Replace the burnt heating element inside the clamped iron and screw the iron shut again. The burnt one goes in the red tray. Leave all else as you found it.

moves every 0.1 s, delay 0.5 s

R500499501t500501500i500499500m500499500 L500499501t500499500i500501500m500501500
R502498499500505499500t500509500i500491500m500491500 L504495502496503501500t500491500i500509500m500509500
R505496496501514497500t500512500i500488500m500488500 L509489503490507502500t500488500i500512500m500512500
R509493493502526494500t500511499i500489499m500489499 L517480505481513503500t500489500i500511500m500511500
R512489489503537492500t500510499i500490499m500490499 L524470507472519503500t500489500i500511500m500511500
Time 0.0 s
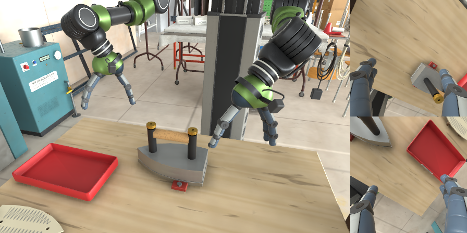C530 R449580412494597478412484455126t500425646i512574647m488574647e480513490 L540580361493599488403490477126t500575645i512426647m488426647e590519453

R514488487504544491500t500511500i500489500m500489500 L528466508467521503500t500489500i500511500m500511500
R515487486504548491500t500512500i500488500m500488500 L528465508465521501500t500489500i500511500m500511500
R516487485504549492500t500512500i500488500m500488500 L524471506470517500500t500489500i500511500m500511500
R516487485504550493500t500512500i500488500m500488500 L518478504477512499500t500489500i500511500m500511500
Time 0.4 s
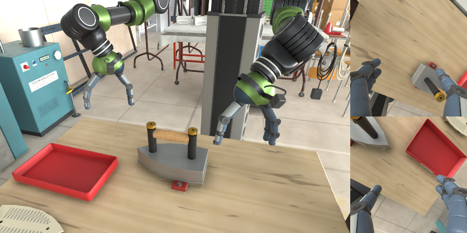C530 R450579410494598481406488468108t500437646i512562647m488562647e480513490 L542577361490597478402487486109t500564646i512438647m488438647e593520458

R516488485504550494500t500512500i500488500m500488500 L511487502486507499500t500489500i500511500m500511500
R516488485505550495500t500512500i500488500m500488500 Lt500489500i500511500m500511500
R516487485505550496500t500512500i500488500m500488500 Lt500489500i500512500m500512500
R516487485505550498500t500512500i500488500m500488500 L500499501499500500500t500488500i500512500m500512500
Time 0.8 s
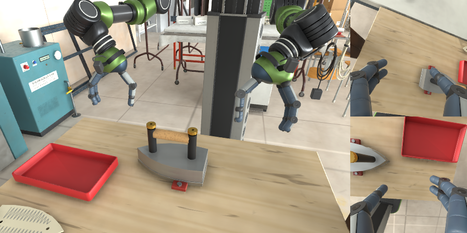C530 R455575405495599489403498524080t500451645i512548647m488548647e482514491 L551565363478581446403485517082t500550646i512451647m488451647e598521475

R515487486505548499500t500504499i500497499m500497499 Lt500488500i500512500m500512500
R515488486505546500500t500516495i500487497m500487497 Lt500489497i500508498m500508498
R512489488504538500500t500503500i500498500m500498500 Lt500496500i500504500m500504500
R509492491503529501500t500514496i500489498m500489498 Lt500490497i500508498m500508498
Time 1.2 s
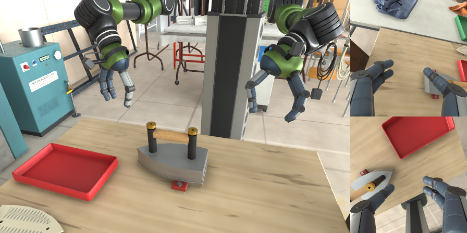C530 R460571399498600499435500576052t500465646i512534647m488534647e486515493 L554562363475575438404488524056t500537646i512464647m488464647e599521479

R506495495502518501500t500497502i500501501m500501501 Lt500481493i500516496m500516496
R503498499501509501500t500508498i500493499m500493499 Lt500502501i500499501m500499501
Rt500493503i500503502m500503502 Li500494502m500494502
Rm500503501
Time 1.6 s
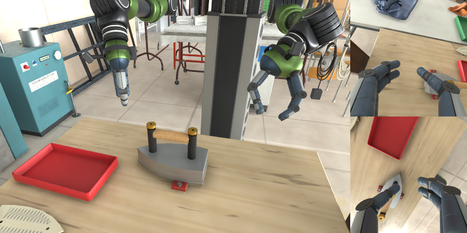C530 R465567394500600506486494599028t500478643i512523645m488523645e489515491 L554562363475574438404488524032t500524645i512475646m488475646e599521479

Ri500504501
hold
hold
L501499501
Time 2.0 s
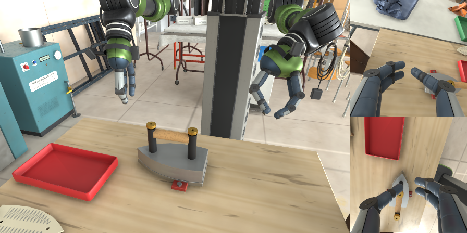C530 R467566393500600508502492600021t500481643i512520645m488520645e490514489 L554562363475574438404488524024t500520644i512480646m488480646e599521479

R501499502
hold
L500499502
R500499502
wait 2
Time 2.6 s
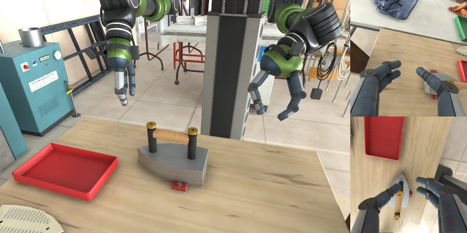C530 R467566393500600508502492600032t500475646i512524646m488524646e490514490 L554562363475574438404488524031t500525646i512476647m488476647e599521479

B500501500
B500510500
B500524500
B500536500
B501540500
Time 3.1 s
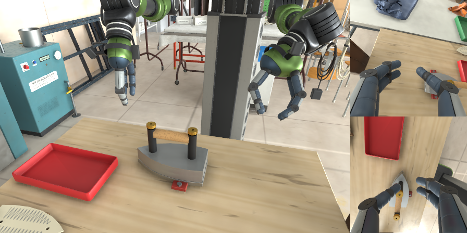C530 R467566393500600508502492600032t500475646i512524646m488524646e490514490 L554562363475574438404488524031t500525646i512476647m488476647e599521479

B501536500
B500523500
hold
hold
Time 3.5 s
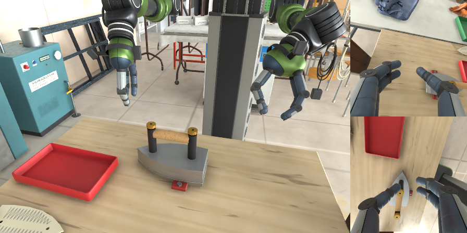C530 R471566391501600508502492600032t500475646i512524646m488524646e498514486 L558561361476574437404489524031t500525646i512476647m488476647e607521475

hold
hold
hold
hold
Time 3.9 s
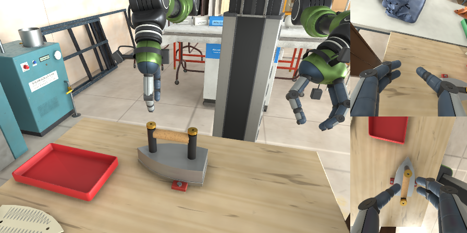C530 R487565382499600509502491600032t500475646i512524646m488524646e508514481 L574563353475574438404487524031t500525646i512476647m488476647e616521470

hold
hold
hold
hold
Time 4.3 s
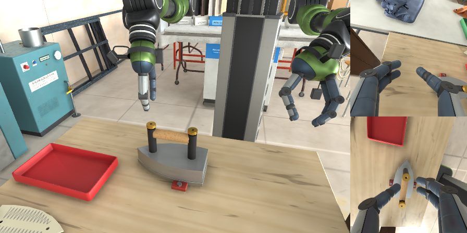C530 R482566386500600508502492600032t500475646i512524646m488524646e507514481 L569561356476574437404489525031t500525646i512476647m488476647e615521471

hold
hold
R501508500
R501517500
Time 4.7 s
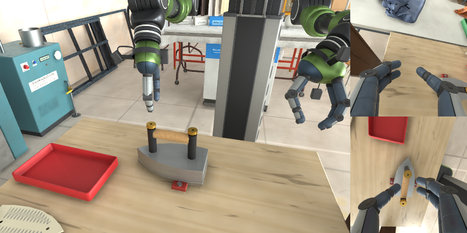C530 R485566384499600508502492600032t500475646i512524646m488524646e507514481 L572562354475574438404488524031t500525646i512476647m488476647e616521470

R500523501
R498522502
R498515502
hold
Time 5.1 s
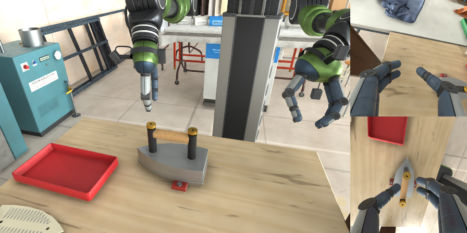C530 R483566385500600508502492600032t500475646i512524646m488524646e507514481 L570562355475574438404489524031t500525646i512476647m488476647e615521470

hold
hold
hold
hold
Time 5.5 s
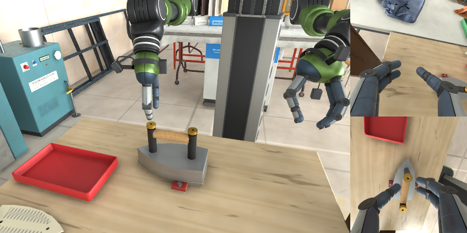C530 R483573384500600508502492600032t500475646i512524646m488524646e507514481 L571562354475574438404488524031t500525646i512476647m488476647e616521470

hold
R500499501
hold
hold
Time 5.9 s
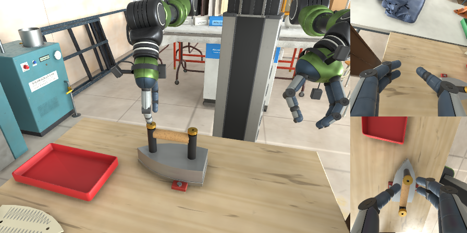C530 R483575384500600508502492600032t500475646i512524646m488524646e507514481 L571562354475574438404488524031t500525646i512476647m488476647e616521470

hold
hold
R501499500
hold
hold
R500499501
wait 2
R500509501
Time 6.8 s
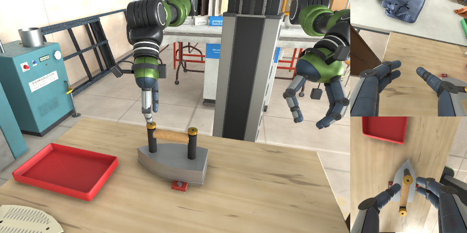C530 R483574384500600508502492600032t500475646i512524646m488524646e507514481 L571562354475574438404488524031t500525646i512476647m488476647e616521470

R500518501500501499500
R500523501
R499521501
R499514501
R500506501
hold
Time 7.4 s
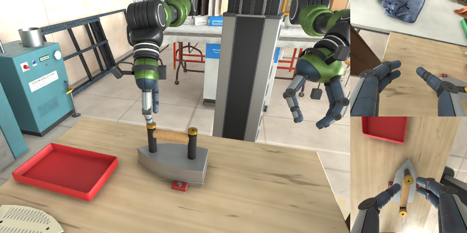C530 R483577384500600508502492600032t500475646i512524646m488524646e507514480 L571562354475574438404488524031t500525646i512476647m488476647e616521470

Rt500505500i500496500m500496500
Ri500495500m500490500
Rt500506500m500496500
Rt500506500i500495500m500495500
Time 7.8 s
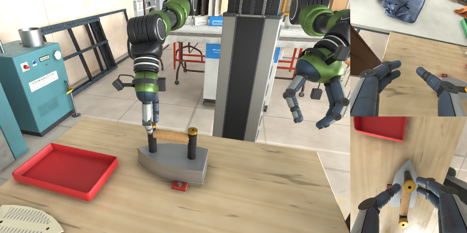C530 R483583384501600508503492600032t500475646i512524646m488524646e507514480 L571562354475574438404488524031t500525646i512476647m488476647e616521470

Rt500505500i500495500m500496500
Rt500501500i500498500m500499500
Rt500509496i500494497m500494497
Rt500518491i500487494m500487494
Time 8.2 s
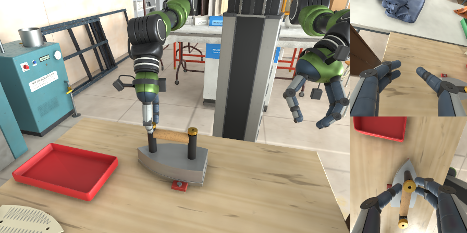C530 R483583384501600508503492600022t500480646i512520646m488518647e507514480 L571562354475574438404488524031t500525646i512476647m488476647e616521470

Rt500524487i500482492m500482492
Rt500522489
Rm500482492
Ri500483493m500482493
hold
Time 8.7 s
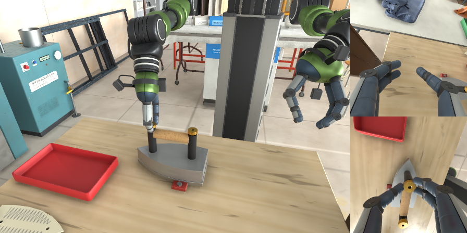C530 R483583384501600508503492600015t500484645i512516646m488516646e507514480 L571562354475574438404488524031t500525646i512476647m488476647e616521470

hold
R500498502500478500500
R501498502500457500500
R501498503499439500500
R501498503499432500500
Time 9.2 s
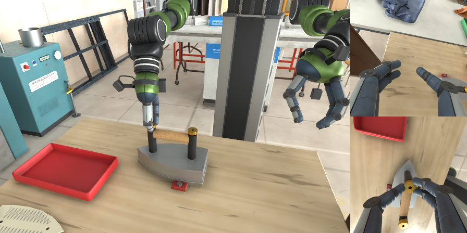C530 R483583384501600508503492600013t500485644i512516645m488515646e507514480 L571562354475574438404488524031t500525646i512476647m488476647e616521470

R501498503499428500500
R501498503500427499500
R500498503500427499500
R500498503500427499500
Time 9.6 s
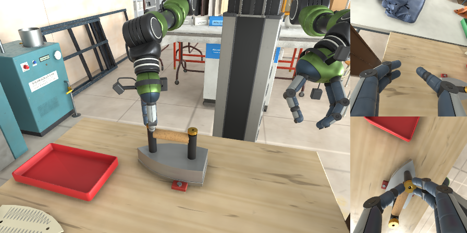C530 R484583384497600508462491592013t500485644i512515645m488515646e505513478 L571562354475574438404488524031t500525646i512476647m488476647e616521470

R499498503500427499500
R499498503501427499500
R498498503501427499500
R498498503501427500500
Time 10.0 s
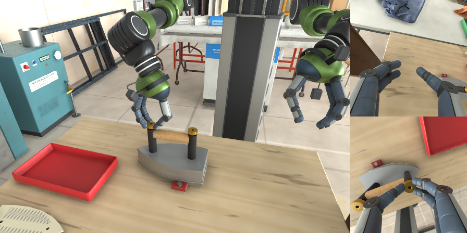C530 R484583385491600502405491530013t500485644i512515645m488514646e500507468 L571562354475574438404488524031t500525646i512476647m488476647e616521471

R498498502501426500500
R498498502501426501500
R498498501501427501500
R498498501501427501500
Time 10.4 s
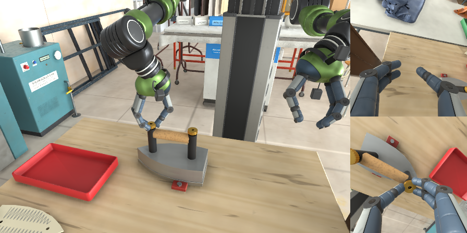C530 R484583385493600494417491444013t500485644i512515645m488514646e498499457 L571562354475574438404488524031t500525646i512476647m488476647e616521470

R498498500501427501500
R498498500500427501500
R498498500500427501500
R499498499500426501500
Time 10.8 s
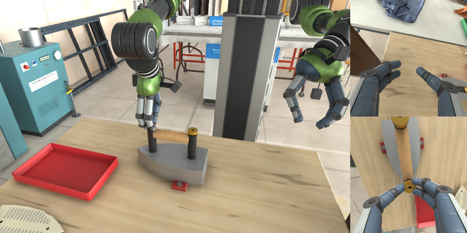C530 R483583386500600491492491401013t500485644i512515645m488514646e501495452 L571562354475574438404488524031t500525646i512476647m488476647e616521470

R499498499500426502500
R500498499499427501500
R500498499499427501500
R501498500499427501500t500520491i500485494m500484493
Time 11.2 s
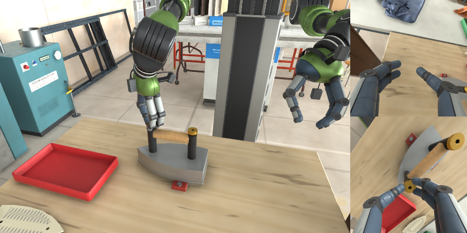C530 R483583385507600494572491432013t500485644i512515645m488514646e506502458 L571562354475574438404488524031t500525646i512476647m488476647e615521470

R501498500498430501500t500509497i500493498m500493498
R502498500498433500500t500499500i500501500m500501500
R501498500498446500500t500498500i500502500m500502500
R500499500498467500500t500498500i500503500m500503500
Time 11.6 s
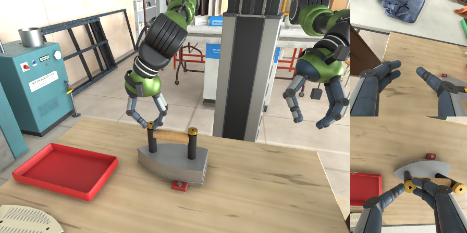C530 R483583385509600502598491515013t500485644i512515645m488514646e509510470 L571562354475574438404488524031t500525646i512476647m488476647e616521470

R499499501499496500500t500497500i500503500m500504500
R499500502500526500500
R499499502500549500500
R499499502500563500500t500499500i500501500m500502500
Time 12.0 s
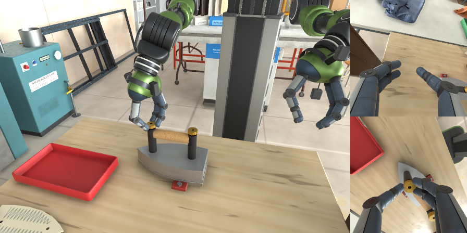C530 R483583384505600507556491582017t500482645i512517646m488516646e509514479 L571562354475574438404488524031t500525646i512476647m488476647e616521470

R499498502500569500500t500498500i500502500m500502500
R499498502500572501500t500498500m500502500
R500498503500573501500t500498500i500502500m500502500
R500499503501573501500t500498501
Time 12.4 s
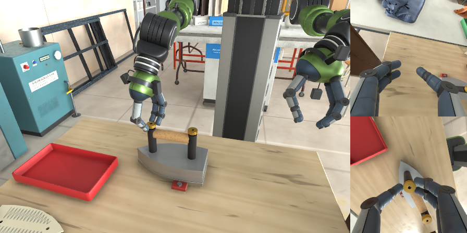C530 R483583385506600506570491571023t500480645i512520646m488519646e509513478 L571562354475574438404488524031t500525646i512476647m488476647e616521470

R500499503501573500500
R501499503501573500500
R501498503501573500500
R502498504502572499500
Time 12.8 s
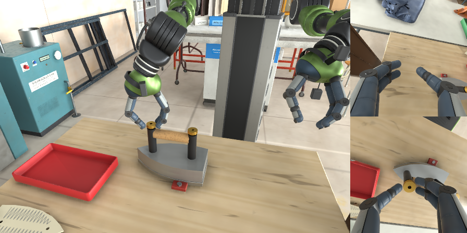C530 R483583385509600498599491493027t500478645i512522646m488522646e509508468 L571562354475574438404488524031t500525646i512476647m488476647e616521470

R502498503501572499500
R502499503501572498500
R502499502501573498500
R502499502500573498500
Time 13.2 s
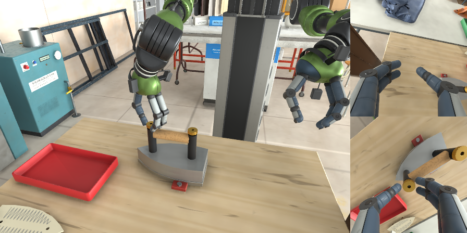C530 R483583385504600492556491418029t500476646i512522646m488522646e506500457 L571562354475574438404488524031t500525646i512476647m488476647e616521470

R502498501500573499500
R502498501500573499500
R502499500499573498500
R502499500499573498500
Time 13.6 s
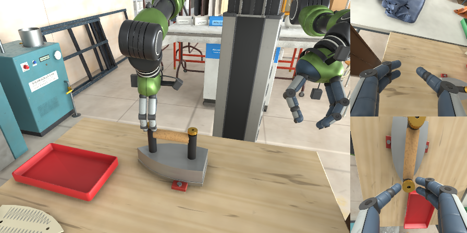C530 R483583385497600492471491405029t500476646i512522646m488522646e500495451 L571562354475574438404488524031t500525646i512476647m488476647e616521471

R501499500499573499500
R501499499499573499500
R500500499498573500500
R500500499498573500500
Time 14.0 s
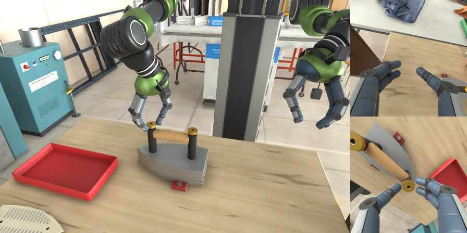C530 R484583385491600498407491463029t500476646i512522646m488522646e498500459 L571562354475574438404488524031t500525646i512476647m488476647e616521471

R499500500498572500500t500505500i500496501m500496501
R499499499498569500500
R499499499498564501500t500506500i500496500m500495500
R500499499498546501500t500502499i500499499m500499499
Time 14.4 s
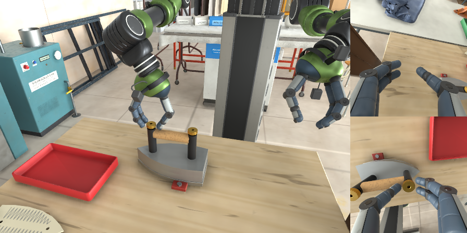C530 R484583385493600506414491550029t500476646i512522646m488522646e501509471 L571562354475574438404488524031t500525646i512476647m488476647e616521470

R500499499498524501500t500508497i500494498m500494498
Rt500516493i500488496m500488496
R500499501t500523489i500482493m500483493
Rm500484493
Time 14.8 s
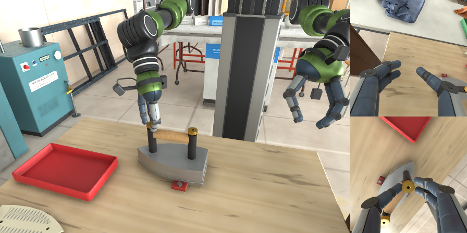C530 R483583385499600509481491598022t500480646i512519647m488519647e505513479 L571562354475574438404488524031t500525646i512476647m488476647e616521470

R500499501500499500500t500521490i500482493m500482493
R500499502500483500500m500483493
R501499502500462500500i500483493
R501499502500444500500
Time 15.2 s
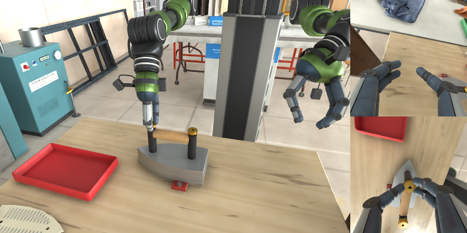C530 R483583384500600508502492600014t500485644i512516646m488516646e507514480 L571562354475574438404488524031t500525646i512476647m488476647e616521470

R501499502500434500500
R501499502500429499500
R501499502500427499500
R500499503500426499500
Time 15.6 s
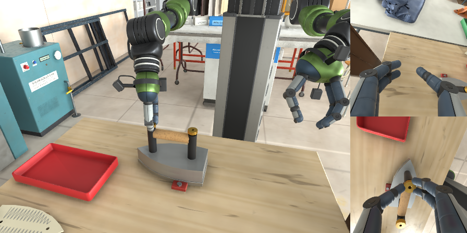C530 R483583384499600508484492598013t500485644i512515645m488515645e506514479 L571562354475574438404488524031t500525646i512476647m488476647e616521470

R500499503500426499500
R499499503500427499500
R499499502501427499500
R498499502501427499500
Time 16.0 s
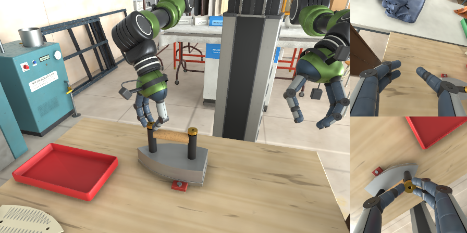C530 R484583384492600505416491554013t500485644i512515645m488515645e501509472 L571562354475574438404488524031t500525646i512476647m488476647e616521470

R498499502501427499500
R497499502501427500500
R497499501501427501500
R497499501501427501500
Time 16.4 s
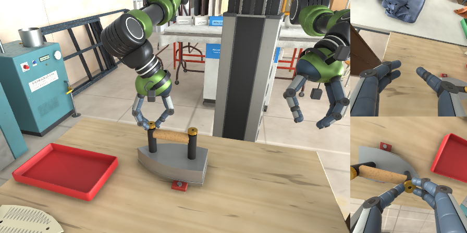C530 R484583385492600496406491468013t500485644i512514645m488515645e498501460 L571562354475574438404488524031t500525646i512476647m488476647e616521470

R497499500501427501500
R497499500500427501500
R498499499500426501500
R498499499500426501500
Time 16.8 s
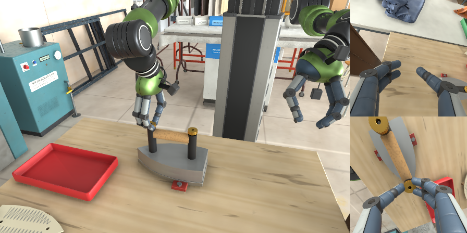C530 R483583385498600491466491406013t500485644i512514645m488514645e500494451 L571562354475574438404488524031t500525646i512476647m488476647e616521470

R498499499500426501500
R499499498499427501500
R499499498499427502500
R500499498499427501500
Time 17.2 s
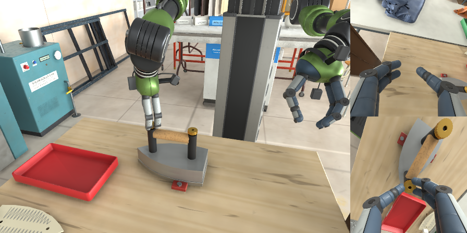C530 R483583385505600493552491415013t500485644i512514645m488514645e505499455 L571562354475574438404488524031t500525646i512476647m488476647e615521470

R500499499499427501500
R501499499498429501500t500511496i500492497m500492497
R501499499498432501500t500499500i500499500m500499500
R501499499498442501500t500499500i500501500m500501500
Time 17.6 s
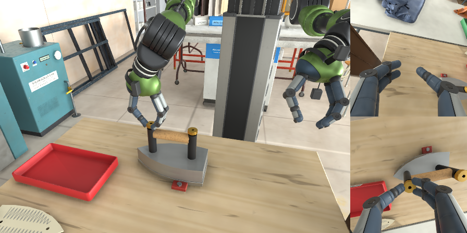C530 R483583385509600500599491488013t500485644i512514645m488514645e509507466 L571562354475574438404488524031t500525646i512476647m488476647e615521470

R500499499498463500500t500498500i500502500m500502500
R499499501499489500500t500497500i500503500m500504500
R498500502500521500500i500501499
R499500503500545500500m500503500
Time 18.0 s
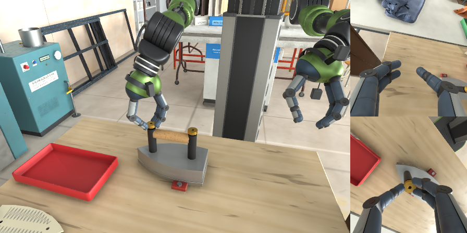C530 R483583384506600506572491569014t500484644i512515646m488515645e509513477 L571562354475574438404488524031t500525646i512476647m488476647e615521470

R499499503500561500500
R499498502500568500500t500499500i500502500
R499498502500572501500m500501500
R499498503501573501500t500498501i500502501
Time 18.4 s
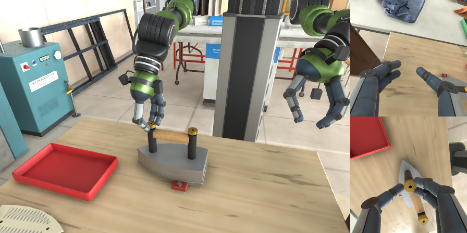C530 R483583384505600507555492583021t500481644i512519646m488518646e509514479 L571562354475574438404488524031t500525646i512476647m488476647e616521470

R500499503501573501500t500498501i500502501m500502501
R500499503501573500500t500498501
R500499503501573500500t500498500
R501498503502573500500i500501500m500501500
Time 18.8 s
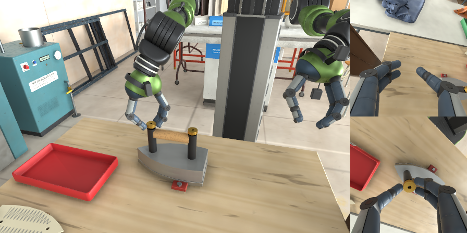C530 R483583385509600501598491520024t500480644i512520646m488520646e509510472 L571562354475574438404488524031t500525646i512476647m488476647e616521470

R501498503502572499500t500499500
R502498504502572499500
R502498504501573499500
R502498503501573499500
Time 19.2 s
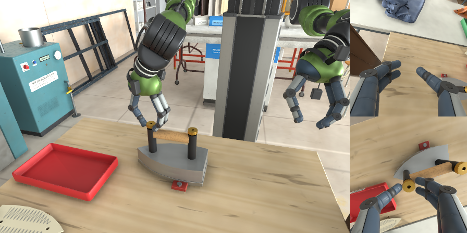C530 R483583385506600493576491436027t500477645i512522646m488522647e507503460 L571562354475574438404488524031t500525646i512476647m488476647e616521470

R502498502500573498500
R502498501500573498500
R502499501500573498500
R502499501500572499500
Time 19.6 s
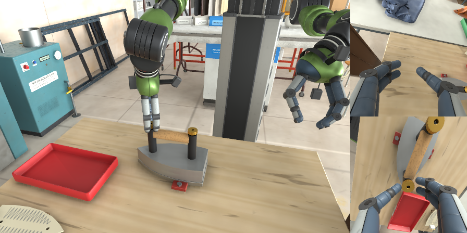C530 R483583385499600491497491400029t500476645i512523646m488522646e502495451 L571562354475574438404488524031t500525646i512476647m488476647e616521471

R502499500499572499500
R501499499499573499500
R501499499498573499500
R500499499498573499500
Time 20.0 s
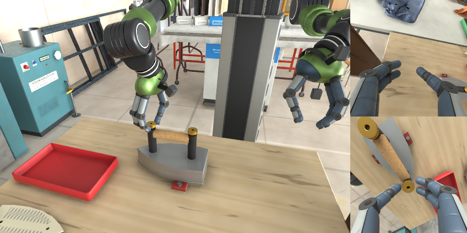C530 R483583385493600495420491440029t500476645i512523646m488522646e498497455 L571562354475574438404488524031t500525646i512476647m488476647e616521471

R500500500498573500500
R499500500499572500500t500503500i500497500m500497500
R499500500498570500500t500504500i500495500m500495500
R499499499498566501500t500504500
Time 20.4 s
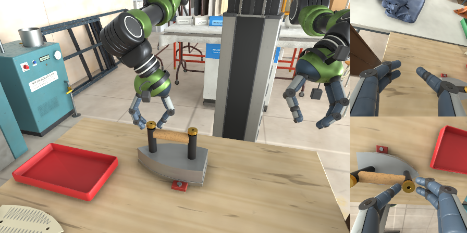C530 R483583384491600503404491525029t500476645i512523646m488522646e499506467 L571562354475574438404488524031t500525646i512476647m488476647e616521471

R500499499498551501500t500504500i500495500m500495500
R500499498498529501500i500498499m500498499
Rt500511496i500491497m500491497
Rt500519491i500485494m500485494
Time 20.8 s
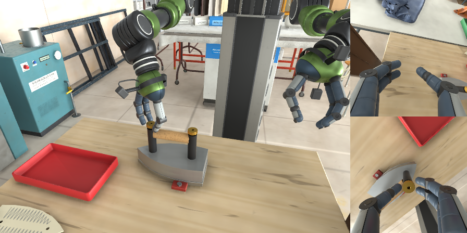C530 R483583385497600509459491591025t500479645i512520646m488520646e504512477 L571562354475574438404488524031t500525646i512476647m488476647e616521470

Rt500522489i500481493m500481493
Rt500515494i500487495m500486495
R500498501500486500500t500513495i500488496m500487495
R501498502500465500500
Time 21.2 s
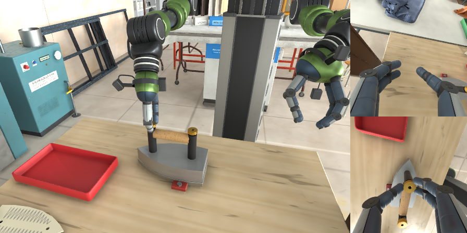C530 R483583384501600508503492600017t500483645i512517646m488517646e507514480 L571562354475574438404488524031t500525646i512476647m488476647e616521470

R501499502500447500500
R501499502500435500500t500516493i500487495m500486495
R501499502499430499500t500518491i500486494m500485494
R501499503499427499500t500520491i500485494m500484494
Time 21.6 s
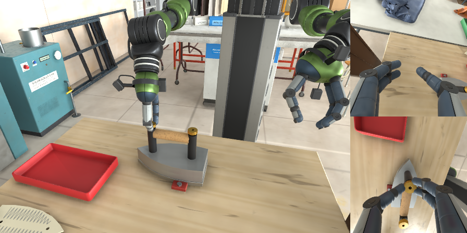C530 R483583384500600508499492600013t500485644i512515646m488516646e507514480 L571562354475574438404488524031t500525646i512476647m488476647e616521470

R501498503500427499500t500519491
R500498503500427499500
R499498503501427499500t500518492i500486494m500485494
R499498503501427499500
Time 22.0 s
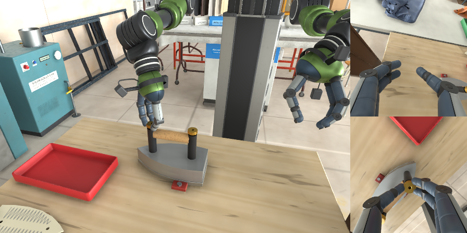C530 R484583384494600506433491574013t500484644i512514646m488515646e503511475 L571562354475574438404488524031t500525646i512476647m488476647e616521470

R499498503501427500500
R498498503501427500500
R498498502501427500500t500518492i500487495m500486494
R497498502501427500500
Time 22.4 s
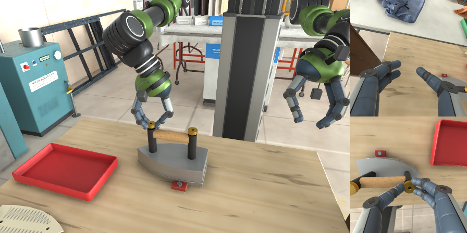C530 R484583385491600499401491494013t500484644i512514645m488514646e499504464 L571562354475574438404488524031t500525646i512476647m488476647e616521470

R497498502501427501500
R497498501501427501500
R497499500500427502500
R497498500500427502500
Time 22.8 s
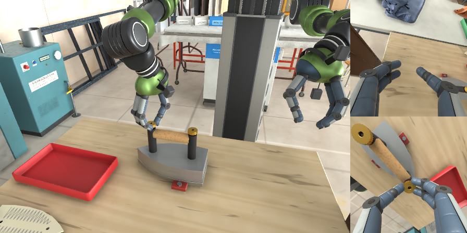C530 R484583385496600492443491419013t500484644i512514645m488514646e499496453 L571562354475574438404488524031t500525646i512476647m488476647e616521470

R497498500500427502500
R498498499500427502500
R498499499500427501500
R499499499499427501500
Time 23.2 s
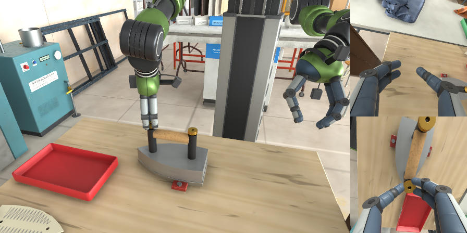C530 R483583385504600492528491404013t500484644i512514646m488514646e503496453 L571562354475574438404488524031t500525646i512476647m488476647e616521470

R499499499499427501500
R500499499499427501500
R500499499499429501500t500511496i500492497m500492497
R501499499498432501500t500502500i500499500m500498500
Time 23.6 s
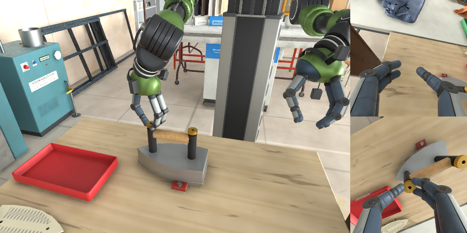C530 R483583385509600497592491462013t500484644i512514646m488514646e508505463 L571562354475574438404488524031t500525646i512476647m488476647e615521470

R501498499498439500500t500499500i500501500m500501500
R500499499498458501500t500498500i500502500m500502500
R499499500499483501500t500497499i500503499m500503499
R499499502500515500500t500496500m500503500
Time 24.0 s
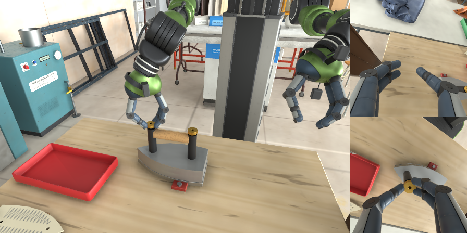C530 R483583385508600505587491549013t500484644i512514646m488514646e509512474 L571562354475574438404488524031t500525646i512476647m488476647e615521470

R498499503500541499500t500498500i500501499m500503500
R499499503500559499500
R499499503500568500500m500501500
R499499502500571501500t500499500i500502500m500502500
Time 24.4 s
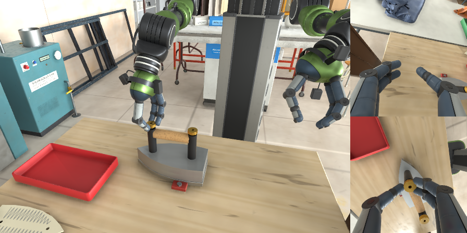C530 R483583384503600507548492588019t500482644i512519646m488517646e508514479 L571562354475574438404488524031t500525646i512476647m488476647e616521470

R499499502501572501500t500498501i500502501
R500498502501573501500t500497501i500502501m500502500
R500498503501573501500i500502501m500502501
R500499504502573500500
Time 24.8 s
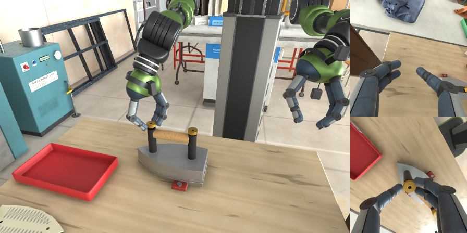C530 R483583385509600503589491544023t500480644i512520645m488520646e509512475 L571562354475574438404488524031t500525646i512476647m488476647e616521470

R501499504502573499500
R502498503502572499500
R502498503501572499500
R502498503501572499500
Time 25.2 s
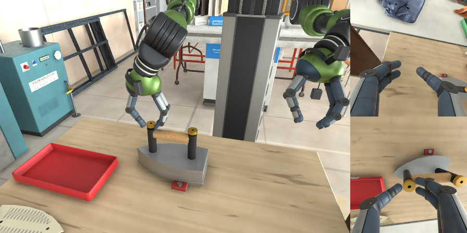C530 R483583385508600495590491458028t500477645i512522646m488522646e508505463 L571562354475574438404488524031t500525646i512476647m488476647e616521470

R502498503501573499500
R502498503501573499500
R502499502500573498500
R502499501500573498500
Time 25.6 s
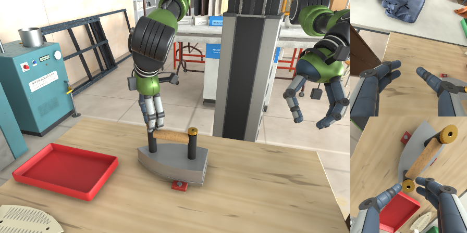C530 R483583385501600491524491403029t500477645i512522647m488523647e503497453 L571562354475574438404488524031t500525646i512476647m488476647e616521470

R502499501499573498500
R502499500499573498500
R501499500499573499500
R501499499499573499500
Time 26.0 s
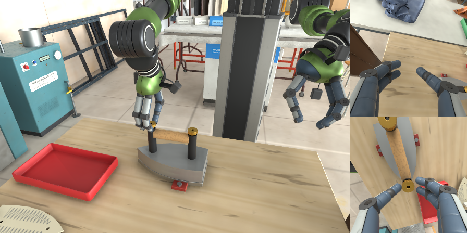C530 R483582385493600493439491421029t500477645i512522647m488523647e499496453 L571562354475574438404488524031t500525646i512476647m488476647e616521471

R501500499499573499500
R500500499498573499500
R500500500498572500500t500501501i500498500m500498500
R500499500498570500500t500504501i500495500m500494500
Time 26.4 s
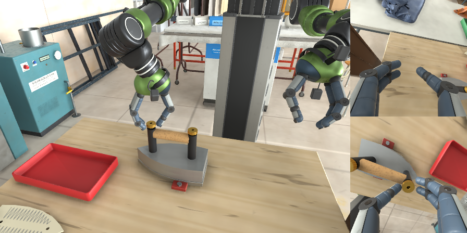C530 R483582385491600501400491498029t500477645i512522647m488523647e499504463 L571562354475574438404488524031t500525646i512476647m488476647e616521471

R500499500498567501500
R499499499498555501500t500505500i500495500m500495500
R499499498498533501500t500507498i500496499m500495499
Rt500515494i500489496m500489496
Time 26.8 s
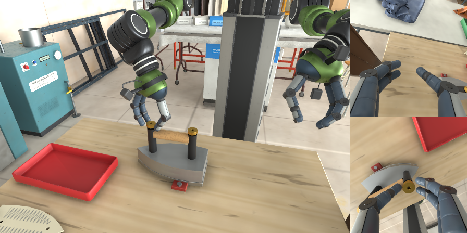C530 R483583385495600508437491577029t500477645i512522647m488523647e503511475 L571562354475574438404488524031t500525646i512476647m488476647e616521470

Rm500489496
Rt500511496m500489496
Ri500491497m500489496
R501499501500490500500i500490497m500488496
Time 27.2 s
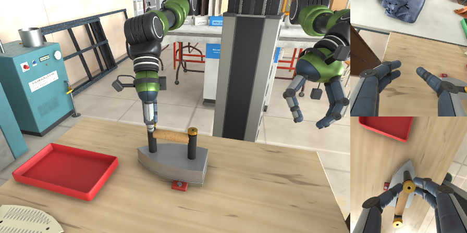C530 R483583384500600508500492600018t500482646i512517647m488517647e506514480 L571562354475574438404488524031t500525646i512476647m488476647e616521470

R501499502500470500500i500491497
R502499502500451500500
R502499502500437500500t500510497i500492498m500491497
R502499502500431500500t500510496i500493498
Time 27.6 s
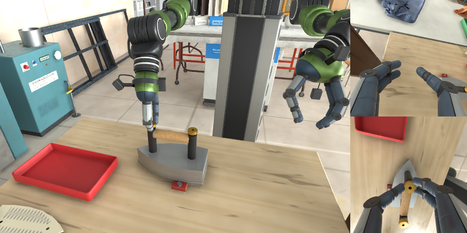C530 R483583384500600508502492600014t500485645i512516646m488516647e507514480 L571562354475574438404488524031t500525646i512476647m488476647e616521470

R501499502500428499500t500509496i500494498m500492497
R501499503500427499500t500508497i500495498m500494498
R500499503500427499500t500507498i500496499
R500499503500427499500t500508497i500495498
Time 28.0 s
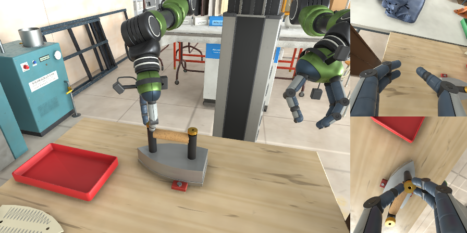C530 R483583384496600508455491589014t500484645i512515646m488515646e504512477 L571562354475574438404488524031t500525646i512476647m488476647e616521470

R500499503501427499500t500509497m500493497
R499499503502427499500
R499498503502427500500
R498498503501427500500t500510496i500495498
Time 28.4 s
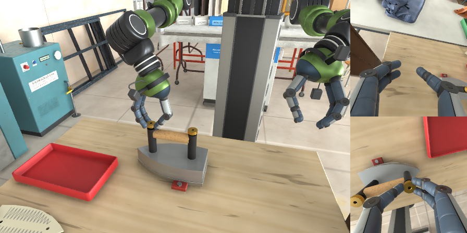C530 R484583385491600501403491521014t500483645i512515646m488515646e500507467 L571562354475574438404488524031t500525646i512476647m488476647e616521470

R498498502501427501500t500511496i500494498m500493498
R498498502501427501500
R497499501501427501500t500512495m500492497
R497499501500427501500i500493498
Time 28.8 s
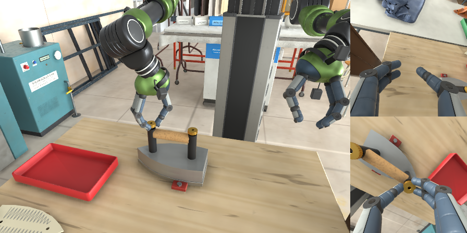C530 R484583385494600494423492437014t500483645i512514646m488515646e498498455 L571562354475574438404488524031t500525646i512476647m488476647e616521470

R497499500500427502500t500512496
R497499500499427502500t500513495i500493497m500491497
R498499499499427502500i500492497
R498499499499427502500
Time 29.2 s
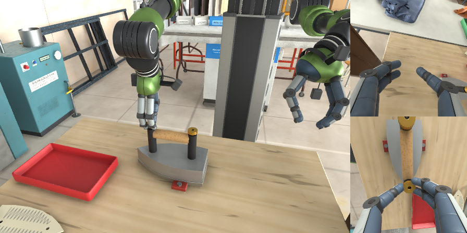C530 R483583385501600491502491400014t500483645i512514646m488515646e501495451 L571562354475574438404488524031t500525646i512476647m488476647e616521470

R499498498499427502500
R499498498499427502500
R500499498499427501500
R500499498499428501500t500509497i500494498m500493498
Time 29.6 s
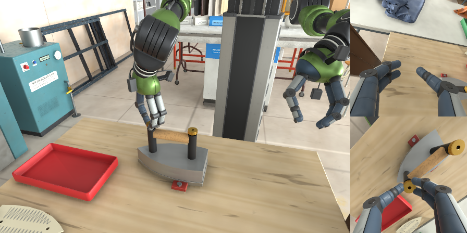C530 R483583385508600495579490439014t500484645i512514646m488515646e507503460 L571562354475574438404488524031t500525646i512476647m488476647e616521470

R501499499498431501500t500502499i500498499m500498499
R501499499498436501500t500499500i500501500m500501500
R500499499498454501500t500498500i500502500m500502500
R500499500499477500500t500497500i500503500m500503500
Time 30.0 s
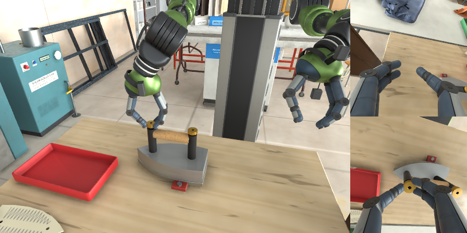C530 R483583385509600503597491524014t500484645i512514646m488515646e509510471 L571562354475574438404488524031t500525646i512476647m488476647e615521470

R499499502500510500500t500495500i500503500m500505500
R498499503500539499500i500504500m500506500
R498499503500559500500m500505500
R499499503500568500500t500498501i500502500
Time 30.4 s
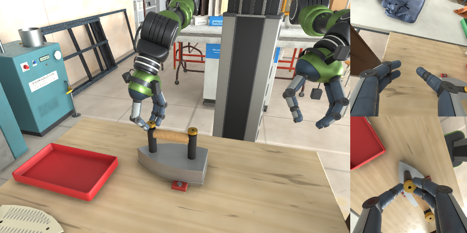C530 R483582384504600507552492585018t500482645i512518647m488516646e509514479 L571562354475574438404488524031t500525646i512476647m488476647e616521470

R499499502500571501500m500501500
R499498502501573501500
R500498502501573501500
R500498503501573501500
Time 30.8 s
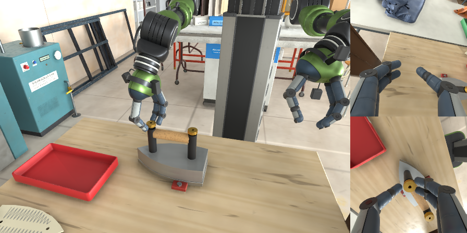C530 R483582384507600505576491564027t500478645i512522647m488522647e509513477 L571562354475574438404488524031t500525646i512476647m488476647e616521470

R500499504502572500500
R500499504502573500500
R501498504502573499500
R502498504501573499500
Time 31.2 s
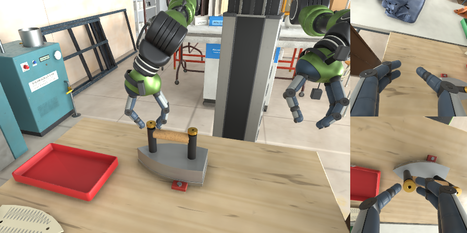C530 R483582384509600497598491481029t500476646i512522647m488523647e509507466 L571562354475574438404488524031t500525646i512476647m488476647e616521470

R502498503501572499500
R502499503501572499500
R502498502501572499500
R502499502501573498500
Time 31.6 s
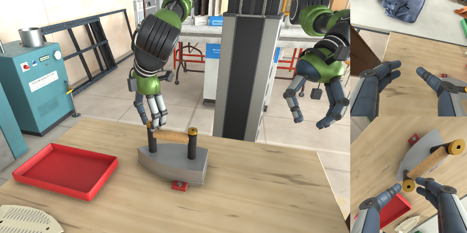C530 R483582385504600492546491412029t500476646i512522647m488523647e505499455 L571562354475574438404488524031t500525646i512476647m488476647e616521470

R502499501500573498500
R502499501499573498500
R502499500499573499500
R501499500499573499500
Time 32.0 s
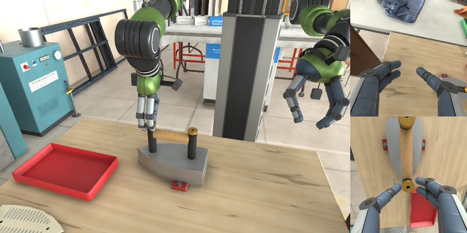C530 R483582385496600492461491409029t500476646i512522647m488523647e500495452 L571562354475574438404488524031t500525646i512476647m488476647e616521471

R501499499499573499500
R501499499499573499500
R500499499498573499500
R499500500498572500500t500501500i500499500m500499500
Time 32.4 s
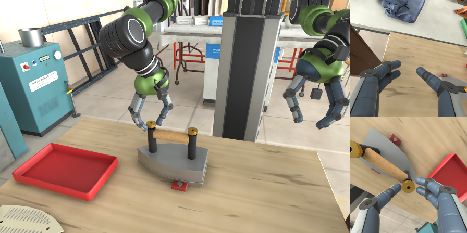C530 R483582385491600498404491474029t500476646i512522647m488523647e498501460 L571562354475574438404488524031t500525646i512476647m488476647e616521471

R499500500498570500500t500506500i500495500m500495500
R499500500498567501500
R500499499498557501500t500505500i500495500m500495500
R500499499498536501500t500502499i500499500m500499500
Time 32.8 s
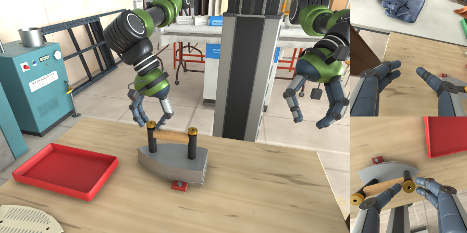C530 R483582384493600506420491559029t500476646i512522647m488523647e501509472 L571562354475574438404488524031t500525646i512476647m488476647e616521470

Rt500508496i500495498m500495498
Rt500515493i500489496m500490496
Ri500489496m500490496
Rt500513494m500490496
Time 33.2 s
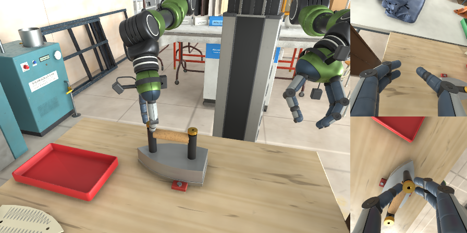C530 R483582384500600509489491599020t500481646i512518647m488518647e506514479 L571562354475574438404488524031t500525646i512476647m488476647e616521470

R500498501500492500500t500514494i500488495m500488496
R501498502500472500500
R501498502500452500500t500514495
R501499502500438500500t500515494i500488495
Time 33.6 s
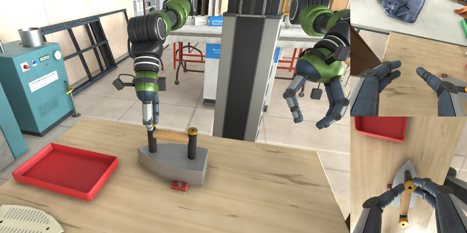C530 R483583384501600508503492600014t500485644i512516646m488516646e507514480 L571562354475574438404488524031t500525646i512476647m488476647e616521470

R501499502500431500500t500518492i500486495m500487495
R501498502500428499500t500520490i500485494m500486494
R500498503500427499500t500521490i500484494m500485494
R500498503500427499500
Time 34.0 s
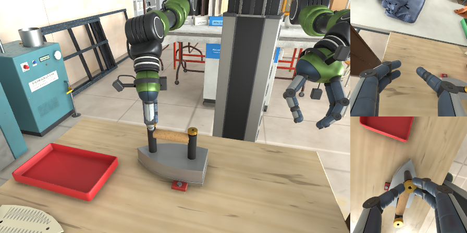C530 R483583384498600508475492596013t500485644i512515645m488515645e505513479 L571562354475574438404488524031t500525646i512476647m488476647e616521470

R499498503500427499500
R499498503500427499500
R498498503501427499500
R498498502501427500500
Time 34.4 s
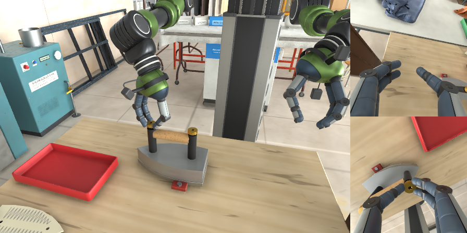C530 R484583384492600504411491544013t500485644i512515645m488515645e501508470 L571562354475574438404488524031t500525646i512476647m488476647e616521470

R497498502501427500500
R497498502501427500500
R497498501501426501500
R497498501501426501500
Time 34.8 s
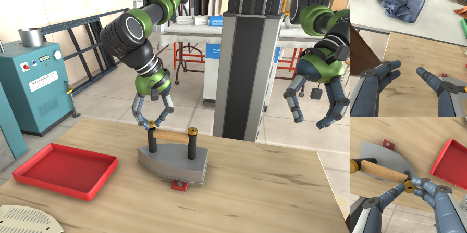C530 R484583385492600495410491458013t500485644i512514646m488515645e498500459 L571562354475574438404488524031t500525646i512476647m488476647e616521470

R497498500501427501500
R497498500500427501500
R498499499500427501500
R498499499499427502500
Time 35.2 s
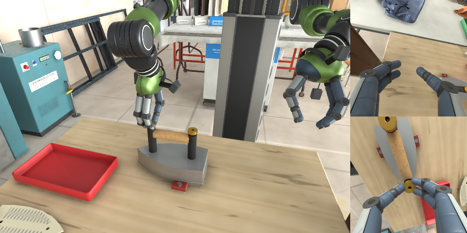C530 R483583385499600491477491403013t500485644i512514646m488515645e500495452 L571562354475574438404488524031t500525646i512476647m488476647e616521470

R499498499499427502500
R499498499499427502500t500520491i500485493m500486494
R500499499499427501500
R500499499499427501500
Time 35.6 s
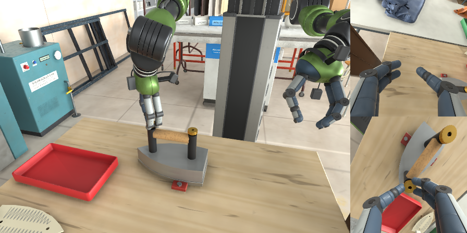C530 R483583385507600493561491421013t500485644i512514646m488515645e505500457 L571562354475574438404488524031t500525646i512476647m488476647e615521470

R500499499499428501500
R501499499498431501500
R501499500498435501500
R500497500498452501500
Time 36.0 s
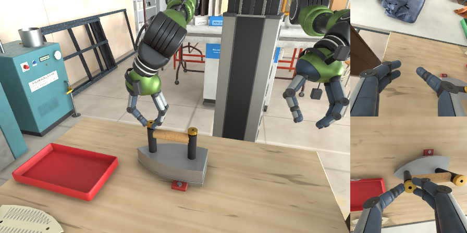C530 R483582385509600500600491499013t500485644i512514646m488515645e509508468 L571562354475574438404488524031t500525646i512476647m488476647e615521470

R500495500499473501500
R500495501i500484493m500485494
Rt500514495i500488496m500489496
Rt500513495i500489496
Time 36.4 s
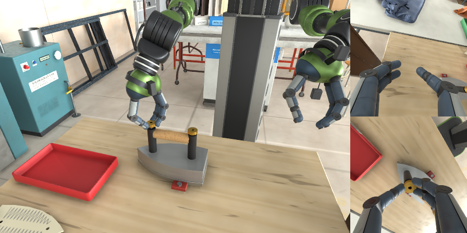C530 R483582384506600507565491575013t500485644i512515645m488515645e509513478 L571562354475574438404488524031t500525646i512476647m488476647e615521470

hold
Rm500490496
hold
R500499501
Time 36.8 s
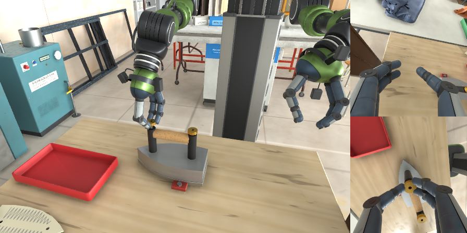C530 R483581384503600507546492589013t500485644i512515646m488515645e508514480 L571562354475574438404488524031t500525646i512476647m488476647e616521470

hold
R500493501 L497500502498506495500
R501485502 L493501504495513489500
R509482513499501500500 L487502506491523481500
R520486529499502500500 L484503508487530476500
R530495544499503500500t500514494i500488495m500489496 L481503509485535471500
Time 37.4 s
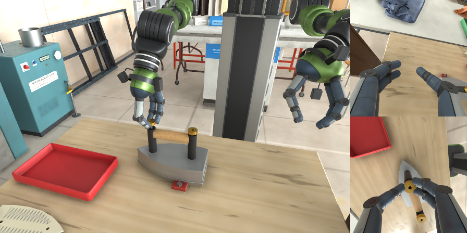C530 R483581384503600507546492588013t500485644i512515646m488516646e508514480 L571562354475574438404488524031t500525646i512476647m488476647e616521470

R535503550499504501500t500517493i500486494m500487495 L480503510484537469500
R533519546499504501500t500519491i500484493m500485494 L479503510484539468500
R527537537499504501500t500520490i500483492m500484493 L478504510486539467500
R520552528499504501500t500520491i500483493 L478504508488539466500
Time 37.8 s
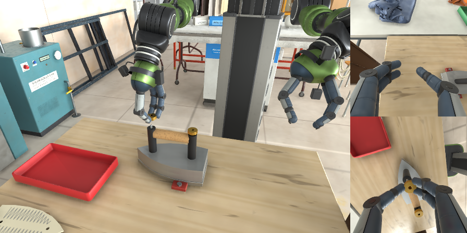C530 R486576388503600506547493588013t500485644i512515646m488516646e510516485 L567563356475573436412510547031t500525646i512476647m488476647e615521468

R515559521499504500500t500513495i500488496m500488496 L478504507490539465500
R512560517498504500500i500488495 L478504507491539465500
R510558515498503500500t500516493i500486494m500487495 L478504508492540466500
R508550513t500519491i500484493m500484493 L478503509493540466500
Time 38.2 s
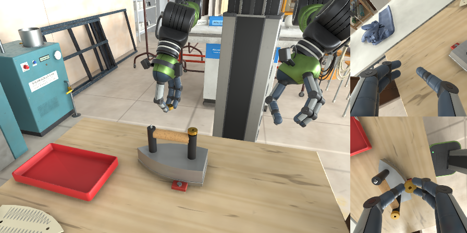C530 R497582404502600504551495586013t500486644i512515646m488516646e515520502 L560564359472570434454550573031t500525646i512476647m488476647e614521463

R505540508499501500500t500520491i500483493m500483493 L479502509494541467500
R502528503 L479502509494542468500
R501519501t500518492i500484494m500485494 L479503509495543469500
R501510501t500508497i500493498m500493498 L478504508496543469500
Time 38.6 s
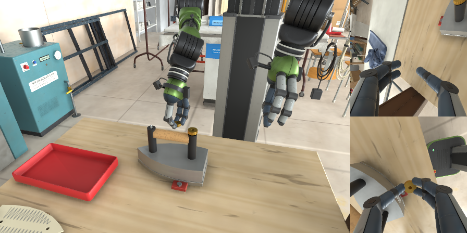C530 R502603410502600503555496583013t500485644i512515646m488516646e516521506 L551566361472574439517566573031t500525646i512476647m488476647e610521456

Rt500499500i500501500m500501500 L478503508497544470500
R500501501t500498500i500501500m500502500 L479503508498545471500
Rt500497500i500503500m500503500 L479503509499546473500
Rt500497500i500503500m500503500 L479503508500547474500
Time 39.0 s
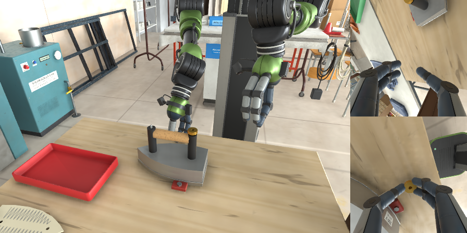C530 R503615412502600502556497583013t500486644i512515646m488515646e516520502 L544567365473581448573552543031t500525646i512476647m488476647e603520451

Rt500494500i500506500m500505500 L479503508501547476500
Rt500494501 L480503508502548477500
Ri500504500 L479503508503549479500
L479504508504549480500
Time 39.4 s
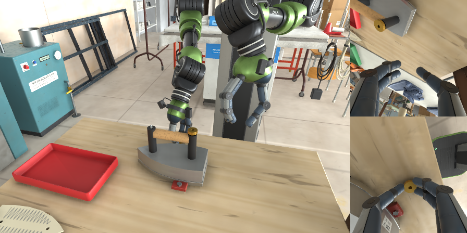C530 R503617412502600502556497583018t500483644i512517646m488518646e516520502 L536569367478589459597521493031t500525646i512476647m488476647e596518448

Rt500498501m500501501 L480504508505550482500
Rt500497501 L480504508506550484500
Rm500501500 L480503507508551486500
L479503507509551487500
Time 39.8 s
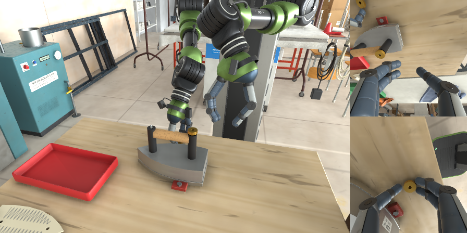C530 R503617412502600502556497583029t500477645i512523646m488523646e516520502 L528570370484595473578495438031t500525646i512476647m488476647e593517448

L480503507509551489500
L481503507509548492500
Rt500497500 L483502506508544495500
L486502505507537497500
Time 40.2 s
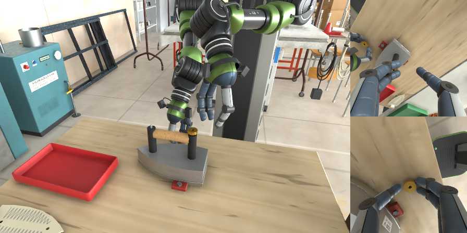C530 R503616412502600502556497583031t500476645i512524646m488524647e516520502 L521572373493599488526490404031t500525646i512476647m488476647e590517447

L488502504506531499500
Rt500498501 L492501503504521500500
hold
Rt500499501
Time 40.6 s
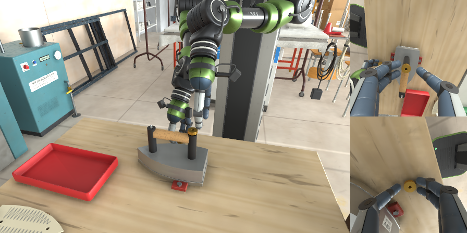C530 R503617412502600502556497583031t500475645i512524646m488524646e516520502 L514574376502600501466502406031t500525646i512476647m488476647e588515444

hold
hold
hold
hold
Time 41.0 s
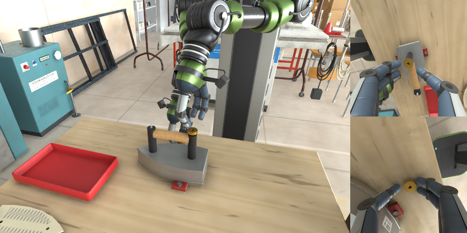C530 R503616412502600502556497583032t500474645i512524646m488524646e516520502 L510574377505600506440507420031t500525646i512476647m488476647e586514442

hold
Rt500499500
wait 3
Rt500500501
L501499501
hold
R501500501
hold
Rt500500499
hold
hold
R501492501 L501506500501500500500
R500482500 L502516500
R495469502497504502500 L502522500
R488460506493510504500 L502523501t500498500i500502500m500502500
R479456512486518506500 L501516501t500495500i500505500m500505500
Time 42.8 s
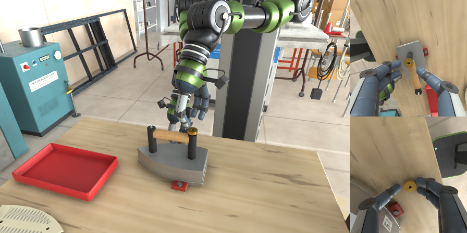C530 R503616412502600502556497583032t500475645i512524646m488524646e516520502 L511574377505600506440507420031t500525646i512476647m488476647e586514442

R471455516480525508500 Lt500495500i500505500m500505500
R466456519475529508500 Lt500495500i500505500m500505500
R463457520472531506500 Lt500495500i500505500m500505500
R462458520470530504500 Lt500499500i500501500m500501500
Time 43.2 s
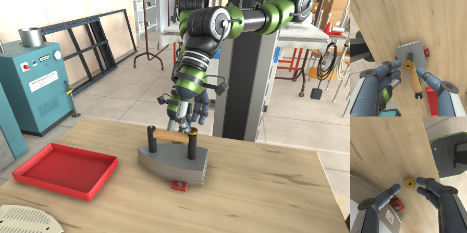C530 R502609412501600500558499581032t500475645i512524646m488524646e516521508 L511580376505600507440508420031t500525646i512476647m488476647e586514441

R462458519469530502500 Lt500492497i500506498m500506498
R464459518469527500500 Lt500483492i500513495m500513495
R466461517470525498500 Lt500475488i500519492m500519492
R472468515475520498500 Lt500477488
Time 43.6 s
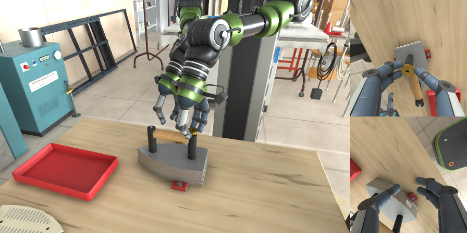C530 R491594417489597477579522558032t500475645i512524646m488524646e517521525 L511583377505600507440508420020t500519646i512482647m488482647e586514441

R480476511481515498500 Lt500478489m500518492
R488485507488509499500
hold
hold
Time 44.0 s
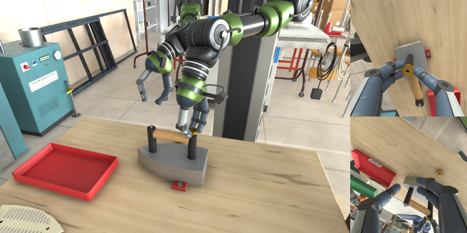C530 R478579423476583450592537516032t500475645i512524646m488524646e520518538 L511583377505600507440508420014t500515644i512485646m488485646e586514441

hold
hold
hold
hold
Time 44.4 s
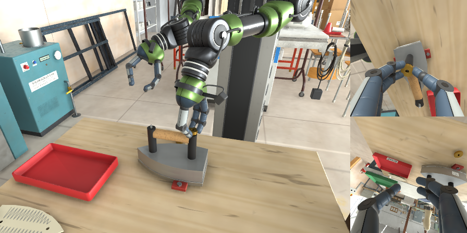C530 R470571426468571438593535492032t500475645i512524646m488524646e522517542 L511583377505600507440508420013t500515644i512485646m488485646e586514441

R502500501
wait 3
L502499501500479500500
L502499501500457500500
L503499501500439499500
L503499501500432499500
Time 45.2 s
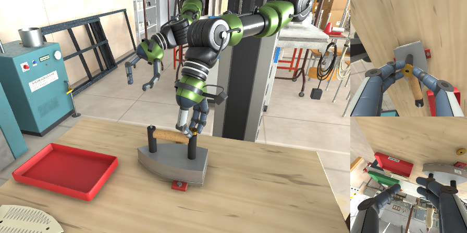C530 R470571426467571437593535491032t500475645i512524646m488524646e522517542 L511583377505600507440508420013t500515644i512485646m488485646e586514441

L503498501499428499500
L503498502499427499500
L502498502499427499500
L502498502500427499500
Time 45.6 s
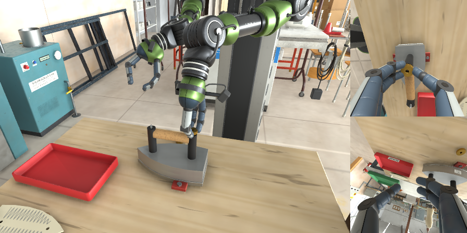C530 R470571426467571437593535491032t500475645i512524646m488524646e522517542 L511584376502600509477509403012t500515644i512486646m488485646e583512440

L501498502500427499500
L501498502500427499500
L501498502500427498500
L500498502501426499500
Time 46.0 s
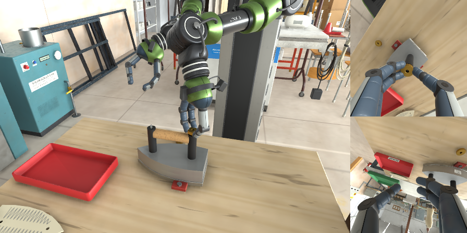C530 R470571426467571437593535491032t500475645i512524646m488524646e522517542 L512583377494600507560509421012t500515644i512486646m488485646e573507435

L500498502501426499500
L500498502501427500500
L500498501501427500500
L499498501501427500500
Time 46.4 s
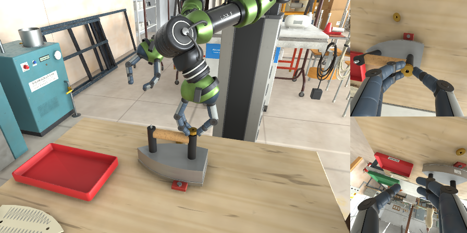C530 R471571426467571437593535491032t500475645i512524646m488524646e522517542 L512584377491600500600509497012t500515644i512486646m488485646e565498427

L499498500501426500500
L499498500501426500500
L499498500500426501500
L499499499500427501500
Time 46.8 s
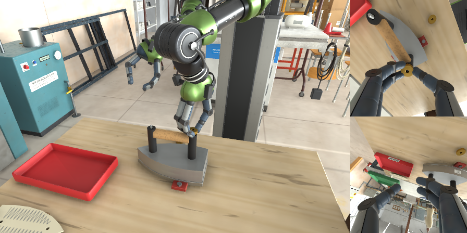C530 R470571426467571437593535491032t500475645i512524646m488524646e522517542 L512583378495600493564508576012t500515644i512486646m488485646e564494420

L500498499500427501500
L500498499500427501500
L500499499500426501500
L501499498499426501500t500481491i500516493m500516493
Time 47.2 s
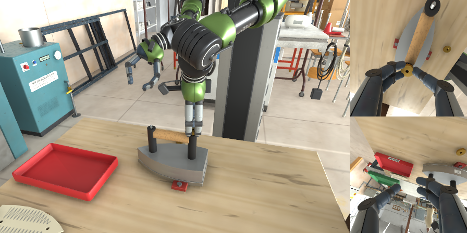C530 R470571426467571437593535491032t500475645i512524646m488524646e522517542 L511583378503600492480508598012t500515644i512486646m488485646e572501423

L501498499499429501500t500491497i500507498m500507498
L502498499499433501500t500501500i500499500m500499500
L501499499499445502500t500501500i500498500m500498500
L500499500498466502500t500502500i500497500m500497500
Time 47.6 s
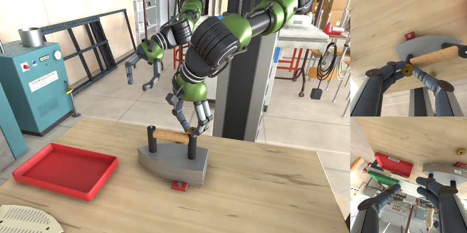C530 R470571426467571437593535491032t500475645i512524646m488524646e522517542 L511583377509600497411509546012t500515644i512486646m488485646e582509431

L500499501499495501500t500503500i500496500m500496500
L501499502499526500500i500496500
L501499502500549500500i500497500
L501499502500563500500t500502500i500497500m500498500
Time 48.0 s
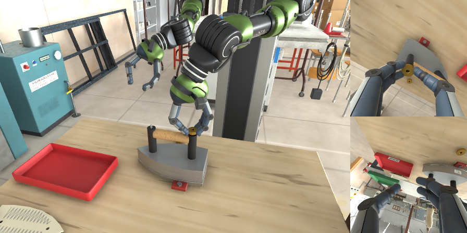C530 R470571426467571437593535491032t500475645i512524646m488524646e522517542 L511583377508600504406509466017t500518645i512484646m488484646e586513438

L500499502500569501500t500502500m500498500
L500498501500572501500
L501498502501573501500t500501500
L502498502501573500500t500501500i500499500
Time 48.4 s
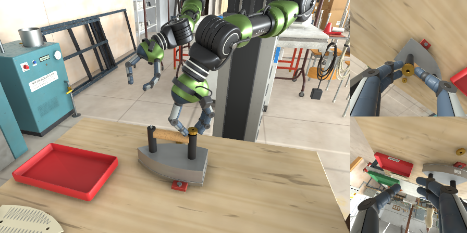C530 R470571426467571437593535491032t500475645i512524646m488524646e522517542 L511583377509600502402509483023t500521645i512480646m488480646e586513438

L502499502501573500500m500499500
L502499501501573500500t500501501
L503499502501572499500
L503498501501572499500
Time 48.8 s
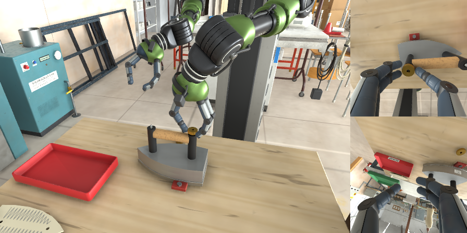C530 R470571426467571437593535491032t500475645i512524646m488524646e522517542 L511583377506600494423509564027t500522645i512478646m488478646e580508430

L503498501500572499500
L503498500500573499500
L504498500500573499500
L503498500499573499500
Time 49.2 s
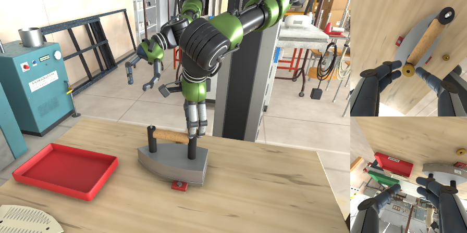C530 R470571426467571437593535491032t500475645i512524646m488524646e522517542 L511583377499600492502509600029t500524646i512478646m488477646e571499422

L503499499499573499500
L502499499498573499500
L502499498498573499500
L501499499498573499500
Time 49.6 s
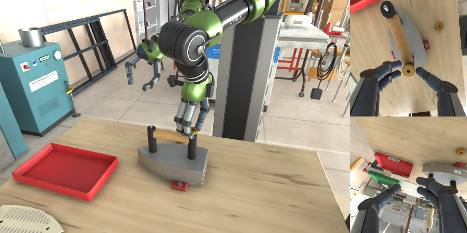C530 R470571426467571437593535491032t500475645i512524646m488524646e522517542 L511583377492600496579509561029t500524646i512478646m488477646e563493421

L501499499498573500500
L500500499499573500500
L500500499499573501500
L500500499498573501500
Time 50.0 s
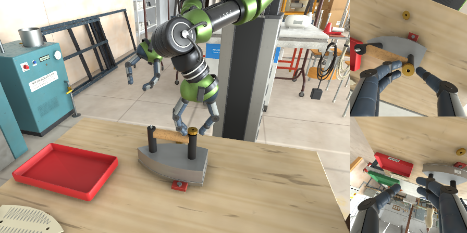C530 R470571426467571437593535491032t500475645i512524646m488524646e522517542 L512583377491600503597509476029t500524646i512478646m488477646e566500428

L500499499498572502500t500494500i500504501m500504501
L499499499498569502500
L499499499499564502500t500494499i500504500m500505500
L499499499498546502500t500497499i500501499m500502499
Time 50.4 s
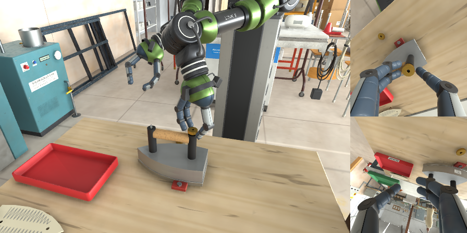C530 R470571426467571437593535491032t500475645i512524646m488524646e522517542 L511583377497599510541510410029t500524646i512478646m488477646e575508436

L499499499499525502500t500491497i500506498m500506498
Lt500484493i500512496m500512496
hold
Lm500511496
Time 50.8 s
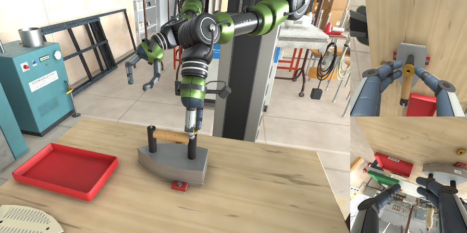C530 R470571426467571437593535491032t500475645i512524646m488524646e522517542 L511583377505600509459510409021t500519646i512481647m488481647e584513440

L501499501500498500500
L502499501500482500500
L502499501500461500500i500510496
L503499501500444500500t500486494i500510496m500512495
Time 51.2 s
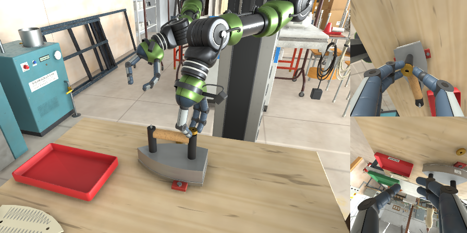C530 R470571426467571437593535491032t500475645i512524646m488524646e522517542 L511583376505600507440508421014t500515644i512484646m488483646e585514440

L503499501499434499500t500484492i500512495m500514494
L502499501499429499500t500481491i500514495m500515494
L502499501499427499500t500480490i500515494m500516493
L502498502499427499500
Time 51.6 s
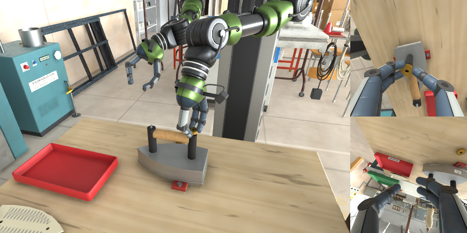C530 R470571426467571437593535491032t500475645i512524646m488524646e522517542 L511583376504600508457509410014t500515644i512485645m488483646e584513440

L502498502500427499500
L501498502500427499500
L501498502500427499500
L500498502500427499500
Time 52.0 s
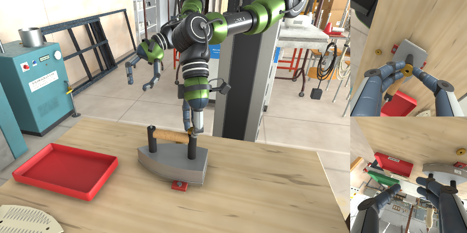C530 R470571426467571437593535491032t500475645i512524646m488524646e522517542 L512583376496600508537509408013t500515644i512485645m488484645e576509437

L500498502501427499500
L500498501501427499500
L499498501501427500500
L499498501501427500500
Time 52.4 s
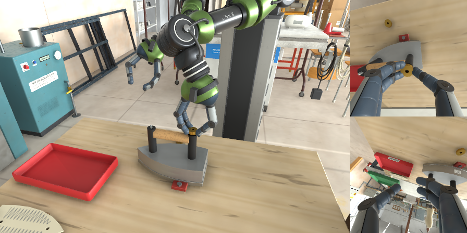C530 R471571426467571437593535491032t500475645i512524646m488524646e522517542 L512583377491600502595509472013t500515644i512485645m488485645e567501429

L499498501501426500500
L499498500501426500500
L499498500501426501500
L499498499500427501500
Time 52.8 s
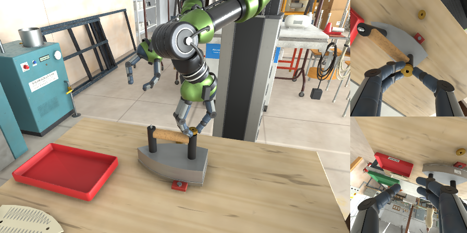C530 R470571426467571437593535491032t500475645i512524646m488524646e522517542 L512583378493600495582508556013t500515644i512486645m488485645e563493421

L499498499500427501500
L499498499500427501500
L500498498500426501500
L500498498500426501500
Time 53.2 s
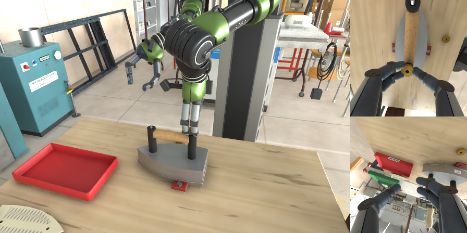C530 R470571426467571437593535491032t500475645i512524646m488524646e522517542 L511583378500600492507508599013t500515644i512486645m488485645e569498421

L501498498499427501500
L501498498499429501500t500489496i500507498m500508498
L501498498498432501500t500499500i500500501m500501500
L501498499498441502500t500501500i500499500m500499500
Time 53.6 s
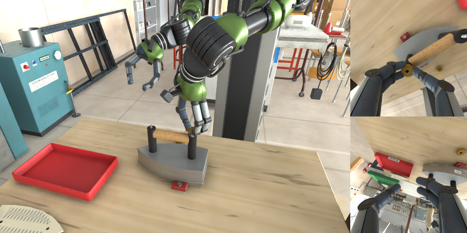C530 R470571426467571437593535491032t500475645i512524646m488524646e522517542 L511583378508600495427509567013t500515644i512486645m488485645e579507428

L501499499498462502500t500502499i500497499m500498499
L500499500499489501500t500503499i500496499m500497499
L500499501500521500500i500497500
L500499502500545500500
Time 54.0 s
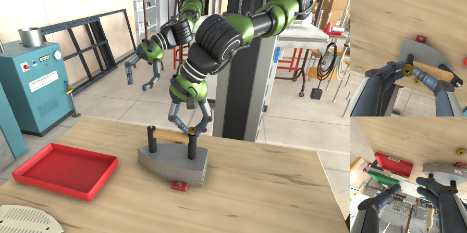C530 R470571426467571437593535491032t500475645i512524646m488524646e522517542 L511583377510600502401510487015t500516644i512485646m488484646e585512437

L501499502500561500500t500502501i500498501m500498501
L501499502500568501500t500503501i500497501m500498501
L500498502501572501500t500502501m500498501
L501498502501573501500t500502501
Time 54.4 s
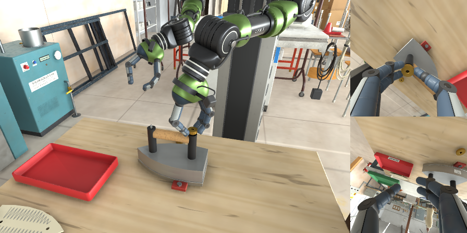C530 R471571426467571437593535491032t500475645i512524646m488524646e522517542 L511583377508600503407509464021t500519644i512482645m488481645e586513439

L501498502501573501500i500498501m500499501
L502499502501572500500m500499501
L502499502501572500500i500499500
L503499502501573499500
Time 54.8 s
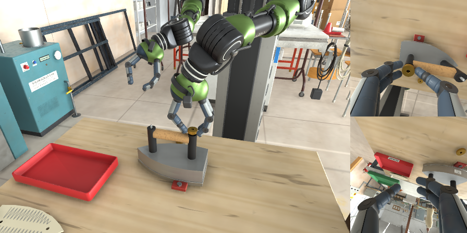C530 R470571426467571437593535491032t500475645i512524646m488524646e522517542 L511583377508600496409509541026t500522644i512479646m488479646e583510432

L503498502501573499500
L503498501501573499500
L503498500500572499500
L503498500500572499500
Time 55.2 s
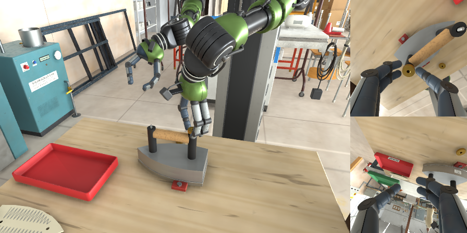C530 R470571426467571437593535491032t500475645i512524646m488524646e522517542 L511583377502600491475509597028t500523645i512478647m488478647e574502424

L503498500499573499500
L503499499499573499500
L503499499499573499500
L502499498499573499500
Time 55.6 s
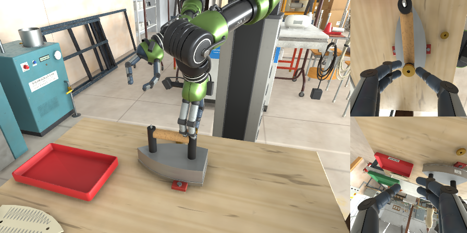C530 R470571426467571437593535491032t500475645i512524646m488524646e522517542 L511583377494600494560508579029t500523645i512478646m488478647e564494420

L501499499498573500500
L501499498498573500500
L500499499498573500500
L500499499498573500500
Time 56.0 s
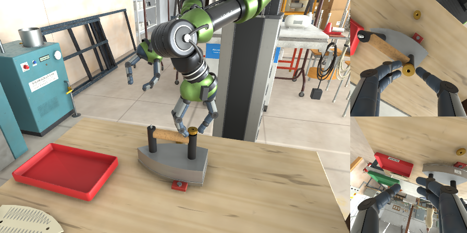C530 R470571426467571437593535491032t500475645i512524646m488524646e522517542 L512583377491600501600509503029t500523645i512478646m488478647e564497425

L500500499498573501500
L500500499499572502500t500497500i500503500m500504499
L499500499499570502500t500496500i500504500m500506499
L499499500499566502500t500496500i500504500m500505500
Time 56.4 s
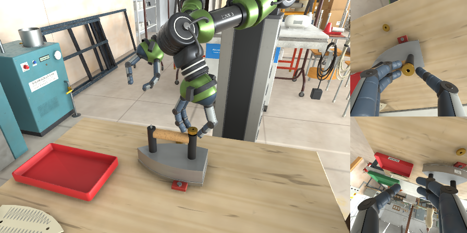C530 R470571426467571437593535491032t500475645i512524646m488524646e522517542 L511583377495600508564509424029t500523645i512478646m488478647e572506434

L499499499498551502500t500496500i500504500m500504500
L499499499498529502500t500497499
Lt500489496i500508497m500508497
Lt500481491i500515494m500516493
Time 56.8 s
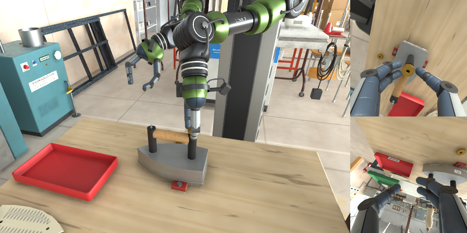C530 R470571426467571437593535491032t500475645i512524646m488524646e522517542 L511583377503599510481510402024t500521645i512480646m488481646e582512440

Lt500482491i500515494m500516493
Lt500487494i500511496m500513495
Lt500488495
L501498500
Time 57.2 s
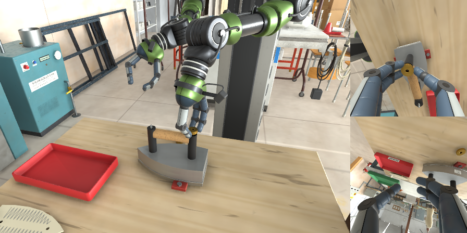C530 R470571426467571437593535491032t500475645i512524646m488524646e522517542 L511583377505600506440508420017t500517644i512483646m488483647e585514441

L501497500
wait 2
L502498500500478500500t500486494i500512495m500513495
L503498500500457500500t500483493i500514495m500516494
L503498500500440500500t500486494i500511496m500513495
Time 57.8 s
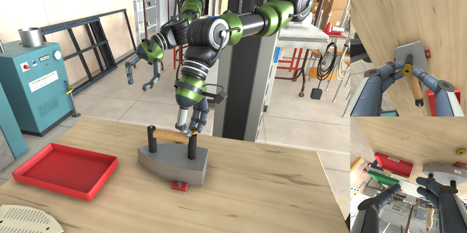C530 R470571426467571437593535491032t500475645i512524646m488524646e522517542 L511583377505600506440508420014t500515643i512484646m488484646e585514441

L503497501500433500500t500487495
L503497501499429500500t500484493i500512495m500514494
L503498501499427499500t500482491i500514494m500516493
L503498501499427499500t500480491i500515494m500517493
L502497501500427499500
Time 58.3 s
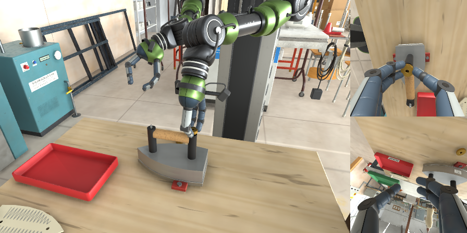C530 R470571426467571437593535491032t500475645i512524646m488524646e522517542 L511583376502600509477509403013t500515644i512485645m488484646e583512440

L502497502500427499500t500480491i500516494m500518493
L501497502500427499500i500516493
L501497502500428500500
L501497502501428500500
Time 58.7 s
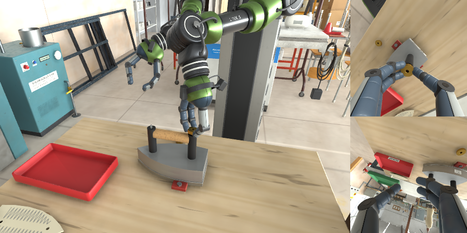C530 R470571426467571437593535491032t500475645i512524646m488524646e522517542 L512583377495600507561509421013t500515643i512485645m488485646e573507435

L500497502501428500500
L500497501501427500500
L500497501501427501500
L499498501501427501500
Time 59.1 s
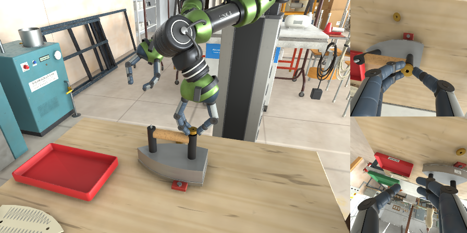C530 R470571426467571437593535491032t500475645i512524646m488524646e522517542 L512583377492600499600508498013t500515644i512485645m488485646e565498427

L499498500500427501500
L499498500500426501500
L499498499500426502500
L499498499500426502500t500481491i500515494m500515493
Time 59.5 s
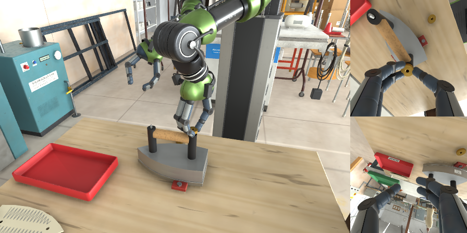C530 R470571426467571437593535491032t500475645i512524646m488524646e522517542 L512583378496600493564508576013t500515644i512485645m488486646e564494421

L500498499500427502500
L500498498499427502500
L500498498499427502500
L501498498499426502500t500482492i500513495m500514494
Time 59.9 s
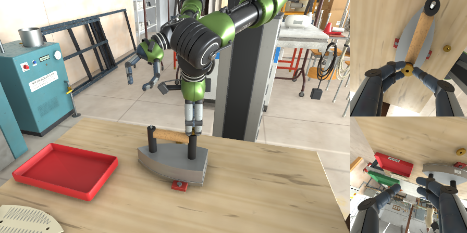C530 R470571426467571437593535491032t500475645i512524646m488524646e522517542 L511583378504600492480509598013t500515644i512486645m488486646e572501423

L501498498499428502500t500491497i500506498m500506498
L501498498498431501500t500500499i500499500m500499500
L501497498498445502500t500501500i500498500m500498500
L500498499498467502500t500502500i500496500m500497500
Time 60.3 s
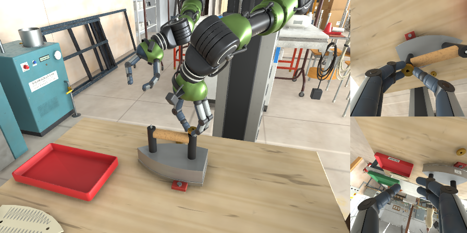C530 R470571426468571437593535491032t500475645i512524646m488524646e522517542 L511583377509600497412510546013t500516644i512486645m488486646e582509431

L500499500498499501500t500502500i500496500m500497500
L500499501499530500500t500502500
L501499502500553500500
L501499502500566501500i500499500m500498500
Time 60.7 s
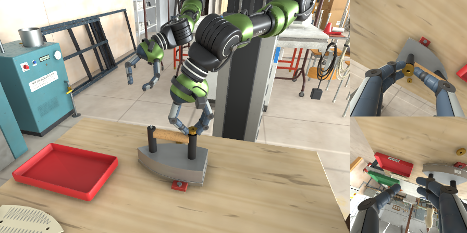C530 R470571426467571437593535491032t500475645i512524646m488524646e522517542 L511582377509600504407510466017t500518644i512485646m488484646e586513438

L500499502500571501500i500498500m500498500
L500498502501572501500m500498500
L501497502501572501500
L501498502501573501500t500501500i500499500m500498500
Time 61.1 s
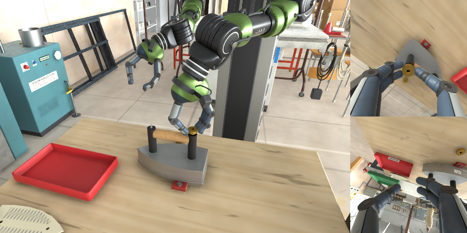C530 R470571426467571437593535491032t500475645i512524646m488524646e522517542 L511582377509600501401509486022t500521644i512481646m488481646e586513437

L502499502501573500500t500502501i500499501
L502499502501573500500i500499501
L503498501501572499500i500499501
L503498501501572499500i500499500
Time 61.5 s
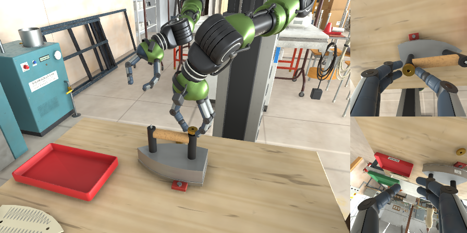C530 R470571426467571437593535491032t500475645i512524646m488524646e522517542 L511582377507600494426509567025t500521644i512480646m488479646e580508429

L503498500500572499500t500501500
L503499501500573499500
L503499500500573499500
L502498500499573499500
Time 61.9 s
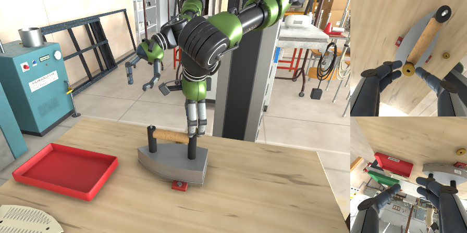C530 R470571426467571437593535491032t500475645i512524646m488524646e522517542 L511582377499600492507509599028t500523645i512478647m488478646e571499422

L502498498499573499500
L502499498499573499500
L502499498499573500500
L501499499498573500500
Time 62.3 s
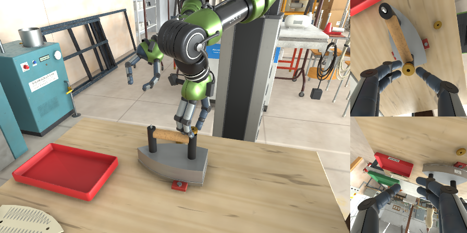C530 R470571426467571437593535491032t500475645i512524646m488524646e522517542 L512582377492600496582508557029t500524645i512478646m488478646e564494421

L501499499498573500500
L500500499498573500500
L500500499498573501500
L499500499499573502500
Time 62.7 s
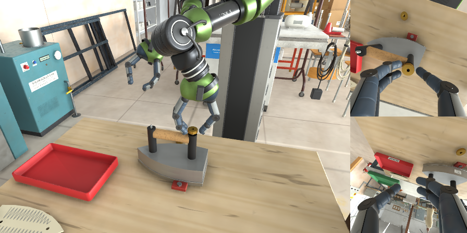C530 R470571426467571437593535491032t500475645i512524646m488524646e522517542 L512582377492600504596509472029t500524645i512478646m488478646e566500429

L499499499499571502500t500496500i500505500m500504500
L499499499499568502500
L499499500498562502500t500496500m500504500
L499499499498542502500t500496500i500504500m500504500
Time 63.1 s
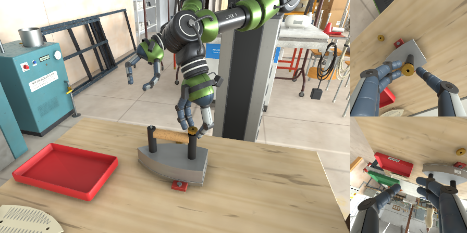C530 R470571426467571437593535491032t500475645i512524646m488524646e522517542 L512582377498600509537509408029t500524645i512478646m488478646e576509437

L499499499498521502500t500495498i500504499m500503499
Lt500486495i500510497m500510497
Lt500484493i500513495m500513495
hold
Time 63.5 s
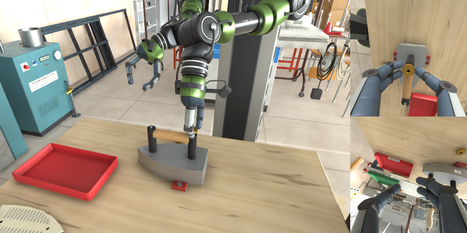C530 R470571426467571437593535491032t500475645i512524646m488524646e522517542 L511582377505599509456510411022t500520645i512482646m488481646e584513440

L501499500500496501500t500486494i500513495m500514495
L502499500501477500500
L502499500501456500500
L502499500500439500500i500511496
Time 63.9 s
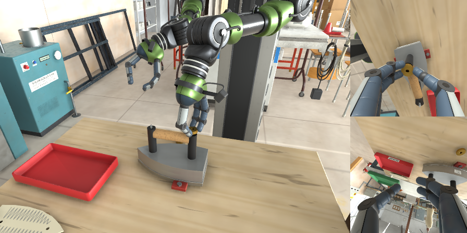C530 R470571426467571437593535491032t500475645i512524646m488524646e522517542 L511582376505600506440508420015t500516644i512485646m488483646e586514441

L502499500499432499500t500485494i500512495m500514495
L502499500499429499500t500483492i500514494m500516494
L502499500499428499500t500481491i500516493m500518493
L502499500499427499500t500480491i500517493
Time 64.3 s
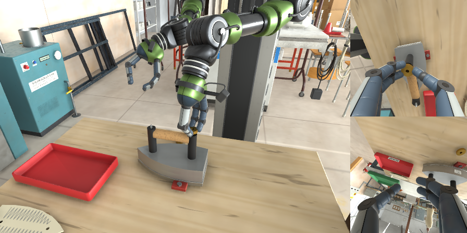C530 R470571426467571437593535491032t500475645i512524646m488524646e522517542 L511582376503600509461509408014t500515644i512486646m488484646e584513440

L502498501500427499500
L501498501500427499500
L501499501500427499500
L501499501500427499500
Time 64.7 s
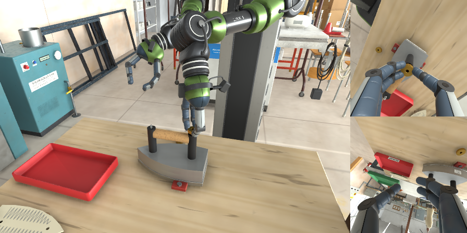C530 R470571426467571437593535491032t500475645i512524646m488524646e522517542 L512583377496600508543509410013t500515644i512486646m488484646e576508437

L500498501501427500500
L500498500501427500500
L500498500501427500500t500482492i500516494m500515494
L500499500501427500500
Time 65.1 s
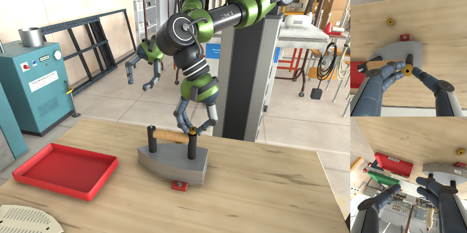C530 R470571426467571437593535491032t500475645i512524646m488524646e522517542 L512583377492600502597508478013t500515644i512486646m488485646e566500429

L500499500501427501500
L500499499501427501500t500482492i500514494m500514494
L500499499500427501500i500513494
L499499499500426501500m500513495
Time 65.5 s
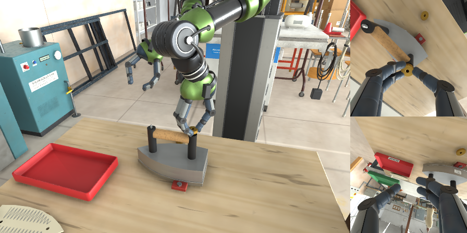C530 R470571426467571437593535491032t500475645i512524646m488524646e522517542 L512582378494600494578508562013t500516644i512486646m488485646e563493421

L500499499500426502500
L500499499500426502500t500480491i500513494m500514494
L500499498500427502500
L500499498499427502500
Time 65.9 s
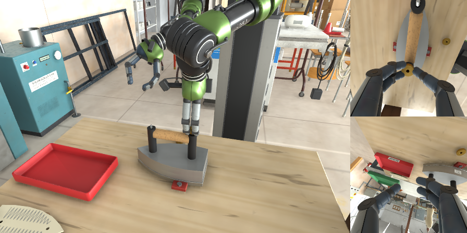C530 R470571426467571437593535491032t500475645i512524646m488524646e522517542 L511582378501600492501508600013t500516644i512487645m488486645e570498421

L501499498499427502500t500483493i500512495m500512495
L501499498499429501500t500493497i500505498m500505498
L501499498499431501500t500501500i500499500m500499500
L500499498498447502500t500502500i500498500m500498500
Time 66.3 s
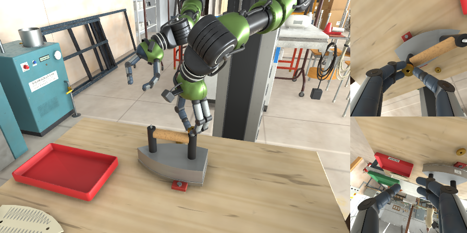C530 R470571426468571437593535491032t500475645i512524646m488524646e522517542 L511582377508600496422509562013t500516644i512487645m488485646e580507429

L500499499498470502500t500502500i500497500m500497500
L500499500499503501500t500503500i500496500m500497500
L500499502499533500500
L500499502500555500500t500501500
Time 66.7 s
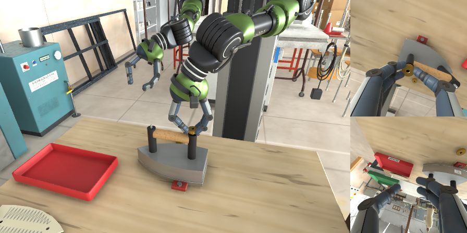C530 R470571426467571437593535491032t500475645i512524646m488524646e522517542 L511582377509599503403510480015t500518644i512487645m488485646e586513437

L501499502500566501500t500501500i500496500m500498500
L500498502501571501500t500502501i500496501m500498500
L501498502501573501500
L501498502501573501500
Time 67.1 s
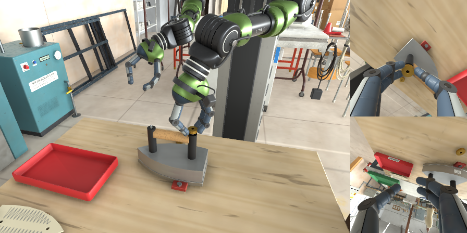C530 R471571426467571437593535491032t500475645i512524646m488524646e522517542 L511582377508600503405509470022t500521644i512483645m488481646e586513438

L501498502501573501500i500499500m500499500
L502498502501573500500t500501500i500499500
L502498502501573500500
L503498502501572499500
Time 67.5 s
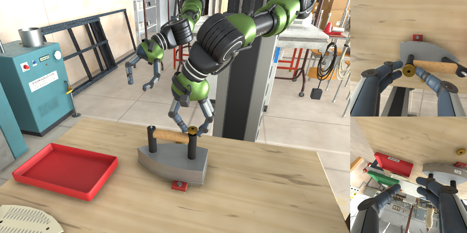C530 R470571426467571437593535491032t500475645i512524646m488524646e522517542 L511582377508600495414509551027t500523645i512479646m488479646e582509431

L503499502501572499500
L503499501500572499500
L503498501500573499500
L503498500500573499500
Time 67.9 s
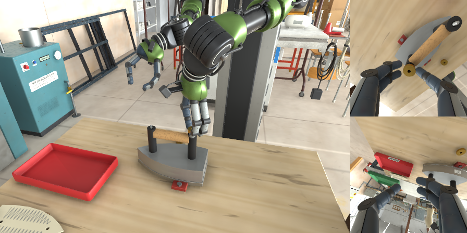C530 R470571426467571437593535491032t500475645i512524646m488524646e522517542 L511582377500600491487509599028t500524645i512478646m488478646e573501423

L502498499499573499500
L502499499499573499500
L502499499499573499500
L502499499498573499500
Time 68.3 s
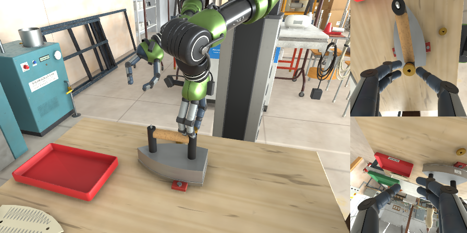C530 R470571426467571437593535491032t500475645i512524646m488524646e522517542 L512582377493600495568509572029t500524645i512478646m488478646e564494420

L501499499498573500500
L501499499498573500500
L500499499498573500500
L500500499499573501500
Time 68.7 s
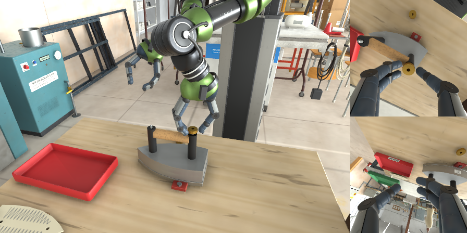C530 R470571426467571437593535491032t500475645i512524646m488524646e522517542 L512582377491600502599509491029t500524645i512478646m488478646e565498427

L499500499499573501500
L499500499499571502500t500496500i500504500m500504500
L499499500499569502500
L499499500498560502500t500496500i500504500
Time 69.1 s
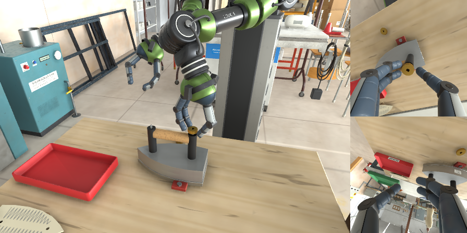C530 R470571426467571437593535491032t500475645i512524646m488524646e522517542 L512582377496600508555509417029t500524645i512478646m488478646e573507435

L499499499498539502500t500496500i500504500m500504500
Lt500497499m500502500
Lt500489496i500508497m500508497
L501499500500501501500t500482491i500514494m500515494
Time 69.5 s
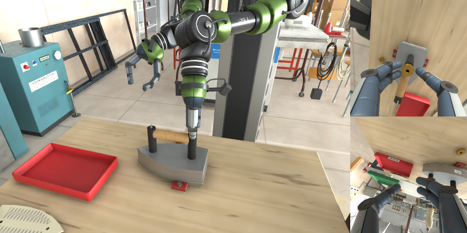C530 R470571426467571437593535491032t500475645i512524646m488524646e522517542 L511582377504599510471510405024t500521645i512480646m488480646e583512440

Lt500479490i500517493m500518493
Lt500484493i500514495m500515495
L501499500500494500500t500488495i500512496m500513496
L502499501500474500500t500487495
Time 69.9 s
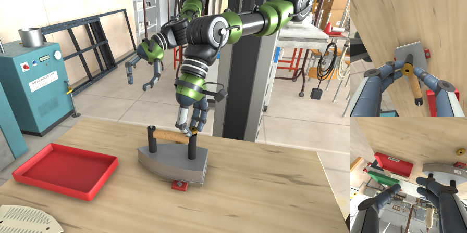C530 R470571426467571437593535491032t500475645i512524646m488524646e522517542 L511582376505600506440508420017t500516644i512483646m488482646e585514441

L503499501500454500500t500484493i500514494m500516494
L503499501500439500500t500487495i500511496m500513496
L503500501500432500500t500485493i500512495m500514495
L502499501499429499500t500482492i500514495m500516494
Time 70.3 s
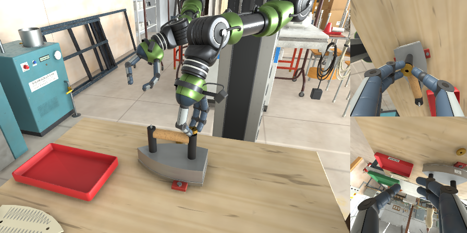C530 R470571426467571437593535491032t500475645i512524646m488524646e522517542 L511582376505600507442508419013t500514643i512485646m488483646e585514441

L502499501499427499500t500480490i500516493m500518492
L502499501499427499500
L502499502500427499500m500517493
L501499502501427499500
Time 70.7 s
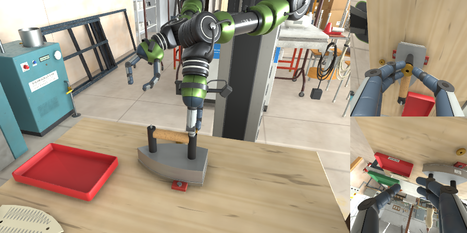C530 R470571426467571437593535491032t500475645i512524646m488524646e522517542 L511582376499600509503509400013t500515644i512485645m488484646e581511439

L501499502501427499500
L500499502501428499500
L500499502501428499500
L500499501501427500500
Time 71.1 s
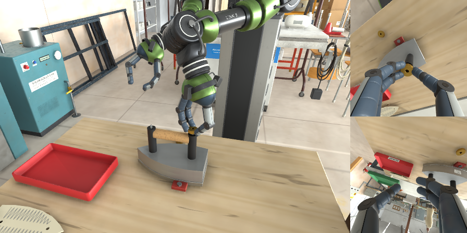C530 R471571426467571437593535491032t500475645i512524646m488524646e522517542 L512582377493600505580509440012t500514643i512485645m488484646e571505433

L500499501501427500500
L499499500501427500500
L499499500501427501500
L499499500501427501500
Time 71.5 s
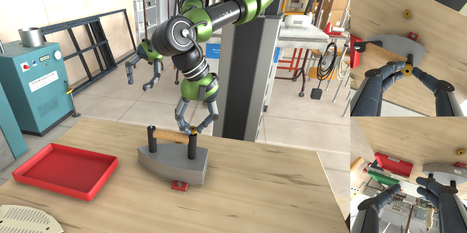C530 R470571426467571437593535491032t500475645i512524646m488524646e522517542 L512582377492600497597508524012t500515643i512486645m488485646e563496424

L499499500501427502500
L499499499501426502500
L500499499500426502500
L500499499500427501500
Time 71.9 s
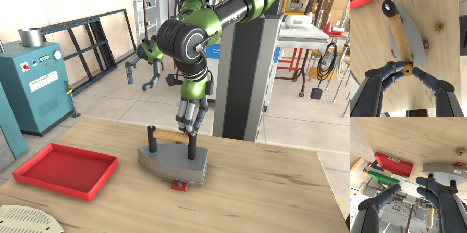C530 R470571426467571437593535491032t500475645i512524646m488524646e522517542 L511582378498600492542508591013t500515643i512486645m488485646e566495420

L500499499500427501500
L500499498500427502500
L501499498499427502500
L501499498498429501500
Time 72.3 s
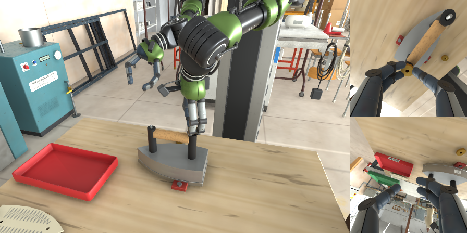C530 R470571426467571437593535491032t500475645i512524646m488524646e522517542 L511582378505600493455509589013t500515643i512486645m488485646e576504425

L501499499498432501500
L501498499498450502500
L501495500499472502500
L501495500499490501500
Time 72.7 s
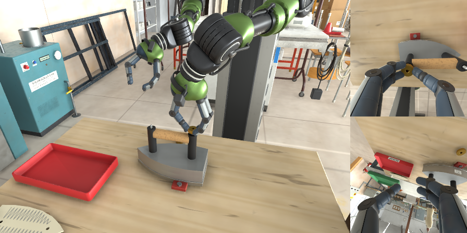C530 R470571426468571437593535491032t500475645i512524646m488524646e522517542 L511582377509600500402509520013t500515643i512486645m488485646e584511434

Lt500483493i500512496m500514495
Lt500487495i500509497m500511496
hold
Li500510496
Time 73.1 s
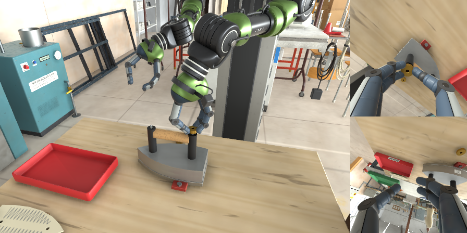C530 R470571426467571437593535491032t500475645i512524646m488524646e522517542 L511582377507600504410508456012t500515643i512486645m488485646e587514439

hold
hold
hold
hold
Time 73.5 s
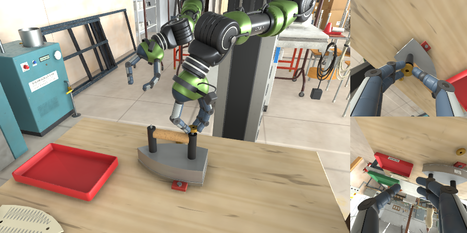C530 R470571426467571437593535491032t500475645i512524646m488524646e522517542 L511581377507600504411508455013t500515643i512485646m488484646e587514439

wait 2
R507501495497506493500t500495500i500505500m500505500 L500492501
R513503488493514486500 L503485501
R521505478488523476500 L519483500500501501500
R526507473486529469500 L538488499500502501500
R530507469484533464500 L551500499500504501500
R532507468485535462500 L554512500499504502500t500485494i500512495m500514494
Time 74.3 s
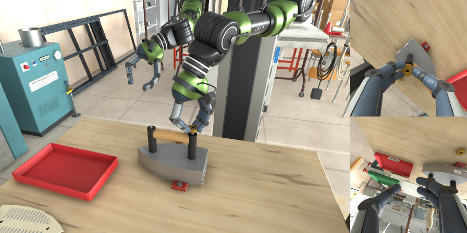C530 R470571426467571437593535491032t500475645i512524646m488524646e522517542 L511581377507600504411508455013t500515643i512485646m488484646e587514440

R532507468485535462500 L546530501499504502500t500486495i500511496m500513495
R531508468486535461500 L535544501499504502500t500487495i500510496m500512495
R530508468486535461500 L525554501499505501500
R529508468487535461500 L519558501499504501500
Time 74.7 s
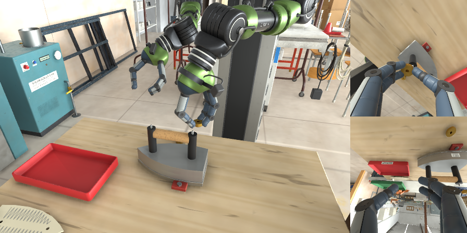C530 R477573418471570435592502461042t500470645i512528646m488529646e518520530 L518576376506600503410507456013t500515643i512485646m488484646e594517444

R528508470488533462500 L515557500499504501500t500484493i500512495m500514494
R526507472489531464500 L513553501499503501500t500482492i500514495m500516493
R521505478491525471500 L509544501t500480490i500516493m500517492
R515503484494518479500 L505533502
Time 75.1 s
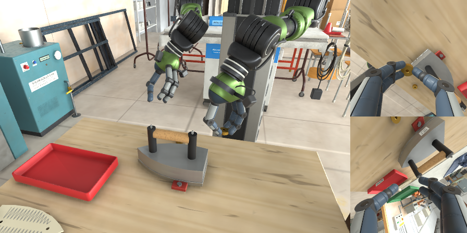C530 R489576407475570433557455431042t500470645i512529646m488529646e517521516 L534587376504600502408504461013t500515644i512485646m488484646e602519448

R508501492496510488500 L502522501
R503500497498504494500 L501514502t500485494i500512496m500513495
L500507501t500495499i500504499m500505499
Lt500501500i500499500m500499500
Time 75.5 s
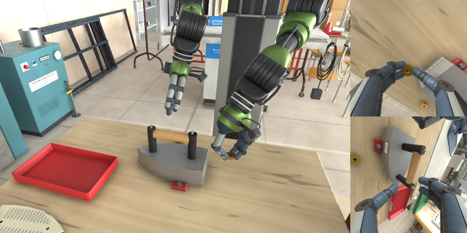C530 R499579395479571432500431428042t500470645i512529646m488529646e516521506 L539608376503600502406503465013t500515644i512486646m488485646e601518445

L500500501t500502500i500498500m500498500
Lt500503500i500497500m500497500
Lt500504500i500496500m500496500
Lt500506501i500494500m500494500
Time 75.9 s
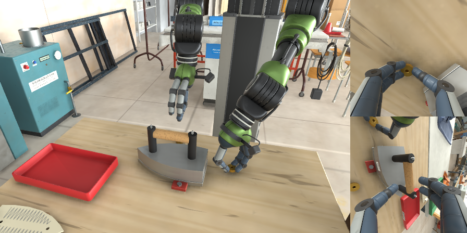C530 R502580392481571432481429432042t500470645i512529646m488529646e516521504 L540616376503600501406503465013t500515643i512485646m488484646e599518443

Lm500496500
Lt500504501
hold
Lt500502500i500499500m500499500
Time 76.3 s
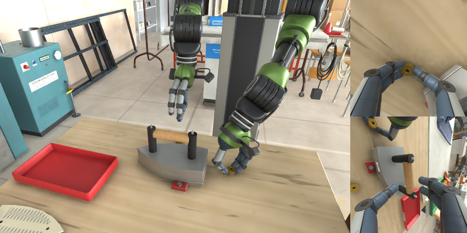C530 R502580392481571432481429432042t500470645i512529646m488529646e516521504 L540617376503600501406503465019t500518644i512482646m488481646e599517443

Lt500502501
Lt500502501
Lt500502501
hold
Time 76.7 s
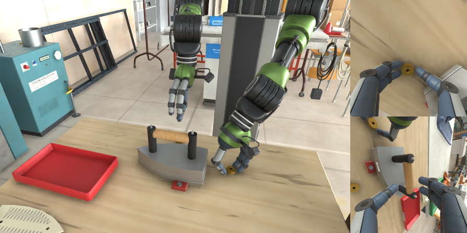C530 R502580392481571432481429432042t500470645i512529646m488529646e516521504 L540616376503600501406503465031t500524645i512476646m488476646e599517443

hold
Lt500503500
hold
hold
Lt500502501
Lt500501501
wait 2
R497508493 L500489500
R495515486 L500475499499501501500
R494520481 L506460495494503503500t500499500
R494520481 L513452490487506507500
R495518483 L522449485480509510500
R496515486t500504500i500496500m500496500 L527447481474511512500
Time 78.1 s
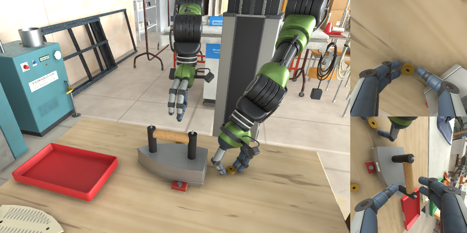C530 R502580392481571432481429432042t500470645i512529646m488529646e516521504 L540616376503600501406503465033t500526646i512476646m488476646e599518443

R498509492 L530447478470512512500
Rt500504500i500496500m500495500 L530448476468512512500
Rt500504500i500496500m500496500 L529450476469511510500
Rt500504500i500496500m500496500 L527454477470510509500
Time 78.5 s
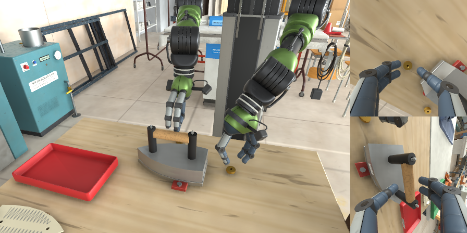C530 R499588384481571432481429432042t500470645i512529646m488529646e515519495 L543600372495599488404492472032t500526646i512476646m488476646e608520453

Rt500504500i500496500m500496500 L521463482475508507500
Rt500504500i500496500m500496500 L516473487482505505500
Rt500504500i500496500m500496500 L509484492489502503500
Rt500504500i500496500m500496500 L504493497495501501500
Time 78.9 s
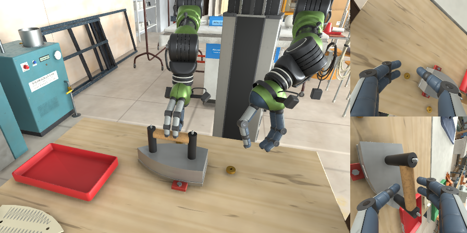C530 R499590382481571432481429432032t500475645i512524646m488524646e514518492 L553582363477587456404471493032t500525646i512476646m488476646e616521467

Rt500500501i500500501m500499500 L501498500
R500500501t500509497i500493498m500493498
Rt500519491i500485494m500486494
R500499501t500525487i500480491m500480492
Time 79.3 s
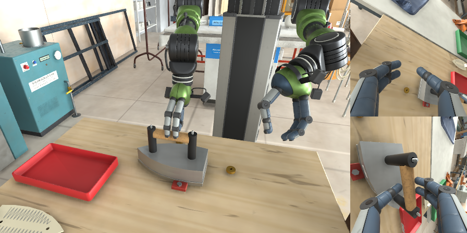C530 R499590382481571432481429432024t500479645i512520646m488520646e514518492 L559571357467572438407465508032t500525646i512476646m488476646e617521472

R500495501
R500489502i500480492m500480492
R500481501
R500473502
R500467501
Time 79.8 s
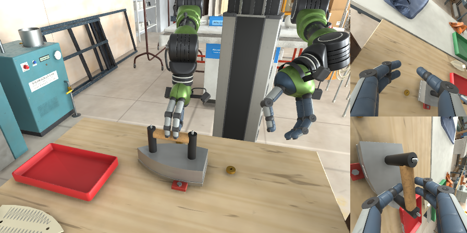C530 R499590382481571432481429432020t500482645i512518646m488519646e514518492 L559570357467571438407465509032t500525646i512476646m488476646e617521472

R500464501
R500463501
R500463502
R500463502
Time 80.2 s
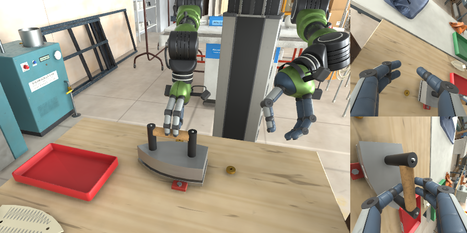C530 R498587382481571432481429432019t500482644i512518646m488518646e514519493 L559570357467571438407465509032t500525646i512476646m488476646e617521472

R500463502
R501463501
R501464501
R501468501
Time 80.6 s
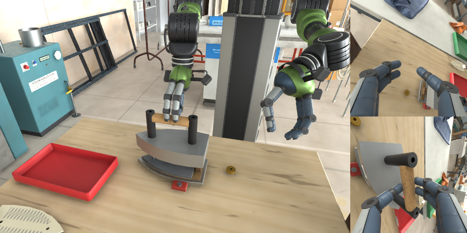C530 R498574382481571432481429432019t500482644i512518646m488518646e514519494 L559570357467571438407465509032t500525646i512476646m488476646e617521472

R500474501
R500484501
hold
R500497501
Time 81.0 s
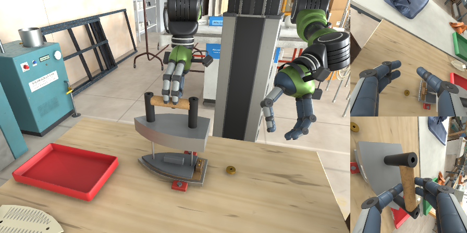C530 R499562382481571432481429432019t500482644i512518646m488518646e514519494 L559570357467571438407465509032t500525646i512476646m488476646e617521472

hold
hold
hold
hold
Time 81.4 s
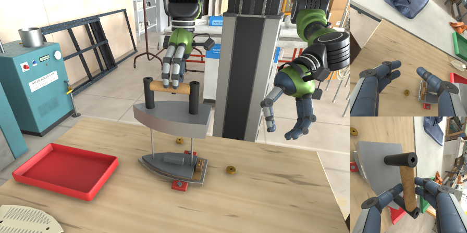C530 R499554382481571432481429432019t500482644i512518646m488518646e514519493 L559570357467571438407465509032t500525646i512476646m488476646e617521472

R491498510
R481498521
R468499534
R460499543499500500500
R455499548
R454499549
R453501549
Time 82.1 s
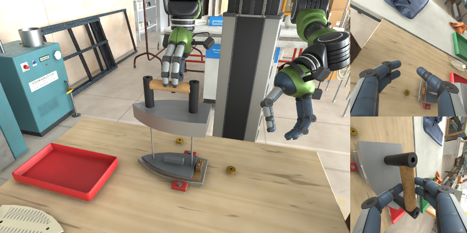C530 R497554383481571432481429432019t500482644i512518646m488518646e514519495 L559570357467571438407465509032t500525646i512476646m488476646e617521472

R454506548
R459519543499501501500
R466533536
R479549524
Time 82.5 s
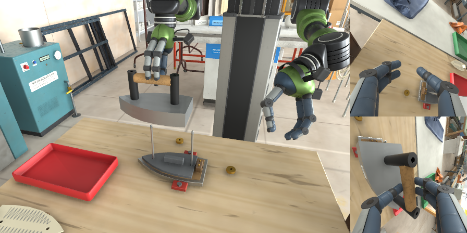C530 R483554398482570431481429433019t500482644i512518646m488518646e514521507 L559570357467571438407465509032t500525646i512476646m488476646e617521472

R490559513
R498562505
R500560502t500523490
R501550501499500500500
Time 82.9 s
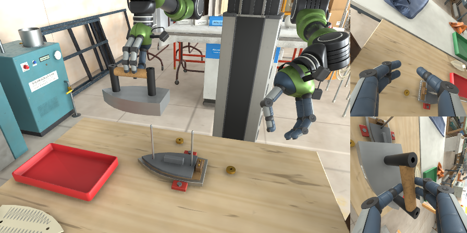C530 R467558414482570431481428433019t500482644i512518646m488518646e517521515 L559570357467571438407465509032t500525646i512476646m488476646e617521472

R501539501
R502526501
R501517501t500518493i500485494m500485494
R501509501t500506498i500495498m500495498
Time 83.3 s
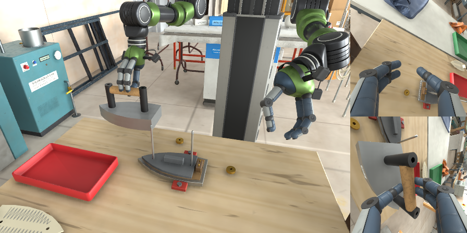C530 R462578418481569430481428433019t500482644i512518646m488518646e518521517 L559570357467571438407465509032t500525646i512476646m488476646e617521472

Rt500499500i500501500m500501500
R501500501t500498500i500502500m500502500
Rt500497500i500503500m500503500
Rt500496500i500504500m500504500
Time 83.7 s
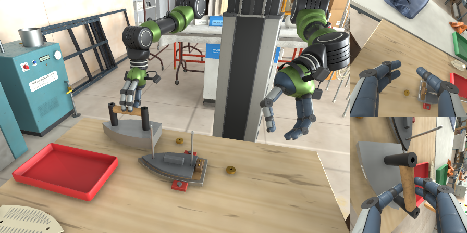C530 R462592418481569430481427434019t500482644i512518646m488518646e517521516 L559570357467571438407465509032t500525646i512476646m488476646e617521472

Rt500492500i500508500m500508500
hold
hold
Rt500498500
hold
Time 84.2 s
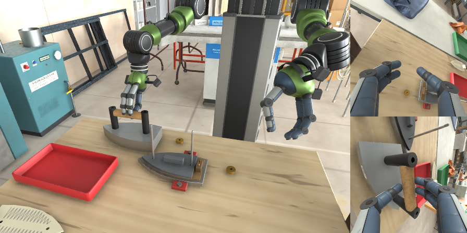C530 R463594418481569430481427434026t500478645i512521646m488521646e517521515 L559570357467571438407465509032t500525646i512476646m488476646e617521472

hold
R502492508t500499501
R504484514500501500500
R507471515501504500500
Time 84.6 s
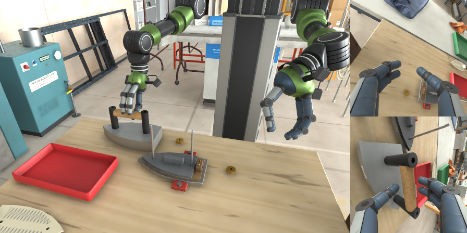C530 R463594418481569430481427434040t500471645i512528646m488528646e517521515 L559570357467571438407465509032t500525646i512476646m488476646e617521472

R508461509502507500500
R508455497502511500500
R506456487501514500500
R504464484501513500500
R502474487501509500500
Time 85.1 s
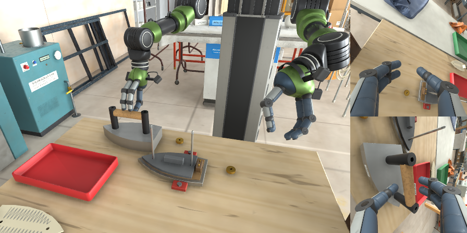C530 R464589422480569430480428434042t500470646i512528646m488529646e519521519 L559570357467571438407465509032t500525646i512476646m488476646e617521472

R502486494500505500500
R501493498
hold
hold
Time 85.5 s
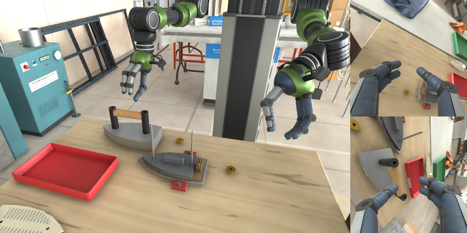C530 R466574419470570436470429436042t500470646i512528646m488529646e519521519 L559570357467571438407465509032t500525646i512476646m488476646e617521472

hold
hold
B506499500
B517496500
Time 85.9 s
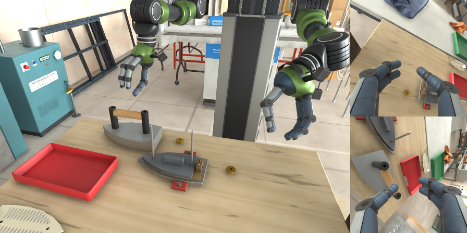C530 R466571417467570437467429438042t500470646i512528646m488529646e518521518 L559570357467571438407465509032t500525646i512476646m488476646e617521472

B528494500
B538491500
B546489500
B551488500
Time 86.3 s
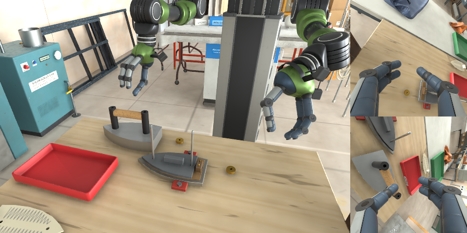C530 R466570417467570437468429438042t500470646i512528646m488529646e518521517 L559570357467571438407465509032t500525646i512476646m488476646e616521471

B553488500
B552488500
R502498502500500500500 B549488500
B544490500
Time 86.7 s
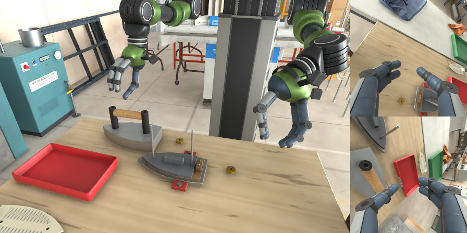C530 R455570405467570437468429438042t500470646i512528646m488529646e507521505 L548570345467571438407465509032t500525646i512476646m488476646e606521459

B536492500
B526494500
B514496500
hold
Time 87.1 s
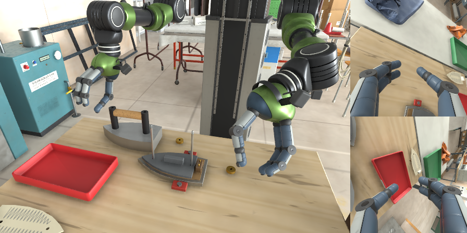C530 R439571387467571437467429437042t500470646i512528646m488529646e492521488 L532571326467571438407465509032t500525646i512476646m488476646e591521442

hold
hold
hold
hold
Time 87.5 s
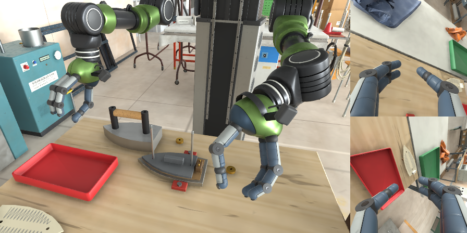C530 R431571377468571437467429437042t500470646i512528646m488529646e484521479 L524571317467571438407465509032t500525646i512476646m488476646e583521433

hold
hold
hold
hold
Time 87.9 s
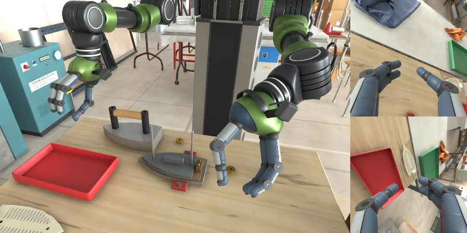C530 R432570379467570437468429438042t500470646i512528646m488529646e484521479 L526570319467571437407465509032t500525646i512476646m488476646e583521433

hold
hold
hold
R501500500 L498502505498508493500
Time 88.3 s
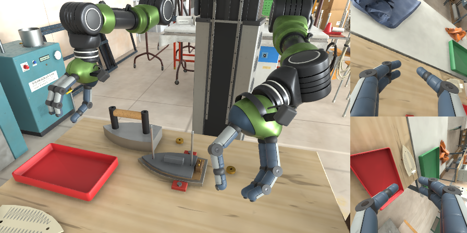C530 R431571377467571437467429437042t500470646i512528646m488529646e484521478 L524570317467571438407465509032t500525646i512476646m488476646e583521433

R502500502 L496503510496516485500
L494505517493527476500
R502499502 L493507521492534470500
L491508523492539466500
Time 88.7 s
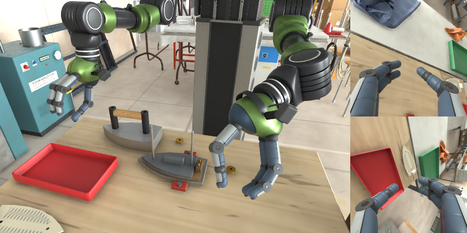C530 R432570378467571437467429437042t500470646i512528646m488529646e484521478 L525570318467571438407465509032t500525646i512476646m488476646e583521433

L491509523492541465500
L491509523492543466500
L491509523493544467500
L491508524494545468500
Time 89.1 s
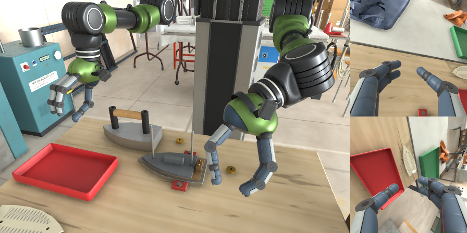C530 R432571378467571437467429437042t500470646i512528646m488529646e484521479 L523572323468574441408490537032t500525646i512476646m488476646e582521431

L490508524494545469500
L490508524495546470500
L490509524495547471500
L490509524496548472500
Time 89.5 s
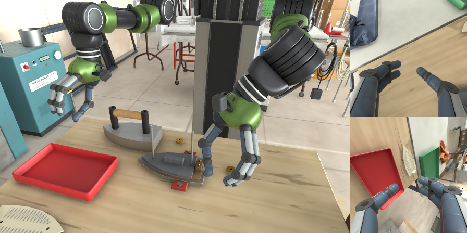C530 R432571378467571437467429437042t500470646i512528646m488529646e484521479 L520576331473581448443530576032t500525646i512476646m488476646e581521425

L490509524496548474500
L491509524497549475500
L491509524498549476500
L491509524498550477500
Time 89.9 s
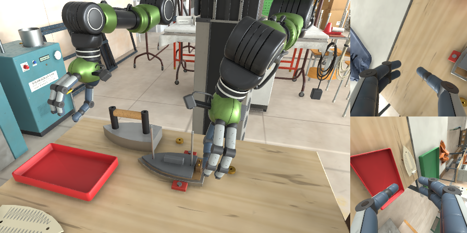C530 R432570378467571437467429437042t500470646i512528646m488529646e484521479 L516580339477587456506546588032t500525646i512476646m488476646e577521419

L490509524498551478500
L490509524499552480500
L490509524499552481500
L491510524500552482500
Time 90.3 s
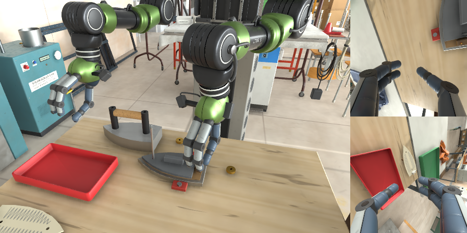C530 R432571378467571437467429437042t500470646i512528646m488529646e484521479 L513583348481592465568538562032t500525646i512476646m488476646e573521417

L491510524500552483500
L491509524501553485500
L491509524502553486500
L492509524503554487500
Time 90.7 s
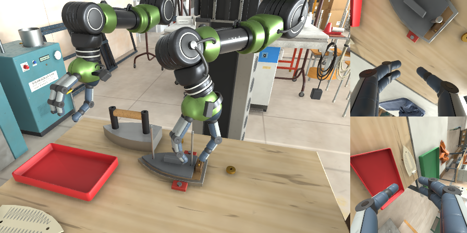C530 R432571378467571437467429437042t500470646i512528646m488529646e484521479 L509587356486596474598517506032t500525646i512476646m488476646e571521418

L492510524503554489500
L492510524504554490500
L492510523504553492500
L492508522505550493500
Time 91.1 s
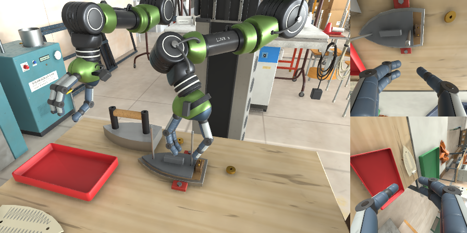C530 R432571378467571437467429437042t500470646i512528646m488529646e484521479 L506590365491598483583498444032t500525646i512476646m488476646e573521421

L493507519505545495500
L494506516504538497500
L496505513504530498500
L498503508502518499500
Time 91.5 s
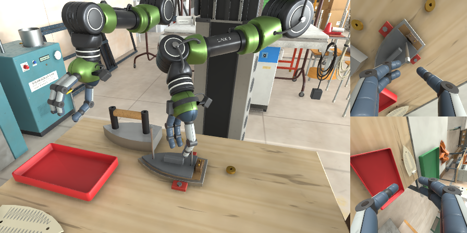C530 R432571378467571437467429437042t500470646i512528646m488529646e484521479 L502594373496600492530494405032t500525646i512476646m488476646e578521424

L499501504501508500500
hold
hold
hold
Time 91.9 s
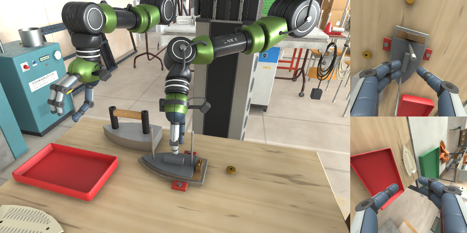C530 R432571378467571437467429437042t500470646i512528646m488529646e484521479 L500597379500600499480499402032t500525646i512476646m488476646e583521425

hold
hold
hold
hold
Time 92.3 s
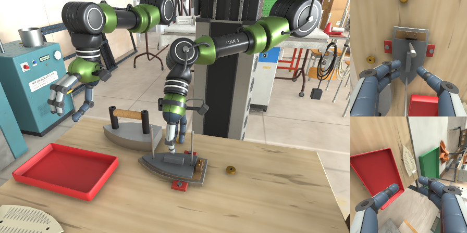C530 R432571378467571437467429437042t500470646i512528646m488529646e484521479 L500597380500600500474500404032t500525646i512476646m488476646e583521426

L501509501
L500518501
L500524500
L500524500
L501522501
L500519501
L500512501
hold
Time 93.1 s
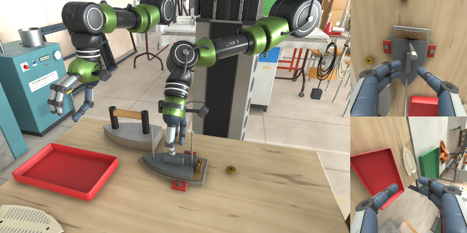C530 R432571378467571437467429437042t500470646i512528646m488529646e484521479 L499601380500600500474500404032t500525646i512476646m488476646e582521425

hold
Lt500495499i500503500m500503500
Lt500494499i500504500m500504500
Lt500494499i500504500m500504500
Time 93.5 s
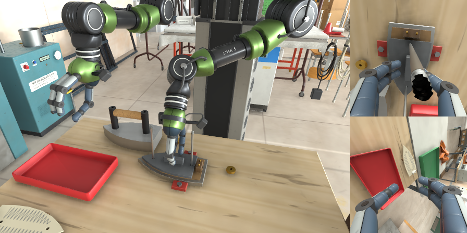C530 R432571378467571437467429437042t500470646i512528646m488529646e484521479 L499609380500600500474500404032t500525646i512476646m488476646e579521424

Lt500495500i500504500m500504500
Lt500496500i500504500m500504500
Lt500496500i500504500m500504500
Lt500496500i500504500m500504500
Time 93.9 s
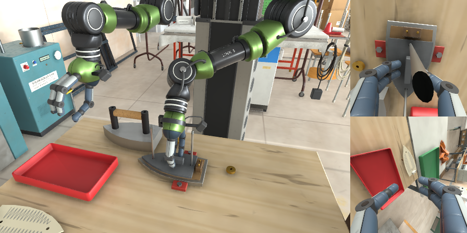C530 R432571378467571437467429437042t500470646i512528646m488529646e484521479 L499610380500600500474500404029t500523646i512478646m488477646e579521424

Lt500496500i500504500m500504500
Lt500496500i500504500m500504500
Lt500501500i500504500m500504500
Lt500494497i500505498m500504498
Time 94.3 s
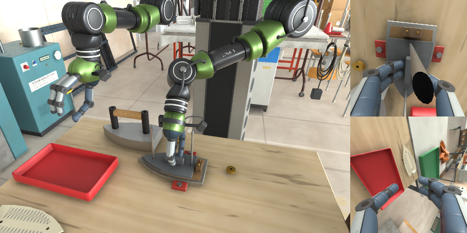C530 R432571378467571437467429437042t500470646i512528646m488529646e484521479 L499610380500600500474500404018t500517645i512482646m488482646e579521424

Lt500480490i500515493m500514493
L501500500t500469481i500523488m500523488
Lt500468479i500525487m500525487
Lt500469480
hold
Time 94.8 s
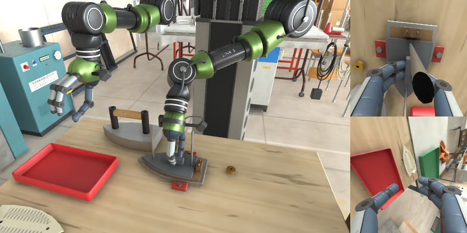C530 R432571378467571437467429437042t500470646i512528646m488529646e484521479 L499609380500600500474500404011t500514645i512486647m488486647e579521424

Lt500470481
hold
hold
L501493501501500503500
L502486501501500505500
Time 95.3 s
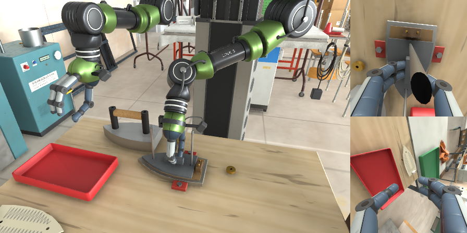C530 R432571378467571437467429437042t500470646i512528646m488529646e484521479 L499610380500600500474500404007t500512644i512487646m488487645e579521424

L502474500501500505500
L501465500
L501458500
L500456501
L500456501
L500458501
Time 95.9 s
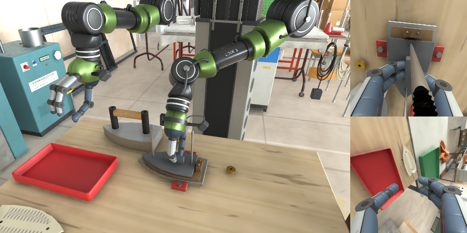C530 R432571378467571437467429437042t500470646i512528646m488529646e484521479 L500606380496600501474500404007t500511644i512487646m488487646e583521425

L501458500
L501459500
L501464500t500470482i500526487m500526487
L500470501
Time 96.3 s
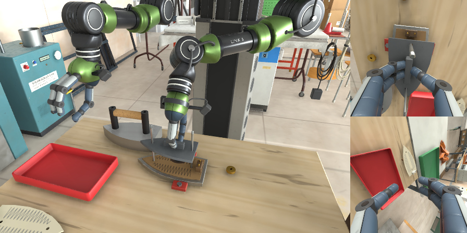C530 R432571378467571437467429437042t500470646i512528646m488529646e484521479 L500592380495600501474500404007t500511644i512487646m488487646e586521427

L500480501
hold
hold
hold
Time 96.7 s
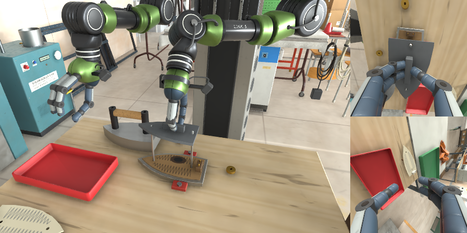C530 R432571378467571437467429437042t500470646i512528646m488529646e484521479 L500578380495600501474500404007t500511644i512487646m488487646e588521427

hold
hold
hold
hold
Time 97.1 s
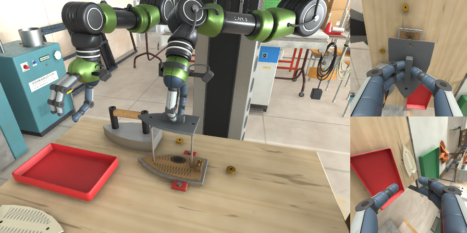C530 R432571378467571437467429437042t500470646i512528646m488529646e484521479 L499574380495600502474500404007t500511644i512487646m488487646e587521427

hold
L501498501
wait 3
L505493492
L511488482
L518483469501500500500t500471483i500527486m500526486
L524481459
L528482452501500499500
L530486449
L529497450501500499500
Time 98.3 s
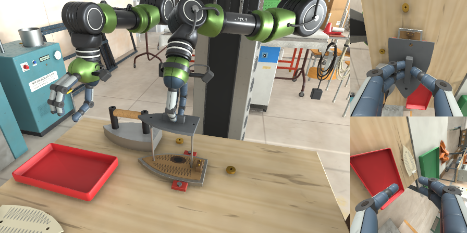C530 R432571378467571437467429437042t500470646i512528646m488529646e484521479 L500573379495600502474500404007t500511644i512487646m488487646e588521427

L528509452
L525524457501500499500
L522536463
L518545470500500499500
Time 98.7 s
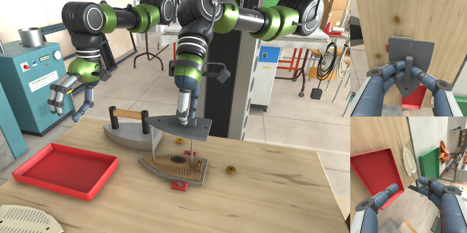C530 R432571378467571437467429437042t500470646i512528646m488529646e484521479 L509568364496600504474502404007t500511644i512487646m488487646e585521428

L515550475500500499500
L513552478501500499500
L512553481
L509551485
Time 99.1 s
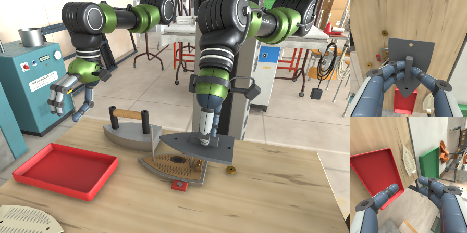C530 R432571378467571437467429437042t500470646i512528646m488529646e484521479 L518573347497600505474504404007t500511644i512487646m488487646e581521425

L506547491
L503538496
L501529500
L499519502
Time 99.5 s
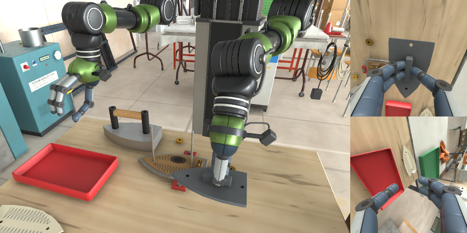C530 R432571378467571437467429437042t500470646i512528646m488529646e484521479 L524592337499600507474506404007t500511644i512487646m488487646e577521419

L499514502500500500500t500478489i500521490m500521490
L500507502t500492497i500507497m500507497
L500502501t500501500i500499500m500499500
Lt500502500i500498500m500498500
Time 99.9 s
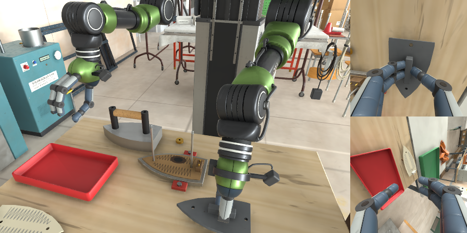C530 R432571378467571437467429437042t500470646i512528646m488529646e484521479 L526609333499600507474507404007t500511644i512487646m488487646e574520414

Lt500503500i500497500m500497500
Lt500504500i500497500m500496500
Lt500510500i500492500m500492500
Lt500509501
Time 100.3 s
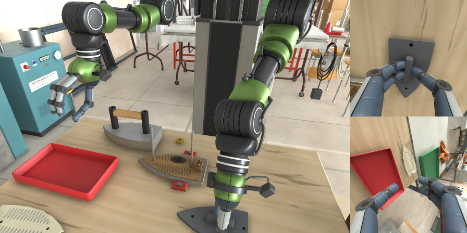C530 R432570378467571437467429437042t500470646i512528646m488529646e484521479 L526614333499600507474507404009t500512644i512486646m488486646e573520412

hold
hold
hold
hold
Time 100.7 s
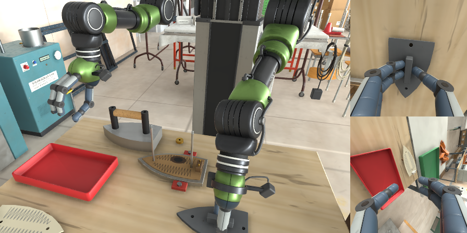C530 R432571378467571437467429437042t500470646i512528646m488529646e484521479 L525614333499600507474507404017t500517644i512483646m488482646e573520412

R512500501503494507500i500501500m500501500 L501487500
R526500500506486515500 L503475500499499500500
R544500500510477525500 L514466507493494500500t500501500
R557499500513471532500 L528465517486488501500
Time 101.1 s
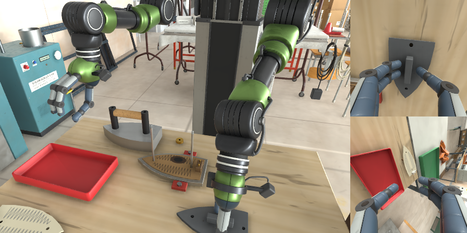C530 R432571378467571437467429437042t500470646i512528646m488529646e484521479 L525614333499600507474507404031t500524645i512476646m488476646e573520412

R564498499516467534500 L542468527480481502500
R566498499519465534500 L550472532475477504500
R565499498522464531500 L554475535473476506500
R564499497525464529500 L555477535472476508500
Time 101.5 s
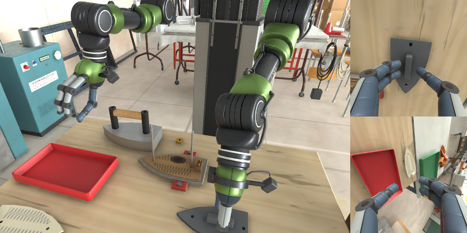C530 R440571378466570437488430429042t500470646i512529646m488529646e485521482 L527607333499600505476504403031t500524645i512476646m488476646e575521417

R563499496528464527500 L555477534473477510500
R563499496530463525500 L554478534472477512500
R563499497531462523500 L554477534472478515500
R563499498532462521500 L554477534472480516500
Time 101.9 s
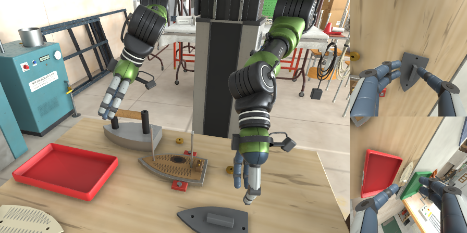C530 R463570377463569438545455423042t500470646i512529646m488529646e482521484 L543597343497597477502477403032t500525645i512476646m488476646e591519440

R562499498532461520500 L553478532473482517500
R561500498532460518500 L549480530474484517500
R556504497532459516500 L539483524479488515500
R549510497532459515500 L528488518484492511500
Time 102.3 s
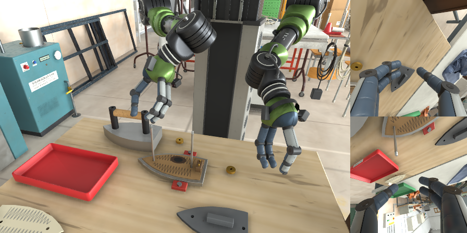C530 R486571376466579448584501446042t500470646i512529646m488529646e484521473 L563589354495584446533450420032t500525645i512476646m488476646e608511458

R540518497533459513500 L516493510491495506500
R531526497534460511500 L507497504
R522536498535459509500
R513543499534459507500
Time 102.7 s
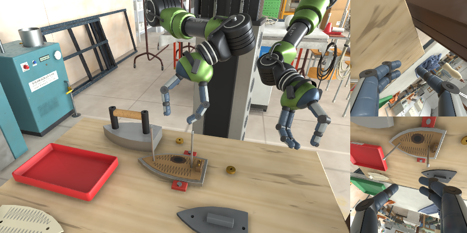C530 R508571375468588466594534499042t500470646i512529646m488529646e492520463 L580581364493563422558439446032t500525645i512476646m488476646e621502464

R506549500533460504500
R502550499530463502500
R500543500524470500500
R499531500517478498500
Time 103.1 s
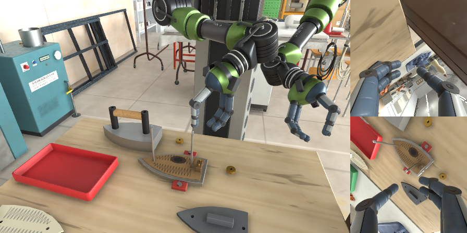C530 R521580374465593488574535558042t500470646i512529646m488529646e498518456 L584579367493556417564439453032t500525645i512476646m488476646e626501461

R499517500509487498500
hold
hold
hold
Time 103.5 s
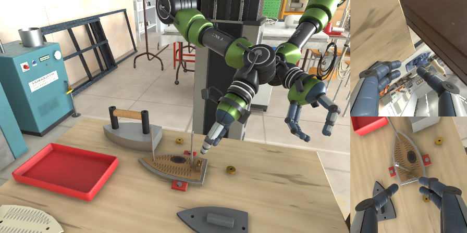C530 R522597374461592507537508593042t500470646i512529646m488529646e502516451 L584579367494556417564439454032t500525645i512476646m488476646e626501461

hold
hold
hold
hold
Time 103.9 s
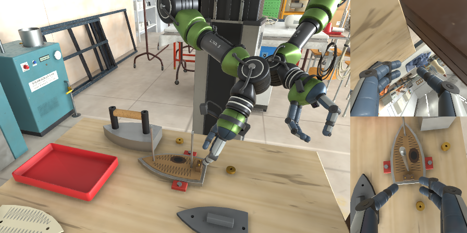C530 R522601374462592510526500597042t500470646i512529646m488529646e502516449 L584579366494556417564439453032t500525645i512476646m488476646e626501461

hold
hold
hold
R498500501
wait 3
R495507502
R491514503
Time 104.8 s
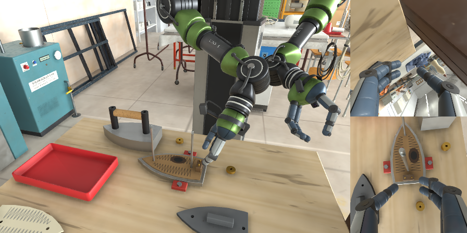C530 R522601374462592510526500596042t500470646i512529646m488529646e501516450 L584579367494556417564439454032t500525645i512476646m488476646e626501461

R489519504
R490520504
R491519504
R493516503
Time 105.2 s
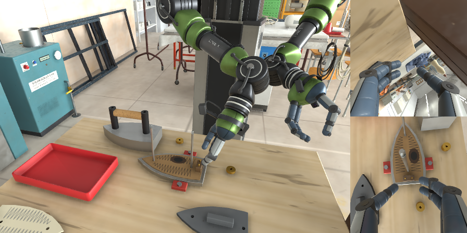C530 R522602374462592510526500596042t500470646i512529646m488529646e501516450 L584579367494556417564439454032t500525645i512476646m488476646e626501461

R495510502
R497504501500500499500
hold
Rt500505500i500496500m500497501
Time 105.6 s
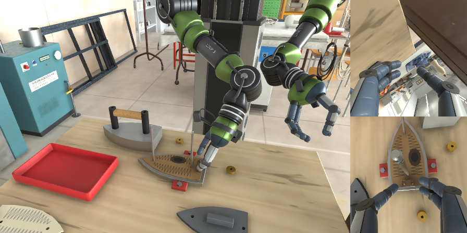C530 R518609375462592510526500596042t500470646i512529646m488529646e501515449 L584579367494556417564439453032t500525645i512476646m488476646e626501461

R499501501m500496501
Rt500506500i500495501
Rt500505500i500496500m500495500
Rt500503500i500495500m500495500
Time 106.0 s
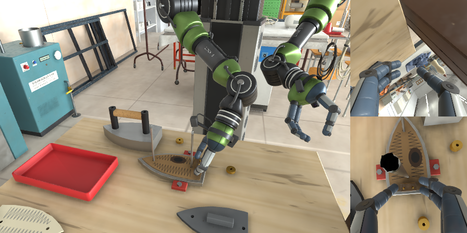C530 R517611376463592511526500596043t500470646i512529646m488530646e501515448 L584579367494556417564439454032t500525645i512476646m488476646e626501461

Rt500500499i500494500
Ri500495500m500495500
Ri500495500m500495500
Ri500500499m500495500
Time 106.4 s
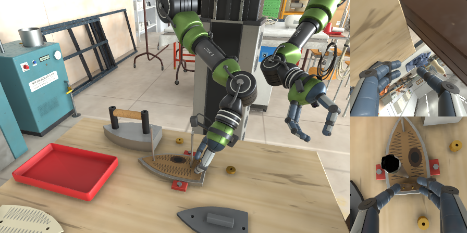C530 R517611376463592511526499597034t500475646i512524647m488529647e501515448 L584579367494556417564439454032t500525645i512476646m488476646e626501461

Rt500499500m500495500
Rm500495500
hold
Rm500495500
Ri500501500
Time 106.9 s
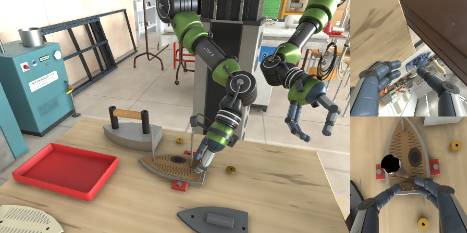C530 R517611376463592511526499596031t500474645i512520647m488525646e501515448 L584579367494556417564439454032t500525645i512476646m488476646e626501461

Rm500495500
Rm500501500
Rt500513496i500490497m500491497
Rt500526489i500480493m500481493
Rt500534483i500474489m500473489
Rm500473489
Ri500479491m500471488
Ri500493498m500468486
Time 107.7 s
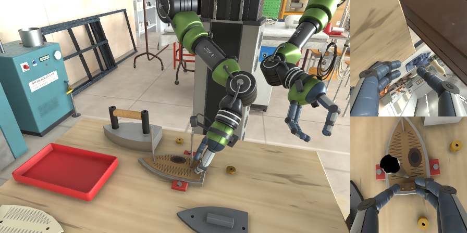C530 R517611376463592511526499597030t500474645i512521646m488521646e501515448 L584579367494556417564439454032t500525645i512476646m488476646e626501461

Rt500529485i500508506m500466485
Ri500511506m500465484
Rt500523490i500508505m500472489
Rt500508497i500502501m500490497
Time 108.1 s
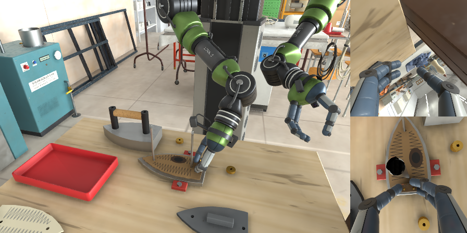C530 R517611375463592511526499597015t500480643i512502639m488522646e501515448 L584579367494556417564439453032t500525645i512476646m488476646e626501461

Rt500499500i500500499m500500501
Rt500498500i500502500m500501500
Rt500497499i500503500m500503500
Rt500497500i500504501m500505500
Rt500492501i500520506m500509501
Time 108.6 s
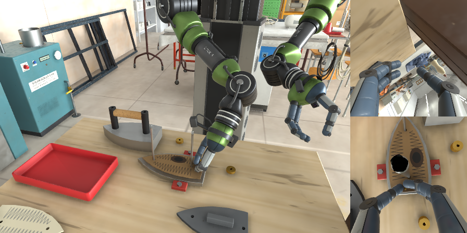C530 R517611375463592511526499597013t500481643i512498638m488523646e501515448 L584579367494556417564439453032t500525645i512476646m488476646e626501461

Rt500491502i500524507m500510501
Rt500495502i500526508m500510502
Rt500499501i500526507m500503501
Ri500523505m500498500
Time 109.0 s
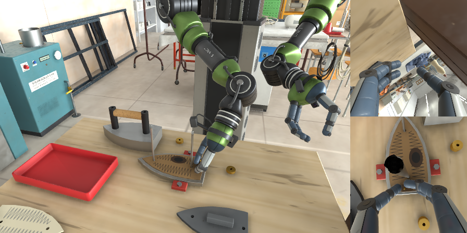C530 R517612376463592511526499597019t500476643i512501638m488524645e501515448 L584579367494556417564439454032t500525645i512476646m488476646e626501461

Ri500508501m500497500
Ri500498499
Ri500494499m500497500
Rm500497501
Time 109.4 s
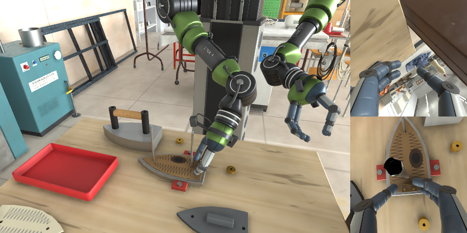C530 R517611376463592511526500597044t500469645i512526646m488532646e501515448 L584579367494556417564439454032t500525645i512476646m488476646e626501461

hold
R500499500m500497501
R504490499m500496500
R509479497
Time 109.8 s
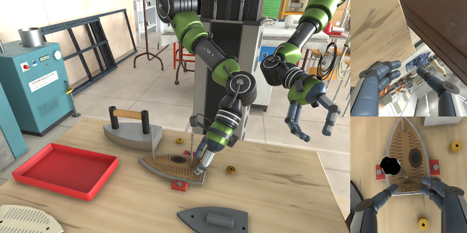C530 R517611376463592511526499597045t500469645i512532646m488531646e501515448 L584579367494556417564439454032t500525645i512476646m488476646e626501461

R512472497m500499500
R511474498m500501500
R507483499m500502500
hold
hold
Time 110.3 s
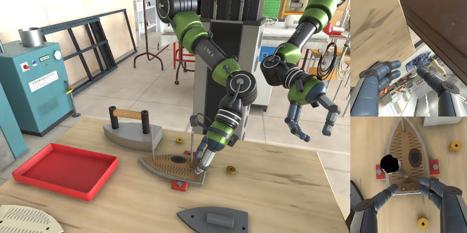C530 R518610375463592511526499596043t500469645i512530646m488528647e501516449 L584579367494556417564439454032t500525645i512476646m488476646e626501461

hold
hold
hold
hold
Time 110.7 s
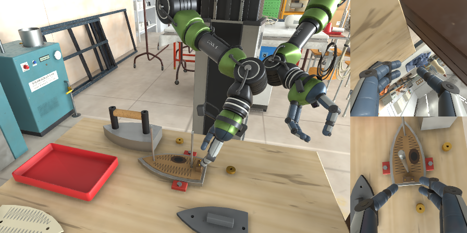C530 R521602375463592510526500597043t500469645i512530646m488529647e501516450 L584579367494556417564439454032t500525645i512476646m488476646e626501461

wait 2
R497507502
R494514503
R492519503
R492520503
R492519503
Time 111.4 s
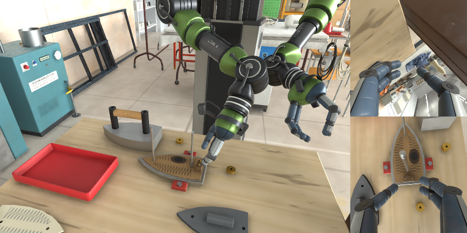C530 R522601374463592510526500596043t500469645i512530646m488530647e501516450 L584579367494556417564439454032t500525645i512476646m488476646e626501461

R493516503
R495510502
hold
hold
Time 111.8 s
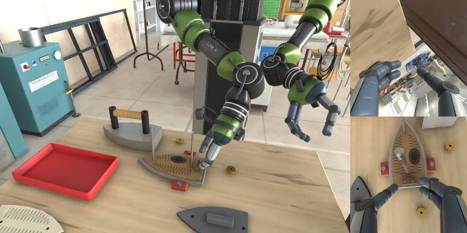C530 R519607375462592511526500596043t500469645i512530646m488530647e501515449 L584579367494556417564439454032t500525645i512476646m488476646e626501461

Rt500504500i500496500m500496500
Rt500505500i500495500m500495500
hold
Rt500504500i500496500m500495500
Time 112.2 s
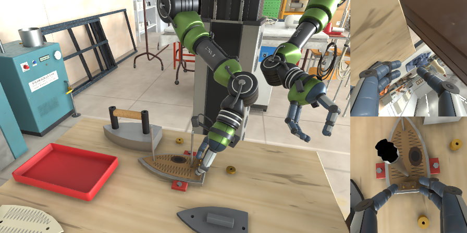C530 R518611375463592510526500596044t500469645i512530646m488530647e502515447 L584579367494556417564439454032t500525645i512476646m488476646e626501461

Rt500504500i500496500m500495500
Rt500504500i500496500m500495500
Rt500499500i500496500m500495500
Ri500496500m500495500
Ri500501500
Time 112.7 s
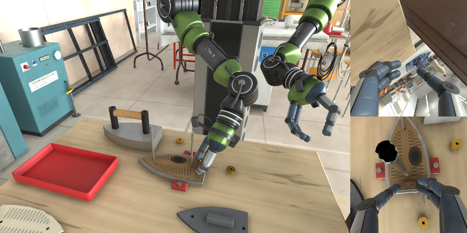C530 R518612376463592511526500596035t500474645i512526646m488526646e502515448 L584579367494556417564439454032t500525645i512476646m488476646e626501461

R499500501t500508498i500496499m500497499
Rt500522492i500486495m500487495
Rt500533484i500476490m500478490
Rt500534482i500472488m500474488
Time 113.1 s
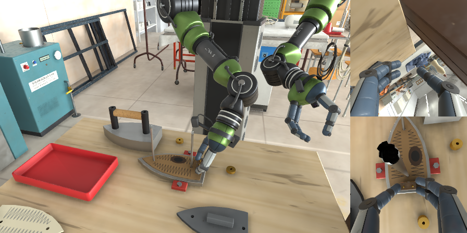C530 R518612376463592511526500596030t500474646i512521647m488520646e502515448 L584579367494556417564439454032t500525645i512476646m488476646e626501461

Rt500529486i500474489m500477491
Rt500532483i500471487m500476489
Rt500532484m500476490
hold
hold
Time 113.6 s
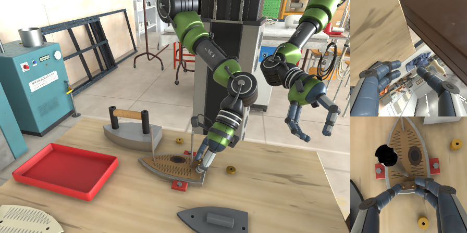C530 R518612376463592511526500596024t500479644i512521646m488518645e502515448 L584579367494556417564439453032t500525645i512476646m488476646e626501461

R500496501501500504500
R500491500502500507500
R500482500502500507500
R499474501
R499468501
R499465501
R499464500
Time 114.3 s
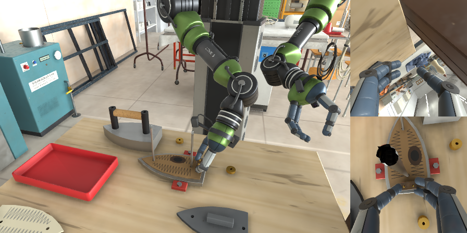C530 R518611376461591512527499596024t500479644i512521646m488518645e503514446 L584579367494556417564439454032t500525645i512476646m488476646e626501461

R499464501
R500463501
R500462500
R500461500t500531483i500476489m500474488
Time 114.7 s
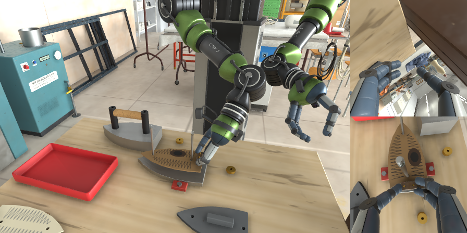C530 R518602376457589513528499596023t500479644i512521646m488518645e501516450 L584579366493556417564439453032t500525645i512476646m488476646e626501461

R499463502t500517491i500491498m500476489
R499471502i500489497m500487494
R499477501t500486510i500511508m500509507
Rt500489509i500507507m500506506
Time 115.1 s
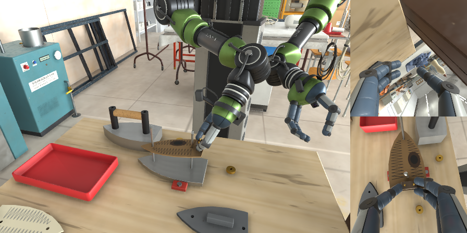C530 R518590376457589513528499596009t500486642i512506641m488520647e498517454 L584579366494556417564439453032t500525645i512476646m488476646e626501461

Rt500492507i500505505m500503504
R499499501t500499503i500499502m500498502
Rt500503501i500496501
R499499501t500505500i500497500m500497500
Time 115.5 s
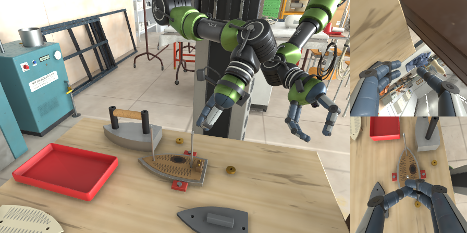C530 R518577376457589513527499596000t500499637i512501640m488502641e497518455 L584579367494556417564439454032t500525645i512476646m488476646e626501461

R501502501t500502499i500500499m500500499
R506508499499500499500t500494500i500508500m500508500
R510518497499500498500t500482500i500519500m500519500
R510533496499500497500t500478500i500522500m500523500
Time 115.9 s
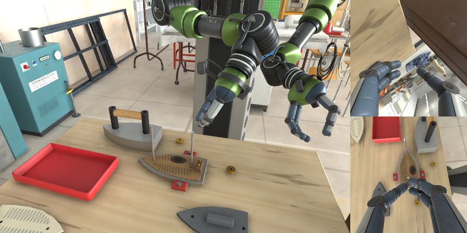C530 R518575376456589513527499596000t500490646i512507647m488506647e497518456 L584579367494556417564439453032t500525645i512476646m488476646e626501461

R506545498499499496500i500517500
R502551500499499496500t500491500
R500547501498500496500
R500536501498500497500
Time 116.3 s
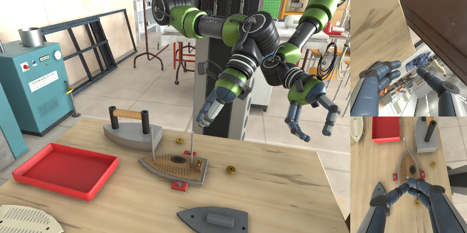C530 R519577375457589513527500596002t500489645i512509646m488509647e498518454 L584579367494556417564439454032t500525645i512476646m488476646e626501461

R499525501
R500512501
hold
hold
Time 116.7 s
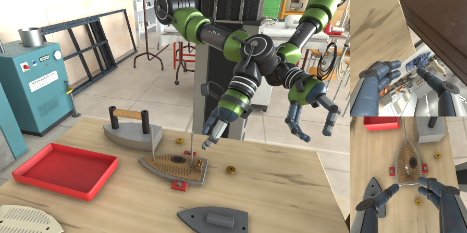C530 R521593374460591512526499596041t500470645i512528647m488529647e500516451 L584579367494556417564439453032t500525645i512476646m488476646e626501461

R499500501
R499500501500500499500
hold
hold
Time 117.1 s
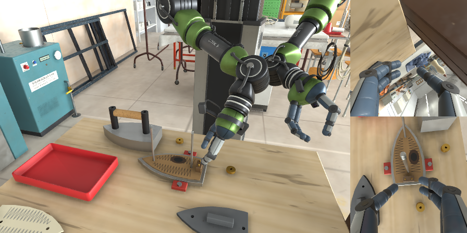C530 R522601374462592511527500596043t500469646i512529647m488529647e501516450 L584579367494556417564439454032t500525645i512476646m488476646e626501461

hold
hold
R497507501
R494514502
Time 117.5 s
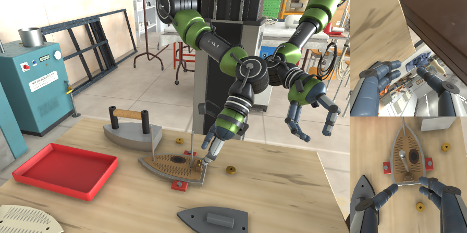C530 R522601374462592510527500596043t500469646i512529647m488529647e501516450 L584579367494556417564439454032t500525645i512476646m488476646e626501461

R491520503
R491520503
R491519503
R493516502
R495510502
hold
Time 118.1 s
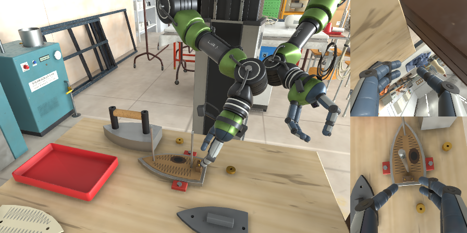C530 R520604375462592510527500596043t500469646i512529647m488529647e501516449 L584579367494556417564439454032t500525645i512476646m488476646e626501461

hold
Rt500504500i500496500m500496500
Rt500505500i500495500
Rt500505500i500495500m500496500
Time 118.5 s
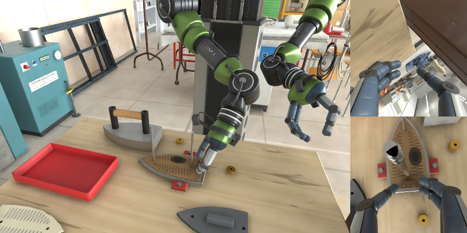C530 R518611375462592511527500596043t500469646i512529647m488529647e502515447 L584579367494556417564439453032t500525645i512476646m488476646e626501461

Rt500505500i500495500m500496500
Rt500505500i500495500m500496500
Rt500501500i500495500m500496500
Ri500499500m500496501
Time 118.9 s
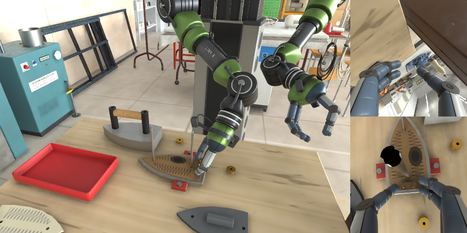C530 R518612375463592511527500596038t500472646i512526647m488528646e502515447 L584579367494556417564439454032t500525645i512476646m488476646e626501461

Rt500499500m500496501
Rm500496500
Rm500495500
Rm500494500
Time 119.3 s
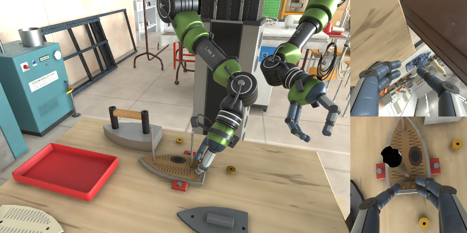C530 R518612375463592511527500596030t500476646i512522647m488524646e502515447 L584579367494556417564439454032t500525645i512476646m488476646e626501461

Rt500502500i500499500m500499500
Rt500515495i500488497m500490497
Rt500529488i500478492m500480492
Rt500536480i500472487m500472487
Rt500534481
Rt500534482i500471487
hold
Rt500533483m500473488
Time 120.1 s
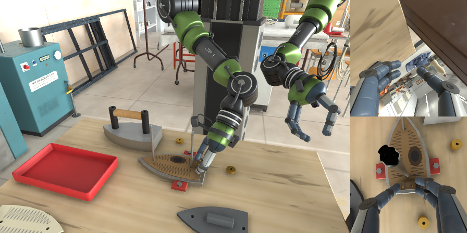C530 R518612375463592511527500596026t500476645i512520647m488519646e502515447 L584579367494556417564439454032t500525645i512476646m488476646e626501461

hold
R499499501500499501500
R500496501501499504500
R501491500502500507500
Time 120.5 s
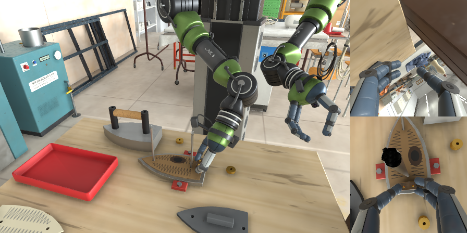C530 R518612375463592511527500596024t500479644i512521647m488518646e502515447 L584579367494556417564439454032t500525645i512476646m488476646e626501461

R501482500
R500474500i500469485
R500468500500499502500
R500466501
R500464500500499501500
R499464500
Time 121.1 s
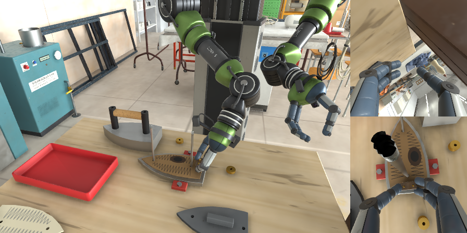C530 R518610376459590513528499596023t500479644i512521647m488518645e504514446 L584579367494556417564439454032t500525645i512476646m488476646e626501461

R500464500
R499464500
R500464500
R499465501
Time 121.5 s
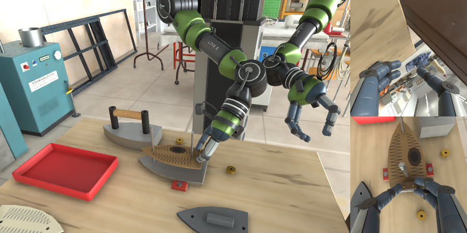C530 R518599376457589513528500596023t500479644i512521647m488518645e500516451 L584579367494556417564439454032t500525645i512476646m488476646e626501461

R500469501
R499475500
R499484500
Rt500527488i500472487m500478491
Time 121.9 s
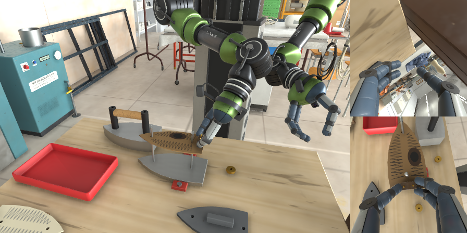C530 R518586376457589513528499596023t500479644i512521647m488518645e498518454 L584579367493556417564439454032t500525645i512476646m488476646e626501461

R500497501t500523490i500475489m500480492
Rt500527488i500472487m500478491
Rt500530485i500470485m500475489
Rt500531484i500468484m500474488
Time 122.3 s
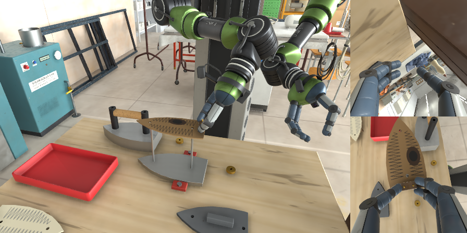C530 R518576376457589513527500596023t500479644i512521647m488518646e497518456 L584579367494556417564439454032t500525645i512476646m488476646e626501461

hold
hold
R489494506t500531485
R480489511
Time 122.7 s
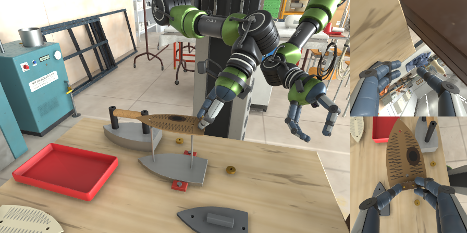C530 R518575376457589513527499596023t500479644i512521647m488518646e497518455 L584579367494556417564439454032t500525645i512476646m488476646e626501461

R474486514
R477487513
R485491508
R493495504
R498498501
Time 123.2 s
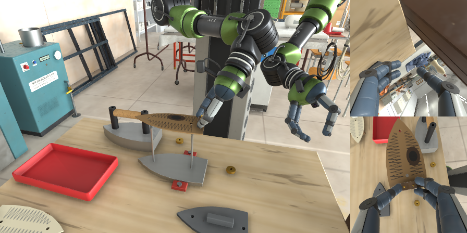C530 R515574377457589513527499596023t500479644i512521647m488518646e495519458 L584579366493556417564439453032t500525645i512476646m488476646e626501461

hold
hold
B501500500
B508498500
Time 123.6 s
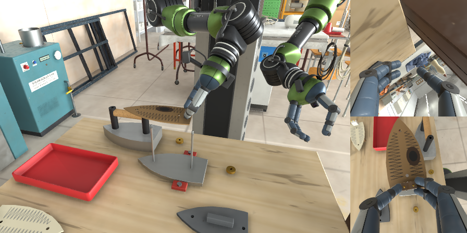C530 R509570380457589513527500596023t500479644i512521647m488518646e491520462 L584579367494556417564439454032t500525645i512476646m488476646e626501461

B521494500
B535490500
B545488499
B550486499
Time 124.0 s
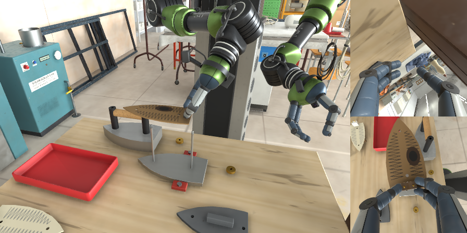C530 R509570380457589513527499596023t500479644i512521647m488518646e491520462 L584579366494556417564439454032t500525645i512476646m488476646e626501461

B549486500
B542489500
B531492499
B516496500
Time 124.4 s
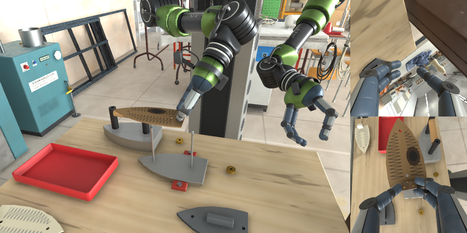C530 R500570371456589512527500596023t500479644i512521647m488518646e481520452 L575579357493556417564439454032t500525645i512476646m488476646e616501451

Rt500530486i500467483
hold
hold
hold
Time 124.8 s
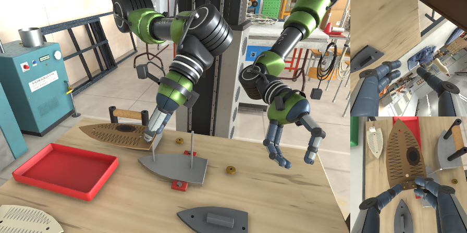C530 R485571355457589513527499596023t500479644i512521647m488518646e468520438 L560579341494556418564439453032t500525645i512476646m488476646e604501437

hold
hold
hold
hold
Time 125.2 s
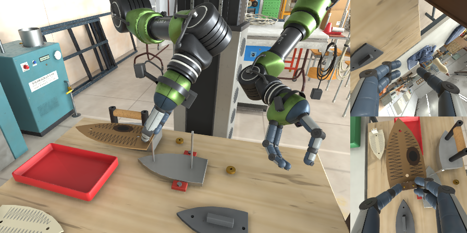C530 R487570356456589512527500596023t500479644i512521647m488518646e468520438 L562579342493556417564439454032t500525645i512476646m488476646e603501436

hold
R490505506500501500500
R478512508
R462521513501502499500
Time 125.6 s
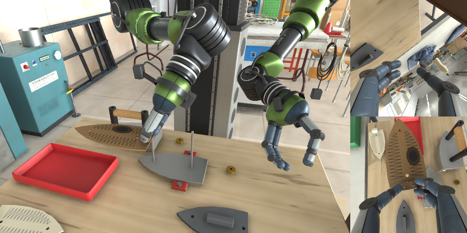C530 R485570355457589513527499596023t500479644i512521647m488518646e468520437 L560579341493556417564439453032t500525645i512476646m488476646e603501436

R453527516501503499500
R447531519501503498500
R446532519501503499500
R446531520501503499500
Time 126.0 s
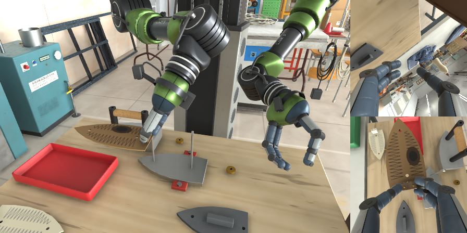C530 R483572356457589513528499596023t500479644i512521647m488518646e466520439 L561579342493556417564439453032t500525645i512476646m488476646e603501436

R446532520501503499500
R447533519500503499500
R450535518500503499500
R462540514500502499500t500530487i500467482
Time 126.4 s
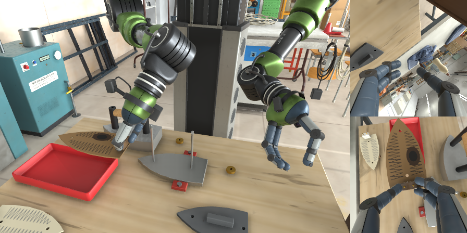C530 R465583362459590516531497595023t500479644i512521647m488518646e460521449 L561579341493556417564439453032t500525645i512476646m488476646e603501436

R475544509
R488541504
R496534501
R500525501
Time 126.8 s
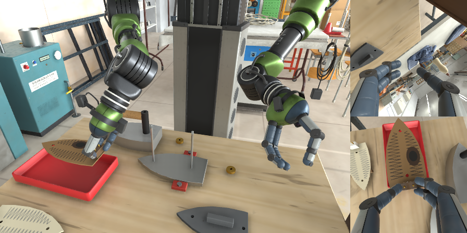C530 R446595369462591519535495594023t500479644i512521647m488518646e458521457 L561579342493556417564439453032t500525645i512476646m488476646e603501436

R500517500t500524490i500475488m500480492
R500509501t500508498i500491497m500493498
Rt500499500i500501500m500501500
Rt500498500i500502500m500502500
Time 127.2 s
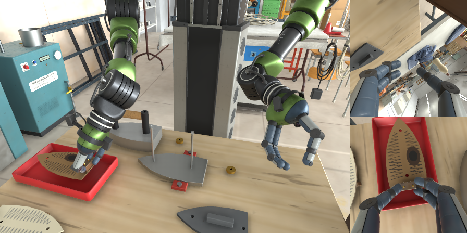C530 R440609371463591520536495593023t500478644i512520647m488517646e459521454 L561579342493556417564439453032t500525645i512476646m488476646e603501436

Rt500497500i500503500m500504500
R500500500t500496500i500503500m500505500
Rt500493500i500507499m500510500
Rt500496501i500505500
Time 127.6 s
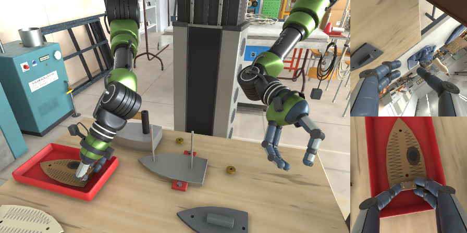C530 R440614371462591519536495593025t500477645i512522647m488518646e459521452 L561579341493556417564439453032t500525645i512476646m488476646e603501436

Rt500497501m500506501
hold
hold
hold
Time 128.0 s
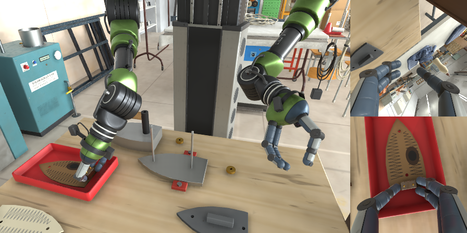C530 R440614371462591519536495593035t500472645i512526647m488523646e459521452 L561579342493556417564439453032t500525645i512476646m488476646e603501436

hold
hold
R500500500
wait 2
R504489498
R506478494499502500500t500505500i500495500m500495500
R497473486493510499500t500506500
R481475479487520497500i500495500m500494500
R463481472481530496500t500509497i500493498m500493498
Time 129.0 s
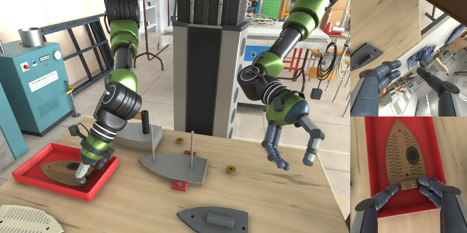C530 R440614371462591519536495593043t500469646i512529647m488530647e459521452 L561579342493556417564439453032t500525645i512476646m488476646e603501436

R452487468478537494500t500502500i500499500m500499500
R446492466477540493500t500499500m500500501
R444494466477541492500t500497501i500501501m500501501
R444494466479542490500
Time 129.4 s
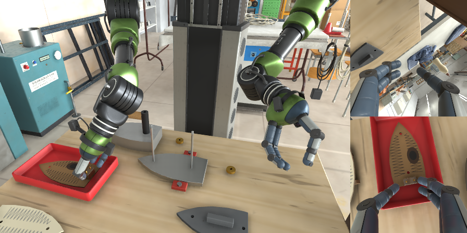C530 R440607368464592517542499591034t500474646i512525647m488526647e459521452 L561579342493556417564439453032t500525645i512476646m488476646e603501436

R444493466481542489500
R446493467483541487500
R450494470485538487500
R460495477489531489500
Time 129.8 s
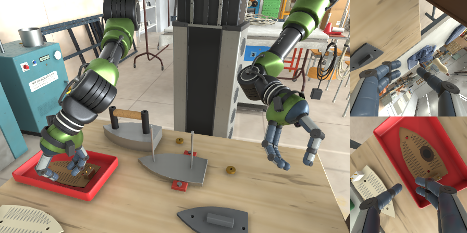C530 R424603356478597505578514562029t500477645i512523647m488523647e458521443 L561579342493556417564439453032t500525645i512476646m488476646e603501436

R471496484493522492500
R484497492496512496500
hold
hold
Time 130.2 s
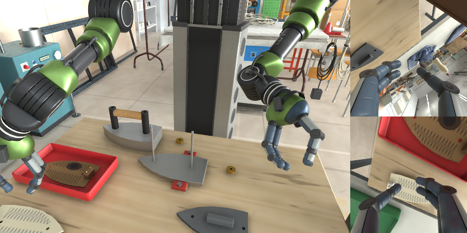C530 R405601343491599490599510512030t500476645i512523647m488523647e451518426 L561579341493556417564439453032t500525645i512476646m488476646e603501436

R501499501500500500500
hold
hold
hold
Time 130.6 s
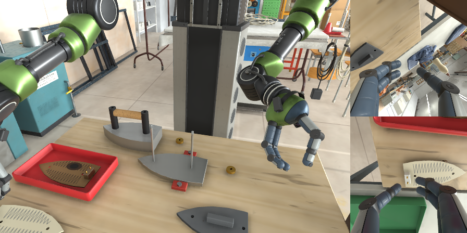C530 R395600337497598483599500486030t500476645i512523647m488523647e446515419 L561579341493556417564439453032t500525645i512476646m488476646e603501436

hold
R500499501
hold
hold
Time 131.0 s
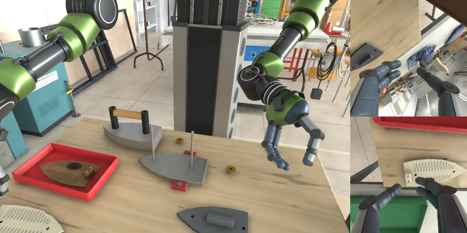C530 R395600337497598483599500485030t500476645i512523647m488523647e446515419 L561579341493556417564439453032t500525645i512476646m488476646e603501436

hold
R499508499
R499517498
R499524497
R499524497
R499522496
R500518497
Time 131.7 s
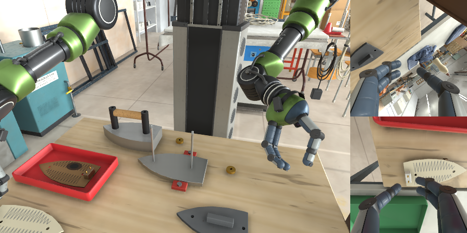C530 R395600337497598483599500486030t500476645i512523647m488523647e446515419 L561579341493556417564439453032t500525645i512476646m488476646e603501436

R500511499
hold
R500500501
Rt500504500i500495500m500495500
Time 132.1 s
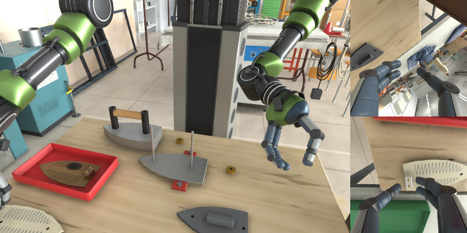C530 R395608336497598483599500486030t500476645i512523647m488523647e443511412 L561579341493556417564439453032t500525645i512476646m488476646e603501436

Rt500505500i500494500m500494500
Rt500505500i500494500m500494500
Rt500505500i500494500m500494500
Rt500505500i500494500m500494500
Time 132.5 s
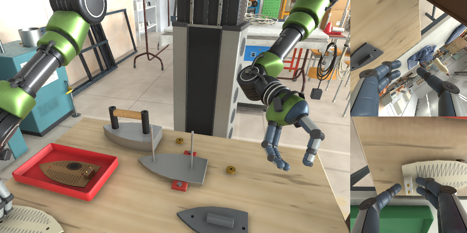C530 R395612335497598483599500486030t500476645i512523647m488523647e442510409 L561579341493556417564439453032t500525645i512476646m488476646e603501436

Rt500505500i500494500m500494500
Rt500501500i500499499m500497499
Rt500513494i500489495m500489495
Rt500525486i500480490m500480490
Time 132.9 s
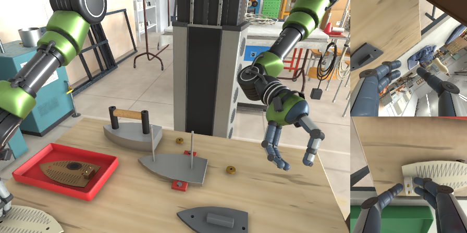C530 R395612335497598483599500486019t500481645i512517647m488517647e442510409 L561579341493556417564439453032t500525645i512476646m488476646e603501436

Rt500534478i500472485m500473485
Rt500532480i500473486
hold
Rm500473486
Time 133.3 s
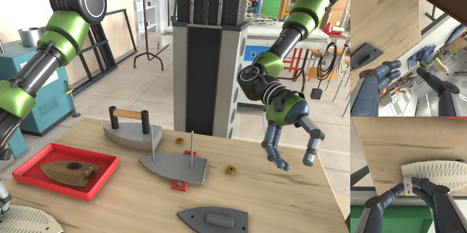C530 R395612335497598483599500486012t500484645i512513647m488513647e442510409 L561579341493556417564439453032t500525645i512476646m488476646e603501436

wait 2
R499495501500500495500
R498489501500500490500
R498479501499500491500
R500471501t500529482i500472485m500472485
R501470501500500498500
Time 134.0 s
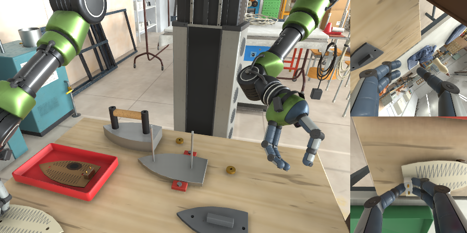C530 R395612335498598483599500486009t500486644i512513646m488513646e442510409 L561579341493556417564439453032t500525645i512476646m488476646e603501436

R501475501500500499500
R500485501
R500493500
hold
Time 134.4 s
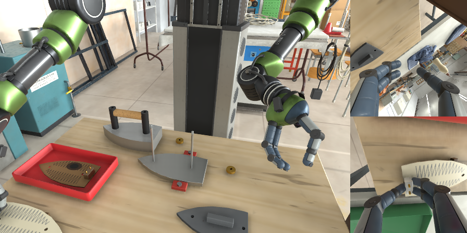C530 R394608335506598482599491486009t500488643i512514647m488513647e441511413 L561579341493556417564439453032t500525645i512476646m488476646e603501436

hold
R500499501t500528484m500471484
hold
hold
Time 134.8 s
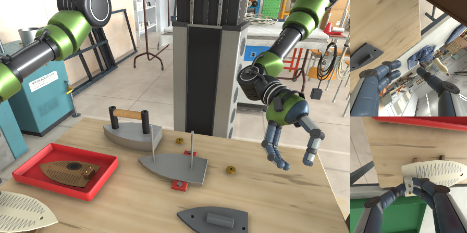C530 R395600335507598482598490486009t500487643i512513647m488513647e443513416 L561579341493556417564439453032t500525645i512476646m488476646e603501436

hold
R512500503500510499500
R525500505500521499500
R543501508500534499500
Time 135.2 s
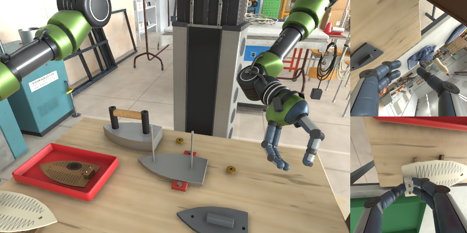C530 R394600335507598482598490486009t500487643i512513647m488513647e443513416 L561579341493556417564439453032t500525645i512476646m488476646e603501436

R555501510499544499500
R562501512499550499500
R564501512499552499500
R564502513500553498500
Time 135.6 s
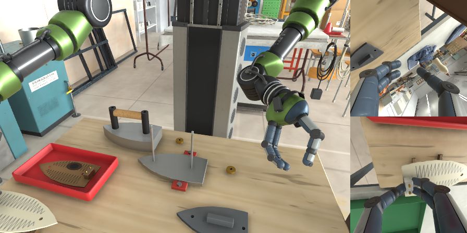C530 R398600336506598482596489475009t500487643i512513647m488513647e444513416 L561579341493556417564439453032t500525645i512476646m488476646e603501436

R564502512500553498500
R564502512500553498500t500527485i500471484m500470483
R565502512499553498500
R565501512499553498500
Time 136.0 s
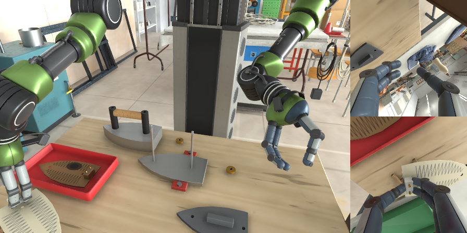C530 R418600339495598479567488427009t500487643i512513647m488513647e451515417 L561579341493556417564439453032t500525645i512476646m488476646e603501436

R565501512499553498500
R564501511499553499500
R564502511499553499500
R564501511499553499500
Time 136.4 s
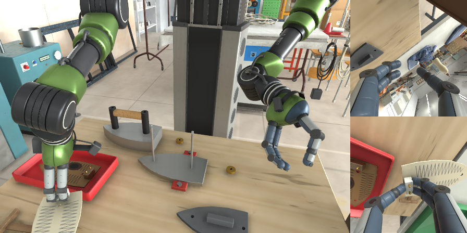C530 R441602343484597485509486401009t500487643i512513647m488513647e457514415 L561579341493556417564439453032t500525645i512476646m488476646e603501436

R563503511499552499500
R556511510499546499500
R545521508499538499500
R527527505499524499500
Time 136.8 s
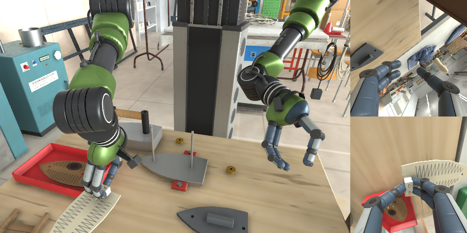C530 R463602347477597496447484416009t500487643i512513647m488513647e462514414 L561579341493556417564439453032t500525645i512476646m488476646e603501436

R513527502
R503522500
R500516500t500521490i500477489m500476488
R499509501t500507497i500492497m500492497
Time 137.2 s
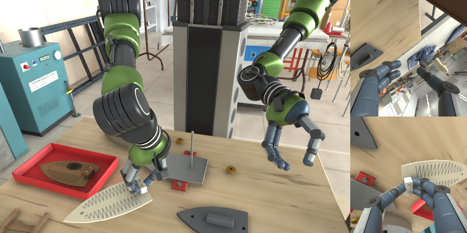C530 R484606350477597509411483458009t500487643i512513647m488513647e466514416 L561579341493556417564439453032t500525645i512476646m488476646e603501436

Rt500499500i500501500m500501500
Rt500498500i500502500m500502500
Rt500498500i500503500m500503500
Rt500497500i500504500m500503500
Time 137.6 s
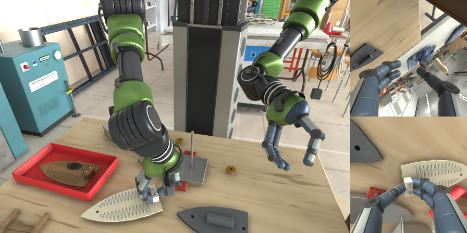C530 R487614351479597511407484468009t500487643i512513647m488513647e467512411 L561579341493556417564439453032t500525645i512476646m488476646e603501436

Rt500491501i500507499m500508499
Rm500506499
Rt500495502i500504500
Rt500499501
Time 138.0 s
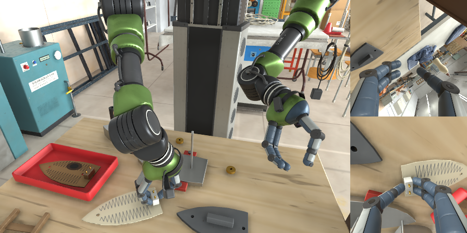C530 R487615351479597511407484468015t500484644i512516647m488516647e467512411 L561579341493556417564439453032t500525645i512476646m488476646e603501436

hold
hold
R502489499
R505478498499497500500
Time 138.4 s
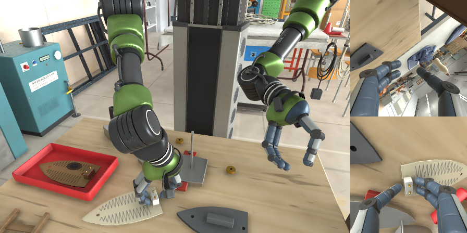C530 R487615351479597511407484468029t500476645i512523646m488523646e467512411 L561579341493556417564439453032t500525645i512476646m488476646e603501436

R505476499498483498500
R504482501497466497500t500499500
R502489503496454498500
R502493502496448499500
R501496503496447502500
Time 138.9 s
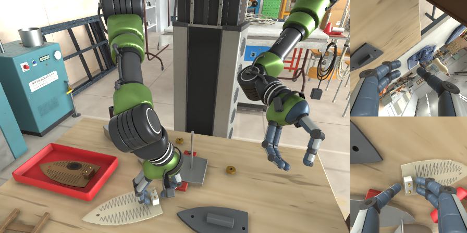C530 R488612350479597510407484467030t500476645i512523647m488523646e467513413 L561579341493556417564439453032t500525645i512476646m488476646e603501436

R501497503497447504500t500496500i500504500m500505500
R501498503500447507500t500494500i500506500m500507500
R501497502502447509500i500506500
R501497502505447511500m500503500
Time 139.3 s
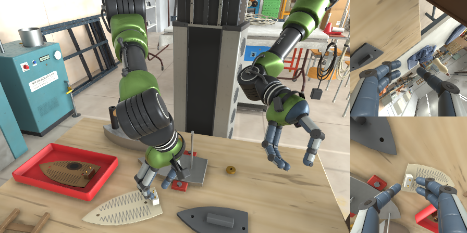C530 R489607350480598495433483427030t500476645i512523647m488523646e468514416 L561579341493556417564439453032t500525645i512476646m488476646e603501436

R502498502506448512500
R502498502508449514500
R501499503509449515500
R501498503510449515500
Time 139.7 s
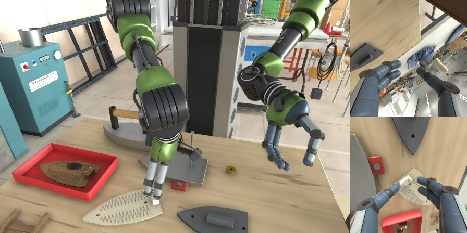C530 R489606351482597481493480402041t500471645i512528647m488529646e471515418 L561579341493556417564439453032t500525645i512476646m488476646e603501436

R501499502511450515500
R501499502512450515500
R501499502513450515500
R501499502514450515500
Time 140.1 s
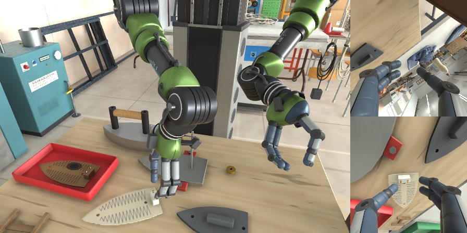C530 R490606351480595477556492418043t500470645i512530647m488529646e476514419 L561579341493556417564439453032t500525645i512476646m488476646e603501436

R501498502515451515500
R501499502516451514500
R500499502517451514500
R500499501518451513500
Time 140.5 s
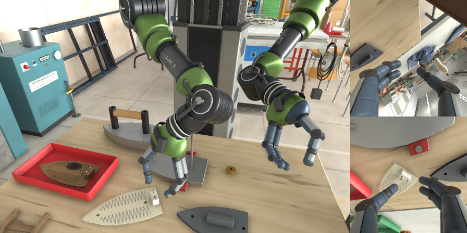C530 R490606351477595478593515467043t500470645i512530647m488529646e478515422 L561579341493556417564439453032t500525645i512476646m488476646e603501436

R500499502518451513500
R500499502519451512500
R500499502519451511500
R500499501520451511500
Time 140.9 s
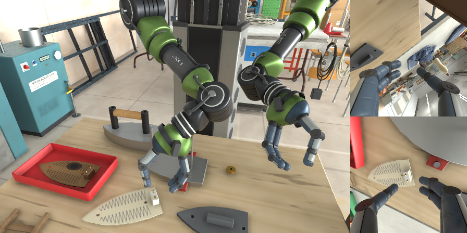C530 R491605352473595482590532530043t500470645i512530647m488529646e476517428 L561579341493556417564439453032t500525645i512476646m488476646e603501436

R500499501520451510500
R500499501518453509500
R500499502516456508500
R500499501512464506500
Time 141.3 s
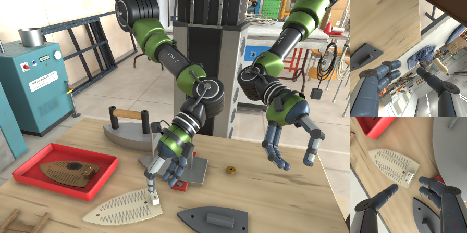C530 R491605352468594487550528582043t500470645i512530647m488529646e471519435 L561579341493556417564439453032t500525645i512476646m488476646e603501436

R499499501509474504500
R499499500505485502500
hold
hold
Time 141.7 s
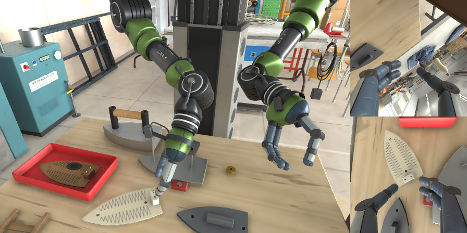C530 R491605352463592489493509599043t500470645i512530647m488529646e466521441 L561579341493556417564439453032t500525645i512476646m488476646e603501436

hold
hold
hold
hold
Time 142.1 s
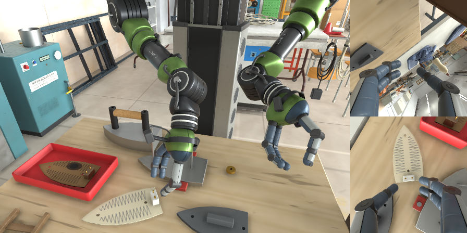C530 R491605352463592488469500595043t500470645i512530647m488529646e464521443 L561579342493556417564439453032t500525645i512476646m488476646e603501436

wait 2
R496508500
R493515499
R491520499
R491521499
R491519499
R493516498
R495510499
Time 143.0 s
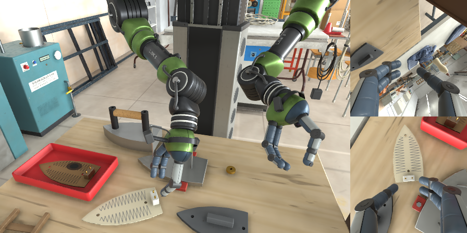C530 R491606352463592488469500595043t500470645i512530647m488529646e464521443 L561579342493556417564439453032t500525645i512476646m488476646e603501436

hold
hold
Rt500504500i500495500m500496500
Rt500505500
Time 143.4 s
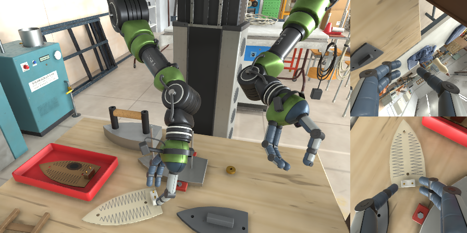C530 R488613352463592488469500595043t500470645i512530647m488529646e465521440 L561579341493556417564439453032t500525645i512476646m488476646e603501436

Rt500505500i500494500
Rt500505500i500494500m500496501
Rt500505500i500494500m500496501
Rt500502500i500494500m500496500
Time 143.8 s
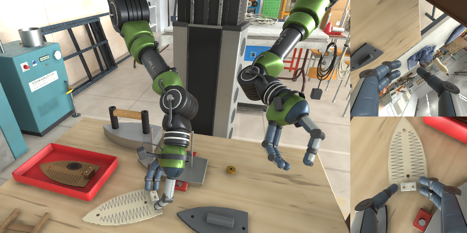C530 R487615351463592488469500595042t500470645i512529647m488529646e466520440 L561579342493556417564439453032t500525645i512476646m488476646e603501436

Rt500499500i500499500m500495500
Rm500495500
Ri500500499m500495500
Rm500495500
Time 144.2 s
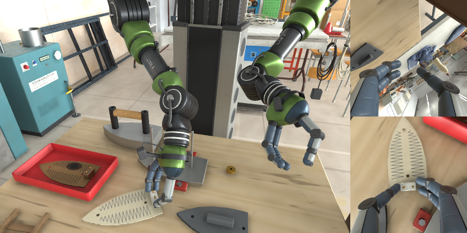C530 R487615351463592488469500595031t500476646i512522647m488526647e466520440 L561579342493556417564439453032t500525645i512476646m488476646e603501436

Rm500495500
Rt500501500m500500501
Rt500515495i500489497m500491497
Rt500528488i500479492m500481492
Rt500535481i500472487m500472487
Rm500473488
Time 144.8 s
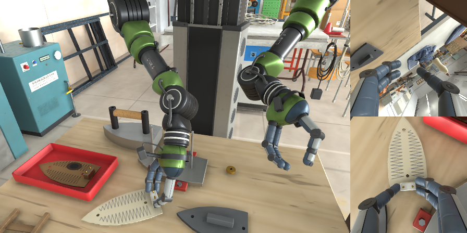C530 R487615351463592488469500595029t500475646i512522647m488521647e466520440 L561579342493556417564439453032t500525645i512476646m488476646e603501436

Rt500533483i500472488
hold
hold
hold
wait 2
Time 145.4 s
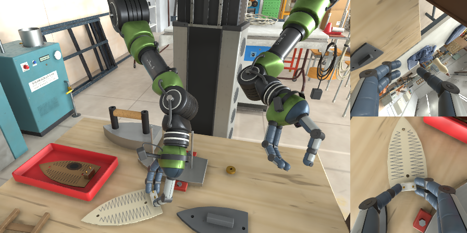C530 R487615351463592488469500595024t500479644i512520646m488520645e466520440 L561579341493556417564439453032t500525645i512476646m488476646e603501436

hold
R499493500501500503500
R500485500502500506500
R501472500501502505500
R502460501500506503500
R502451502500514501500
R504445503500521500500
R505443503500526500500
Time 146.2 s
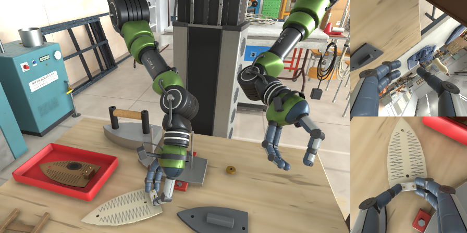C530 R487613351460591489469498595024t500479644i512521646m488520646e466520440 L561579341493556417564439453032t500525645i512476646m488476646e603501436

R506442503500528500500t500531484i500471487
R506445503501527501500
R505449503501525501500
R504460503501520501500
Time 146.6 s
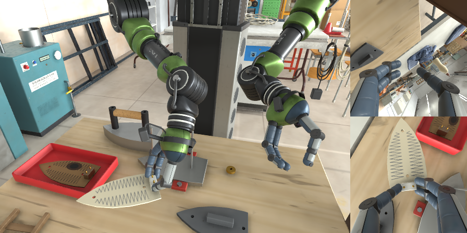C530 R488597352457590495483497598024t500479644i512521646m488520646e465521442 L561579342493556417564439453032t500525645i512476646m488476646e603501436

R502471502500514501500
R501484502500508501500
hold
hold
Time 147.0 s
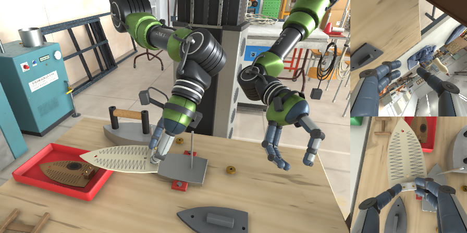C530 R490578353458590509515497599024t500479644i512521646m488520646e468520437 L561579341493556417564439453032t500525645i512476646m488476646e603501436

R499499500
hold
hold
hold
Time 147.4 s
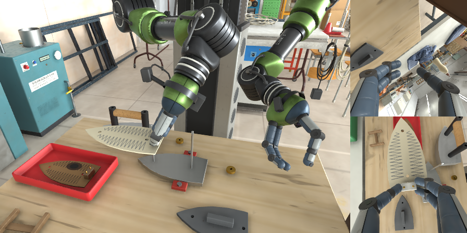C530 R490571354459590515528497596024t500479644i512521646m488520646e470519435 L561579341493556417564439453032t500525645i512476646m488476646e603501436

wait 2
B497502500
B486506500
B471512499
B459518499
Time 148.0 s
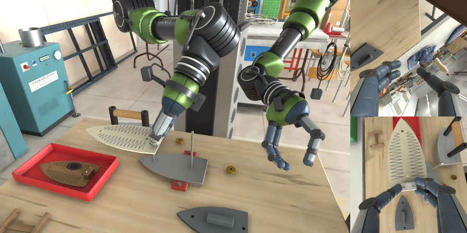C530 R490571354459590515528497596024t500479644i512521646m488520646e470519434 L561579341493556417564439453032t500525645i512476646m488476646e603501436

B453522499
Rt500531485i500470486 B451522499
B455519499
B465515500
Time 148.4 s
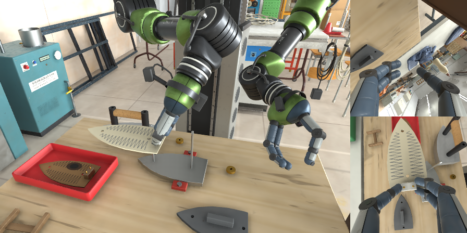C530 R494571357460590516528496596024t500479644i512521646m488520646e475519439 L564579344494556418563439453032t500525645i512476646m488476646e608501440

B480509500
hold
hold
hold
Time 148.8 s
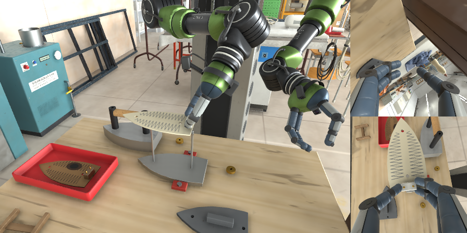C530 R514570373459590515528497596024t500479644i512520646m488520646e493519453 L585579360493556417564439453032t500525645i512476646m488476646e626501454

hold
hold
hold
hold
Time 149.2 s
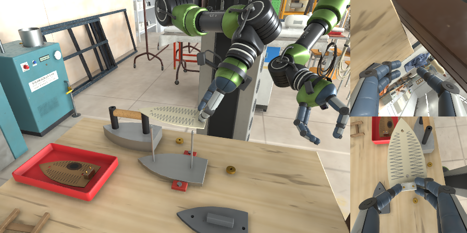C530 R517571375459590515528497596024t500479644i512520646m488520646e497519456 L587579363493556417564439453032t500525645i512476646m488476646e630501457

hold
hold
R497506499500500499500
R499511500499501499500
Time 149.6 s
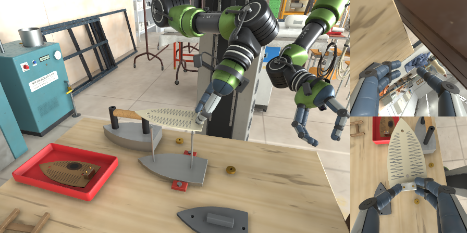C530 R517571375459590515528497596024t500479644i512520646m488520646e497519456 L588579363493556417564439453032t500525645i512476646m488476646e630501457

R500514501499501498500
R500512501
hold
R499503501
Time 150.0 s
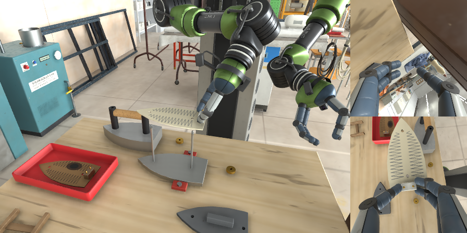C530 R517571375459590515528497596024t500479644i512520646m488520646e497519456 L587579363493556417564439453032t500525645i512476646m488476646e630501457

hold
hold
hold
hold
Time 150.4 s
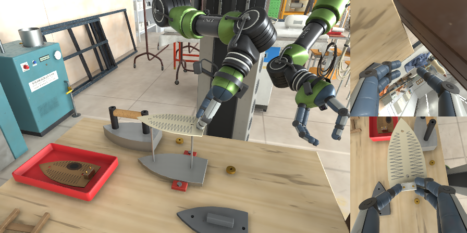C530 R517576375461591515529497596024t500479644i512520646m488520646e497519456 L588579363493556417564439453032t500525645i512476646m488476646e630501457

hold
hold
hold
hold
Rt500530486i500470485
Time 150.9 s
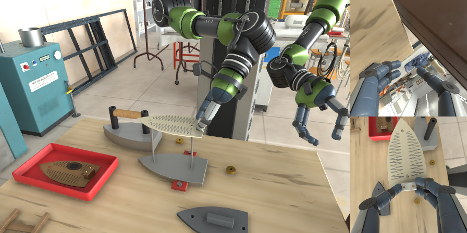C530 R517576375461591515529497596024t500479644i512520646m488520646e497519456 L587579363493556417564439453032t500525645i512476646m488476646e630501457

R500499501
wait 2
R501503501
R501506502
R501508502
R500508501500500499500
R500508501
R499507501
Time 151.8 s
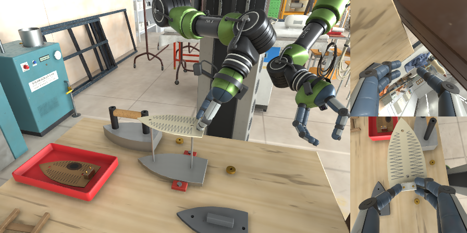C530 R517576375461591515529497596024t500479644i512520646m488520646e497519456 L587579363493556417564439453032t500525645i512476646m488476646e630501457

R499505501
hold
hold
hold
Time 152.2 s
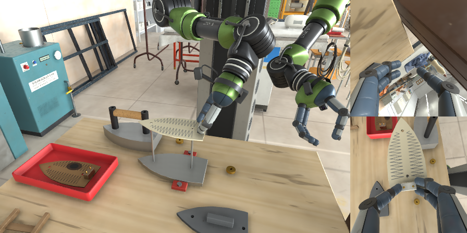C530 R518579375462591515529497596024t500479644i512520646m488520646e497519456 L587579363493556417564439453032t500525645i512476646m488476646e630501457

hold
hold
hold
R500503501
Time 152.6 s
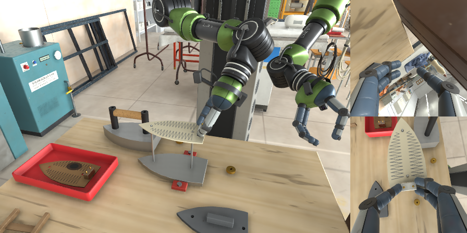C530 R518581375462591515529497596024t500479644i512520646m488520646e497519456 L587579363493556417564439453032t500525645i512476646m488476646e630501457

R500505501
R500505501
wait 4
Ri500469484
hold
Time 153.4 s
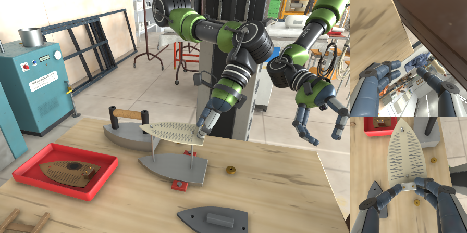C530 R518582375462591515529497596024t500479644i512520646m488520646e497519456 L587579363493556417564439453032t500525645i512476646m488476646e630501457

hold
R499507501499500500500
R500515501
R500525501499501500500
R500531500
R500535500
R500537501
R500537501
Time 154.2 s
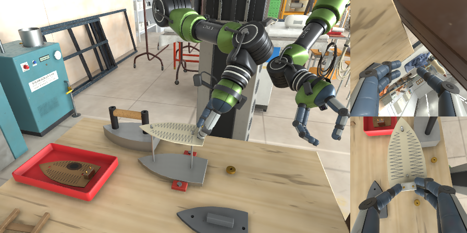C530 R518584375462591514529497596024t500478644i512520646m488520646e497519456 L587579363493556417564439453032t500525645i512476646m488476646e630501457

R499535501
R499529501
R499522500
R499517501
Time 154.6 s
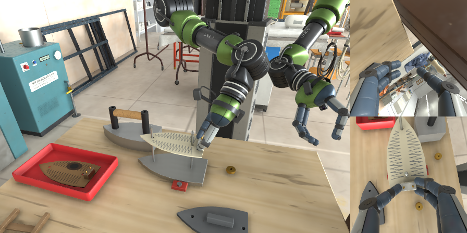C530 R518595375462591514530497595024t500478644i512520646m488519645e499518453 L587579363493556417564439453032t500525645i512476646m488476646e630501457

R500513500t500523491i500476489m500481493
R500508501t500508498i500491497m500493498
Rt500499500i500501500m500501500
Rt500498500i500502500m500502500
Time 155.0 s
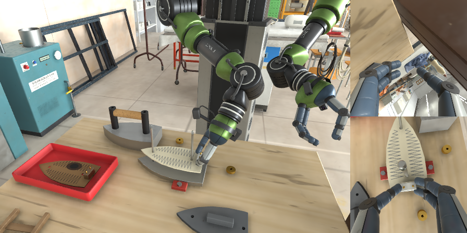C530 R518607376462591514530497595023t500478644i512520646m488518645e502517448 L587579363493556417564439453032t500525645i512476646m488476646e630501457

Rt500497500i500503500m500503500
Rt500497500i500503500m500504500
Rt500494500i500506500m500509501
Rt500496500m500509501
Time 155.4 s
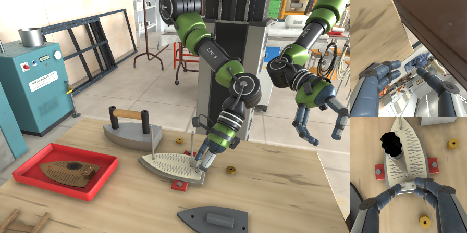C530 R518612375462591514530498595025t500477645i512521646m488518645e504516446 L587579363493556417564439453032t500525645i512476646m488476646e630501457

Rt500497501m500506501
hold
hold
hold
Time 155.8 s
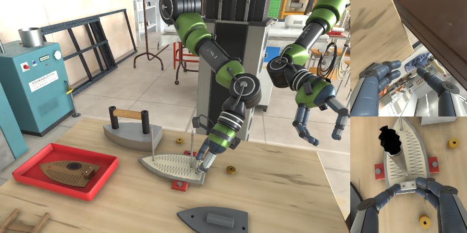C530 R518612375462591514530498595033t500474645i512525646m488522645e503516446 L588579363493556417564439453032t500525645i512476646m488476646e630501457

R504489499
R508477498499500500500
R510461497496503500500
R508451499491507501500
R504443500485511501500
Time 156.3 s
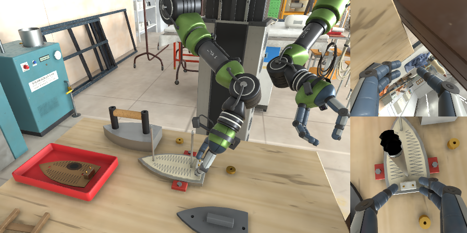C530 R518612375462591514530498595042t500470646i512529646m488529647e503516446 L587579363493556417564439453032t500525645i512476646m488476646e630501457

R500439503481515501500 L498500501501500499500
R492438507477518500500 L490502497504502496500
R483442512474520499500 L480505491508505493500
R468455519473521497500 L466510484513509488500
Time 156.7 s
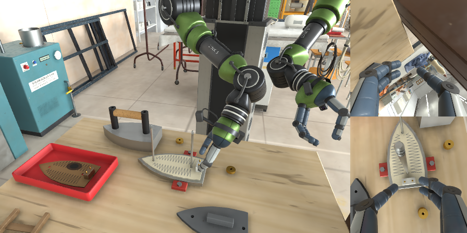C530 R521603374462592512532500595042t500470646i512529646m488529647e502517451 L588579363493556417564439453032t500525645i512476646m488476646e630501457

R455469525473522496500 L456513479518512485500
R446483530475520495500 L448515476521515483500
R443493531476519495500 L447516475522517484500
R441498532477517495500 L447517475522518485500
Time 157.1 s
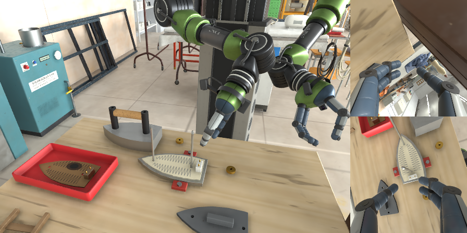C530 R520581375463593496548523585042t500470646i512529646m488529647e496520461 L586580362493559419561438451032t500525645i512476646m488476646e628502457

R442500532478517494500 L447517474522519486500
R443500532479516493500 L447516474522520487500
R443501532479516492500 L448516474523521489500
R443501532479515492500 L448516474523522491500
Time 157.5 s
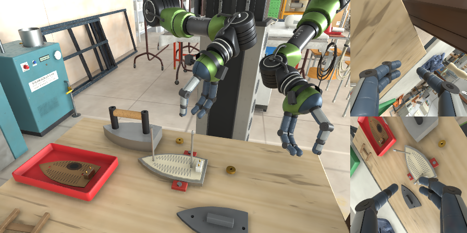C530 R505570383465590476569542559042t500470646i512529646m488529647e482521478 L570586355495576435541442430032t500525645i512476646m488476646e618509453

R443501532479514491500 L448517474523522492500
R446500531479513490500 L450516475522521494500
R450500529481512490500 L455515477520519496500
R461500523485510492500 L465511482516516498500
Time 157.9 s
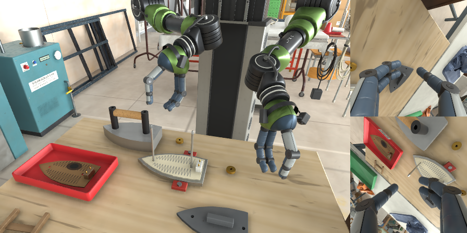C530 R485570394466585459582548531042t500470646i512529646m488529647e472517497 L551592346497591459514460410032t500525645i512476646m488476646e603517441

R473500517489507494500 L475507488512512499500
R486500510493504497500 L487503494
L495501498503503500500
hold
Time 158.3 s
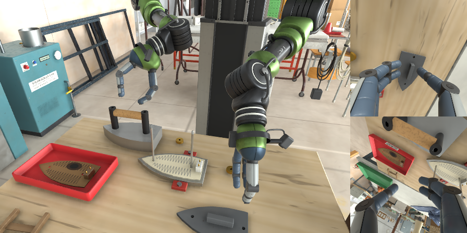C530 R464570405468576444591542504042t500470646i512529646m488529647e473509517 L533599337500599486487486402032t500525645i512476646m488476646e587521424

hold
hold
hold
hold
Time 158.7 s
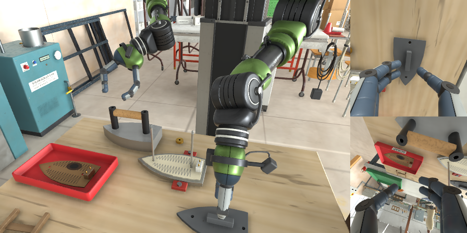C530 R455571410468571437593535492042t500470646i512529646m488529647e481506524 L524602333500600500474500404032t500525645i512476646m488476646e580521415

hold
hold
hold
hold
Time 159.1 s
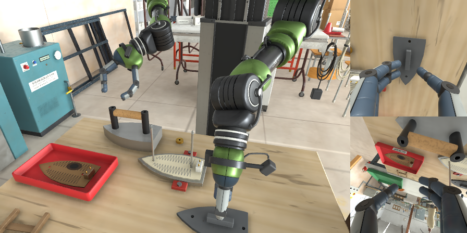C530 R455571410468571437593535491042t500470646i512529646m488529647e481506524 L524602333500600500473500404032t500525645i512476646m488476646e580521415

R501499500
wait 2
L502509500
L503518501
L504524501
L503524501
L502521500
L501518500
L501512501
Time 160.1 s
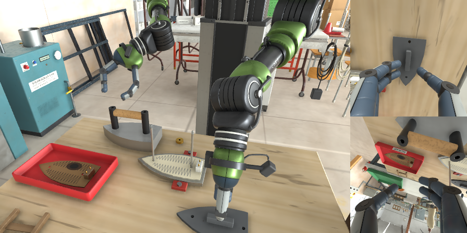C530 R455571410468571437593535491042t500470646i512529646m488529647e481506524 L525605333500600500473500404032t500525645i512476646m488476646e579521415

hold
hold
Lt500497500i500504500m500504500
Lt500496500
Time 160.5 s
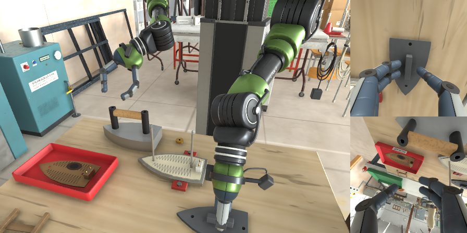C530 R455571410468571437593535491042t500470646i512529646m488529647e481506524 L525613333500600500473500404032t500525645i512476646m488476646e578521412

Lt500496500i500504500m500504500
Lt500496500i500504500m500504500
Lt500496500i500504500m500504500
Lt500496500i500504500m500504500
Lt500496500i500504500m500504500
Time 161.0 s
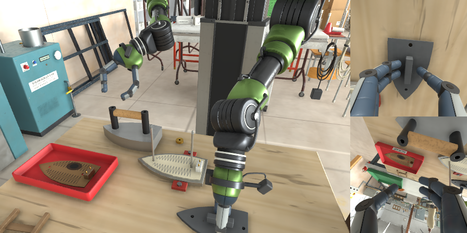C530 R455571410468571437593535491042t500470646i512529646m488529647e481506524 L525614334500600500473500404029t500524645i512478646m488478646e577521412

Lt500496500i500504500m500504500
Lt500496500i500504500m500504500
Lt500496500i500500501m500505500
L500499500t500499500i500501500m500501500
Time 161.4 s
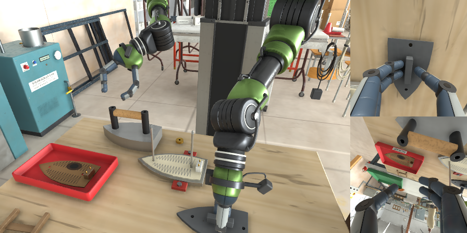C530 R455571410468571437593535491042t500470646i512529646m488529647e481506523 L525614334500600500473500404019t500519645i512483646m488482646e577521412

Lt500488494i500511495m500510495
Lt500475486i500522490m500520490
Lt500468479i500527485m500527485
Lt500470480i500526486m500526486
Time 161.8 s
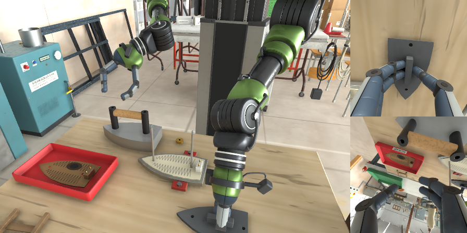C530 R455571410468571437593535491042t500470646i512529646m488529647e481506523 L525614334500600500473500404012t500514646i512485647m488486647e577521412

Lt500470481i500527486
hold
hold
hold
hold
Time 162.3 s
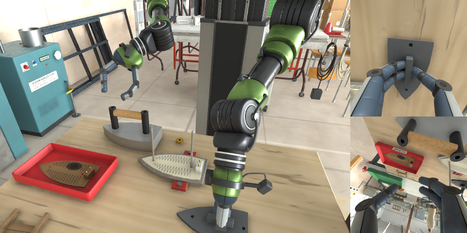C530 R455571410468571437593535491042t500470646i512529646m488529647e481506524 L525614334500600500473501404007t500512644i512487646m488487646e577521412

L500497500
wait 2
L501488500500500503500
L501477500501500506500
L499462505
L496451511
L491440518500500501500
L487438524
L484439530
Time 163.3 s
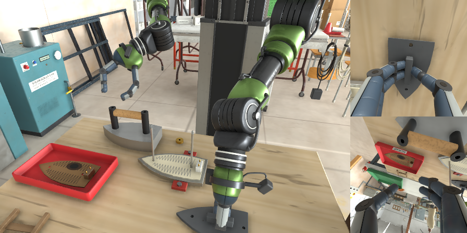C530 R455571410468571437593535492042t500470646i512529646m488529647e481506524 L525612333498600501473500404007t500512644i512487646m488487646e579521413

L481444535
L478453541
L474465548
L471479554
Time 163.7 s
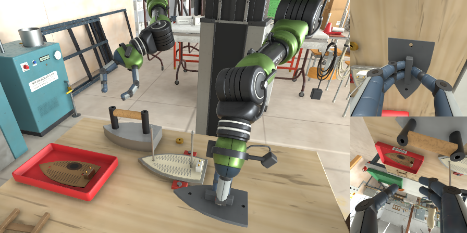C530 R455570410468571437593535492042t500470646i512529646m488529647e481506524 L523593338495600501473500404007t500512644i512487646m488487646e584521420

L469490557
L469496557
L471498553
L477499543
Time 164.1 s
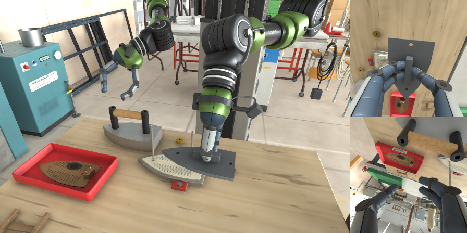C530 R455571410468571437593535491042t500470646i512529646m488529647e481506523 L515576352495600501473500404007t500512644i512487646m488487646e588521424

L483499531
L491499518t500471483m500527486
L496498508
hold
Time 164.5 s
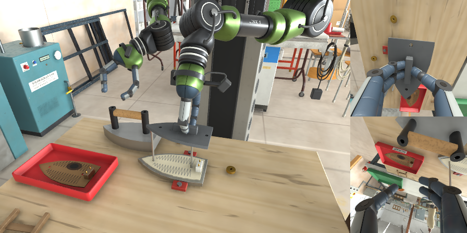C530 R455571410468571437593535491042t500470646i512529646m488529647e481506524 L504574372495600501473500404007t500512644i512487646m488487646e590521423

hold
hold
hold
hold
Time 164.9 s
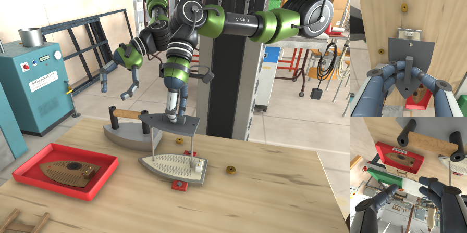C530 R455571410468571437593535491042t500470646i512529646m488529647e481506524 L500575380495600501473500404007t500512644i512487646m488487646e589521422

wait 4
L501498501
hold
hold
L501498501
hold
hold
L501501500503500498500
L500505500505500496500
L499508500504500496500
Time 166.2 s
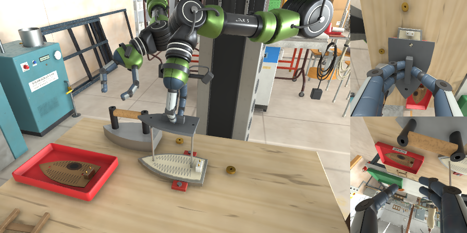C530 R455571410468571437593535491042t500470646i512529646m488529647e481506524 L499575380495600502473500404007t500512644i512487646m488487646e589521422

L500508500502500497500
L500507501
L501507501
L501506501
L502506501
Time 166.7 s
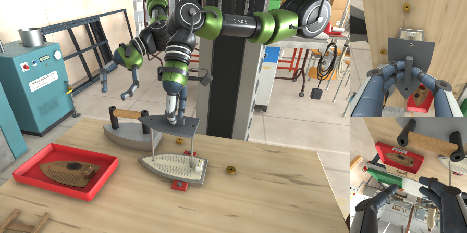C530 R455571410468571437593535491042t500470646i512529646m488529647e481506524 L499577380499600506473505404007t500512644i512487646m488487646e586521421

L501503500t500472483i500528485m500528485
hold
hold
hold
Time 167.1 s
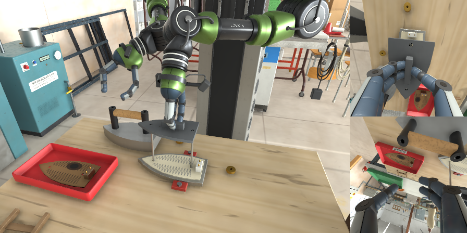C530 R455571410468571437593535491042t500470646i512529646m488529647e481506524 L499581380500600506474506404007t500512644i512487646m488487646e586521421

hold
hold
hold
L501505500
L501513500501500501500
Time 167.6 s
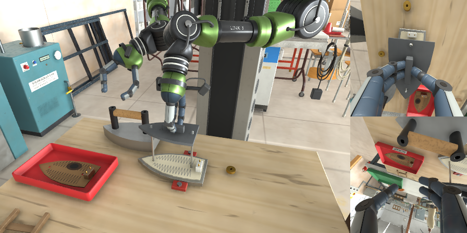C530 R455571410468571437593535491042t500470646i512529646m488529647e481506524 L499582380500600506474506404007t500512644i512487646m488487646e586521421

L501522500
L501528500
L501532500
L501533500
L501533500
L501531501
L501526501
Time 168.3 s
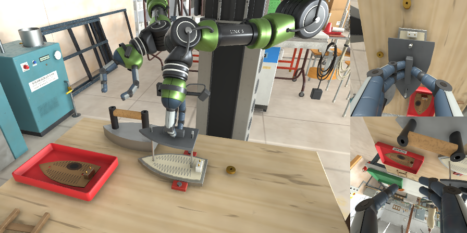C530 R455571410468571437593535491042t500470646i512529646m488529647e481506524 L499588380500600507474507404007t500512644i512487646m488487646e585521421

L501519500
L501513500
L501511500t500478489i500521490m500522489
Lt500492497i500508497m500508497
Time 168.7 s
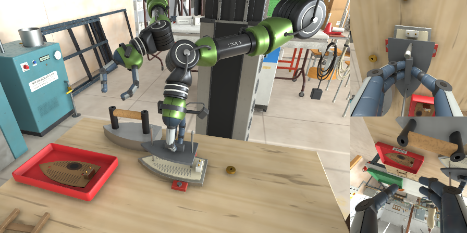C530 R455571410468571437593535491042t500470646i512529646m488529647e481506524 L499601380500600507473507404007t500512644i512487646m488487646e582521420

L501502501t500501500i500499500m500499500
Lt500502500i500498500m500498500
Lt500503500i500497500m500497500
Lt500503500i500496500m500496500
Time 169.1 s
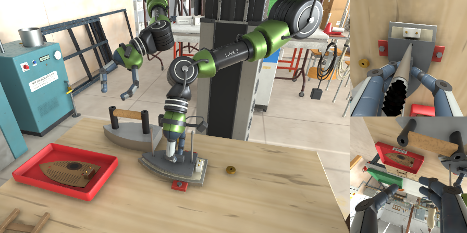C530 R455571410468571437593535491042t500470646i512529646m488529647e481506524 L499609380500600507474507404007t500512644i512487646m488487646e580521419

L501500500t500510501i500492500m500492500
hold
Li500495500m500495500
hold
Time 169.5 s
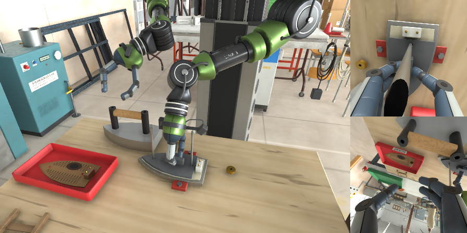C530 R455571410468570437593535491042t500470646i512529646m488529647e481506523 L499610380499600507473506404012t500515644i512485646m488485647e580521419

Lt500502500
Lt500502501i500499500
hold
Lt500502501
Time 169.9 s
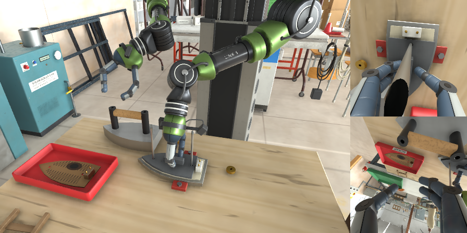C530 R455571410468571437593535491042t500470646i512529646m488529647e481506523 L499610380499600507473507404028t500523645i512478646m488478647e580521419

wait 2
L501488500
L501475500500499500500
L501459500498497501500
L501449501495495502500t500499500
L501441502491490504500
L503438501487485506500
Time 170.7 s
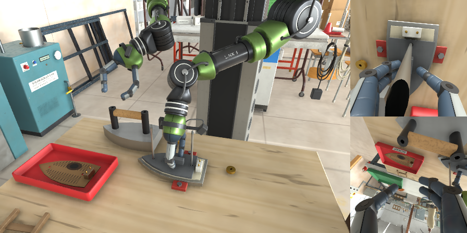C530 R455571410468570437593535491042t500470646i512529646m488529647e481506523 L499610380499600507473506404032t500525646i512476646m488477647e581521419

L512440496484480510500
L523446489481477512500
L538461480481476514500
L548476473482477515500
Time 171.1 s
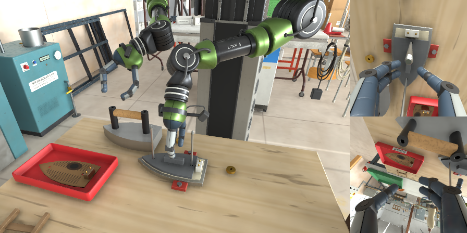C530 R455571410468571437593535491042t500470646i512529646m488529647e481506523 L499595380497600503477502403032t500526646i512476646m488477647e586521421

L555489468484479515500
L557496467486481516500
L557500467486483516500
L557501467487484516500
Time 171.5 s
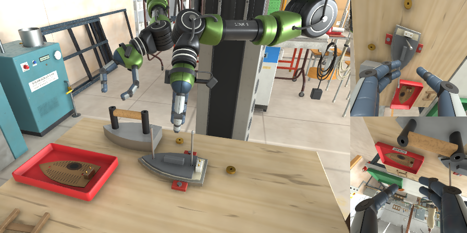C530 R455571410468570437593535491042t500470646i512529646m488529647e481506524 L504575377487597481503481402032t500525646i512476646m488476647e597520423

L555501468487485516500
L551501470488486516500
L541501477491489514500
L529501484494492510500
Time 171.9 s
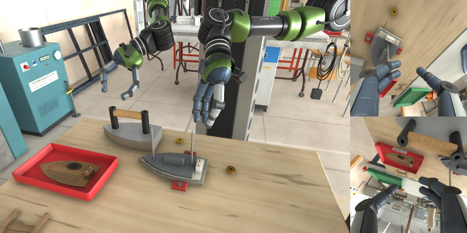C530 R455570410468570437593535492042t500470646i512529646m488529647e481506524 L523570366477588459532467411032t500525646i512476646m488476647e614516430

L517501491496495505500
hold
hold
hold
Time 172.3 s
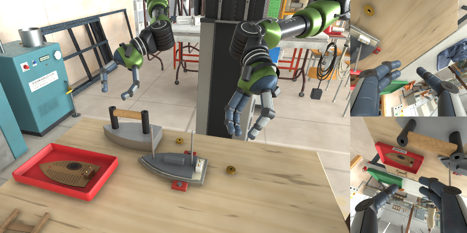C530 R455570410468570437593535491042t500470646i512529646m488529647e481506524 L542570354469576442554464424032t500525646i512476646m488476647e620511444

hold
hold
hold
L499500499
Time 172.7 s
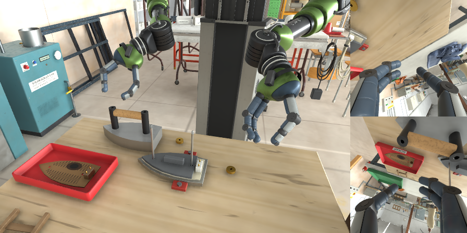C530 R455570410468570437593535491042t500470646i512529646m488529647e481506524 L547570351468571437560465429032t500525646i512476646m488476647e620510448

hold
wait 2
B499500500
B493501500
B481503500
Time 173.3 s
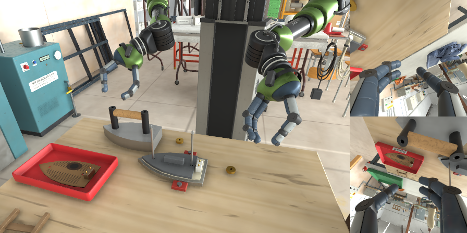C530 R455570410468570437593535491042t500470646i512529646m488529647e481506524 L547570350468571437560464429032t500525646i512476646m488476647e619510448

B468504500
B457505500
B448507500
B443508500
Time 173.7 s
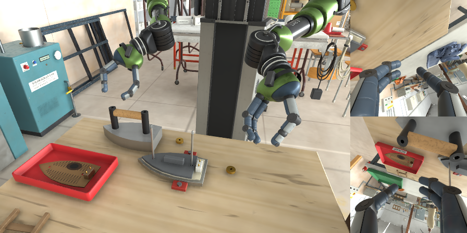C530 R455571410468571437593535492042t500470646i512529646m488529647e482506524 L547571351468571437560464429032t500525646i512476646m488476647e620510449

B441507499
B444507499
B449507500
B457506500
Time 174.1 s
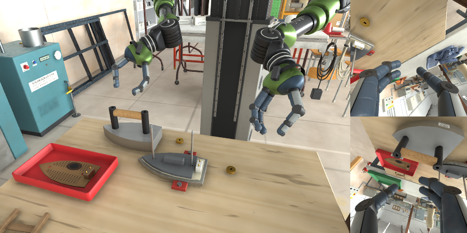C530 R466571425468571437593535492042t500470646i512529646m488529647e491506539 L558570365468571437560464429032t500525646i512476646m488476647e631510463

B468504500
B481502500
hold
hold
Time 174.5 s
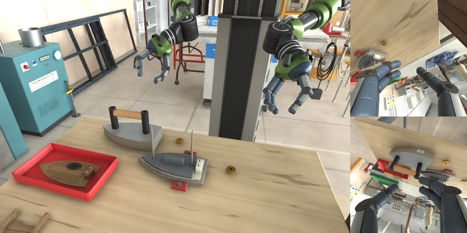C530 R481570446468570437593535491042t500470646i512529646m488529647e506506559 L573570386468571437560464429032t500525646i512476646m488476647e644510483

hold
hold
hold
hold
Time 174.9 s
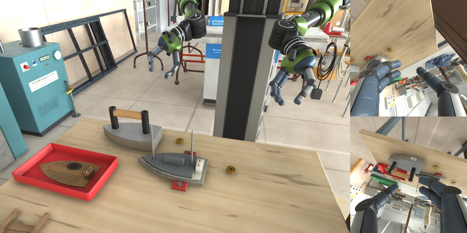C530 R486570454467570437593535491042t500470646i512529646m488529647e512506567 L578570394467571437560464429032t500525646i512476646m488476647e649510491

R498501498496506493500
R493504491493514485500
R487508483489523476500
R484510479486530469500
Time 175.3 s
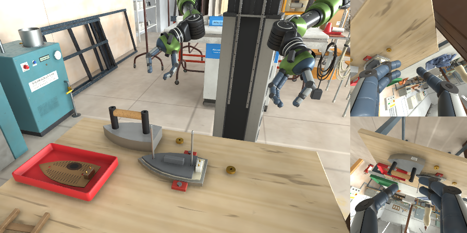C530 R485571453468571437593535491042t500470646i512529646m488529647e511506567 L577571393468571437560464429032t500525646i512476646m488476647e650510490

R482511477485534465500
R482511477485535463500
R482511477485535462500
R482511477485535461500
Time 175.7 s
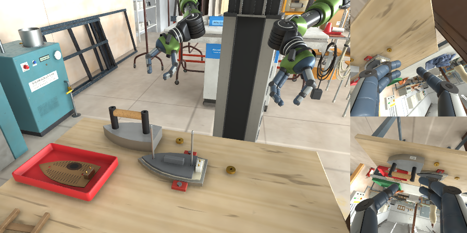C530 R483572451469570436595519476042t500470646i512529646m488529647e517508563 L578570394468571437560464429032t500525646i512476646m488476647e650510491

R481511477486535461500
R481511477487535461500
R482511478488534463500
R484510480489531465500
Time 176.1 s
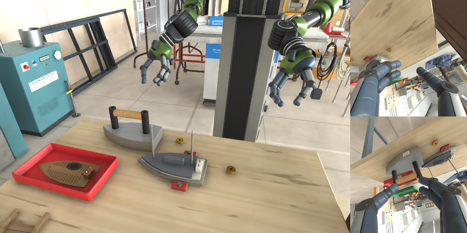C530 R477576442473571434574471439042t500470646i512529646m488529647e526514550 L577570393468571437560464429032t500525646i512476646m488476647e650510491

R487507484492525472500
R491505489494518479500
R495502494497510488500
hold
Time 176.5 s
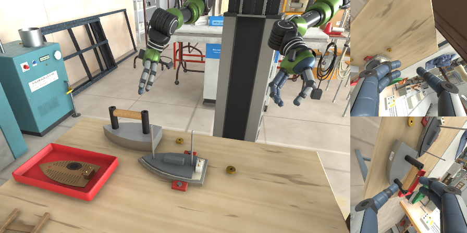C530 R470580434478570433521436426042t500470646i512529646m488529647e527519534 L577570393468571437560464429032t500525646i512476646m488476647e650510491

hold
hold
hold
hold
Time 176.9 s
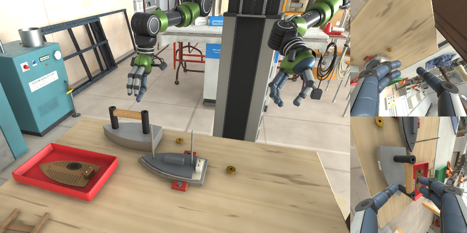C530 R467583429481571432482429432042t500470646i512529646m488529647e524521525 L577570393468571437560464429032t500525646i512476646m488476647e650510491

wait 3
R498506495
R495512490
R493516485
R493517483
R494517483
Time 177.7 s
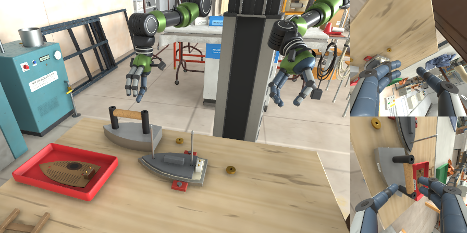C530 R466583429481571432481429432042t500470646i512529646m488529647e524521525 L577570393468571437560464429032t500525646i512476646m488476647e650510491

R496516485
R497513487
R497511490
R498506493
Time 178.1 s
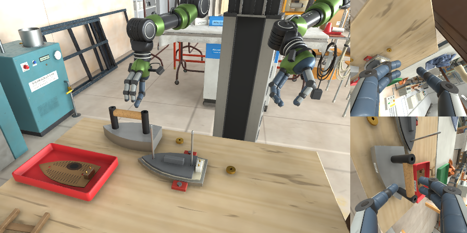C530 R464588424481571432481429432042t500470646i512529646m488529647e520521520 L577570393468571437560464429032t500525646i512476646m488476647e650510491

hold
hold
Rt500505500i500496500m500496500
Ri500495500m500495500
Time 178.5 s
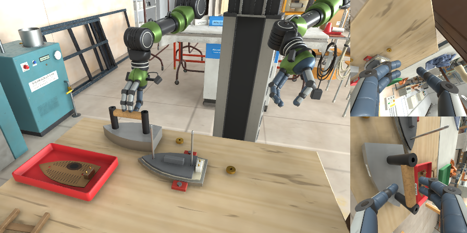C530 R463593419481571432481429432042t500470646i512529646m488529647e517521515 L577570393468571437560464429032t500525646i512476646m488476647e650510491

Rt500505500m500495500
Rt500505500i500495500m500495500
Rt500505500i500496500m500495500
Rt500505500i500496500m500495500
Rt500505500i500496500m500495500
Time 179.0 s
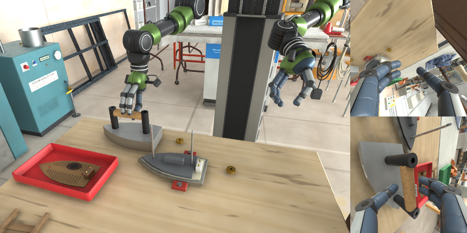C530 R463594418481571432481429432038t500472646i512527646m488527647e516521514 L577570393468571437560464429032t500525646i512476646m488476647e650510491

Rt500505500i500496500m500495500
Rt500500499i500496500m500499500
Rt500506498i500497499m500496499
Rt500516493i500490496m500488495
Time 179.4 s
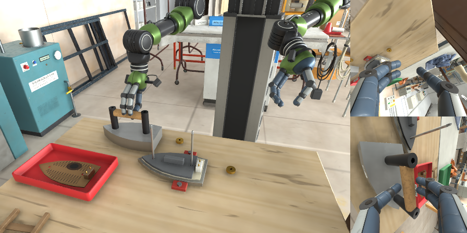C530 R463594418481571432481429432026t500478646i512522646m488521647e516521514 L577570393468571437560464429032t500525646i512476646m488476647e650510491

Rt500525488i500483493m500481492
Rt500526487i500481492m500479491
Rt500525488
hold
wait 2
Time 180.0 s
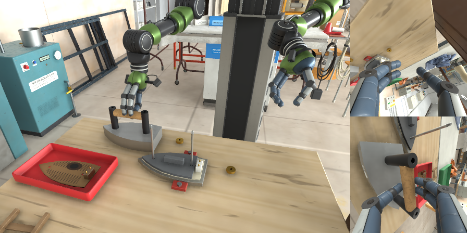C530 R463594418481571432481429432020t500482645i512519646m488518646e516521514 L577571393468571437560464429032t500525646i512476646m488476647e650510491

hold
R500498501
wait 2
R500490501
R500480501
R500465501
R501453501
R501443501
R502438500
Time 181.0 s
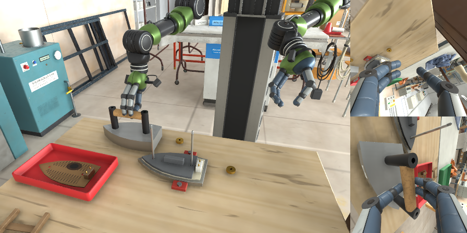C530 R462594418481571432481429432019t500482645i512518646m488518646e516521514 L577570393468571437560464429032t500525646i512476646m488476647e650510491

R506438495
R513442488
R525454476
R534468467
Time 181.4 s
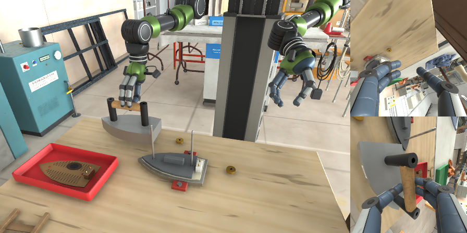C530 R462581418481571432481429432019t500482645i512518646m488518646e517521516 L577571393468571437560464429032t500525646i512476646m488476647e650510491

R541482460
R544491457
R545497456
R545498457
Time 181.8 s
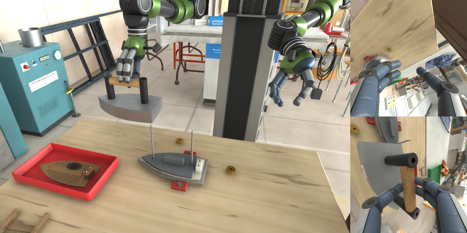C530 R465560416481571432481429432019t500482645i512518646m488518646e516521514 L577570393468571437560464429032t500525646i512476646m488476647e650510491

R543498459
R540498463
R532498471
R523498479
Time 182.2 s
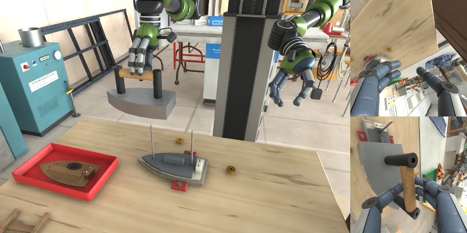C530 R479554401480571432481430432019t500482645i512518646m488518646e514521505 L577571393468571437560464429032t500525646i512476646m488476647e650510491

R513498489
hold
hold
hold
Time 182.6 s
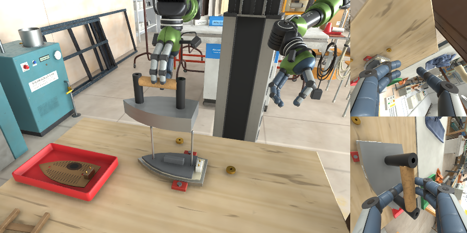C530 R494555386481571432481429432019t500482645i512518646m488518646e514519495 L577571393468571437560464429032t500525646i512476646m488476647e650510491

hold
hold
hold
hold
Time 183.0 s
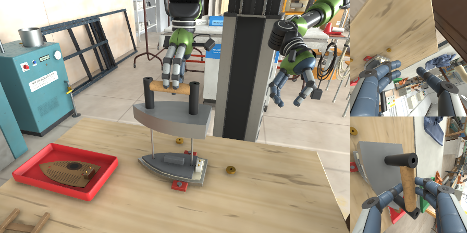C530 R499554382481571432481429432019t500482645i512518646m488518646e515518492 L577571393468571437560464429032t500525646i512476646m488476647e650510491

hold
R500507502499499500500
R500516502498499500500
R500526502t500524489i500480492
R500529501
R500526501
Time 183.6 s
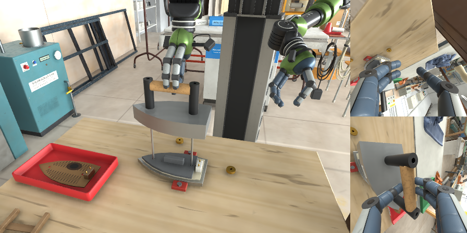C530 R499555382481571432481429432019t500482645i512518646m488518646e515518492 L577571393468571437560464429032t500525646i512476646m488476647e650510491

R500519502
R500513502
R500510502
R500509502
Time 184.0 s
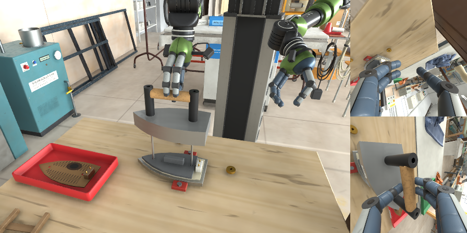C530 R499563382482570431482428433019t500482645i512518646m488518646e515519494 L577571393468571437560464429032t500525646i512476646m488476647e650510491

R500508502
R501505502
hold
hold
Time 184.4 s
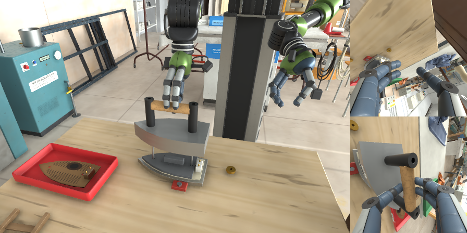C530 R499569382482570431482428433019t500482645i512518646m488518646e515519494 L577571393468571437560464429032t500525646i512476646m488476647e650510491

hold
hold
hold
hold
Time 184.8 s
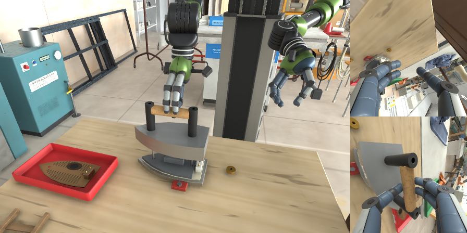C530 R499572382482570431482428433019t500482645i512518646m488518646e515519495 L577571393468571437560464429032t500525646i512476646m488476647e650510491

R500508501
R500518501
R500529502
R500533502
R500532502
R500527502
R500520501
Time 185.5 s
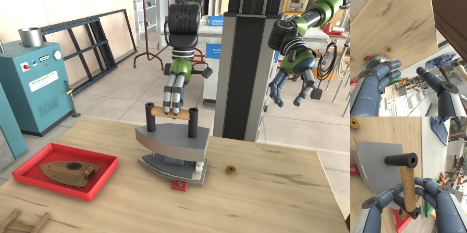C530 R499575382482570431482428433019t500482645i512518646m488518646e515519494 L577571393468571437560464429032t500525646i512476646m488476647e650510491

R500514501t500518493i500485494m500484494
R500508501t500506498i500495498m500494498
Rt500499500i500501500m500501500
Rt500498500i500502500m500502500
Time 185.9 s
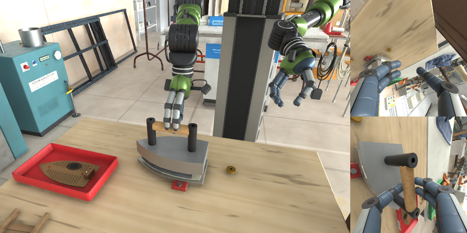C530 R499586382482570431482428433019t500482645i512518646m488518646e515519493 L577571393468571437560464429032t500525646i512476646m488476647e650510491

Rt500497500i500503500m500503500
Rt500497500i500504500m500504500
Rt500492500i500508500m500508500
hold
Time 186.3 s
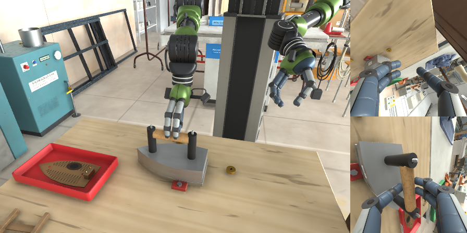C530 R499590381482570431482428433021t500481645i512519646m488519646e514518492 L577570393468571437560464429032t500525646i512476646m488476647e650510491

Rt500494500
hold
hold
hold
R503491510 L497502500505493505500
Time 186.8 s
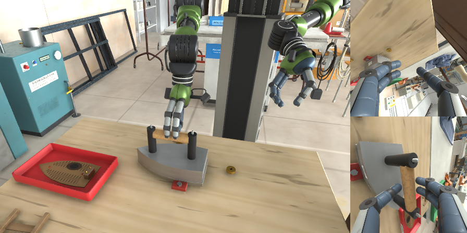C530 R499591382482570431482428433034t500474645i512526646m488525647e514518492 L577571393468571437560464429032t500525646i512476646m488476647e650510491

R502482518500501500500 L494505498510485511500
R491475524500502500500 L489508496515475518500
R474473525500504500500 L487510495520467522500
R457476522500506500500 L485512494522462524500
R446479519501508500500 L484513494523460524500
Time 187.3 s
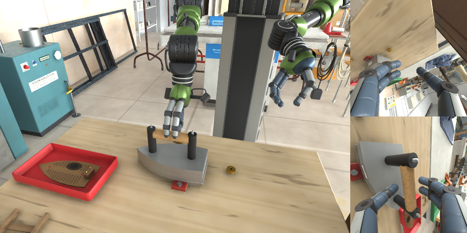C530 R499590382482570431482428433041t500470645i512529646m488529647e515519493 L577571393468571437561465429032t500525646i512476646m488476647e649510490

R441481516501509500500 L484514494523458524500
R440481515501509500500 L484514493523458523500
R442481515500509500500 L485513493522457522500
R446482514500508501500 L485513493522456521500
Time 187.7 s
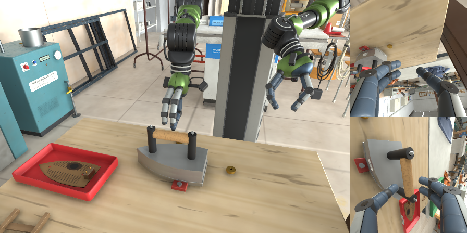C530 R494582390480570431480428433041t500470645i512529646m488529647e514520501 L574574391470576442586494449032t500525646i512476646m488476647e640515484

R457486512500507501500 L485513494521455519500
R469489509500505501500 L485513494520454518500
R484494506 L486513493519454517500
L486513493519453517500
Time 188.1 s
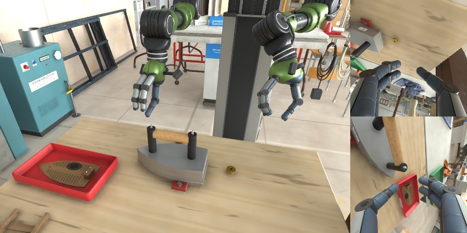C530 R473575395473571435473429435041t500470645i512529646m488529647e512520502 L568579389475583450596529501032t500525646i512476646m488476647e626520475

R499499501 L486513493518452516500
L486513494517451514500
L486514494516451513500
L485514493516451512500
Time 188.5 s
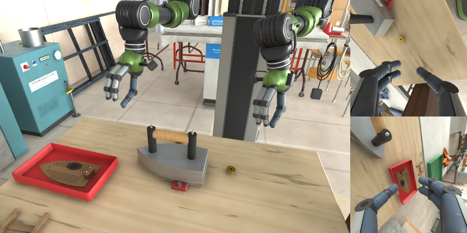C530 R458571399468571437468429437041t500470645i512529646m488529647e509520501 L563585387480589458569543558032t500525646i512476646m488476647e615521465

L485514493515450511500
L485513493514449509500
L485513494513449508500
L486513494513449507500
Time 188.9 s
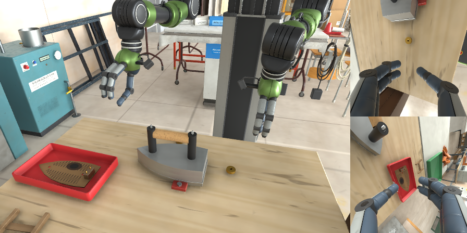C530 R457570400468571437468429437041t500470645i512529646m488529647e509520501 L557590384486594468515534593032t500525646i512476646m488476647e610521457

L486514494512448505500
L486514494511448504500
L485514494509448502500
L485514494508448501500
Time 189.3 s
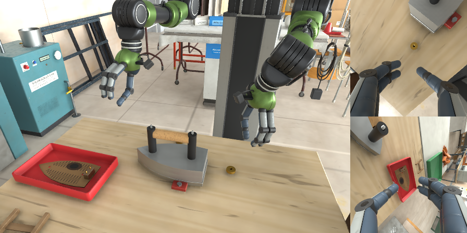C530 R457570399468570437468429437041t500470645i512529646m488529647e509520501 L552595381491597478453515587032t500525646i512476646m488476647e607520451

L486513494507451500500
L487511495506456499500
L490508495504464499500
L492507497503473499500
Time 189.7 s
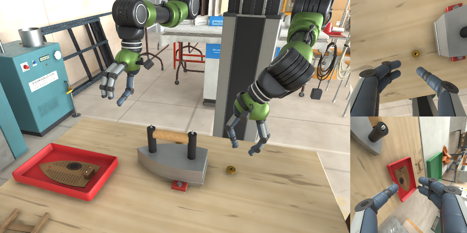C530 R457570400467570437468429437041t500470645i512529646m488529647e509520501 L547600379496599489409501542032t500525646i512476646m488476647e606520449

L495504499501483499500
hold
hold
hold
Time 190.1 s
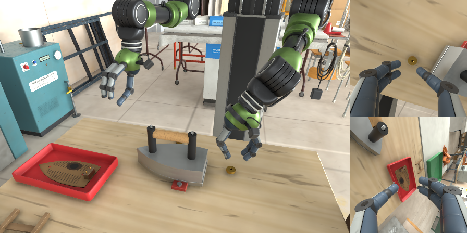C530 R457570400468570437468429437041t500470645i512529646m488529647e509520501 L542605377501600499401501485032t500525646i512476646m488476647e604519448

hold
hold
hold
hold
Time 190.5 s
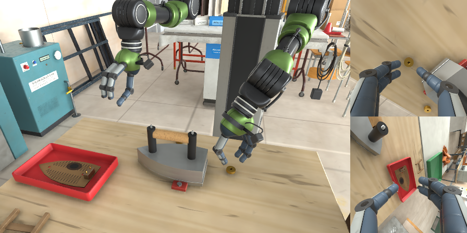C530 R457570399468570437468429437041t500470645i512529646m488529647e509520501 L540607376502600501406503465032t500525646i512476646m488476647e603519447

hold
L500506500
L500513500
L500519499
L500520500
L500518500
L500514501
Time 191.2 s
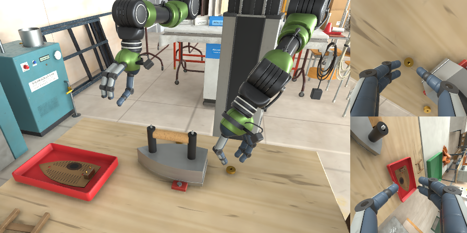C530 R457570400468570437468429437041t500470645i512529646m488529647e509520501 L540607376502600501406503465032t500525646i512476646m488476647e602519447

L501509501
hold
hold
Lt500495500i500504500m500504500
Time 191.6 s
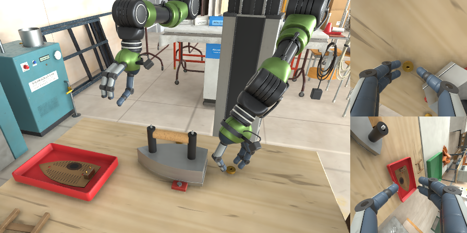C530 R457570399468570437468429437041t500470645i512529646m488529647e509520501 L540614376503600501406503465032t500525646i512476646m488476647e600518444

Lt500494500i500505500m500505500
Lm500505500
Lt500494500i500505500m500505500
Lt500494500i500505500m500505500
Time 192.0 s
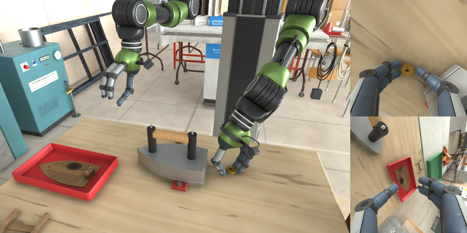C530 R457570400468570437468429437041t500470645i512529646m488529647e509520501 L540616376502600501406502465032t500525646i512476646m488476647e599518443

Lt500494500i500505500m500505500
Lt500499499i500505500m500500499
L502501502t500497499i500501500m500502499
Lt500488495i500507497m500509497
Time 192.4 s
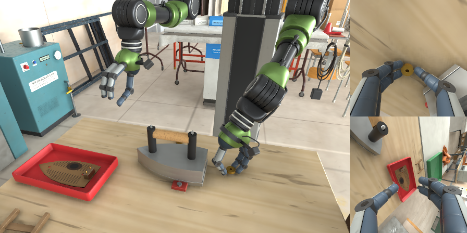C530 R457570400468570437468429437041t500470645i512529646m488529647e509520501 L539616376502600500406502465021t500519646i512481646m488482647e599518443

Lt500479490i500513494m500516494
Lt500474486i500519491m500521491
Lt500475488
Lt500477489
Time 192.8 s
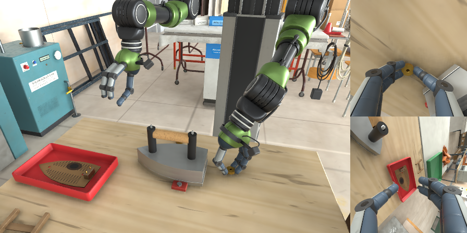C530 R457570400468570437468429437041t500470645i512529646m488529647e509520501 L539616376502600500406502465017t500518646i512485647m488483647e599518443

hold
hold
L500492500
L500483500
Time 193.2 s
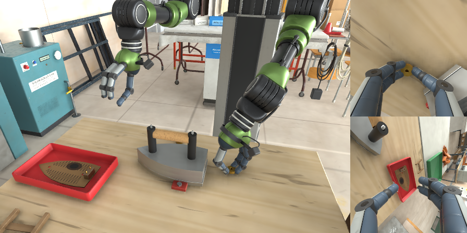C530 R457570400468570437468429437041t500470645i512529646m488529647e509520501 L540617376502600501406502465012t500514644i512485646m488484646e599518443

L498469501
L495457501501499500500
L491448501501498499500
L487444501501497499500
L483444501501496498500
L479446501501495498500
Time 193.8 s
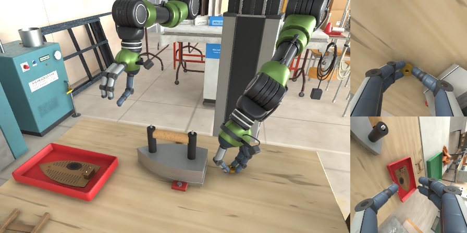C530 R457570399468571437468429437041t500470645i512529646m488529647e509520501 L540613376502600501406502465012t500514644i512485646m488484646e601518445

L470453501501495498500
L462463502501496498500
L455477502501496498500
L453489502501496499500
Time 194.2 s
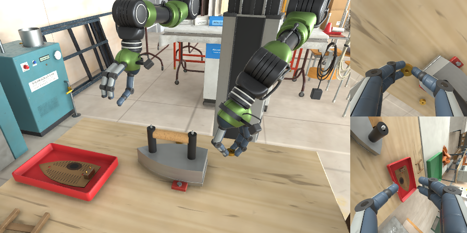C530 R457570400468570437468429437041t500470645i512529646m488529647e509520501 L536595376503600501407503463012t500514644i512485646m488484646e602519448

L461496502
L472498502500498500500t500478490i500520491m500521491
L485499501
hold
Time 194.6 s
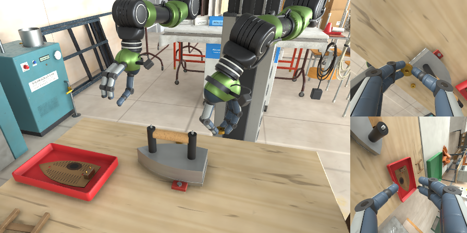C530 R457570400467570437468429437041t500470645i512529646m488529647e509520501 L525580376506600503409506458012t500514644i512485646m488484646e596517444

L500499501500500500500
hold
hold
hold
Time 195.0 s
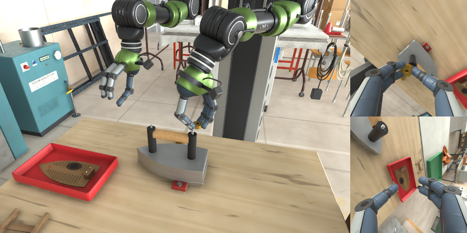C530 R457571399468571437468429437041t500470645i512529646m488529647e509520501 L512578377507600504411508455012t500514644i512485646m488484646e588514440

hold
hold
hold
L501504501
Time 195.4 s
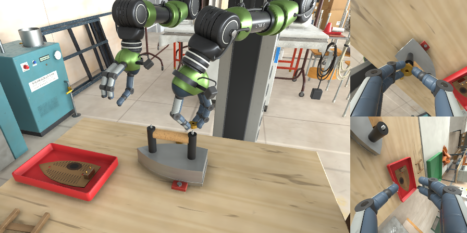C530 R457570400468570437468429437041t500470645i512529646m488529647e509520501 L511578377507600504411508455012t500514644i512485646m488484646e587514440

L501509501
L500511501
L500509501
L500506500
hold
L501500501
hold
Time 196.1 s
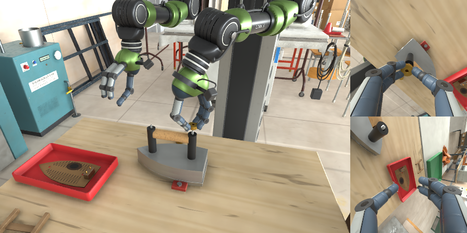C530 R457570400468570437468429437041t500470645i512529646m488529647e509520501 L511580377507600504411508455012t500514644i512485646m488484646e587514440

hold
L501500502500522500500
L501500502500543500500
L501500503500561500500
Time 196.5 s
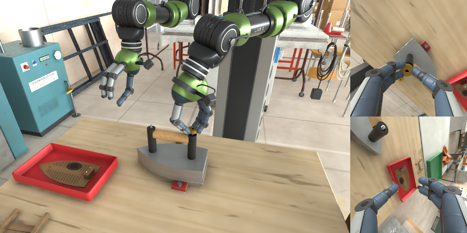C530 R457570400468570437468429437041t500470645i512529646m488529647e509520501 L511582377507600504411508455012t500514644i512485646m488484646e587514439

L502500503500568500500
L502500503500572500500
L503500502501573501500
L503500502501573500500
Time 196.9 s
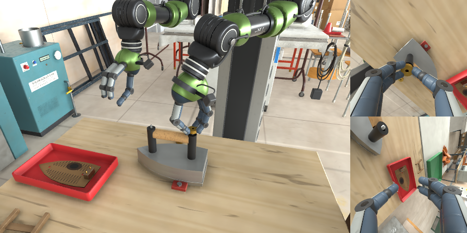C530 R457570400468570437468429437041t500470645i512529646m488529647e509520501 L511582377508600503406508467012t500514645i512485646m488485646e587513438

L503500501501573500500
L504500501501573500500
L504500500501573499500
L504500499501573499500
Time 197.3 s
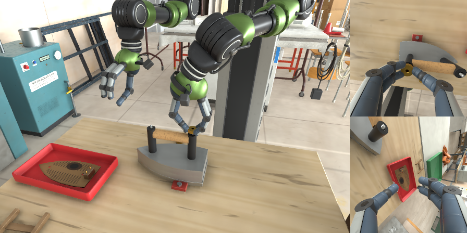C530 R457570400468570437468429437041t500470645i512529646m488529647e509520501 L510582377508600495412509547012t500514645i512486646m488485646e582509431

L503500499500573499500
L503500498500573499500
L503500498500573499500
L502500498499573499500
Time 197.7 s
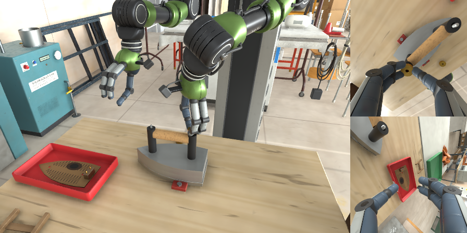C530 R457570400468570437468429437041t500470645i512529646m488529647e509520501 L511582378501600491482509598012t500515645i512486646m488485646e572501423

L502500497499573499500
L501500497499573499500
L500500497499573499500
L500500498498573500500
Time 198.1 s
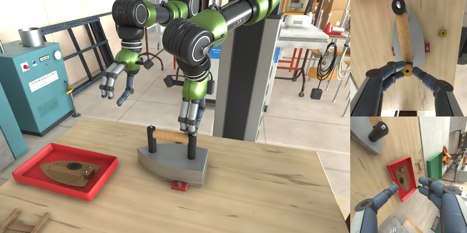C530 R457570400468570437468429437041t500470645i512529646m488529647e509520501 L512582378494600494565509575012t500515645i512486646m488485646e564495421

L499500498498573500500
L499500498498574500500t500478490i500520490
L498500499498574500500
L498500499499573501500
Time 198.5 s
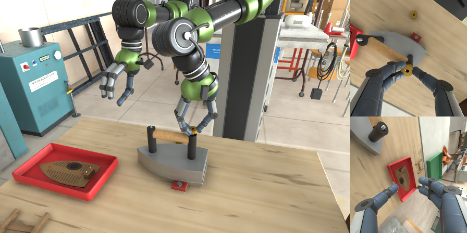C530 R457570400468570437468429437041t500470645i512529646m488529647e509520501 L512582377491600502600509496012t500515645i512486646m488485646e566499428

L498500500499573501500
L498500501499571501500
L498500501498568502500
L499499501498555502500
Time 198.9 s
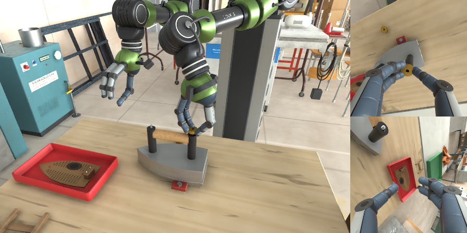C530 R457570400468570437468429437041t500470645i512529646m488529647e509520501 L512582377495600508559509420012t500515645i512486646m488485646e575508436

L499496501499533502500
hold
L500496500500504501500
hold
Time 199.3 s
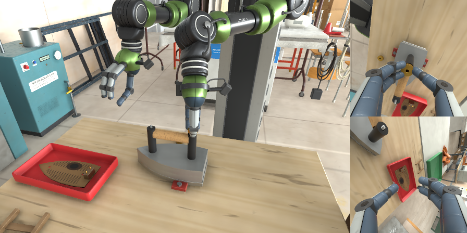C530 R457570399468570437468429437041t500470645i512529646m488529647e509520501 L511582376503600509475509404012t500515645i512486646m488485646e583513440

L500496501
hold
hold
L500498501t500488495i500511495m500511495
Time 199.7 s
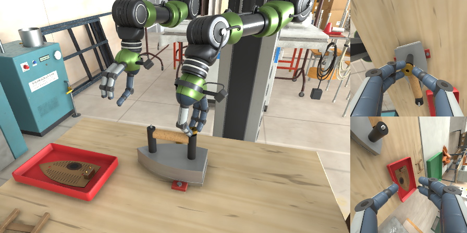C530 R457570399468570437468429437041t500470645i512529646m488529647e509520501 L511582377505600506440508420012t500515645i512486646m488485646e586514441

L500500501t500499500i500501500m500501500
Lt500501500i500499500m500499500
L501500501500496500500t500503500i500498500m500498500
L502500501500478499500t500503500i500497500m500497500
L502500501501458499500t500506500i500495500m500495500
L502500500501441500500t500506500i500494500m500495500
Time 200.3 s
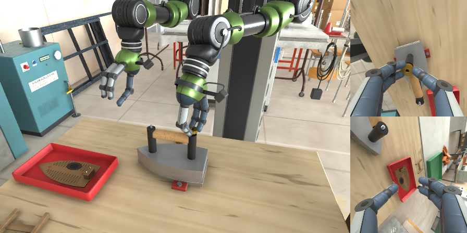C530 R457570399468570437468429437041t500470645i512529646m488529647e509520501 L511582377504600506440507421013t500515645i512485646m488484646e586514441

L502499500500433500500t500504500i500496500m500497500
L503499500499429500500
L503499500499428499500
L502499501500427499500
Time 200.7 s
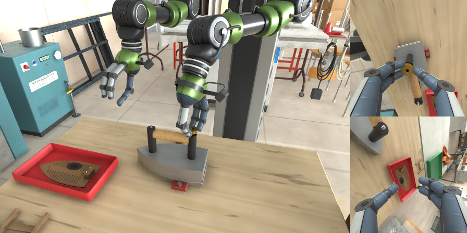C530 R457570400468570437468429437041t500470645i512529646m488529647e509520501 L511582377504600507452508413020t500519645i512482646m488481647e585513441

L502499501500427499500
L503499502500427499500
L503499503501427499500
L503498503501428499500
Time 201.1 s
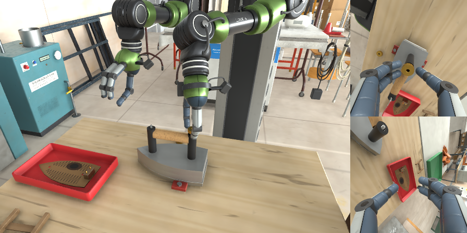C530 R457570400468570437468429437041t500470645i512529646m488529647e509520501 L511582377496600508531509405029t500524645i512477646m488478647e577509437

L502498503502428500500
L502498503502427500500
L501499503502427500500
L501499503502427500500
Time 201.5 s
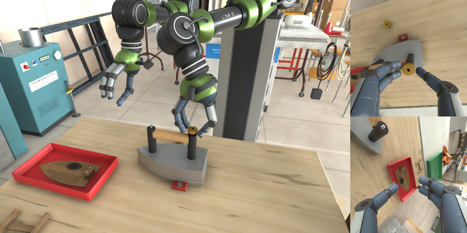C530 R457571400468570437468429437041t500470645i512529646m488529647e509520501 L511582377491600502593509465029t500524645i512477646m488478647e567501429

L500499503501427501500
L500499503501427501500
L500499503501427501500
L499499502501427502500
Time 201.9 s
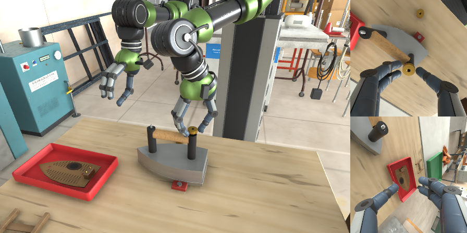C530 R457570400468570437468429437041t500470645i512529646m488529647e509520501 L511582377493600495585509551029t500524645i512477646m488478647e564494422

L499499501501427502500
L499499500500427502500
L499500500500427502500
L499500500500427502500
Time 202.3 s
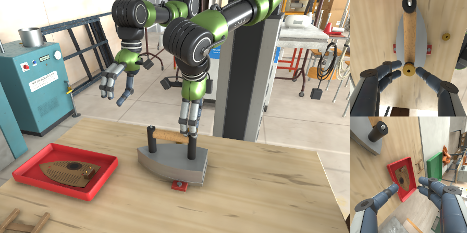C530 R457570400468570437468429437041t500470645i512529646m488529647e509520501 L511582377500600491513509599029t500524645i512477646m488478647e570499422

L500500500499427502500t500499500i500501500m500502500
L500499500499430502500t500496500i500505500m500505500
L500499499499433502500m500505500
L499499499498445502500t500496500i500505500m500505500
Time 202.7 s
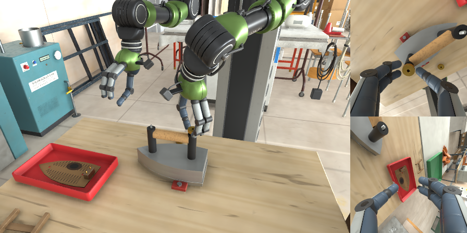C530 R457570400468570437468429437041t500470645i512529646m488529647e509520501 L511582377507600494431509572029t500524645i512477646m488478647e580508429

L498499499498467502500t500499500i500501500m500502500
L499499500499486501500t500491497i500506498m500507498
Lt500482492i500513495m500514494
Lt500476488i500519492m500520491
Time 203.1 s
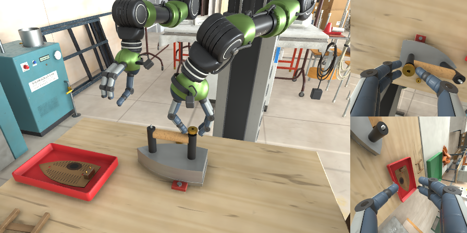C530 R457570400468570437468429437041t500470645i512529646m488529647e509520501 L511582377509600502401509492024t500521645i512480646m488480647e586513437

Lt500479490
Lm500519492
L501498501
L501497501
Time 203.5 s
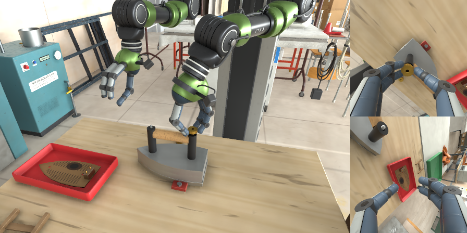C530 R457570400468570437468429437041t500470645i512529646m488529647e509520501 L511582377507600504411508455017t500517644i512483646m488483647e587514439

hold
L501497501
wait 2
L502497502500522500500
L502497503500543500500
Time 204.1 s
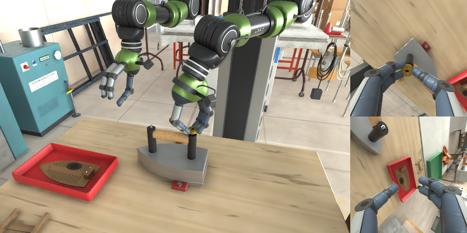C530 R457571399468571437468429437041t500470645i512529646m488529647e509520501 L511583377507600504411508455013t500515643i512485645m488484646e587514440

L502497503500561500500
L502497503500568500500
L502497502500572501500
L503497502501573501500
L503497502501573501500
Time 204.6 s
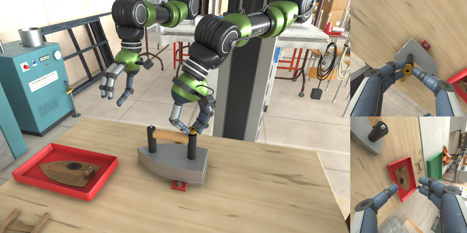C530 R457571400468571437468429437041t500470645i512529646m488529647e509520501 L511582377508600502403508475013t500515644i512485645m488486646e587514438

L503497501501573500500
L503497501501573500500
L504497501501573499500
L504497500500573499500
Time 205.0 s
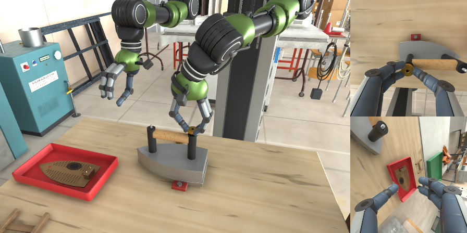C530 R457570400468570437468429437041t500470645i512529646m488529647e509520501 L511582378507600495418509556013t500515644i512485645m488486646e582509431

L504497500500573499500
L504497499500573499500
L503497499500573499500
L503497499500573499500
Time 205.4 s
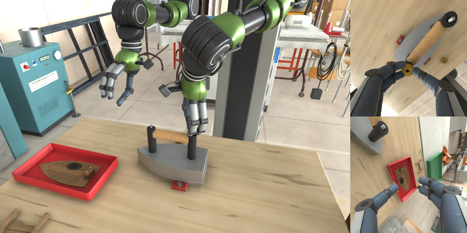C530 R457570400468570437468429437041t500470645i512529646m488529647e509520501 L511583378500600491493509599013t500515644i512485645m488486646e573501423

L502497498499574499500
L502497498499574499500
L501497498499573499500
L501497499498573499500
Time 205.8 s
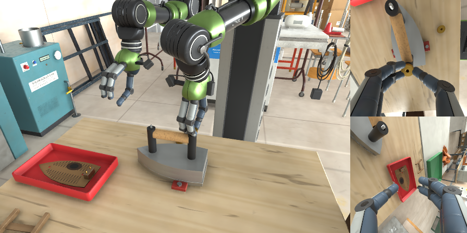C530 R457570400468570437468429437041t500470645i512529646m488529647e509520501 L512583378493600494573509568013t500515644i512485645m488486646e565495422

L500497499498573499500
L500497499498573500500
L500497499499572500500
L500497500499572500500
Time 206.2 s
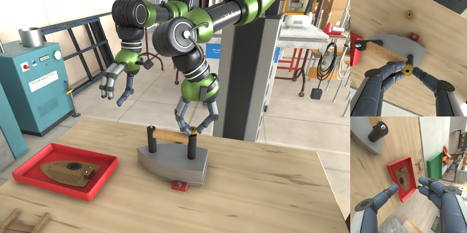C530 R457570400468570437468429437041t500470645i512529646m488529647e509520501 L512583377491600502598509485013t500515644i512485645m488486646e566500428

L500497500499572500500t500482492i500515494m500515494
L500497501499571501500t500492497i500507498m500507498
L500498501499569501500t500501500i500499500m500500499
L500498501499554501500t500502500i500499500m500499500
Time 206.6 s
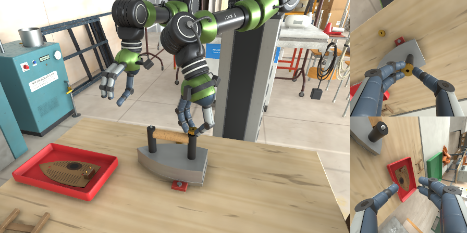C530 R457570399468571437468429437041t500470645i512529646m488529647e509520501 L512583377496600508549509413013t500515644i512485645m488486646e575508436

L500498501499532501500t500502500i500498500m500497500
L502499501500501501500t500503500i500497500m500497500
L503500501501469501500i500498499
L503500501501446500500t500501500m500499499
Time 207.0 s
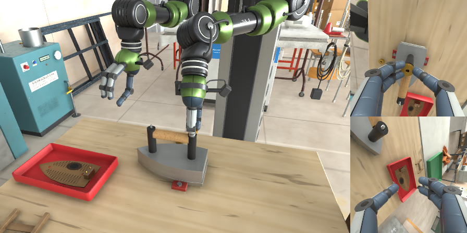C530 R457571399468571437468429437041t500470645i512529646m488529647e509520501 L511582377504600508464509407015t500517644i512484646m488485646e584513441

L502499500501434500500t500501501i500498500m500497500
L502499501500430500500t500502501
L503499501499428500500t500502501i500498501
L503499501499427499500t500502500m500498500
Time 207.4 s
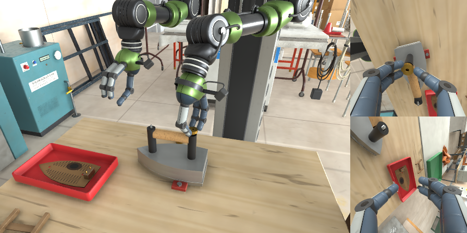C530 R457570400468570437468429437041t500470645i512529646m488529647e509520501 L511582377504600507452508412021t500520644i512481646m488481646e585514441

L503499502500427499500t500502500i500498500
L503499502501427499500i500499500
L503499502501427499500i500499500
L503499503501427499500
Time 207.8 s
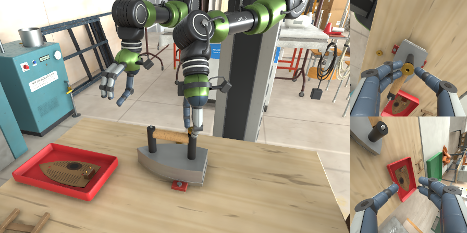C530 R457571400468570437468429437041t500470645i512529646m488529647e509520501 L511582377496600508533509406025t500521645i512479646m488479646e578510438

L503498504502427499500
L503498504502428500500
L502498503502428500500
L501499503502427500500
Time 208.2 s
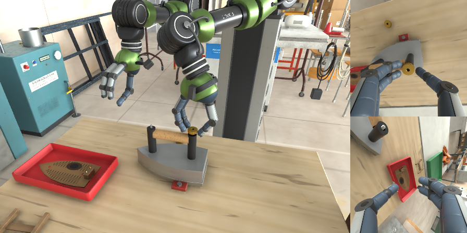C530 R457571400468570437468429437041t500470645i512529646m488529647e509520501 L512582377491600502594509467028t500523645i512478646m488478646e568502430

L500499503502427500500
L501499503502427501500
L500499503501427501500
L500499502501427502500
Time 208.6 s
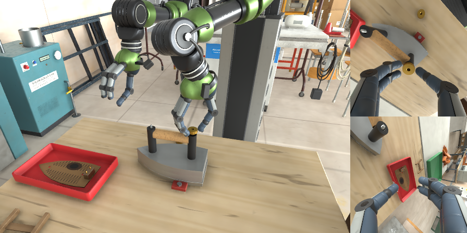C530 R457571400468570437468429437041t500470645i512529646m488529647e509520501 L512582377493600494584509553028t500523645i512478646m488478646e564496423

L499499502501427502500
L500499502501427502500
L499499501501427502500
L499500500500427501500
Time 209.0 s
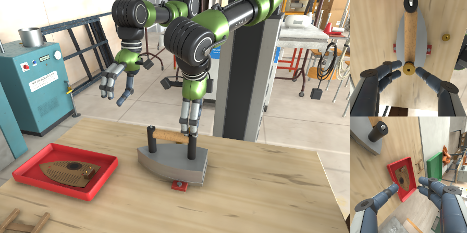C530 R457571400468571437468429437041t500470645i512529646m488529647e509520501 L511582377500600491511509599028t500523645i512478646m488477646e570499422

L499500500500428501500
L500500500499429501500t500496500i500504500m500504500
L500500500499430502500
L499499499498437502500i500504500m500504500
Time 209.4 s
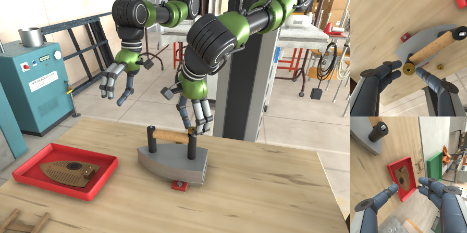C530 R457570400468570437468429437041t500470645i512529646m488529647e509520501 L511582377507600494429509570028t500523645i512478646m488477646e580507429

L499499499498459502500t500501500i500504500m500504500
L499499500499481501500t500498500i500502500m500501500
Lt500489496i500508497m500508497
L501499501499499500500t500480492i500514495m500514495
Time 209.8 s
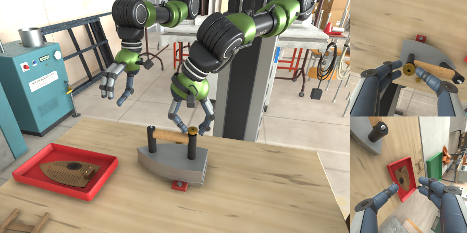C530 R457570400468570437468429437041t500470645i512529646m488529647e509520501 L511582377509600502401509490024t500521645i512480646m488480646e586513437

Lt500481491i500515494m500515494
L501499501t500483493
L501499501500505500500t500483493i500514495m500515495
L501499502500525500500t500482492m500515494
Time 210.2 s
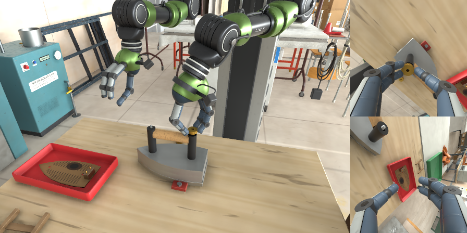C530 R457570400468570437468429437041t500470645i512529646m488529647e509520501 L511582377507600504411508455018t500518644i512483646m488483646e587514439

L501500502500546500500i500515494
L501500502500562500500t500480491i500515494m500515494
L502500502500569500500t500479490i500516493m500516493
L502500502501572500500
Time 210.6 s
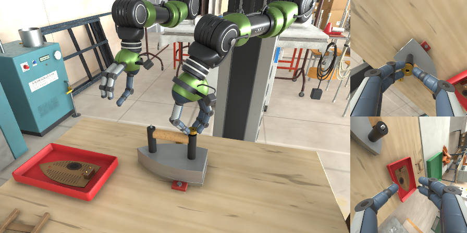C530 R457570400468570437468429437041t500470645i512529646m488529647e509520501 L511582377507600503410508456014t500515644i512485645m488485645e587514440

L503500502501573500500
L503499502501573500500
L504499501501573500500
L504499501501573500500
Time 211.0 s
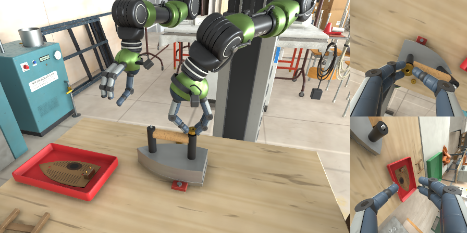C530 R457570400468570437468429437041t500470645i512529646m488529647e509520501 L511582377509600498402509520013t500516644i512486645m488485645e585512435

L504499500501573499500
L504499500501573499500
L504499499501573499500
L504499499501573499500
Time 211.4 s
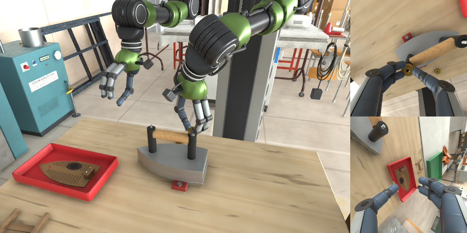C530 R457570400468570437468429437041t500470645i512529646m488529647e509520501 L511582378504600491454509588013t500516644i512486645m488485645e577505426

L503499498500573499500
L503499498499573499500
L502499498499573499500
L502499498499573499500
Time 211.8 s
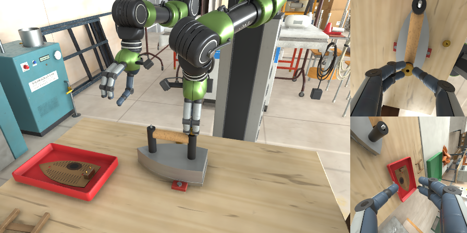C530 R457570400468570437468429437041t500470645i512529646m488529647e509520501 L511582378496600492541509591013t500516644i512486645m488486645e567497421

L501499497499574499500
L501499498498574499500
L500499498498573500500
L500499498498573500500
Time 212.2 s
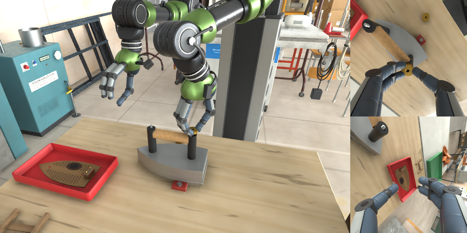C530 R457570400468570437468429437041t500470645i512529646m488529647e509520501 L512582377491600499596509525013t500516644i512486645m488486645e564496424

L499499499499573500500
L499499499499573500500
L499499500499572501500t500483493i500513495m500513495
L499499501499569501500t500494498i500505499m500505499
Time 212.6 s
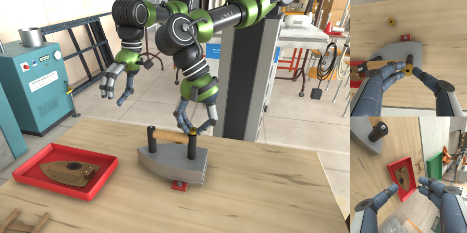C530 R457570400468570437468429437041t500470645i512529646m488529647e509520501 L512582377493600506579509440013t500515643i512486645m488486645e570504433

L499499501499566501500t500501500i500499500m500499500
L500499500498550501500t500502500i500498500m500498500
L500500500498528501500t500503500i500497500m500497500
L502500500499497501500m500497500
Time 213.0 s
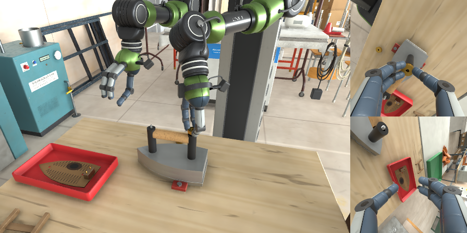C530 R457570399468570437468429437041t500470645i512529646m488529647e509520501 L511582377500600509502509400013t500515643i512486645m488485645e580511439

L503500500501468500500t500501500i500499499
L503499500501447500500
L502499500500435500500t500501500i500497500m500498500
L502499500499430500500t500502500m500498500
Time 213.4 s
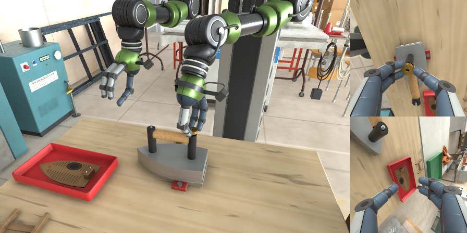C530 R457570400468570437468429437041t500470645i512529646m488529647e509520501 L511582377505600506442508419019t500518644i512482646m488483646e586514441

L502498500499428500500
L503498501499428499500t500502501i500498501
L503498502500427499500t500502501m500498500
L503499502500427499500t500502501
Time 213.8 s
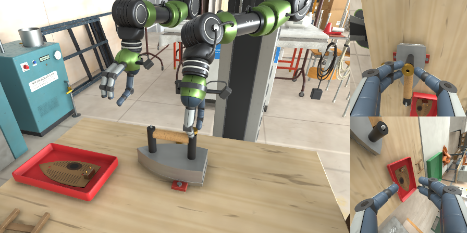C530 R457570400468570437468429437041t500470645i512529646m488529647e509520501 L511583377501600509490509401022t500520644i512481645m488481646e582512440

L502498502501427499500i500499500m500499501
L502498502501428499500m500499501
L502498503502428499500
L502499503502427500500
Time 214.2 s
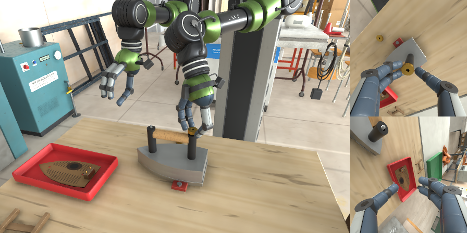C530 R457570400468570437468429437041t500470645i512529646m488529647e509520501 L512582377493600505571509430027t500522645i512478646m488479646e573506435

L502498503502427500500
L502498503501427500500
L501498503501427500500
L501499503501427501500
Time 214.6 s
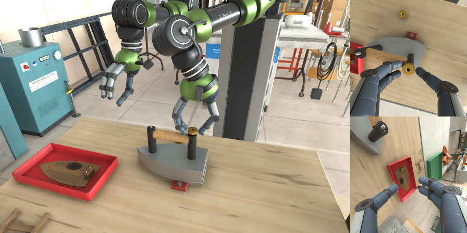C530 R457571400468570437468429437041t500470645i512529646m488529647e509520501 L511582377491600498599509511029t500523645i512478646m488477647e565498426

L499499502501427502500
L499499501501428502500
L499499501501428502500
L499499501501427502500
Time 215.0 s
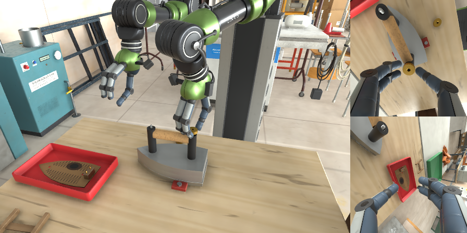C530 R457570400468570437468429437041t500470645i512529646m488529647e509520501 L512582377496600492553509584029t500523645i512477646m488477647e566496421

L499499501501427502500
L499500500500427502500
L500500499499427501500
L500500499499428501500t500496500i500505500m500505500
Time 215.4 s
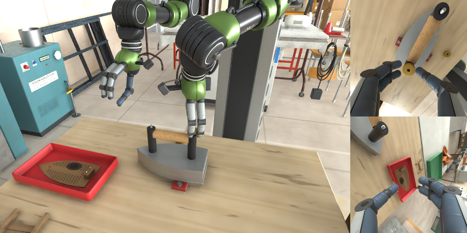C530 R457570400468570437468429437041t500470645i512529646m488529647e509520501 L511582377504600491467509594029t500523645i512477646m488477647e575503424

L499499499499431502500
L499499499498438502500t500496500i500505500m500506500
L499499499498458502500t500501500i500501500m500501500
Lt500495498i500504498m500504498
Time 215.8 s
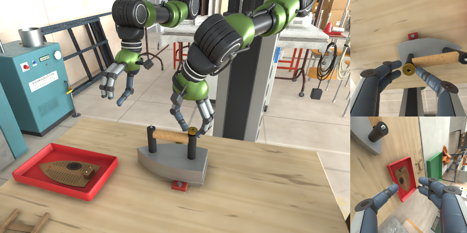C530 R457570400468570437468429437041t500470645i512529646m488529647e509520501 L511582377509600498406509533029t500523645i512477646m488477647e583511433

Lt500485494i500511496m500512496
Lt500476489i500518493m500519492
Li500517493m500519492
L501498501500504500500
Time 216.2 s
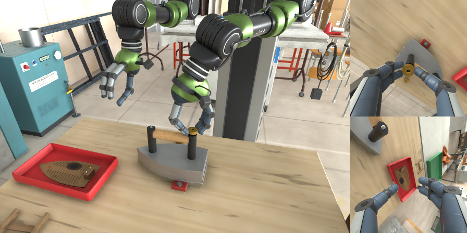C530 R457570400468570437468429437041t500470645i512529646m488529647e509520501 L511582377508600504409508460020t500520645i512482646m488482647e587514439

L501498502500521500500
L501499502500542500500
L501499502500559500500
L501499502500568500500
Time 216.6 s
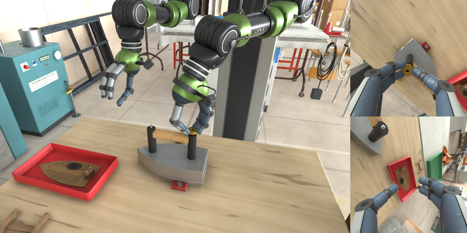C530 R457571399468571437468429437041t500470645i512529646m488529647e509520501 L511583377507600504411508455013t500515643i512486645m488484646e587514440

L502499502500571501500
L502499502501573501500
L503499502501573500500
L503499501501573500500
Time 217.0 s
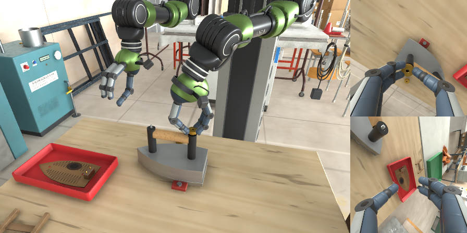C530 R457570400468570437468429437041t500470645i512529646m488529647e509520501 L511583377509600500401509494013t500515643i512486645m488485646e586513437

L503499501501573500500
L504498500501573500500
L504498500501573499500
L504498499500573499500
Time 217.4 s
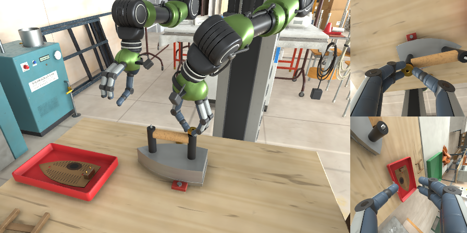C530 R457570400468570437468429437041t500470645i512529646m488529647e509520501 L511583377506600493432509573013t500516643i512486645m488485646e579507428

L503498499500573499500
L503498498500574499500
L503498498500574499500
L502498497499573499500
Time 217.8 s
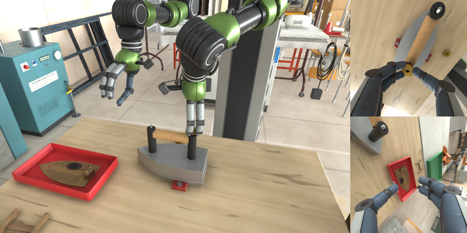C530 R457570400468570437468429437041t500470645i512529646m488529647e509520501 L511583378498600491515509598013t500516643i512486645m488486645e570499422

L502499497499573499500
L501498497498573499500
L501498497498573499500
L500498497498573500500
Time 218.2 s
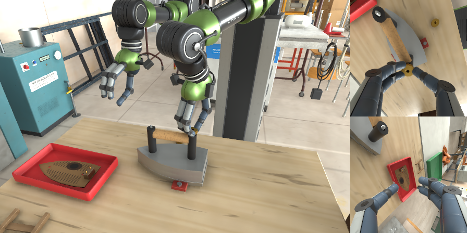C530 R457570400468570437468429437041t500470645i512529646m488529647e509520501 L512583378492600497586509549013t500516643i512486645m488486645e564495422

L500499498499573500500
L499499498499573500500
L499499499498573500500
L499498499498573501500t500482492i500514495m500515494
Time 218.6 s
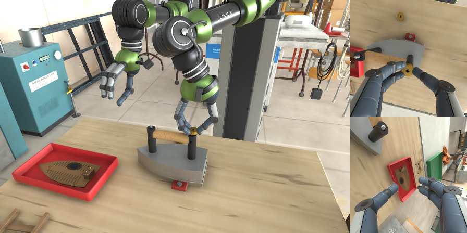C530 R457570400468570437468429437041t500470645i512529646m488529647e509520501 L512583377492600504593509463013t500516643i512486645m488486645e568501430

L499498500499570501500t500492497i500507498m500507498
L499499500499567501500t500501500i500500499m500500499
L499499500499554501500t500502500i500499500m500499500
L500499500499533501500t500503500i500498500m500498500
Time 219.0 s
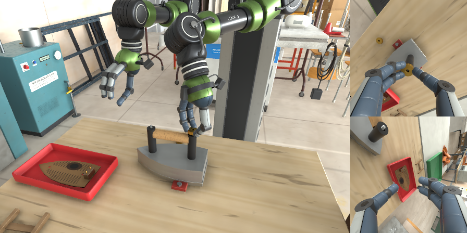C530 R457570400468570437468429437041t500470645i512529646m488529647e509520501 L512583377498600509529509405013t500515643i512486645m488486645e577510437

L501499500499504501500t500503500i500499500m500498500
L503499500500473500500t500501500i500500499
L503500500500451500500m500499499
L503499500500437500500
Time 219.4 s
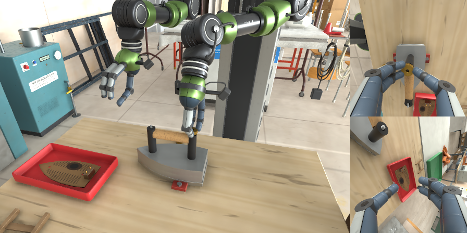C530 R457570399468570437468429437041t500470645i512529646m488529647e509520501 L511583377504600507450509414017t500517644i512483646m488484646e585513441

L503499501500431500500
L503498500500428499500
L503499501500427499500
L503499501500426498500t500501500i500498500m500498500
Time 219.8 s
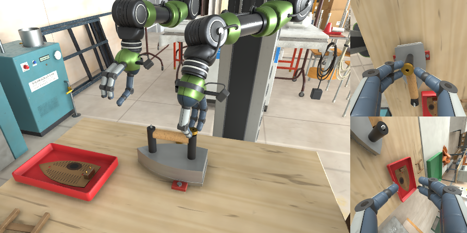C530 R457570400468570437468429437041t500470645i512529646m488529647e509520501 L511583376503600508466508406020t500519644i512482645m488482646e584513441

L503499501500426498500
L503498502500427498500
L503498503500427499500
L503498504501427499500t500502501i500499501m500499501
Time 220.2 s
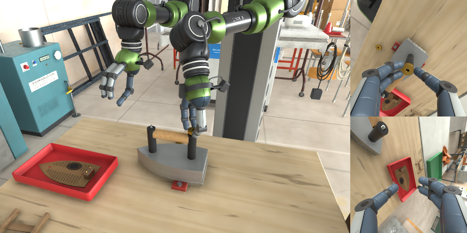C530 R457570400468570437468429437041t500470645i512529646m488529647e509520501 L511583377495600508549510413020t500519644i512482645m488481645e575508436

L503499503502427499500i500499501m500499501
L502498503502428499500i500499501m500499501
L502498503501428500500t500501501
L501498503501428500500t500501501i500499500m500499500
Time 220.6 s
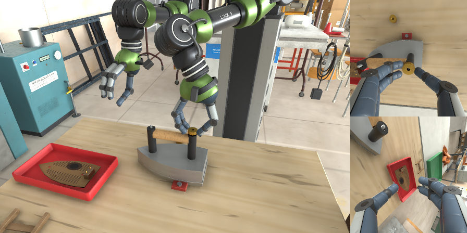C530 R457571399468570437468429437041t500470645i512529646m488529647e509520501 L511583377491600500598509485023t500520644i512480645m488480645e566500428

L501499502501427501500
L501499502501427501500t500501500i500499500
L501499502501427501500t500501500
L500499501501428501500
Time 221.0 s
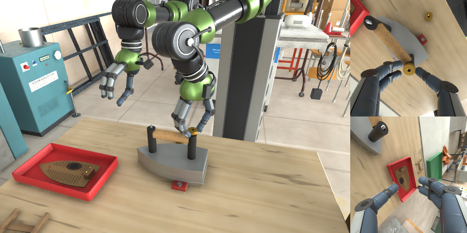C530 R457571400468570437468429437041t500470645i512529646m488529647e509520501 L511583377494600494573509567027t500522645i512479646m488478646e564494421

L499500501501427501500
L499500500500427501500
L500500500500427502500
L500499499499427502500
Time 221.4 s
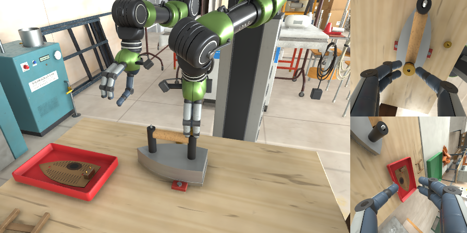C530 R457570400468570437468429437041t500470645i512529646m488529647e509520501 L511582377501600491493509599028t500523645i512478646m488478646e572500423

L500500499499428501500t500495500i500504500m500504500
L500499499499431501500
L500500499498436501500i500504500m500504500
L500499499498454501500t500495500i500504500m500504500
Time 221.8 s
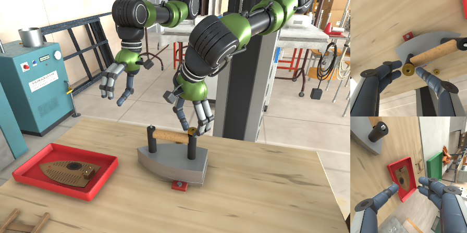C530 R457570400468570437468429437041t500470645i512529646m488529647e509520501 L511583377508600496418509556029t500524645i512478646m488478646e581508430

L499499500498476501500t500501500i500504500m500504500
L500499500t500499500i500501500m500501500
Lt500493497i500505498m500505498
Lt500483492i500512495m500512495
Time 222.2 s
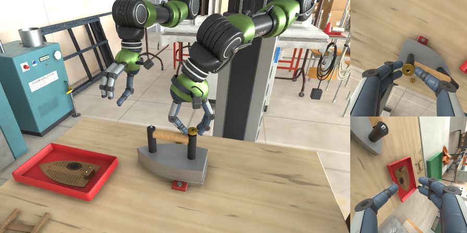C530 R457570400468570437468429437041t500470645i512529646m488529647e509520501 L511583377508600504404509475021t500520645i512481646m488481646e586513438

Lt500479490i500516493m500517493
Lt500485494i500512496m500512496
L501499501500508500500m500512496
L502499502500528500500
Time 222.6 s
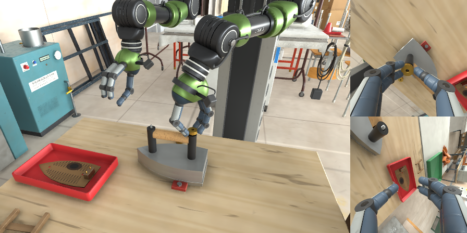C530 R457570400468570437468429437041t500470645i512529646m488529647e509520501 L511583377507600504411508455017t500518645i512483646m488483646e587514439

L502499502500548500500
L502499503500561500500t500485494
L502499503500566500500t500482492i500513495m500514495
L502499503501568501500t500480491i500514494m500515494
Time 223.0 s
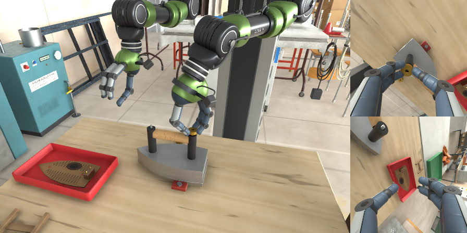C530 R457570400468570437468429437041t500470645i512529646m488529647e509520501 L511583377507600503410508457014t500515644i512485646m488484646e587514439

L503499502501568501500t500478489i500516493m500517493
L503499502501568500500
L504499501501568500500
L504499501501568500500
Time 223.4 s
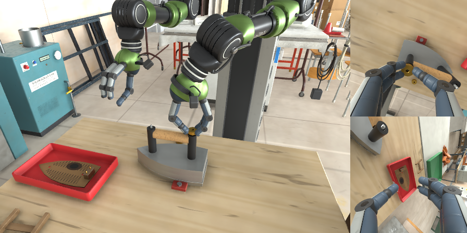C530 R457571400468570437468429437041t500470645i512529646m488529647e509520501 L511583377509600498403509521013t500516644i512486646m488485646e585512435

L504499500501568499500
L504499500500568499500
L504499499500568499500
L504499499500568499500
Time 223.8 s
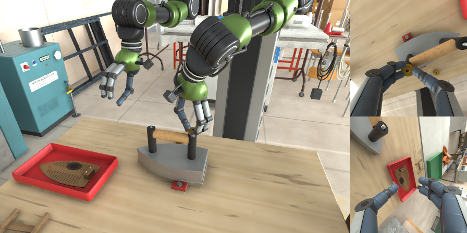C530 R457570400468570437468429437041t500470645i512529646m488529647e509520501 L511583378504600492450509586013t500515644i512486645m488485646e577505426

L504499499500568499500
L503499498500568499500
L503499498499568499500
L502498497499568499500
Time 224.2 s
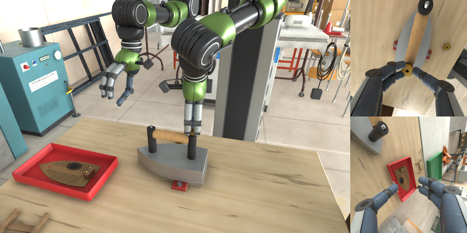C530 R457570400468570437468429437041t500470645i512529646m488529647e509520501 L511583378496600492531509595013t500515644i512486645m488485646e568497421

L502499498499568499500
L501499497499568499500
L501499498498568500500t500480490m500516493
L500499498498567500500t500481491i500514494m500515494
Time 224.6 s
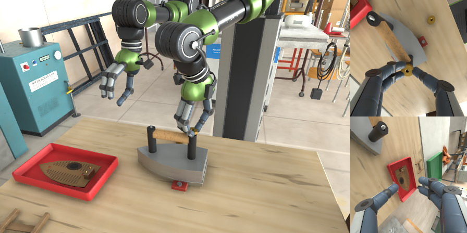C530 R457570400468570437468429437041t500470645i512529646m488529647e509520501 L512583378491600497591509541013t500515644i512486645m488485646e564495423

L500499499498567500500t500480491i500517493
L500499500499568500500m500515493
L500499500499561500500i500518492
L501499501498540500500i500519492m500514494
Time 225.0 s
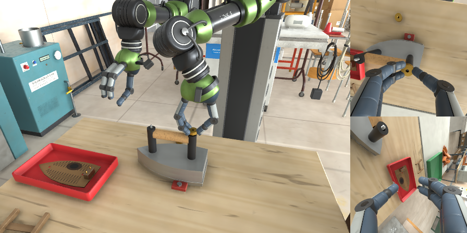C530 R457570400468570437468429437041t500470645i512529646m488529647e509520501 L512583377492600504591509460012t500515644i512485646m488486645e568502430

L502499501499519500500
Lt500480491i500523490
L504499502500501500500
hold
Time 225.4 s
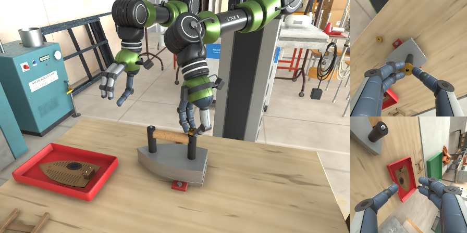C530 R457570399468571437468429437041t500470645i512529646m488529647e509520501 L511583376497600508534509406013t500515644i512483646m488487645e577509437

Lm500510496
L505499502501497500500t500487494i500516494m500506497
L505499502501488500500t500497499i500504499m500502499
L505499502501482500500t500501500i500499500m500499500
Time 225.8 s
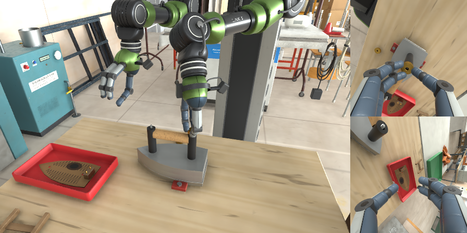C530 R456571400468571437468429437041t500470645i512529646m488529647e509520501 L511583376499600507518508402011t500514643i512482646m488489644e578511439

L505499502500485500500t500502500i500498500m500498500
Lt500502500i500497500m500498500
Lt500503500i500496500m500496500
Lt500507501i500495500m500491500
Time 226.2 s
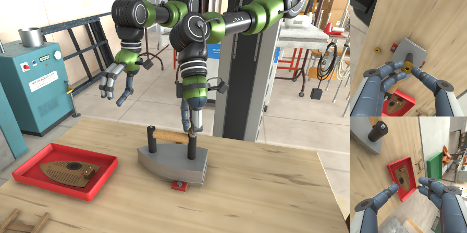C530 R457571400468571437468429437041t500470645i512529646m488529647e509520501 L511583376498600507522508403013t500515644i512482647m488488645e578510438

Lt500507501i500497500m500489501
Lm500490501
Lm500496501
L501500500m500500501
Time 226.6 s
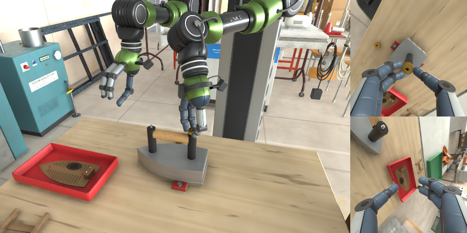C530 R457571400468570437468429437041t500470645i512529646m488529647e509520501 L511583376497600507534507406020t500518644i512478647m488485646e577510438

Lm500502500
L501500501500499500500
hold
L501499501
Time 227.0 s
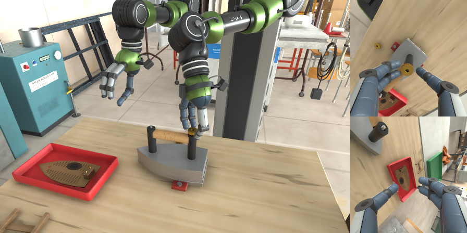C530 R457570400468570437468429437041t500470645i512529646m488529647e509520501 L512583376497600507534507406033t500525645i512476647m488474647e577510438

hold
hold
hold
L501500501
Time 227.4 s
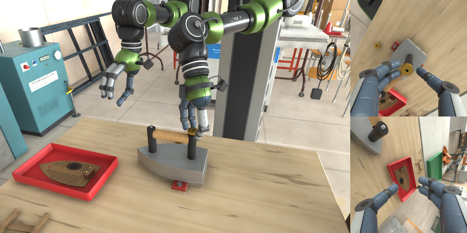C530 R457570400468570437468429437041t500470645i512529646m488529647e509520501 L512583376497600507535508407032t500525645i512476647m488475647e577510438

L501501501
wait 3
R506502502505494504500t500504500i500496500m500495500 L504487500499500501500
R511507503511486509500 L509477498497499502500
R518512505517476515500t500501500i500499500m500499500 L526476491489497505500
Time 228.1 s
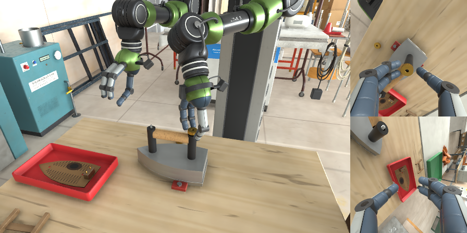C530 R457570400468570437468429437041t500470645i512529646m488529647e509520501 L512583376497600507535508407032t500525645i512476647m488476647e577509438

R523515506522469519500t500506499i500495499m500495499 L544483485481494509500
R526517506524464521500t500502500i500498500m500499500 L558489481475492512500
R528518507525461521500t500509498i500493499m500492498 L564490480473491513500
R527519507524459520500t500499501i500500501m500501501 L564491479472492514500
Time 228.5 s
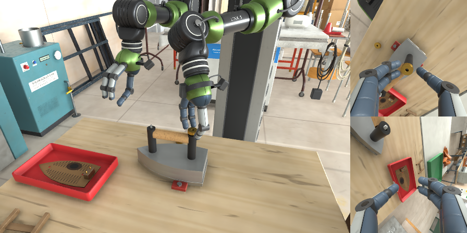C530 R458572400469572439475431432036t500473645i512526646m488525647e509520500 L512580376496600506535507407032t500525645i512476647m488476647e579511439

R526520507524458518500m500502501 L563492478472492515500
R526521507523457516500i500503501 L560493479474493515500
R526520507522456514500 L555494481476493514500
R526520507521455513500 L544495486480495512500
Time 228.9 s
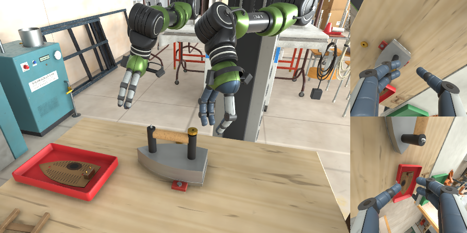C530 R467578402474582448523453415028t500477645i512523646m488522646e511520498 L529575369484597479543488411032t500525645i512475647m488476647e598519451

R526520507520454511500 L532496490485496509500
R526520507519453509500 L518498495491498505500
R526520508518452508500 L508499498
R526520508517451506500
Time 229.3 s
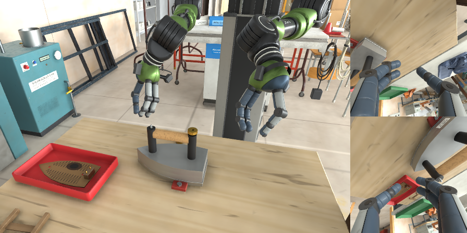C530 R476586405481590461572486432031t500475646i512524647m488524647e514520498 L551572360471581449555470422032t500525645i512475647m488476647e616521465

R526520507516451504500
R525520507515451502500
R525520508514451500500
R524519507512453498500
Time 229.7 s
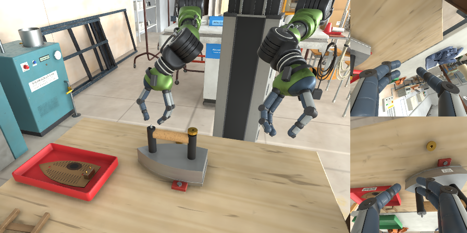C530 R486593407488596475598508483032t500475646i512524647m488524647e516520501 L559570357467571438560465428032t500525645i512475647m488476647e620521471

R522517506510457497500
R517513505508465497500
R513509504505475497500
R507505503503486498500
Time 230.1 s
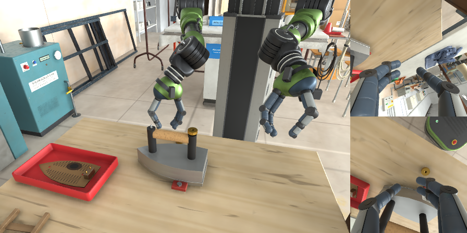C530 R495601410495599490589509544032t500475646i512524647m488524647e517521505 L559571357467571437560464429032t500525645i512475647m488476647e620521471

R503502502501494499500
hold
hold
hold
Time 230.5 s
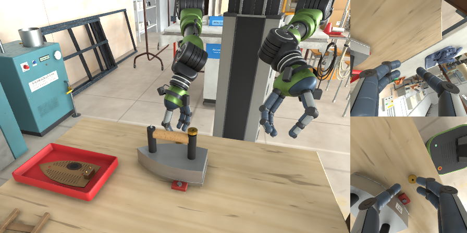C530 R502606411500600501561499580032t500475646i512524647m488524647e516521506 L559571357467571437560464429032t500525645i512475647m488476647e620521471

hold
hold
hold
hold
hold
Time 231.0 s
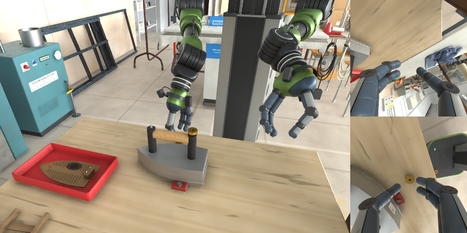C530 R503607412501600502556498583032t500475646i512524647m488524647e516521506 L559571357467571437560465429032t500525645i512475647m488476647e620521471

R501500501
L500499501
hold
R500500501
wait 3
R501506501
R501513501
R501519502
R501520502
R501518501
R501514501500499500500
R501509501
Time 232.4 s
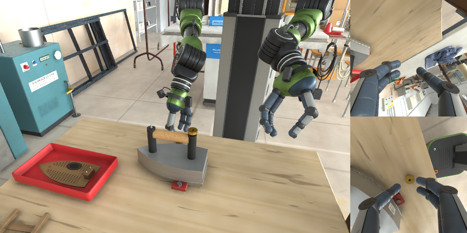C530 R503608412501600502556498583032t500475646i512524647m488524647e516521505 L559570357467571437560465429032t500525645i512475647m488476647e620521471

hold
R500501501
Rt500504500i500496500m500495500
Rt500505500i500495500m500494500
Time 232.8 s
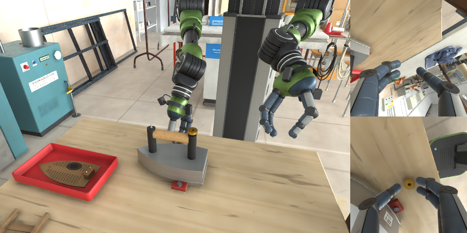C530 R503615412501600502556498583032t500475646i512524647m488524647e516520502 L559571357467571437560465429032t500525645i512475647m488476647e620521471

Ri500495500m500494500
Rt500505500i500495500m500494500 L500499501
Rt500505500i500495500m500494500
Rt500505500i500495500m500494500
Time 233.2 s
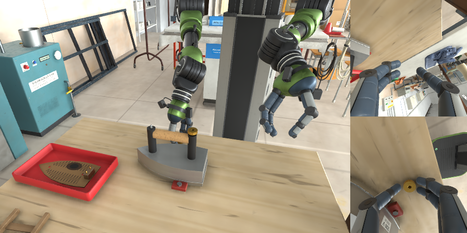C530 R503617412501600502556498583031t500476645i512524647m488524647e516520502 L559570357467571437560464429032t500525645i512475647m488476647e620521471

Rt500501500i500494500m500497500
Rt500505498i500496498m500495498
Rt500515494i500490496m500488495
Rt500524488i500484492m500482491
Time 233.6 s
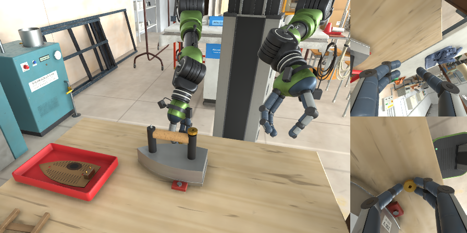C530 R503617412501600502556498583020t500481645i512518647m488517647e516520502 L559570357467571437560465429032t500525645i512475647m488476647e620521471

Rt500525488i500482492m500481491
Rm500481491
Ri500482492
Rt500522489
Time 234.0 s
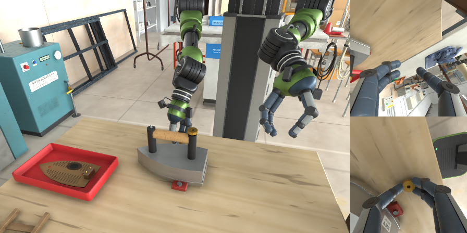C530 R503617412501600502556498583015t500482645i512515647m488513647e516520502 L559570357467571437560465429032t500525645i512475647m488476647e620521471

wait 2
R500492501
R500482501
R498466498
R496454495500499500500
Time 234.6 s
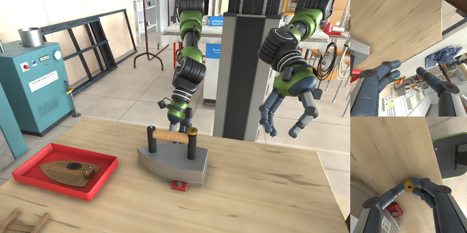C530 R503617412501600502556497583012t500484644i512514646m488513646e516520502 L559570357467571437560465429032t500525645i512475647m488476647e620521471

R493445490501498499500
R490443487502497499500
R487443482502496499500
R484445478502496499500
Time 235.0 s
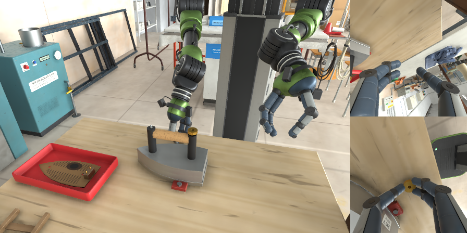C530 R503613412501600502556498583012t500484644i512514646m488513646e516521505 L559570357467571437560465429032t500525645i512475647m488476647e620521471

R479455470502496499500
R474468463502495499500
R470482458502496499500
R470491458501496499500
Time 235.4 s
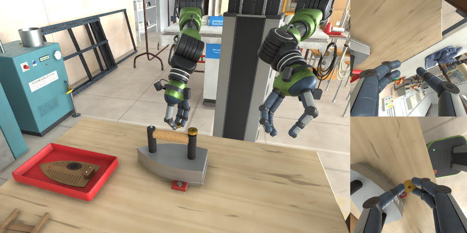C530 R500594408502600503554496584012t500485644i512514646m488513646e516521505 L559570357467571437560464429032t500525645i512475647m488476647e620521471

R475497465
R482498476500498500500
R490499488
R496498496
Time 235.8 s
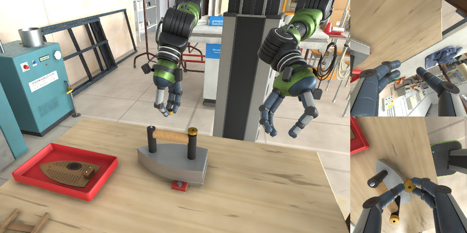C530 R492580397503600506549493587012t500485644i512514646m488513646e513518492 L559570357467571437560464429032t500525645i512475647m488476647e620521471

hold
hold
Rt500521490i500481491m500480491
hold
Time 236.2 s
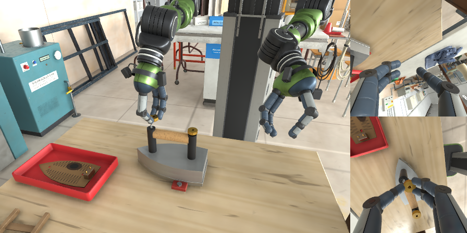C530 R484579385504600507546492588012t500485644i512514646m488513646e509514481 L559571357467571437560465429032t500525645i512475647m488476647e620521471

hold
hold
hold
R500504501
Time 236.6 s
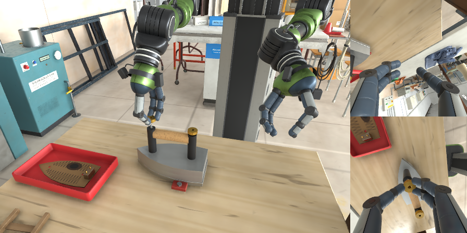C530 R483578384504600507546492589012t500485644i512514646m488513646e509514480 L559570357467571437560464429032t500525645i512475647m488476647e620521471

R500508500
R500511500
R500509500
R500506501
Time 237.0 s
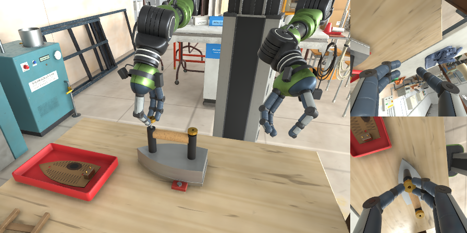C530 R483578384504600507546492589012t500484644i512514646m488513646e509514480 L559570357467571437560465429032t500525645i512475647m488476647e620521471

hold
hold
hold
hold
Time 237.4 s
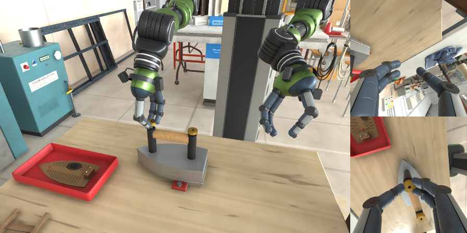C530 R483582384504600507546492589012t500484644i512514646m488513646e509514480 L559570357467571437560465429032t500525645i512475647m488476647e620521471

R500500501500522500500
R499500501500543500500
R499500501500561500500
R499500501500568500500
R499500502500572501500
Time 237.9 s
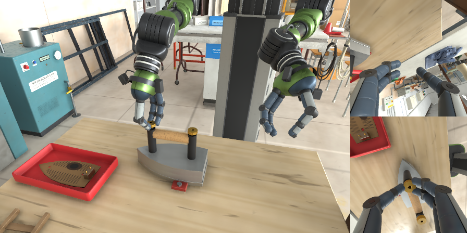C530 R483582384504600507546492589012t500485644i512514646m488513646e509514480 L559570357467571437560464429032t500525645i512475647m488476647e620521471

R500500502500573501500
R500500502501573501500
R500500502501573500500
R500500502501573500500
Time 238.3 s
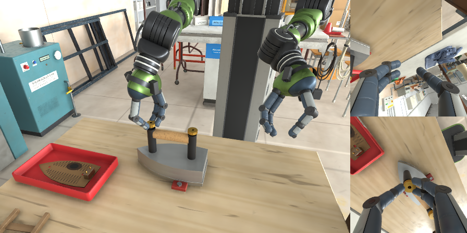C530 R483582384508600504584491554012t500485644i512514646m488513646e509512474 L559570357467571437560464429032t500525645i512475647m488476647e620521471

R500500502501573500500
R501500501501573500500
R501500501501573500500
R501500501501573499500
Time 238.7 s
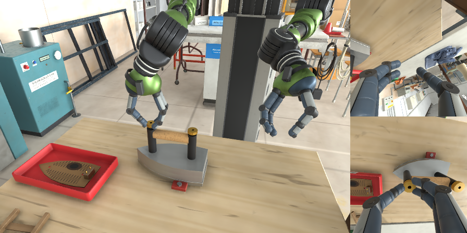C530 R483582385508600497595491469012t500484644i512514646m488513646e508505463 L559570357467571437560464429032t500525645i512475647m488476647e620521471

R501500501501574499500
R501500501500574499500
R501500501500573499500
R501500501499573499500
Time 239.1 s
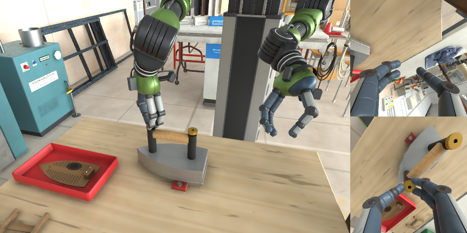C530 R483582385502600491535491407012t500484644i512514646m488512646e503496452 L559570357467571437560464429032t500525645i512475647m488476647e620521471

R501500500499573499500
R501500500499573499500
R501500499499574499500
R500500499499574499500
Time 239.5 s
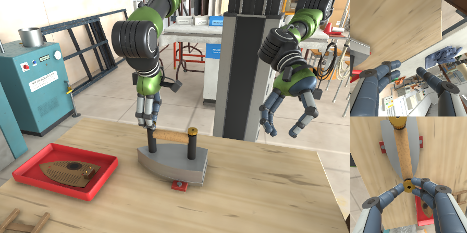C530 R483582385495600493449491415012t500484644i512513645m488512646e499495453 L559570357467571437560465429032t500525645i512475647m488476647e620521471

R500500499498574499500
R500500499498573499500
R500500499498573500500
R500500499498571500500
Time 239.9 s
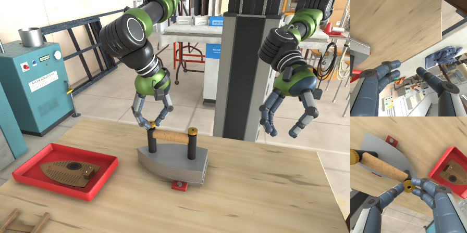C530 R484582385491600500401491486012t500484644i512513646m488512646e499503463 L559570357467571437560465429032t500525645i512475647m488476647e620521471

R499500500498567501500
R499499499498555500500
R500497499499533501500
R500496500499514501500
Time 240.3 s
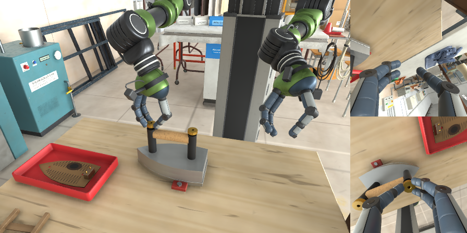C530 R484583385494600507428491569012t500484644i512514646m488512646e503511475 L559570357467571437560465429032t500525645i512475647m488476647e620521471

R500496500
hold
hold
hold
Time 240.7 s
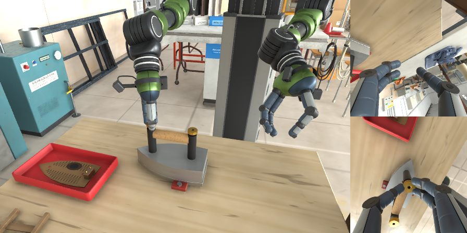C530 R483582384500600508496492600012t500484644i512514646m488513646e507514480 L559570357467571437560465429032t500525645i512475647m488476647e620521471

R500498500t500512496i500490496m500489495
R499500500t500501500i500499500m500499500
Rt500499500i500501500m500501500
R499500500500497500500t500497500i500502500m500502500
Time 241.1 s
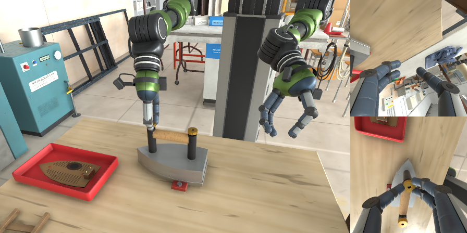C530 R483582384500600508503492600012t500484644i512514646m488513646e507514480 L559570357467571437560465429032t500525645i512475647m488476647e620521471

R500501500500478500500t500496499i500502499m500502499
R501500501501457500500t500495500i500505499m500507499
R501500502500441500500t500497501i500505500m500508500
R501499502500435499500t500498501m500507499
R502499502500433499500t500499501m500503500
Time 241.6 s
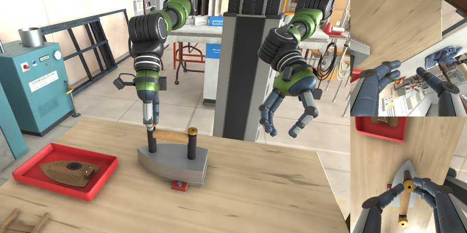C530 R483582384500600508502492600017t500482644i512517647m488516647e507514480 L559570357467571437560464429032t500525645i512475647m488476647e620521471

R502499502500432499500m500499500
R502499503500432499500t500499500
R502499503501432499500t500499500m500499500
R501499504501433499500
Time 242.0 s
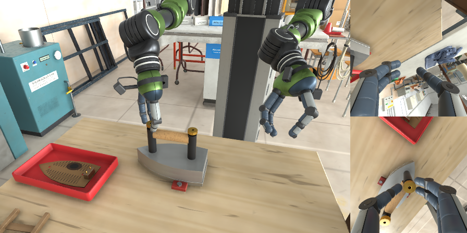C530 R483582384494600507444491582028t500478645i512522646m488523646e504512476 L559570357467571437560465429032t500525645i512475647m488476647e620521471

R501499503501433499500
R501499504501433499500
R501498503502432500500
R500498503502432500500
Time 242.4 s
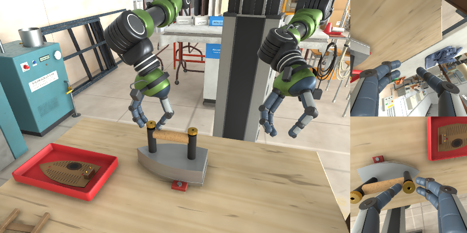C530 R483582384491600500401491514029t500477645i512522646m488523646e499506466 L559570357467571437560464429032t500525645i512475647m488476647e620521471

R500498503501433500500
R499499503501433500500
R499499503501433501500
R499499502500433501500
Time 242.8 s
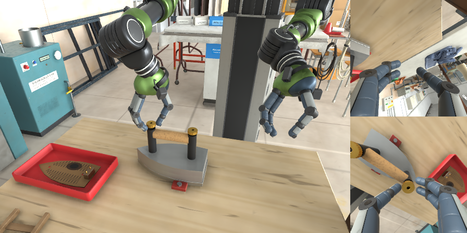C530 R483583385494600494424491436029t500476645i512522646m488523646e498497455 L559570357467571437560464429032t500525645i512475647m488476647e620521471

R499499502500433501500
R499499501500432501500
R499499500500432501500
R499500500500432501500
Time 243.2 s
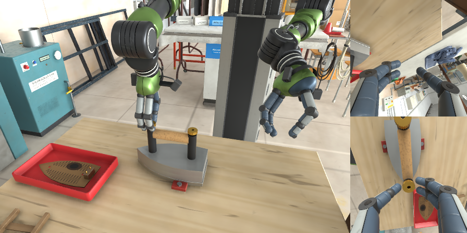C530 R483582385500600492496492400029t500476645i512522646m488523646e501494451 L559570357467571437560465429032t500525645i512475647m488476647e620521471

R499500500500433501500
R500500500499433501500
R500499500499433501500
R500499500499433501500
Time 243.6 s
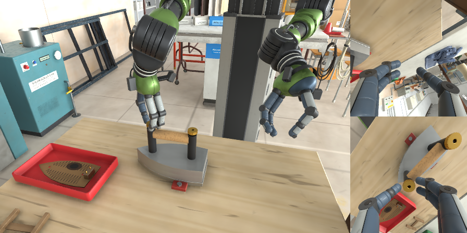C530 R483582385507600494571491430029t500476645i512522646m488523646e506501458 L559570357467571437560465429032t500525645i512475647m488476647e620521471

R500500500499433500500t500502500i500497500m500497500
R501500500499434500500t500504500i500496500m500496500
R501500500498436500500i500496500m500496500
R500499499498453500500t500504500i500496500m500496500
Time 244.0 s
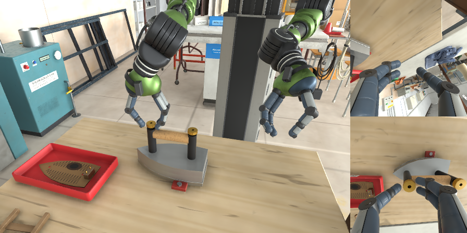C530 R483582385509600501599491505029t500476645i512522646m488523646e509509469 L559570357467571437560465429032t500525645i512475647m488476647e620521471

R500499499498475500500t500502500i500499500m500499500
Rt500505499i500497499m500496499
R500500501t500512495i500490496m500490496
Rt500519491i500484494m500483494
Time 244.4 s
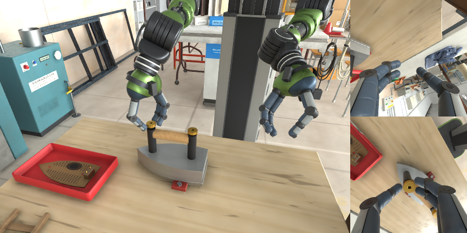C530 R483583384505600508564491576023t500479645i512519646m488520646e509513478 L559570357467571437560465429032t500525645i512475647m488476647e620521471

R500499501500502500500t500521490i500482493m500482493
R500499502500518499500i500482493m500481493
R499498502500538499500
R499498503500556500500
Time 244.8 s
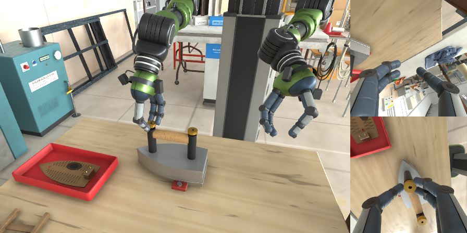C530 R483583384503600507546492589017t500484644i512517646m488518646e509514479 L559570357467571437560465429032t500525645i512475647m488476647e620521471

R500498503500566501500m500483493
R500499503500571501500
R500499503500572501500
R500498503500573501500
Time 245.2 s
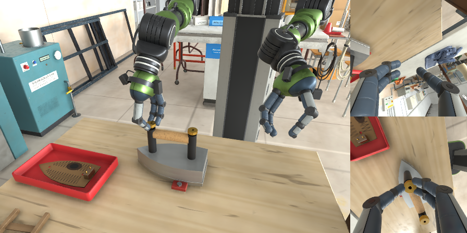C530 R483583384506600506562491578013t500485643i512515645m488516646e509513478 L559570357467571437560465429032t500525645i512475647m488476647e620521471

R501498502501573500500
R501498502501573500500
R501498502501572500500
R502498501501572500500
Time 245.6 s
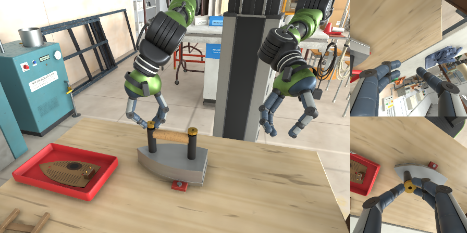C530 R483583385509600500599491506013t500485643i512514645m488516646e509509470 L559570357467571437560464429032t500525645i512475647m488476647e620521471

R502498501501573499500
R502498501500573499500
R502498500500573499500
R501498500500573499500
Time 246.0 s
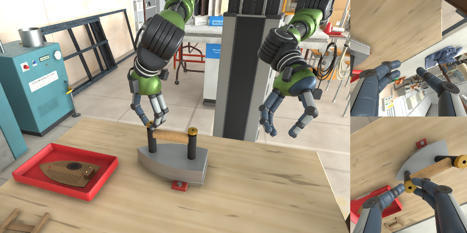C530 R483583385505600493567492426013t500485643i512515645m488515646e507501458 L559570357467571437560464429032t500525645i512475647m488476647e620521471

R501498499500573498500
R501498499499573498500
R501498499499573499500
R500498499498573499500
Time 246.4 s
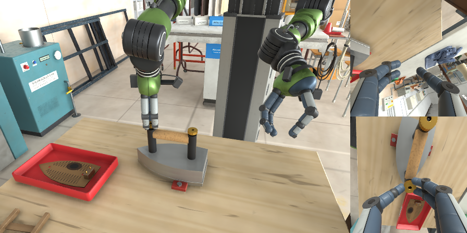C530 R483583386497600492484491402013t500485643i512514645m488515646e501494451 L559570357467571437560465429032t500525645i512475647m488476647e620521471

R500499499498573499500
R499499499498574499500
R499498499498574499500
R499498499498573499500
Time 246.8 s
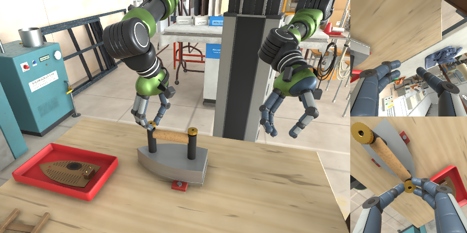C530 R484583385492600497414491450013t500485644i512514645m488515646e498498457 L559570357467571437560465429032t500525645i512475647m488476647e620521471

R498499500498573500500
R498499500498571500500t500510496i500492497m500491497
R498498501498568500500t500501500i500500501m500500501
R498498500498559500500t500499500i500502500m500502500
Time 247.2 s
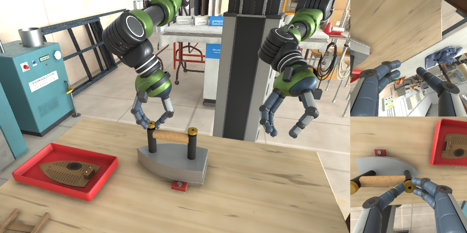C530 R484583385492600504408491537013t500485644i512514645m488515646e500507469 L559570357467571437560465429032t500525645i512475647m488476647e620521471

R499499500498538501500t500498500i500503500m500503500
R500499500498511501500t500498499i500504499m500503499
R501499501499479501500i500503500
R502499501500455500500m500502500
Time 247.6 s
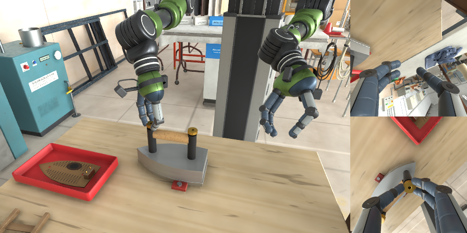C530 R483583384498600509469491595015t500483644i512514646m488516646e505513478 L559570357467571437560465429032t500525645i512475647m488476647e620521471

R502499501500439500500t500499500i500503500m500502500
R502499501499432499500i500502500
R502498501499428499500t500500501
R501498502499427499500
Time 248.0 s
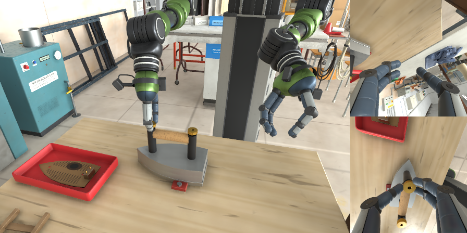C530 R483583384499600508492492599021t500480644i512518645m488519646e506514480 L559570357467571437560464429032t500525645i512475647m488476647e620521471

R501498502500427499500t500499501i500501501m500501501
R501498502501428499500t500498501i500502501m500502501
R501498502501428500500
R500498503501427500500t500498500
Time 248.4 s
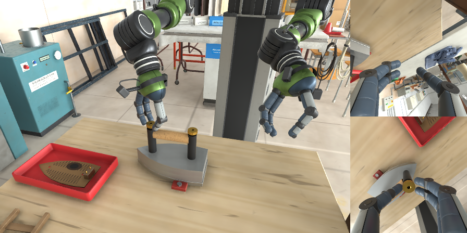C530 R483583385493600505424491564024t500479644i512520645m488521646e502510474 L559570357467571437560465429032t500525645i512475647m488476647e620521471

R500499503501427500500t500498500i500501500
R499498503501428500500
R499498503501428500500
R499498503501427501500
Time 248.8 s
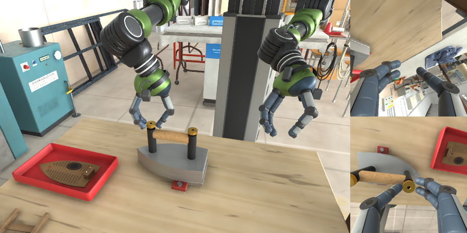C530 R484583385492600498402491480027t500478645i512522646m488522647e498502462 L559570357467571437560464429032t500525645i512475647m488476647e620521471

R499499503501427501500
R498499502501427502500
R498499501500427502500
R498499501500427502500
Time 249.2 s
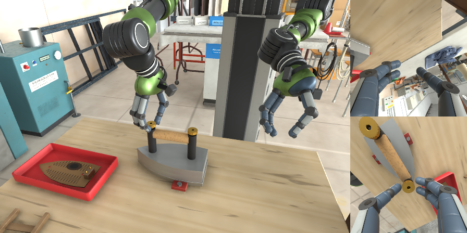C530 R483583385497600491454491412029t500476645i512522646m488522647e499495452 L559570357467571437560464429032t500525645i512475647m488476647e620521471

R498499500500427502500
R498499500500427502500
R499499500499427501500
R499499500499427501500
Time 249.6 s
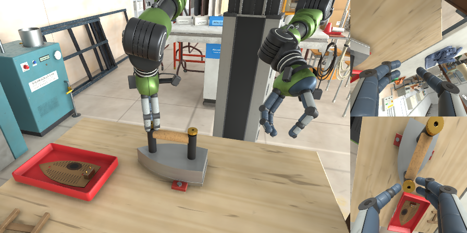C530 R483583385505600492541491409029t500476645i512522646m488522647e504497454 L559570357467571437560465429032t500525645i512475647m488476647e620521471

R499499499498427501500
R500499499498428501500t500502500i500497500m500497500
R500500499498431501500t500504500i500495500m500495500
R500500499498434501500m500495500
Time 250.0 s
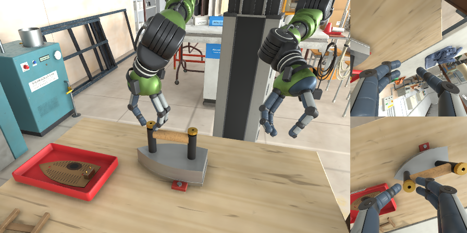C530 R483583385509600499596491475029t500476645i512522646m488522647e509506465 L559570357467571437560465429032t500525645i512475647m488476647e620521471

R500499498498449501500t500504500i500495500m500495500
R499498498497471500500t500504500m500497500
R500499500498489500500t500503499i500498499m500497499
Rt500509496i500492497m500491496
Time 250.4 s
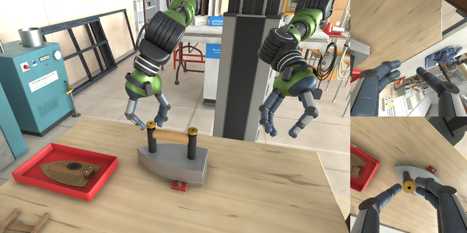C530 R483583385507600507580490559025t500478645i512520646m488520647e509512476 L559570357467571437560465429032t500525645i512475647m488476647e620521471

Rt500515493i500488495m500486494
hold
R499499501500514500500i500488496
R499499502500535500500m500487496
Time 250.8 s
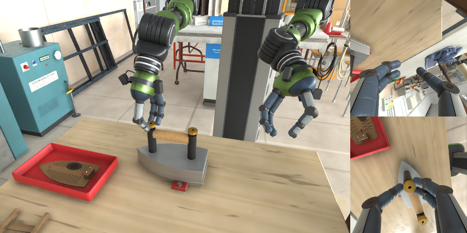C530 R483583384503600507546492589018t500482645i512517647m488517647e509514480 L559570357467571437560465429032t500525645i512475647m488476647e620521471

R499499502500553500500
R499499502500564500500
R499499502500570500500t500516493i500488495m500485494
R499499503500572501500t500518492i500486494m500484493
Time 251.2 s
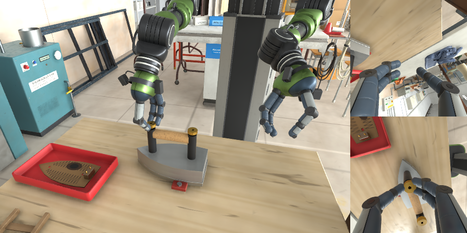C530 R483583384504600507549492587014t500484643i512515645m488516646e509514479 L559570357467571437560465429032t500525645i512475647m488476647e620521471

R499499503500573501500t500520490i500484493m500482492
R500498502500573501500
R500498502501573501500t500520491
R501498502501572500500
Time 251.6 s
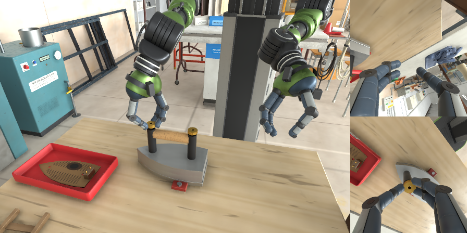C530 R483583385509600503594491532014t500484643i512514646m488515646e509511473 L559570357467571437560465429032t500525645i512475647m488476647e620521471

R501498502501572500500
R501498502500572500500
R501498501500573499500
R501498501500573499500
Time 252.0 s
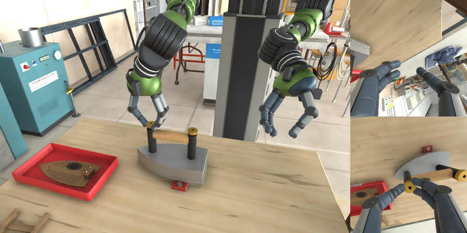C530 R483583385507600495584492446013t500485643i512514645m488515646e508503461 L559570357467571437560464429032t500525645i512475647m488476647e620521471

R501498500500573499500
R501498500500573499500
R501498500499573499500
R501499499499573499500
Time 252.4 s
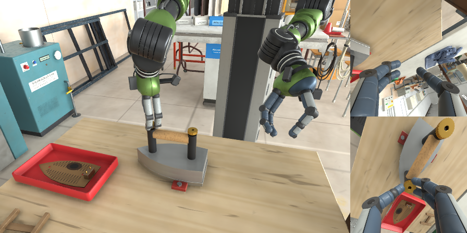C530 R483583385500600492511492401013t500484643i512514645m488514646e503495452 L559570357467571437560465429032t500525645i512475647m488476647e620521471

R500499499498573499500
R500498499498573499500
R499498499498574499500
R499499499498574499500
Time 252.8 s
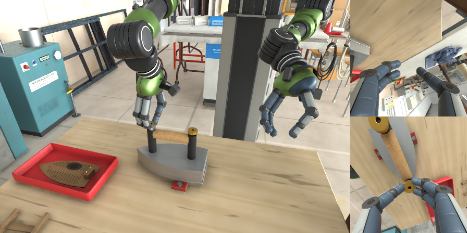C530 R484583385493600495430492429013t500484643i512514645m488514646e498496454 L559571357467571437560465429032t500525645i512475647m488476647e620521471

R499499499498574500500
R498499499498573500500
R498498500498572500500t500513495i500490496m500490496
R498498500497569501500t500502499i500498499m500498499
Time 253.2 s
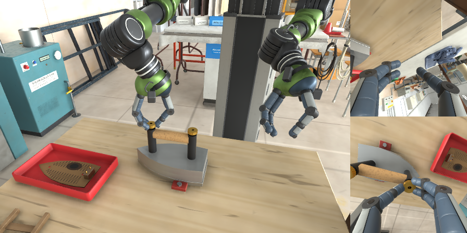C530 R484583385491600502401491511013t500484643i512514645m488514646e499505465 L559570357467571437560465429032t500525645i512475647m488476647e620521471

R498499500497563501500t500499500i500501500m500501500
R499499499497542501500t500498500i500503500m500503500
R499498499498517501500t500498500i500504500m500504500
R500498500499485501500
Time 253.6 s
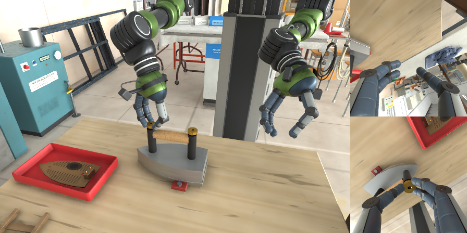C530 R484583384496600509447490584013t500484644i512514645m488514646e503511475 L559570357467571437560465429032t500525645i512475647m488476647e620521471

R501499501500459500500i500503500
R502499501500441500500i500504500m500503500
R502499501499433500500t500499501i500504501
R502498501499429499500
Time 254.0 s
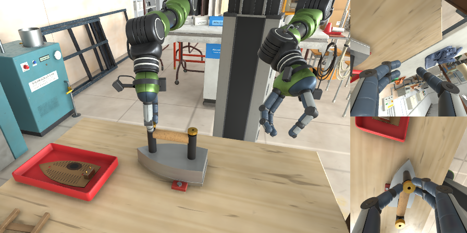C530 R483583384500600508500492600019t500481644i512516645m488517646e507514480 L559570357467571437560464429032t500525645i512475647m488476647e620521471

R502498502499428499500
R501498501500427499500t500499500m500501500
R501499502500427499500t500498500i500501500m500501500
R500498502501427499500
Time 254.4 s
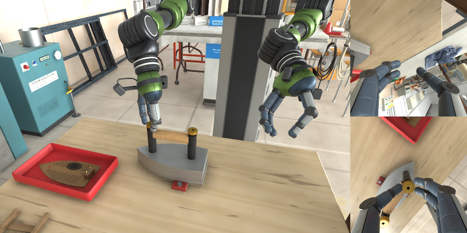C530 R483583385494600507443491582024t500479644i512520646m488520646e504512476 L559570357467571437560465429032t500525645i512475647m488476647e620521471

R501498503501428500500
R500498503501428500500m500501500
R500498503501428500500
R499498503501427500500
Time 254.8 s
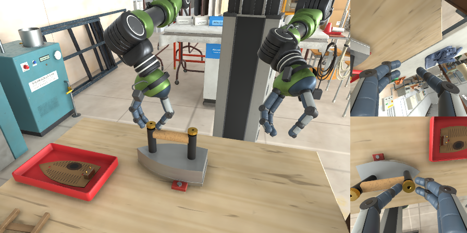C530 R483583385491600500401491506027t500478645i512522646m488521646e499505465 L559570357467571437560464429032t500525645i512475647m488476647e620521471

R499498503501427501500
R498499503501427502500
R498499501501427502500
R498499501500427502500
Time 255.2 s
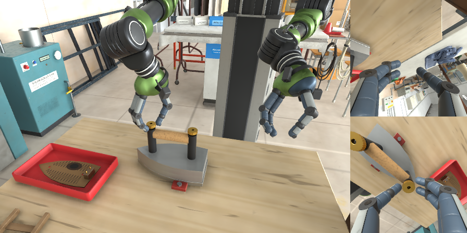C530 R483583385495600493433491427029t500477645i512522646m488522646e498496454 L559570357467571437560464429032t500525645i512475647m488476647e620521471

R498499501500427501500
R498499500500427502500
R498499500499428502500
R499499499499427502500
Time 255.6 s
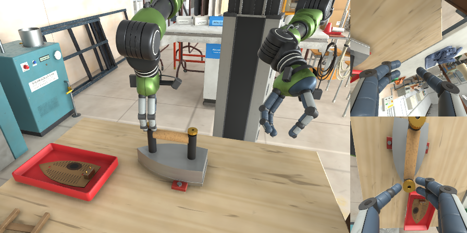C530 R483583385502600491515491402029t500477645i512522646m488523646e503495452 L559570357467571437560465429032t500525645i512475647m488476647e620521471

R499499499499427501500
R499499499499427501500
R499500499498427501500i500499500m500499500
R500500499498430501500t500504500i500496500m500496500
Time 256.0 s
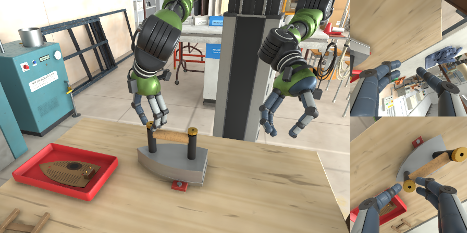C530 R483583385508600496586491450029t500477645i512522646m488523646e508503461 L559570357467571437560465429032t500525645i512475647m488476647e620521471

R501499499498433501500
R500498499497445501500i500496500m500496500
R499499499497467500500t500504500i500496500m500496500
R500499500498486500500t500501500i500499500m500499500
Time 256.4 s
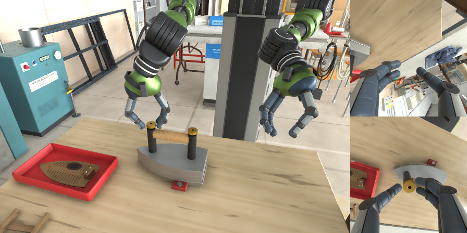C530 R483583385509600505592490537029t500477645i512522646m488523646e509511473 L559570357467571437560465429032t500525645i512475647m488476647e620521471

R500499500t500508497i500494498m500494498
Rt500515494i500489496m500488496
Rt500512495i500490496m500489496
R500499501500510500500t500513495i500489496m500488496
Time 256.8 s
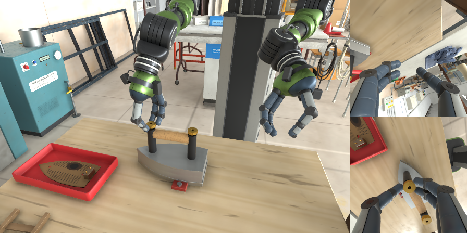C530 R483583384504600507548492587020t500481645i512518646m488518646e509514479 L559570357467571437560465429032t500525645i512475647m488476647e620521471

R500499502500530500500
R499499502500550500500t500514494i500488496m500486495
R499499502500563500500i500489496
R499499503500569500500
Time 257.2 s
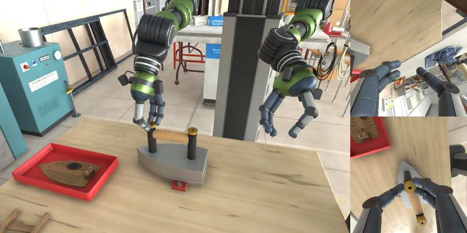C530 R483583384503600507546492589015t500485644i512516646m488517646e509514480 L559570357467571437560465429032t500525645i512475647m488476647e620521471

R500499503500572501500t500516493i500488495m500486495
R500499502500573501500t500519492i500486495m500484494
R500499502500573501500t500521490i500484493m500482493
R501499502500573500500
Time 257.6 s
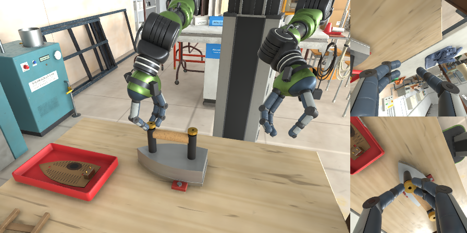C530 R483583385507600505583491556014t500485644i512514645m488516646e509512476 L559570357467571437560464429032t500525645i512475647m488476647e620521471

R501499502501572500500
R501499501501572499500
R501498501501572499500
R501498501500573499500
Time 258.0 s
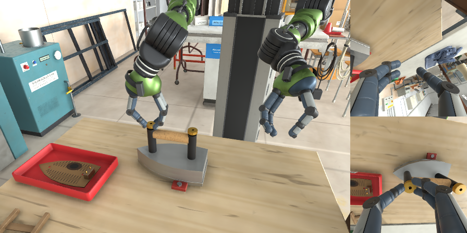C530 R483583385508600497595492471013t500485644i512514646m488516646e509506465 L559570357467571437560464429032t500525645i512475647m488476647e620521471

R501498500500573499500
R501498500500573499500
R501498499500573499500
R501499499499573499500
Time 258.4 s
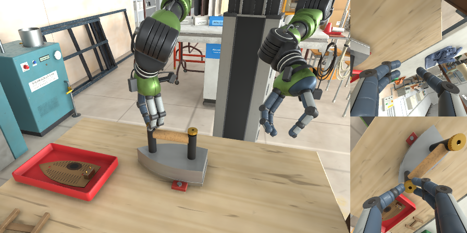C530 R483583386503600492537492408013t500485644i512514645m488515646e504497454 L559570357467571437560465429032t500525645i512475647m488476647e620521471

R500499499499574499500
R500499499498574499500
R499499499498574499500
R499499499498573499500
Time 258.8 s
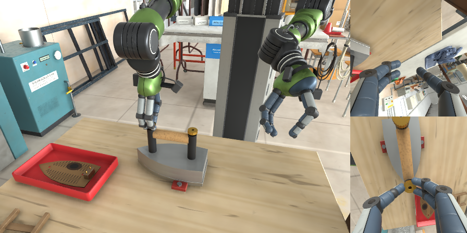C530 R484583385495600493451492413013t500485644i512514645m488515646e499494452 L559570357467571437560465429032t500525645i512475647m488476647e620521471

R498499499498573499500t500520491m500484493
R498499499498573499500
R498499500498574500500
R498499500498573500500t500514494i500489496m500488495
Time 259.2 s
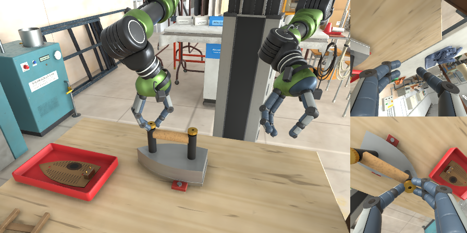C530 R484583385490600500402491484013t500485644i512514645m488515646e499502461 L559570357467571437560465429032t500525645i512475647m488476647e620521471

R498499501498570500500t500504498i500497499m500497499
R498499501497565501500t500499500i500501500m500501500
R499499500497547501500t500499500i500503500m500503500
R499499499497523501500t500498500i500504500m500504500
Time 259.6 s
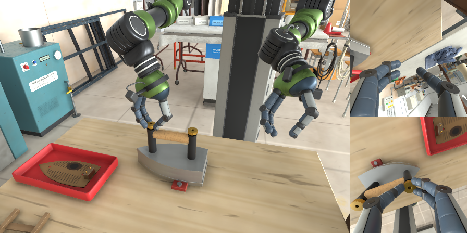C530 R484583384494600507426490567013t500485644i512514645m488515646e502510473 L559571357467571437560465429032t500525645i512475647m488476647e620521471

R500499500499491501500i500504500m500504500
R501499501500463501500t500498500
R501498501500444500500m500501500
R502498501499434499500
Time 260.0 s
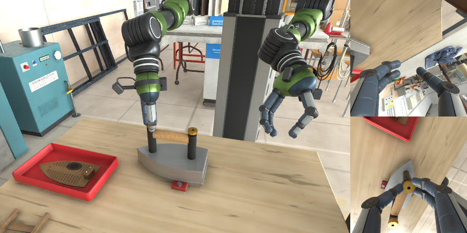C530 R483583384500600509495491599017t500482644i512515645m488517646e506513479 L559570357467571437560465429032t500525645i512475647m488476647e620521471

R502498501499430499500
R502499501499428499500
R501498501500427499500i500502500m500501500
R501498502500427499500t500499501i500503501m500502501
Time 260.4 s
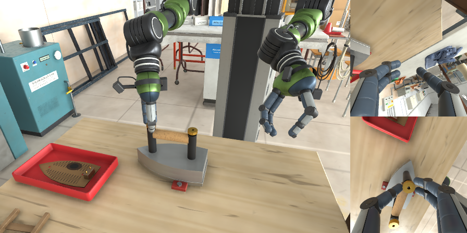C530 R483583385496600509465491593023t500479644i512519645m488520646e505513478 L559570357467571437560465429032t500525645i512475647m488476647e620521471

R500498503501427500500t500498501
R501499503501428500500t500498501i500502501
R500498503501428500500m500501500
R500498503501427500500t500499500
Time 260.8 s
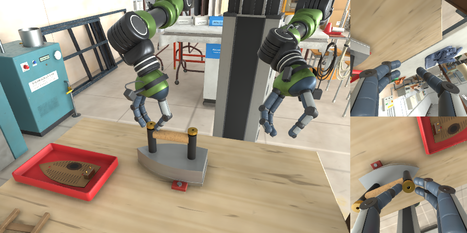C530 R484583385492600502406491533024t500479644i512519645m488520646e500507469 L559570357467571437560464429032t500525645i512475647m488476647e620521471

R499498503501427500500i500501500
R499499503501427501500
R499499502501428501500
R499498502501427501500
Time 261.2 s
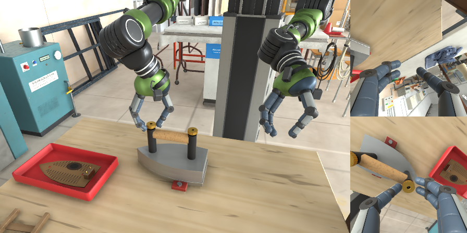C530 R483583385493600495415491447028t500477645i512522647m488522647e498499457 L559570357467571437560464429032t500525645i512475647m488476647e620521471

R498498501501427502500
R498499501500427502500
R498499501500427502500
R498499500499427501500
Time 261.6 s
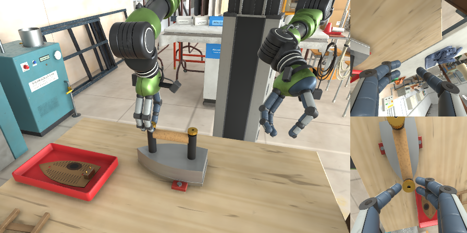C530 R483583385500600491488491401029t500477645i512523647m488523647e501494451 L559570357467571437560465429032t500525645i512475647m488476647e620521471

R499499499499427501500
R499499499499427502500
R499500499499427502500
R500500499498427501500
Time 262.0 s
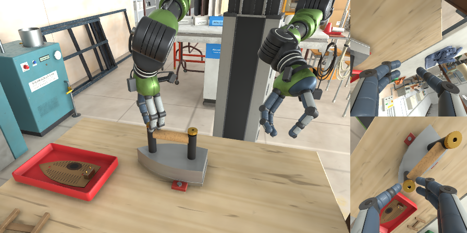C530 R483583385507600494570491429029t500477645i512523647m488523647e506501458 L559570357467571437560465429032t500525645i512475647m488476647e620521471

R500500499498429500500t500505500i500495500m500495500
R500499499498432500500
R500499498497442501500t500505500i500495500m500495500
R499499498497463501500t500505500i500495500m500495500
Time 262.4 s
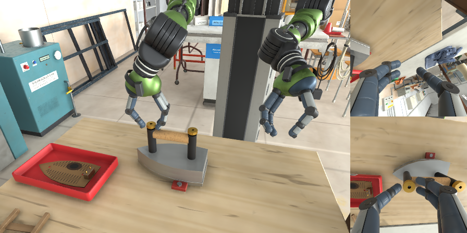C530 R483583385509600502599491511029t500477645i512523647m488523647e509509469 L559570357467571437560465429032t500525645i512475647m488476647e620521471

R500499499t500504499i500497499m500497499
R500499501499495500500t500511496i500492497m500490497
Rt500516492i500487495m500485494
hold
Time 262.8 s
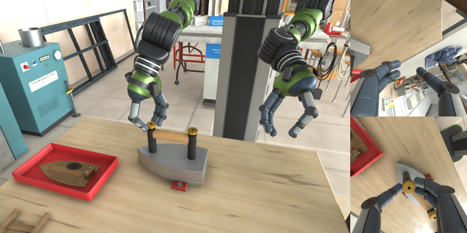C530 R483583385505600508559491581020t500481645i512518647m488518647e509513478 L559570357467571437560465429032t500525645i512475647m488476647e620521471

Rt500516493i500488495m500485494
R500498501
Rt500515494
R500497501i500488496
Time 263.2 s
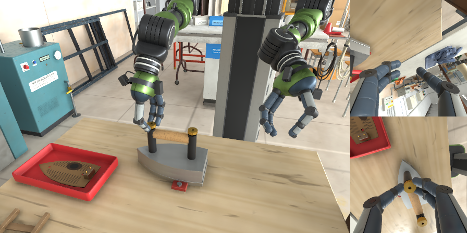C530 R483583384503600507546492589015t500484645i512515646m488517647e509514479 L559570357467571437560465429032t500525645i512475647m488476647e620521471

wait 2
R500497502500522500500t500518492i500486494m500483493
R500498502500544500500t500521490i500484493m500480492
R500498502500560500500t500522489i500483493
R500497502500565500500i500484493
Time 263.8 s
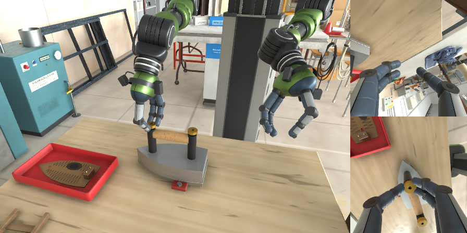C530 R483583384503600507546492589014t500485644i512515646m488516646e509514480 L559570357467571437560465429032t500525645i512475647m488476647e620521471

R500497503500567501500
R500497503500568501500
R500497503500568501500
R501497502500568501500
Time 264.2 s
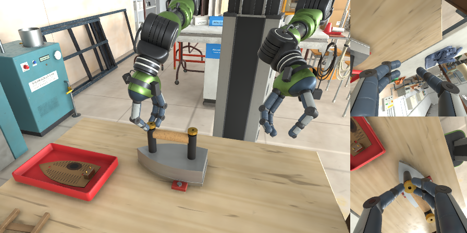C530 R483583385507600505578491562013t500484644i512514646m488515646e509513477 L559570357467571437560464429032t500525645i512475647m488476647e620521471

R501497502501568500500
R501497502501568500500
R501497502501567499500
R501497502501567499500
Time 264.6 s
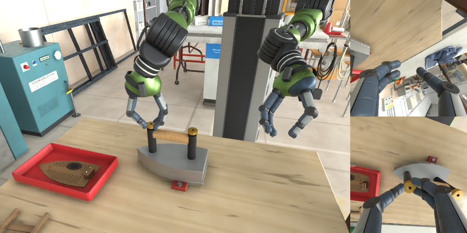C530 R483583385508600498598491485013t500485644i512514646m488515646e509508467 L559570357467571437560464429032t500525645i512475647m488476647e620521471

R502497501501567499500
R502497501500568499500
R502497501500568499500
R501497500500568499500
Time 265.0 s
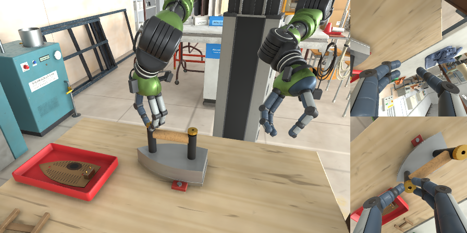C530 R483583385504600492555492417013t500485644i512514646m488515646e506499456 L559570357467571437560464429032t500525645i512475647m488476647e620521471

R501497500500568499500
R501497500499568499500
R501497500499568499500
R500497499499568498500
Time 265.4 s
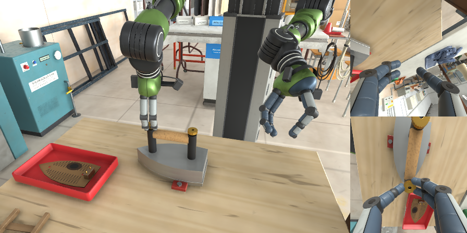C530 R484583385497600492475491403013t500485644i512514646m488515646e501494451 L559570357467571437560465429032t500525645i512475647m488476647e620521471

R500497499499568498500
R500497499498568499500
R499497500498568500500
R499497500498566500500
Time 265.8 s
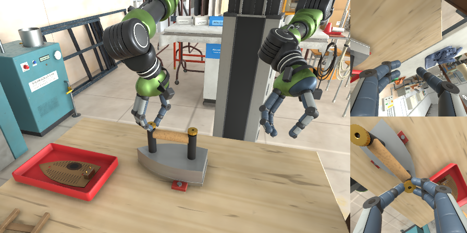C530 R484583385491600497412491453013t500485644i512514646m488515646e498499457 L559571357467571437560465429032t500525645i512475647m488476647e620521471

R500498501498548499500
Ri500486494m500480491
R501498502
hold
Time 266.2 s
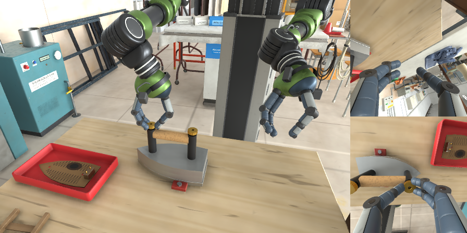C530 R484583384492600504406491533012t500485644i512513645m488515646e500507468 L559571357467571437560465429032t500525645i512475647m488476647e620521471

hold
R501498503500492500500t500518492i500490496m500482492
R501498503500483500500t500507498i500496499m500493498
R501498503500484500500t500499500i500501500m500501500
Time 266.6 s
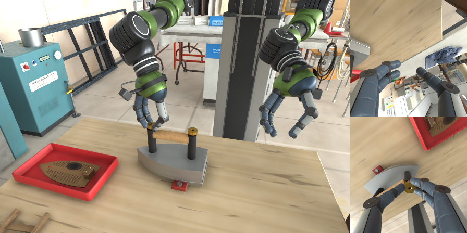C530 R483583384495600506427492568012t500484644i512512645m488516647e502510474 L559571357467571437560465428032t500525645i512475647m488476647e620521471

R501498503t500498500i500501500m500502500
Rt500497500i500502499m500503500
Rt500497500i500503499m500504500
Rt500493500i500510500m500507500
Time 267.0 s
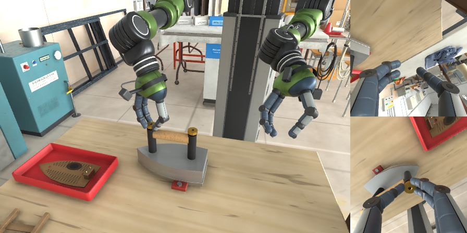C530 R484583384494600505422492562013t500484644i512512646m488516647e502510473 L559571357467571437560465429032t500525645i512475647m488476647e620521471

Ri500511500
Rt500496501i500510501m500503500
Ri500503501
hold
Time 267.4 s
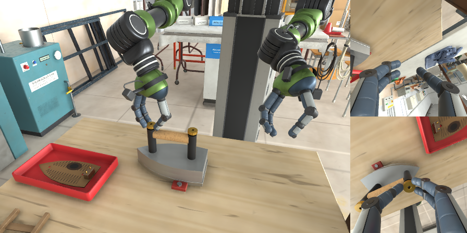C530 R484583385494600505417492556020t500480645i512515646m488519647e501509472 L559570357467571437560464429032t500525645i512475647m488476647e620521471

hold
Ri500499500
hold
hold
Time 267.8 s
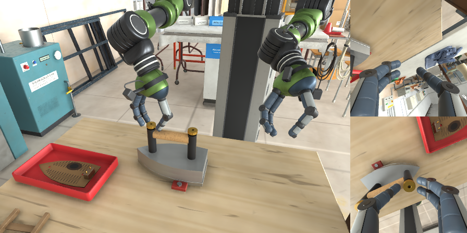C530 R484583385494600505417492556034t500474646i512526647m488524647e501509472 L559570357467571437560465429032t500525645i512475647m488476647e620521471

hold
hold
R500500501
hold
R500500501
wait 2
Rt500506500i500491500m500494500
Ri500489500
Rt500506500i500494500m500494500
Rt500506500i500495500m500494500
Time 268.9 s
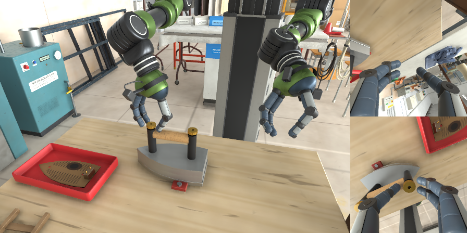C530 R484583384494600505417492556033t500474646i512525647m488524647e501509472 L559570357467571437560465429032t500525645i512475647m488476647e620521471

Rt500504499i500497499m500497499
Rt500510496i500491497m500493497
Rt500516492i500487494m500489495
Rt500514493
Rt500515493i500487495m500489496
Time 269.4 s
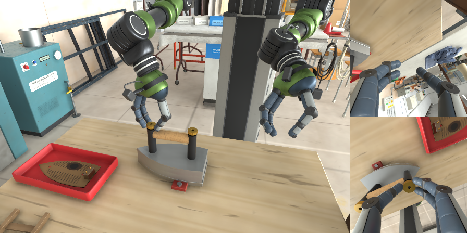C530 R484583384494600505417492556019t500481646i512517647m488518647e501509472 L559570357467571437560465429032t500525645i512475647m488476647e620521471

Ri500487495m500488496
Rt500516493m500488495
Ri500486494
Rm500488495
Rt500518492i500485494m500487495
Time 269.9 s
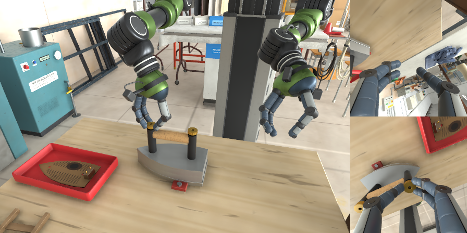C530 R484583384494600505417492556014t500484644i512514646m488515646e501509472 L559570357467571437560465429032t500525645i512475647m488476647e620521471

Rt500519491i500484493m500486494
Rt500521490i500483493m500484494
R500497501i500482492m500484493
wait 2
R500497501500519500500
R499498500500539500500
R499498500499552501500
R499498501499553500500
R502498502499538500500i500488494m500480491
Ri500492496m500478490
Ri500495498m500476490
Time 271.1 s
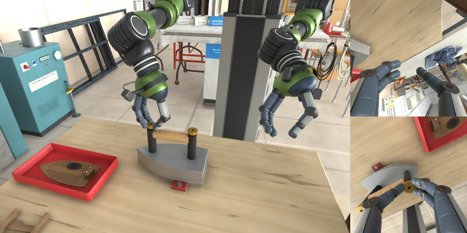C530 R484583384495600506430492571013t500484644i512513646m488515646e502510474 L559571357467571437560465429032t500525645i512475647m488476647e620521471

hold
hold
R504499503500491500500t500515493i500496498m500481492
R504499503500483500500t500505498i500499499m500493498
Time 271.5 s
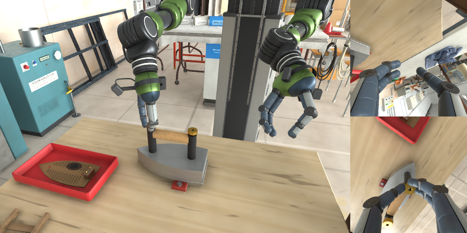C530 R482583384498600507471492595010t500485644i512506643m488519647e505513478 L558570357467571437560464429032t500525645i512475647m488476647e620521471

R504499503500484500500t500499500i500501500m500501500
Rt500498500i500501500m500502500
R504499503t500497500i500502500m500503500
Rt500496500i500503500m500504500
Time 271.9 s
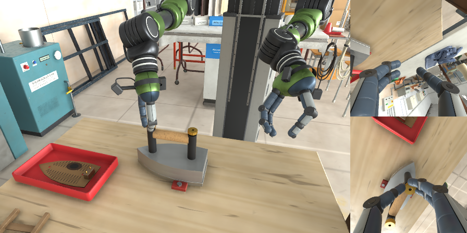C530 R482583384497600507469493595011t500485644i512507644m488519647e505513478 L559570357467571437560464429032t500525645i512475647m488476647e620521471

R504499503501500499500t500493501i500513501m500505500
Ri500517501m500502500
Rt500496501i500518502
Rt500498501i500508501
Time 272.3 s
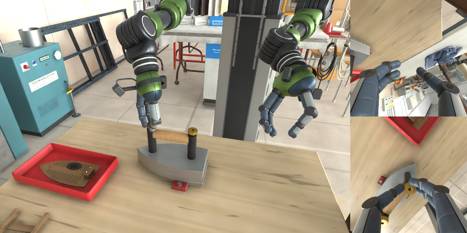C530 R483583384496600506456493590016t500483644i512509644m488521647e504512478 L559570357467571437560464429032t500525645i512475647m488476647e620521471

Ri500501501
Rt500499500i500497500
Rt500499500
hold
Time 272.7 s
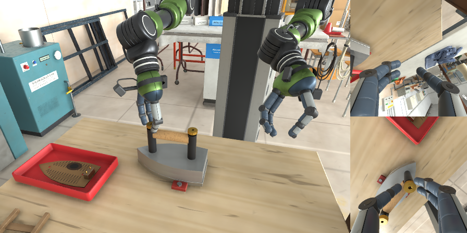C530 R484583384497600507456492590031t500476645i512524646m488525647e504512478 L559570357467571437560464429032t500525645i512475647m488476647e620521471

hold
hold
hold
R500500501
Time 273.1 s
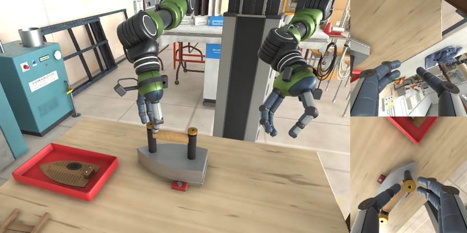C530 R483583384497600507456492590033t500475645i512525646m488525647e504512477 L559571357467571437560465429032t500525645i512475647m488476647e620521471

R500501501
hold
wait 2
R500490502
R497481503497499502500
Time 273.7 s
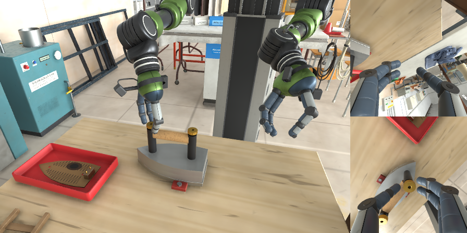C530 R483583384497600507456492590033t500474645i512525646m488525647e504512477 L559570357467571437560465429032t500525645i512475647m488476647e620521471

R484477511486498506500
R471479520475495511500
R461483529467494515500
R456485531463493517500
R456488530464494518500
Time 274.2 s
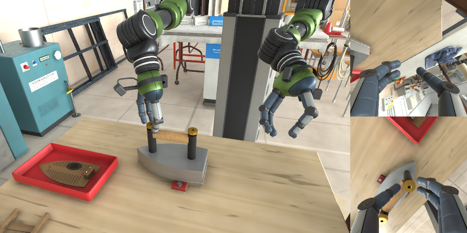C530 R483581384496600506456493589033t500474645i512525646m488525647e505513478 L559570357467571437560465429032t500525645i512475647m488476647e620521471

R459491527467495517500
R467493521474497515500
R476495515481498511500
R486497508489500507500
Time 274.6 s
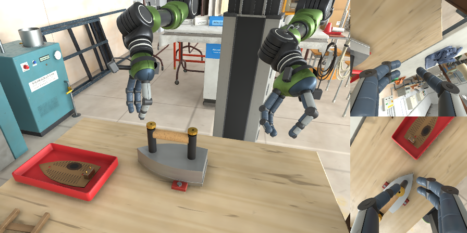C530 R471574391482594471449517584033t500474645i512525646m488524647e510520500 L559570357467571437560465428032t500525645i512475647m488476647e620521471

R494499504495500503500
hold
hold
hold
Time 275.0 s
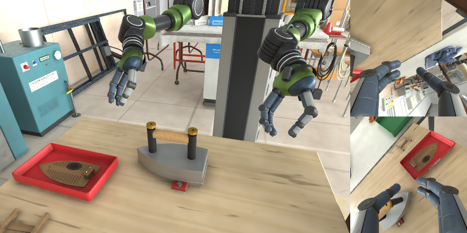C530 R458571398469574440440534573033t500474645i512525646m488524647e515521513 L559570357467571437560464429032t500525645i512475647m488476647e620521471

R501499501
hold
hold
hold
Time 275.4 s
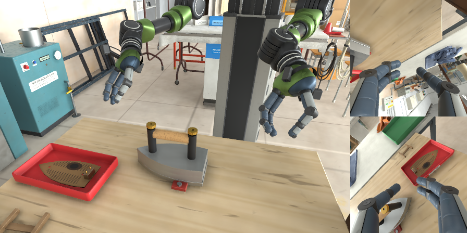C530 R456571399468571437439535571033t500474645i512525646m488524647e516521514 L559570357467571437560464429032t500525645i512475647m488476647e620521471

hold
hold
hold
hold
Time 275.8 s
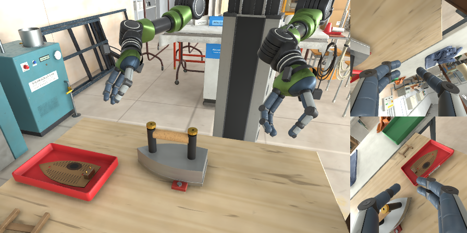C530 R457571399467571437439535571033t500474645i512525646m488524647e516521514 L559570357467571437560464429032t500525645i512475647m488476647e620521471

hold
hold
hold
hold
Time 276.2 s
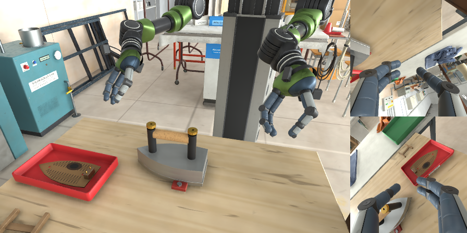C530 R457571399467571437439535571033t500474645i512525646m488524647e516521514 L559570357467571437560464429032t500525645i512475647m488476647e620521471

done
